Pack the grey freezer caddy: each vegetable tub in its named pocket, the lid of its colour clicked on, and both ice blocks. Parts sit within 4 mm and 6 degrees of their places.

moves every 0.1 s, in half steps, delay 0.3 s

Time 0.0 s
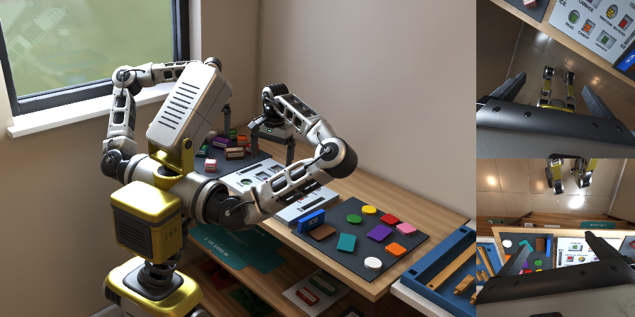C528 R527669559500600500417500556110e561631497 L480670620500600500583500445110e409628621

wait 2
R499500501
R497502503500500503500
R494504503
R493504504498502504500e507508510
R488504505498502507500e509510516
R486506508498502507500e509510516
R484506509498502507500e509510516
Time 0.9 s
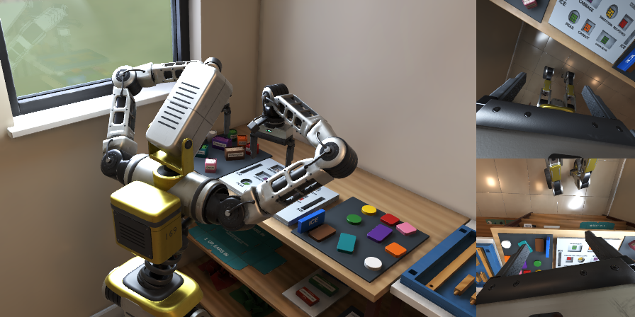C528 R526670559498600500417499556110e561632498 L480670620500600500583500445110e409628621

R481506509498502510500e510514520
R481506509498502513500e513518520
R478508509498502513500e513520523
R476508509497504514500e515522525
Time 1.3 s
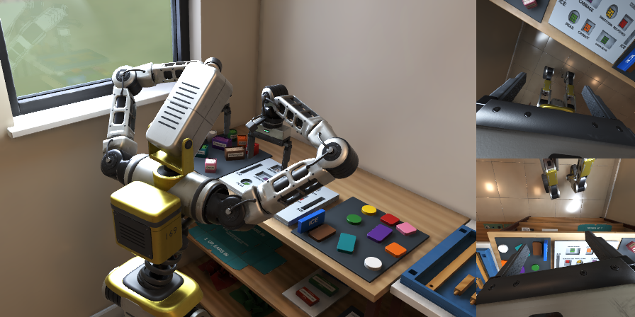C528 R523671561493600498418495557110e563634502 L480670620500600500583500445110e409628621

R474508510495504515500e514524528
R473508512495504518500e514528528
R471508510493506520500e516532529
R470506509493508522500e516536529
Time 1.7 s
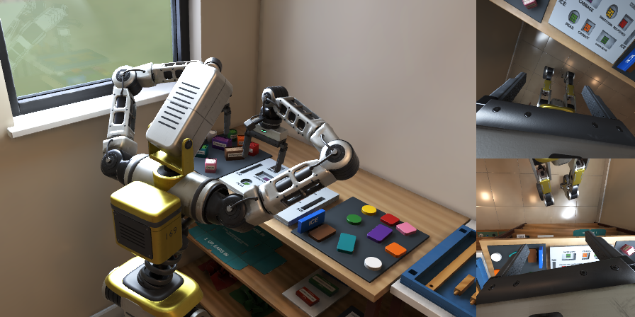C528 R518672563483598497421488560110e566639507 L480670620500600500583500445110e409628621

R470504509493508522500e517542528
R471502507492508524500e516546529
R471500507490508525500e514548528
R473498506490510528500e513552526
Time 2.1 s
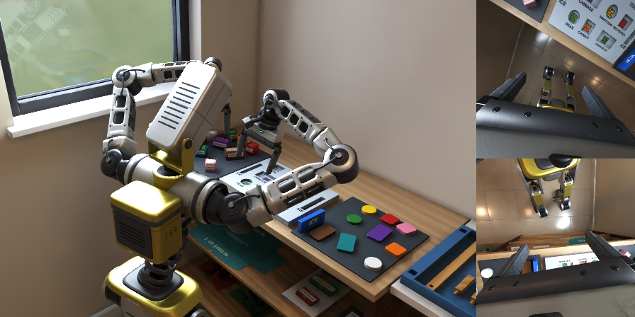C528 R512674565468594493426479564110e570647514 L480670620500600500583500445110e409628621

R473496506489512529500e513556523
R476492506486512532500e510558523
R480490505483512532500e509564522
R486490505483514532500e508572517
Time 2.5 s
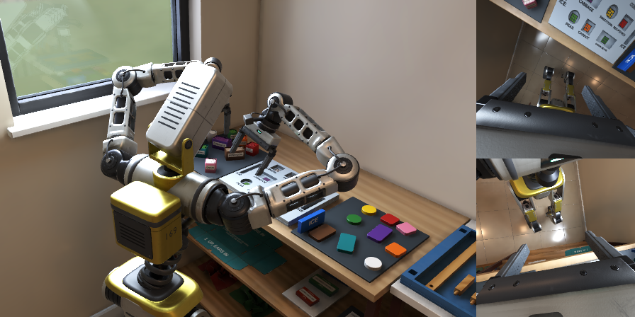C528 R506674566450586490435470570110e573658519 L480670620500600500583500445110e409628621

R488488505483514535500e505570512
R494484505481516536500e504572507
R501484507479516536500e498578507
R508484506476516536500e496576501
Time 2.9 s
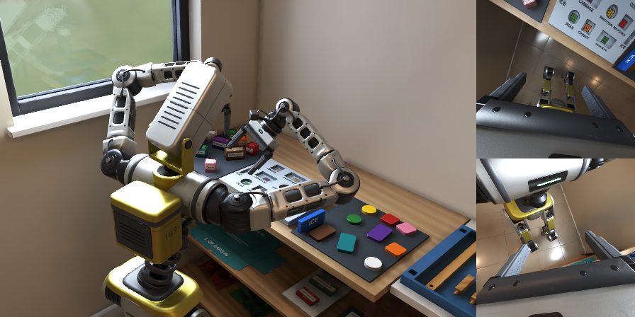C528 R502672567430570487451466580110e574672523 L480670620500600500583500445110e409628621

R514484506474516537500e495576491
R521486505473518538500e489580488
R529488506471518540500e485582484
R536490507471518540500e483578478
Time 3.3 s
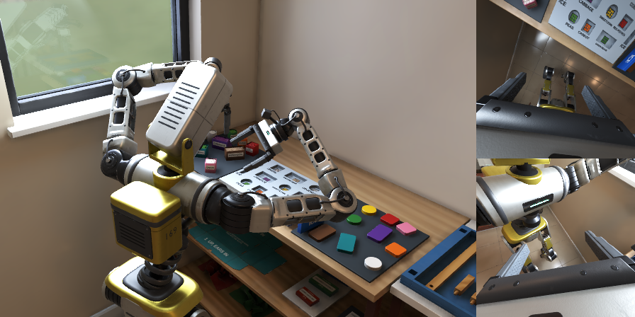C528 R503668569412546487470469590110e574688523 L480670620500600500583500445110e409628621

R541484498473514541500e480574475
R536434451490490542500e479554501
R525374379521456535500e484510542
R522358325547434522500e490476569
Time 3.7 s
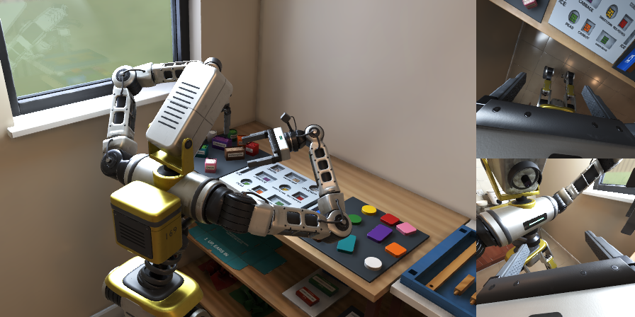C528 R510665570401515493491484598110e570705518 L480670620500600500583500445110e409628621

R530386302558424512500e490458577
R550430300562420505500e487450577
R570470311564418499500e483444576
R587504331565418491500e480442570
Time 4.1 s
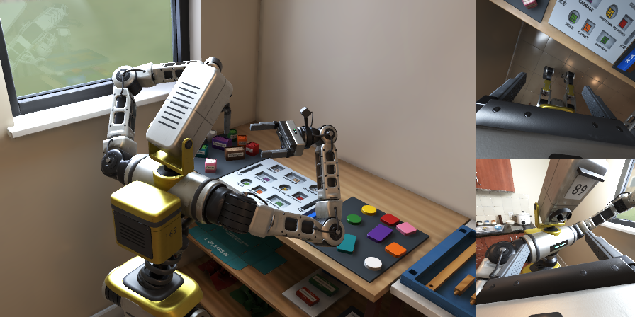C528 R516641543408498461465463586110e567703530 L480670620500600500583500445110e409628621

R601532359567420487500e476436565
R609554391567422482500e473436560
R616566426567424479500e471432554
R615566448563438480500e471432545
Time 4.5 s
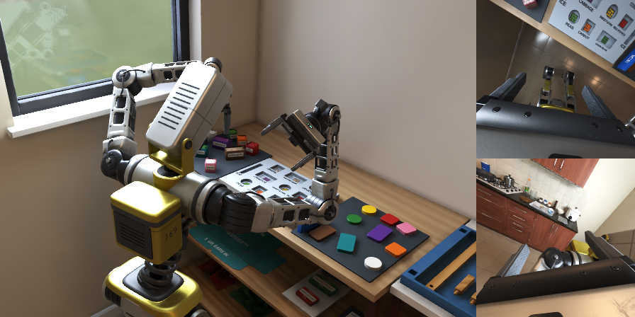C528 R532637504444529422428437528110e563691544 L480670620500600500583500445110e409628621

R598558450549464485500e485442522
R577554442536486492500e500460503
R565556441527496494500e506466492
R559560446526500495500e506470492
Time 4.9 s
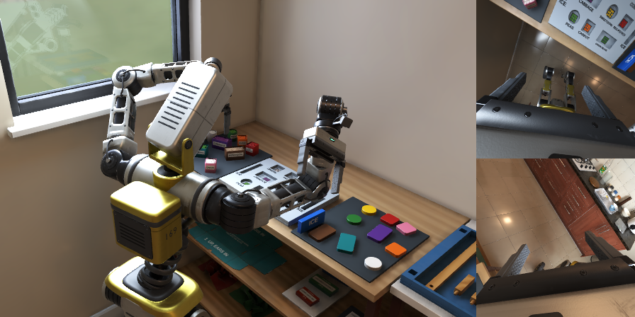C528 R556650489487570429422449464110e559679552 L480670620500600500583500445110e409628621

R556564457524502494500e505474493
R552568465524502494500e505470490
R551572472524502494500e505474490
R548574481524502494500e503474492
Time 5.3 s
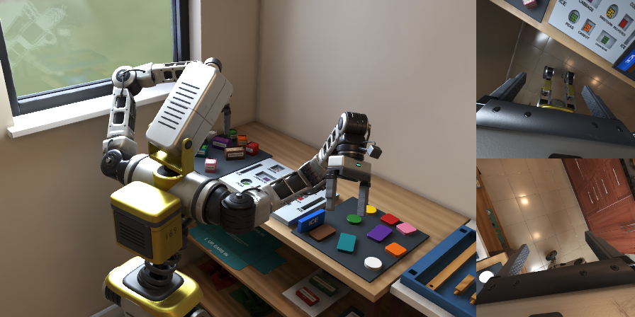C528 R570663477491583445421460453110e560673550 L480670620500600500583500445110e409628621

R543574491524502491500e503478492
R540572499523504492500e503482492
R537568504521504494500e503484492
R535564511521504494500e502484493
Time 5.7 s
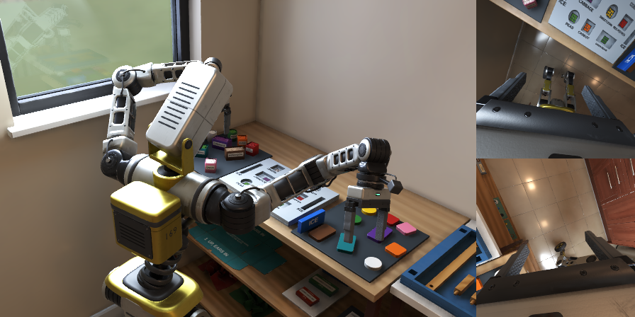C528 R581679472493592461419472448110e561668548 L480670620500600500583500445110e409628621

R532560514521504494500e502484493
R526556517520504495500e503486492
R523550519517506495500e500488497
R522546521516506496500e500490497
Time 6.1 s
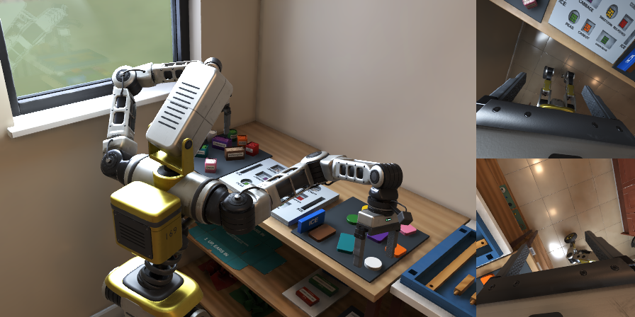C528 R589694473496597477416484448110e562665547 L480670620500600500583500445110e409628621

R519540521514504498500e500490497
R515534519513504496500e500492497
R513528518510504496500e499492499
R509522516509502498500
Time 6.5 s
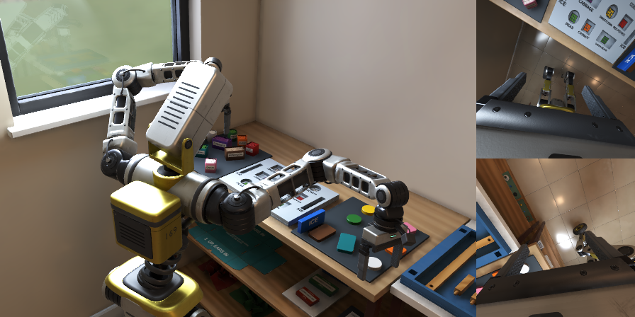C528 R594705478498600490414493450110e562663546 L480670620500600500583500445110e409628621

R508516514507502499500
R505512509506502500500
R503508506
R501504501501500499500
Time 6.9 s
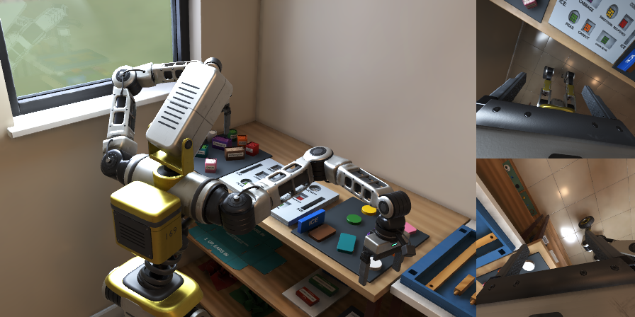C528 R596711481500600498413499451110e562662546 L480670620500600500583500445110e409628621

hold
hold
hold
B500500502
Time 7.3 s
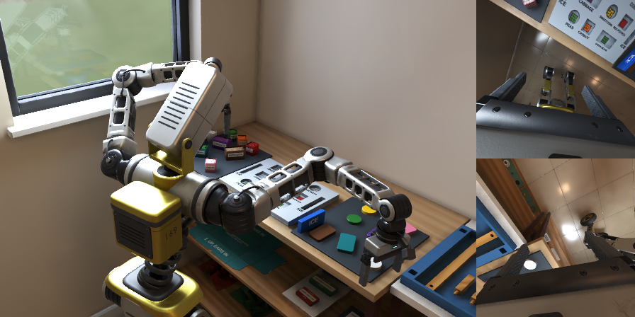C528 R597712482500600500412500452110e562662545 L480670620500600500583500445110e409628621

B500500508
B500500519
B501500532
R500498503 L498500501 B501500543
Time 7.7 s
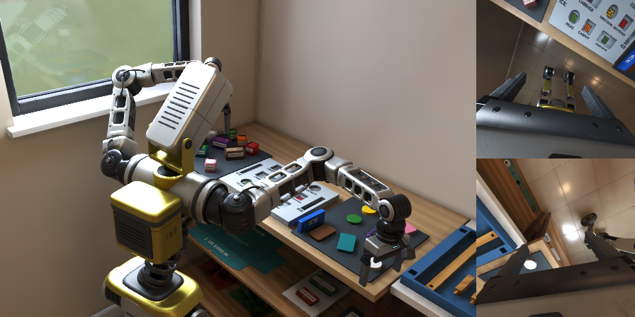C528 R597712483500600500413500451110e562662546 L479670620500600500584500445110e408628620

B501500552
R500500503 L497500500 B501500560
L497500500 B502500568
B502500573
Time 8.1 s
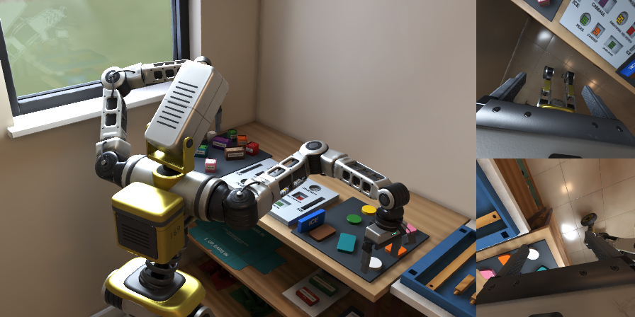C528 R601712502500600500419500441110e558662560 L467670623500600500590500456110e397628615

B502500576
B501500578
R500500500 B501500579
B502500577
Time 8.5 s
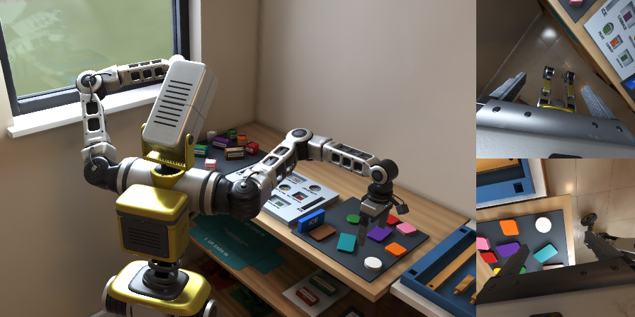C528 R603712536500600500434500425110e548662583 L445670626500600500597500476110e378628602

B502500572
B502500567
B501500560
B501500552
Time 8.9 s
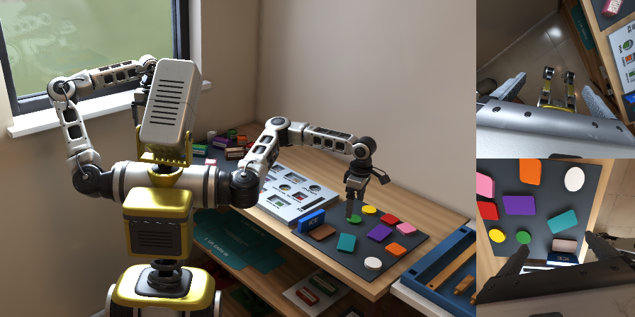C528 R596712572500600500453500412110e532662605 L422670623500600500600500499110e363628584

B501501542
R502500498 B501500532
B500500521
R502500498 L504500500 B500500510
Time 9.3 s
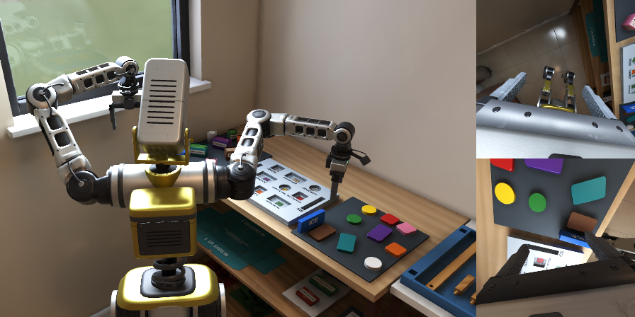C528 R587712595500600500468500405110e518662618 L407670617500600500599500515110e354628570

R502500496 B505500508
R500500498 B514500518
R498500504 B525501533
L496502504 B536502547
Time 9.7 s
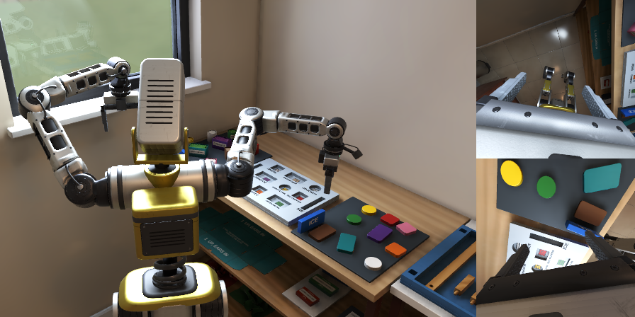C528 R583712601500600500472500404110e514662621 L403669616500600500598500520110e352628566

R497500506 B544502558
B549503567
B553503572
R498498500 B554504573
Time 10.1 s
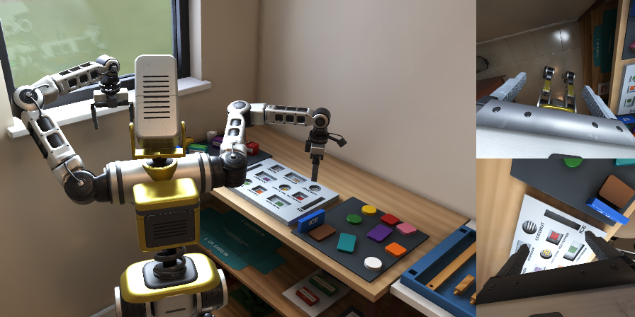C528 R569712632500600500485500401110e497662643 L388670623500600500595500532110e344628567

B553504572
L498500499 B549503567
B544502560
B536502550
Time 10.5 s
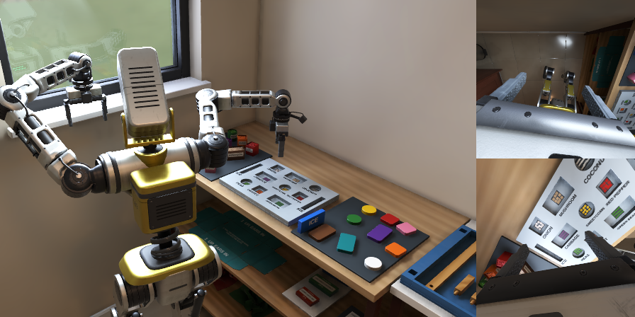C528 R536712678500600500506500400110e464662672 L362670629500600500585500552110e331628565

B527501537
R502500497 B516501522
R505500496 L505498499 B506500509
R505500496
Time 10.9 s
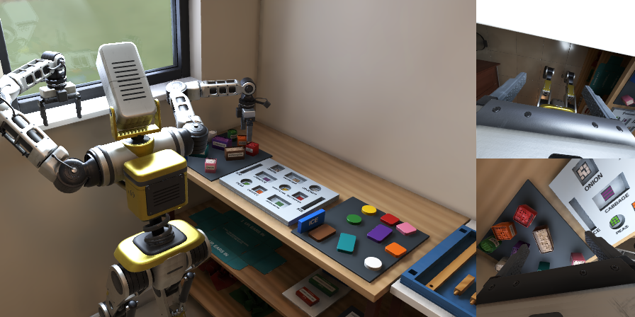C528 R507712705501600500522500402110e437662689 L342670630500600500576500564110e322628562

L504498500
hold
hold
hold
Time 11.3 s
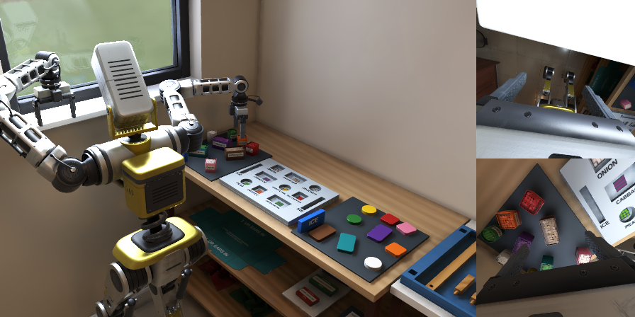C528 R505712707500600500523500403110e435662690 L341669630500600500575500566110e322628562

hold
E497499
E479496
E449489
E415482
E390477
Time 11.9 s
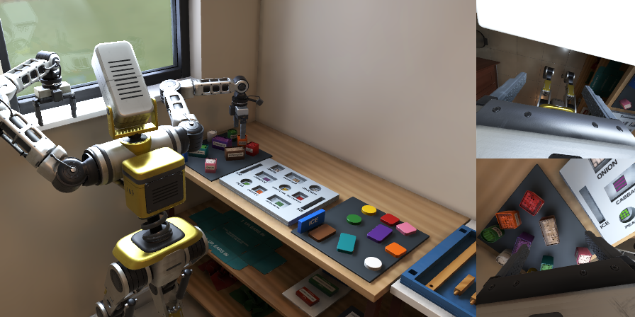C528 R505712707500600500523500403110e435662690 L341670630500600500575500566110e322628562

E381475
E390477
E417483
hold
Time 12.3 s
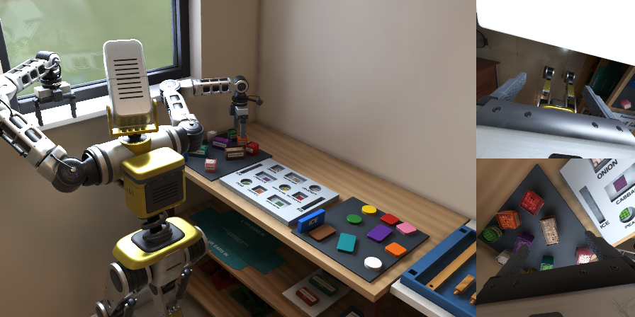C528 R505712707500600500523500403110e435662690 L341670630500600500575500566110e322628562

hold
hold
hold
hold
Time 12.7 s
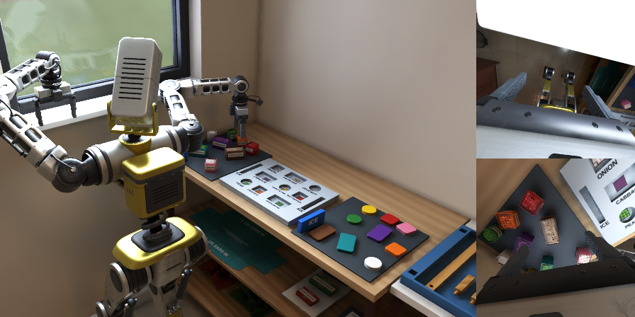C528 R505712707500600500523500403110e435662690 L341670630500600500575500566110e322628562

hold
hold
R494504511500508500500
R483508523500516502460
R473512537498524502460
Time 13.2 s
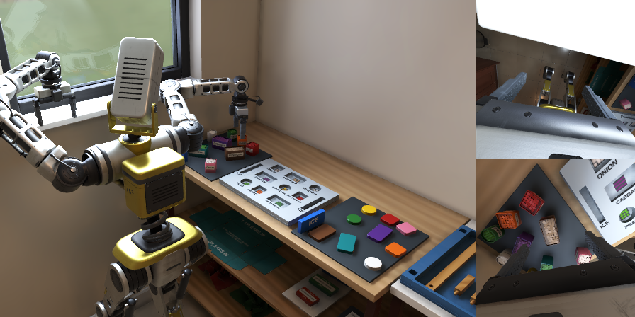C528 R505712707500600500523500403110e435662690 L341670630500600500575500566110e322628562

R467514548499532504460
R464518554501536504484
R462518557501536504500
R462518557501536504500
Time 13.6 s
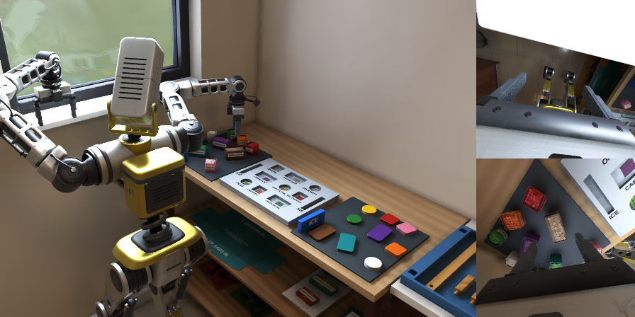C528 R500714714498600500506500400065e433664690 L341670630500600500575500566110e322628562

R462516557501538504500
R462518557501538504500
R462518557503538504500
R462518557503538504500
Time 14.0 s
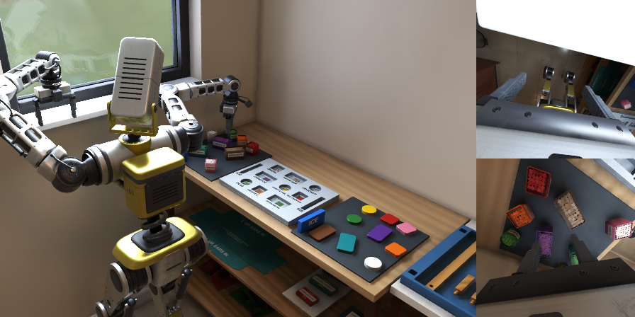C528 R492718726496600501479500402058e432667690 L341670630500600500575500566110e322628562

R462516557503538504500
R463516559503538504500
R463518559503538504500
R464518556503536504500
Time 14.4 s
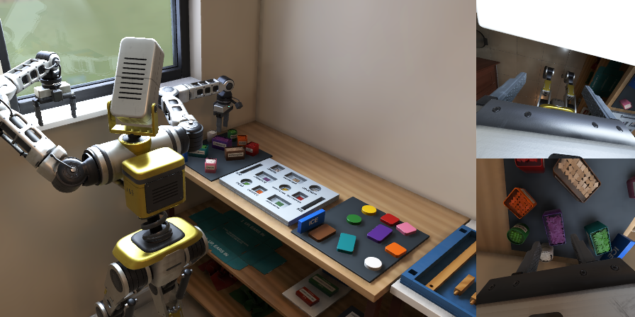C528 R483722739494600503452500412058e432669690 L341670630500600500575500566110e322628562

R468516552503534504500
R474512541502528502500
R482508527502520502500
R492504513
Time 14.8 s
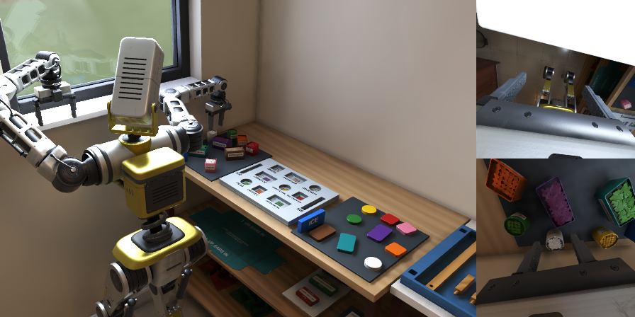C528 R476726751493600506431499428058e434671691 L341670630500600500575500566110e322628562

R499500504
hold
hold
hold
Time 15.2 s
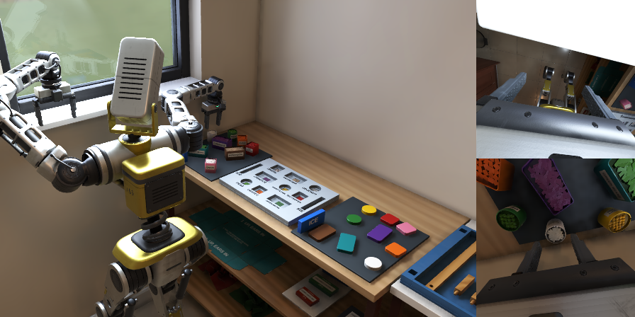C528 R473727755492599508425499434058e435672692 L341670630500600500575500566110e322628562

R498516500502500500500
R496534501
R498548500
R500552500
R500542500
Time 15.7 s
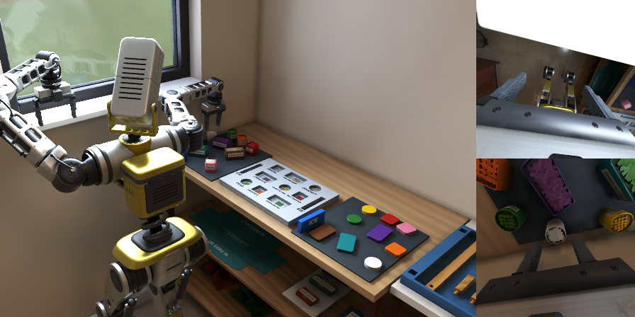C528 R473730755493599509425500434058e435674692 L341670630500600500575500566110e322628562

R500528500
R500514500
hold
hold
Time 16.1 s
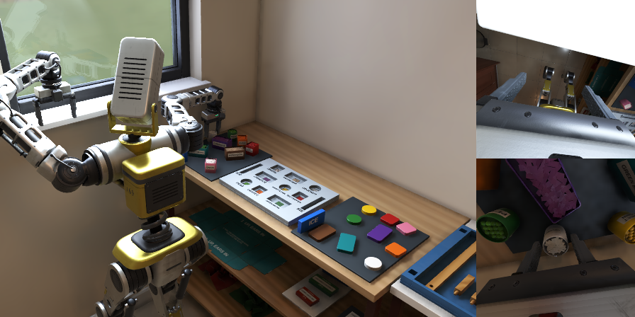C528 R473739755493599509425500434058e435678692 L341670630500600500575500566110e322628562

hold
R500500500500500500484
hold
hold
R500500500500500500495
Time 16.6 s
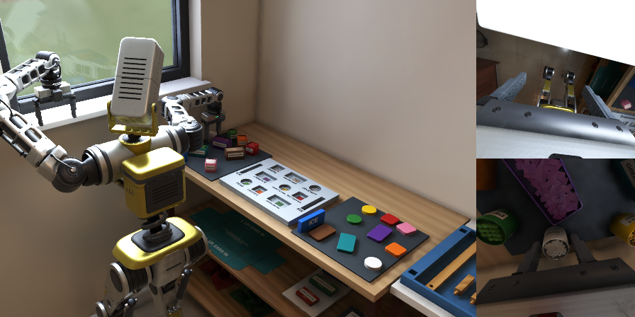C528 R473740755493599509425500434049e435679692 L341670630500600500575500566110e322628562

R500488500
R500470500
R504444497
R507422493500498500500
R524426474500494500500
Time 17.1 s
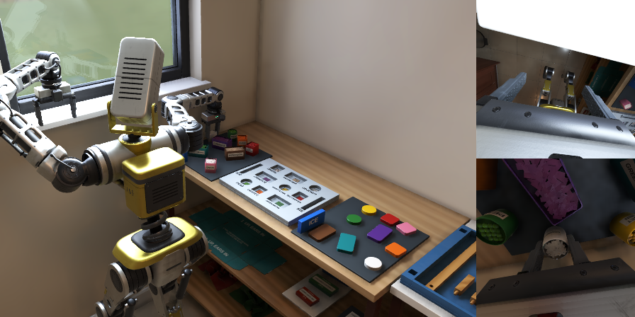C528 R473738755493599509425500434045e435677692 L341670630500600500575500566110e322628562

R550454447500486500500
R570480428500480500500
R573494422500480500500
R573500422500480500500
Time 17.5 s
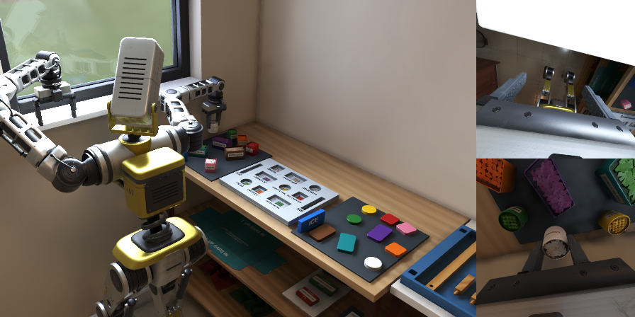C528 R477724751492599509427501432045e434669691 L341670630500600500575500566110e322628562

R575500421498480500500
R575500423498478498500
R575500423500478498500
R573500422500478500500
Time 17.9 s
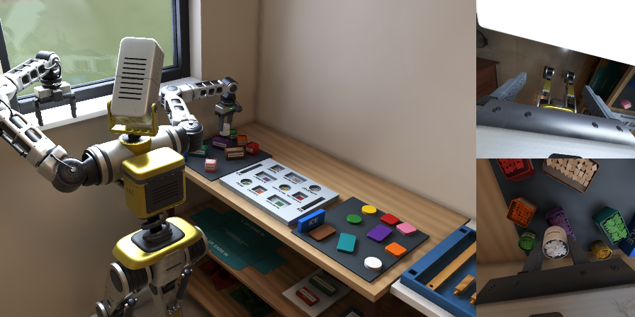C528 R492723734491599508438501422045e437667692 L341670630500600500575500566110e322628562

R573500422500480500500e546504511
R575500423500480500500
R575500423498480500500
R575500421498478498500
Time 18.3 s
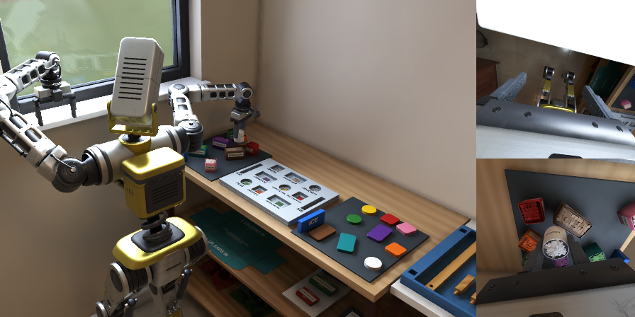C528 R508722717490599506451500413045e446667694 L341670630500600500575500566110e322628562

R573500422500478498500
R573500424500480500500
R575500421500480500500
R575500421500478500500
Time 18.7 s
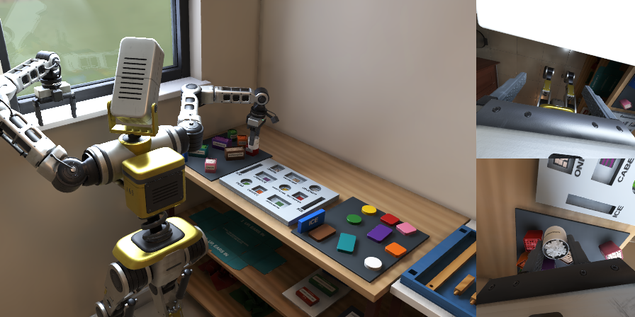C528 R525723700489599504465500406045e460666695 L341670630500600500575500566110e322628562

R573500424500478500500
R573500424500480498500
R573500424500480498500
R573498422500480500500
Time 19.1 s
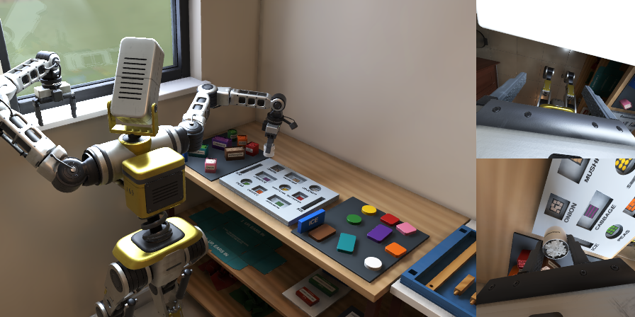C528 R541723683488599503480500402045e478666693 L341670630500600500575500566110e322628562

R575498421500480500500
R575500421500480498500
R575500423500478498500
R573500426500480500500
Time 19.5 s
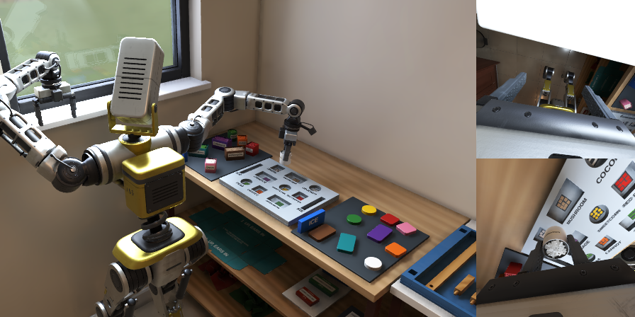C528 R556723666488599501495500400045e496668686 L341670630500600500575500566110e322628562

R569500426500482500500
R559500436502484498500
R543500453502488498500
R526500474500492498500
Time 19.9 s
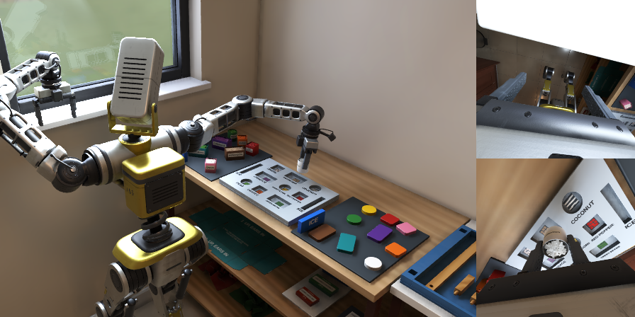C528 R572723650488599499511500401045e513674673 L341670630500600500575500566110e322628562

R511500490
hold
R500498500
hold
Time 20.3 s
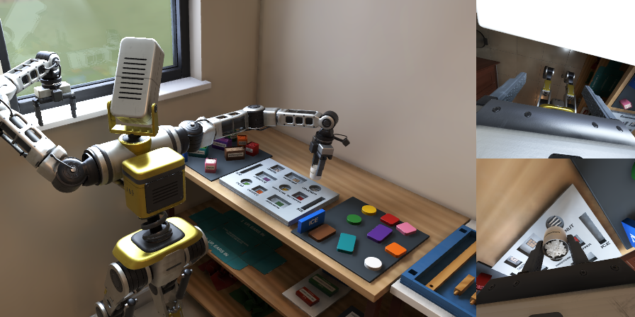C528 R580723641489599498519500402045e519677666 L341670630500600500575500566110e322628562

R500510502
R501532504
R501548506
R501552504
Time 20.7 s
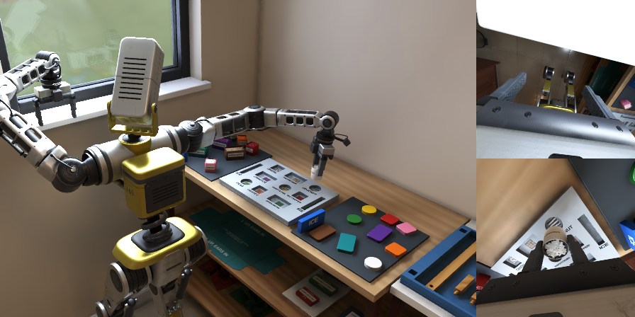C528 R581724641489599498519500402045e519677666 L341670630500600500575500566110e322628562

R500544502498500500500
R500532500
R500524498
R500522500
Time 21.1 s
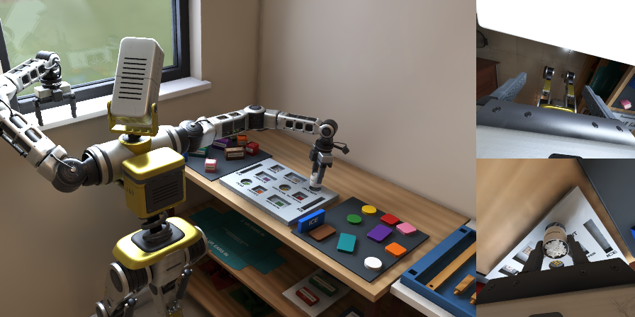C528 R581734642489599498519500402045e519677667 L341670630500600500575500566110e322628562

R500516500
hold
hold
hold
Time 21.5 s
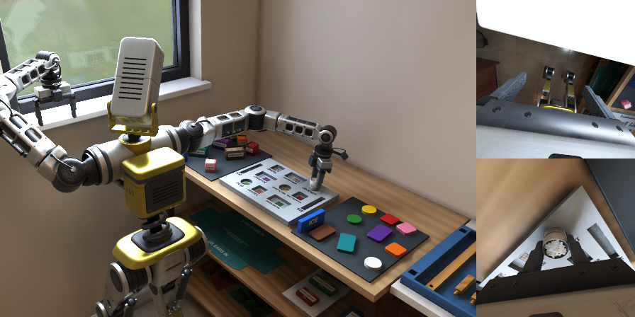C528 R581739642489599497519500402045e519678667 L341670630500600500575500566110e322628562

hold
hold
R502500498
hold
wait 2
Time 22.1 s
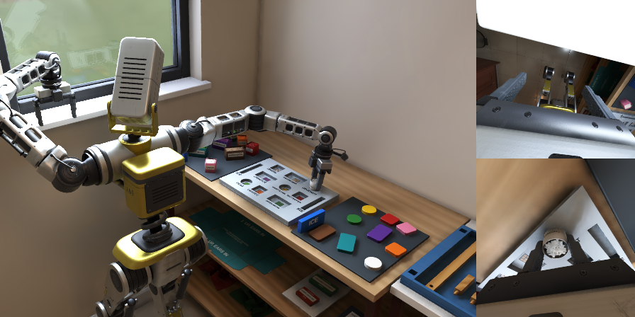C528 R581739642489599497519500402045e519678667 L341670630500600500575500566110e322628562

R500500500500500500510
hold
hold
hold
R500488500
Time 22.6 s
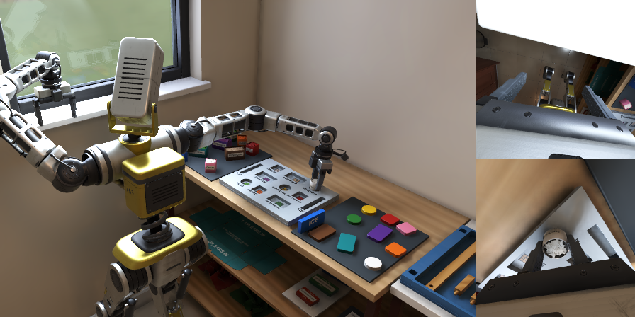C528 R581739641489599497519500402055e519678666 L341670630500600500575500566110e322628562

R500468500
R490452514500496500500
R474448539502488498500
R457458562501480496500
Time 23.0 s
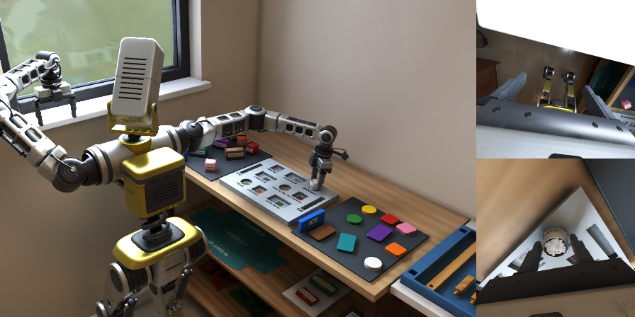C528 R581735641489599497519499402055e519678667 L341670630500600500575500566110e322628562

R444476578501474494500
R439492587503470493500e419470566
R437498589503470493500e416476558
R437500589503470493503e415480550
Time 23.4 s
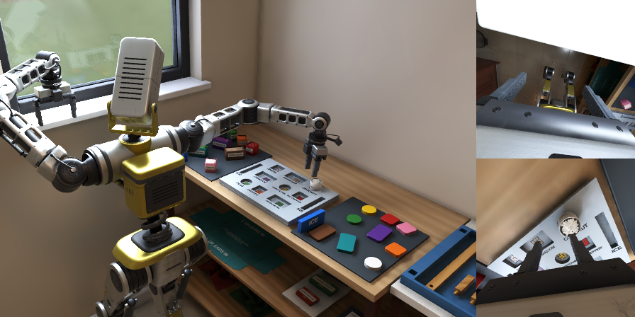C528 R573727653492600497532500405055e508671678 L341670630500600500575500566110e322628562

R437500589503470495500
R437500589503470495500
R438500591503470495500
R438500591505470495500
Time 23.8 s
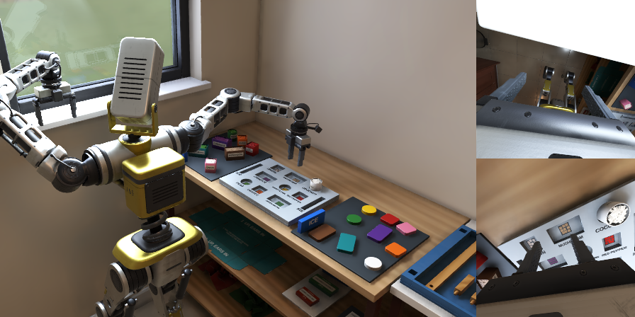C528 R559727673498600499553500415058e490667689 L341669630500600500575500566110e322628562

R438500591505470495500
R436500591505472495500
R436500591505472495500
R438498591506470497500
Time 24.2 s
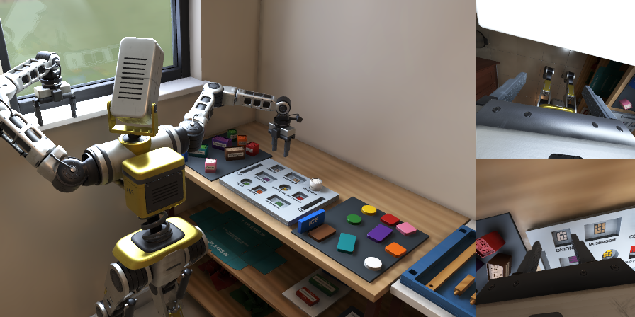C528 R545727692502600502570500429058e473664694 L341670630500600500575500566110e322628562

R438498591508470497500
R436500591508470497500
R436500591508470497500
R436500591506470497500
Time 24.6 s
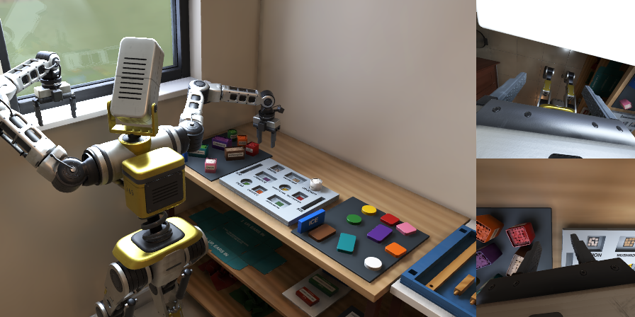C528 R532727712504600507584500446058e459662694 L341670630500600500575500566110e322628562

R436500591506470497500
R436500591508470499500
R436498591508472499500
R435498589508472499500
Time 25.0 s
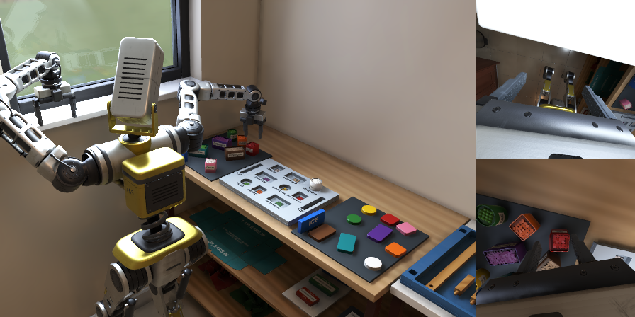C528 R518727732505599512594500467058e450663694 L341670630500600500575500566110e322628562

R439500587508472499500
R447500573508476501500
R460500555506482501500
R477500532504488499500
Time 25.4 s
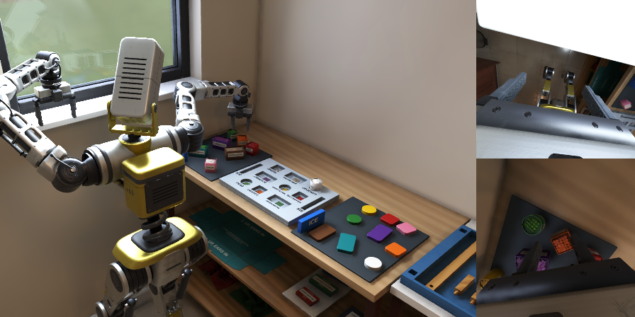C528 R504726751503598518599500488058e448665694 L341670630500600500575500566110e322628562

R492500513
hold
hold
hold
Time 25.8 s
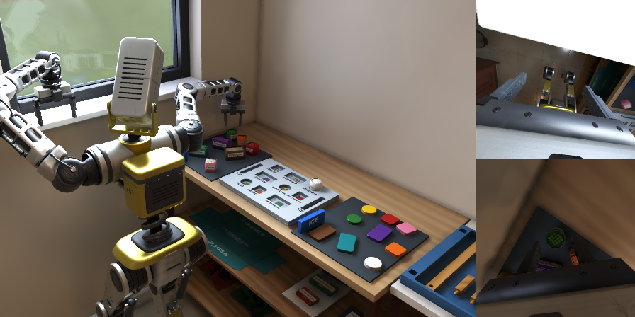C528 R498726759501598521600500497058e449666694 L341670630500600500575500566110e322628562

R497516496
R497534494498500500500
R497550494
R500554498
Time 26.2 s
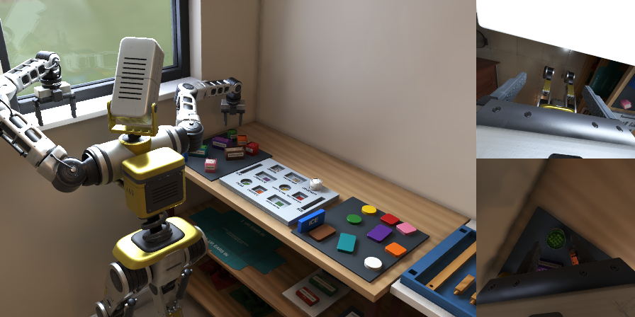C528 R498727759501598521600500497058e449667694 L341670630500600500575500566110e322628562

R500544498
R500528500
R500514500
hold
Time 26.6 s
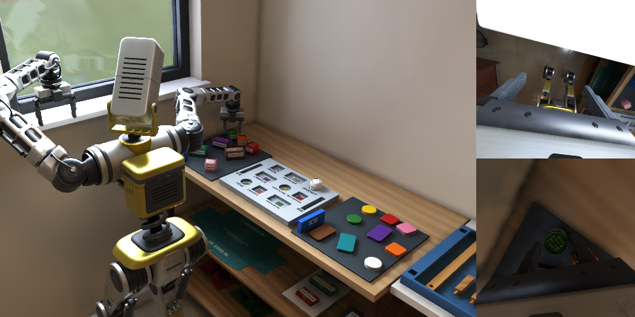C528 R497738758501598520600500497058e449672695 L341670630500600500575500566110e322628562

hold
hold
R500498500500500502484
hold
R500500500
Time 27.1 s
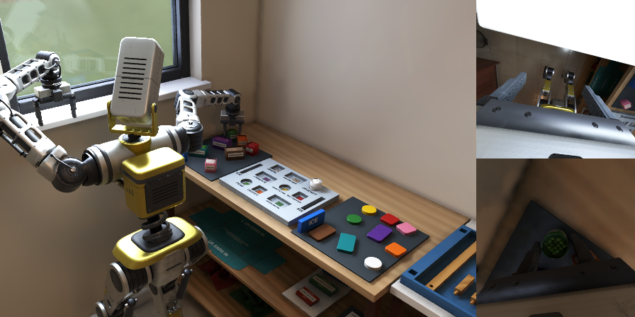C528 R497740758501598520600500497058e449673695 L341670630500600500575500566110e322628562

hold
R500490500
R500470500500500500496
R499444496
R496422490
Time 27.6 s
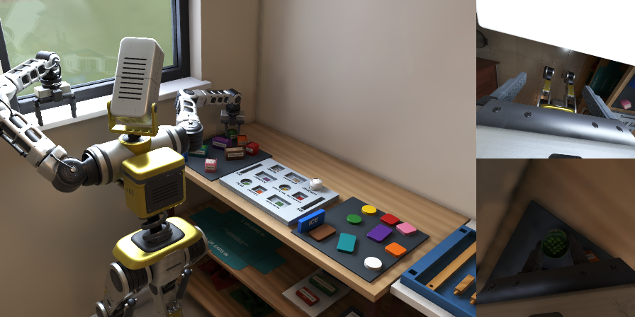C528 R497739758500598520600501497045e449672695 L341670630500600500575500566110e322628562

R492428465
R485454430500502498500e436464480
R479478404e421472472
R477492396
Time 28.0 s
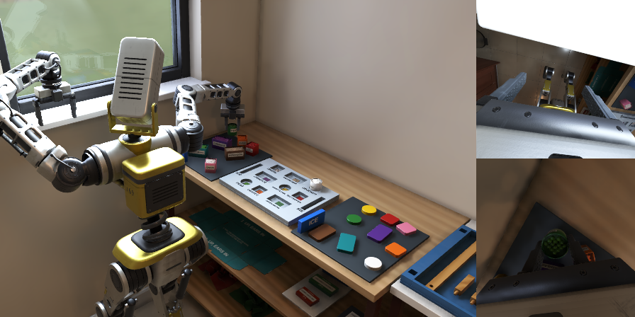C528 R497727757500598521600501497045e445664693 L341670630500600500575500566110e322628562

R479500394498502500500
R479502394
R477502394
R477502394498502500500
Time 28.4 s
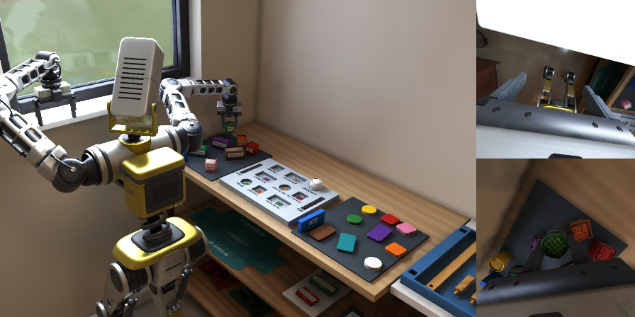C528 R493722737501598521600500496045e430658687 L341670630500600500575500566110e322628562

R479500394
R479500394
R477502396
R478502400498502500500
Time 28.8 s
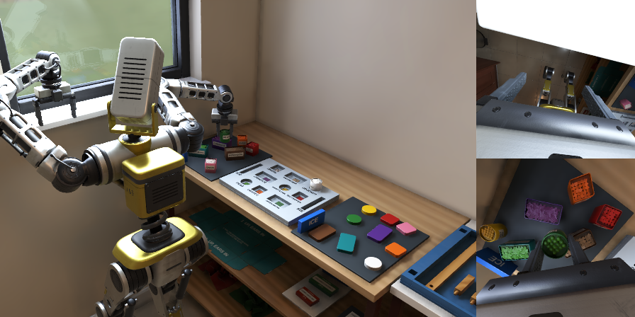C528 R488722714501598521600500494045e419654679 L341670630500600500575500566110e322628562

R482502414
R488502437
R494500462
R497500484
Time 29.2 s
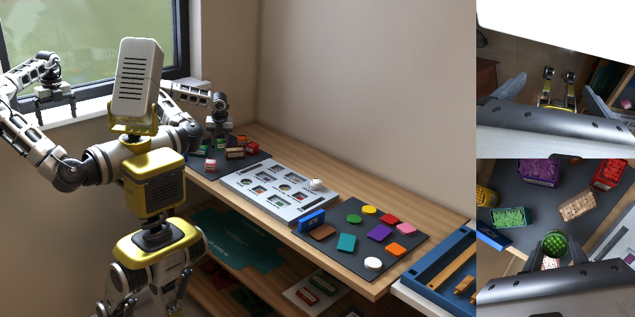C528 R483722692501598521600500493045e412652673 L341670630500600500575500566110e322628562

hold
hold
R500500500
B496500500
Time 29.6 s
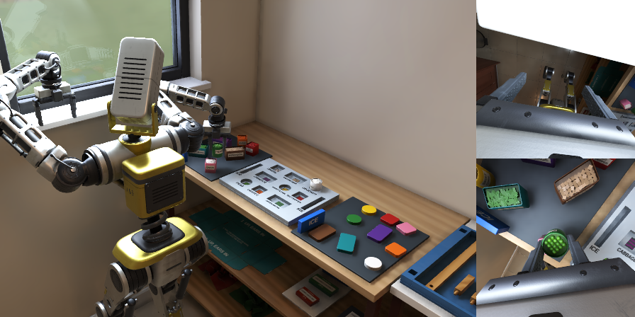C528 R482722685501598520600501493045e411651672 L341670630500600500575500566110e322628562

B486500500
B471500500
B457500500
B447500500
B442500500
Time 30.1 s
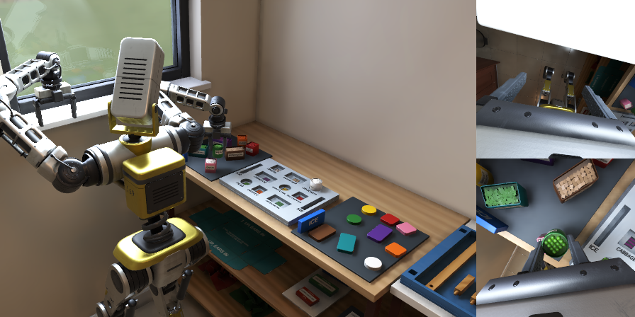C528 R484723683501598520600500493045e415651667 L343670628500600500575500566110e325628558

B442500499
B447500499
B455500500
B467500500
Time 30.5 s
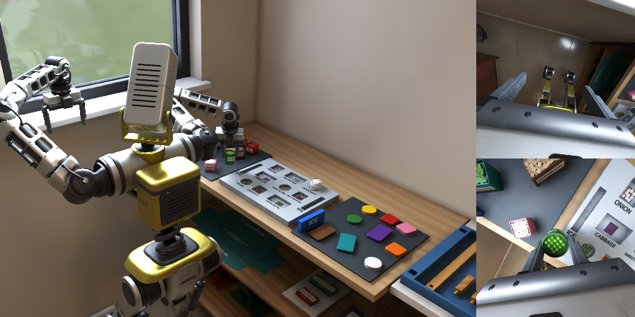C528 R499722665501598520600500493045e431651649 L359670610500600500575500566110e341628540

B481500500
hold
hold
hold
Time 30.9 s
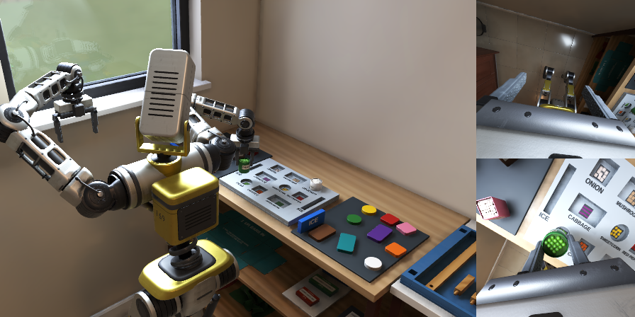C528 R512722651501598520600501493045e441651638 L371669596500600500576500565110e351628528

hold
hold
hold
hold
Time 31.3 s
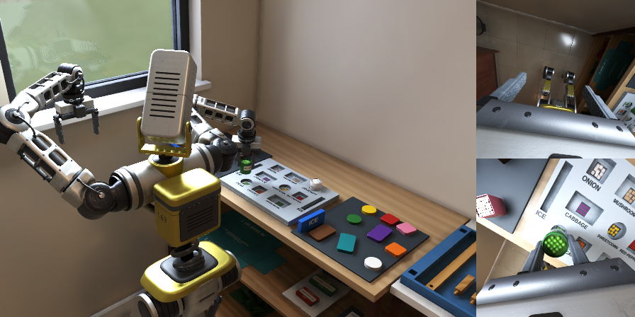C528 R511722651501598520600500493045e441651638 L370670597500600500576500566110e351628528

R504520501
R507540503502500500500
R507550503
R502546500
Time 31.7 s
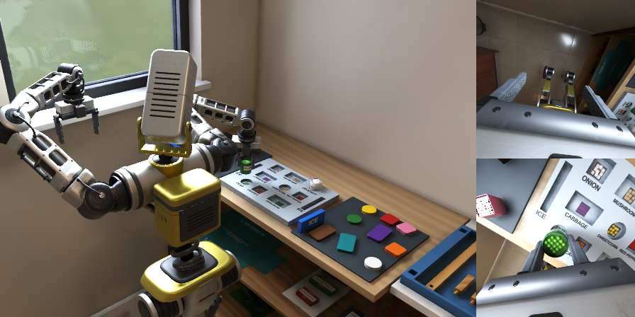C528 R512724651501598520600501493045e441652639 L371670596500600500576500566110e351628528

R500536498500500498500
R500526500
R500522500
R500520500
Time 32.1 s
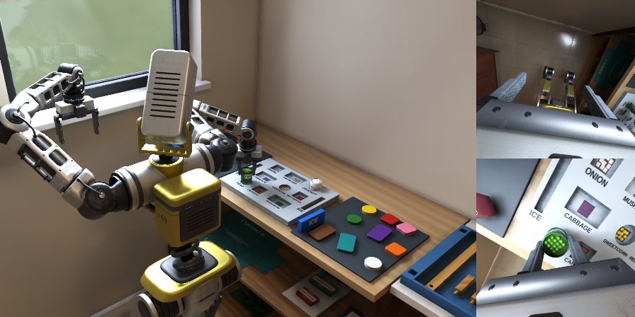C528 R513734652502598521600500493045e443658642 L371670596500600500576500566110e351628528

hold
R500502500
R500500500
hold
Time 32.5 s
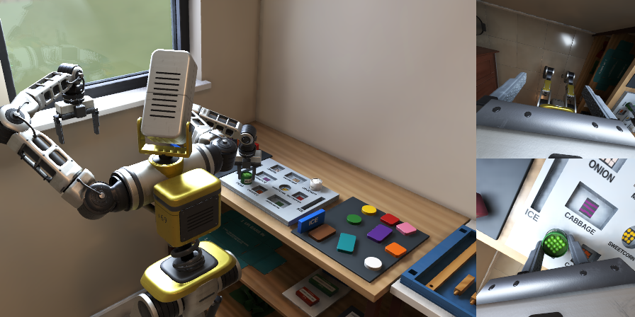C528 R513738652502598521600500493045e443660644 L371670596500600500576500566110e351628528

hold
hold
R500500502
R498500502
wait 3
R500502500500500500510
hold
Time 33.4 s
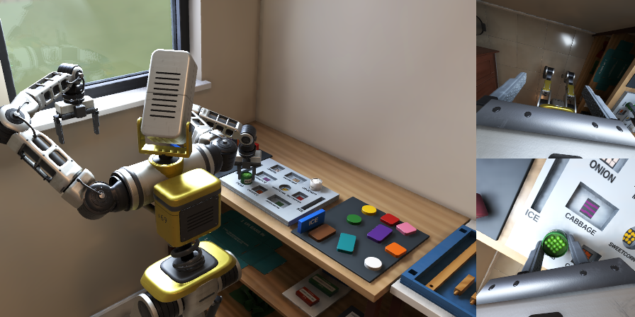C528 R512738652502598521600499493045e443660643 L371670596500600500576500566110e351628528

hold
hold
R500490500
R500476500
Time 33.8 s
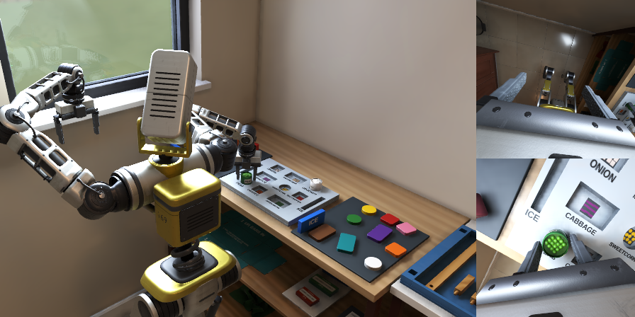C528 R512738652502598521600500493055e443660643 L371670596500600500576500566110e351628528

R495462497496500501500
R487452492490500502500
R477458485482500503500
R472476480476502502500
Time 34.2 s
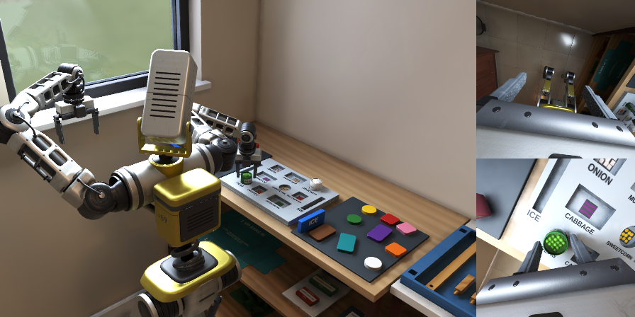C528 R512733652502598520600500493055e442658642 L371670596500600500576500566110e351628528

R474490480476502502500
R479496485482502501500
R489500492490500502500
R495500497
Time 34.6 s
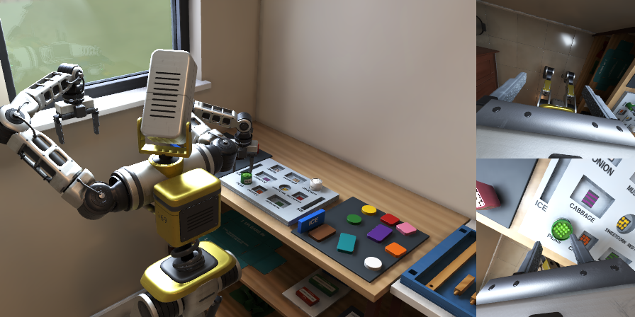C528 R507727648500600505600500492055e437656636 L371670596500600500576500566110e351628528

R500500498498500500500
R500500500
hold
B504500500
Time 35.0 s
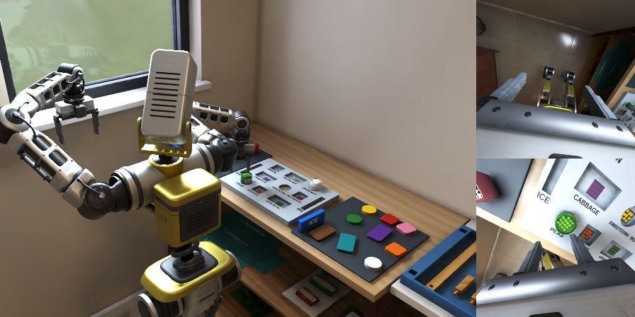C528 R505727647500600500600500492055e436656635 L371670596500600500576500566110e351628528

B515500500
B529500500
B543500500
B553500501
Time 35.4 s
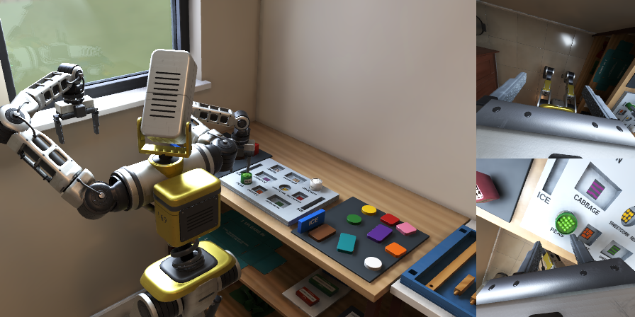C528 R504727648500600500600500492055e434656637 L370669598500600500576500566110e350628530

B558500501
B558500501
B554500500
B547500500
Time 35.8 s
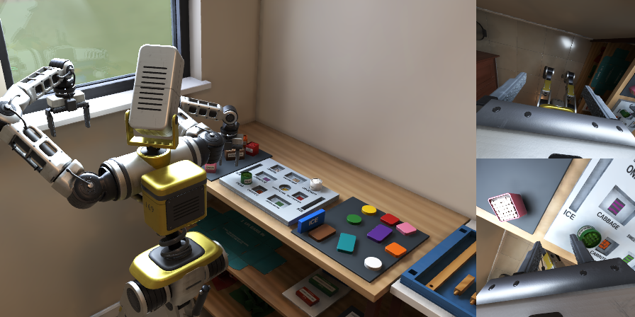C528 R490727665500600500600500492055e420656653 L355670614500600500575500566110e336628546

B535500500
B520500500
hold
hold
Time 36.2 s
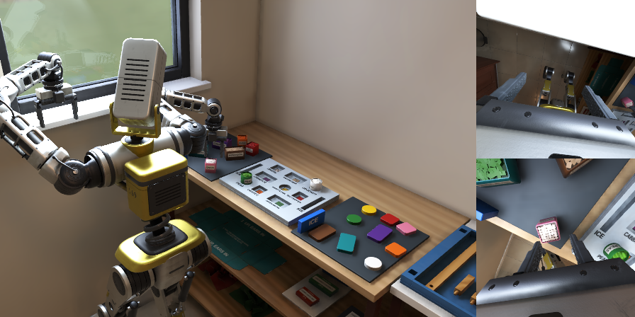C528 R476727681500600499600500492055e407656668 L341670630500600500575500566110e322628561

hold
hold
hold
hold
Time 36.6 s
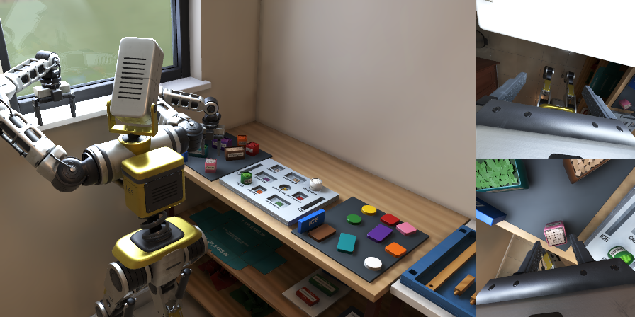C528 R475727681500600500600500492055e406656669 L341669631500600500575500566110e321628562

R500516498500500500503
R499534496
R499546496
R500550498
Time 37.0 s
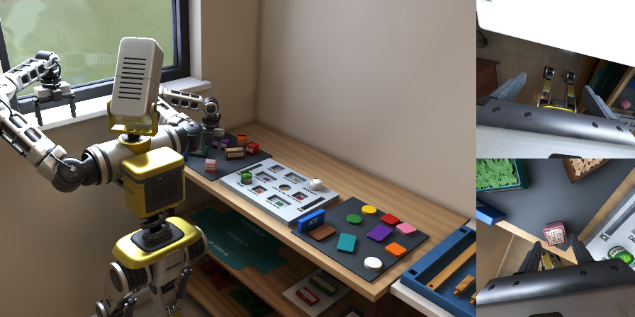C528 R475728681500600500600500492057e406657670 L341670631500600500575500566110e321628562

R500542500
R500528500
R500512500
hold
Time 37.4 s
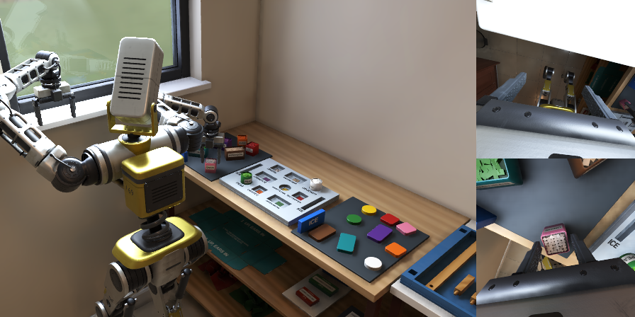C528 R475738681500600500600500492058e406663672 L341670631500600500575500566110e321628562

R500500500
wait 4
R502498498
hold
R500500500
hold
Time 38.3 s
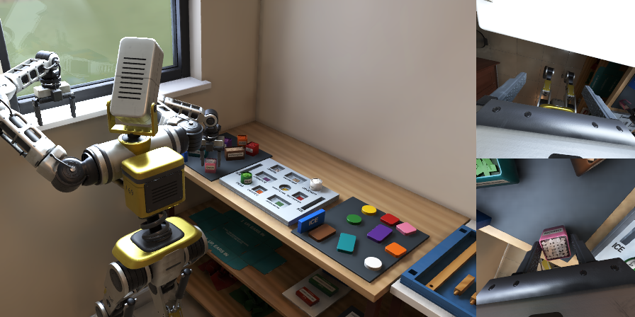C528 R475740681500600500600500492058e406664673 L341670631500600500575500566110e321628562

hold
R500500500500500500484
hold
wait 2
R500490500500500500496
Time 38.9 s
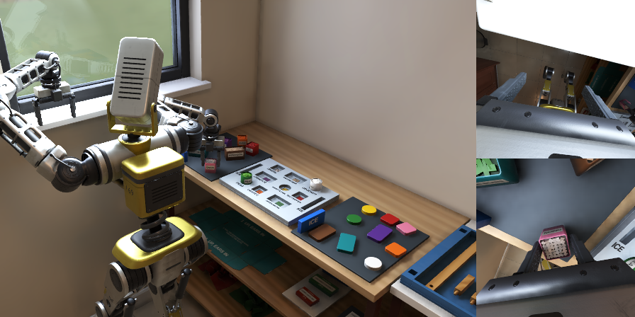C528 R475740681500600500600500492045e406664673 L341670631500600500575500566110e321628562

R500472500
R506450499
R514430500500504500500
R538430500500512500500
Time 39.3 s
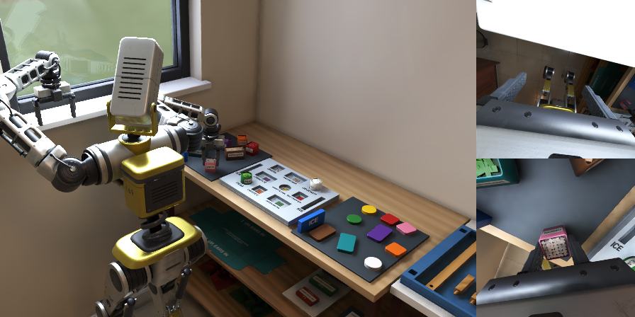C528 R475737681500600500600500492045e406662672 L341670631500600500575500566110e321628562

R569450501500522500500
R591474502500528500500
R602490502500532500500
R603496500500532500500
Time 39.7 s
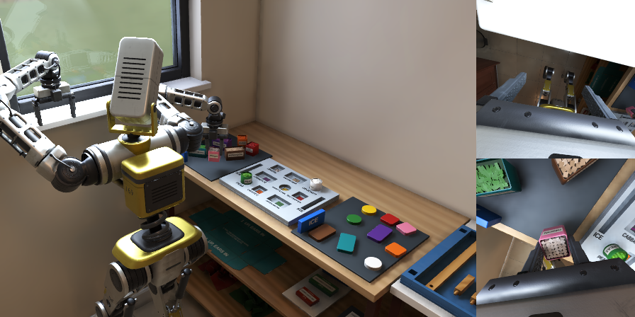C528 R483723681500600500599500484045e413655676 L340670631500600500575500566110e321628562

R601500500500532498500
R601500500500532498500
R602500502502532498500
R601500500502532500500
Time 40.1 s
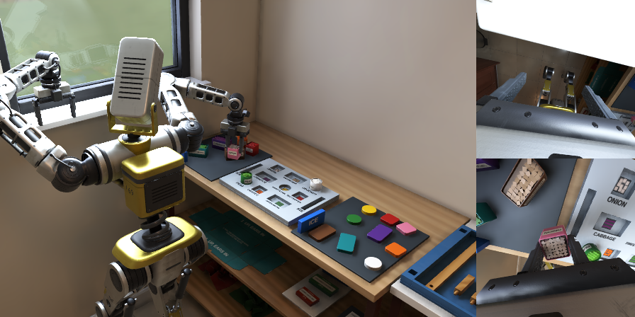C528 R505722681499600500592500461045e435654689 L341670631500600500575500566110e321628562

R599500500500532500500
R597500501500530498500
R595500501502530498500
R579500502502526498500
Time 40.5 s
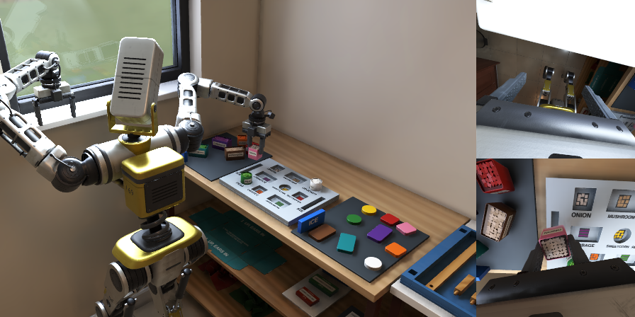C528 R527722681499600500580501440045e458656693 L341670631500600500575500566110e321628562

R557500503500518500500
R535498503500510500500
hold
R502500500
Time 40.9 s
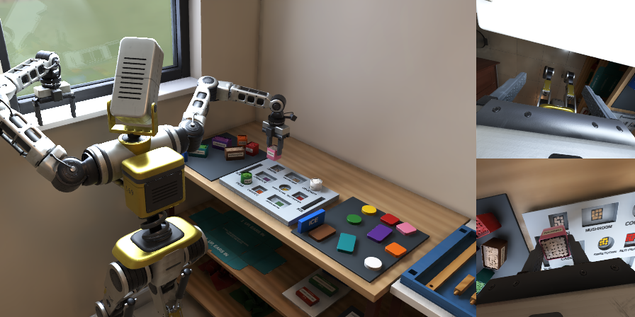C528 R544722681499600500567500426045e474659693 L341670631500600500575500566110e321628562

hold
hold
R500520500500500498500
R500542500500502498500
R500554500
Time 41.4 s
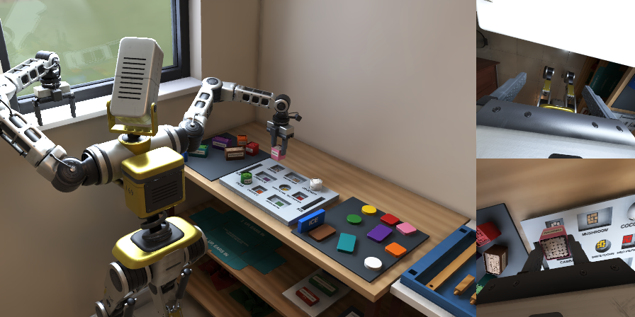C528 R546722681500600500566500425045e476659692 L341670631500600500575500566110e321628562

R500552500
R500540500
R500528500
R500522500
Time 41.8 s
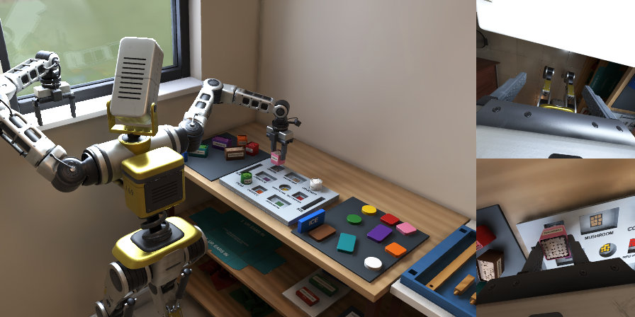C528 R546731681500600500565500424045e477661693 L341670631500600500575500566110e321628562

R500518500
R500512500
hold
hold
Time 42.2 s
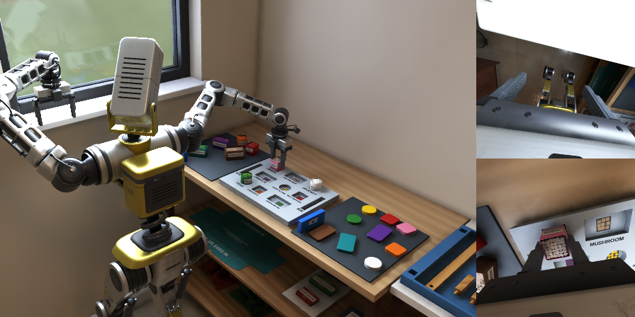C528 R546738681500600500565500424045e478663693 L341670631500600500575500566110e321628562

hold
R500500500500500500510
hold
hold
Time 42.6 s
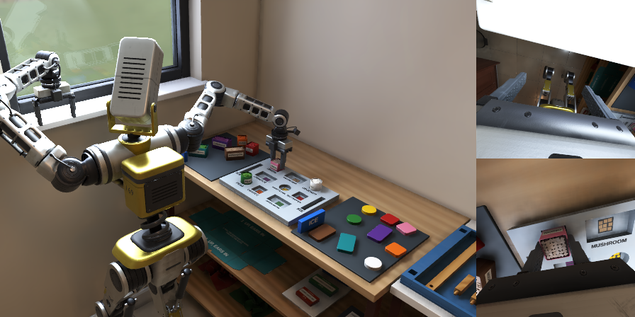C528 R546739681500600500565500424045e478663693 L341670631500600500575500566110e321628562

hold
R500490500
R500470500
R492454513500504500500
R476448540500512500500
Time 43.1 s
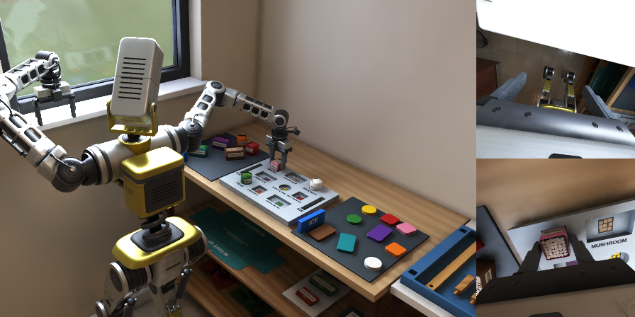C528 R546738681500600500565500424055e478663693 L341670631500600500575500566110e321628562

R460458567500520500500
R448476583500526500500
R445492590500528500500
R444500592500530502500
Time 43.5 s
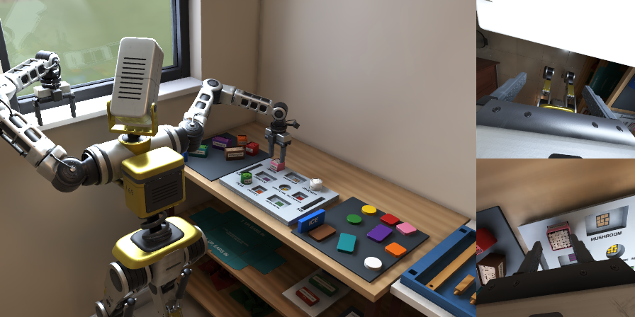C528 R543729687500600500561500421055e470660694 L341669631500600500575500566110e321628562

R444500594500530502503
R442500594500530500500
R442500592500530500500
R442500592502530500500
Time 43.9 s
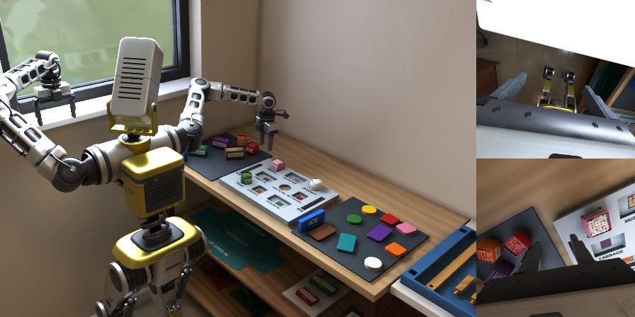C528 R531727706500600500542500409055e460661695 L341670631500600500575500566110e321628563

R446500592502530500500
R445500590500530502500
R453500576500524502500
R466500556502518500500
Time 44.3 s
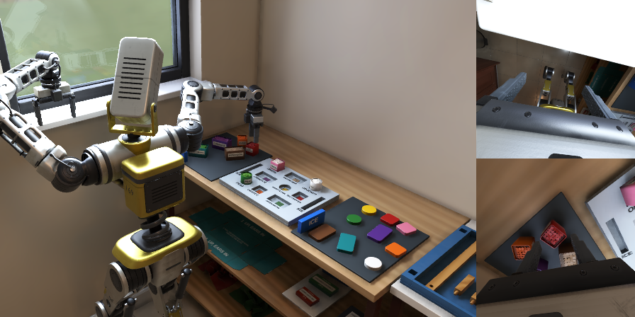C528 R519727726500600500522500402058e453665695 L341670631500600500575500566110e321628562

R481500533502512500500
R492500513
hold
R500500500
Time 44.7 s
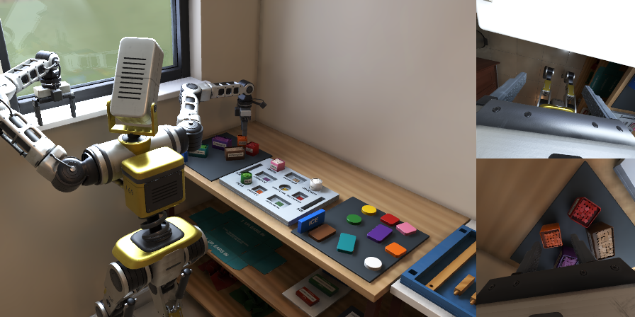C528 R510727741500600500506500400058e454667696 L341670631500600500575500566110e321628562

hold
R500510500
R502524500500502500500
R502540500
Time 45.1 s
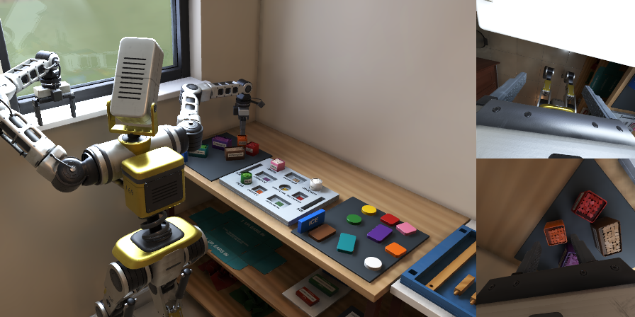C528 R509727742500600500504500400058e454667696 L341670631500600500575500566110e321628562

R502550500
R500546500
R500534498
R500520498
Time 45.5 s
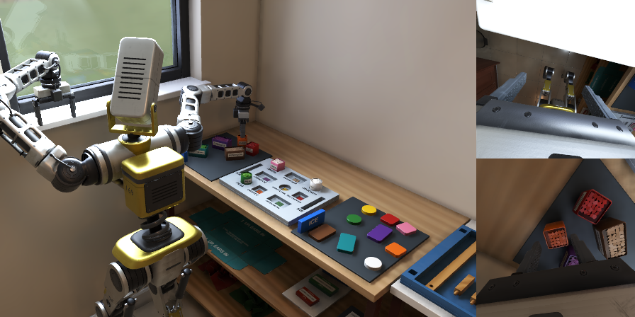C528 R509733742500600500504500400058e454671696 L341670631500600500575500566110e321628562

hold
hold
hold
R500500502500500500484
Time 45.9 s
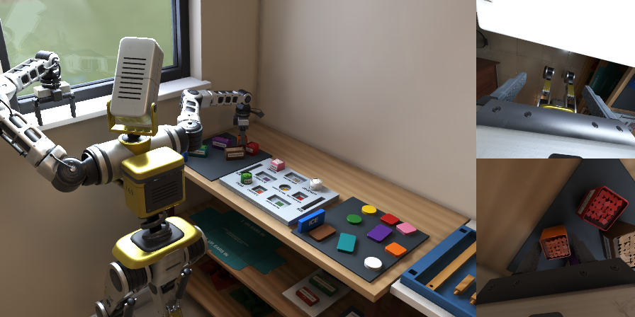C528 R509740742500600500504500400058e454673696 L341670631500600500575500566110e321628562

hold
hold
hold
R500488500500500500496
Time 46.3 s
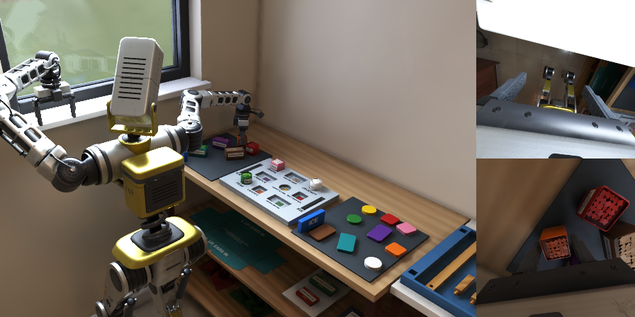C528 R509740742500600500504500400045e454673696 L341670631500600500575500566110e321628562

R500466500
R501442492500502500500
R503420481500504500500
R507426454500510500500
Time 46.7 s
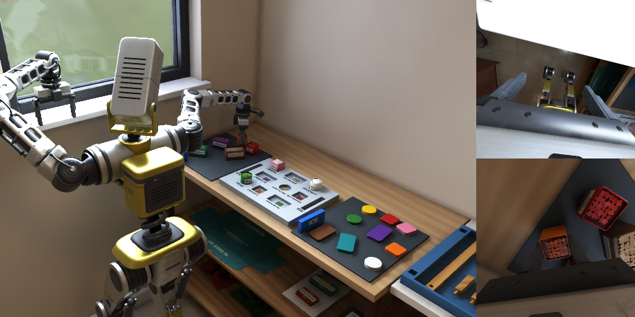C528 R509736742500600500504500400045e454672696 L341670631500600500575500566110e321628562

R511456419500520500500
R516484396500526500500
R517496388498526500500
R516500386498528500500
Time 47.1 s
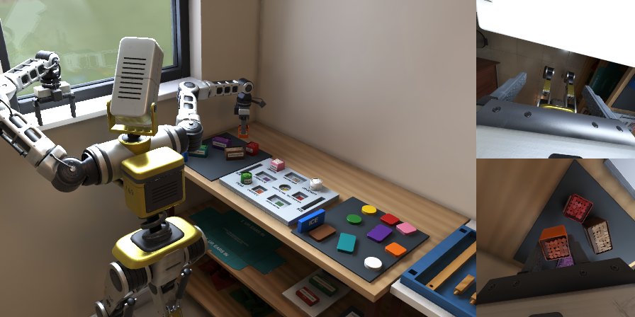C528 R511723732500600501495501400045e449663694 L341670631500600500575500566110e321628563

R518502386498528500500
R519502388498528500500
R519500388498528500500
R519500388498528500500
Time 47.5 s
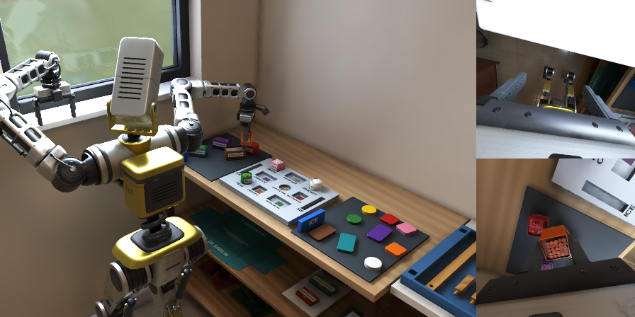C528 R514722708500600501475501403045e444660693 L341670631500600500575500566110e321628563

R518500386498526500500e525504506
R518500386500526500500e533502507
R519500388500528500500
R517500388498528500500
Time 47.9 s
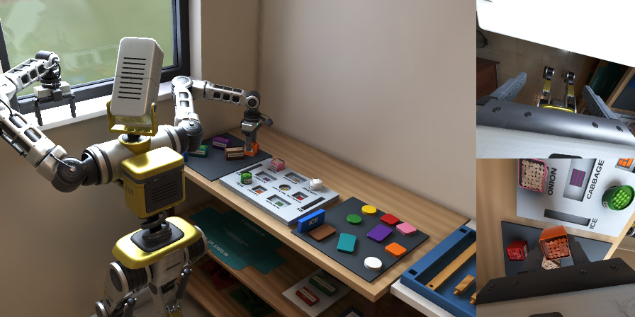C528 R518722683500600500456500410045e447659693 L341669631500600500575500566110e321628563

R517500388498528500500
R517500390498526500500
R517500392498526500500
R514500407498522500500
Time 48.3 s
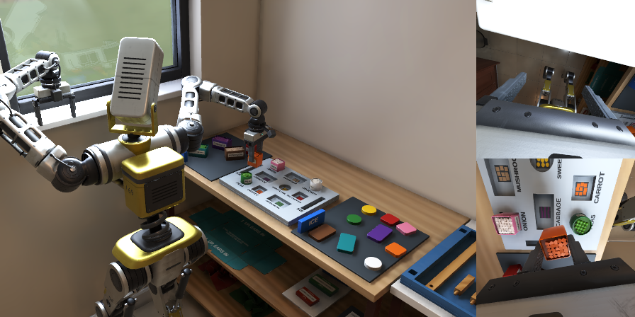C528 R522722659500600501438500422045e460658694 L341670631500600500575500566110e321628563

R511500431500518498500
R508500458500510498500
hold
hold
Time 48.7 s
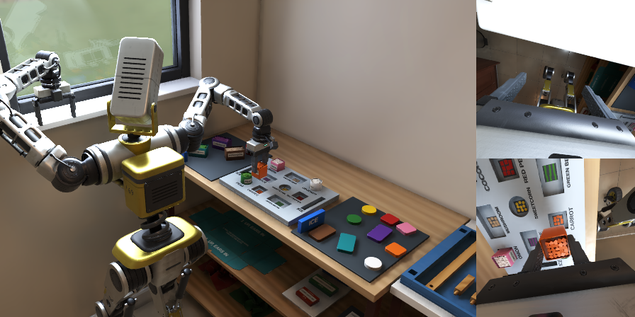C528 R525722639500600500426500433045e477659692 L341670631500600500575500566110e321628562

hold
hold
R500520500500502500500
R498542500
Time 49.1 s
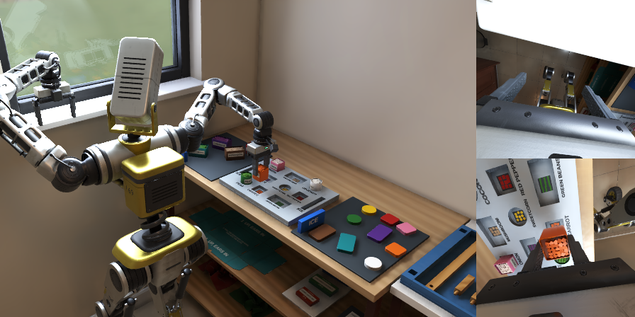C528 R525722637500600500425500434045e479659692 L341670631500600500575500566110e321628562

R498554500
R500552500
R500540500
R500526500
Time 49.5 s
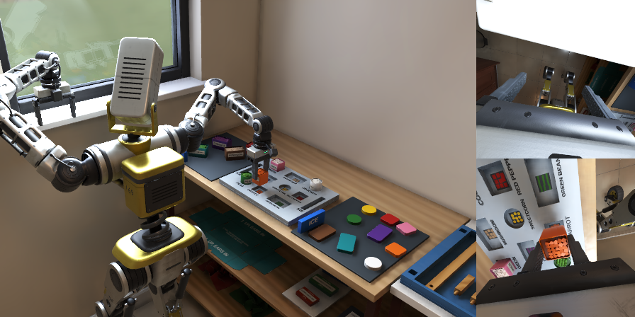C528 R525730637500600500424500435045e480660691 L341670631500600500575500566110e321628562

R500520500
R500520500
hold
R500504500
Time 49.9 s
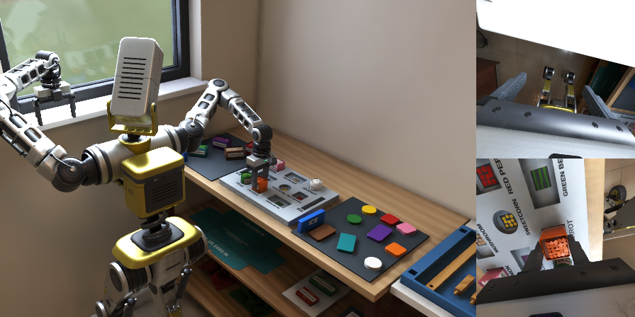C528 R525737637500600500424500435045e482660691 L341670631500600500575500566110e321628562

hold
hold
R500500500500500502510
hold
R500500500500500500500
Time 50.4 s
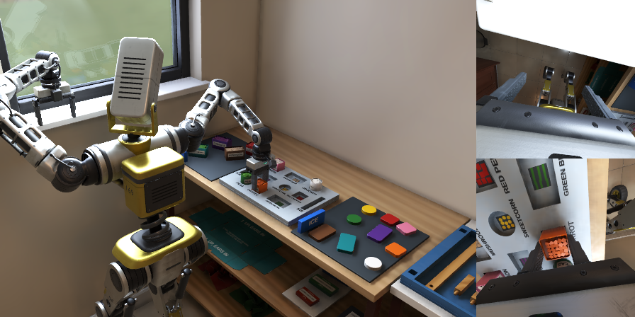C528 R525739637500600500424500435045e483660691 L341670631500600500575500566110e321628562

hold
R500496500
R500480500
R497460505
R483448521500496500500
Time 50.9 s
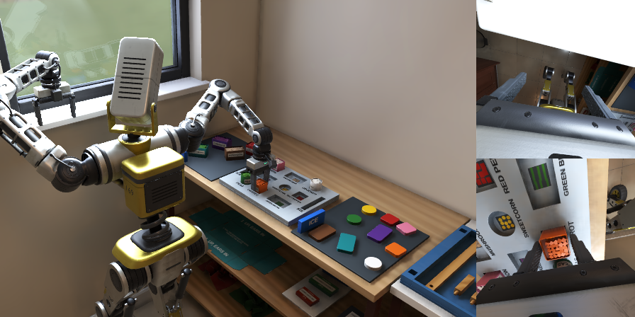C528 R525738637500600500424500435055e483660691 L341670631500600500575500566110e321628562

R464448542500490500500
R447466563500484500500
R437484577500482500500
R432496582500480502500
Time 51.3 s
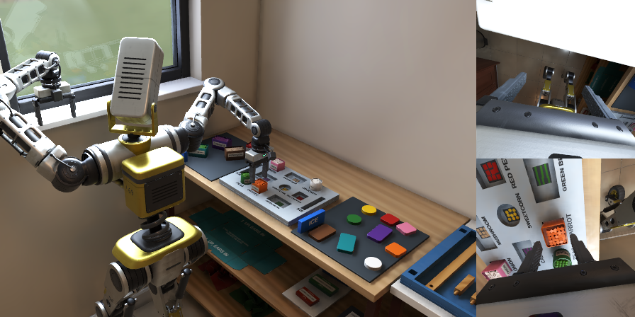C528 R521729642500600500427500432055e473658693 L341670631500600500575500566110e321628563

R432500582500480502503
R434500581500480500500e379510477
R432500582500480500500
R432500582500480502500
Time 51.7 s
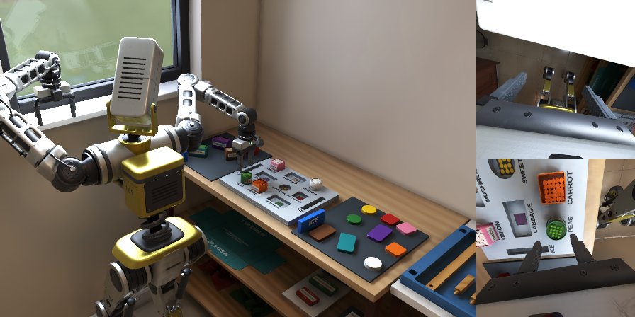C528 R507727659500600500437500422058e445656692 L341670631500600500575500566110e321628563

R432498582502480502500
R432498582502482500500
R432500584500482500500
R434500583500480502500
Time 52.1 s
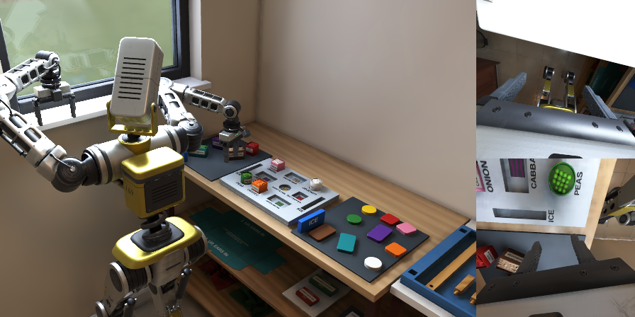C528 R493726677500600500449500414058e422659684 L341670631500600500575500566110e321628563

R434500581502480502500
R432500582502480502500
R432500582500480500500
R436500579500482500500
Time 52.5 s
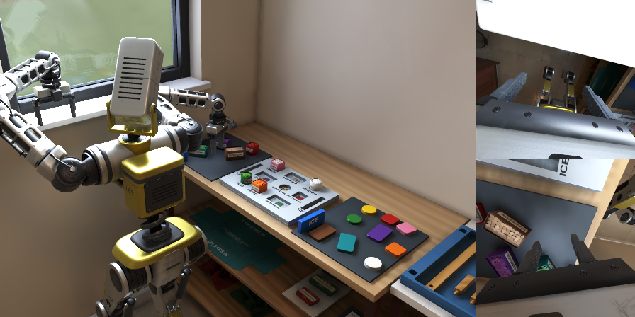C528 R478726694500600500462500407058e409661675 L341670631500600500575500566110e321628563

R439500573500482502500
R453500558502486502500
R468500540502490500500
R485500519
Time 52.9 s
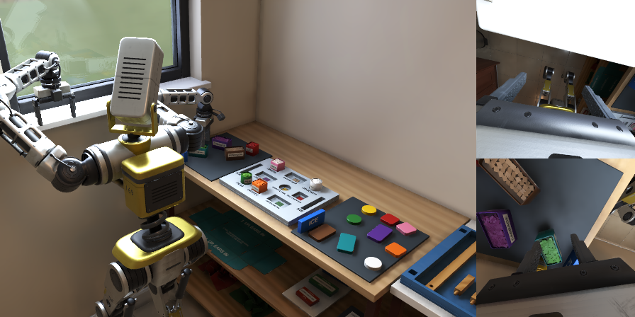C528 R464726711499600499476499403058e405664671 L341670631500600500575500566110e321628562

hold
R500498502
hold
R500502500
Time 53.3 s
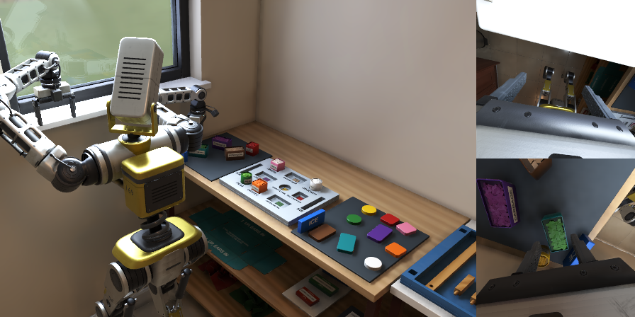C528 R460726716500600500480500402058e404665671 L341670631500600500575500566110e321628562

R500518498
R500534498
R500548500e501514504
R500552500e501520506
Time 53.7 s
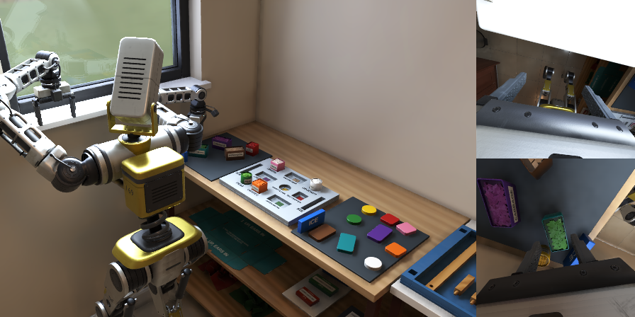C528 R459728717500600500480500402058e404665671 L341670631500600500575500566110e321628562

R498542500
R500528500
R500514500
hold
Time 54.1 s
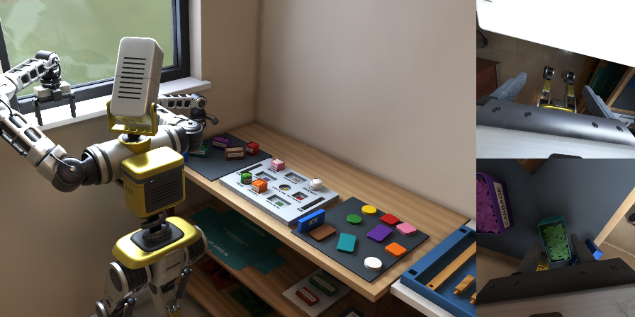C528 R459738717500600500480500402058e404669672 L341669631500600500575500566110e321628562

hold
hold
R500500500500502500484
hold
R500500500500500500500
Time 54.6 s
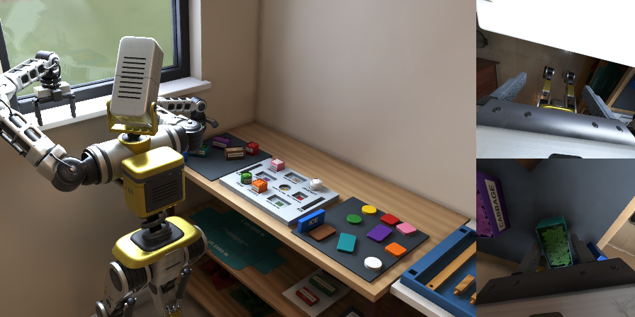C528 R459739717500600500480500402058e404670672 L341670631500600500575500566110e321628562

hold
hold
hold
R500488500
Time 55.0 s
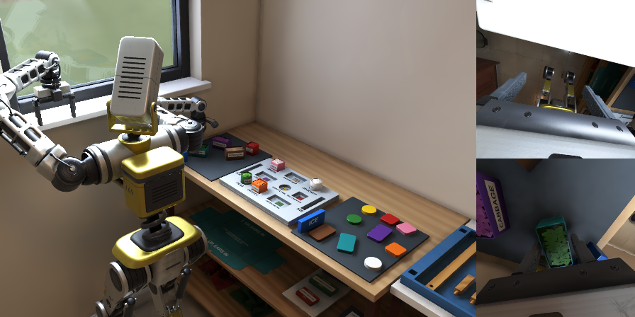C528 R459739717500600500480500402045e404670672 L341670631500600500575500566110e321628562

R500466500500500500495
R503440495
R512420486500502500500
R529428465500506500500
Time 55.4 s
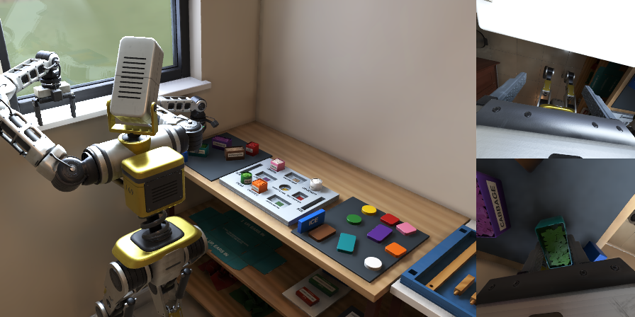C528 R459736716500600500480500402046e404669672 L341670631500600500575500566110e321628562

R553456437500512500500
R568482418500516500500
R571494414500516500500e525478516
R573500413500516500500
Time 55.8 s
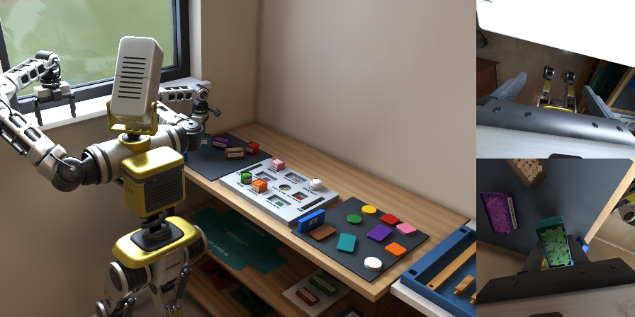C528 R466723709500600500475500403045e405661671 L341670631500600500575500566110e321628562

R573500411498516500500
R573500411498516498500
R573500413500516498500
R573500413500518500500
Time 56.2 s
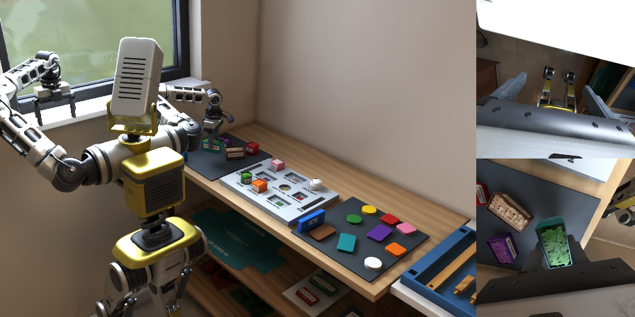C528 R481722690499600501463500407045e412657676 L341670631500600500575500566110e321628562

R573500413498518500500
R571500414498516498500
R571500414500516498500
R573498411500516498500
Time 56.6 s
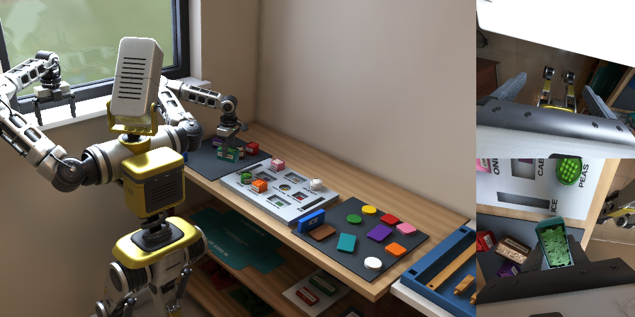C528 R497722671499600501452500412045e428654686 L341670631500600500575500566110e321628562

R573498411500516500500
R573500413500516500500
R573500413498516500500
R571500414498516498500
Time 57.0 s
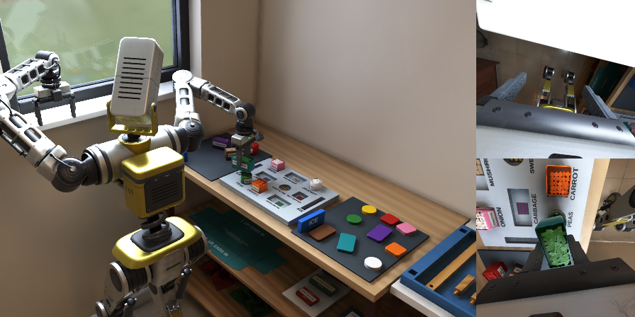C528 R513722652499600501442500419045e455652692 L341670631500600500575500566110e321628563

R571500414500518498500
R571500414500518498500
R570500416500516500500
R559500428500512500500
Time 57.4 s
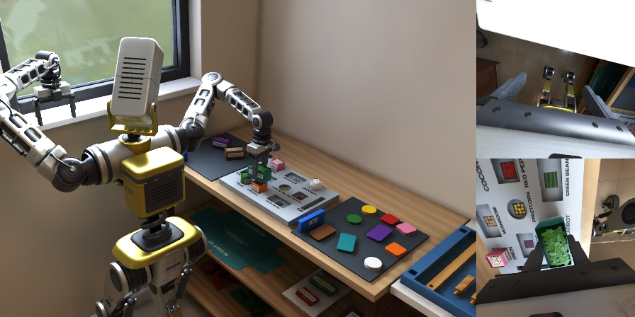C528 R528722633500600500432500427045e484655689 L341670631500600500575500566110e321628563

R544500446500510498500
R527498467
hold
R502498498498502500500
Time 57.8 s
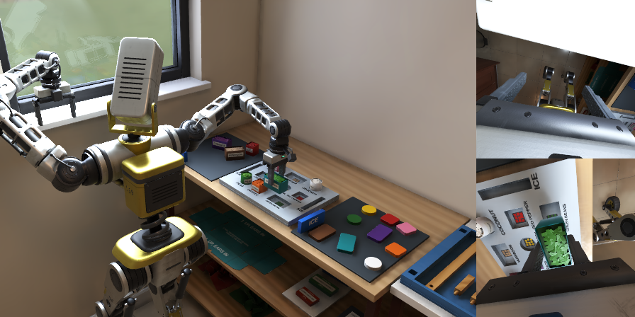C528 R541723618500600501425500434045e504664680 L341669631500600500575500566110e321628563

hold
R500500500500500500500
R500512502
R503530504
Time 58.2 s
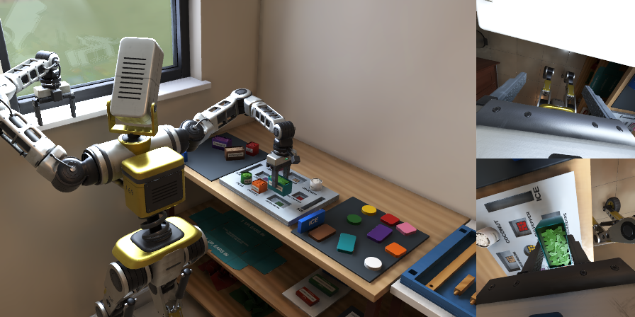C528 R542722616500600500424500435045e506665679 L341670631500600500575500566110e321628562

R505544505
R503552504
R500546500
R500532500
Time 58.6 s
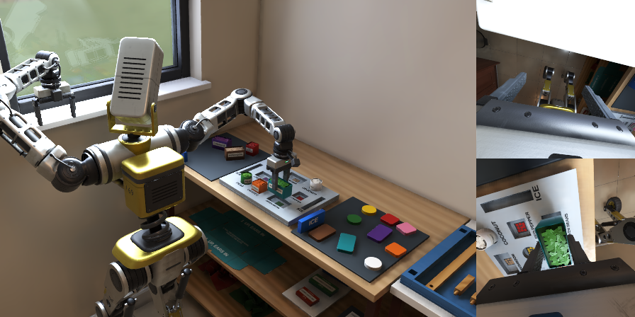C528 R543728617500600500424500435045e506665678 L341670631500600500575500566110e321628562

R500524500
R500522500
R500516500
hold
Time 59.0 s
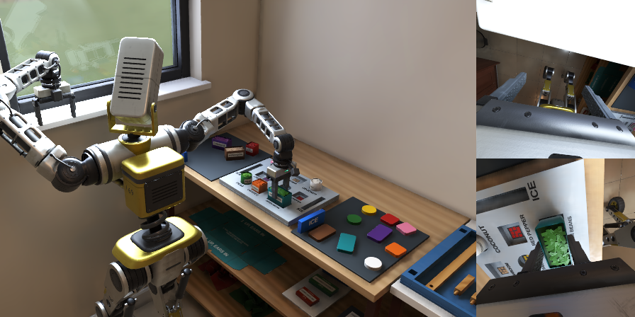C528 R543736617500600500424500435046e507666678 L341670631500600500575500566110e321628562

hold
R498500500500500500510
hold
hold
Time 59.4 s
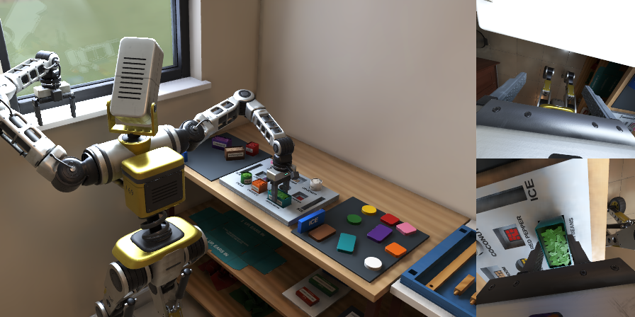C528 R543739617500600500424500435046e508666677 L341670631500600500575500566110e321628562

hold
R502496500
R502480500
R496462503
R481450521
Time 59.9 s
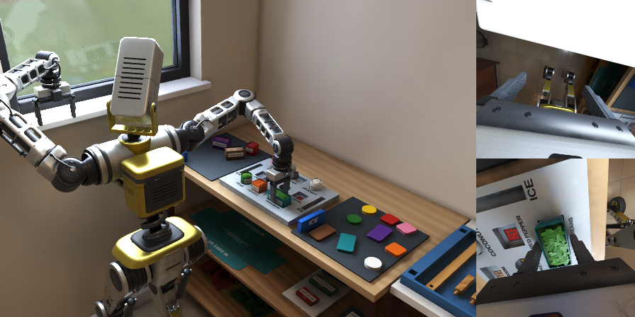C528 R543739617500600500424500435056e508666677 L341670631500600500575500566110e321628562

R464448544502500502500
R448464565
R435484577
R432496582502500502500
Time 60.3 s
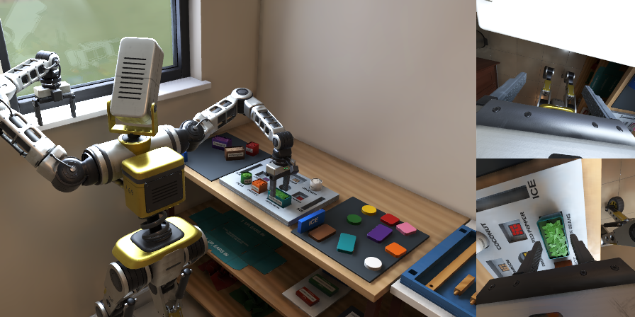C528 R540730620500600500424500435056e501661681 L341669631500600500575500566110e321628562

R432500584503500504503
R432500584
R432500584502500502500
R432500582502500502500
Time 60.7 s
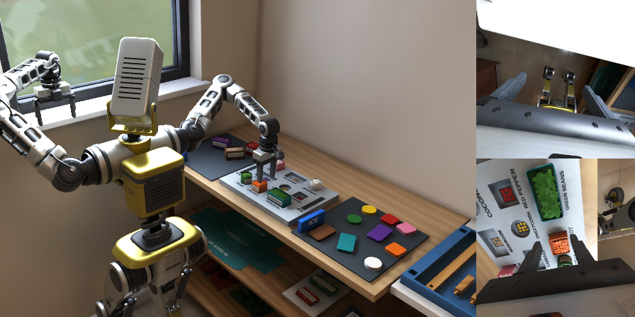C528 R527727637499600502424501435056e479651689 L341670631500600500575500566110e321628563

R432500582503500504500
R432500584
R432500584505500503500
R432498584
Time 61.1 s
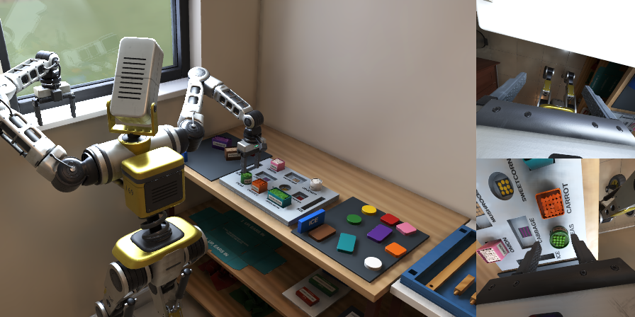C528 R512727655498600503424500435059e453648690 L341670631500600500575500566110e321628563

R432498584
R432500584502500502500
R432500584503500504500
R432500584505500503500
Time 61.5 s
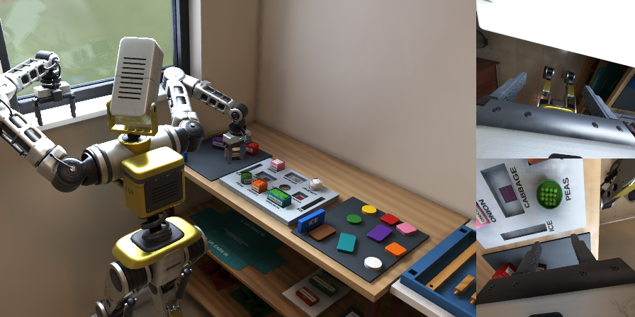C528 R497727673496600504424500435059e430649685 L341670631500600500575500566110e321628563

R434500583
R432500584503500504500
R432500584503500504500
R434498583
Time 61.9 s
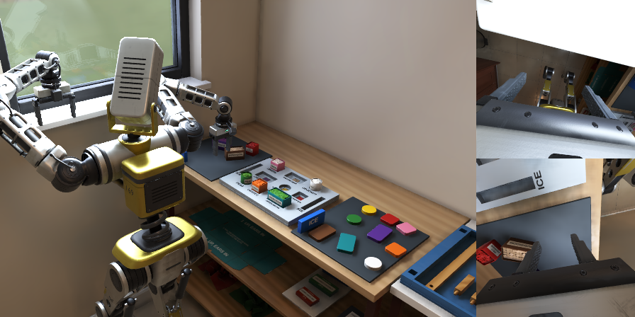C528 R483727691495600506424500435059e415652677 L341670631500600500575500566110e321628563

R432498582502500502500
R432500584
R432500584505500503500e491506493
R436500581
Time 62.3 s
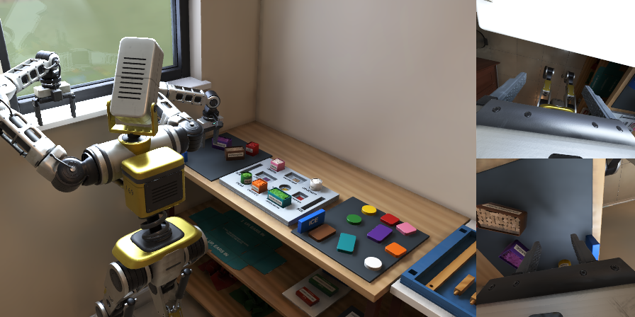C528 R468726709494600507424500435059e409656672 L341670631500600500575500566110e321628562

R441498574
R453500558502500502500
R468500540
R485500521
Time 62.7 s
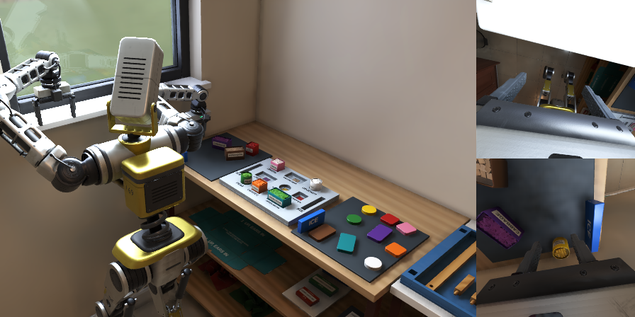C528 R454726726492599509424500434059e407658672 L341670631500600500575500566110e321628562

hold
hold
hold
hold
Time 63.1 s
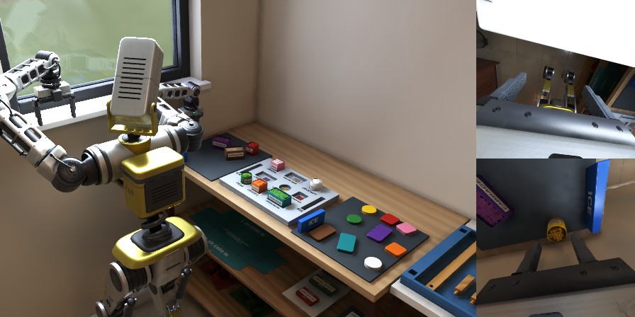C528 R448726734492599510424500434059e408660673 L341670631500600500575500566110e321628562

R498516498
R493534497
R493550497
R496552499
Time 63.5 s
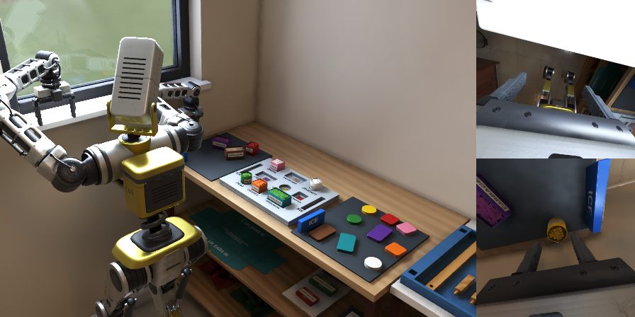C528 R448727734492599510424500435059e408660673 L341670631500600500575500566110e321628562

R500542500
R500528500
R500514500
hold
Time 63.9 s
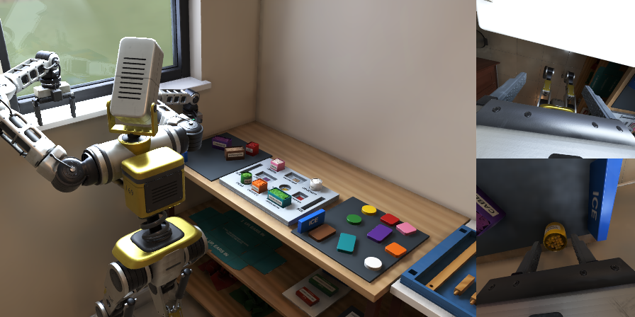C528 R447737733492599510424500435059e407665674 L341670631500600500575500566110e321628562

hold
R500500500500500500484
hold
hold
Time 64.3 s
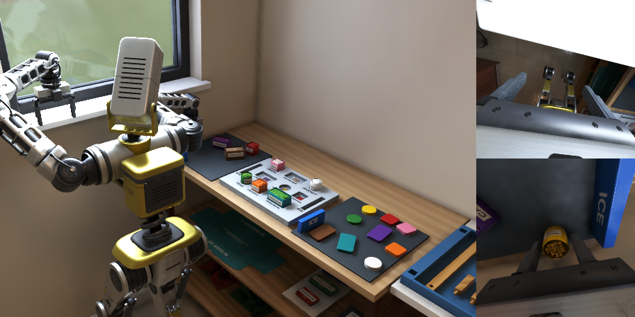C528 R447740733492599510424500434059e407666674 L341670631500600500575500566110e321628562

hold
R500496500
R500478500500500500496
R502456500
R509430493
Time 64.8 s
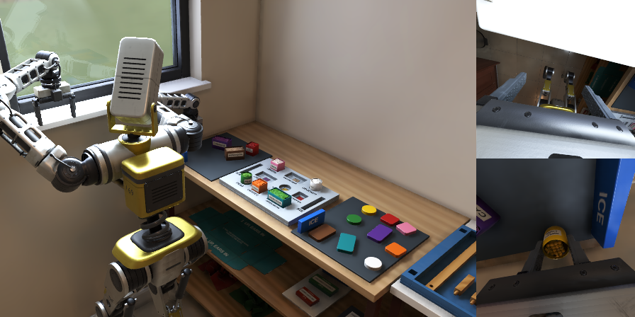C528 R447739733492599510424500434045e407666674 L341670631500600500575500566110e321628562

R520420483
R544440461
R569470438e512464498
R582490428
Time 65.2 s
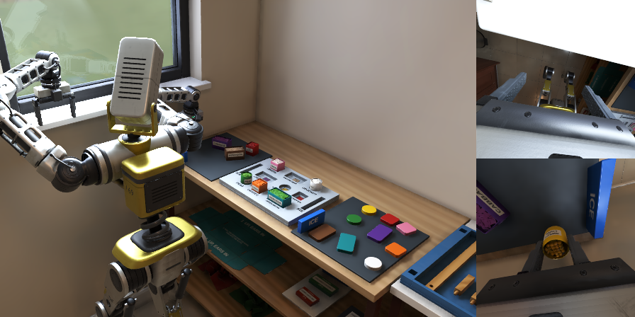C528 R449726732492599510424500434045e407659672 L341670631500600500575500566110e321628563

R583498426
R583502426
R581500426
R583500426
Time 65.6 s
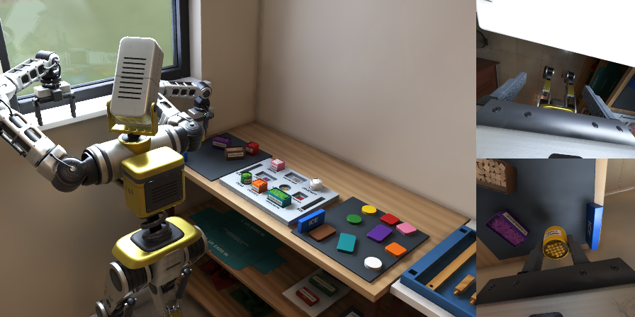C528 R465722717491599510424500434045e410653673 L341670631500600500575500566110e321628563

R583500426
R581500426e566480532
R581500426e574478531
R584500428
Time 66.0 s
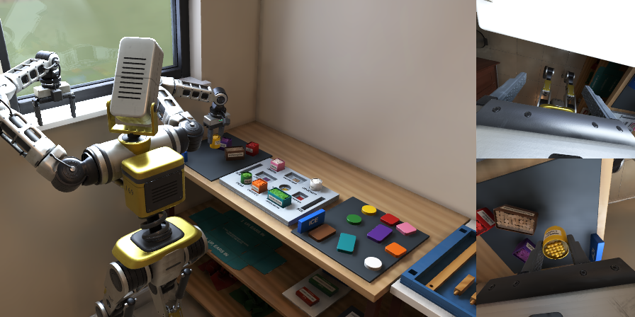C528 R483723701491599510424500435045e420650679 L341670631500600500575500566110e321628562

R584500428
R581500426
R581500426
R583500426500500500500
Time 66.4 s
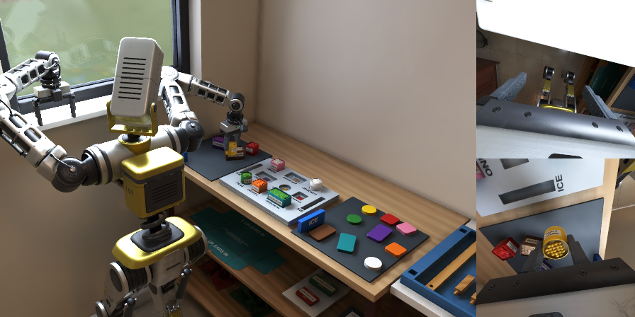C528 R501723685491599510424500434045e437646686 L341670631500600500575500566110e321628562

R583500426
R581502426
R581500426
R584500428
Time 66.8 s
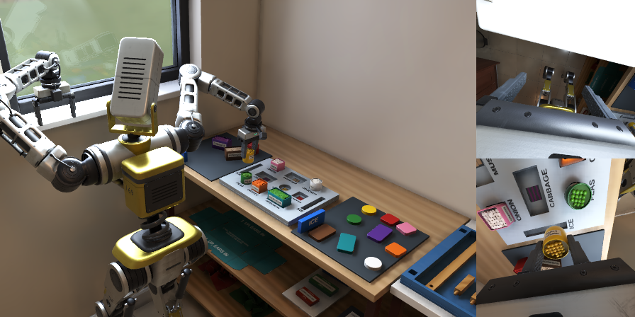C528 R519723669491599510424500435045e461645689 L341670631500600500575500566110e321628562

R582500428
R580500429
R574500434
R559500448
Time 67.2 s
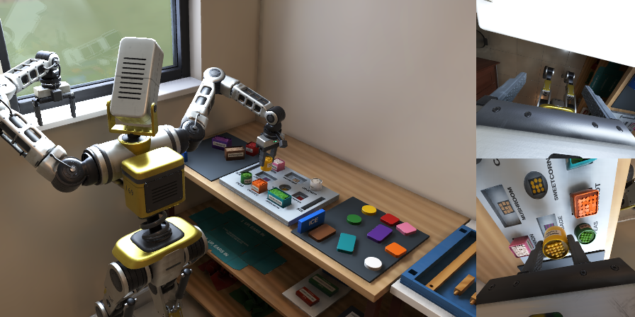C528 R537723653491599510424500435045e484649686 L341670631500600500575500566110e321628562

R541500463
R522500482
hold
hold
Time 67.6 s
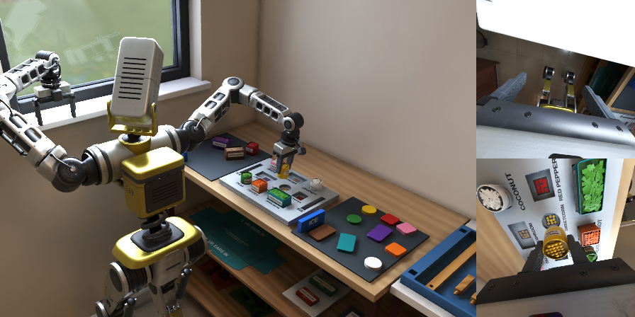C528 R549723641491599510424500434045e499656681 L341670631500600500575500566110e321628562

hold
R501520504
R501540506498500500500
R501550506
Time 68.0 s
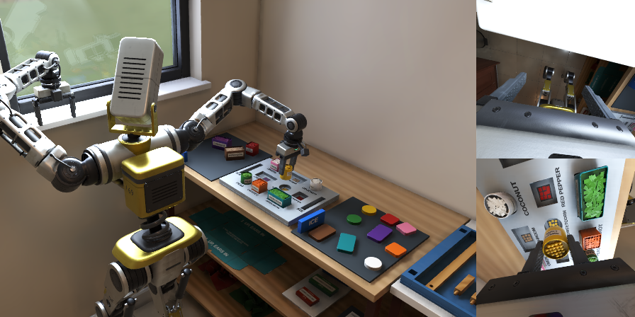C528 R550723641491599510424500434045e500657681 L341670631500600500575500566110e321628562

R501550504
R500540502
R500528500
R500520500
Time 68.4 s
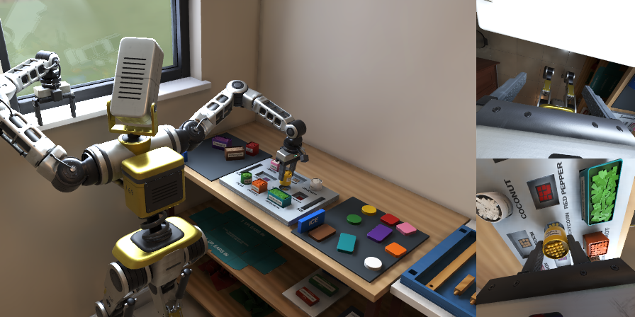C528 R551733642491599509424499435045e502658680 L341670631500600500575500566110e321628563

R500518500
R500512500
hold
hold
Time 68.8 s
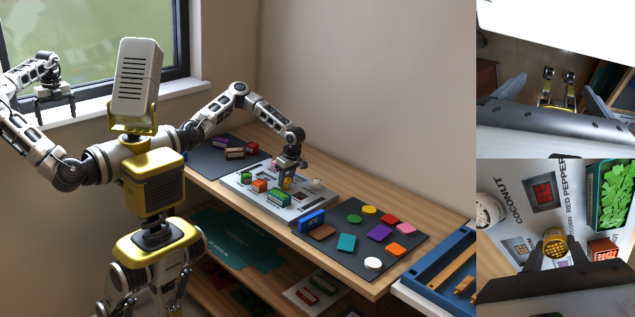C528 R551738642491599509424499435045e503659680 L341670631500600500575500566110e321628562

R500500500500500500510
hold
hold
hold
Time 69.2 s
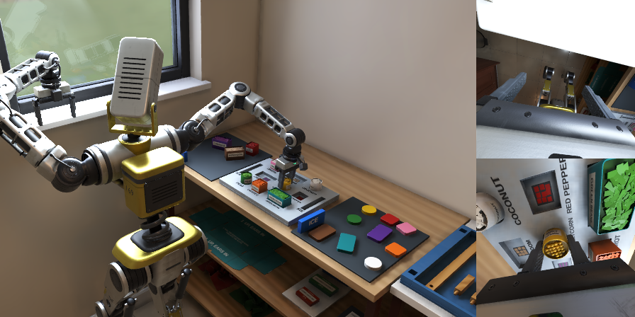C528 R551739642491599509424499435055e503659680 L341670631500600500575500566110e321628562

R500496500
R500480500
R498460502
R483448523500498498500
R467448546498496498500
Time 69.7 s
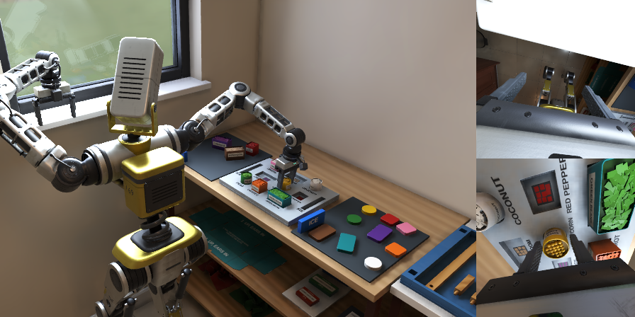C528 R551737642491599509424499434055e503659680 L341670631500600500575500566110e321628562

R454466568498492498500
R444486582498490498500
R441496586498490498500
R439500589498490498503
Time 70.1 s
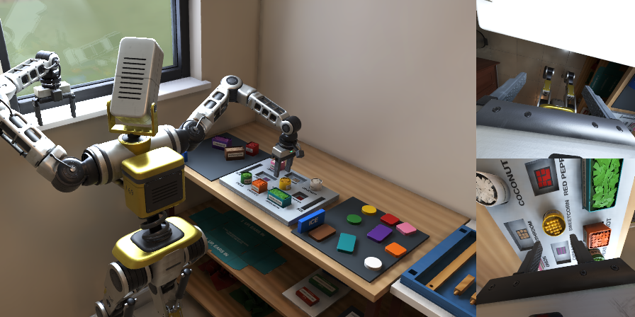C528 R545727651492599508427500432055e491652684 L341670631500600500575500566110e321628563

R439500589498490498500
R441500588498490498500
R441500586498490498500
R441500588500490498500
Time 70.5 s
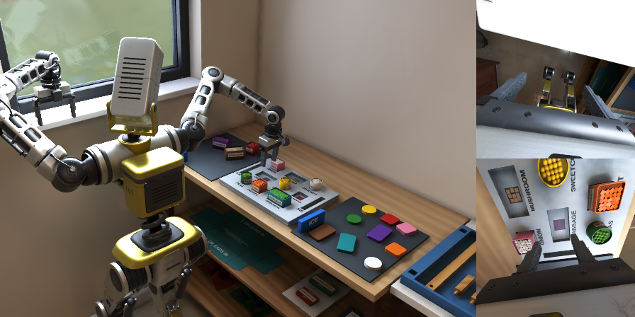C528 R532727670494600506432500427058e471646689 L341670631500600500575500566110e321628562

R441500588500490498500
R441500588498490498500
R441500588498490498500
R441500588499488496500
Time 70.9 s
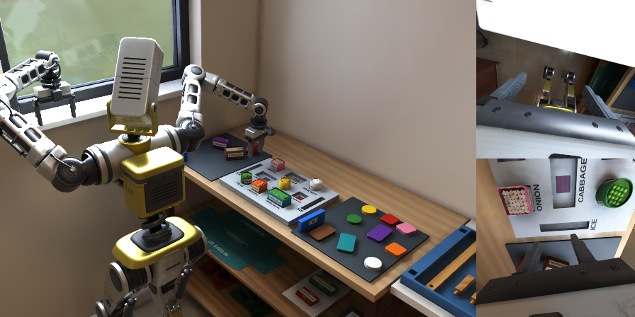C528 R519727689495600504438500422058e454646690 L341670631500600500575500566110e321628562

R439500589499488496500
R439500589500490498500
R441502586500490498500
R443502586500490498500
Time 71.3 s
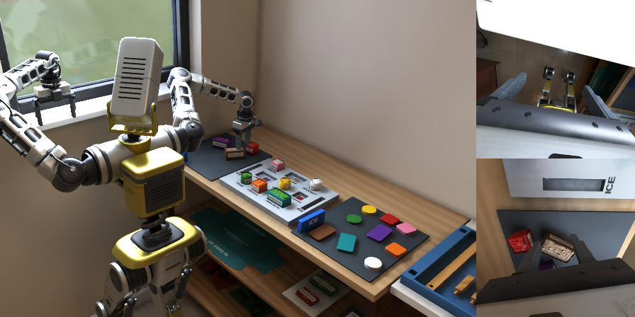C528 R506727708498600502444500417058e441650689 L341670631500600500575500566110e321628563

R443500586500490498500
R446500579500490498500
R457500561500492498500
R472500541
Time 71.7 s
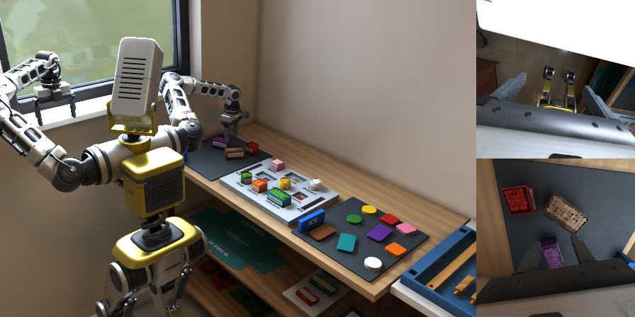C528 R493727727499600500451500413058e435655689 L341670631500600500575500566110e321628562

R487500522500498500500
hold
R500500500
hold
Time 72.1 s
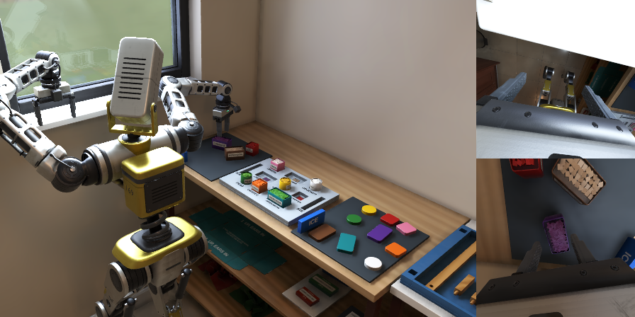C528 R486727737500600500454500411058e434658689 L341670631500600500575500566110e321628562

R500502500
R497514496
R495532493
R497544494
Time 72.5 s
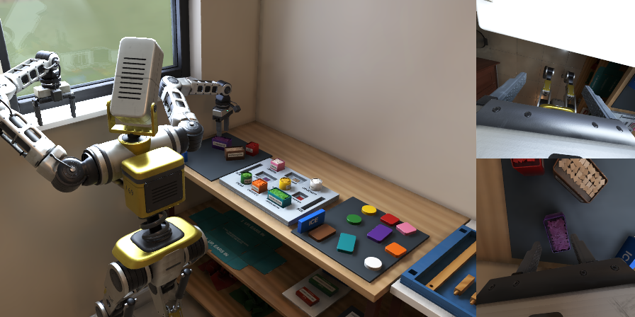C528 R486727737500600500454500411058e434658689 L341670631500600500575500566110e321628562

R499550496
R500540498
R500528500
R500514502
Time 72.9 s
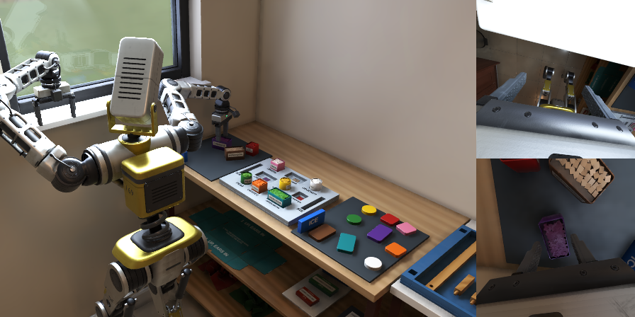C528 R486736736500600500454500411058e433662690 L341670631500600500575500566110e321628562

R500504500
hold
hold
R500500500502500500485
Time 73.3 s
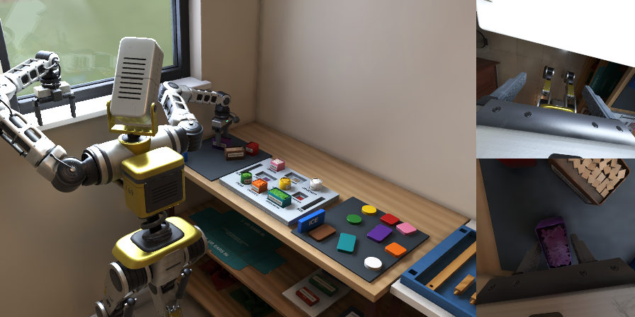C528 R486740736500600500454500411058e433664691 L341670631500600500575500566110e321628562

hold
hold
hold
R500496500
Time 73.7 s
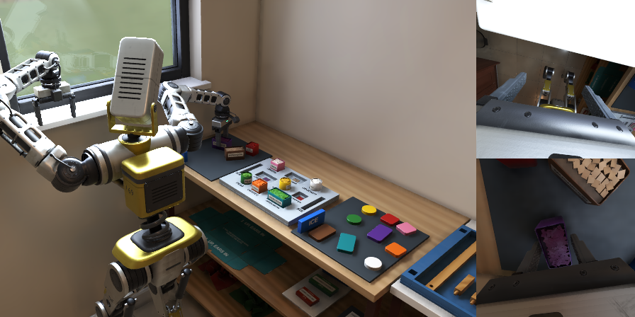C528 R486740736500600501454501411045e433664690 L341670631500600500575500566110e321628562

R500480500500500502496
R500456500
R505430493500502500500e500458490
R511418480e500450486
R531438451500508500500e500456486
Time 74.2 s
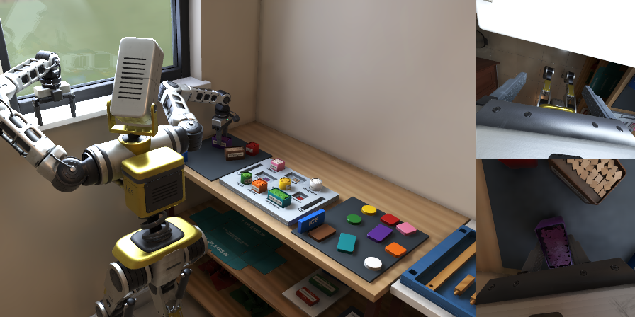C528 R486735736500600501454501411046e433661690 L341670631500600500575500566110e321628563

R549470423498512500500e502468489
R559490412498514500500e509476494
R559498410500512500500e516480497
R558500408500512500500e522480500
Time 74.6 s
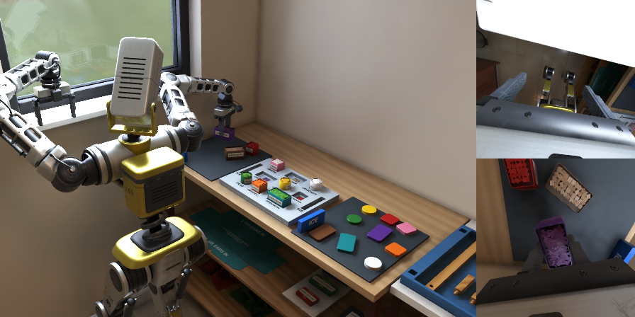C528 R492723726500600501449500414046e433652687 L341670631500600500575500566110e321628563

R558500408498514498500e527482502
R558500408498514500500
R559500410500514500500
R559500410500514500500
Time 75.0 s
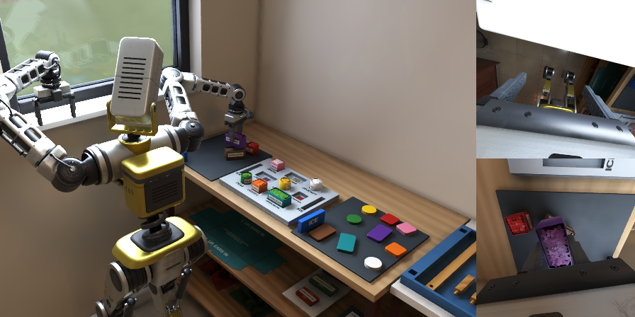C528 R504723706500600501441500419046e438648687 L341669631500600500575500566110e321628563

R558500408500514498500
R558500408498514500500
R557500410498512500500
R555500412500512500500
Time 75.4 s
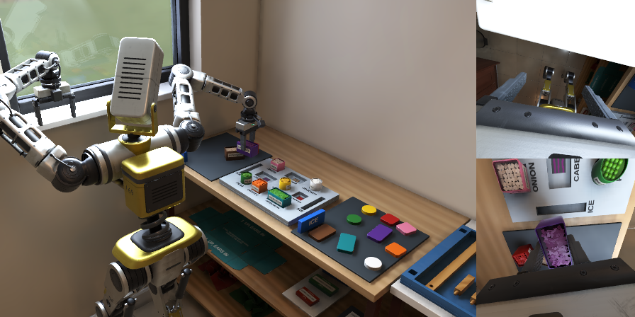C528 R517723686500600501433501426046e449645688 L341670631500600500575500566110e321628563

R552500417500512500500
R542498435500510498500
R530498457500506498500
R513498480
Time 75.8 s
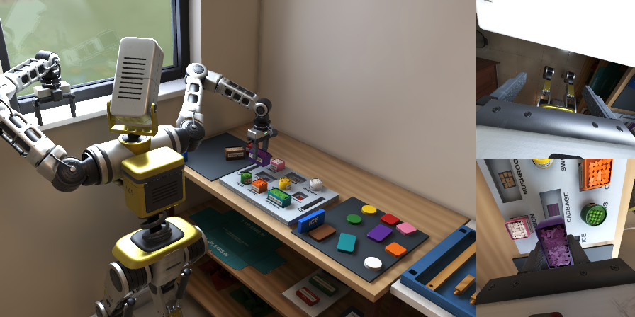C528 R529723667499600501426500432046e465644689 L341670631500600500575500566110e321628563

R503500493500502500500
R500500500
hold
hold
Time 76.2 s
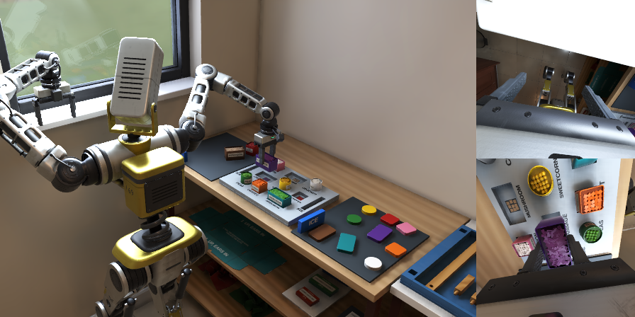C528 R533723661500600501424500435046e470645688 L341670631500600500575500566110e321628562

hold
R503520504498498500500
R503540508
R505550505
R502548502500500498500
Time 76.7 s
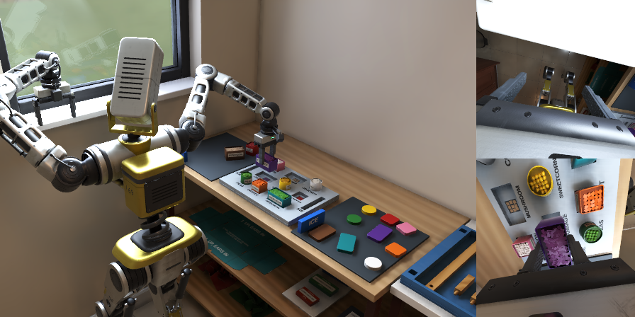C528 R533725661499600500424500434046e471645688 L341670631500600500575500566110e321628562

R500538500
R498526500
R498520500
R500518500
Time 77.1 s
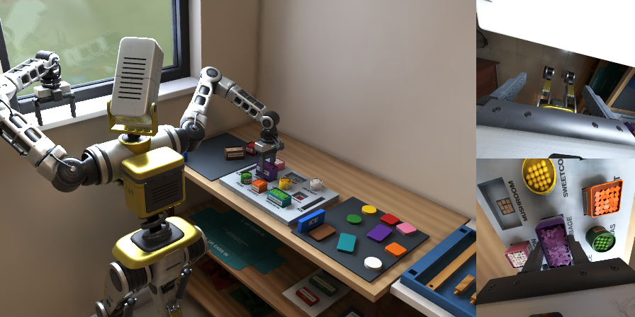C528 R533735662500600500425500434046e474648689 L341670631500600500575500566110e321628562

R500512500
hold
hold
R500500500500500500510
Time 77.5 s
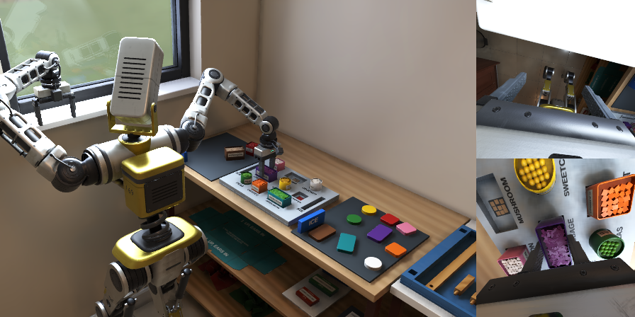C528 R533739662500600500425500434046e476649689 L341670631500600500575500566110e321628562

hold
hold
hold
R500496500
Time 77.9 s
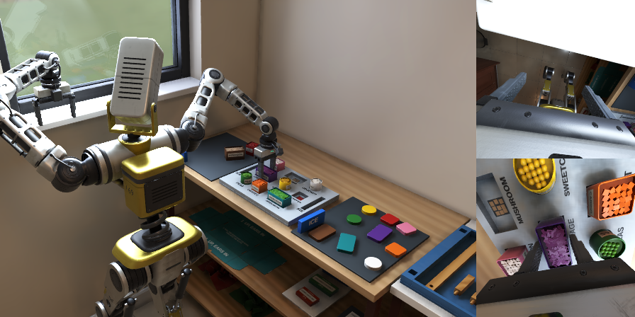C528 R533739662500600500425500434056e476649689 L341670631500600500575500566110e321628562

R500480500
R497460505
R482448525500506500500
R467450550500516502500
R453466572498522500500
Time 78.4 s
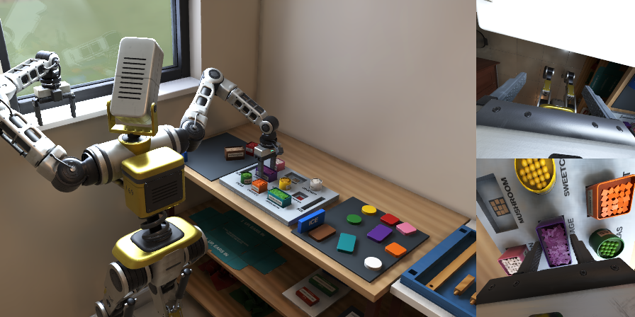C528 R533736662500600500425500434056e474648689 L341670631500600500575500566110e321628562

R443486586498524500500
R439498591500526500500
R439500591502528502540
R439500591500528502540
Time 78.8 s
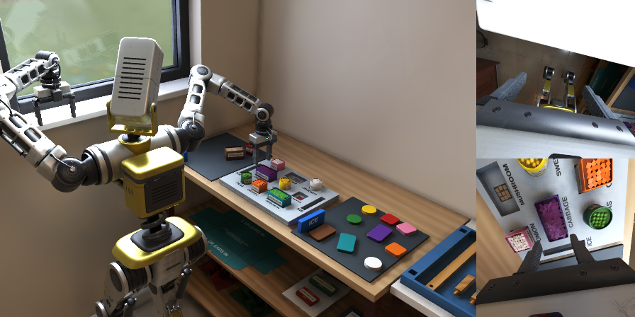C528 R525727674500600499417500444056e457647690 L341670631500600500575500566110e321628562

R439500589500526500540
R439500587500526500500
R444500582502524502500
R458502565502520502500e473508494
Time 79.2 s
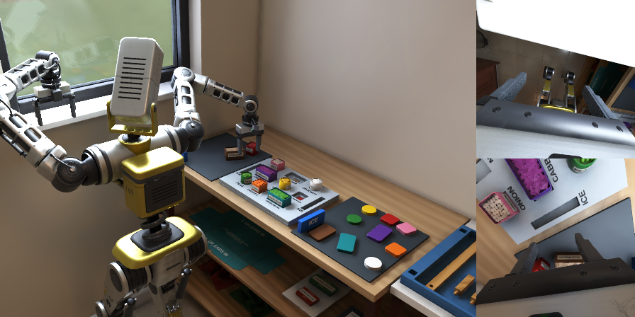C528 R512727694500600499408499461097e442651689 L341670631500600500575500566110e321628562

R471500545500514500500
R485500523
R495500507
hold
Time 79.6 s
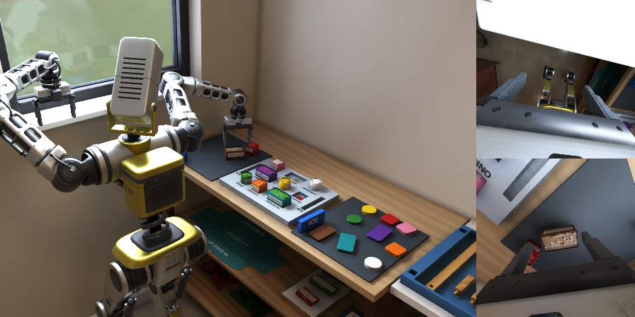C528 R501727710500600500403500477097e435654688 L341670631500600500575500566110e321628563

hold
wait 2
R502500500
hold
R502500500
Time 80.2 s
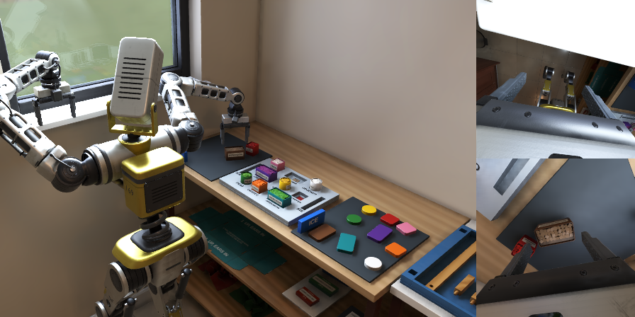C528 R500727711500600499402500478097e435654688 L341670631500600500575500566110e321628562

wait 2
R500516498502502500500
R500534498
R500546498
R500550500
R498540500
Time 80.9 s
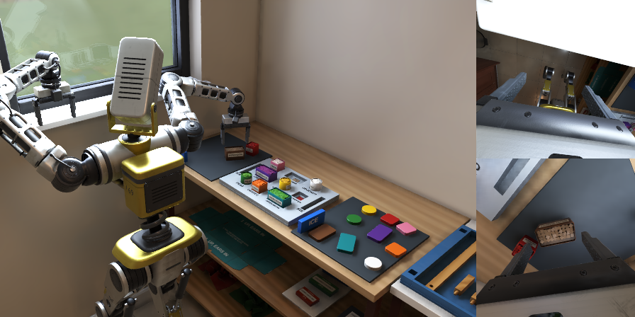C528 R501729711500600500402500479097e435655689 L341670631500600500575500566110e321628562

R500526500
R500514500
hold
hold
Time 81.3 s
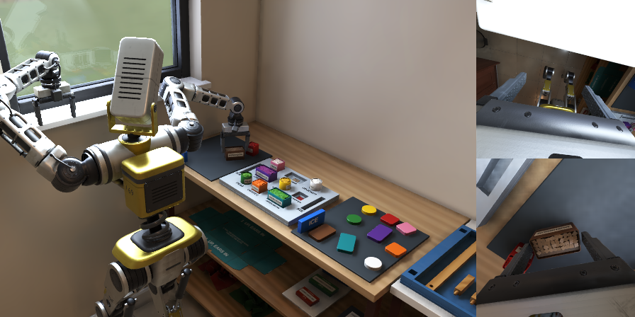C528 R500738711500600500402500479097e436659690 L341670631500600500575500566110e321628562

hold
hold
hold
R498498502
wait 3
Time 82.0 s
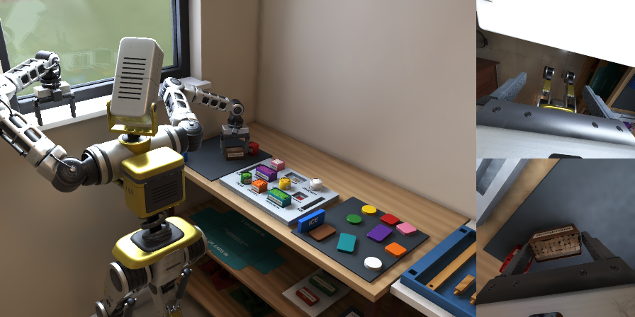C528 R500740711500600500402500479097e436660691 L341670631500600500575500566110e321628562

R500500500500500500485
hold
hold
hold
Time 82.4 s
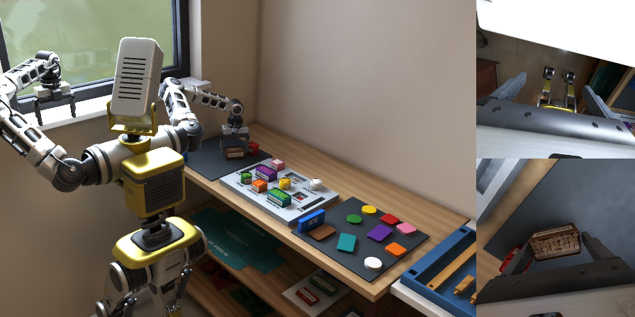C528 R500739711500600500402500479085e436660691 L341670631500600500575500566110e321628562

R500490500500500500495
R500470500
R503444495500502500500
R511420490500504500500
R529424477500514500500
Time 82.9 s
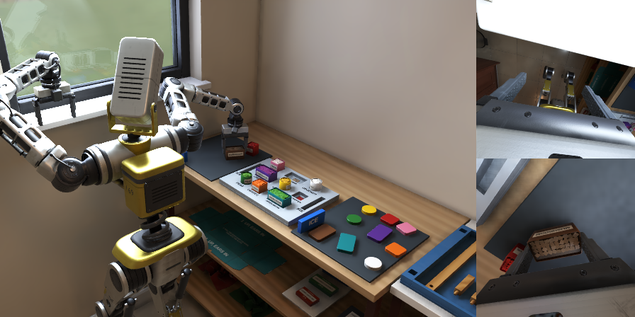C528 R500737711500600500402500479086e435658690 L341670631500600500575500566110e321628563

R556454457500526500500
R574482442500536500500
R579496439500538500500e567492514
R580498441500538500500
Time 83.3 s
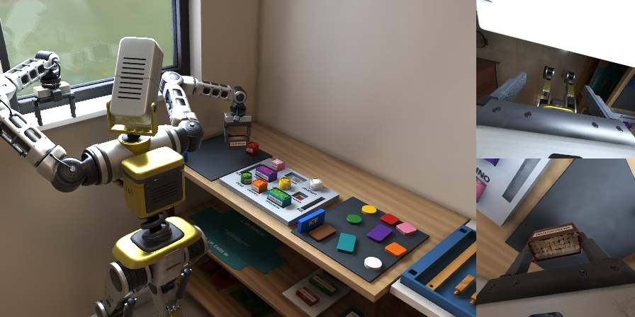C528 R507723706500600501401500489085e438652689 L340670631500600500575500566110e321628562

R579500439500538500500
R579500439500536500500
R578500441500536500500
R577500439500538498500
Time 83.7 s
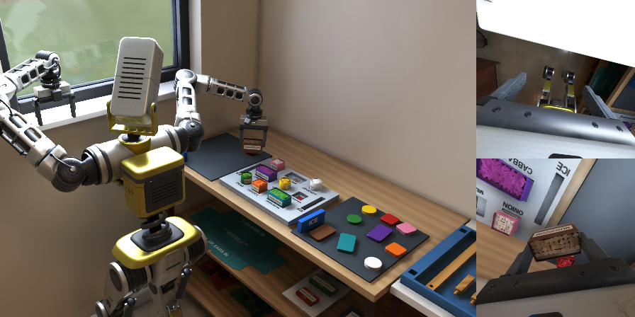C528 R524722693500600501402499518085e454652692 L341670631500600500575500566110e321628562

R577500439498538498500
R577498439500536500500
R579498439500536500500
R578500441500538500500
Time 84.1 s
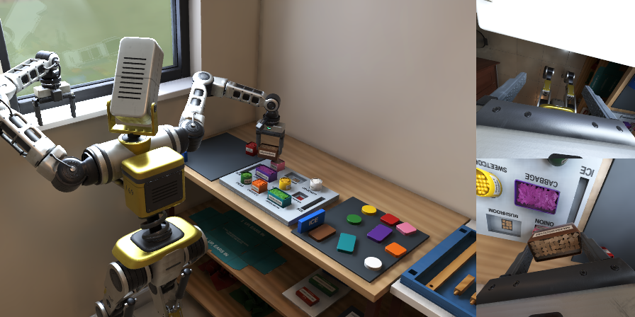C528 R541722680500600500411500545085e471654692 L341670631500600500575500566110e321628562

R574500444500536498500
R563500450500530498500
R547498462500522500500
R527498479500514500500
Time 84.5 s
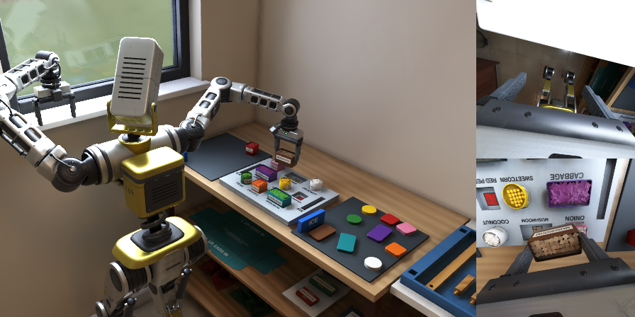C528 R557722667500600500426500567085e489659688 L341670631500600500575500566110e321628562

R511498492
hold
hold
R500500500
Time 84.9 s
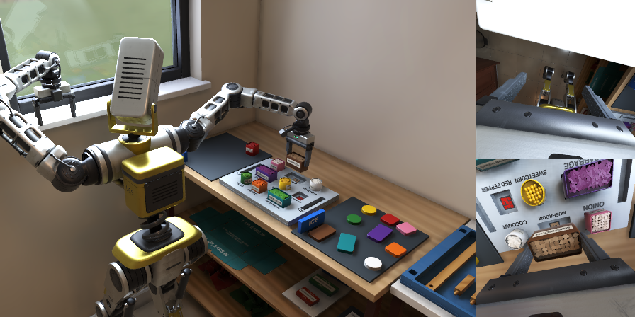C528 R564722661499600500434500575085e496662685 L341670631500600500575500566110e321628562

R500512500
R498530500
R496546501
R498552500500500498500
R500546500
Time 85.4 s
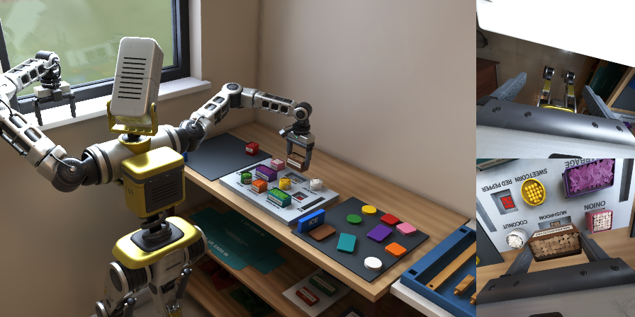C528 R564724661500600500434500575085e497662685 L341670631500600500575500566110e321628563

R500532500
R500524500
R500520500
R500516500
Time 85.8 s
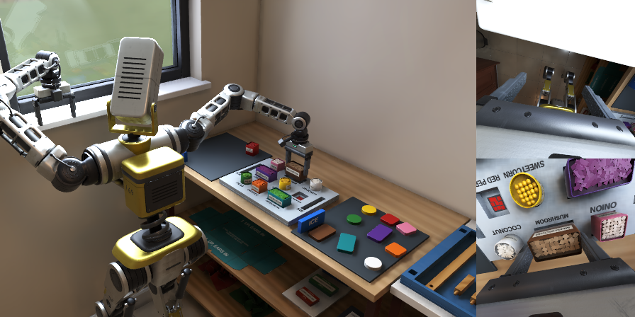C528 R564735662501600500434500575085e497663684 L341670631500600500575500566110e321628563

hold
hold
R500500500500500500510
hold
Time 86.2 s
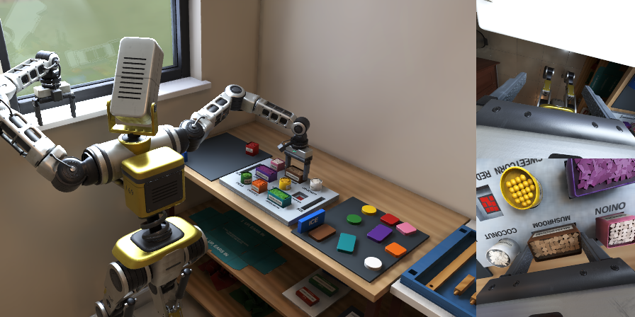C528 R564738662500600500434500575086e498664684 L341670631500600500575500566110e321628563

hold
hold
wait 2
R500496500
R500478500
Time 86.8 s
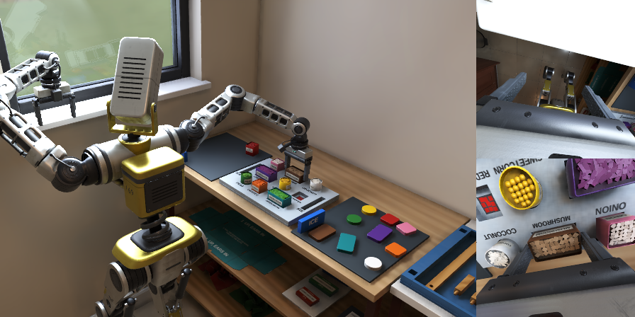C528 R564738662500600500434500575096e498664684 L341670631500600500575500566110e321628563

R497458505
R480450527500498500500
R460452555500494500500
R444468578500492500500
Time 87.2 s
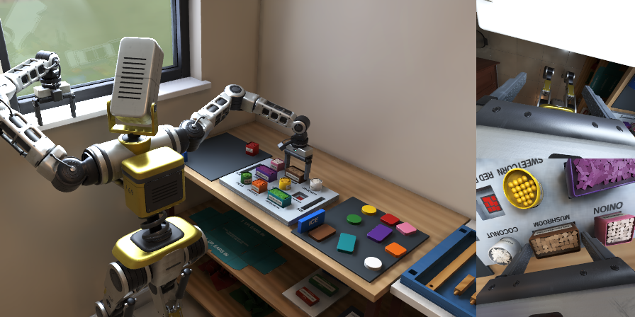C528 R564734662500600500434500575096e497663685 L341670631500600500575500566110e321628563

R437488589500492500500
R436498593498490500500
R436500593498490502462
R436500593500490502500
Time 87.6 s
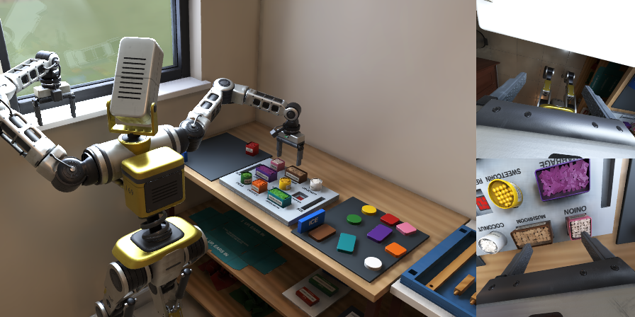C528 R553727677501600500431500572096e483658690 L341670631500600500575500566110e321628563

R434500592500490502500
R434500592500490500500
R436500593502492500500
R437500591502492500500
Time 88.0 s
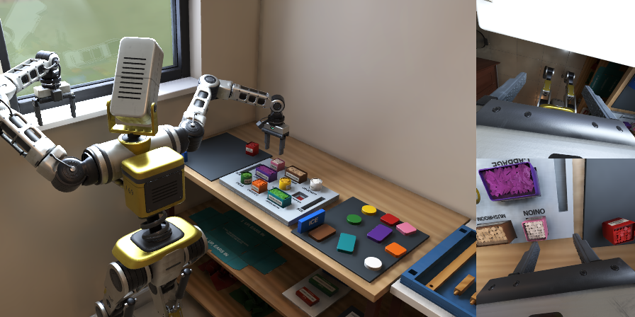C528 R539727697500600499425500566058e469656693 L341670631500600500575500566110e321628562

R440500584500492502500
R452500566500492502500
R467500546
R484500525
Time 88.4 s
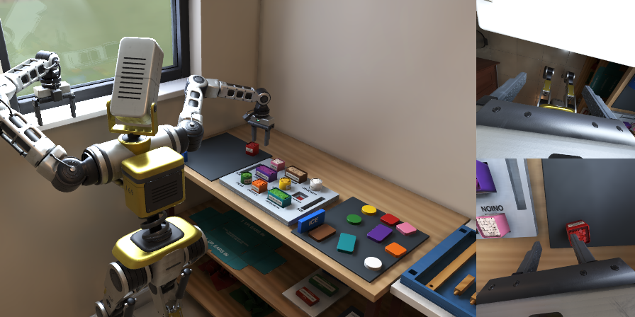C528 R525727717500600500421500562058e458658694 L341670631500600500575500566110e321628562

R495500509500498500500
hold
R502500498
R502504498
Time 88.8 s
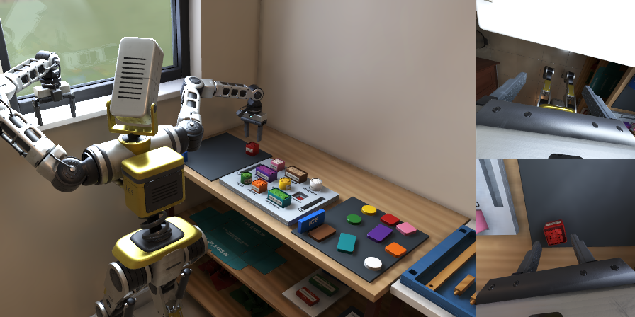C528 R521727723500600500420500560058e456659694 L341670631500600500575500566110e321628563

R502516498502502500500
R500532498
R500546498
R500550498
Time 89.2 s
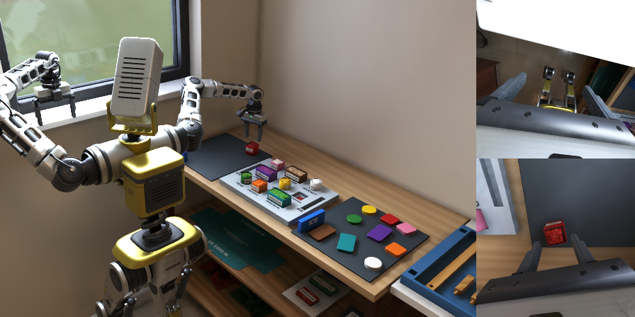C528 R521728723500600500420500560058e456660694 L341670631500600500575500566110e321628563

R500540500
R500526500
R500514500
hold
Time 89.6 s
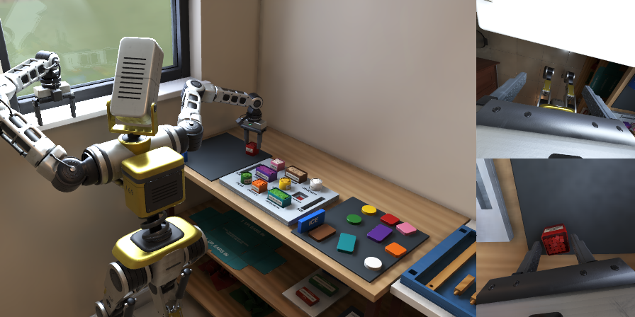C528 R521738723500600500420500560058e457664695 L341670631500600500575500566110e321628563

hold
hold
R500498500500500500485
hold
R500500500
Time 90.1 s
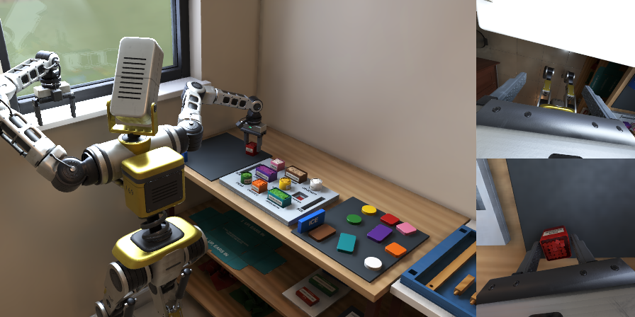C528 R521740723500600500420500560058e457665695 L341670631500600500575500566110e321628563

hold
R500488500500500500496
R500468500
R495444493500502500500
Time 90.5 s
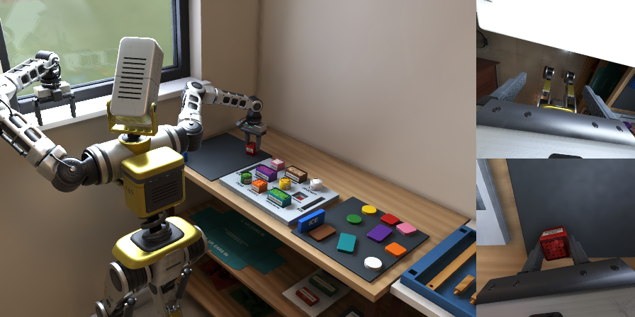C528 R521740723500600500420500560045e457665695 L341670631500600500575500566110e321628563

R486424478500504500500
R473428456500510500500e461452484
R458454430500516500500e444458480
R450478413498518500500e434470478
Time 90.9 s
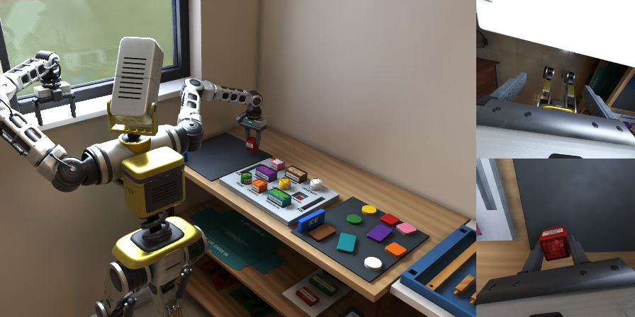C528 R520729720500600501421500561045e454659694 L341670631500600500575500566110e321628563

R447492409498520500500
R453500420498518500500
R464502441498512500500
R480502465498508502500
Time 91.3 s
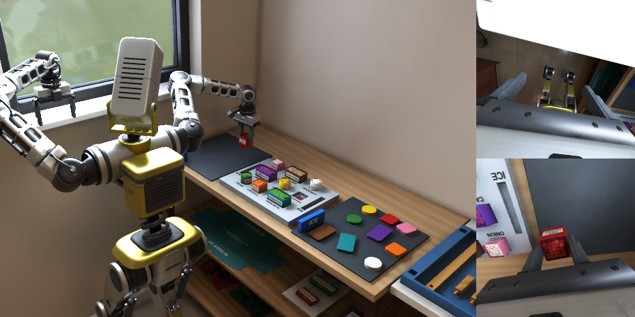C528 R510722704500600501430500571045e440652689 L341670631500600500575500566110e321628563

R492502485
hold
R500500500
hold
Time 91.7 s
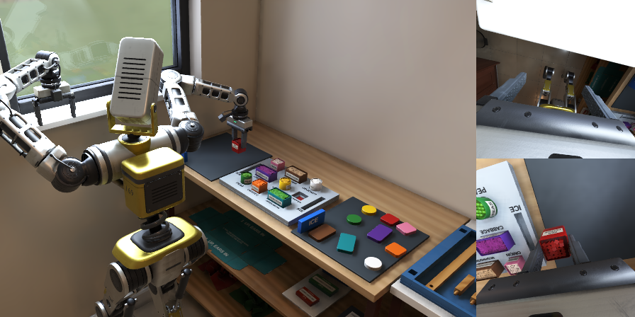C528 R505722695499600500434499576045e435651687 L341670631500600500575500566110e321628563

B497500500
B490500500
B480500500
B469500500
B459500500
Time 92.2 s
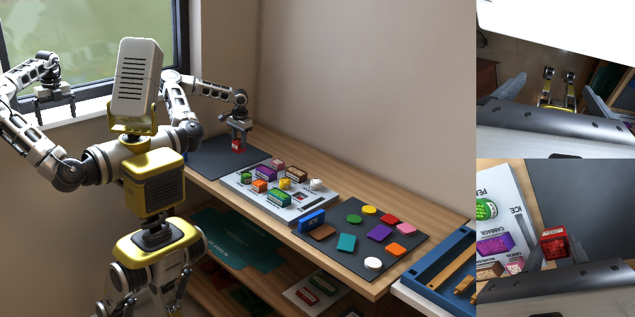C528 R505722695500600500434500575045e436651686 L341670630500600500575500566110e322628561

B450500501
B444500501
B439500500
B435500500
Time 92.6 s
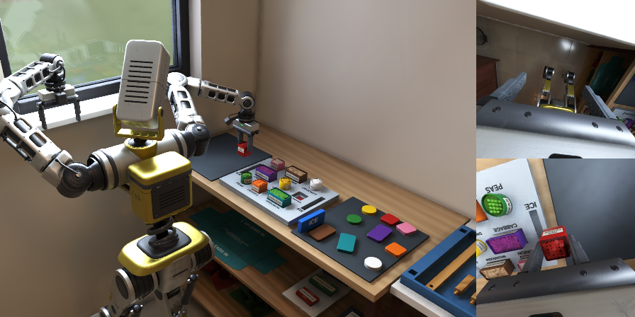C528 R514722684500600500434500575045e447651674 L350670619500600500575500566110e333628549

B433500501
B432500501
B434500500
B437500500
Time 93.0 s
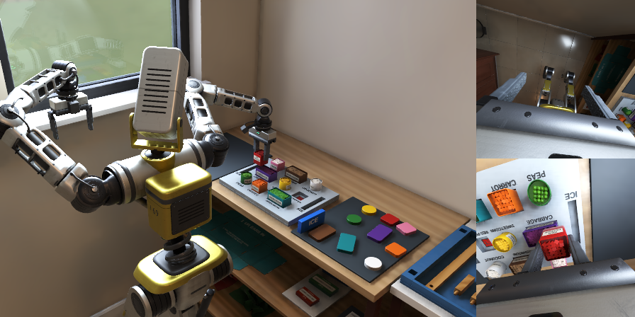C528 R532722663499600500434500575045e465651653 L368670599500600500575500566110e351628528

B443500501
B449500501
B457500500
B465500500
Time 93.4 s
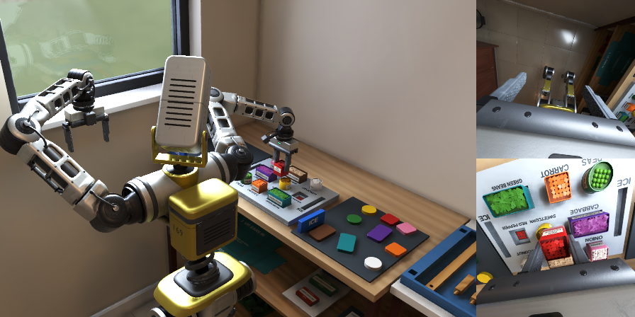C528 R551722642499600500434499575045e483651632 L387669577500600500575500566110e370628507

B475500500
B486500500
hold
hold
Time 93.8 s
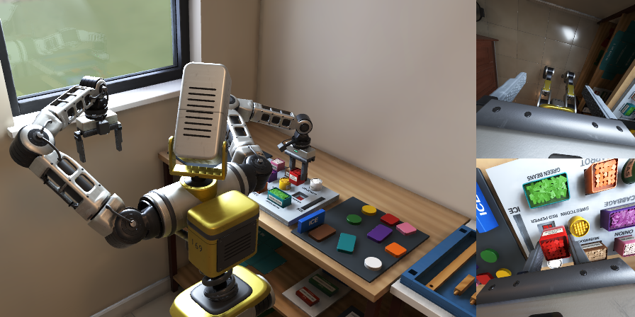C528 R562722629499600500434499575045e493651620 L399669564500600500575500566110e380628495

hold
hold
hold
hold
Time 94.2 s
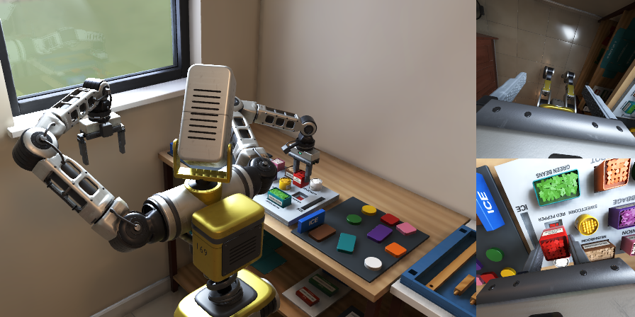C528 R563722627499600500434500575045e494651619 L400670563500600500575500566110e381628494

R502522498
R503542495
R504554497
R502552500500500498500
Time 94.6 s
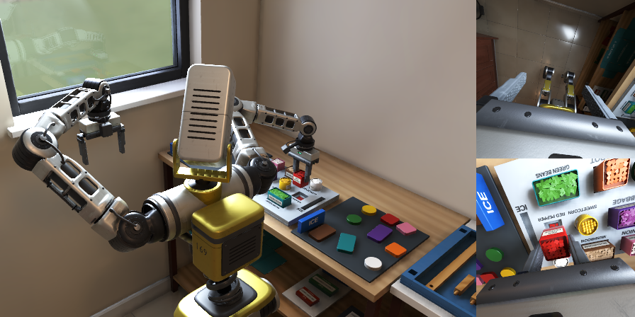C528 R563723627500600500434500575045e494652620 L400670562500600500575500566110e381628494

R502540500
R500528500
R500522500
R500520500
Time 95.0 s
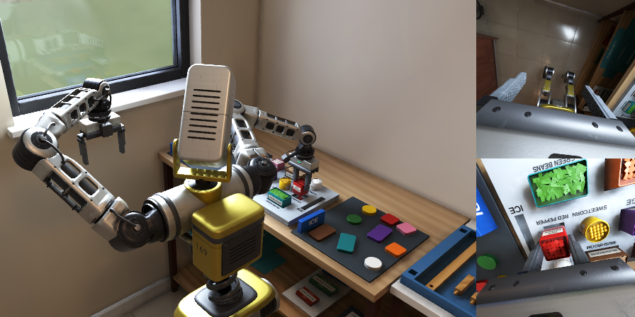C528 R564734627500600500434500575045e496656622 L400670562500600500575500566110e381628494

R500512500
hold
hold
hold
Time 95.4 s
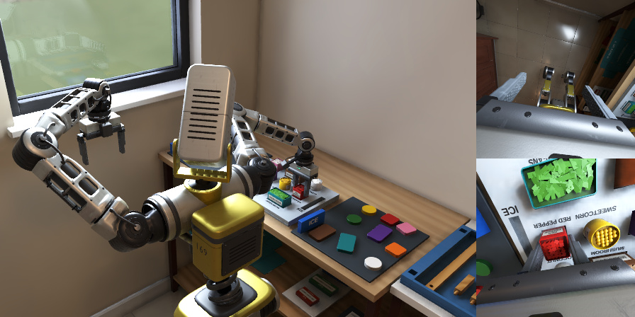C528 R564739627500600500434500575045e497658623 L400670562500600500575500566110e381628494

hold
R498500500
hold
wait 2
R500502500500500500510
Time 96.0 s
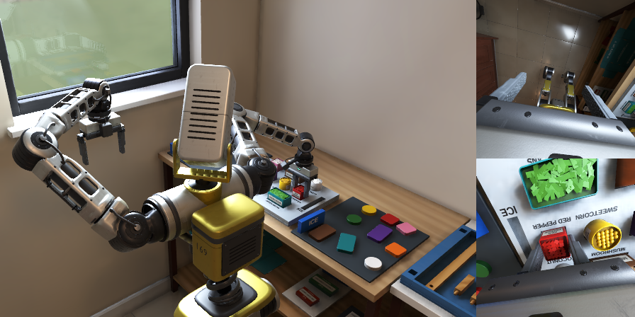C528 R564739627500600500434500575045e496658623 L400670562500600500575500566110e381628494

hold
hold
hold
R500488500
R500468500
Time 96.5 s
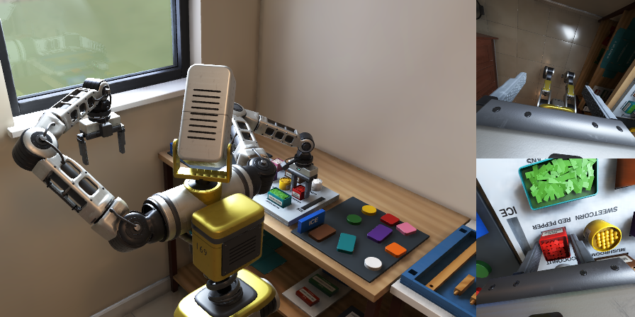C528 R564739627500600500434500575055e496658623 L400670562500600500575500566110e381628494

R512452488
R531446467500502500500
R552458445
R566478429500502502500e570480509
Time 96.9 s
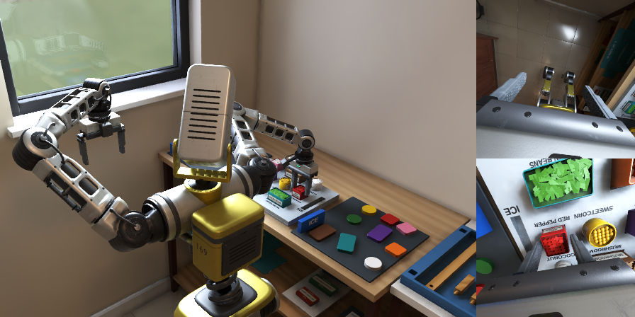C528 R565733626500600500434500575055e496656622 L400670562500600500575500566110e381628494

R573492420500502500500e586484509
R574498418500504500500
R574500418500504500510
R577502419
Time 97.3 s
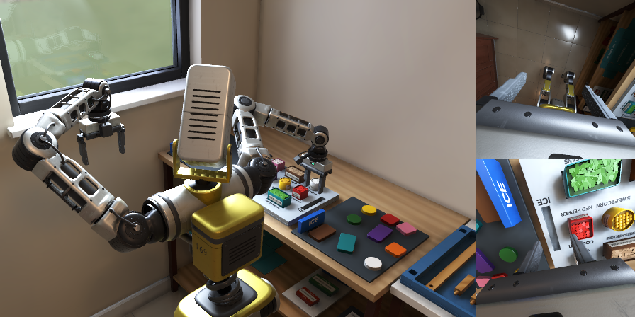C528 R578727612500600500435499576055e510651623 L400670562500600500575500566110e381628494

R577502419498502498500
R575500420
R575498420500502500500
R575500420500504500500
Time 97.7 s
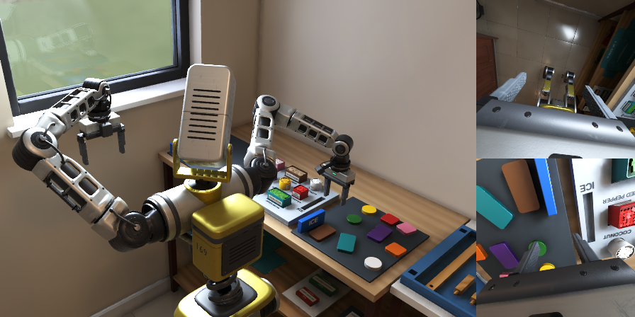C528 R594727594499600500437500578065e532653623 L400670562500600500575500566110e381628494

R575502420
R575500420500502498500
R575500420500502498500
R575500420500504498500
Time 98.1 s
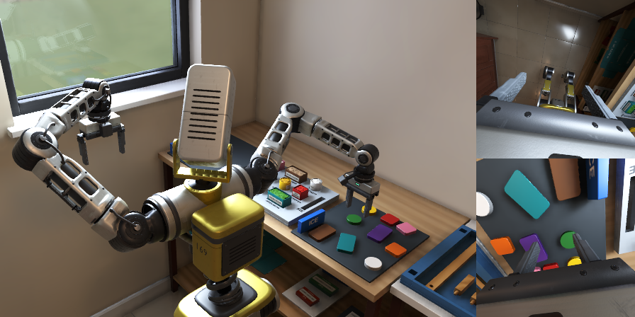C528 R611727576499600500439500579065e553659617 L400670562500600500575500566110e381628494

R573508422
R567520425500502500500
R552532441500502500500
R531538465
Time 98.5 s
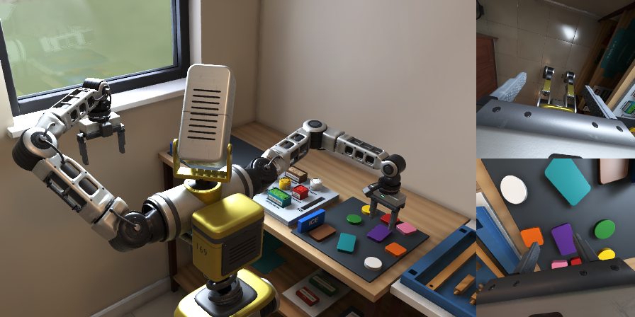C528 R627727559500600500440500580065e572671606 L400670562500600500575500566110e381628494

R514532488
R504516497
hold
hold
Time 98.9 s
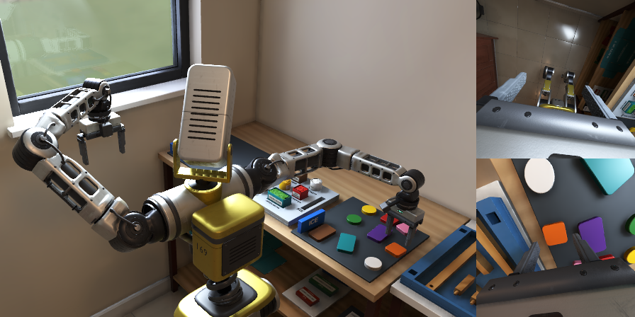C528 R634735551499600500441500581065e579680597 L400670562500600500575500566110e381628494

hold
R500514502
R500528502
R500538502502500498500
R500540502
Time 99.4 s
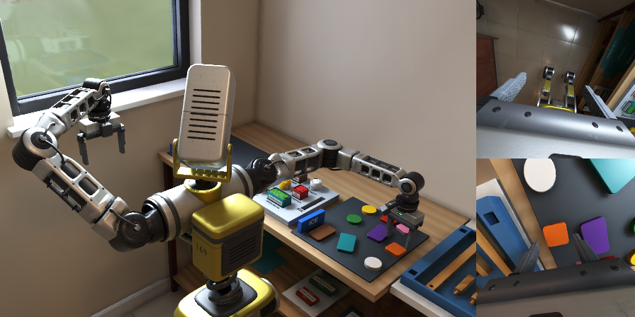C528 R634735550500600500441500581065e579680597 L400670562500600500575500566110e381628494

R500532502
R500522500
hold
R500504500
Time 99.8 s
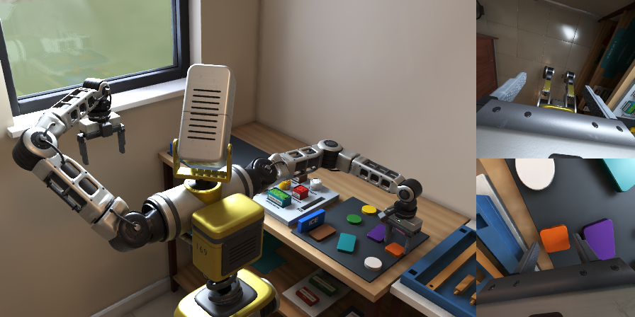C528 R634743551501600501441500581065e579681597 L400670562500600500575500566110e381628494

hold
hold
R500500500500500500481
hold
hold
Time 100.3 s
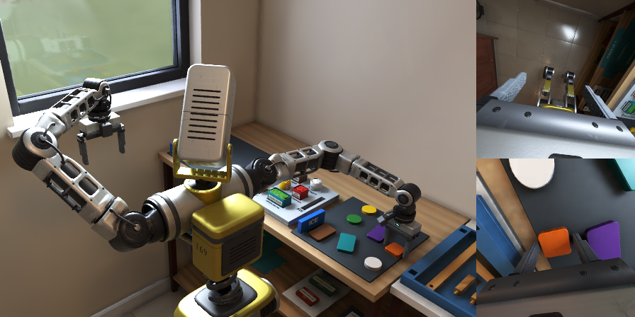C528 R634745551501600501441500581065e579681597 L400670562500600500575500566110e381628494

hold
R500496500
R500478500500500500492
R498456502
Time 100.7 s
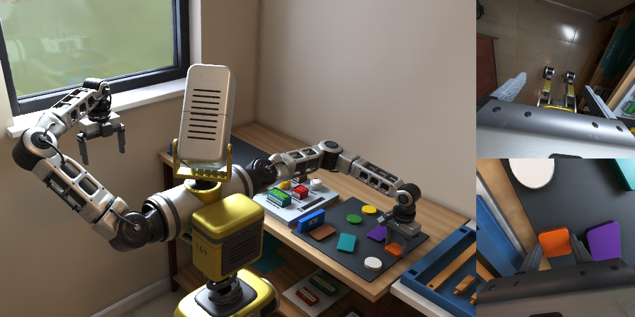C528 R634745551501600500441500581052e579681597 L400670562500600500575500566110e381628494

R489430510500496500500
R475416520500488500500
R451428538500478502500
R430452555500470502500
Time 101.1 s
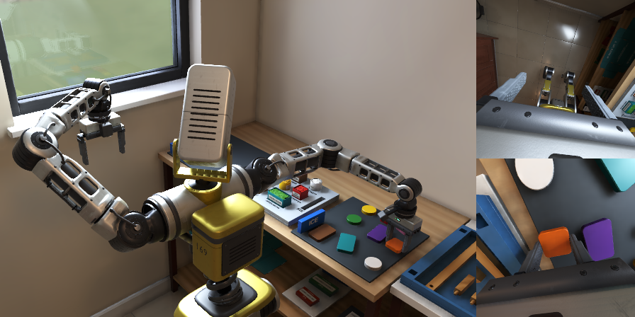C528 R634737552501600501440500580052e578679598 L400670562500600500575500566110e381628494

R419476565498466500500
R413492568498464502500
R412498570498462502500
R412500570500460502500
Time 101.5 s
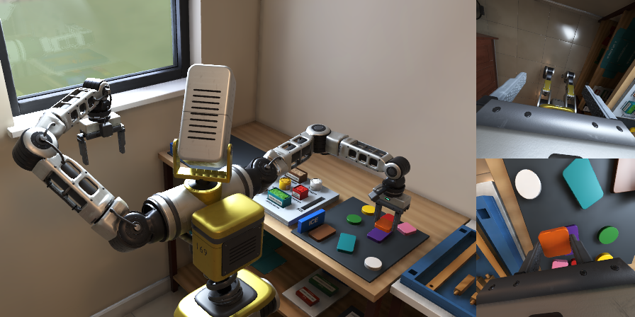C528 R620725563501600501425500566052e566666610 L400670562500600500575500566110e381628494

R412502570500462502500
R413500568500462500500
R413500568500462500500
R413500568500462502500
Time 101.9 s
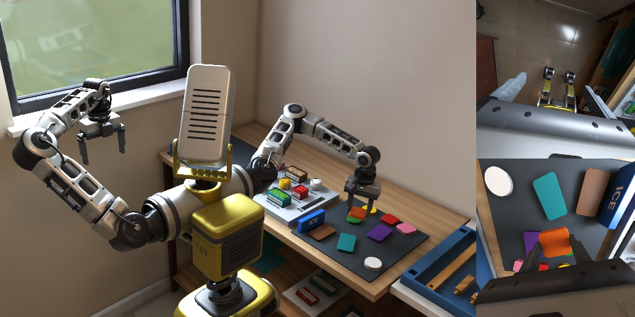C528 R601725578500600500409500542052e545654620 L400670562500600500575500566110e381628494

R414500570500462502500
R414500570500462502500
R413500568500464502500
R413498568500464500500
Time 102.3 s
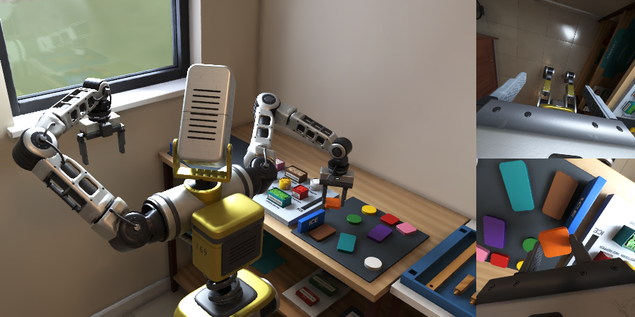C528 R582725592500600500401500515052e520648623 L400670562500600500575500566110e381628494

R414498570500462500500
R414500570500462502500
R416500570500462502500
R414500570500462500500e418500454
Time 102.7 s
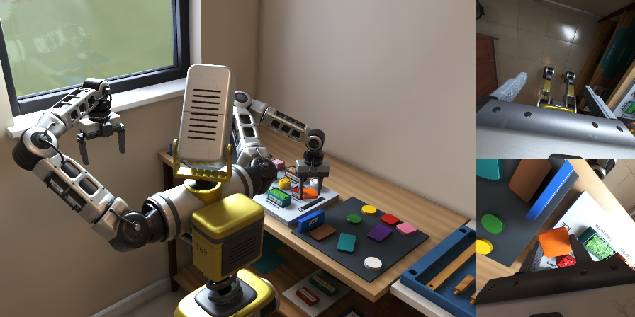C528 R563725607500600500401500487052e495648618 L400670562500600500575500566110e381628494

R413500568500462500500
R413498568502464502500
R415500568502464502500
R421500565500466502500
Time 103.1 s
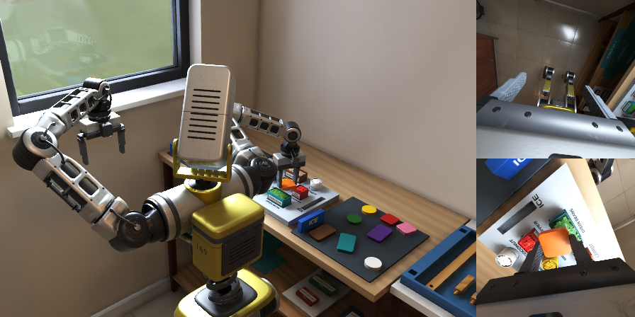C528 R545725622500600499409500459052e477648609 L400669562500600500575500566110e381628494

R439500550500474500500
R458500533500482500500
R478500517500490502500
hold
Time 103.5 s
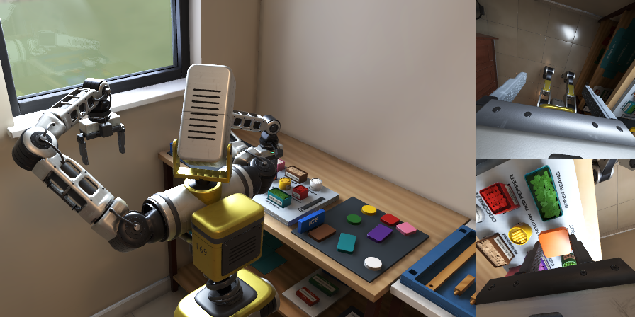C528 R528725635500600499421500438052e467651602 L400670562500600500575500566110e381628494

hold
hold
R502516498502500498500
R499532496
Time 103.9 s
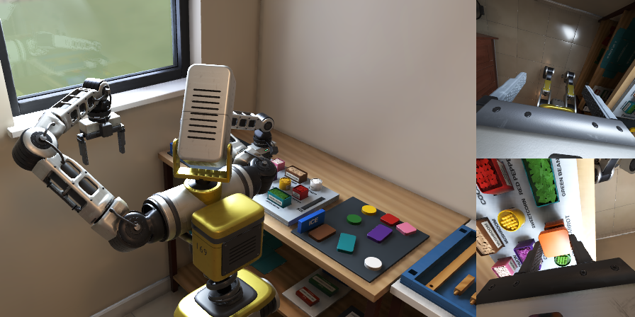C528 R525725638499600499424499435052e467652601 L400670562500600500575500566110e381628494

R500536498
R500530500
R500524500e503504506
R500520500
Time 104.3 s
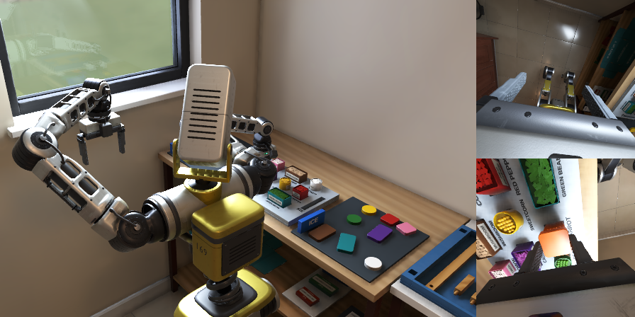C528 R525730637500600500424500435052e466654602 L400670562500600500575500566110e381628494

R500518500
R500518500
R500518500
R500518500
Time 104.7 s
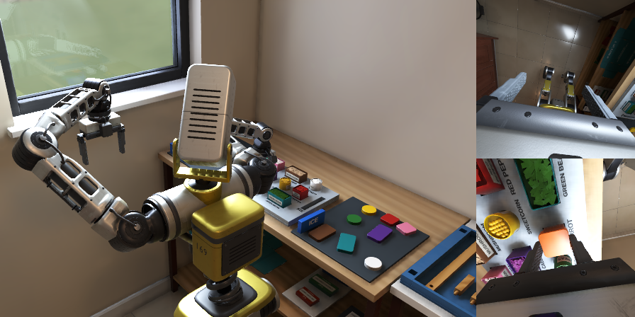C528 R525734637500600501424501435052e467655603 L400669562500600500575500566110e381628494

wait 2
R502508500
R502500500500500500510
R502498500
hold
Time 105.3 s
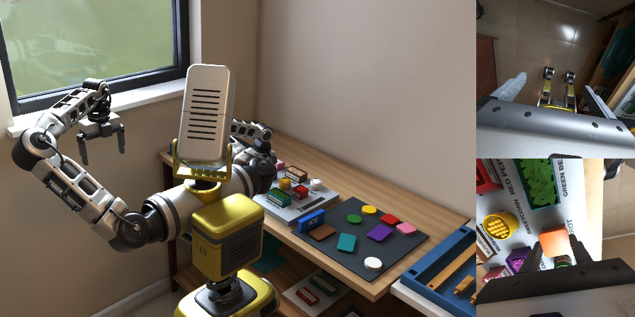C528 R525734637500600501424500435052e467655603 L400670562500600500575500566110e381628494

R500498498
R500496498
R502482498
R509466491
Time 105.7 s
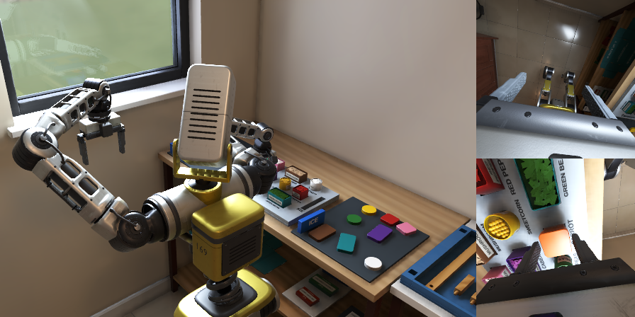C528 R526734637500600501424500435062e467655603 L400669562500600500575500566110e381628494

R527464465
R547474438
R561486424500502500500
R564494419500502498540e537472519
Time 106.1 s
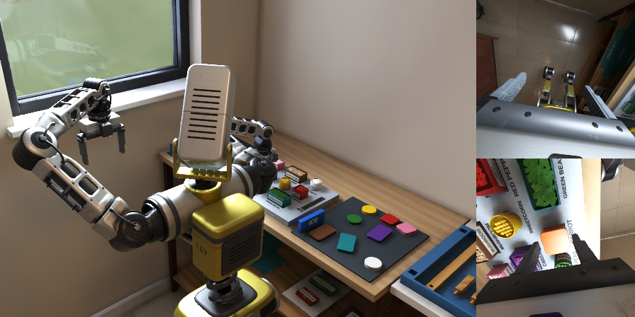C528 R527729635500600501424501435062e467652602 L400669562500600500575500566110e381628494

R566498419500502498540e549474527
R566500417498502500540e558480536
R564502417498502500513e569482538
R564502419
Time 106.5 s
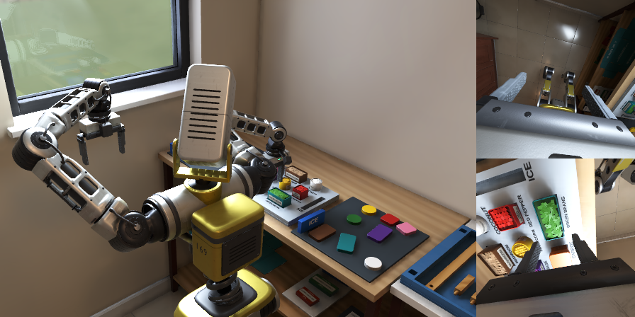C528 R540726619500600501424501436077e475646606 L400670562500600500575500566110e381628494

R566500419
R566500419
R564500417
R564500417
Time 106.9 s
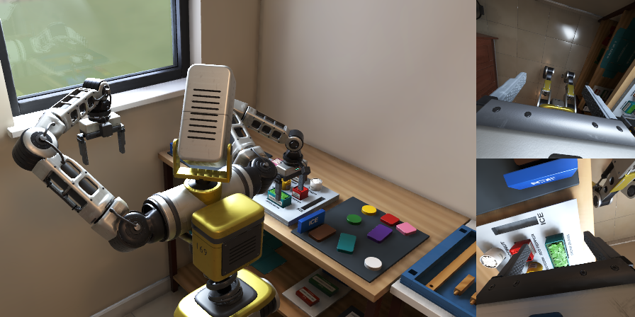C528 R554727601500600501423500437105e492642614 L400670562500600500575500566110e381628494

R563500422500502498500
R560500428
R546500442
R530502461498500500500
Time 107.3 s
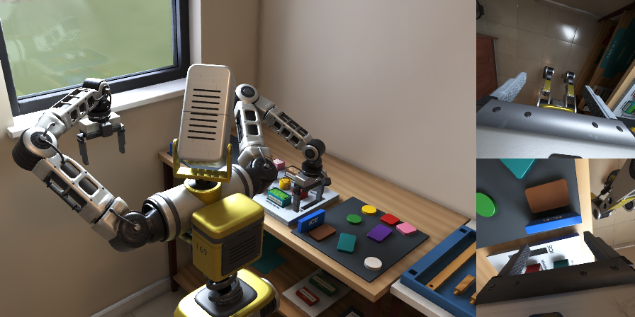C528 R568726583500600501423500437105e517640619 L400670562500600500575500566110e381628494

R515500481
hold
hold
hold
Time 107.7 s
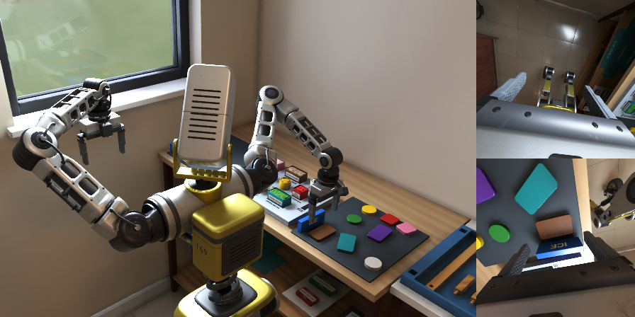C528 R577727572500600501422500437105e531642618 L400670562500600500575500566110e381628494

hold
hold
R500514502
R500532502
R500552502
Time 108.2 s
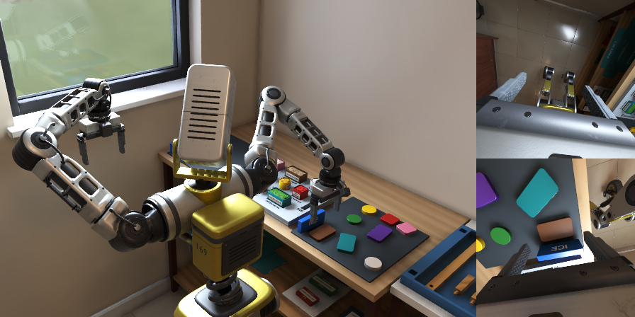C528 R577727572500600500422500437105e530642618 L400670562500600500575500566110e381628494

R500562502
R500560500
R500550500
R500536500
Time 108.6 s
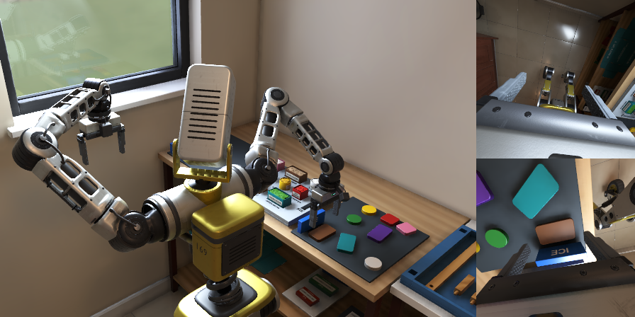C528 R577735573500600500422500437105e536644618 L400670562500600500575500566110e381628494

R500524500
R500512500
hold
hold
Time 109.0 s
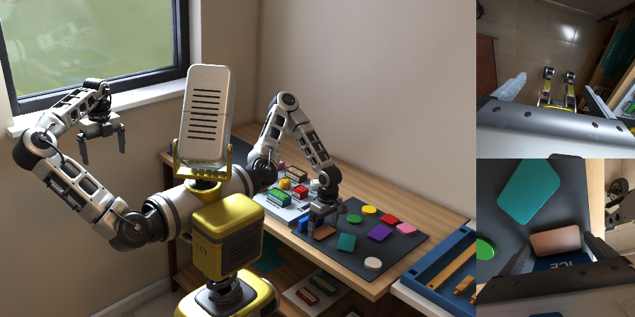C528 R577745573500600500422500437105e542646618 L400670562500600500575500566110e381628494

R500500500500500500481
hold
hold
hold
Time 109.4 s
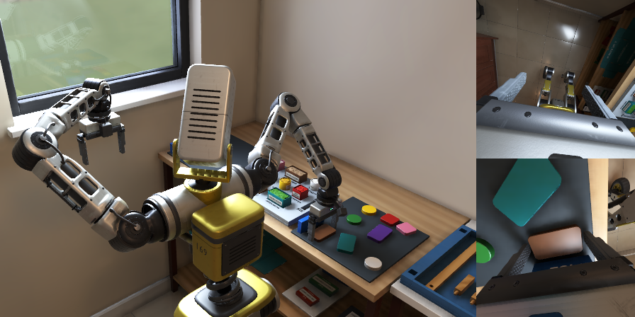C528 R577746573500600500422500437097e542647618 L400670562500600500575500566110e381628494

R500496500
R500478500500500500492
R500456500
R499430504500498500500e451472499
R498416512500494500500
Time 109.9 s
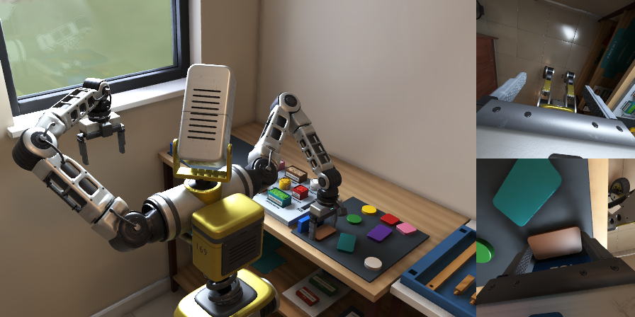C528 R577745573500600500422500437092e541646618 L400670562500600500575500566110e381628494

R493430535500482500500
R491456560498468500500
R491478572498462500500
R491490572500462502500
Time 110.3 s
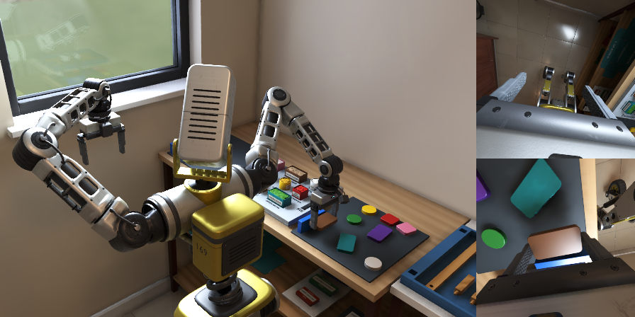C528 R577730575501600500424501435092e528640618 L400670562500600500575500566110e381628494

R489498573502462502500
R489500573502462500500
R489500573500464500500
R489500573500464500500
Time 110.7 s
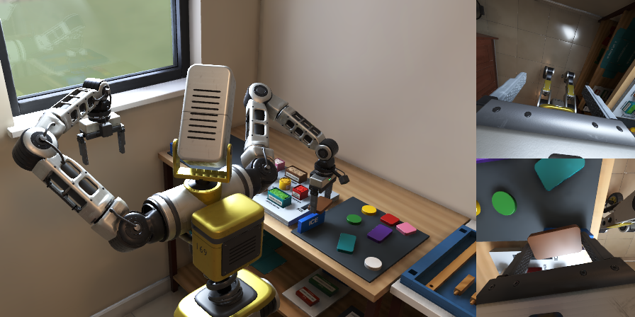C528 R575725590500600500445500416092e515639618 L400670562500600500575500566110e381628494

R491500570500462500500
R491500570502462500500
R489500573502464502500
R489500573500464500500
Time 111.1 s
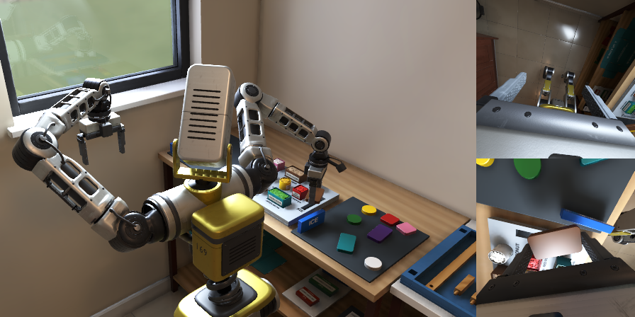C528 R572725605500600499470499405092e508639617 L400670562500600500575500566110e381628494

R489500571500464500500
R491500570500464500500
R491500570500462500500
R489502573502462500500
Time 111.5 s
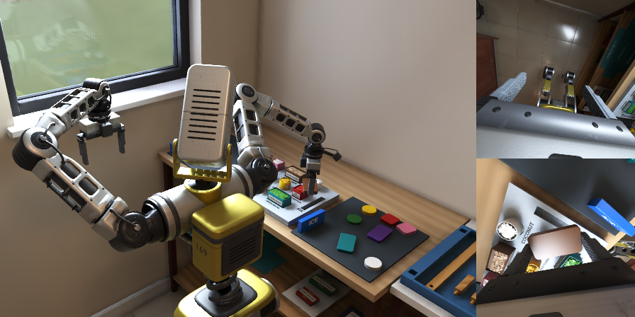C528 R570725621500600499498499400092e504640617 L400670562500600500575500566110e381628494

R489500573502464502500
R491500570500464502500
R491500570500464500500
R491500570500462500500
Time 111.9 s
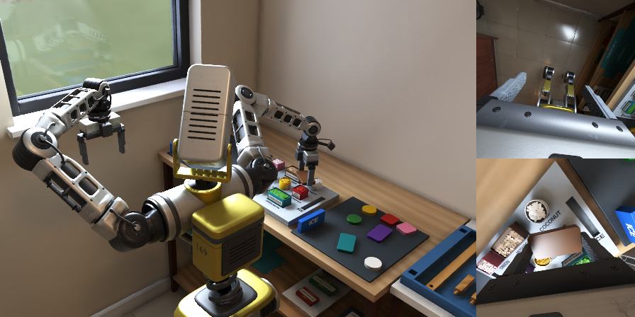C528 R568725636500600500526500403092e504642618 L400670562500600500575500566110e381628494

R488500569502464500500
R490500564502466500500
R494500552500474500500
R495500535500482500500
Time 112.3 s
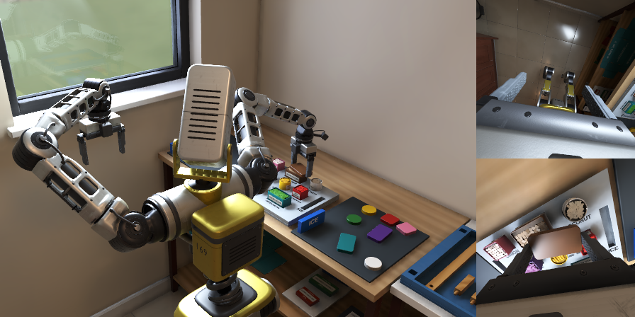C528 R566725652500600499552499414092e507645620 L400670562500600500575500566110e381628494

R498500516
R499500504
R500500500
hold
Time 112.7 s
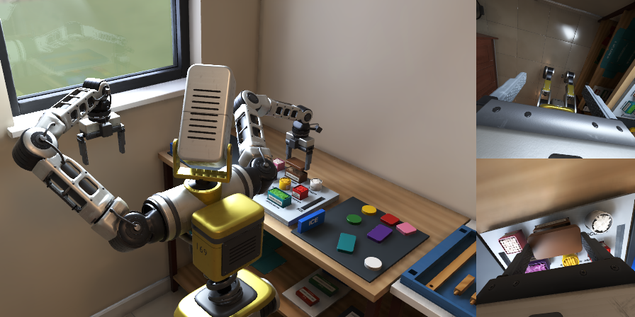C528 R564725662500600499566499425092e509648622 L400670562500600500575500566110e381628494

R500502500
R500518498
R500534498
R500534498502498500500
R500528500
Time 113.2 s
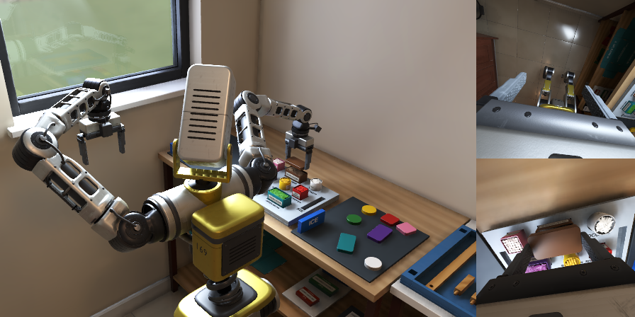C528 R564726662500600500566500425092e509648622 L400670562500600500575500566110e381628494

R500524500
R500522500
R500520500
R500524500
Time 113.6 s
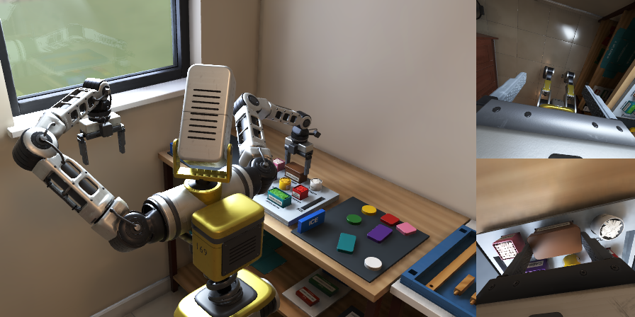C528 R564733661500600500566500425092e509651623 L400670562500600500575500566110e381628494

R500524500
hold
hold
R500510500
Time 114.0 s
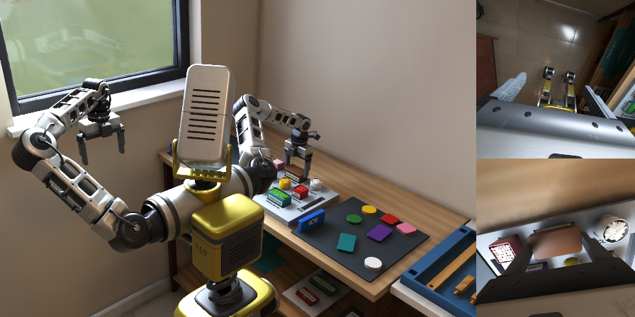C528 R564734661501600501566500425092e509652623 L399670562500600500575500566110e381628494

R500500500500500500510
R500498500
hold
hold
R502496500
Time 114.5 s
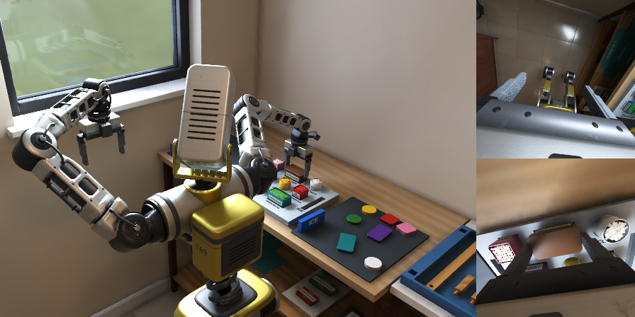C528 R564735661501600501566500425102e509651623 L400670562500600500575500566110e381628494

R504482497500502500500
R511466490500506500500e505476491
R530464473500518500500
R552476456500530500500
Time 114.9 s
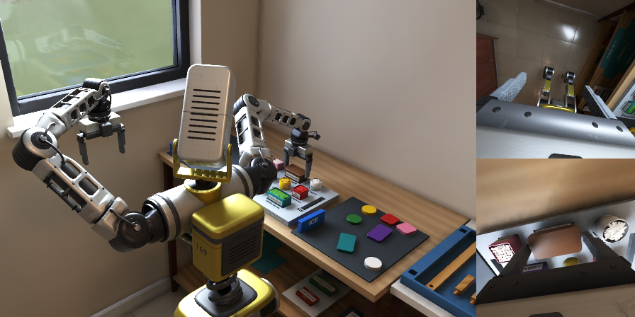C528 R564734661501600501566500425102e509650623 L400669562500600500575500566110e381628494

R562488446500536500500
R564494444500538500463
R564498444500538500500
R564500444500538500500
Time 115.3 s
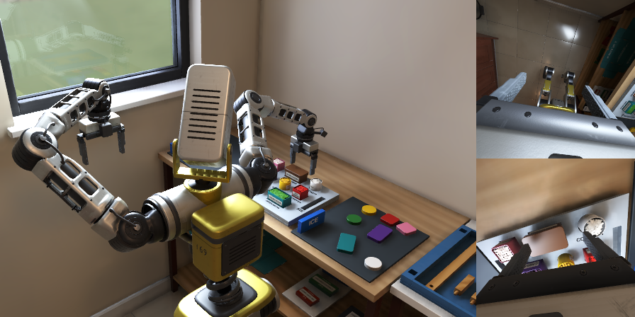C528 R572727654501600501553500415102e513646622 L400670562500600500575500566110e381628494

R566502445500538500500
R566502445498538500500
R564500444498538500500
R564500446500538500500
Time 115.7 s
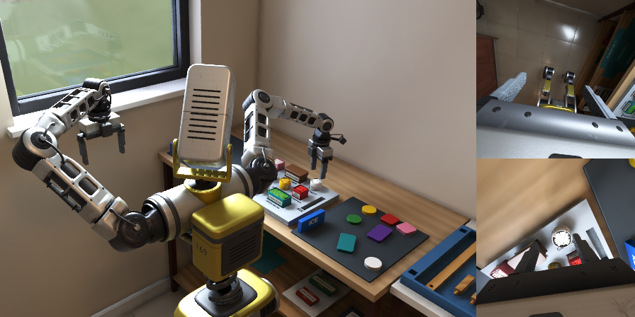C528 R586727642501600501527501404065e522647622 L400670562500600500575500566110e381628494

R564500446500538500500
R564500446500538500500
R564500444500538500500
R564500444500538500500
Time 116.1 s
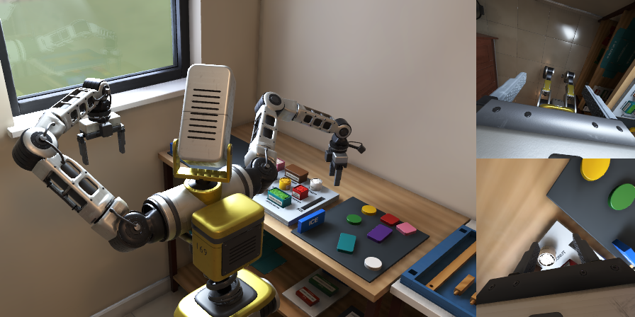C528 R600727630500600500499500400065e534649621 L400670562500600500575500566110e381628494

R564502444500538500500
R564502446500536500500
R564500446500536500500
R564500446500538500500
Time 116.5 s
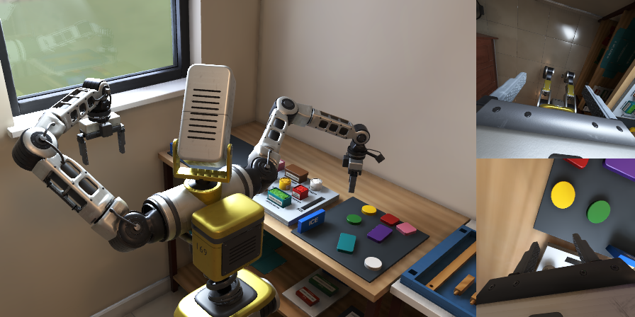C528 R614727618500600500470500405065e546654619 L400670562500600500575500566110e381628494

R564502446500538500500
R564504446500538500500
R562514446500536498500
R557526451500534498500
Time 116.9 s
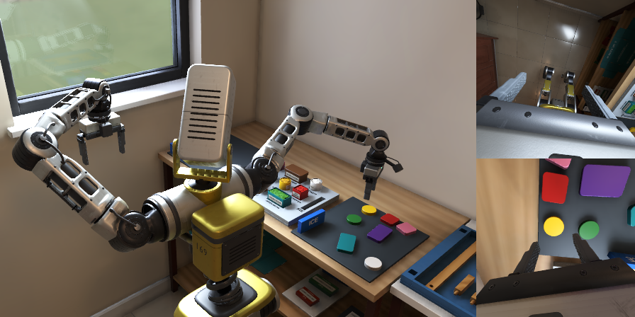C528 R628727606499600500445500417065e560660614 L400670562500600500575500566110e381628494

R539534466500524500500
R522536483500512500500
R507524495
hold
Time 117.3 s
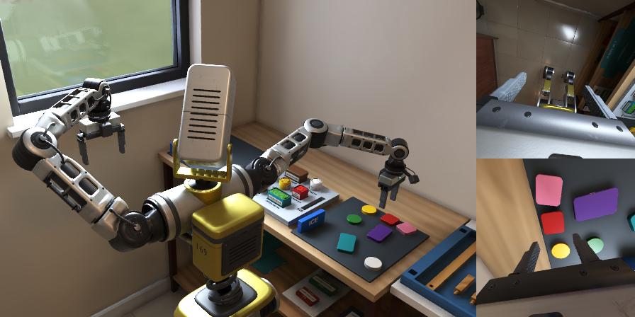C528 R641731595500600500425500434065e571670606 L400670562500600500575500566110e381628494

R500500500
hold
R500502500
R500514500
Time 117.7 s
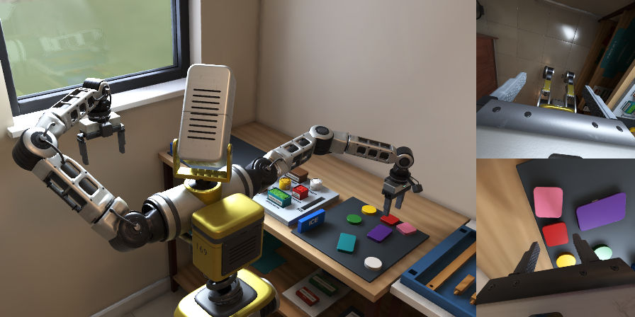C528 R642735594500600500423500436065e572671606 L400670562500600500575500566110e381628494

R500526500500502500500
R500536500
R500540500
R500532498
R500522498
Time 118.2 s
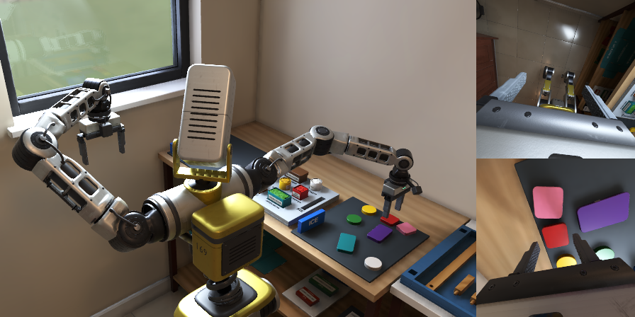C528 R642739594500600500423500437065e572672605 L400670562500600500575500566110e381628494

R500510500
hold
R500500500
hold
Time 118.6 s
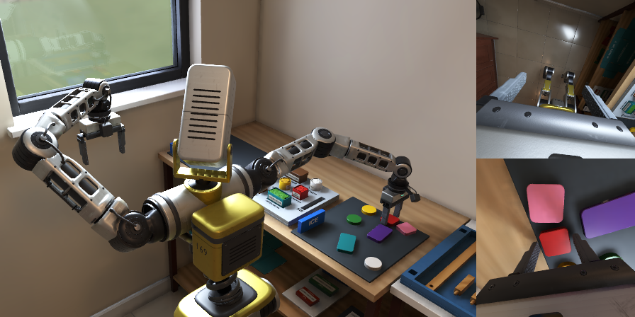C528 R642745594500600500423500437065e573673604 L400670562500600500575500566110e381628494

R500500500500500500481
hold
hold
hold
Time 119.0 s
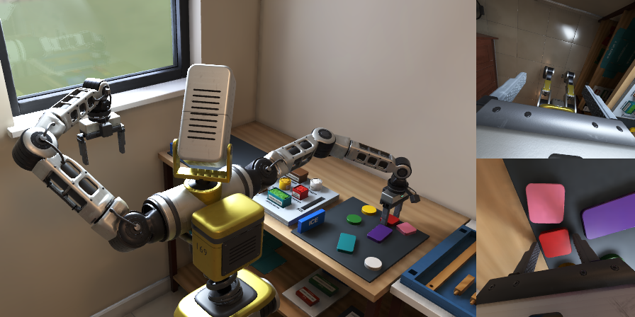C528 R642745594500600500423500437052e573673604 L400670562500600500575500566110e381628494

R500496500500500500492
R500480500
R498460500
R488434504
R475418510
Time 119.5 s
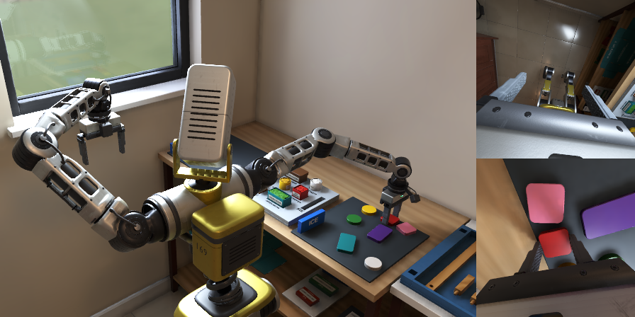C528 R642744594500600500423500437052e573673605 L400670562500600500575500566110e381628494

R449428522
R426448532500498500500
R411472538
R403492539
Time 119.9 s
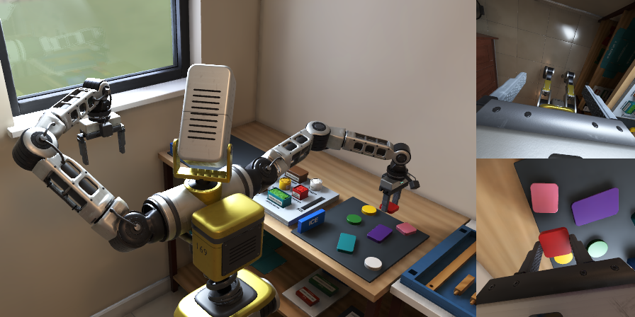C528 R637729596500600500423500437052e566665610 L400670562500600500575500566110e381628494

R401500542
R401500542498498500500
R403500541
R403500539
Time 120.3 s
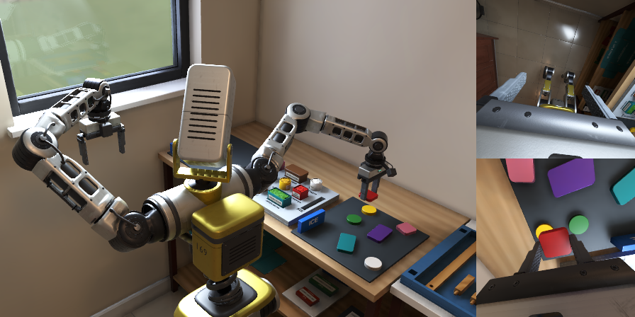C528 R616725605501600500423501436053e547654619 L400670562500600500575500566110e381628494

R403500539500498502500
R403500541
R403500541
R405500541
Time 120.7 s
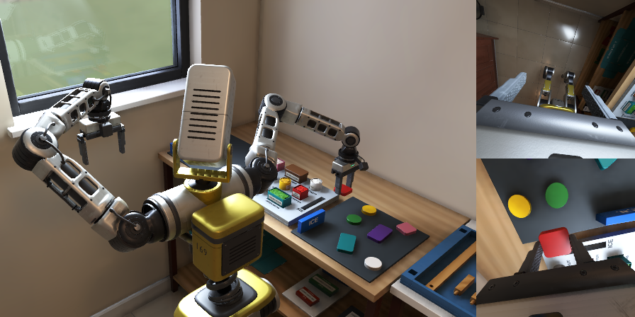C528 R595725613501600500424501435052e526649622 L400670562500600500575500566110e381628494

R407500541
R413500538
R432500529500498500500
R454500519
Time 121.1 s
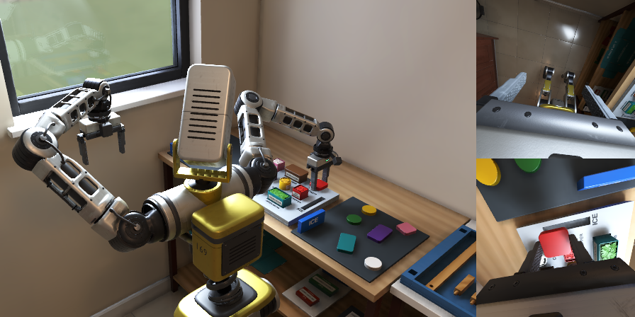C528 R575725622501600500424501435052e506648621 L400670562500600500575500566110e381628494

R477502510
R492500503500500502500
R500500500
hold
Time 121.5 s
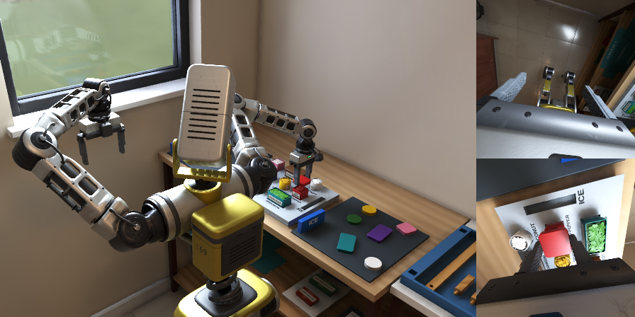C528 R564725627501600500425501434052e495648618 L400670562500600500575500566110e381628494

R502502500
R504516501
R504530501
R504532501e513506506
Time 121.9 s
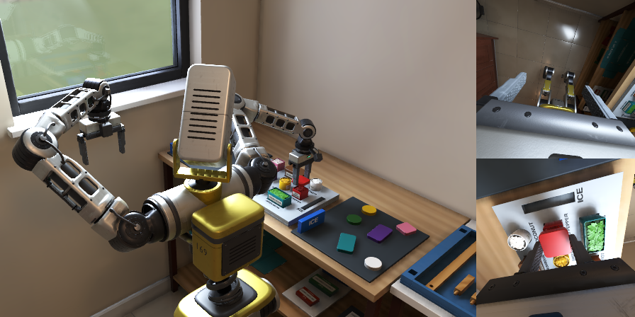C528 R564725627500600500425500434052e495648618 L400670562500600500575500566110e381628494

R502526500
R500522500
R500522500
R500522500
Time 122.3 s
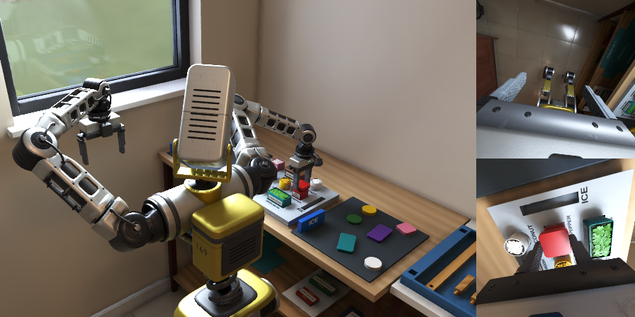C528 R564732627500600500425500434052e498650620 L400670562500600500575500566110e381628494

R500518500
R500518500
hold
hold
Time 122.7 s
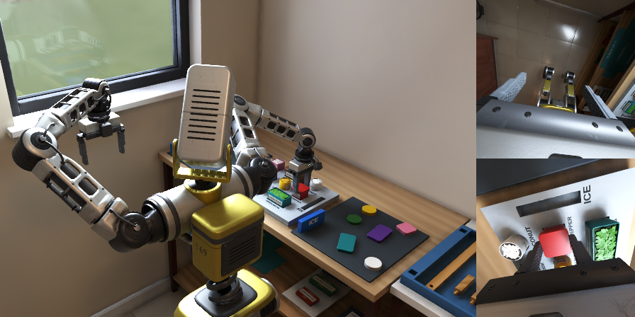C528 R564734627500600500425500434052e499651621 L399669562500600500575500566110e381628494

R502508500
R502500500500500500510
R502498500
hold
hold
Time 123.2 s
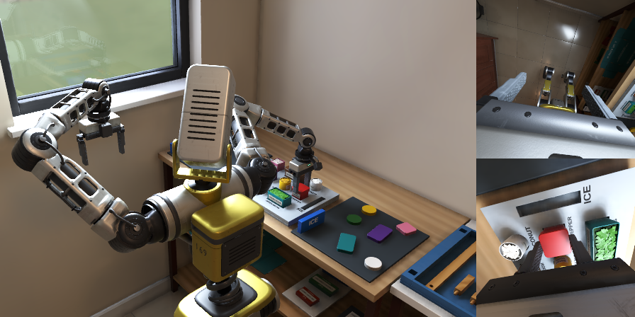C528 R564734627500600500425500434057e498651621 L400670562500600500575500566110e381628494

R502496500
R506482497
R513466490
R536466468500498500500
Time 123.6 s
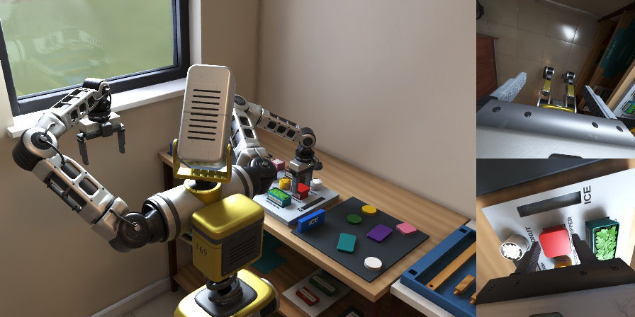C528 R565734627500600500425500434062e498651620 L400669562500600500575500566110e381628494

R562476446
R579488433500498500500
R582496431500498500540
R582498431500498500540
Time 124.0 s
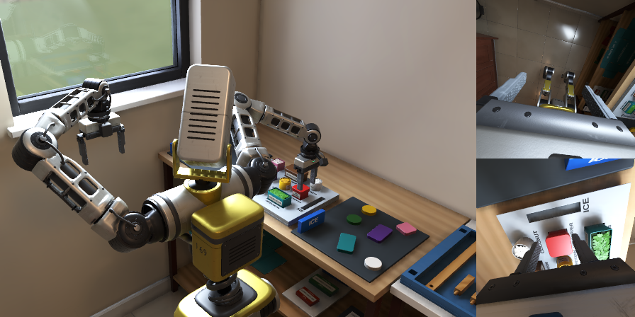C528 R572727620500600500425501433062e504647621 L400670562500600500575500566110e381628494

R584500428500496500531
R584500428
R582500429
R582500431500498498500
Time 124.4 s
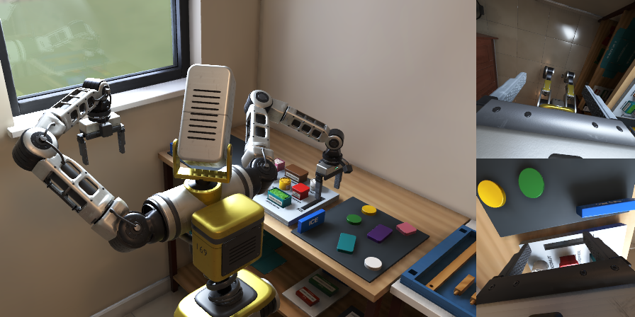C528 R590727605500600501427500432105e525647622 L400670562500600500575500566110e381628494

R582502431
R582502431498498500500
R582502431498498500500
R579514433500498498500
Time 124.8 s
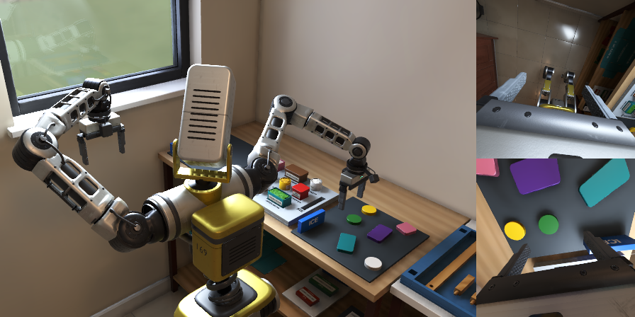C528 R608727590500600501428500431105e545651618 L400670562500600500575500566110e381628494

R570526441500498498500
R547536460
R524536482
R507524495
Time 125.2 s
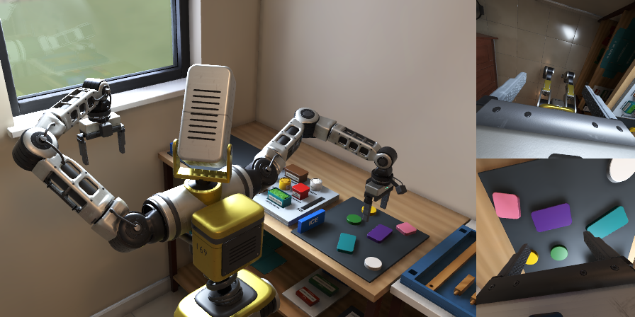C528 R625730575500600500429500430105e564661611 L400670562500600500575500566110e381628494

hold
hold
hold
R498514500500498500500
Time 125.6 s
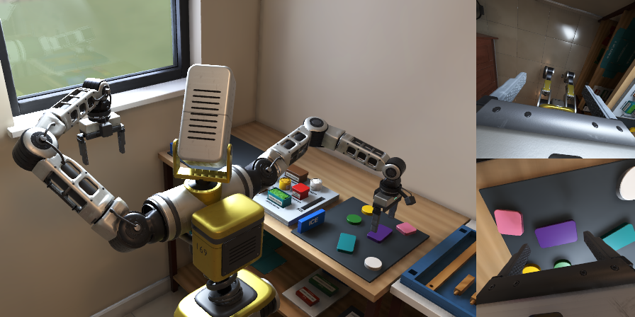C528 R628735573500600500429500429105e567665609 L400670562500600500575500566110e381628494

R496528501
R496538501
R498540500502500500500
R500534500
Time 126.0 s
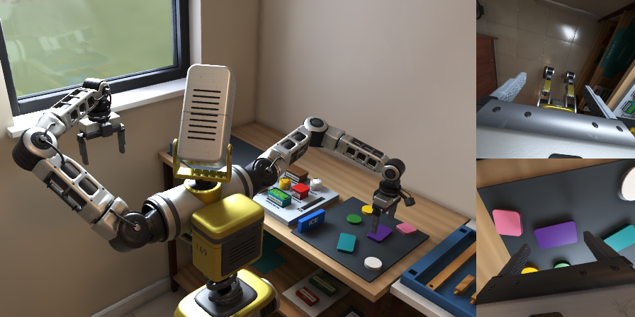C528 R628738573500600500430500429105e567665609 L400670562500600500575500566110e381628494

R500524502
R500512502
hold
hold
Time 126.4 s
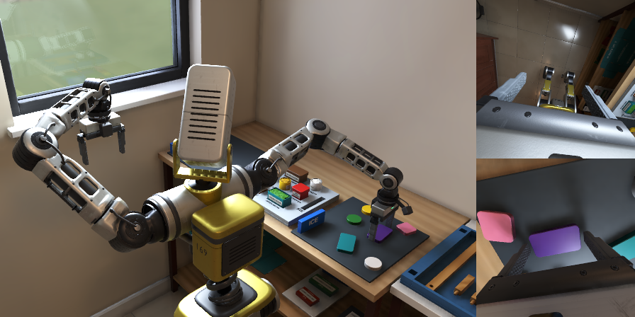C528 R627745573500600501430501429105e569667608 L400669562500600500575500566110e381628494

R500500500500500500481
hold
hold
hold
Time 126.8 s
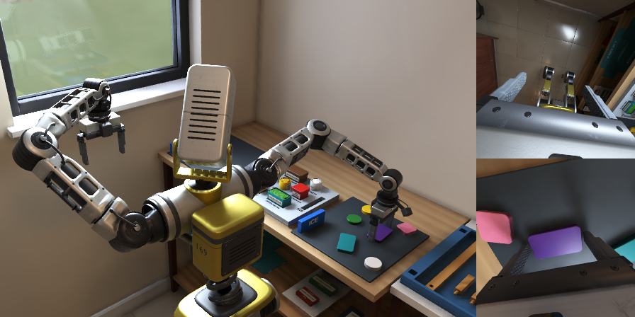C528 R627745573500600501430501429092e569667608 L400670562500600500575500566110e381628494

R500496500500500500492
R500478500
R498454500500498500500
R487428510500494500500
R475414524500488500500
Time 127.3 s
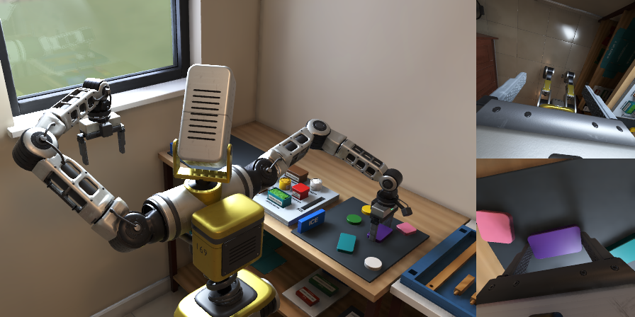C528 R627743573500600501430501429092e568666608 L400670562500600500575500566110e381628494

R452428546498478500500
R433454563498470502500
R422478573500466502500
R419494577500464500500
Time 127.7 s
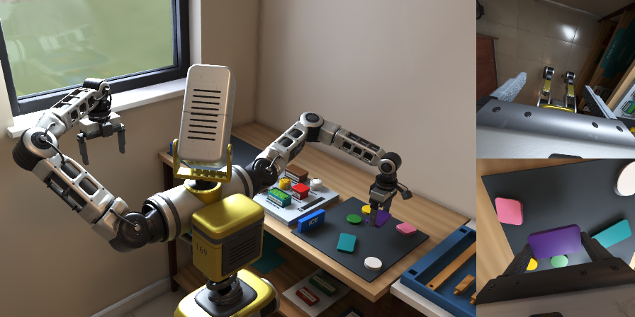C528 R622728578501600500437501422092e560658613 L400670562500600500575500566110e381628494

R417500578500462500500
R417500578500462502500
R419500577500464502500
R419500577500464500500
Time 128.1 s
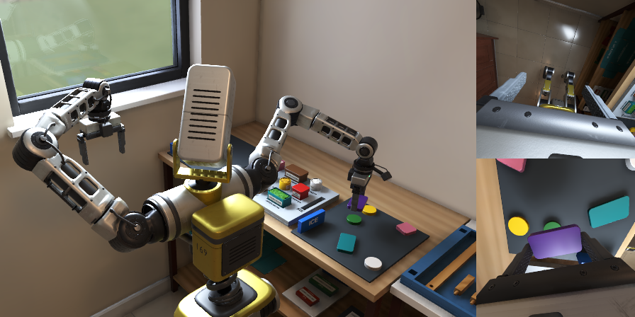C528 R604725595501600500460500408092e540648619 L400670562500600500575500566110e381628494

R419500577500462500500
R419500575500462502500
R419500575500464502500
R417500578500464502500
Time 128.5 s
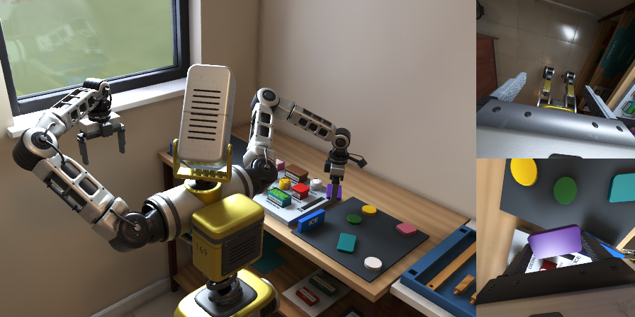C528 R587725612500600500487500401092e520644620 L400670562500600500575500566110e381628494

R417500578500462500500
R419500577500462500500e437496483
R419500577500464502500
R419500577500464502500
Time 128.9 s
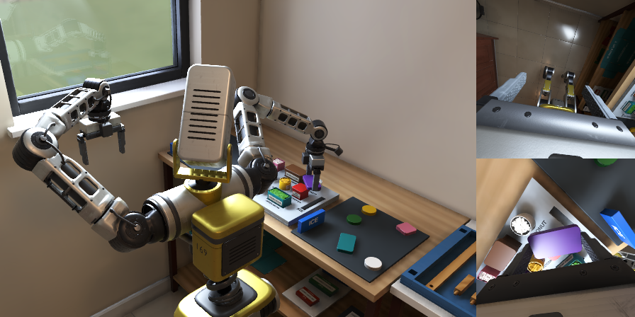C528 R569725628500600500515500401092e503643618 L400670562500600500575500566110e381628494

R419500577502464500500
R419498577502462500500
R421500575500464502500
R424500570500466502500
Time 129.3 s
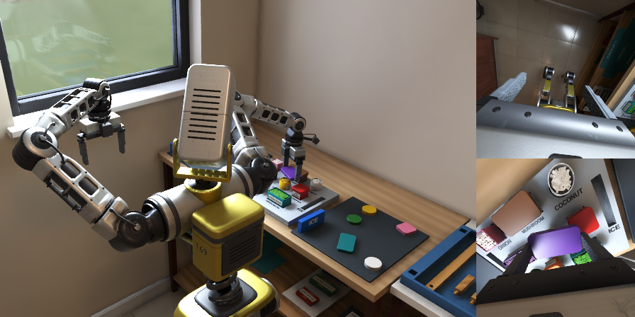C528 R551725645500600500541500409092e491644615 L400670562500600500575500566110e381628494

R440500556500474500500
R459500539502482500500
R481500519502490502500
R495500507
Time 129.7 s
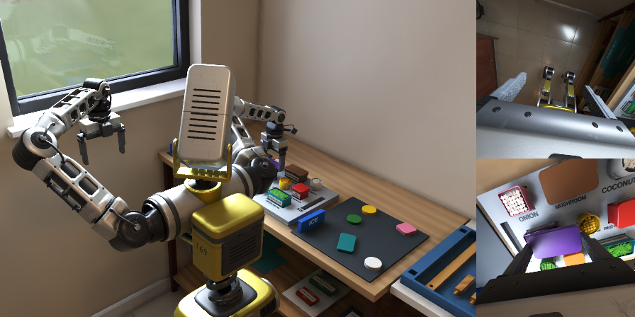C528 R535725659500600499562499422092e485647613 L400670562500600500575500566110e381628494

hold
hold
R502516500
R504532501498500498500
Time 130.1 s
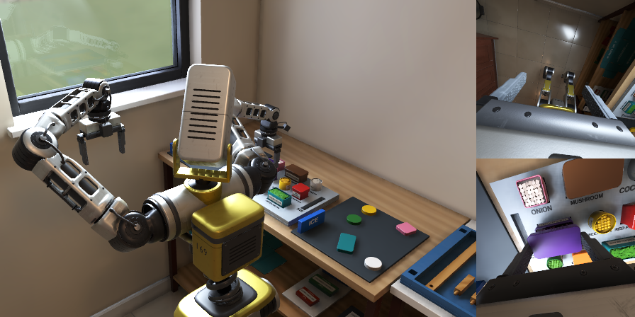C528 R533725662499600500566500425092e484648613 L400670562500600500575500566110e381628494

R502536502
R500528502
R502522500
R500522498
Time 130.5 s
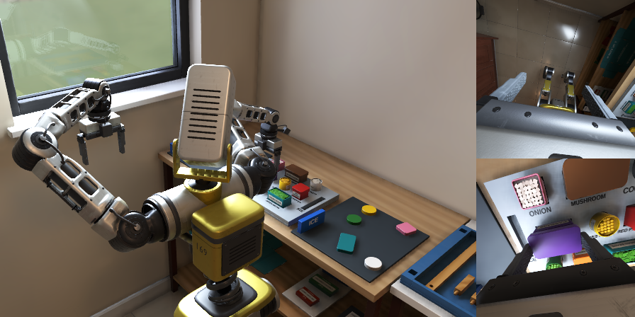C528 R533730662500600499566499425092e485651615 L400670562500600500575500566110e381628494

R500522500
R500520500
R500522500
hold
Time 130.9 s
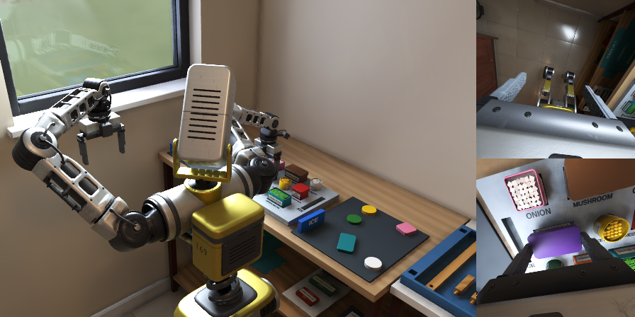C528 R533734662500600500566500425092e485653616 L400669562500600500575500566110e381628494

hold
R500508500
R502500500500500500510
R502498500
hold
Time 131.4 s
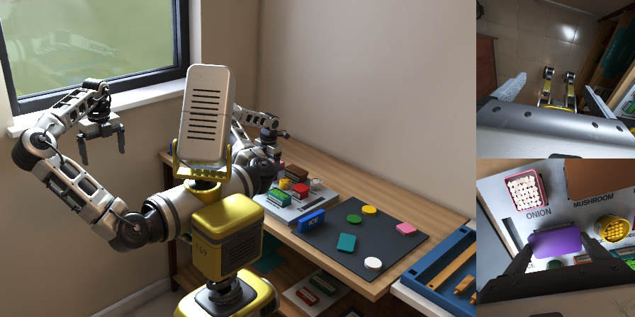C528 R533734662500600500566500425092e485653616 L400670562500600500575500566110e381628494

hold
R500496498
R501480496500502498500
R508464485500504500500
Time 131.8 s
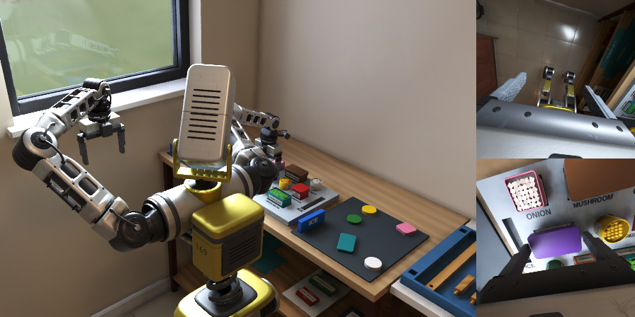C528 R534734662500600500566500425102e485652616 L400669562500600500575500566110e381628494

R526464456500514500500e504466485
R544474429500522500500e505462483
R553486411498526500500
R556494406498528500503
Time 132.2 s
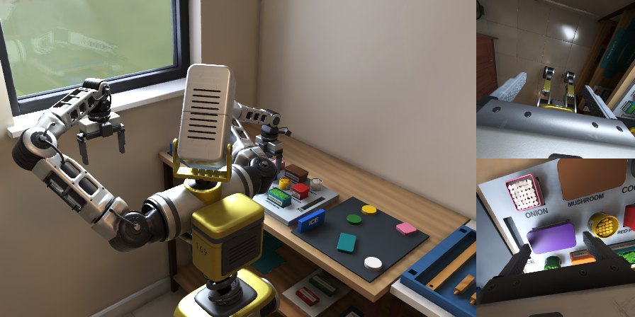C528 R536728658500600500562500422102e485648614 L400670562500600500575500566110e381628494

R558500404500528500500
R558500404500528498500
R556500404500528500500
R556500406498528500500
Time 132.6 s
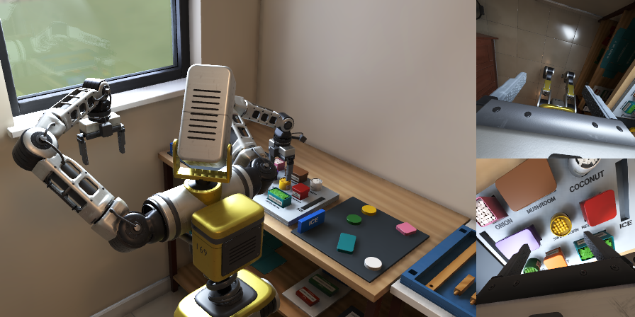C528 R548726638500600500545500411105e488642612 L400670562500600500575500566110e381628494

R556500406498528500500
R558500404498528498500
R556500404500528498500e566484510
R556500406500528500500
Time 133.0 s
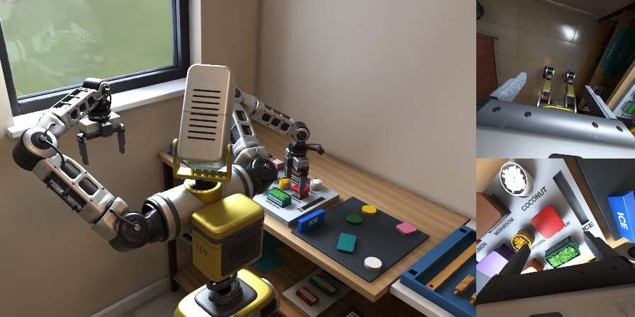C528 R560726617500600500525500403105e496638613 L400670562500600500575500566110e381628494

R558500406500528500500
R558500404498530498500
R556498404498530498500
R556498404500528500500
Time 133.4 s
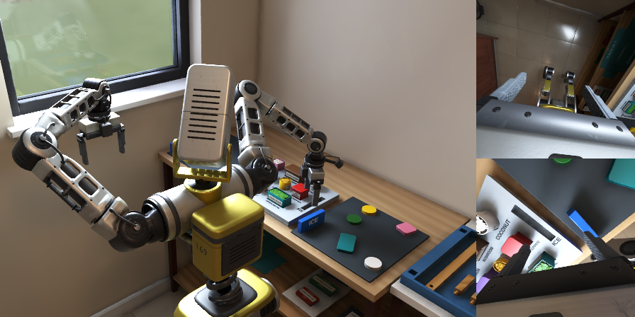C528 R573726597500600500504500400105e513636616 L400670562500600500575500566110e381628494

R556500406500528500500
R556504406498528500500
R555514411498526498500
R548524420500524498500
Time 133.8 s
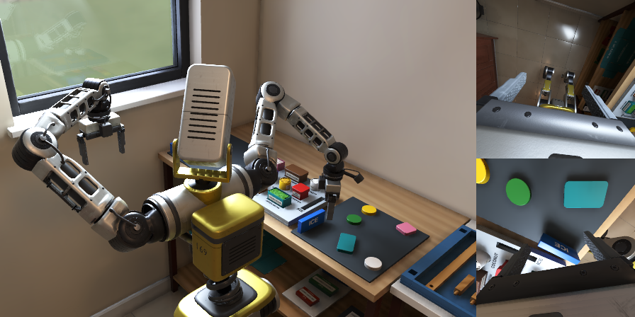C528 R585726576500600500482500402105e534638615 L400670562500600500575500566110e381628494

R532534444500516500500
R516538473500508500500
R507524491
hold
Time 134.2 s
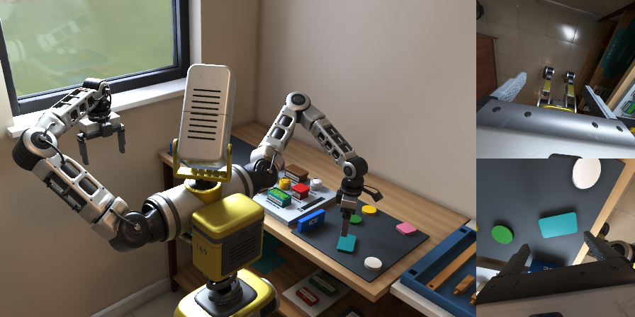C528 R595731559500600500466500406105e554646611 L400669562500600500575500566110e381628494

hold
hold
R498516502
R499532504
R498542502498498500500
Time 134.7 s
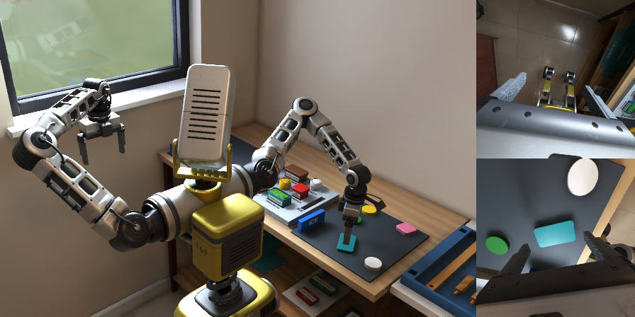C528 R595734558500600500465500406105e557648611 L400670562500600500575500566110e381628494

R500544502
R500538500500500500500
R500526500
R500512500
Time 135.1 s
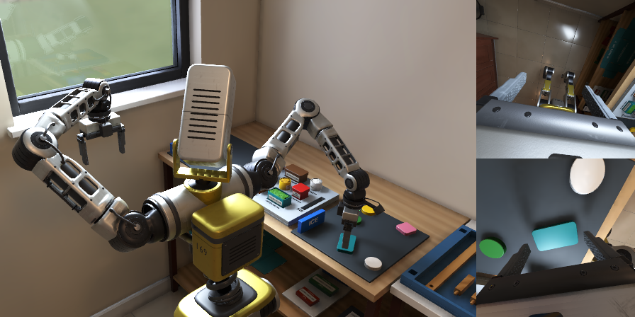C528 R595741559500600499466499406105e559650610 L400670562500600500575500566110e381628494

hold
hold
R500500500500500500481
hold
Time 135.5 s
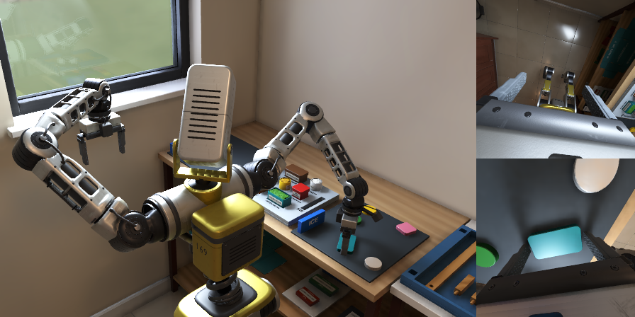C528 R595745559500600499465500406105e561652609 L400670562500600500575500566110e381628494

hold
hold
R500496500
R500478500500500500492
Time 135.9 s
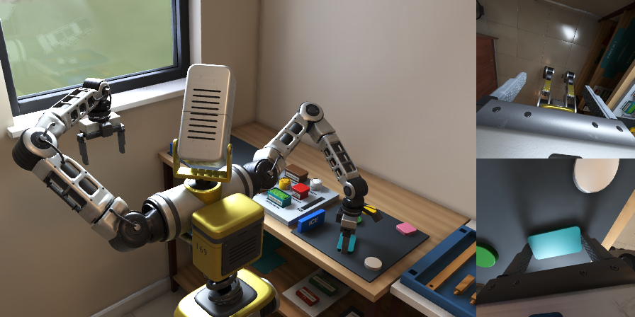C528 R595746559500600499465500406092e561652609 L400670562500600500575500566110e381628494

R498456502
R492432511500494500500
R481420521500488500500
R462430540500478500500
R446450559500470500500
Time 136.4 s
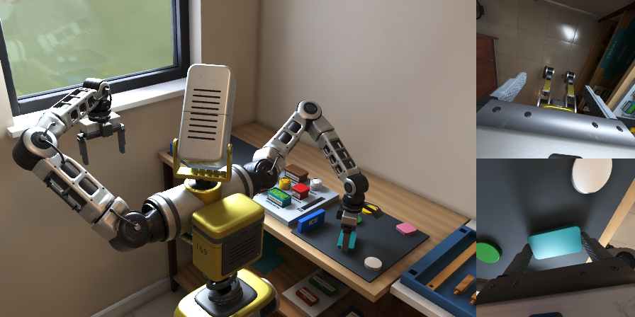C528 R595739559500600499466500406092e556648611 L400670562500600500575500566110e381628494

R438474570500464502500
R436492571500462502500
R438500570500462502500
R438500570500464500500
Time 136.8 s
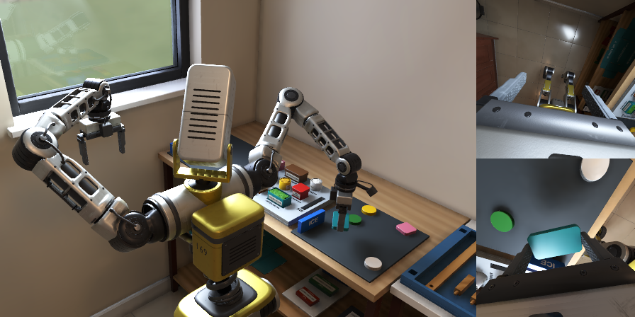C528 R586725569501600499483500401092e536638615 L400670562500600500575500566110e381628494

R436500571502464500500
R436500571502464502500
R438500570500462502500
R438500570500462502500
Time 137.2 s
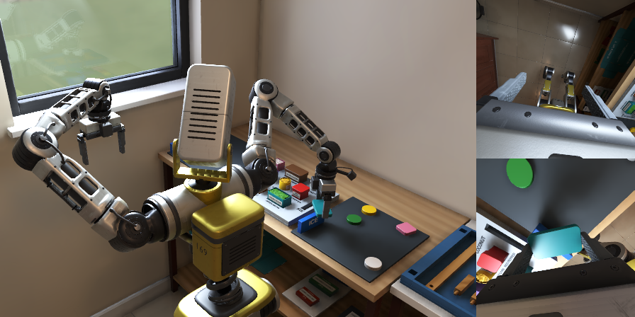C528 R572725584501600499512499401092e514634614 L400670562500600500575500566110e381628494

R436500573500464500500
R436500571502464500500
R440500568502464502500
R445498563500468502500
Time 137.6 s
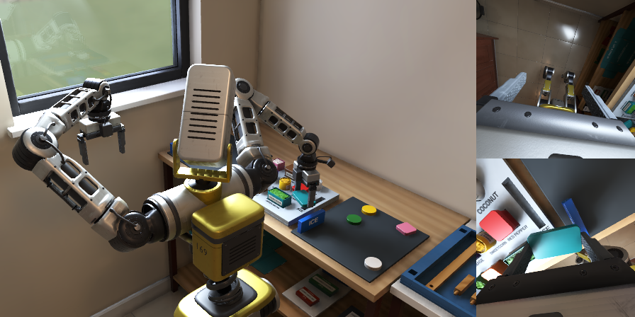C528 R559725600500600499539499408092e495634610 L400670562500600500575500566110e381628494

R455500551500474502500
R467500535500482502500
R485500519
R497500505502498500500
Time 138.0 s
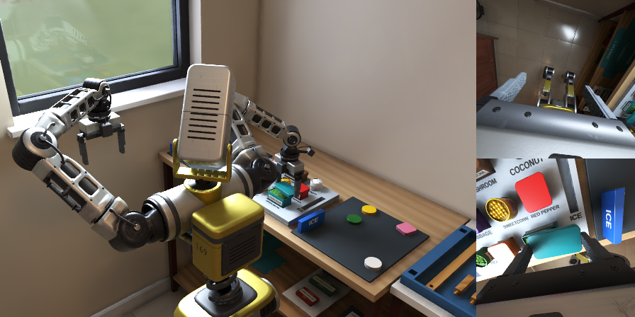C528 R546725614500600499561499421092e482636604 L400670562500600500575500566110e381628494

R500500500
hold
R502502500
R502516500e509500507
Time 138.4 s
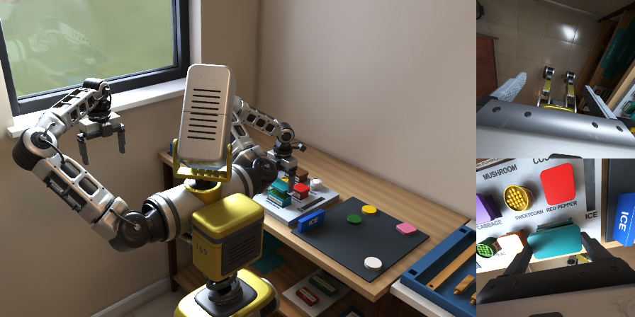C528 R543725617500600500565500424092e481636603 L400670562500600500575500566110e381628494

R502530498498500500500e512506514
R500532498e510510515
R500528500
R500522500
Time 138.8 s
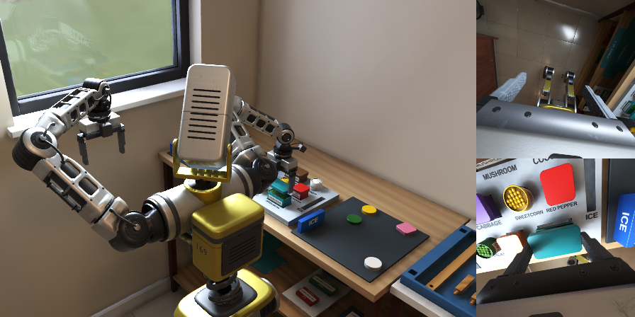C528 R543728617500600500565500424092e482637605 L400670562500600500575500566110e381628494

R500520500
R500520500
R500518498
R500516500
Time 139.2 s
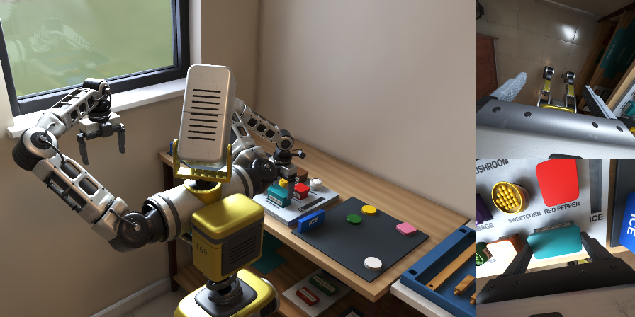C528 R543733617500600499565500424092e484639607 L400670562500600500575500566110e381628494

hold
hold
R500506500
R502498500500500500510
hold
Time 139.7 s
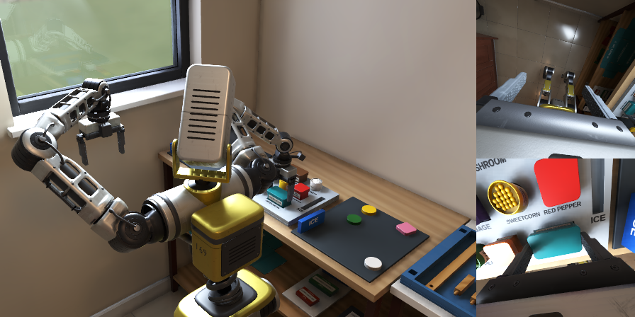C528 R543734617500600500565500424092e484639608 L400670562500600500575500566110e381628494

R500498500
R500498500
R500496500
R504480497
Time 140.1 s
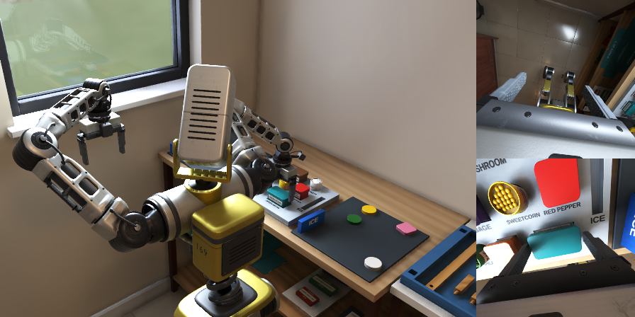C528 R543734617501600500565500424102e484639607 L400670562500600500575500566110e381628494

R510466488
R530466461500502500500
R553474435498506500500
R566486419498508500500
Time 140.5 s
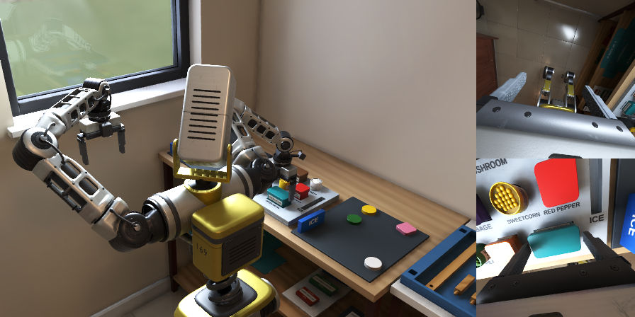C528 R544731616501600500565500424102e483637606 L400669562500600500575500566110e381628494

R570494416500508500463e588474519
R570498414500508500500e600476517
R570500414500508500500
R570500414500508498500
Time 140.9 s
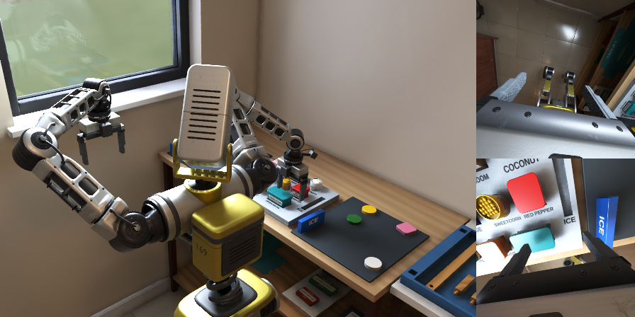C528 R555727602500600500562500421102e497632609 L400670562500600500575500566110e381628494

R570500414498506498500
R572500414498506498500
R572502416500508500500
R572500416500508500500
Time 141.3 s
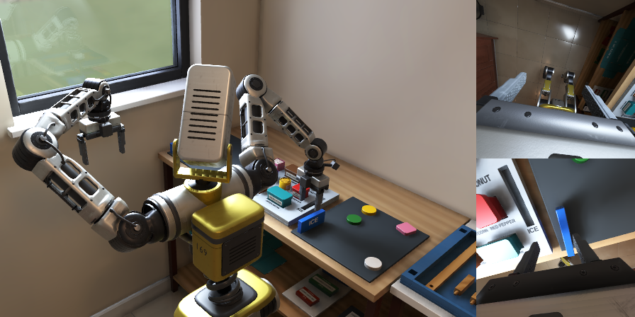C528 R570726584500600500557500418065e521629611 L400670562500600500575500566110e381628494

R570500414500508498500
R570500414498508498500e601548486
R570500416498508500500e601582499
R570500416500508500500e603618500
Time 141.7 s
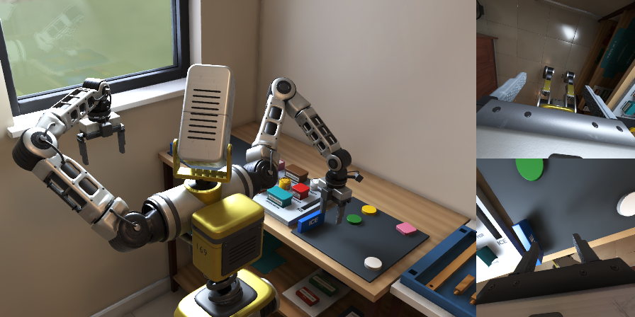C528 R585726565500600500553500415065e545633607 L400670562500600500575500566110e381628494

R570504416500508498500e601644488
R566514419500506498500e592654470
R559526426500506500500
R539538450500504500500
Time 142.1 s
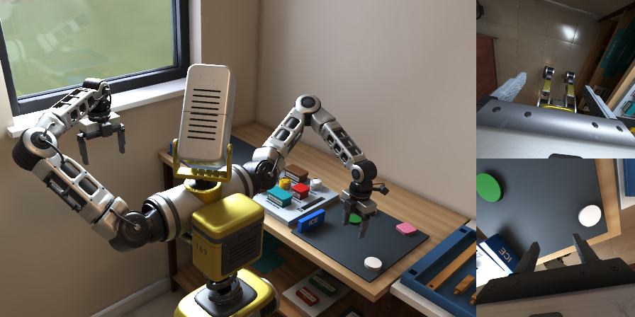C528 R600726547499600500547500412065e567657606 L400670562500600500575500566110e381628494

R518540475
R505524491500502498500
hold
R498502500
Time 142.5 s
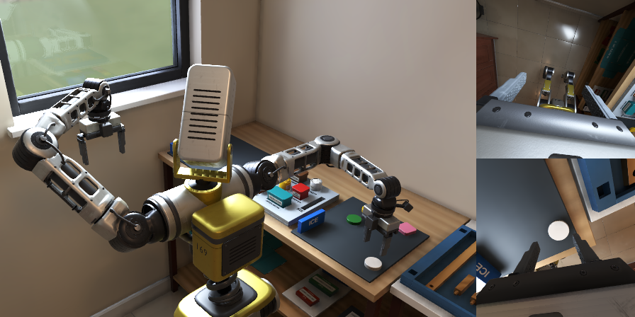C528 R611732534499600500545500411065e579681598 L400669562500600500575500566110e381628494

hold
hold
R500514500
R498530498
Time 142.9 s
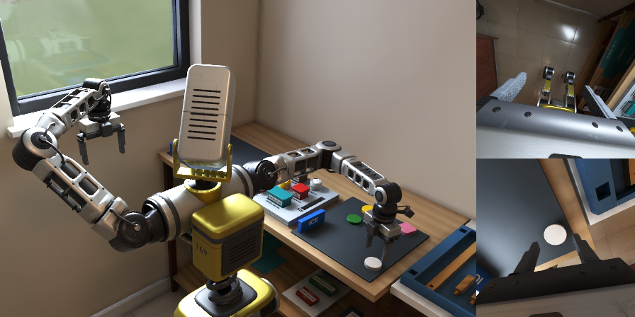C528 R611734533500600500544500410065e579681598 L400670562500600500575500566110e381628494

R498542498
R498544500
R500536500
R500524500
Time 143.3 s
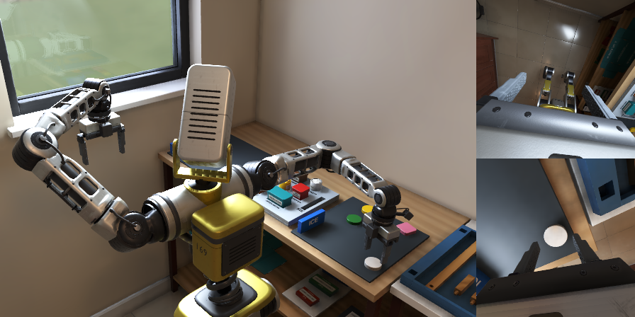C528 R611738533500600500544500410065e579682598 L400670562500600500575500566110e381628494

R500512500
hold
hold
hold
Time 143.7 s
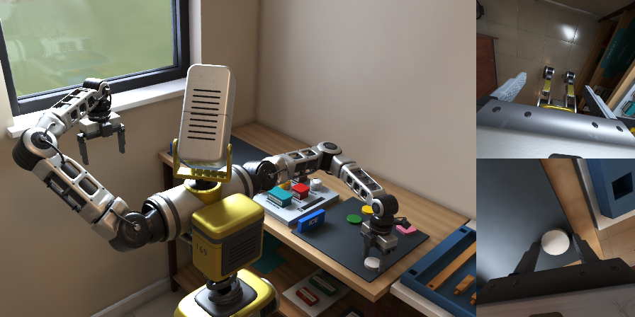C528 R611745533500600500544500410065e579683598 L400670562500600500575500566110e381628494

R500500500500500500481
hold
hold
hold
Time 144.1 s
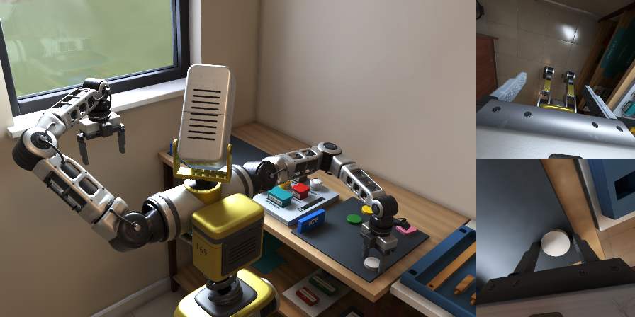C528 R611746533500600500544500410052e579683598 L400670562500600500575500566110e381628494

R500488500500500500492
R500468500
R499444506
R495422519
R489420544e471428535
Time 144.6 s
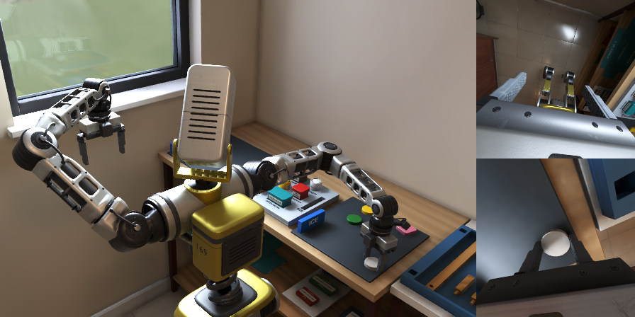C528 R611744533500600500544500410052e579682598 L400670562500600500575500566110e381628494

R479438572e446398547
R474464593e425386550
R471484602
R471494604
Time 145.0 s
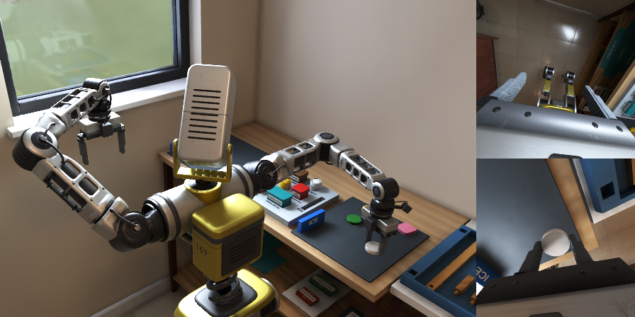C528 R609728540501600500544499410052e572666605 L400669562500600500575500566110e381628494

R472498606
R472500606
R471500604
R471500604
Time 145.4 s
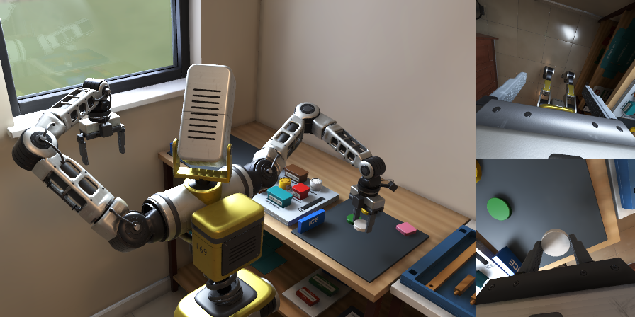C528 R603725562500600499544499410052e553648613 L400670562500600500575500566110e381628494

R472500606
R472500606
R470500606
R472500606502500502500
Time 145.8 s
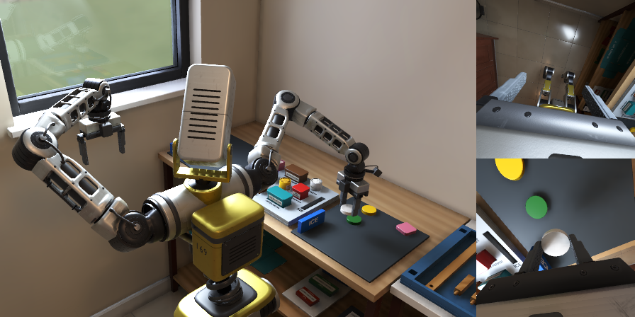C528 R597725585500600499544499410052e536644618 L400670562500600500575500566110e381628494

R471500604
R471498604
R472498606
R471500604
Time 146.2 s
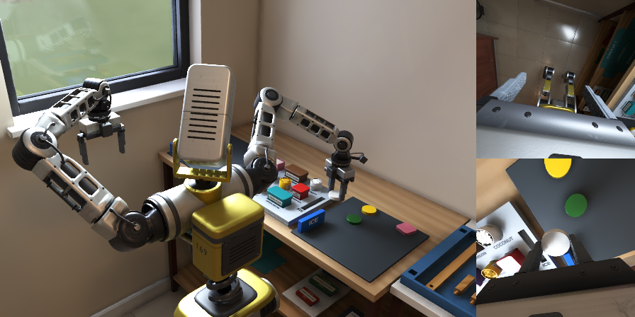C528 R591725607500600500544500410052e524644620 L400670562500600500575500566110e381628494

R473500599
R477500585
R481500564
R490500538
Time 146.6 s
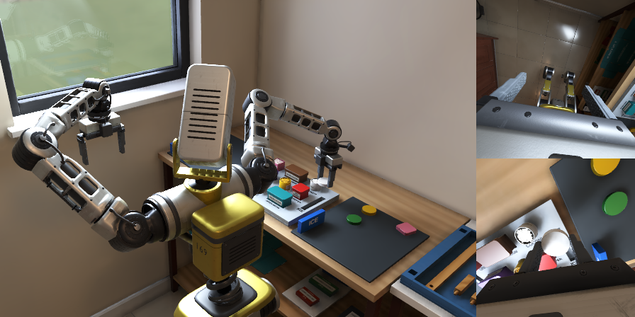C528 R584725630500600499544500410052e516648622 L400670562500600500575500566110e381628494

hold
R500500502
hold
hold
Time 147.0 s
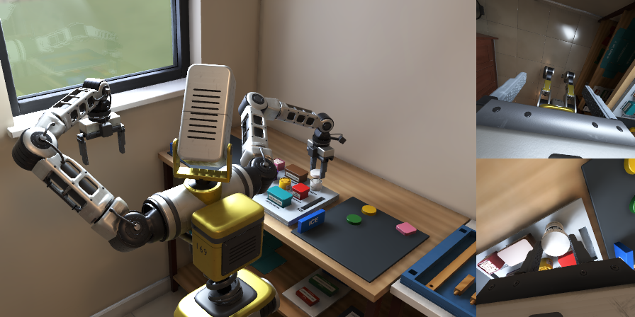C528 R581725642500600500544500410052e515649623 L400670562500600500575500566110e381628494

R502518498
R502534498
R502536498
R500528500500500498500
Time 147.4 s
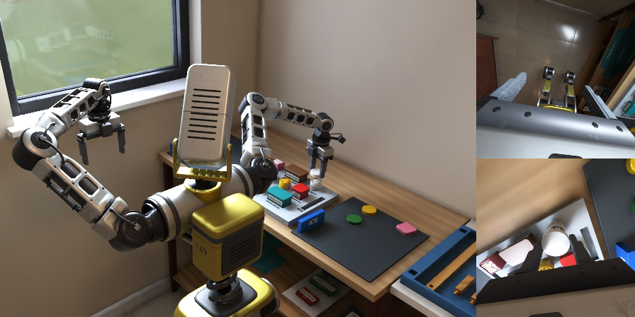C528 R581726642500600500544500410052e515650623 L400670562500600500575500566110e381628494

R500524500
R500522500
R500522500
R500520500
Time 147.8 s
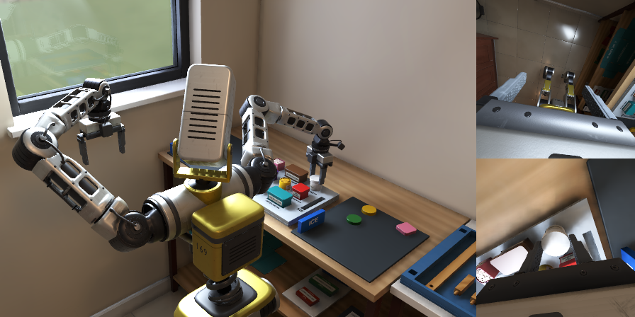C528 R581733641500600500544500410052e516653624 L400670562500600500575500566110e381628494

R500520500
hold
hold
R500510500
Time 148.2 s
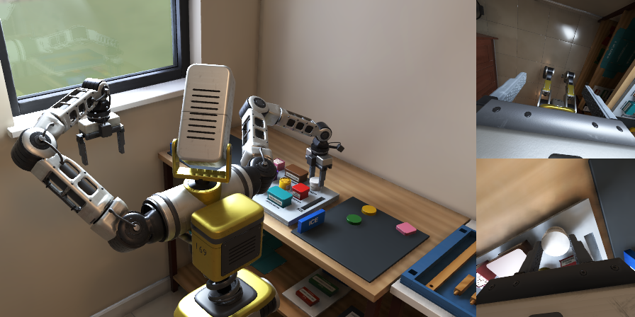C528 R581734641501600500544500410052e516654625 L399670562500600500575500566110e381628494

R500500500500500500510
R500498500
R502492498
R503478495
R511466490
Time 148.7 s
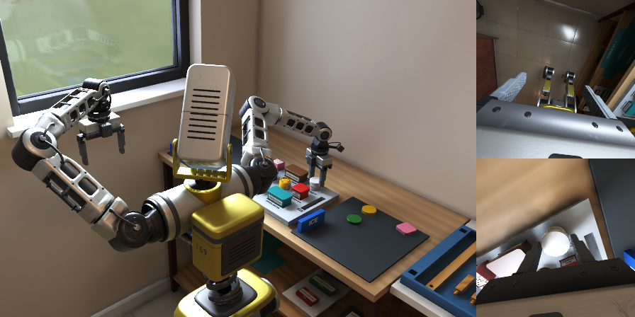C528 R581735642501600500544500410062e516653625 L400670562500600500575500566110e381628494

R536466470
R563474448
R579486433
R582496431500500500503
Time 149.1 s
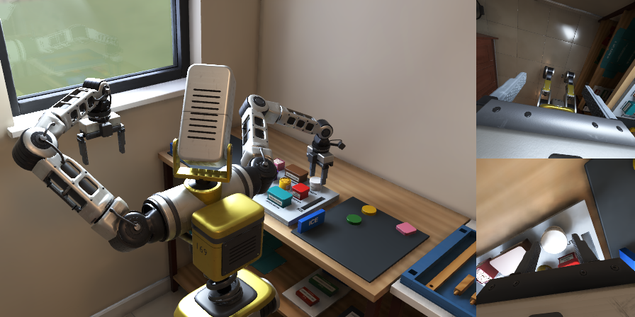C528 R583729640501600500544500410062e518651624 L400670562500600500575500566110e381628494

R582500429
R582500429
R582500431500500500500
R582500431
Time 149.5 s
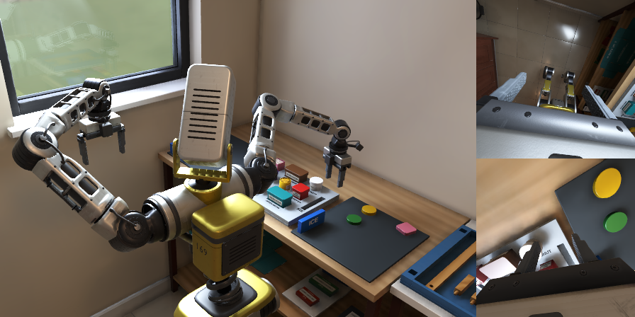C528 R600727626501600500544500410065e533650622 L400670562500600500575500566110e381628494

R582500431
R582500431
R582500431
R582500429500502500500
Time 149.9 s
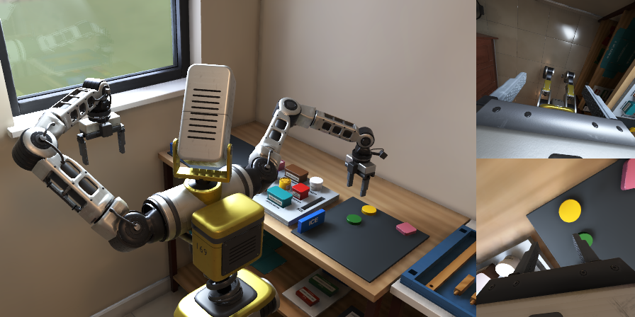C528 R618727610500600500544500410065e550654617 L400670562500600500575500566110e381628494

R584500430
R582504431
R577516436
R568528441
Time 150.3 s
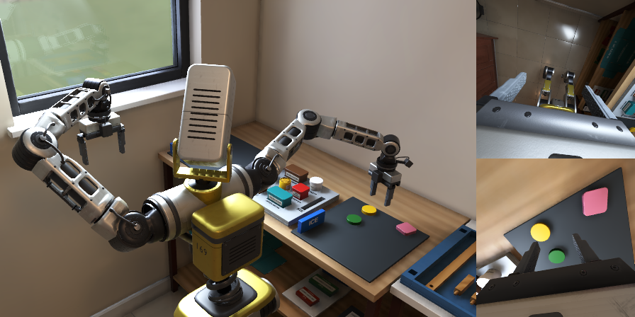C528 R636726595500600500543500410065e568665608 L400670562500600500575500566110e381628494

R546536458
R525534480
R509520495
hold
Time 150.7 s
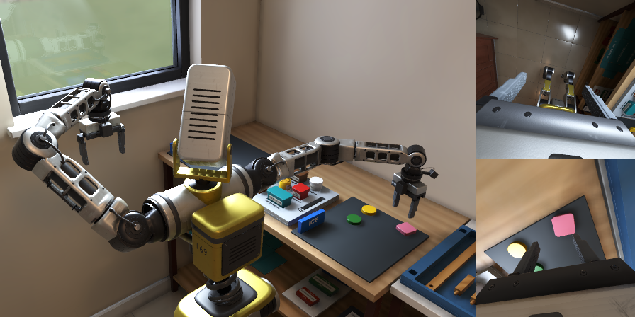C528 R651731582499600500544500410065e581682594 L400670562500600500575500566110e381628494

hold
hold
R500514502
R500530502
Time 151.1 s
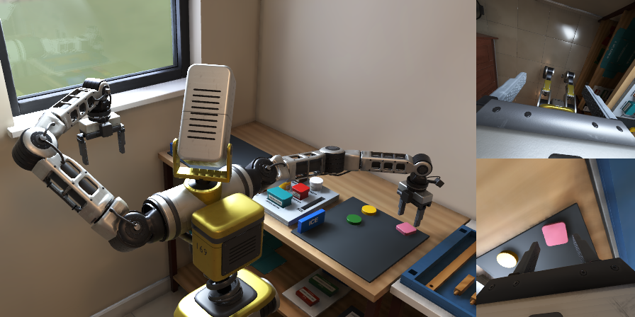C528 R653735580500600500543500410065e582683593 L400670562500600500575500566110e381628494

R502540500
R500540500
R500534500
R500522500
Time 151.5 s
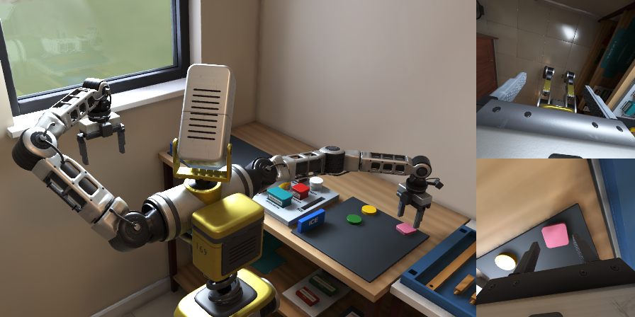C528 R653739581500600500543500410065e582684593 L400670562500600500575500566110e381628494

R500512500
hold
R500500500
hold
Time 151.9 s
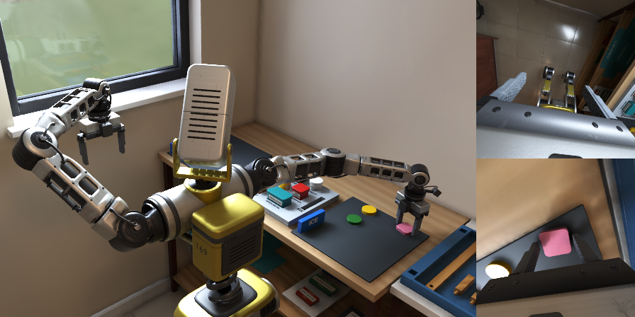C528 R653745580500600500543500410065e582686592 L400670562500600500575500566110e381628494

R500500500498500500481
hold
hold
hold
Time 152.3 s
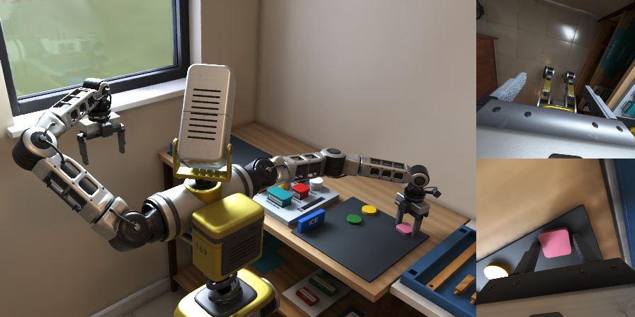C528 R653745580500600500543500410052e582686592 L400670562500600500575500566110e381628494

R500496500502500500492
R500478500
R498456502
R491432509
R479420521
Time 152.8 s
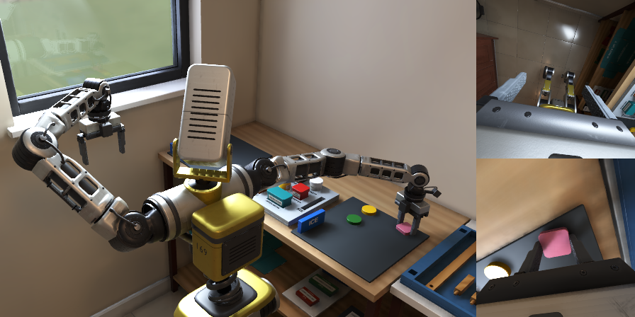C528 R653744581500600500543500410052e582685593 L400670562500600500575500566110e381628494

R458428543498498500500
R440450558498496502500
R427474568500494502500
R422490573500494502500
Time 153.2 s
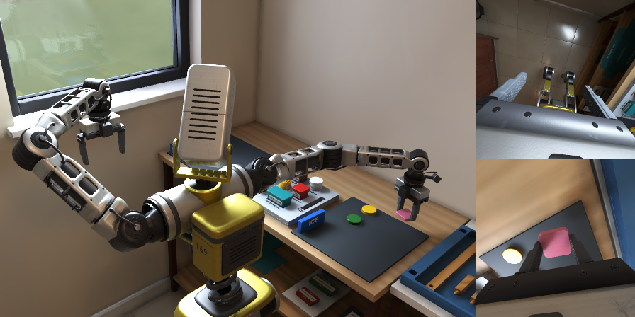C528 R648728585501600500544500410052e577676600 L400669562500600500575500566110e381628494

R419498575498494500500
R421500575498494500500
R421500575500494502500e425468536
R422500575500494502500e426476532
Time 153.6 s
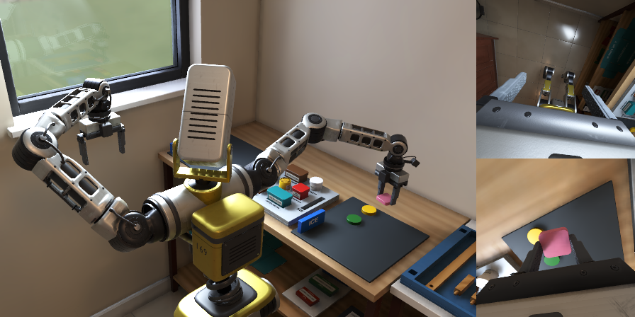C528 R632725601500600500548500412052e561658612 L400670562500600500575500566110e381628494

R422500575500494500500
R422500575500494500500
R422500575500496502500
R422500575500496502500
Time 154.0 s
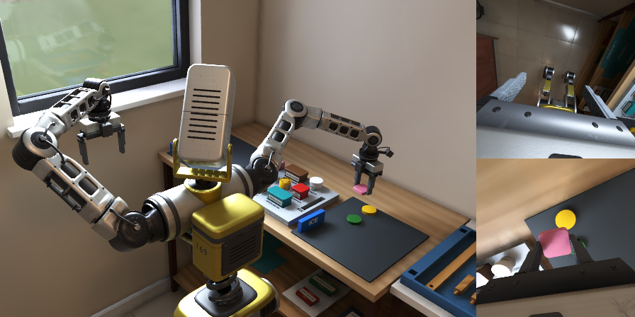C528 R615725617500600500552500414052e545652619 L400669562500600500575500566110e381628494

R422500575500494502500
R420500575500494500500
R422500575500494500500
R422500575500494500500
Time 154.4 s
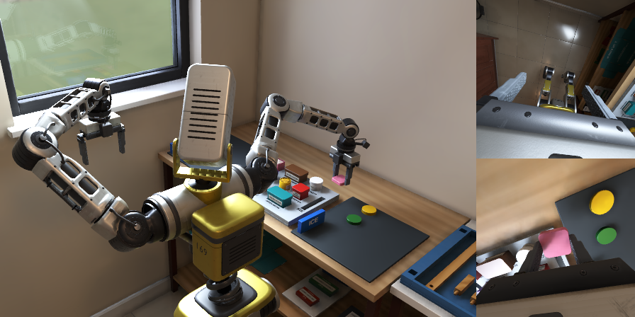C528 R598725633500600500555500416052e530649622 L400670562500600500575500566110e381628494

R422498575500494502500
R422498575500496502500
R422500575500494500500
R422500575502494500500
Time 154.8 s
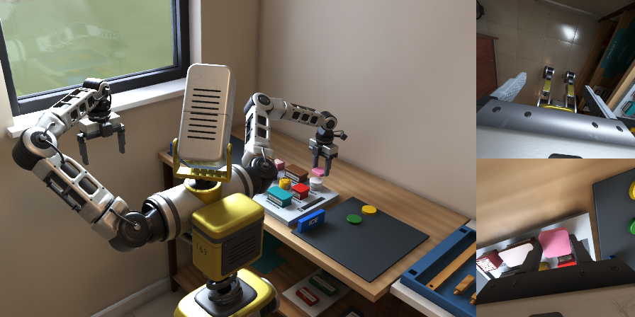C528 R581725649500600499559499419052e517650623 L400670562500600500575500566110e381628494

R422500575502494502500
R422500575500494502500
R424500572500496500500
R429500568500496500500
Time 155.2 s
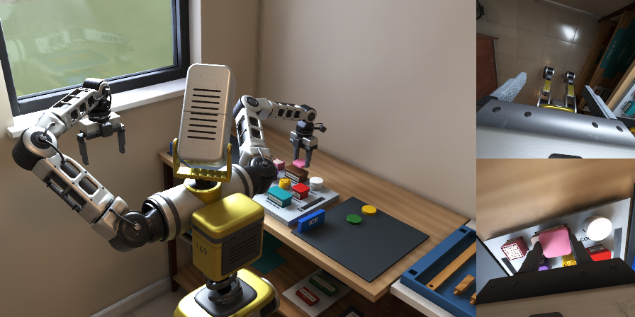C528 R564725666500600500562500421052e508653624 L400670562500600500575500566110e381628494

R443500553500496500500
R463500536
R483500519502498502500
R495500507
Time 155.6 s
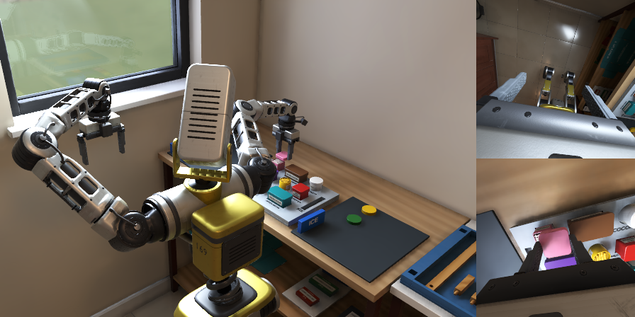C528 R549725680500600499564499424052e505658625 L400670562500600500575500566110e381628494

hold
hold
R499518496
R497534494500500498500
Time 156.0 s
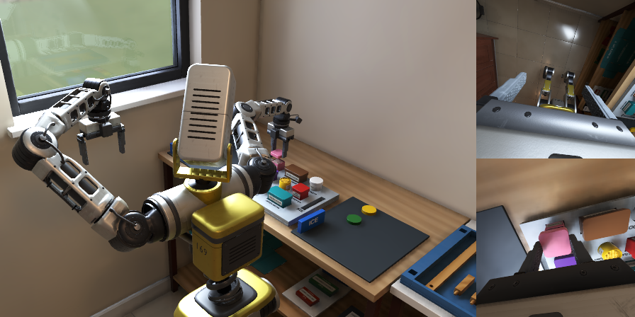C528 R547725682499600500565500424052e505659625 L400670562500600500575500566110e381628494

R497538496
R500530498
R500524498
R500522500
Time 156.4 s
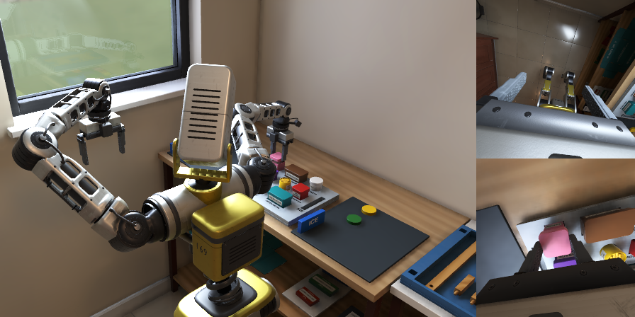C528 R546731681500600500565500424052e503662625 L400670562500600500575500566110e381628494

R500522500
R500524500
R500526500
hold
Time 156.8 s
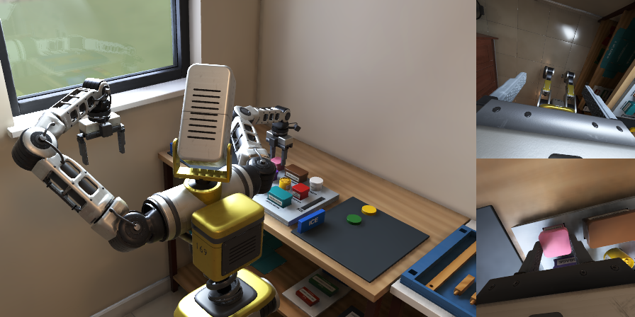C528 R546734681500600500565500424052e503663626 L400669562500600500575500566110e381628494

hold
R500512500
R500500500500500500510
R500498500
hold
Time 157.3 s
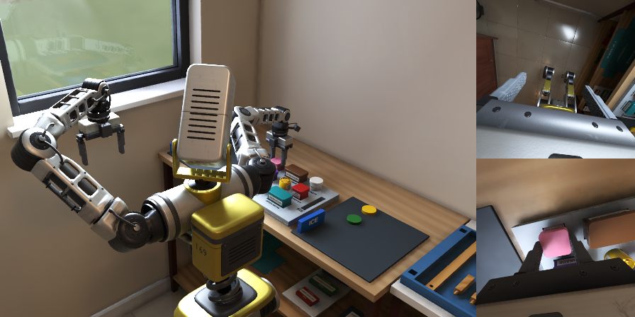C528 R546734681501600500565500424052e503664626 L400670562500600500575500566110e381628494

hold
R502496498
R505480495
R512466488
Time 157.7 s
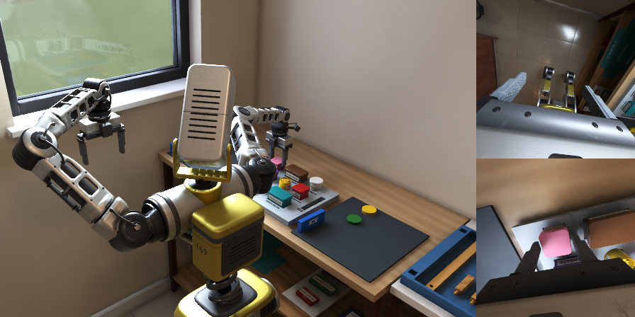C528 R546734681501600500565500424062e503663626 L400670562500600500575500566110e381628494

R537466466
R562474444
R578486431
R582496427498500500503
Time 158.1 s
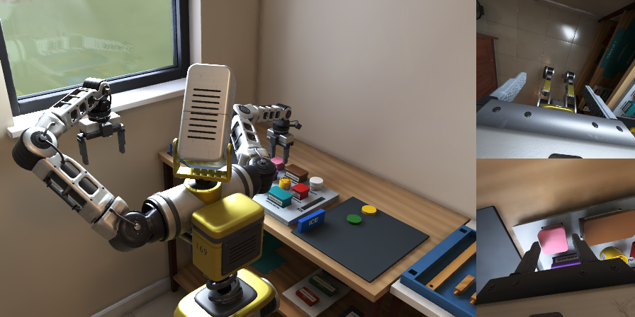C528 R548729679501600500565500424062e503659625 L400669562500600500575500566110e381628494

R582500427
R582500427e544476497
R582500427e548480497
R582500427
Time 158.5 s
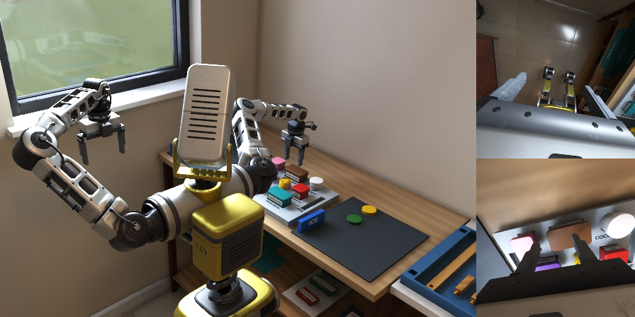C528 R565727664500600500565500424065e509654624 L400670562500600500575500566110e381628494

R582500427
R582500427
R583500424
R581500425
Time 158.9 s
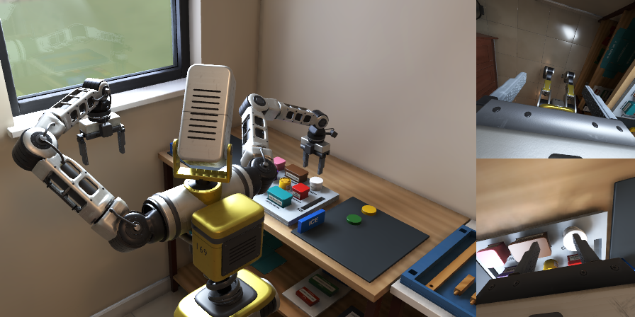C528 R583727648500600500565500424065e520650623 L400670562500600500575500566110e381628494

R582500427
R582500429
R582500427
R582502427
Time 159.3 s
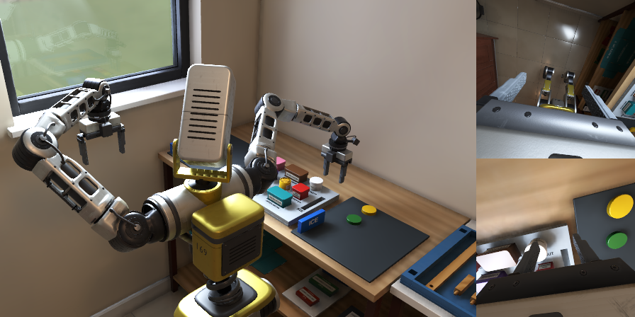C528 R601727632500600500565500424065e535650621 L400670562500600500575500566110e381628494

R578512431
R569526439
R546536458
R523538480
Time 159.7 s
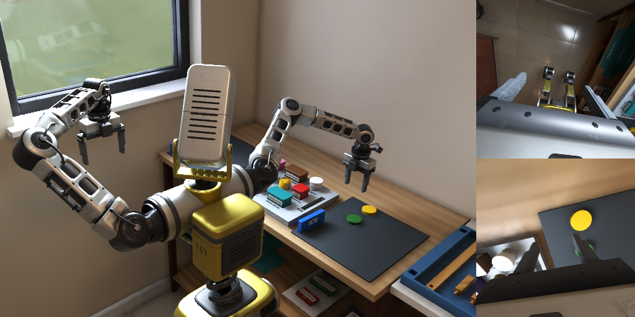C528 R618727616500600500565500424065e551654617 L400670562500600500575500566110e381628494

R507524495
hold
R498500500500500500500
hold
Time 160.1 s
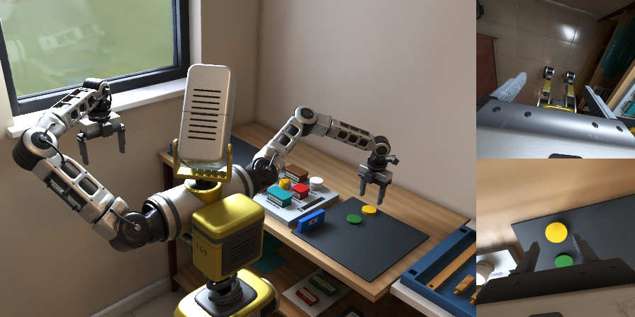C528 R627734609500600500565500424065e558659614 L400670562500600500575500566110e381628494

R500502500
R500514500
R500528500
R500538500
R500542500
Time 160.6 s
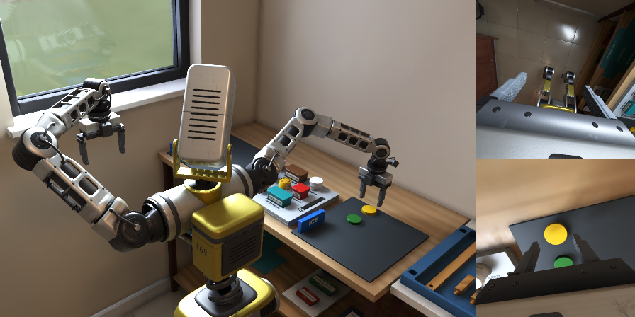C528 R627735609500600500565500424065e558659614 L400670562500600500575500566110e381628494

R500534500
R500524500
hold
hold
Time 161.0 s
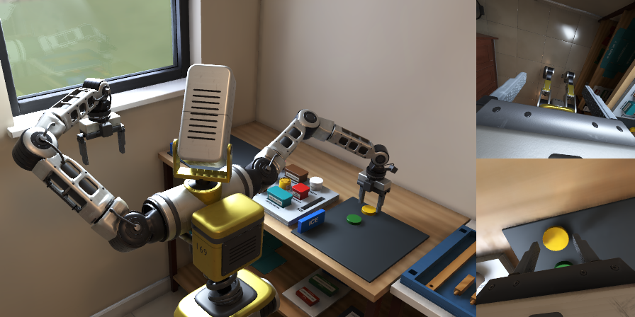C528 R627743609500600500565500424065e560661613 L400670562500600500575500566110e381628494

R500500500
hold
R500500500502500500481
hold
hold
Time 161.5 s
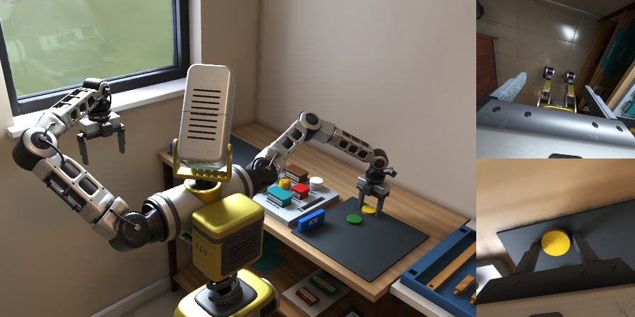C528 R627745608500600500565500424065e561662613 L400670562500600500575500566110e381628494

hold
R500498500500500500492
R500482500
R498460500
R490434504
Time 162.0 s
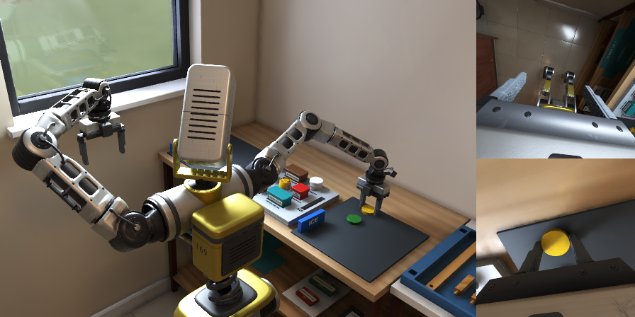C528 R627745609500600500565500424052e561661613 L400670562500600500575500566110e381628494

R477420510
R453428521
R428448531498500502500
R413470538
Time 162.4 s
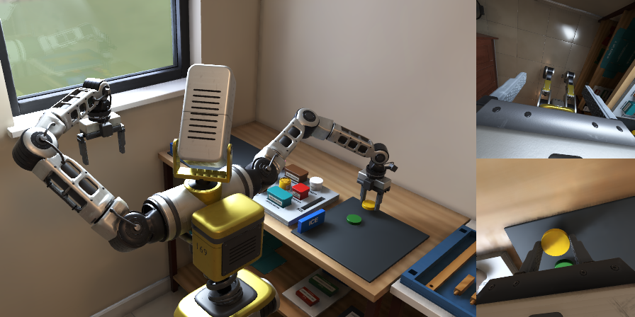C528 R626735609501600501565500424052e555656615 L400670562500600500575500566110e381628494

R407488539
R405498539
R405500541
R405500541
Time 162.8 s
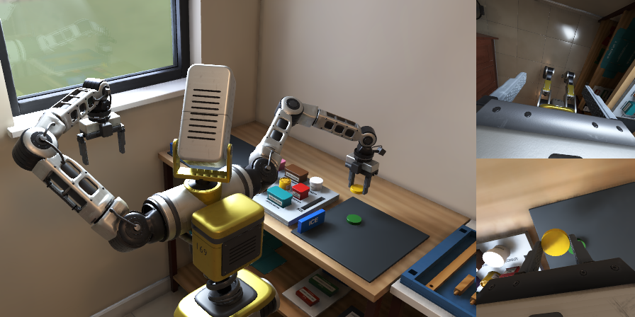C528 R610725616500600500565500424052e538648620 L400670562500600500575500566110e381628494

R405500541
R405500541
R405500541
R405500541
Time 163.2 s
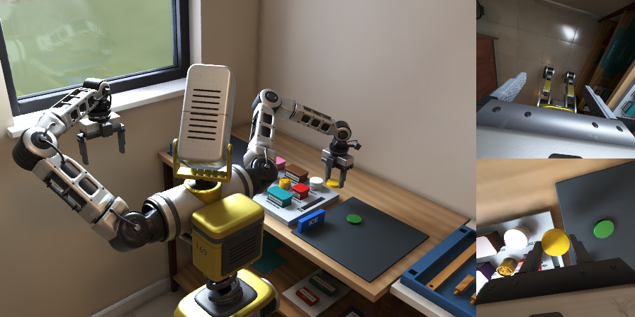C528 R589725625500600500565500424052e519645621 L400670562500600500575500566110e381628494

R405498541
R409498540
R417500537
R434500528
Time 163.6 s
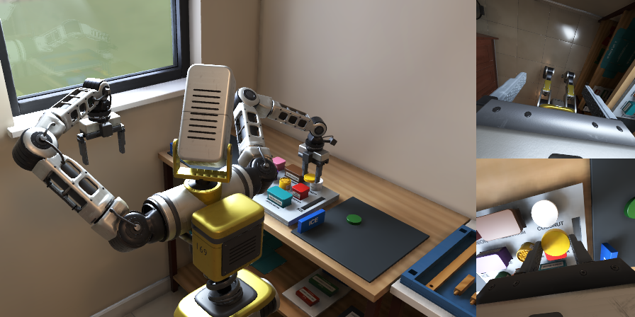C528 R568725634500600500565500424052e500644618 L400670562500600500575500566110e381628494

R454500519
R477500510
hold
hold
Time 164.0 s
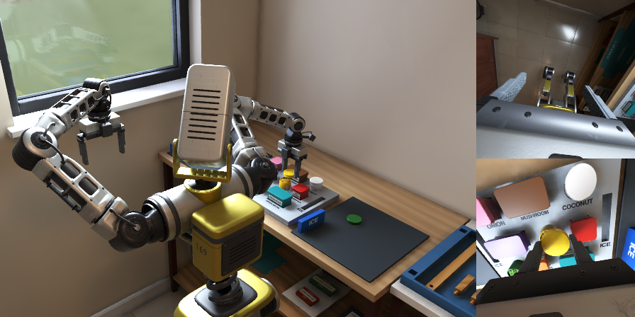C528 R552725641500600500565500424052e489646614 L400670562500600500575500566110e381628494

hold
R502516502
R505534503
R505538503
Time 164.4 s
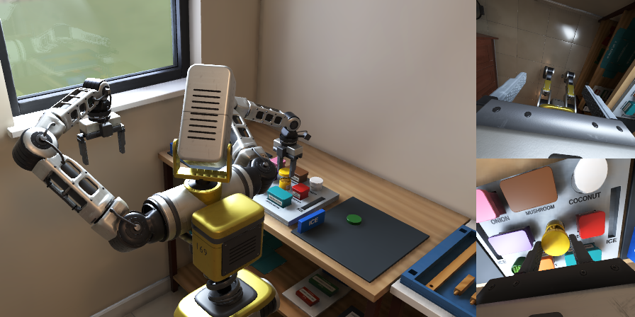C528 R550725641499600500565500424052e488646614 L400670562500600500575500566110e381628494

R500530500
R500524500502500498500
R500522500
R500520500
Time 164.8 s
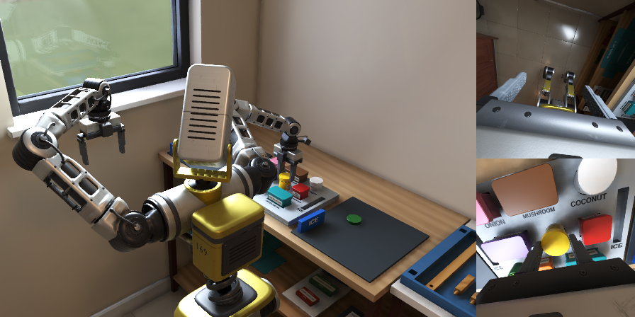C528 R551732642500600500565500424052e490649616 L400670562500600500575500566110e381628494

R500518500
R500518500
hold
hold
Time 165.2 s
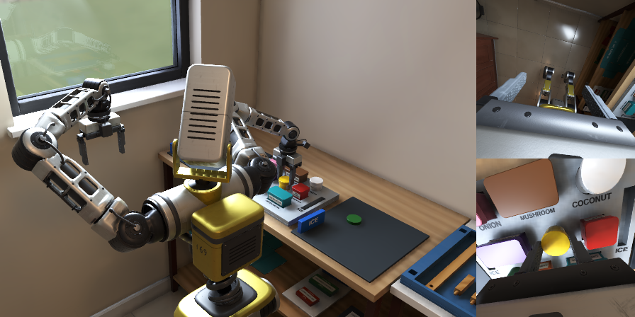C528 R551734642501600501565500424052e489650617 L400669562500600500575500566110e381628494

R500508500
R502500500500500500510
R502498500
hold
hold
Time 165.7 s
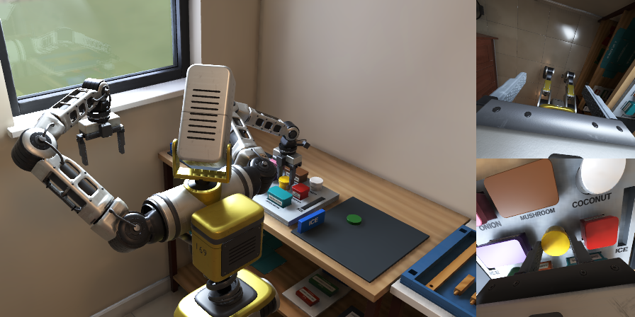C528 R551734642501600501565500424052e489650617 L400670562500600500575500566110e381628494

R500496500
R504480497
R513466490
R540466468
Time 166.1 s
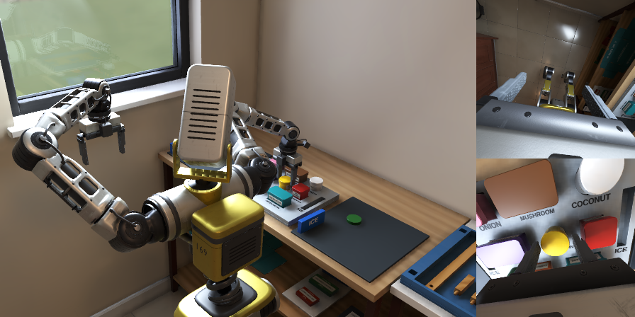C528 R551734642501600501565500424062e489650617 L400669562500600500575500566110e381628494

R566476445
R581488433
R582496431500498500503
R584500430
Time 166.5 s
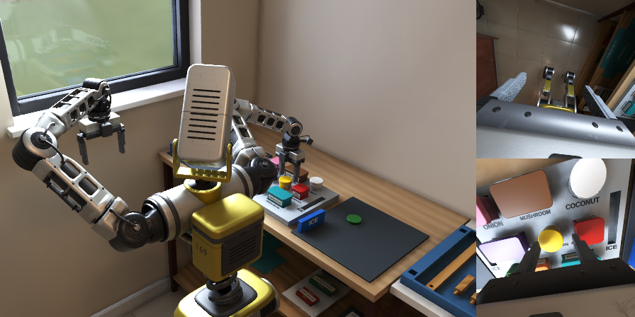C528 R557728637501600501565500424062e494646617 L400670562500600500575500566110e381628494

R586500430500500500500
R586500430
R584500430
R584500430
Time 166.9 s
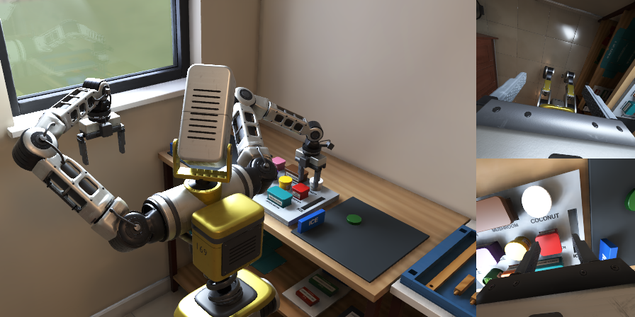C528 R575727622500600501566501425062e511643620 L400670562500600500575500566110e381628494

R585500432498500500500
R581502433
R575502436
R561500450
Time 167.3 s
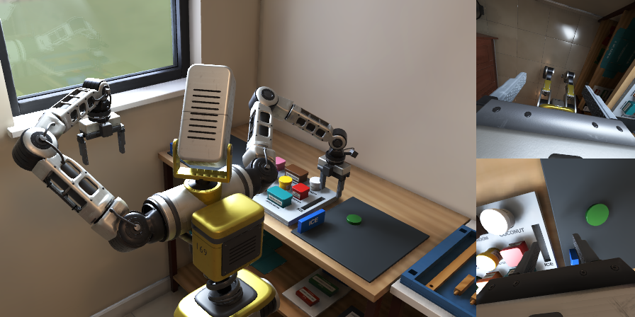C528 R593727607500600501566501425065e531644619 L400670562500600500575500566110e381628494

R541500465
R520500483
R507500495
hold
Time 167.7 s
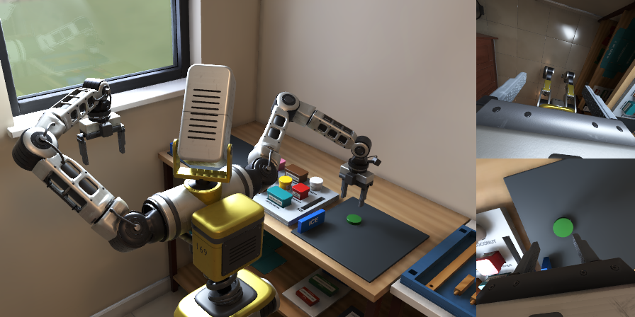C528 R608727595499600501566501425065e545648617 L400669562500600500575500566110e381628494

hold
R498514500
R498530498
R498550498
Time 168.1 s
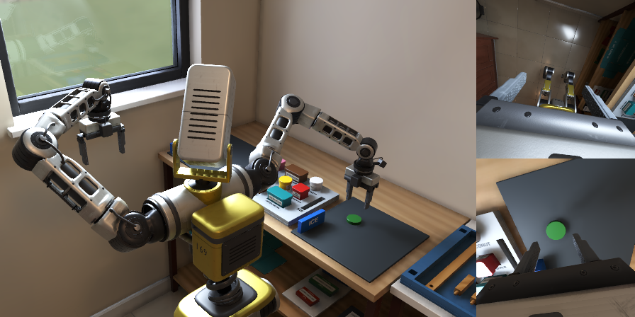C528 R610727593500600500566500425065e546648617 L400670562500600500575500566110e381628494

R498562498
R498560498
R500550500
R500534500
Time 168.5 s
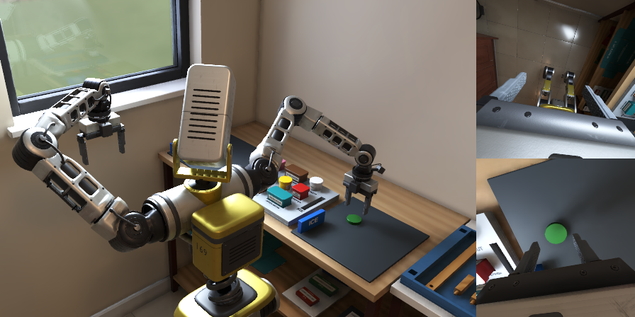C528 R609737593500600500566500425065e549650616 L400670562500600500575500566110e381628494

R500522500
R500512500
hold
hold
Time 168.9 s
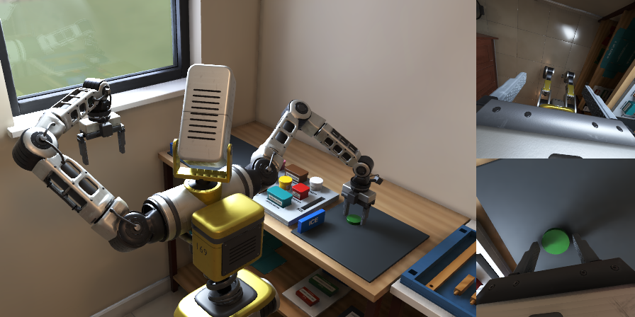C528 R609745593500600500566500425065e552653616 L400670562500600500575500566110e381628494

hold
R500500500498500500481
hold
hold
hold
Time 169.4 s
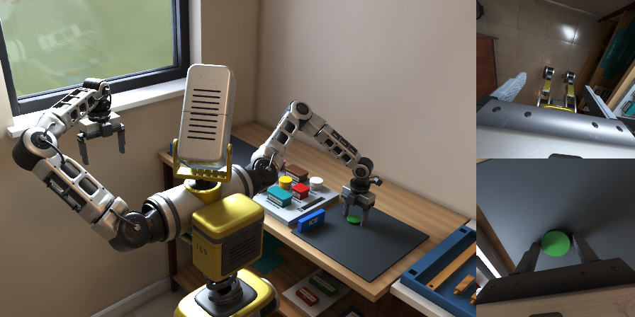C528 R609746593500600500566500425054e552653616 L400670562500600500575500566110e381628494

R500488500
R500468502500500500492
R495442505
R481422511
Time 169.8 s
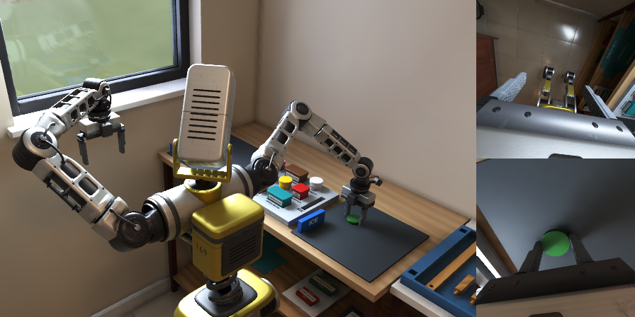C528 R609745593500600500566500425052e552653616 L400670562500600500575500566110e381628494

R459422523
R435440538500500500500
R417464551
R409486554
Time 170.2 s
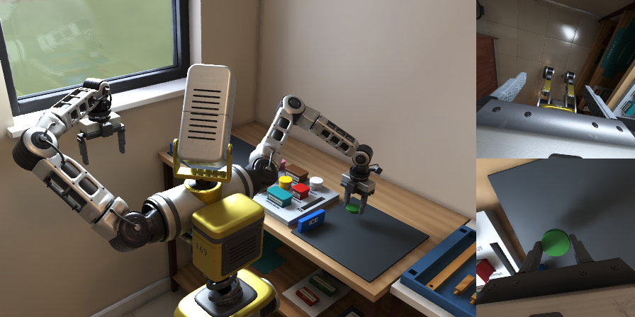C528 R605730596500600500566500425053e542647618 L400670562500600500575500566110e381628494

R408498557
R408500557
R406500557
R406500557
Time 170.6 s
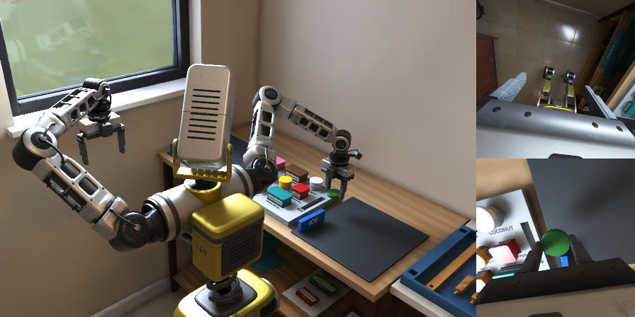C528 R586725607501600500566499425052e521642619 L400670562500600500575500566110e381628494

R408500557
R408502557
R406502557
R405500555
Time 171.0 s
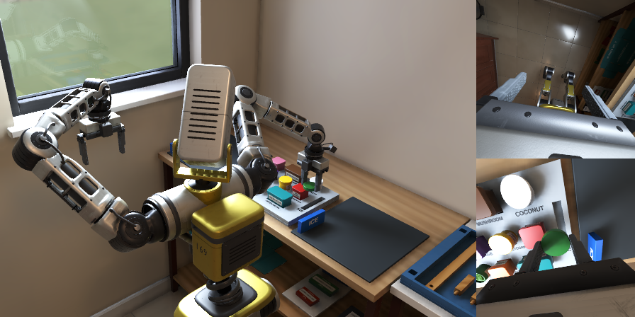C528 R566725619501600500566499425052e499642617 L400670562500600500575500566110e381628494

R408500557
R408500557
R408500557
R406500557
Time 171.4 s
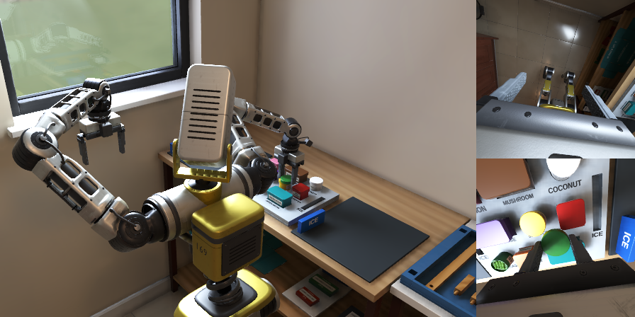C528 R546726632500600500566499425052e482645610 L400670562500600500575500566110e381628494

R408500557
R411502554
R424502546
R443500535
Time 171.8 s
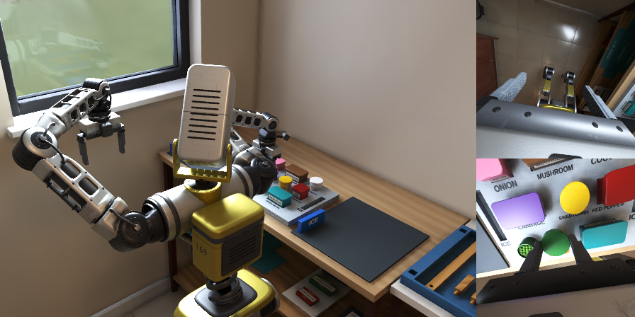C528 R525726644500600500566499425052e470650603 L400670562500600500575500566110e381628494

R467498521
R487500508
hold
hold
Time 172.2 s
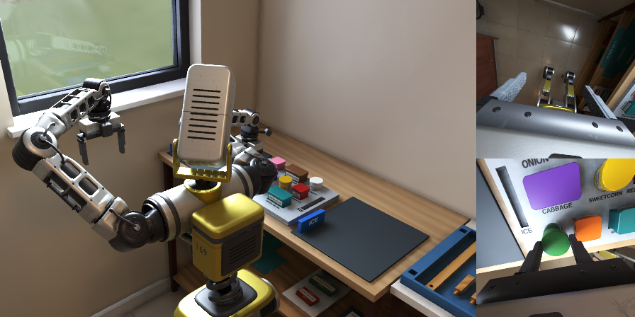C528 R513726652500600499566499425052e465653600 L400670562500600500575500566110e381628494

hold
R502514500
R502530500e503506508
R500534500
R500526500
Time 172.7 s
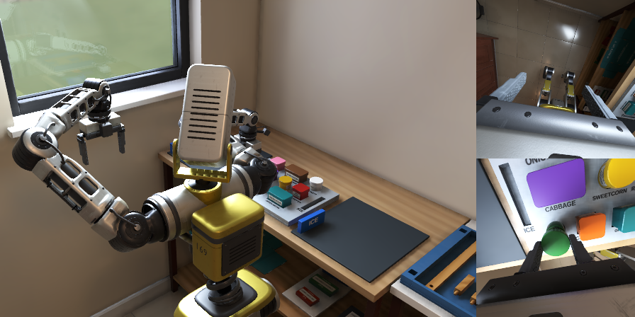C528 R512726652500600500566500425052e465653600 L400670562500600500575500566110e381628494

R500522500
R502520500
R500520500
R500518500
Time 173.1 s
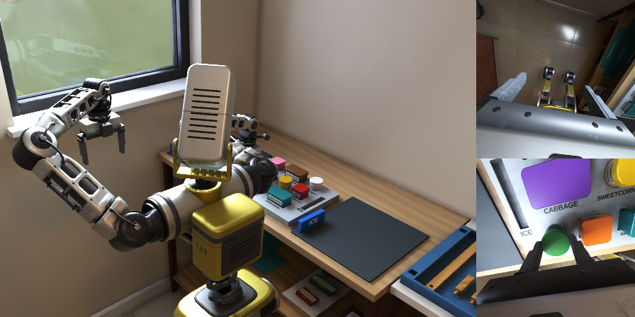C528 R512733652500600500566500425052e466655602 L400670562500600500575500566110e381628494

R500520498
hold
hold
hold
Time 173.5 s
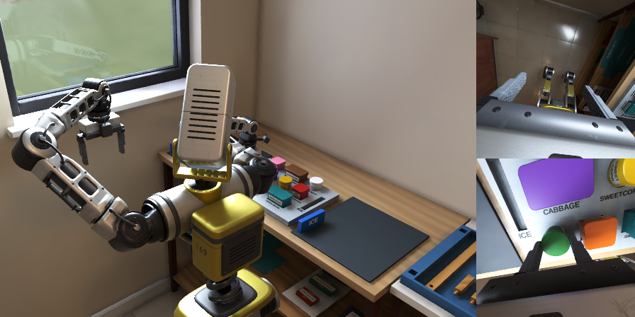C528 R512734652500600501566500425052e466656602 L400669562500600500575500566110e381628494

R500508500
R500498500500500500510
hold
R500496500
hold
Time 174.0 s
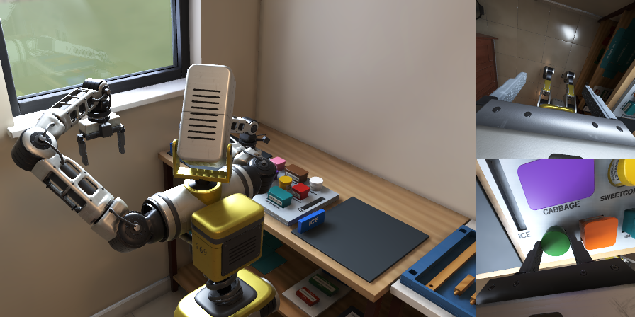C528 R512734652500600500566500425052e466656602 L400670562500600500575500566110e381628494

R500496500
R498484500500502500500
R494470503500508500500
R485470506500520498500
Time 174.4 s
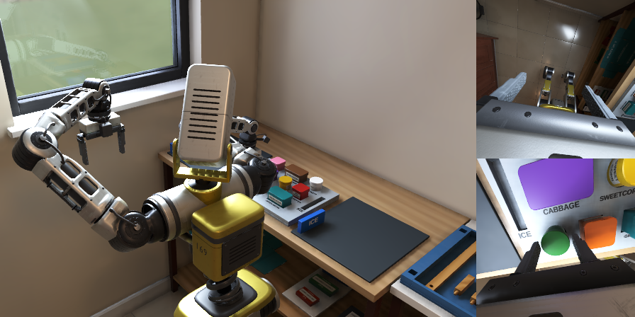C528 R512734652500600500566500425062e465656602 L400669562500600500575500566110e381628494

R476478512500530498500
R472488512500534498500
R472492512500536500468
R470494513502538500500
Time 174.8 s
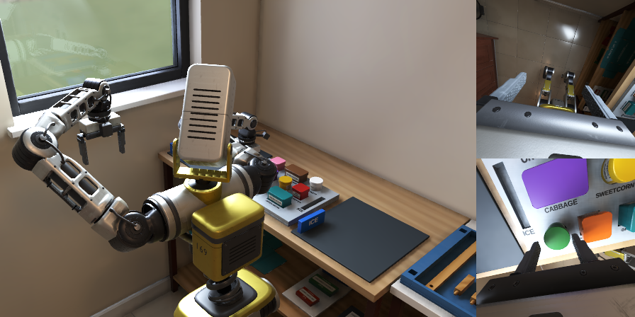C528 R510729653501600500558500418062e464655600 L400669562500600500575500566110e381628494

R470496513502538498500
R470498513500538498500
R470498513500538498500
R472500512500538500500
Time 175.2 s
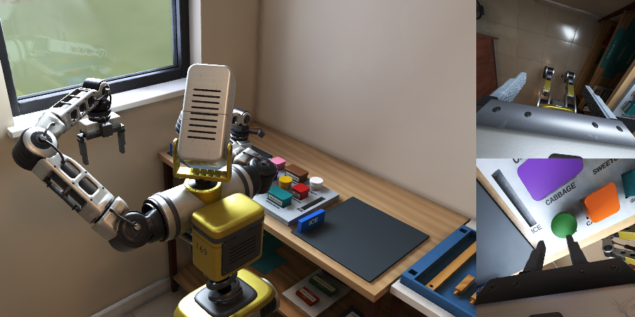C528 R504727656502600501533500406030e461657598 L400670562500600500575500566110e381628494

R472502512500536500500
R470500513500536498500
R470500513500538498500
R470500513500538498500
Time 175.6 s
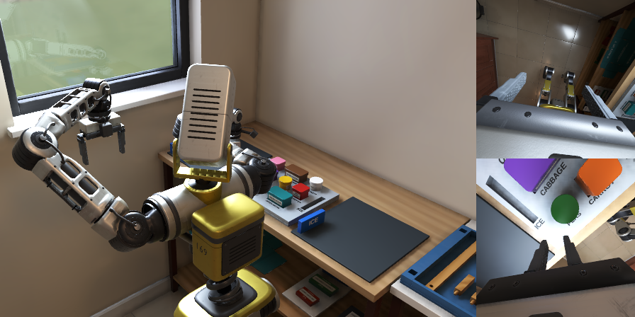C528 R497726658503600500506499400030e460660597 L400670562500600500575500566110e381628494

R472500512500538498500
R470500513500538498500
R470500513500536500500
R470500513500536500500
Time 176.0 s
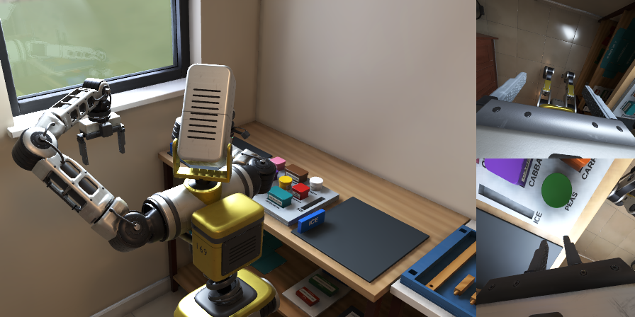C528 R491726661504600498478499402030e459662597 L400670562500600500575500566110e381628494

R472500512500538498500
R471502510500538498500
R471502511500538498500
R472500512500536500500
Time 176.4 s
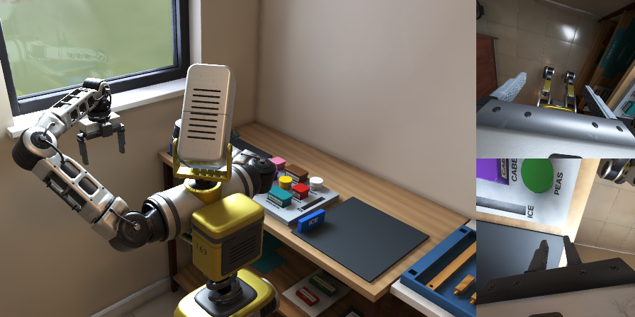C528 R484726664505600497452499412030e459665598 L400670562500600500575500566110e381628494

R472500512500534500500
R479500509500528500500
R485500506500518500500
R492500501500508500500
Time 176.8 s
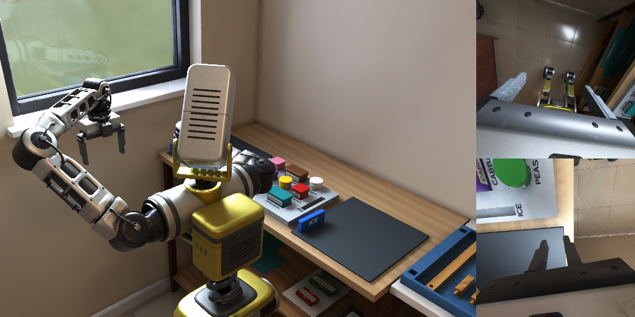C528 R478727666505600495430500429030e460667599 L400670562500600500575500566110e381628494

hold
R500500500
R500500500500500500500
B501500500
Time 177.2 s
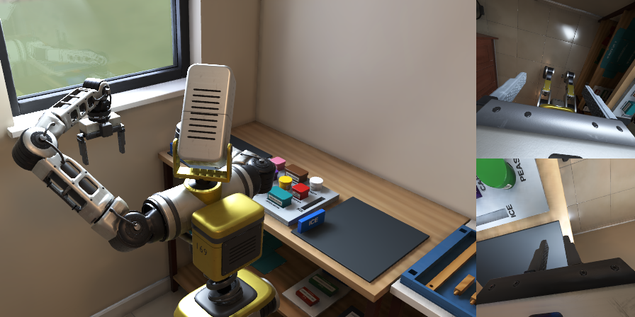C528 R475727667504600494422500437030e460667599 L400670562500600500575500566110e381628494

R500500500 B508500500
B520500500
B534500500
B546500500
B555500500
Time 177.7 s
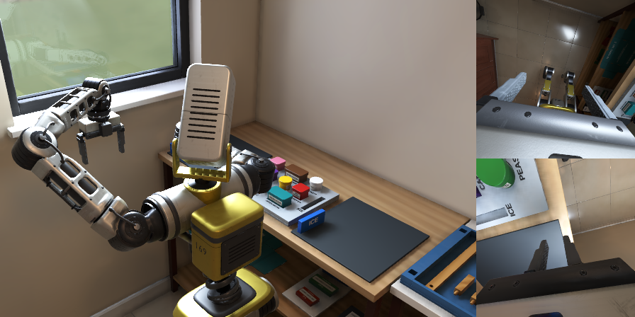C528 R473726670504600495422500437030e458667602 L398669565500600500575500566110e378628497

B560500500
B561500500
B559500501
B553500501
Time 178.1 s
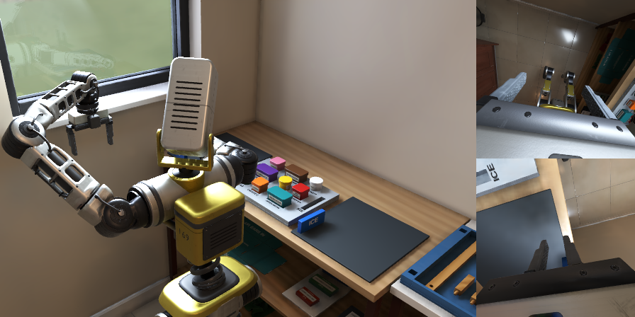C528 R458727687504600495422500437030e443667619 L383669582500600500575500566110e363628514

B544500500
B532500500
B519500500
hold
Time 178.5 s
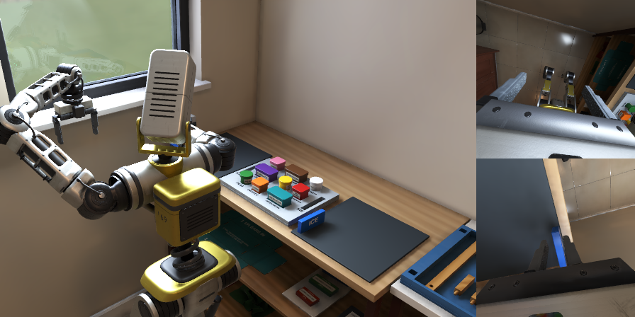C528 R442727705505600494422500437030e427667637 L367670600500600500575500566110e348628531

hold
hold
hold
hold
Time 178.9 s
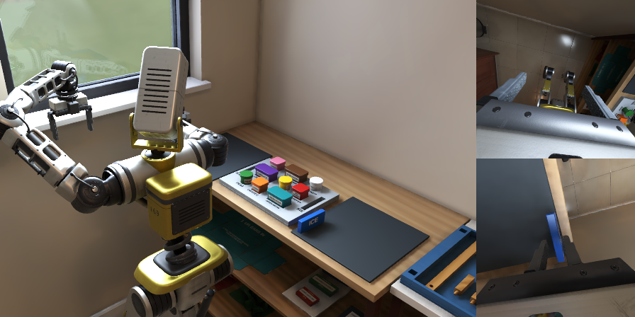C528 R439727708505600494422500437030e424667640 L364670603500600500575500566110e345628535

hold
hold
R495514507
R490530514500502500500
R492546513
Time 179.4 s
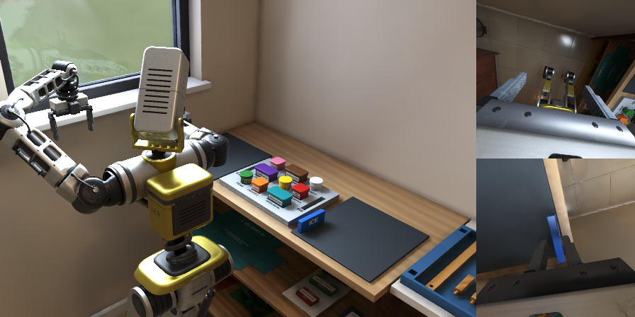C528 R439727708504600494422500437030e424667640 L364670603500600500575500566110e345628534

R495550509
R496542503
R500528500
R500514500
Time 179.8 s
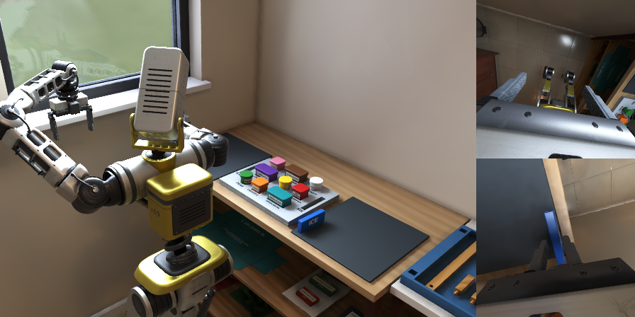C528 R438734710505600494422500438030e426672643 L364670603500600500575500566110e345628534

hold
hold
hold
hold
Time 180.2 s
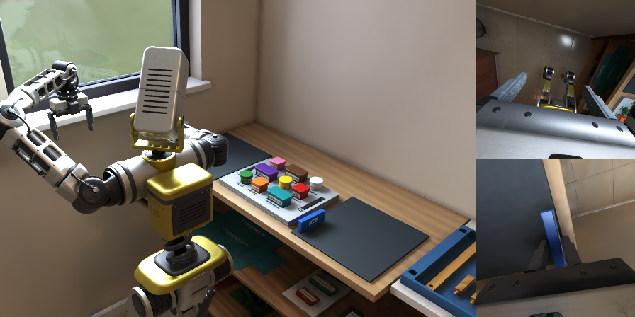C528 R438739710504600494422500438030e426674643 L364670603500600500575500566110e345628534

hold
R502498500
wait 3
R500500498500500500483
hold
hold
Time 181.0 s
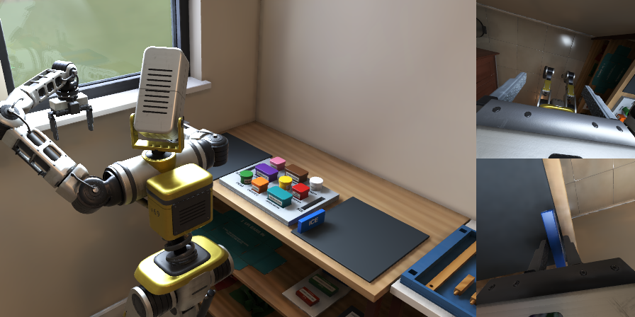C528 R438739710504600494422500438030e426674643 L364670603500600500575500566110e345628535

hold
R500490500
R500470500500500500494
R506446499500496500500
R517426493500490500500
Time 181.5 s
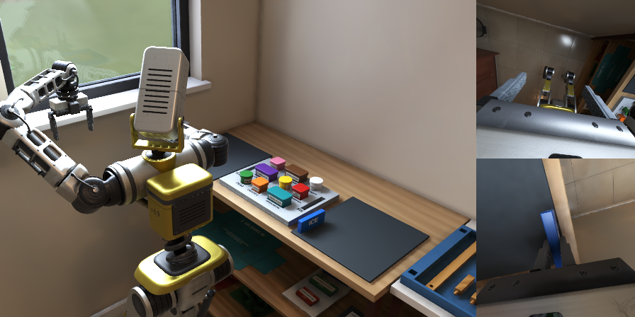C528 R438739710504600494422500438017e425673642 L364670603500600500575500566110e345628534

R534430487500482500500
R550452480500472500500
R561476477500466500500
R565488476500464500500
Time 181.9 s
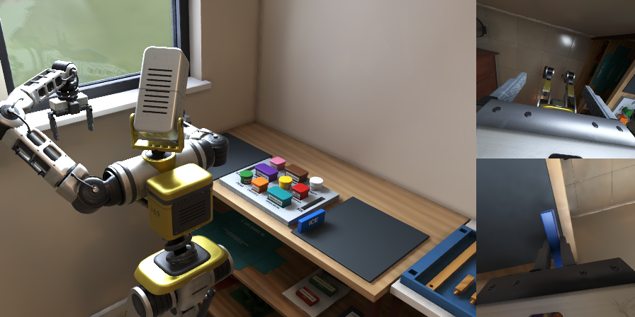C528 R440726709505600495425500434017e425666641 L364670603500600500575500566110e345628535

R565496476500462498500
R563500476500462498500e501482496
R563500476500464500500
R565498474500464500500
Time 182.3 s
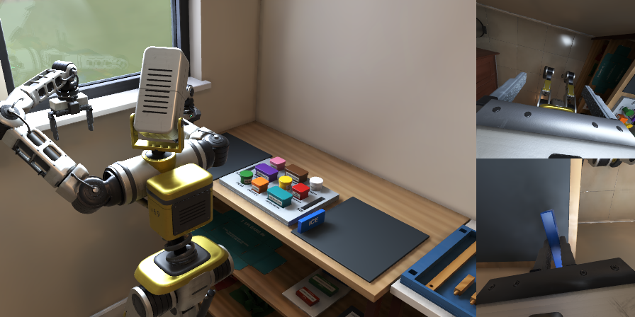C528 R453721704505600496444500417017e424663639 L364670603500600500575500566110e345628535

R565500474500464500500
R563500476500462498500
R563500476500462498500
R563498476500464500500
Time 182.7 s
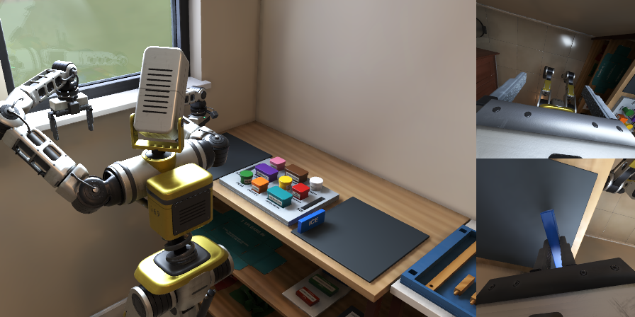C528 R467721699506600498469500405017e426659639 L364670603500600500575500566110e345628535

R563498476500464500500
R563500476500462500500
R563500476500462500500
R563500474500464498500
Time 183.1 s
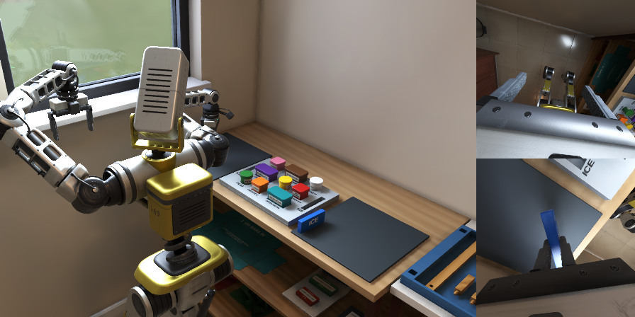C528 R481721694506600500495500400017e429656642 L364670603500600500575500566110e345628535

R563500474500464498500e533476519
R563500476500464500500
R563500476500462500500
R565498476500462498500
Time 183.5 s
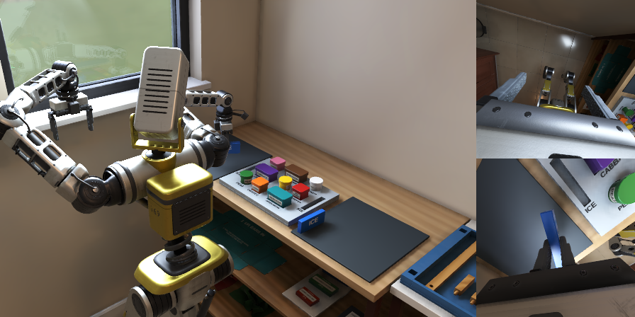C528 R495722688507600502523500403017e435652646 L364670603500600500575500566110e345628534

R563498476500464498500
R559500477500466500500
R550500480500470500500
R538500484500478500500
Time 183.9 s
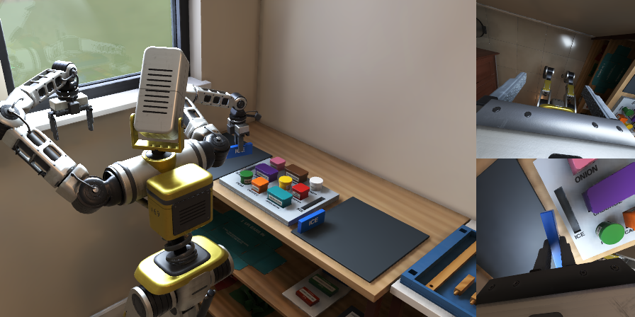C528 R509722683506600504549500413017e444647651 L364670603500600500575500566110e345628534

R523498490500486500500
hold
hold
hold
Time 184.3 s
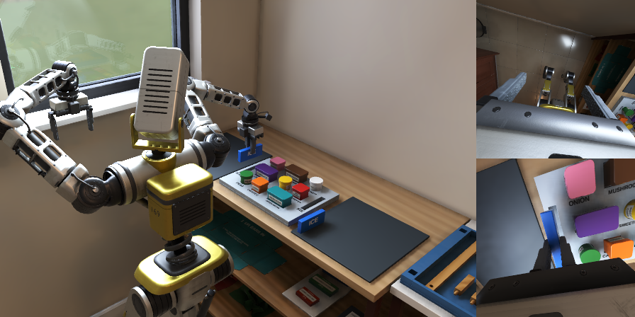C528 R518722679505600505565501424017e452644654 L364670603500600500575500566110e345628534

R500522502500500498500
R500542502
R500554502
R498552500
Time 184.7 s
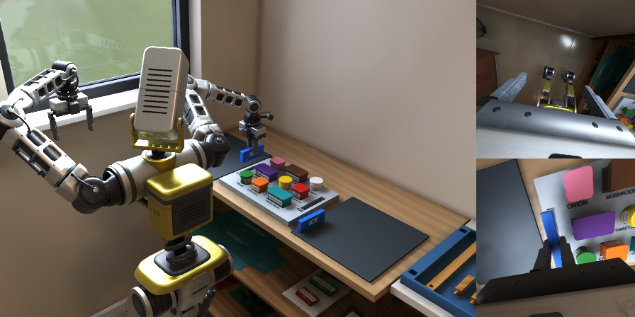C528 R519722679505600505566500425017e452644654 L364670603500600500575500566110e345628535

R498540500
R500528500
R500522500
R500520500
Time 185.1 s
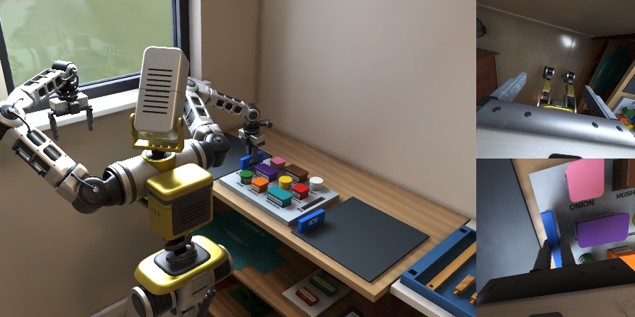C528 R519733679506600505566500425017e453649657 L364670603500600500575500566110e345628534

R500510500
R500502500
hold
hold
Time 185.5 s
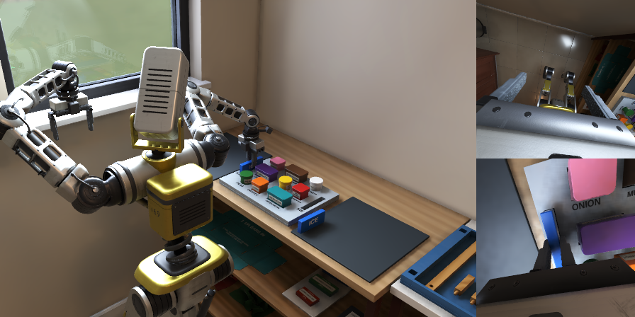C528 R519738679506600505566500425017e454651658 L364670603500600500575500566110e345628534

R500502500500500500510
hold
hold
hold
R500488500
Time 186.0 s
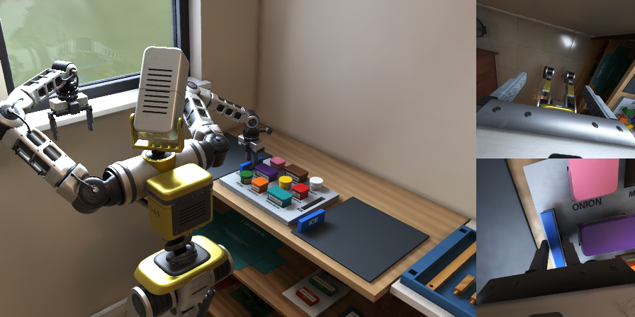C528 R519738679506600505566500425027e454651658 L364670603500600500575500566110e345628535

R500468500
R507454483
R523450454498500500500e512462486
R537462428498502502500
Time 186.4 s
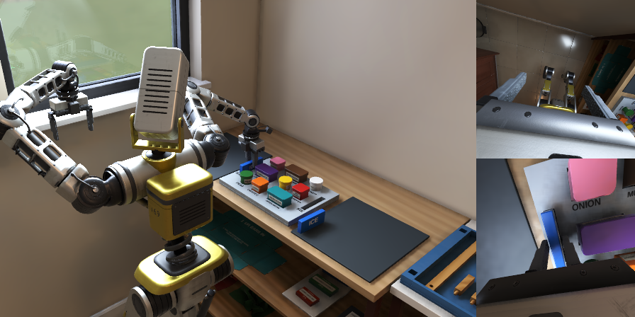C528 R519735679506600505566500425027e453650657 L364670603500600500575500566110e345628535

R547480412498502502500
R550494403
R552500401498500500500
R552500401498502502503
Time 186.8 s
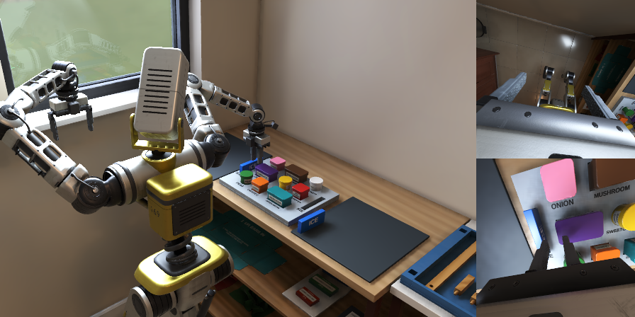C528 R526727666505600504565500424027e458642656 L364670603500600500575500566110e345628535

R552500403496502503500
R550500403
R550500401498502500500
R550500401498502500500
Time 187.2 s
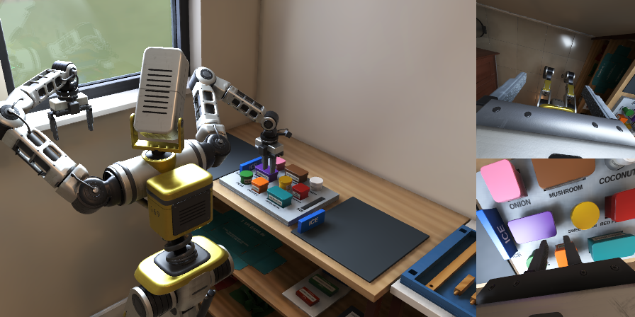C528 R537727644503600503564500424030e473638657 L364670603500600500575500566110e345628535

R552500403
R552500403498500502500
R552500403498502502500
R552500401
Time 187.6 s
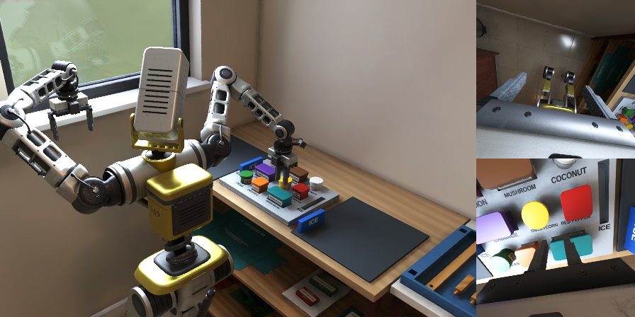C528 R548727623503600502564500423030e494637657 L364670603500600500575500566110e345628535

R550500401496502501500
R550500403
R549500408
R543500421498500500500e579572472
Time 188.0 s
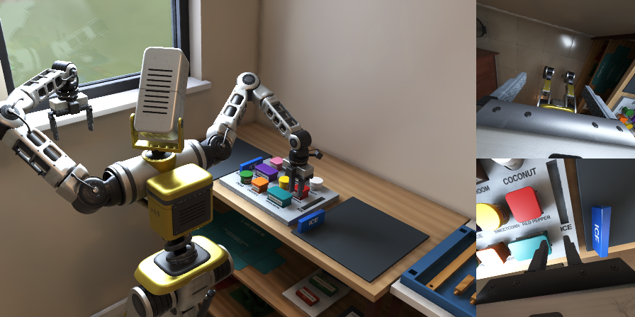C528 R559727602501600501563500422030e516644652 L364670603500600500575500566110e345628535

R531500441e558576481
R519498465e535560489
R508498485
hold
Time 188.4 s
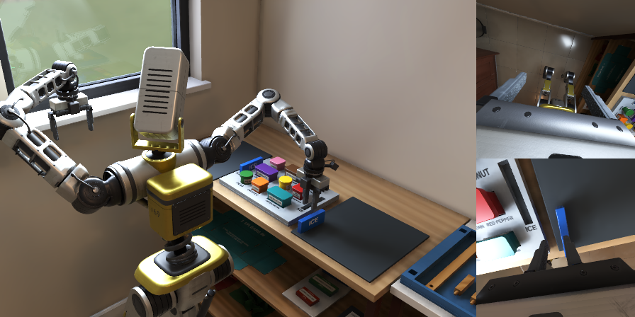C528 R568727585500600500563500422030e533659647 L364669603500600500575500566110e345628534

hold
hold
R500516500500502502500
R498534500500504502500
R498546500
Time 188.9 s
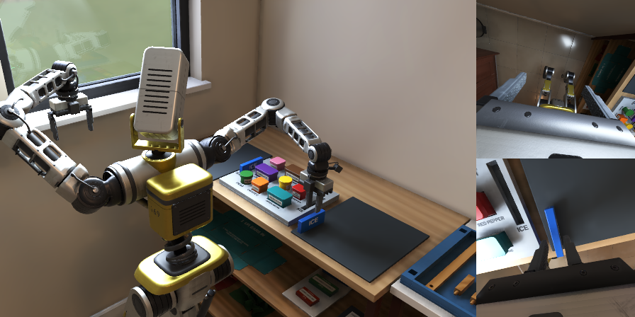C528 R569727583500600500563499422030e535662646 L364670603500600500575500566110e345628534

R498548500
R500540500e506518499
R500528500e504516499
R502514500e502508500
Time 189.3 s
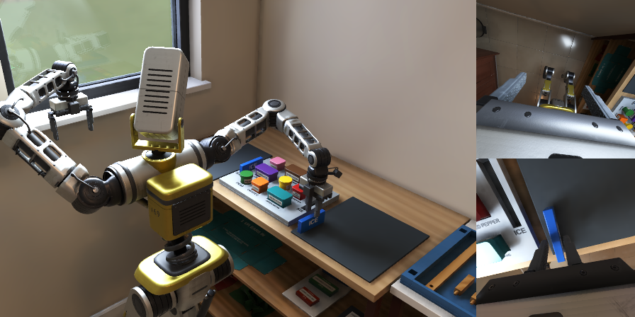C528 R568734583499600500561500421030e536664645 L364670603500600500575500566110e345628535

Re500502500
hold
hold
R500500500500500500483
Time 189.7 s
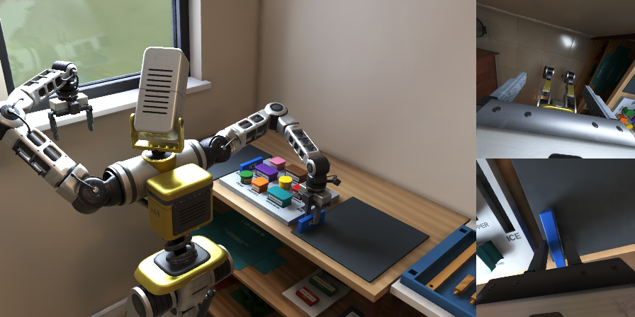C528 R569739583499600500561500421030e537667645 L364670603500600500575500566110e345628534

hold
hold
hold
R500496500
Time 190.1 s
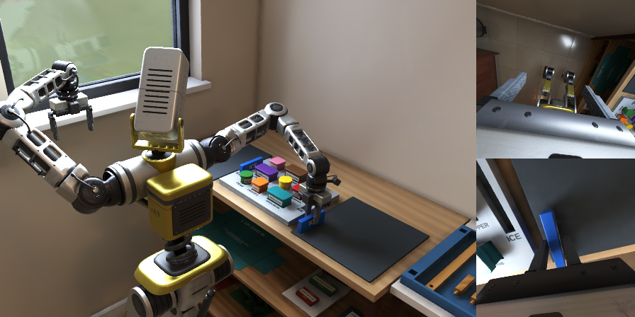C528 R569739583500600500561500421017e537667645 L364670603500600500575500566110e345628535

R500478500500500500495
R500456502
R502434516
R507422535500498500500
R512438567500496500500
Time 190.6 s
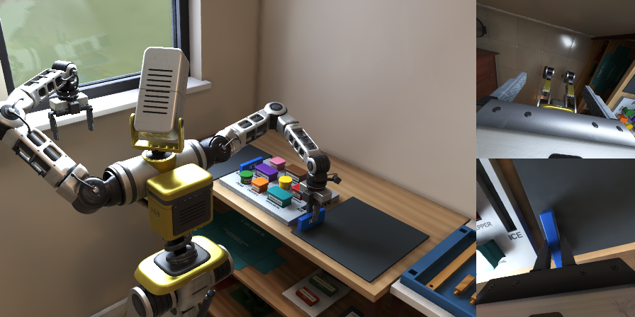C528 R569735583500600500561500421017e536665646 L364670603500600500575500566110e345628535

R518466590500494500500
R520488602500494500500
R519496598502496500500
R516498578502496500500
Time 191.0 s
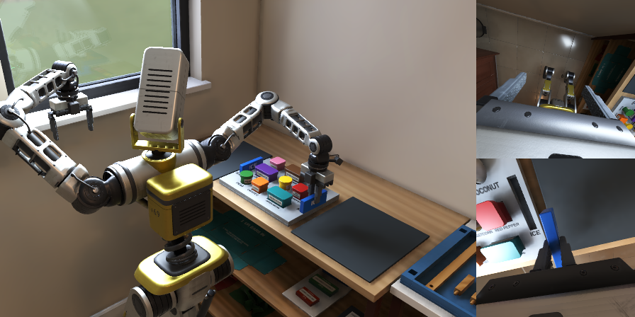C528 R571722596500600499563500423017e526654651 L364670603500600500575500566110e345628535

R510500553
R504500528
hold
hold
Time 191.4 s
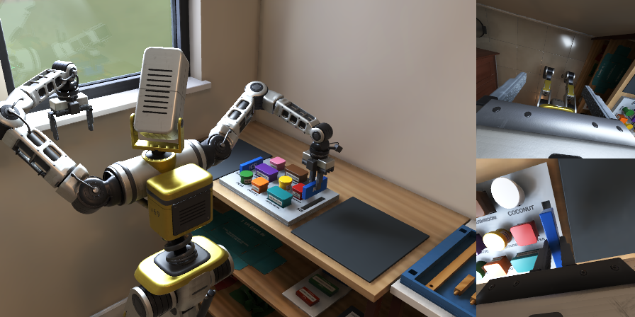C528 R574722613500600500566500424017e518649654 L364670603500600500575500566110e345628535

hold
hold
R502522500
R502542500
R502552500
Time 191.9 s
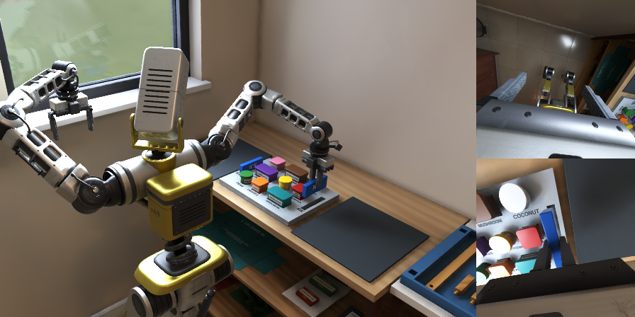C528 R575722614500600500566500424017e517649654 L364670603500600500575500566110e345628535

R502552500
R500542500
R500528500
R500520500
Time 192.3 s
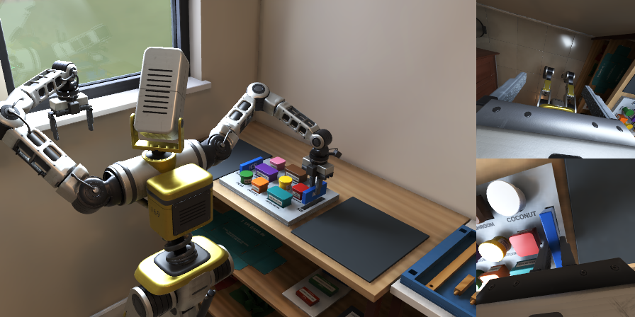C528 R575732614500600500565500424017e521652654 L364670603500600500575500566110e345628535

R500518500
R500512498
hold
hold
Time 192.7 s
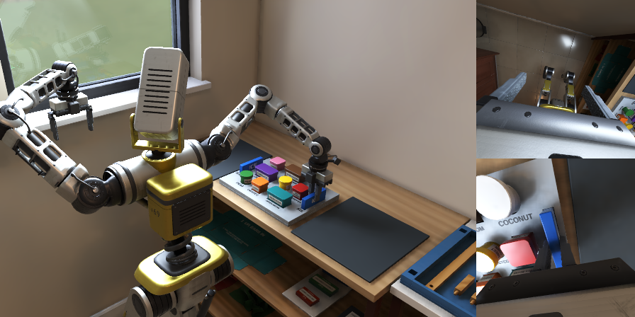C528 R575738614500600500566500424017e522653653 L364670603500600500575500566110e345628535

hold
R500500502500500500510
hold
hold
hold
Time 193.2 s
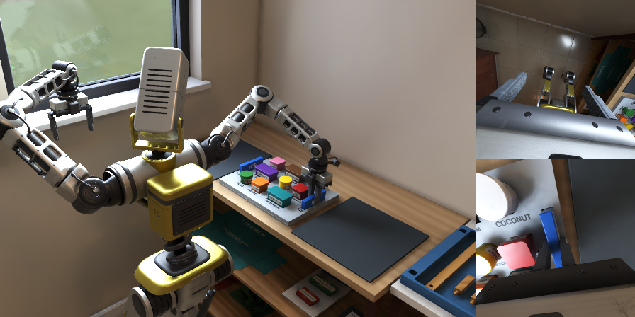C528 R575738614500600500566500424017e522653653 L364670603500600500575500566110e345628535

R500490500
R500474500
R500454498
R500434498
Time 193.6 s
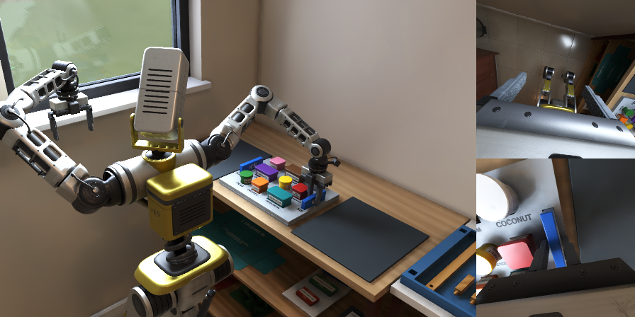C528 R575738614500600500566500424027e522653653 L364670603500600500575500566110e345628535

R500418500
R500410502
R500410500
R500416500
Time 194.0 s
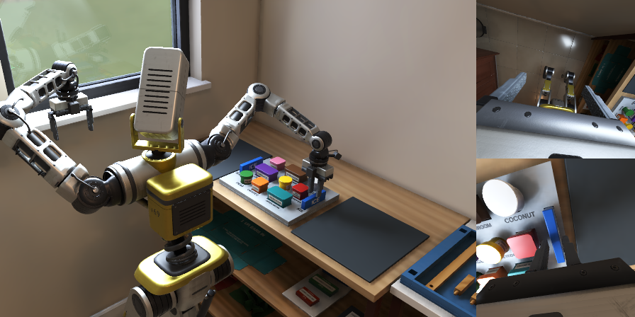C528 R575726614500600500566500424027e518650654 L364670603500600500575500566110e345628535

R500430500500500500540
R500450500500500500540
R500470500500500500540
R500488500500500500523
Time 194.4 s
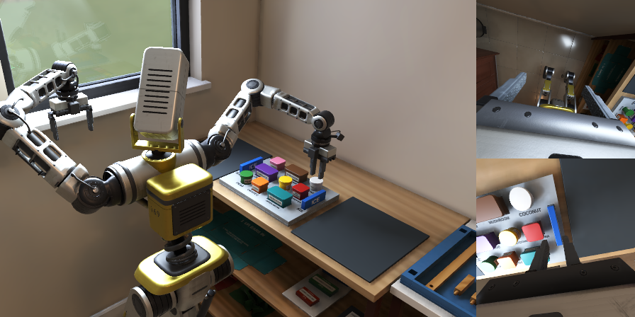C528 R575708614500600500566500424027e515646654 L364670603500600500575500566110e345628535

R500498500
hold
hold
hold
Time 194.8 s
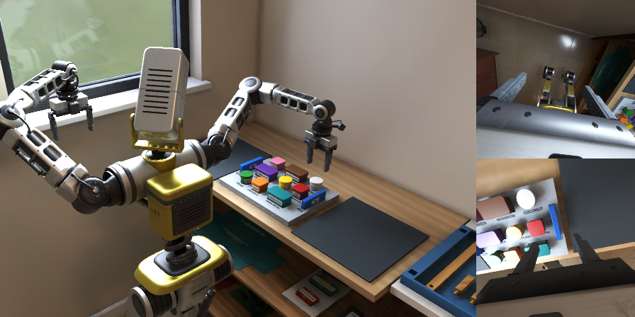C528 R575702614500600500566500424067e515645654 L364670603500600500575500566110e345628535

hold
hold
hold
hold
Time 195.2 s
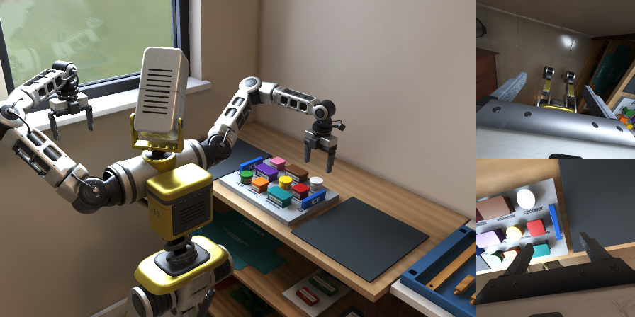C528 R575702614500600500565500424090e515645654 L364670603500600500575500566110e345628535

hold
hold
hold
hold
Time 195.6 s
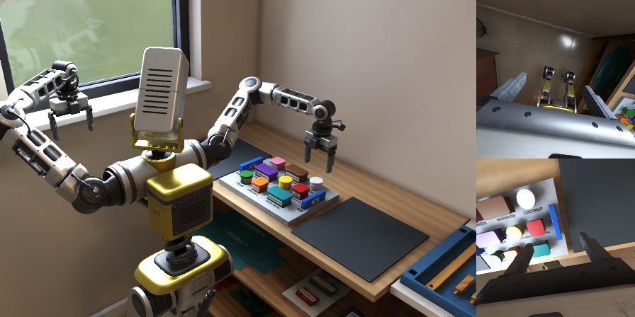C528 R575702614500600500565500424090e515645654 L364670603500600500575500566110e345628535

hold
hold
hold
hold
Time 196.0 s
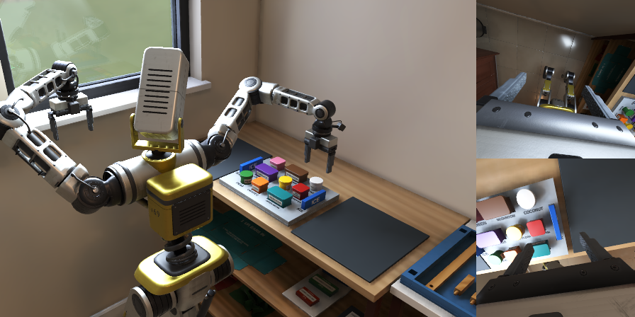C528 R575702614500600500565500424090e515645654 L364670603500600500575500566110e345628535

done
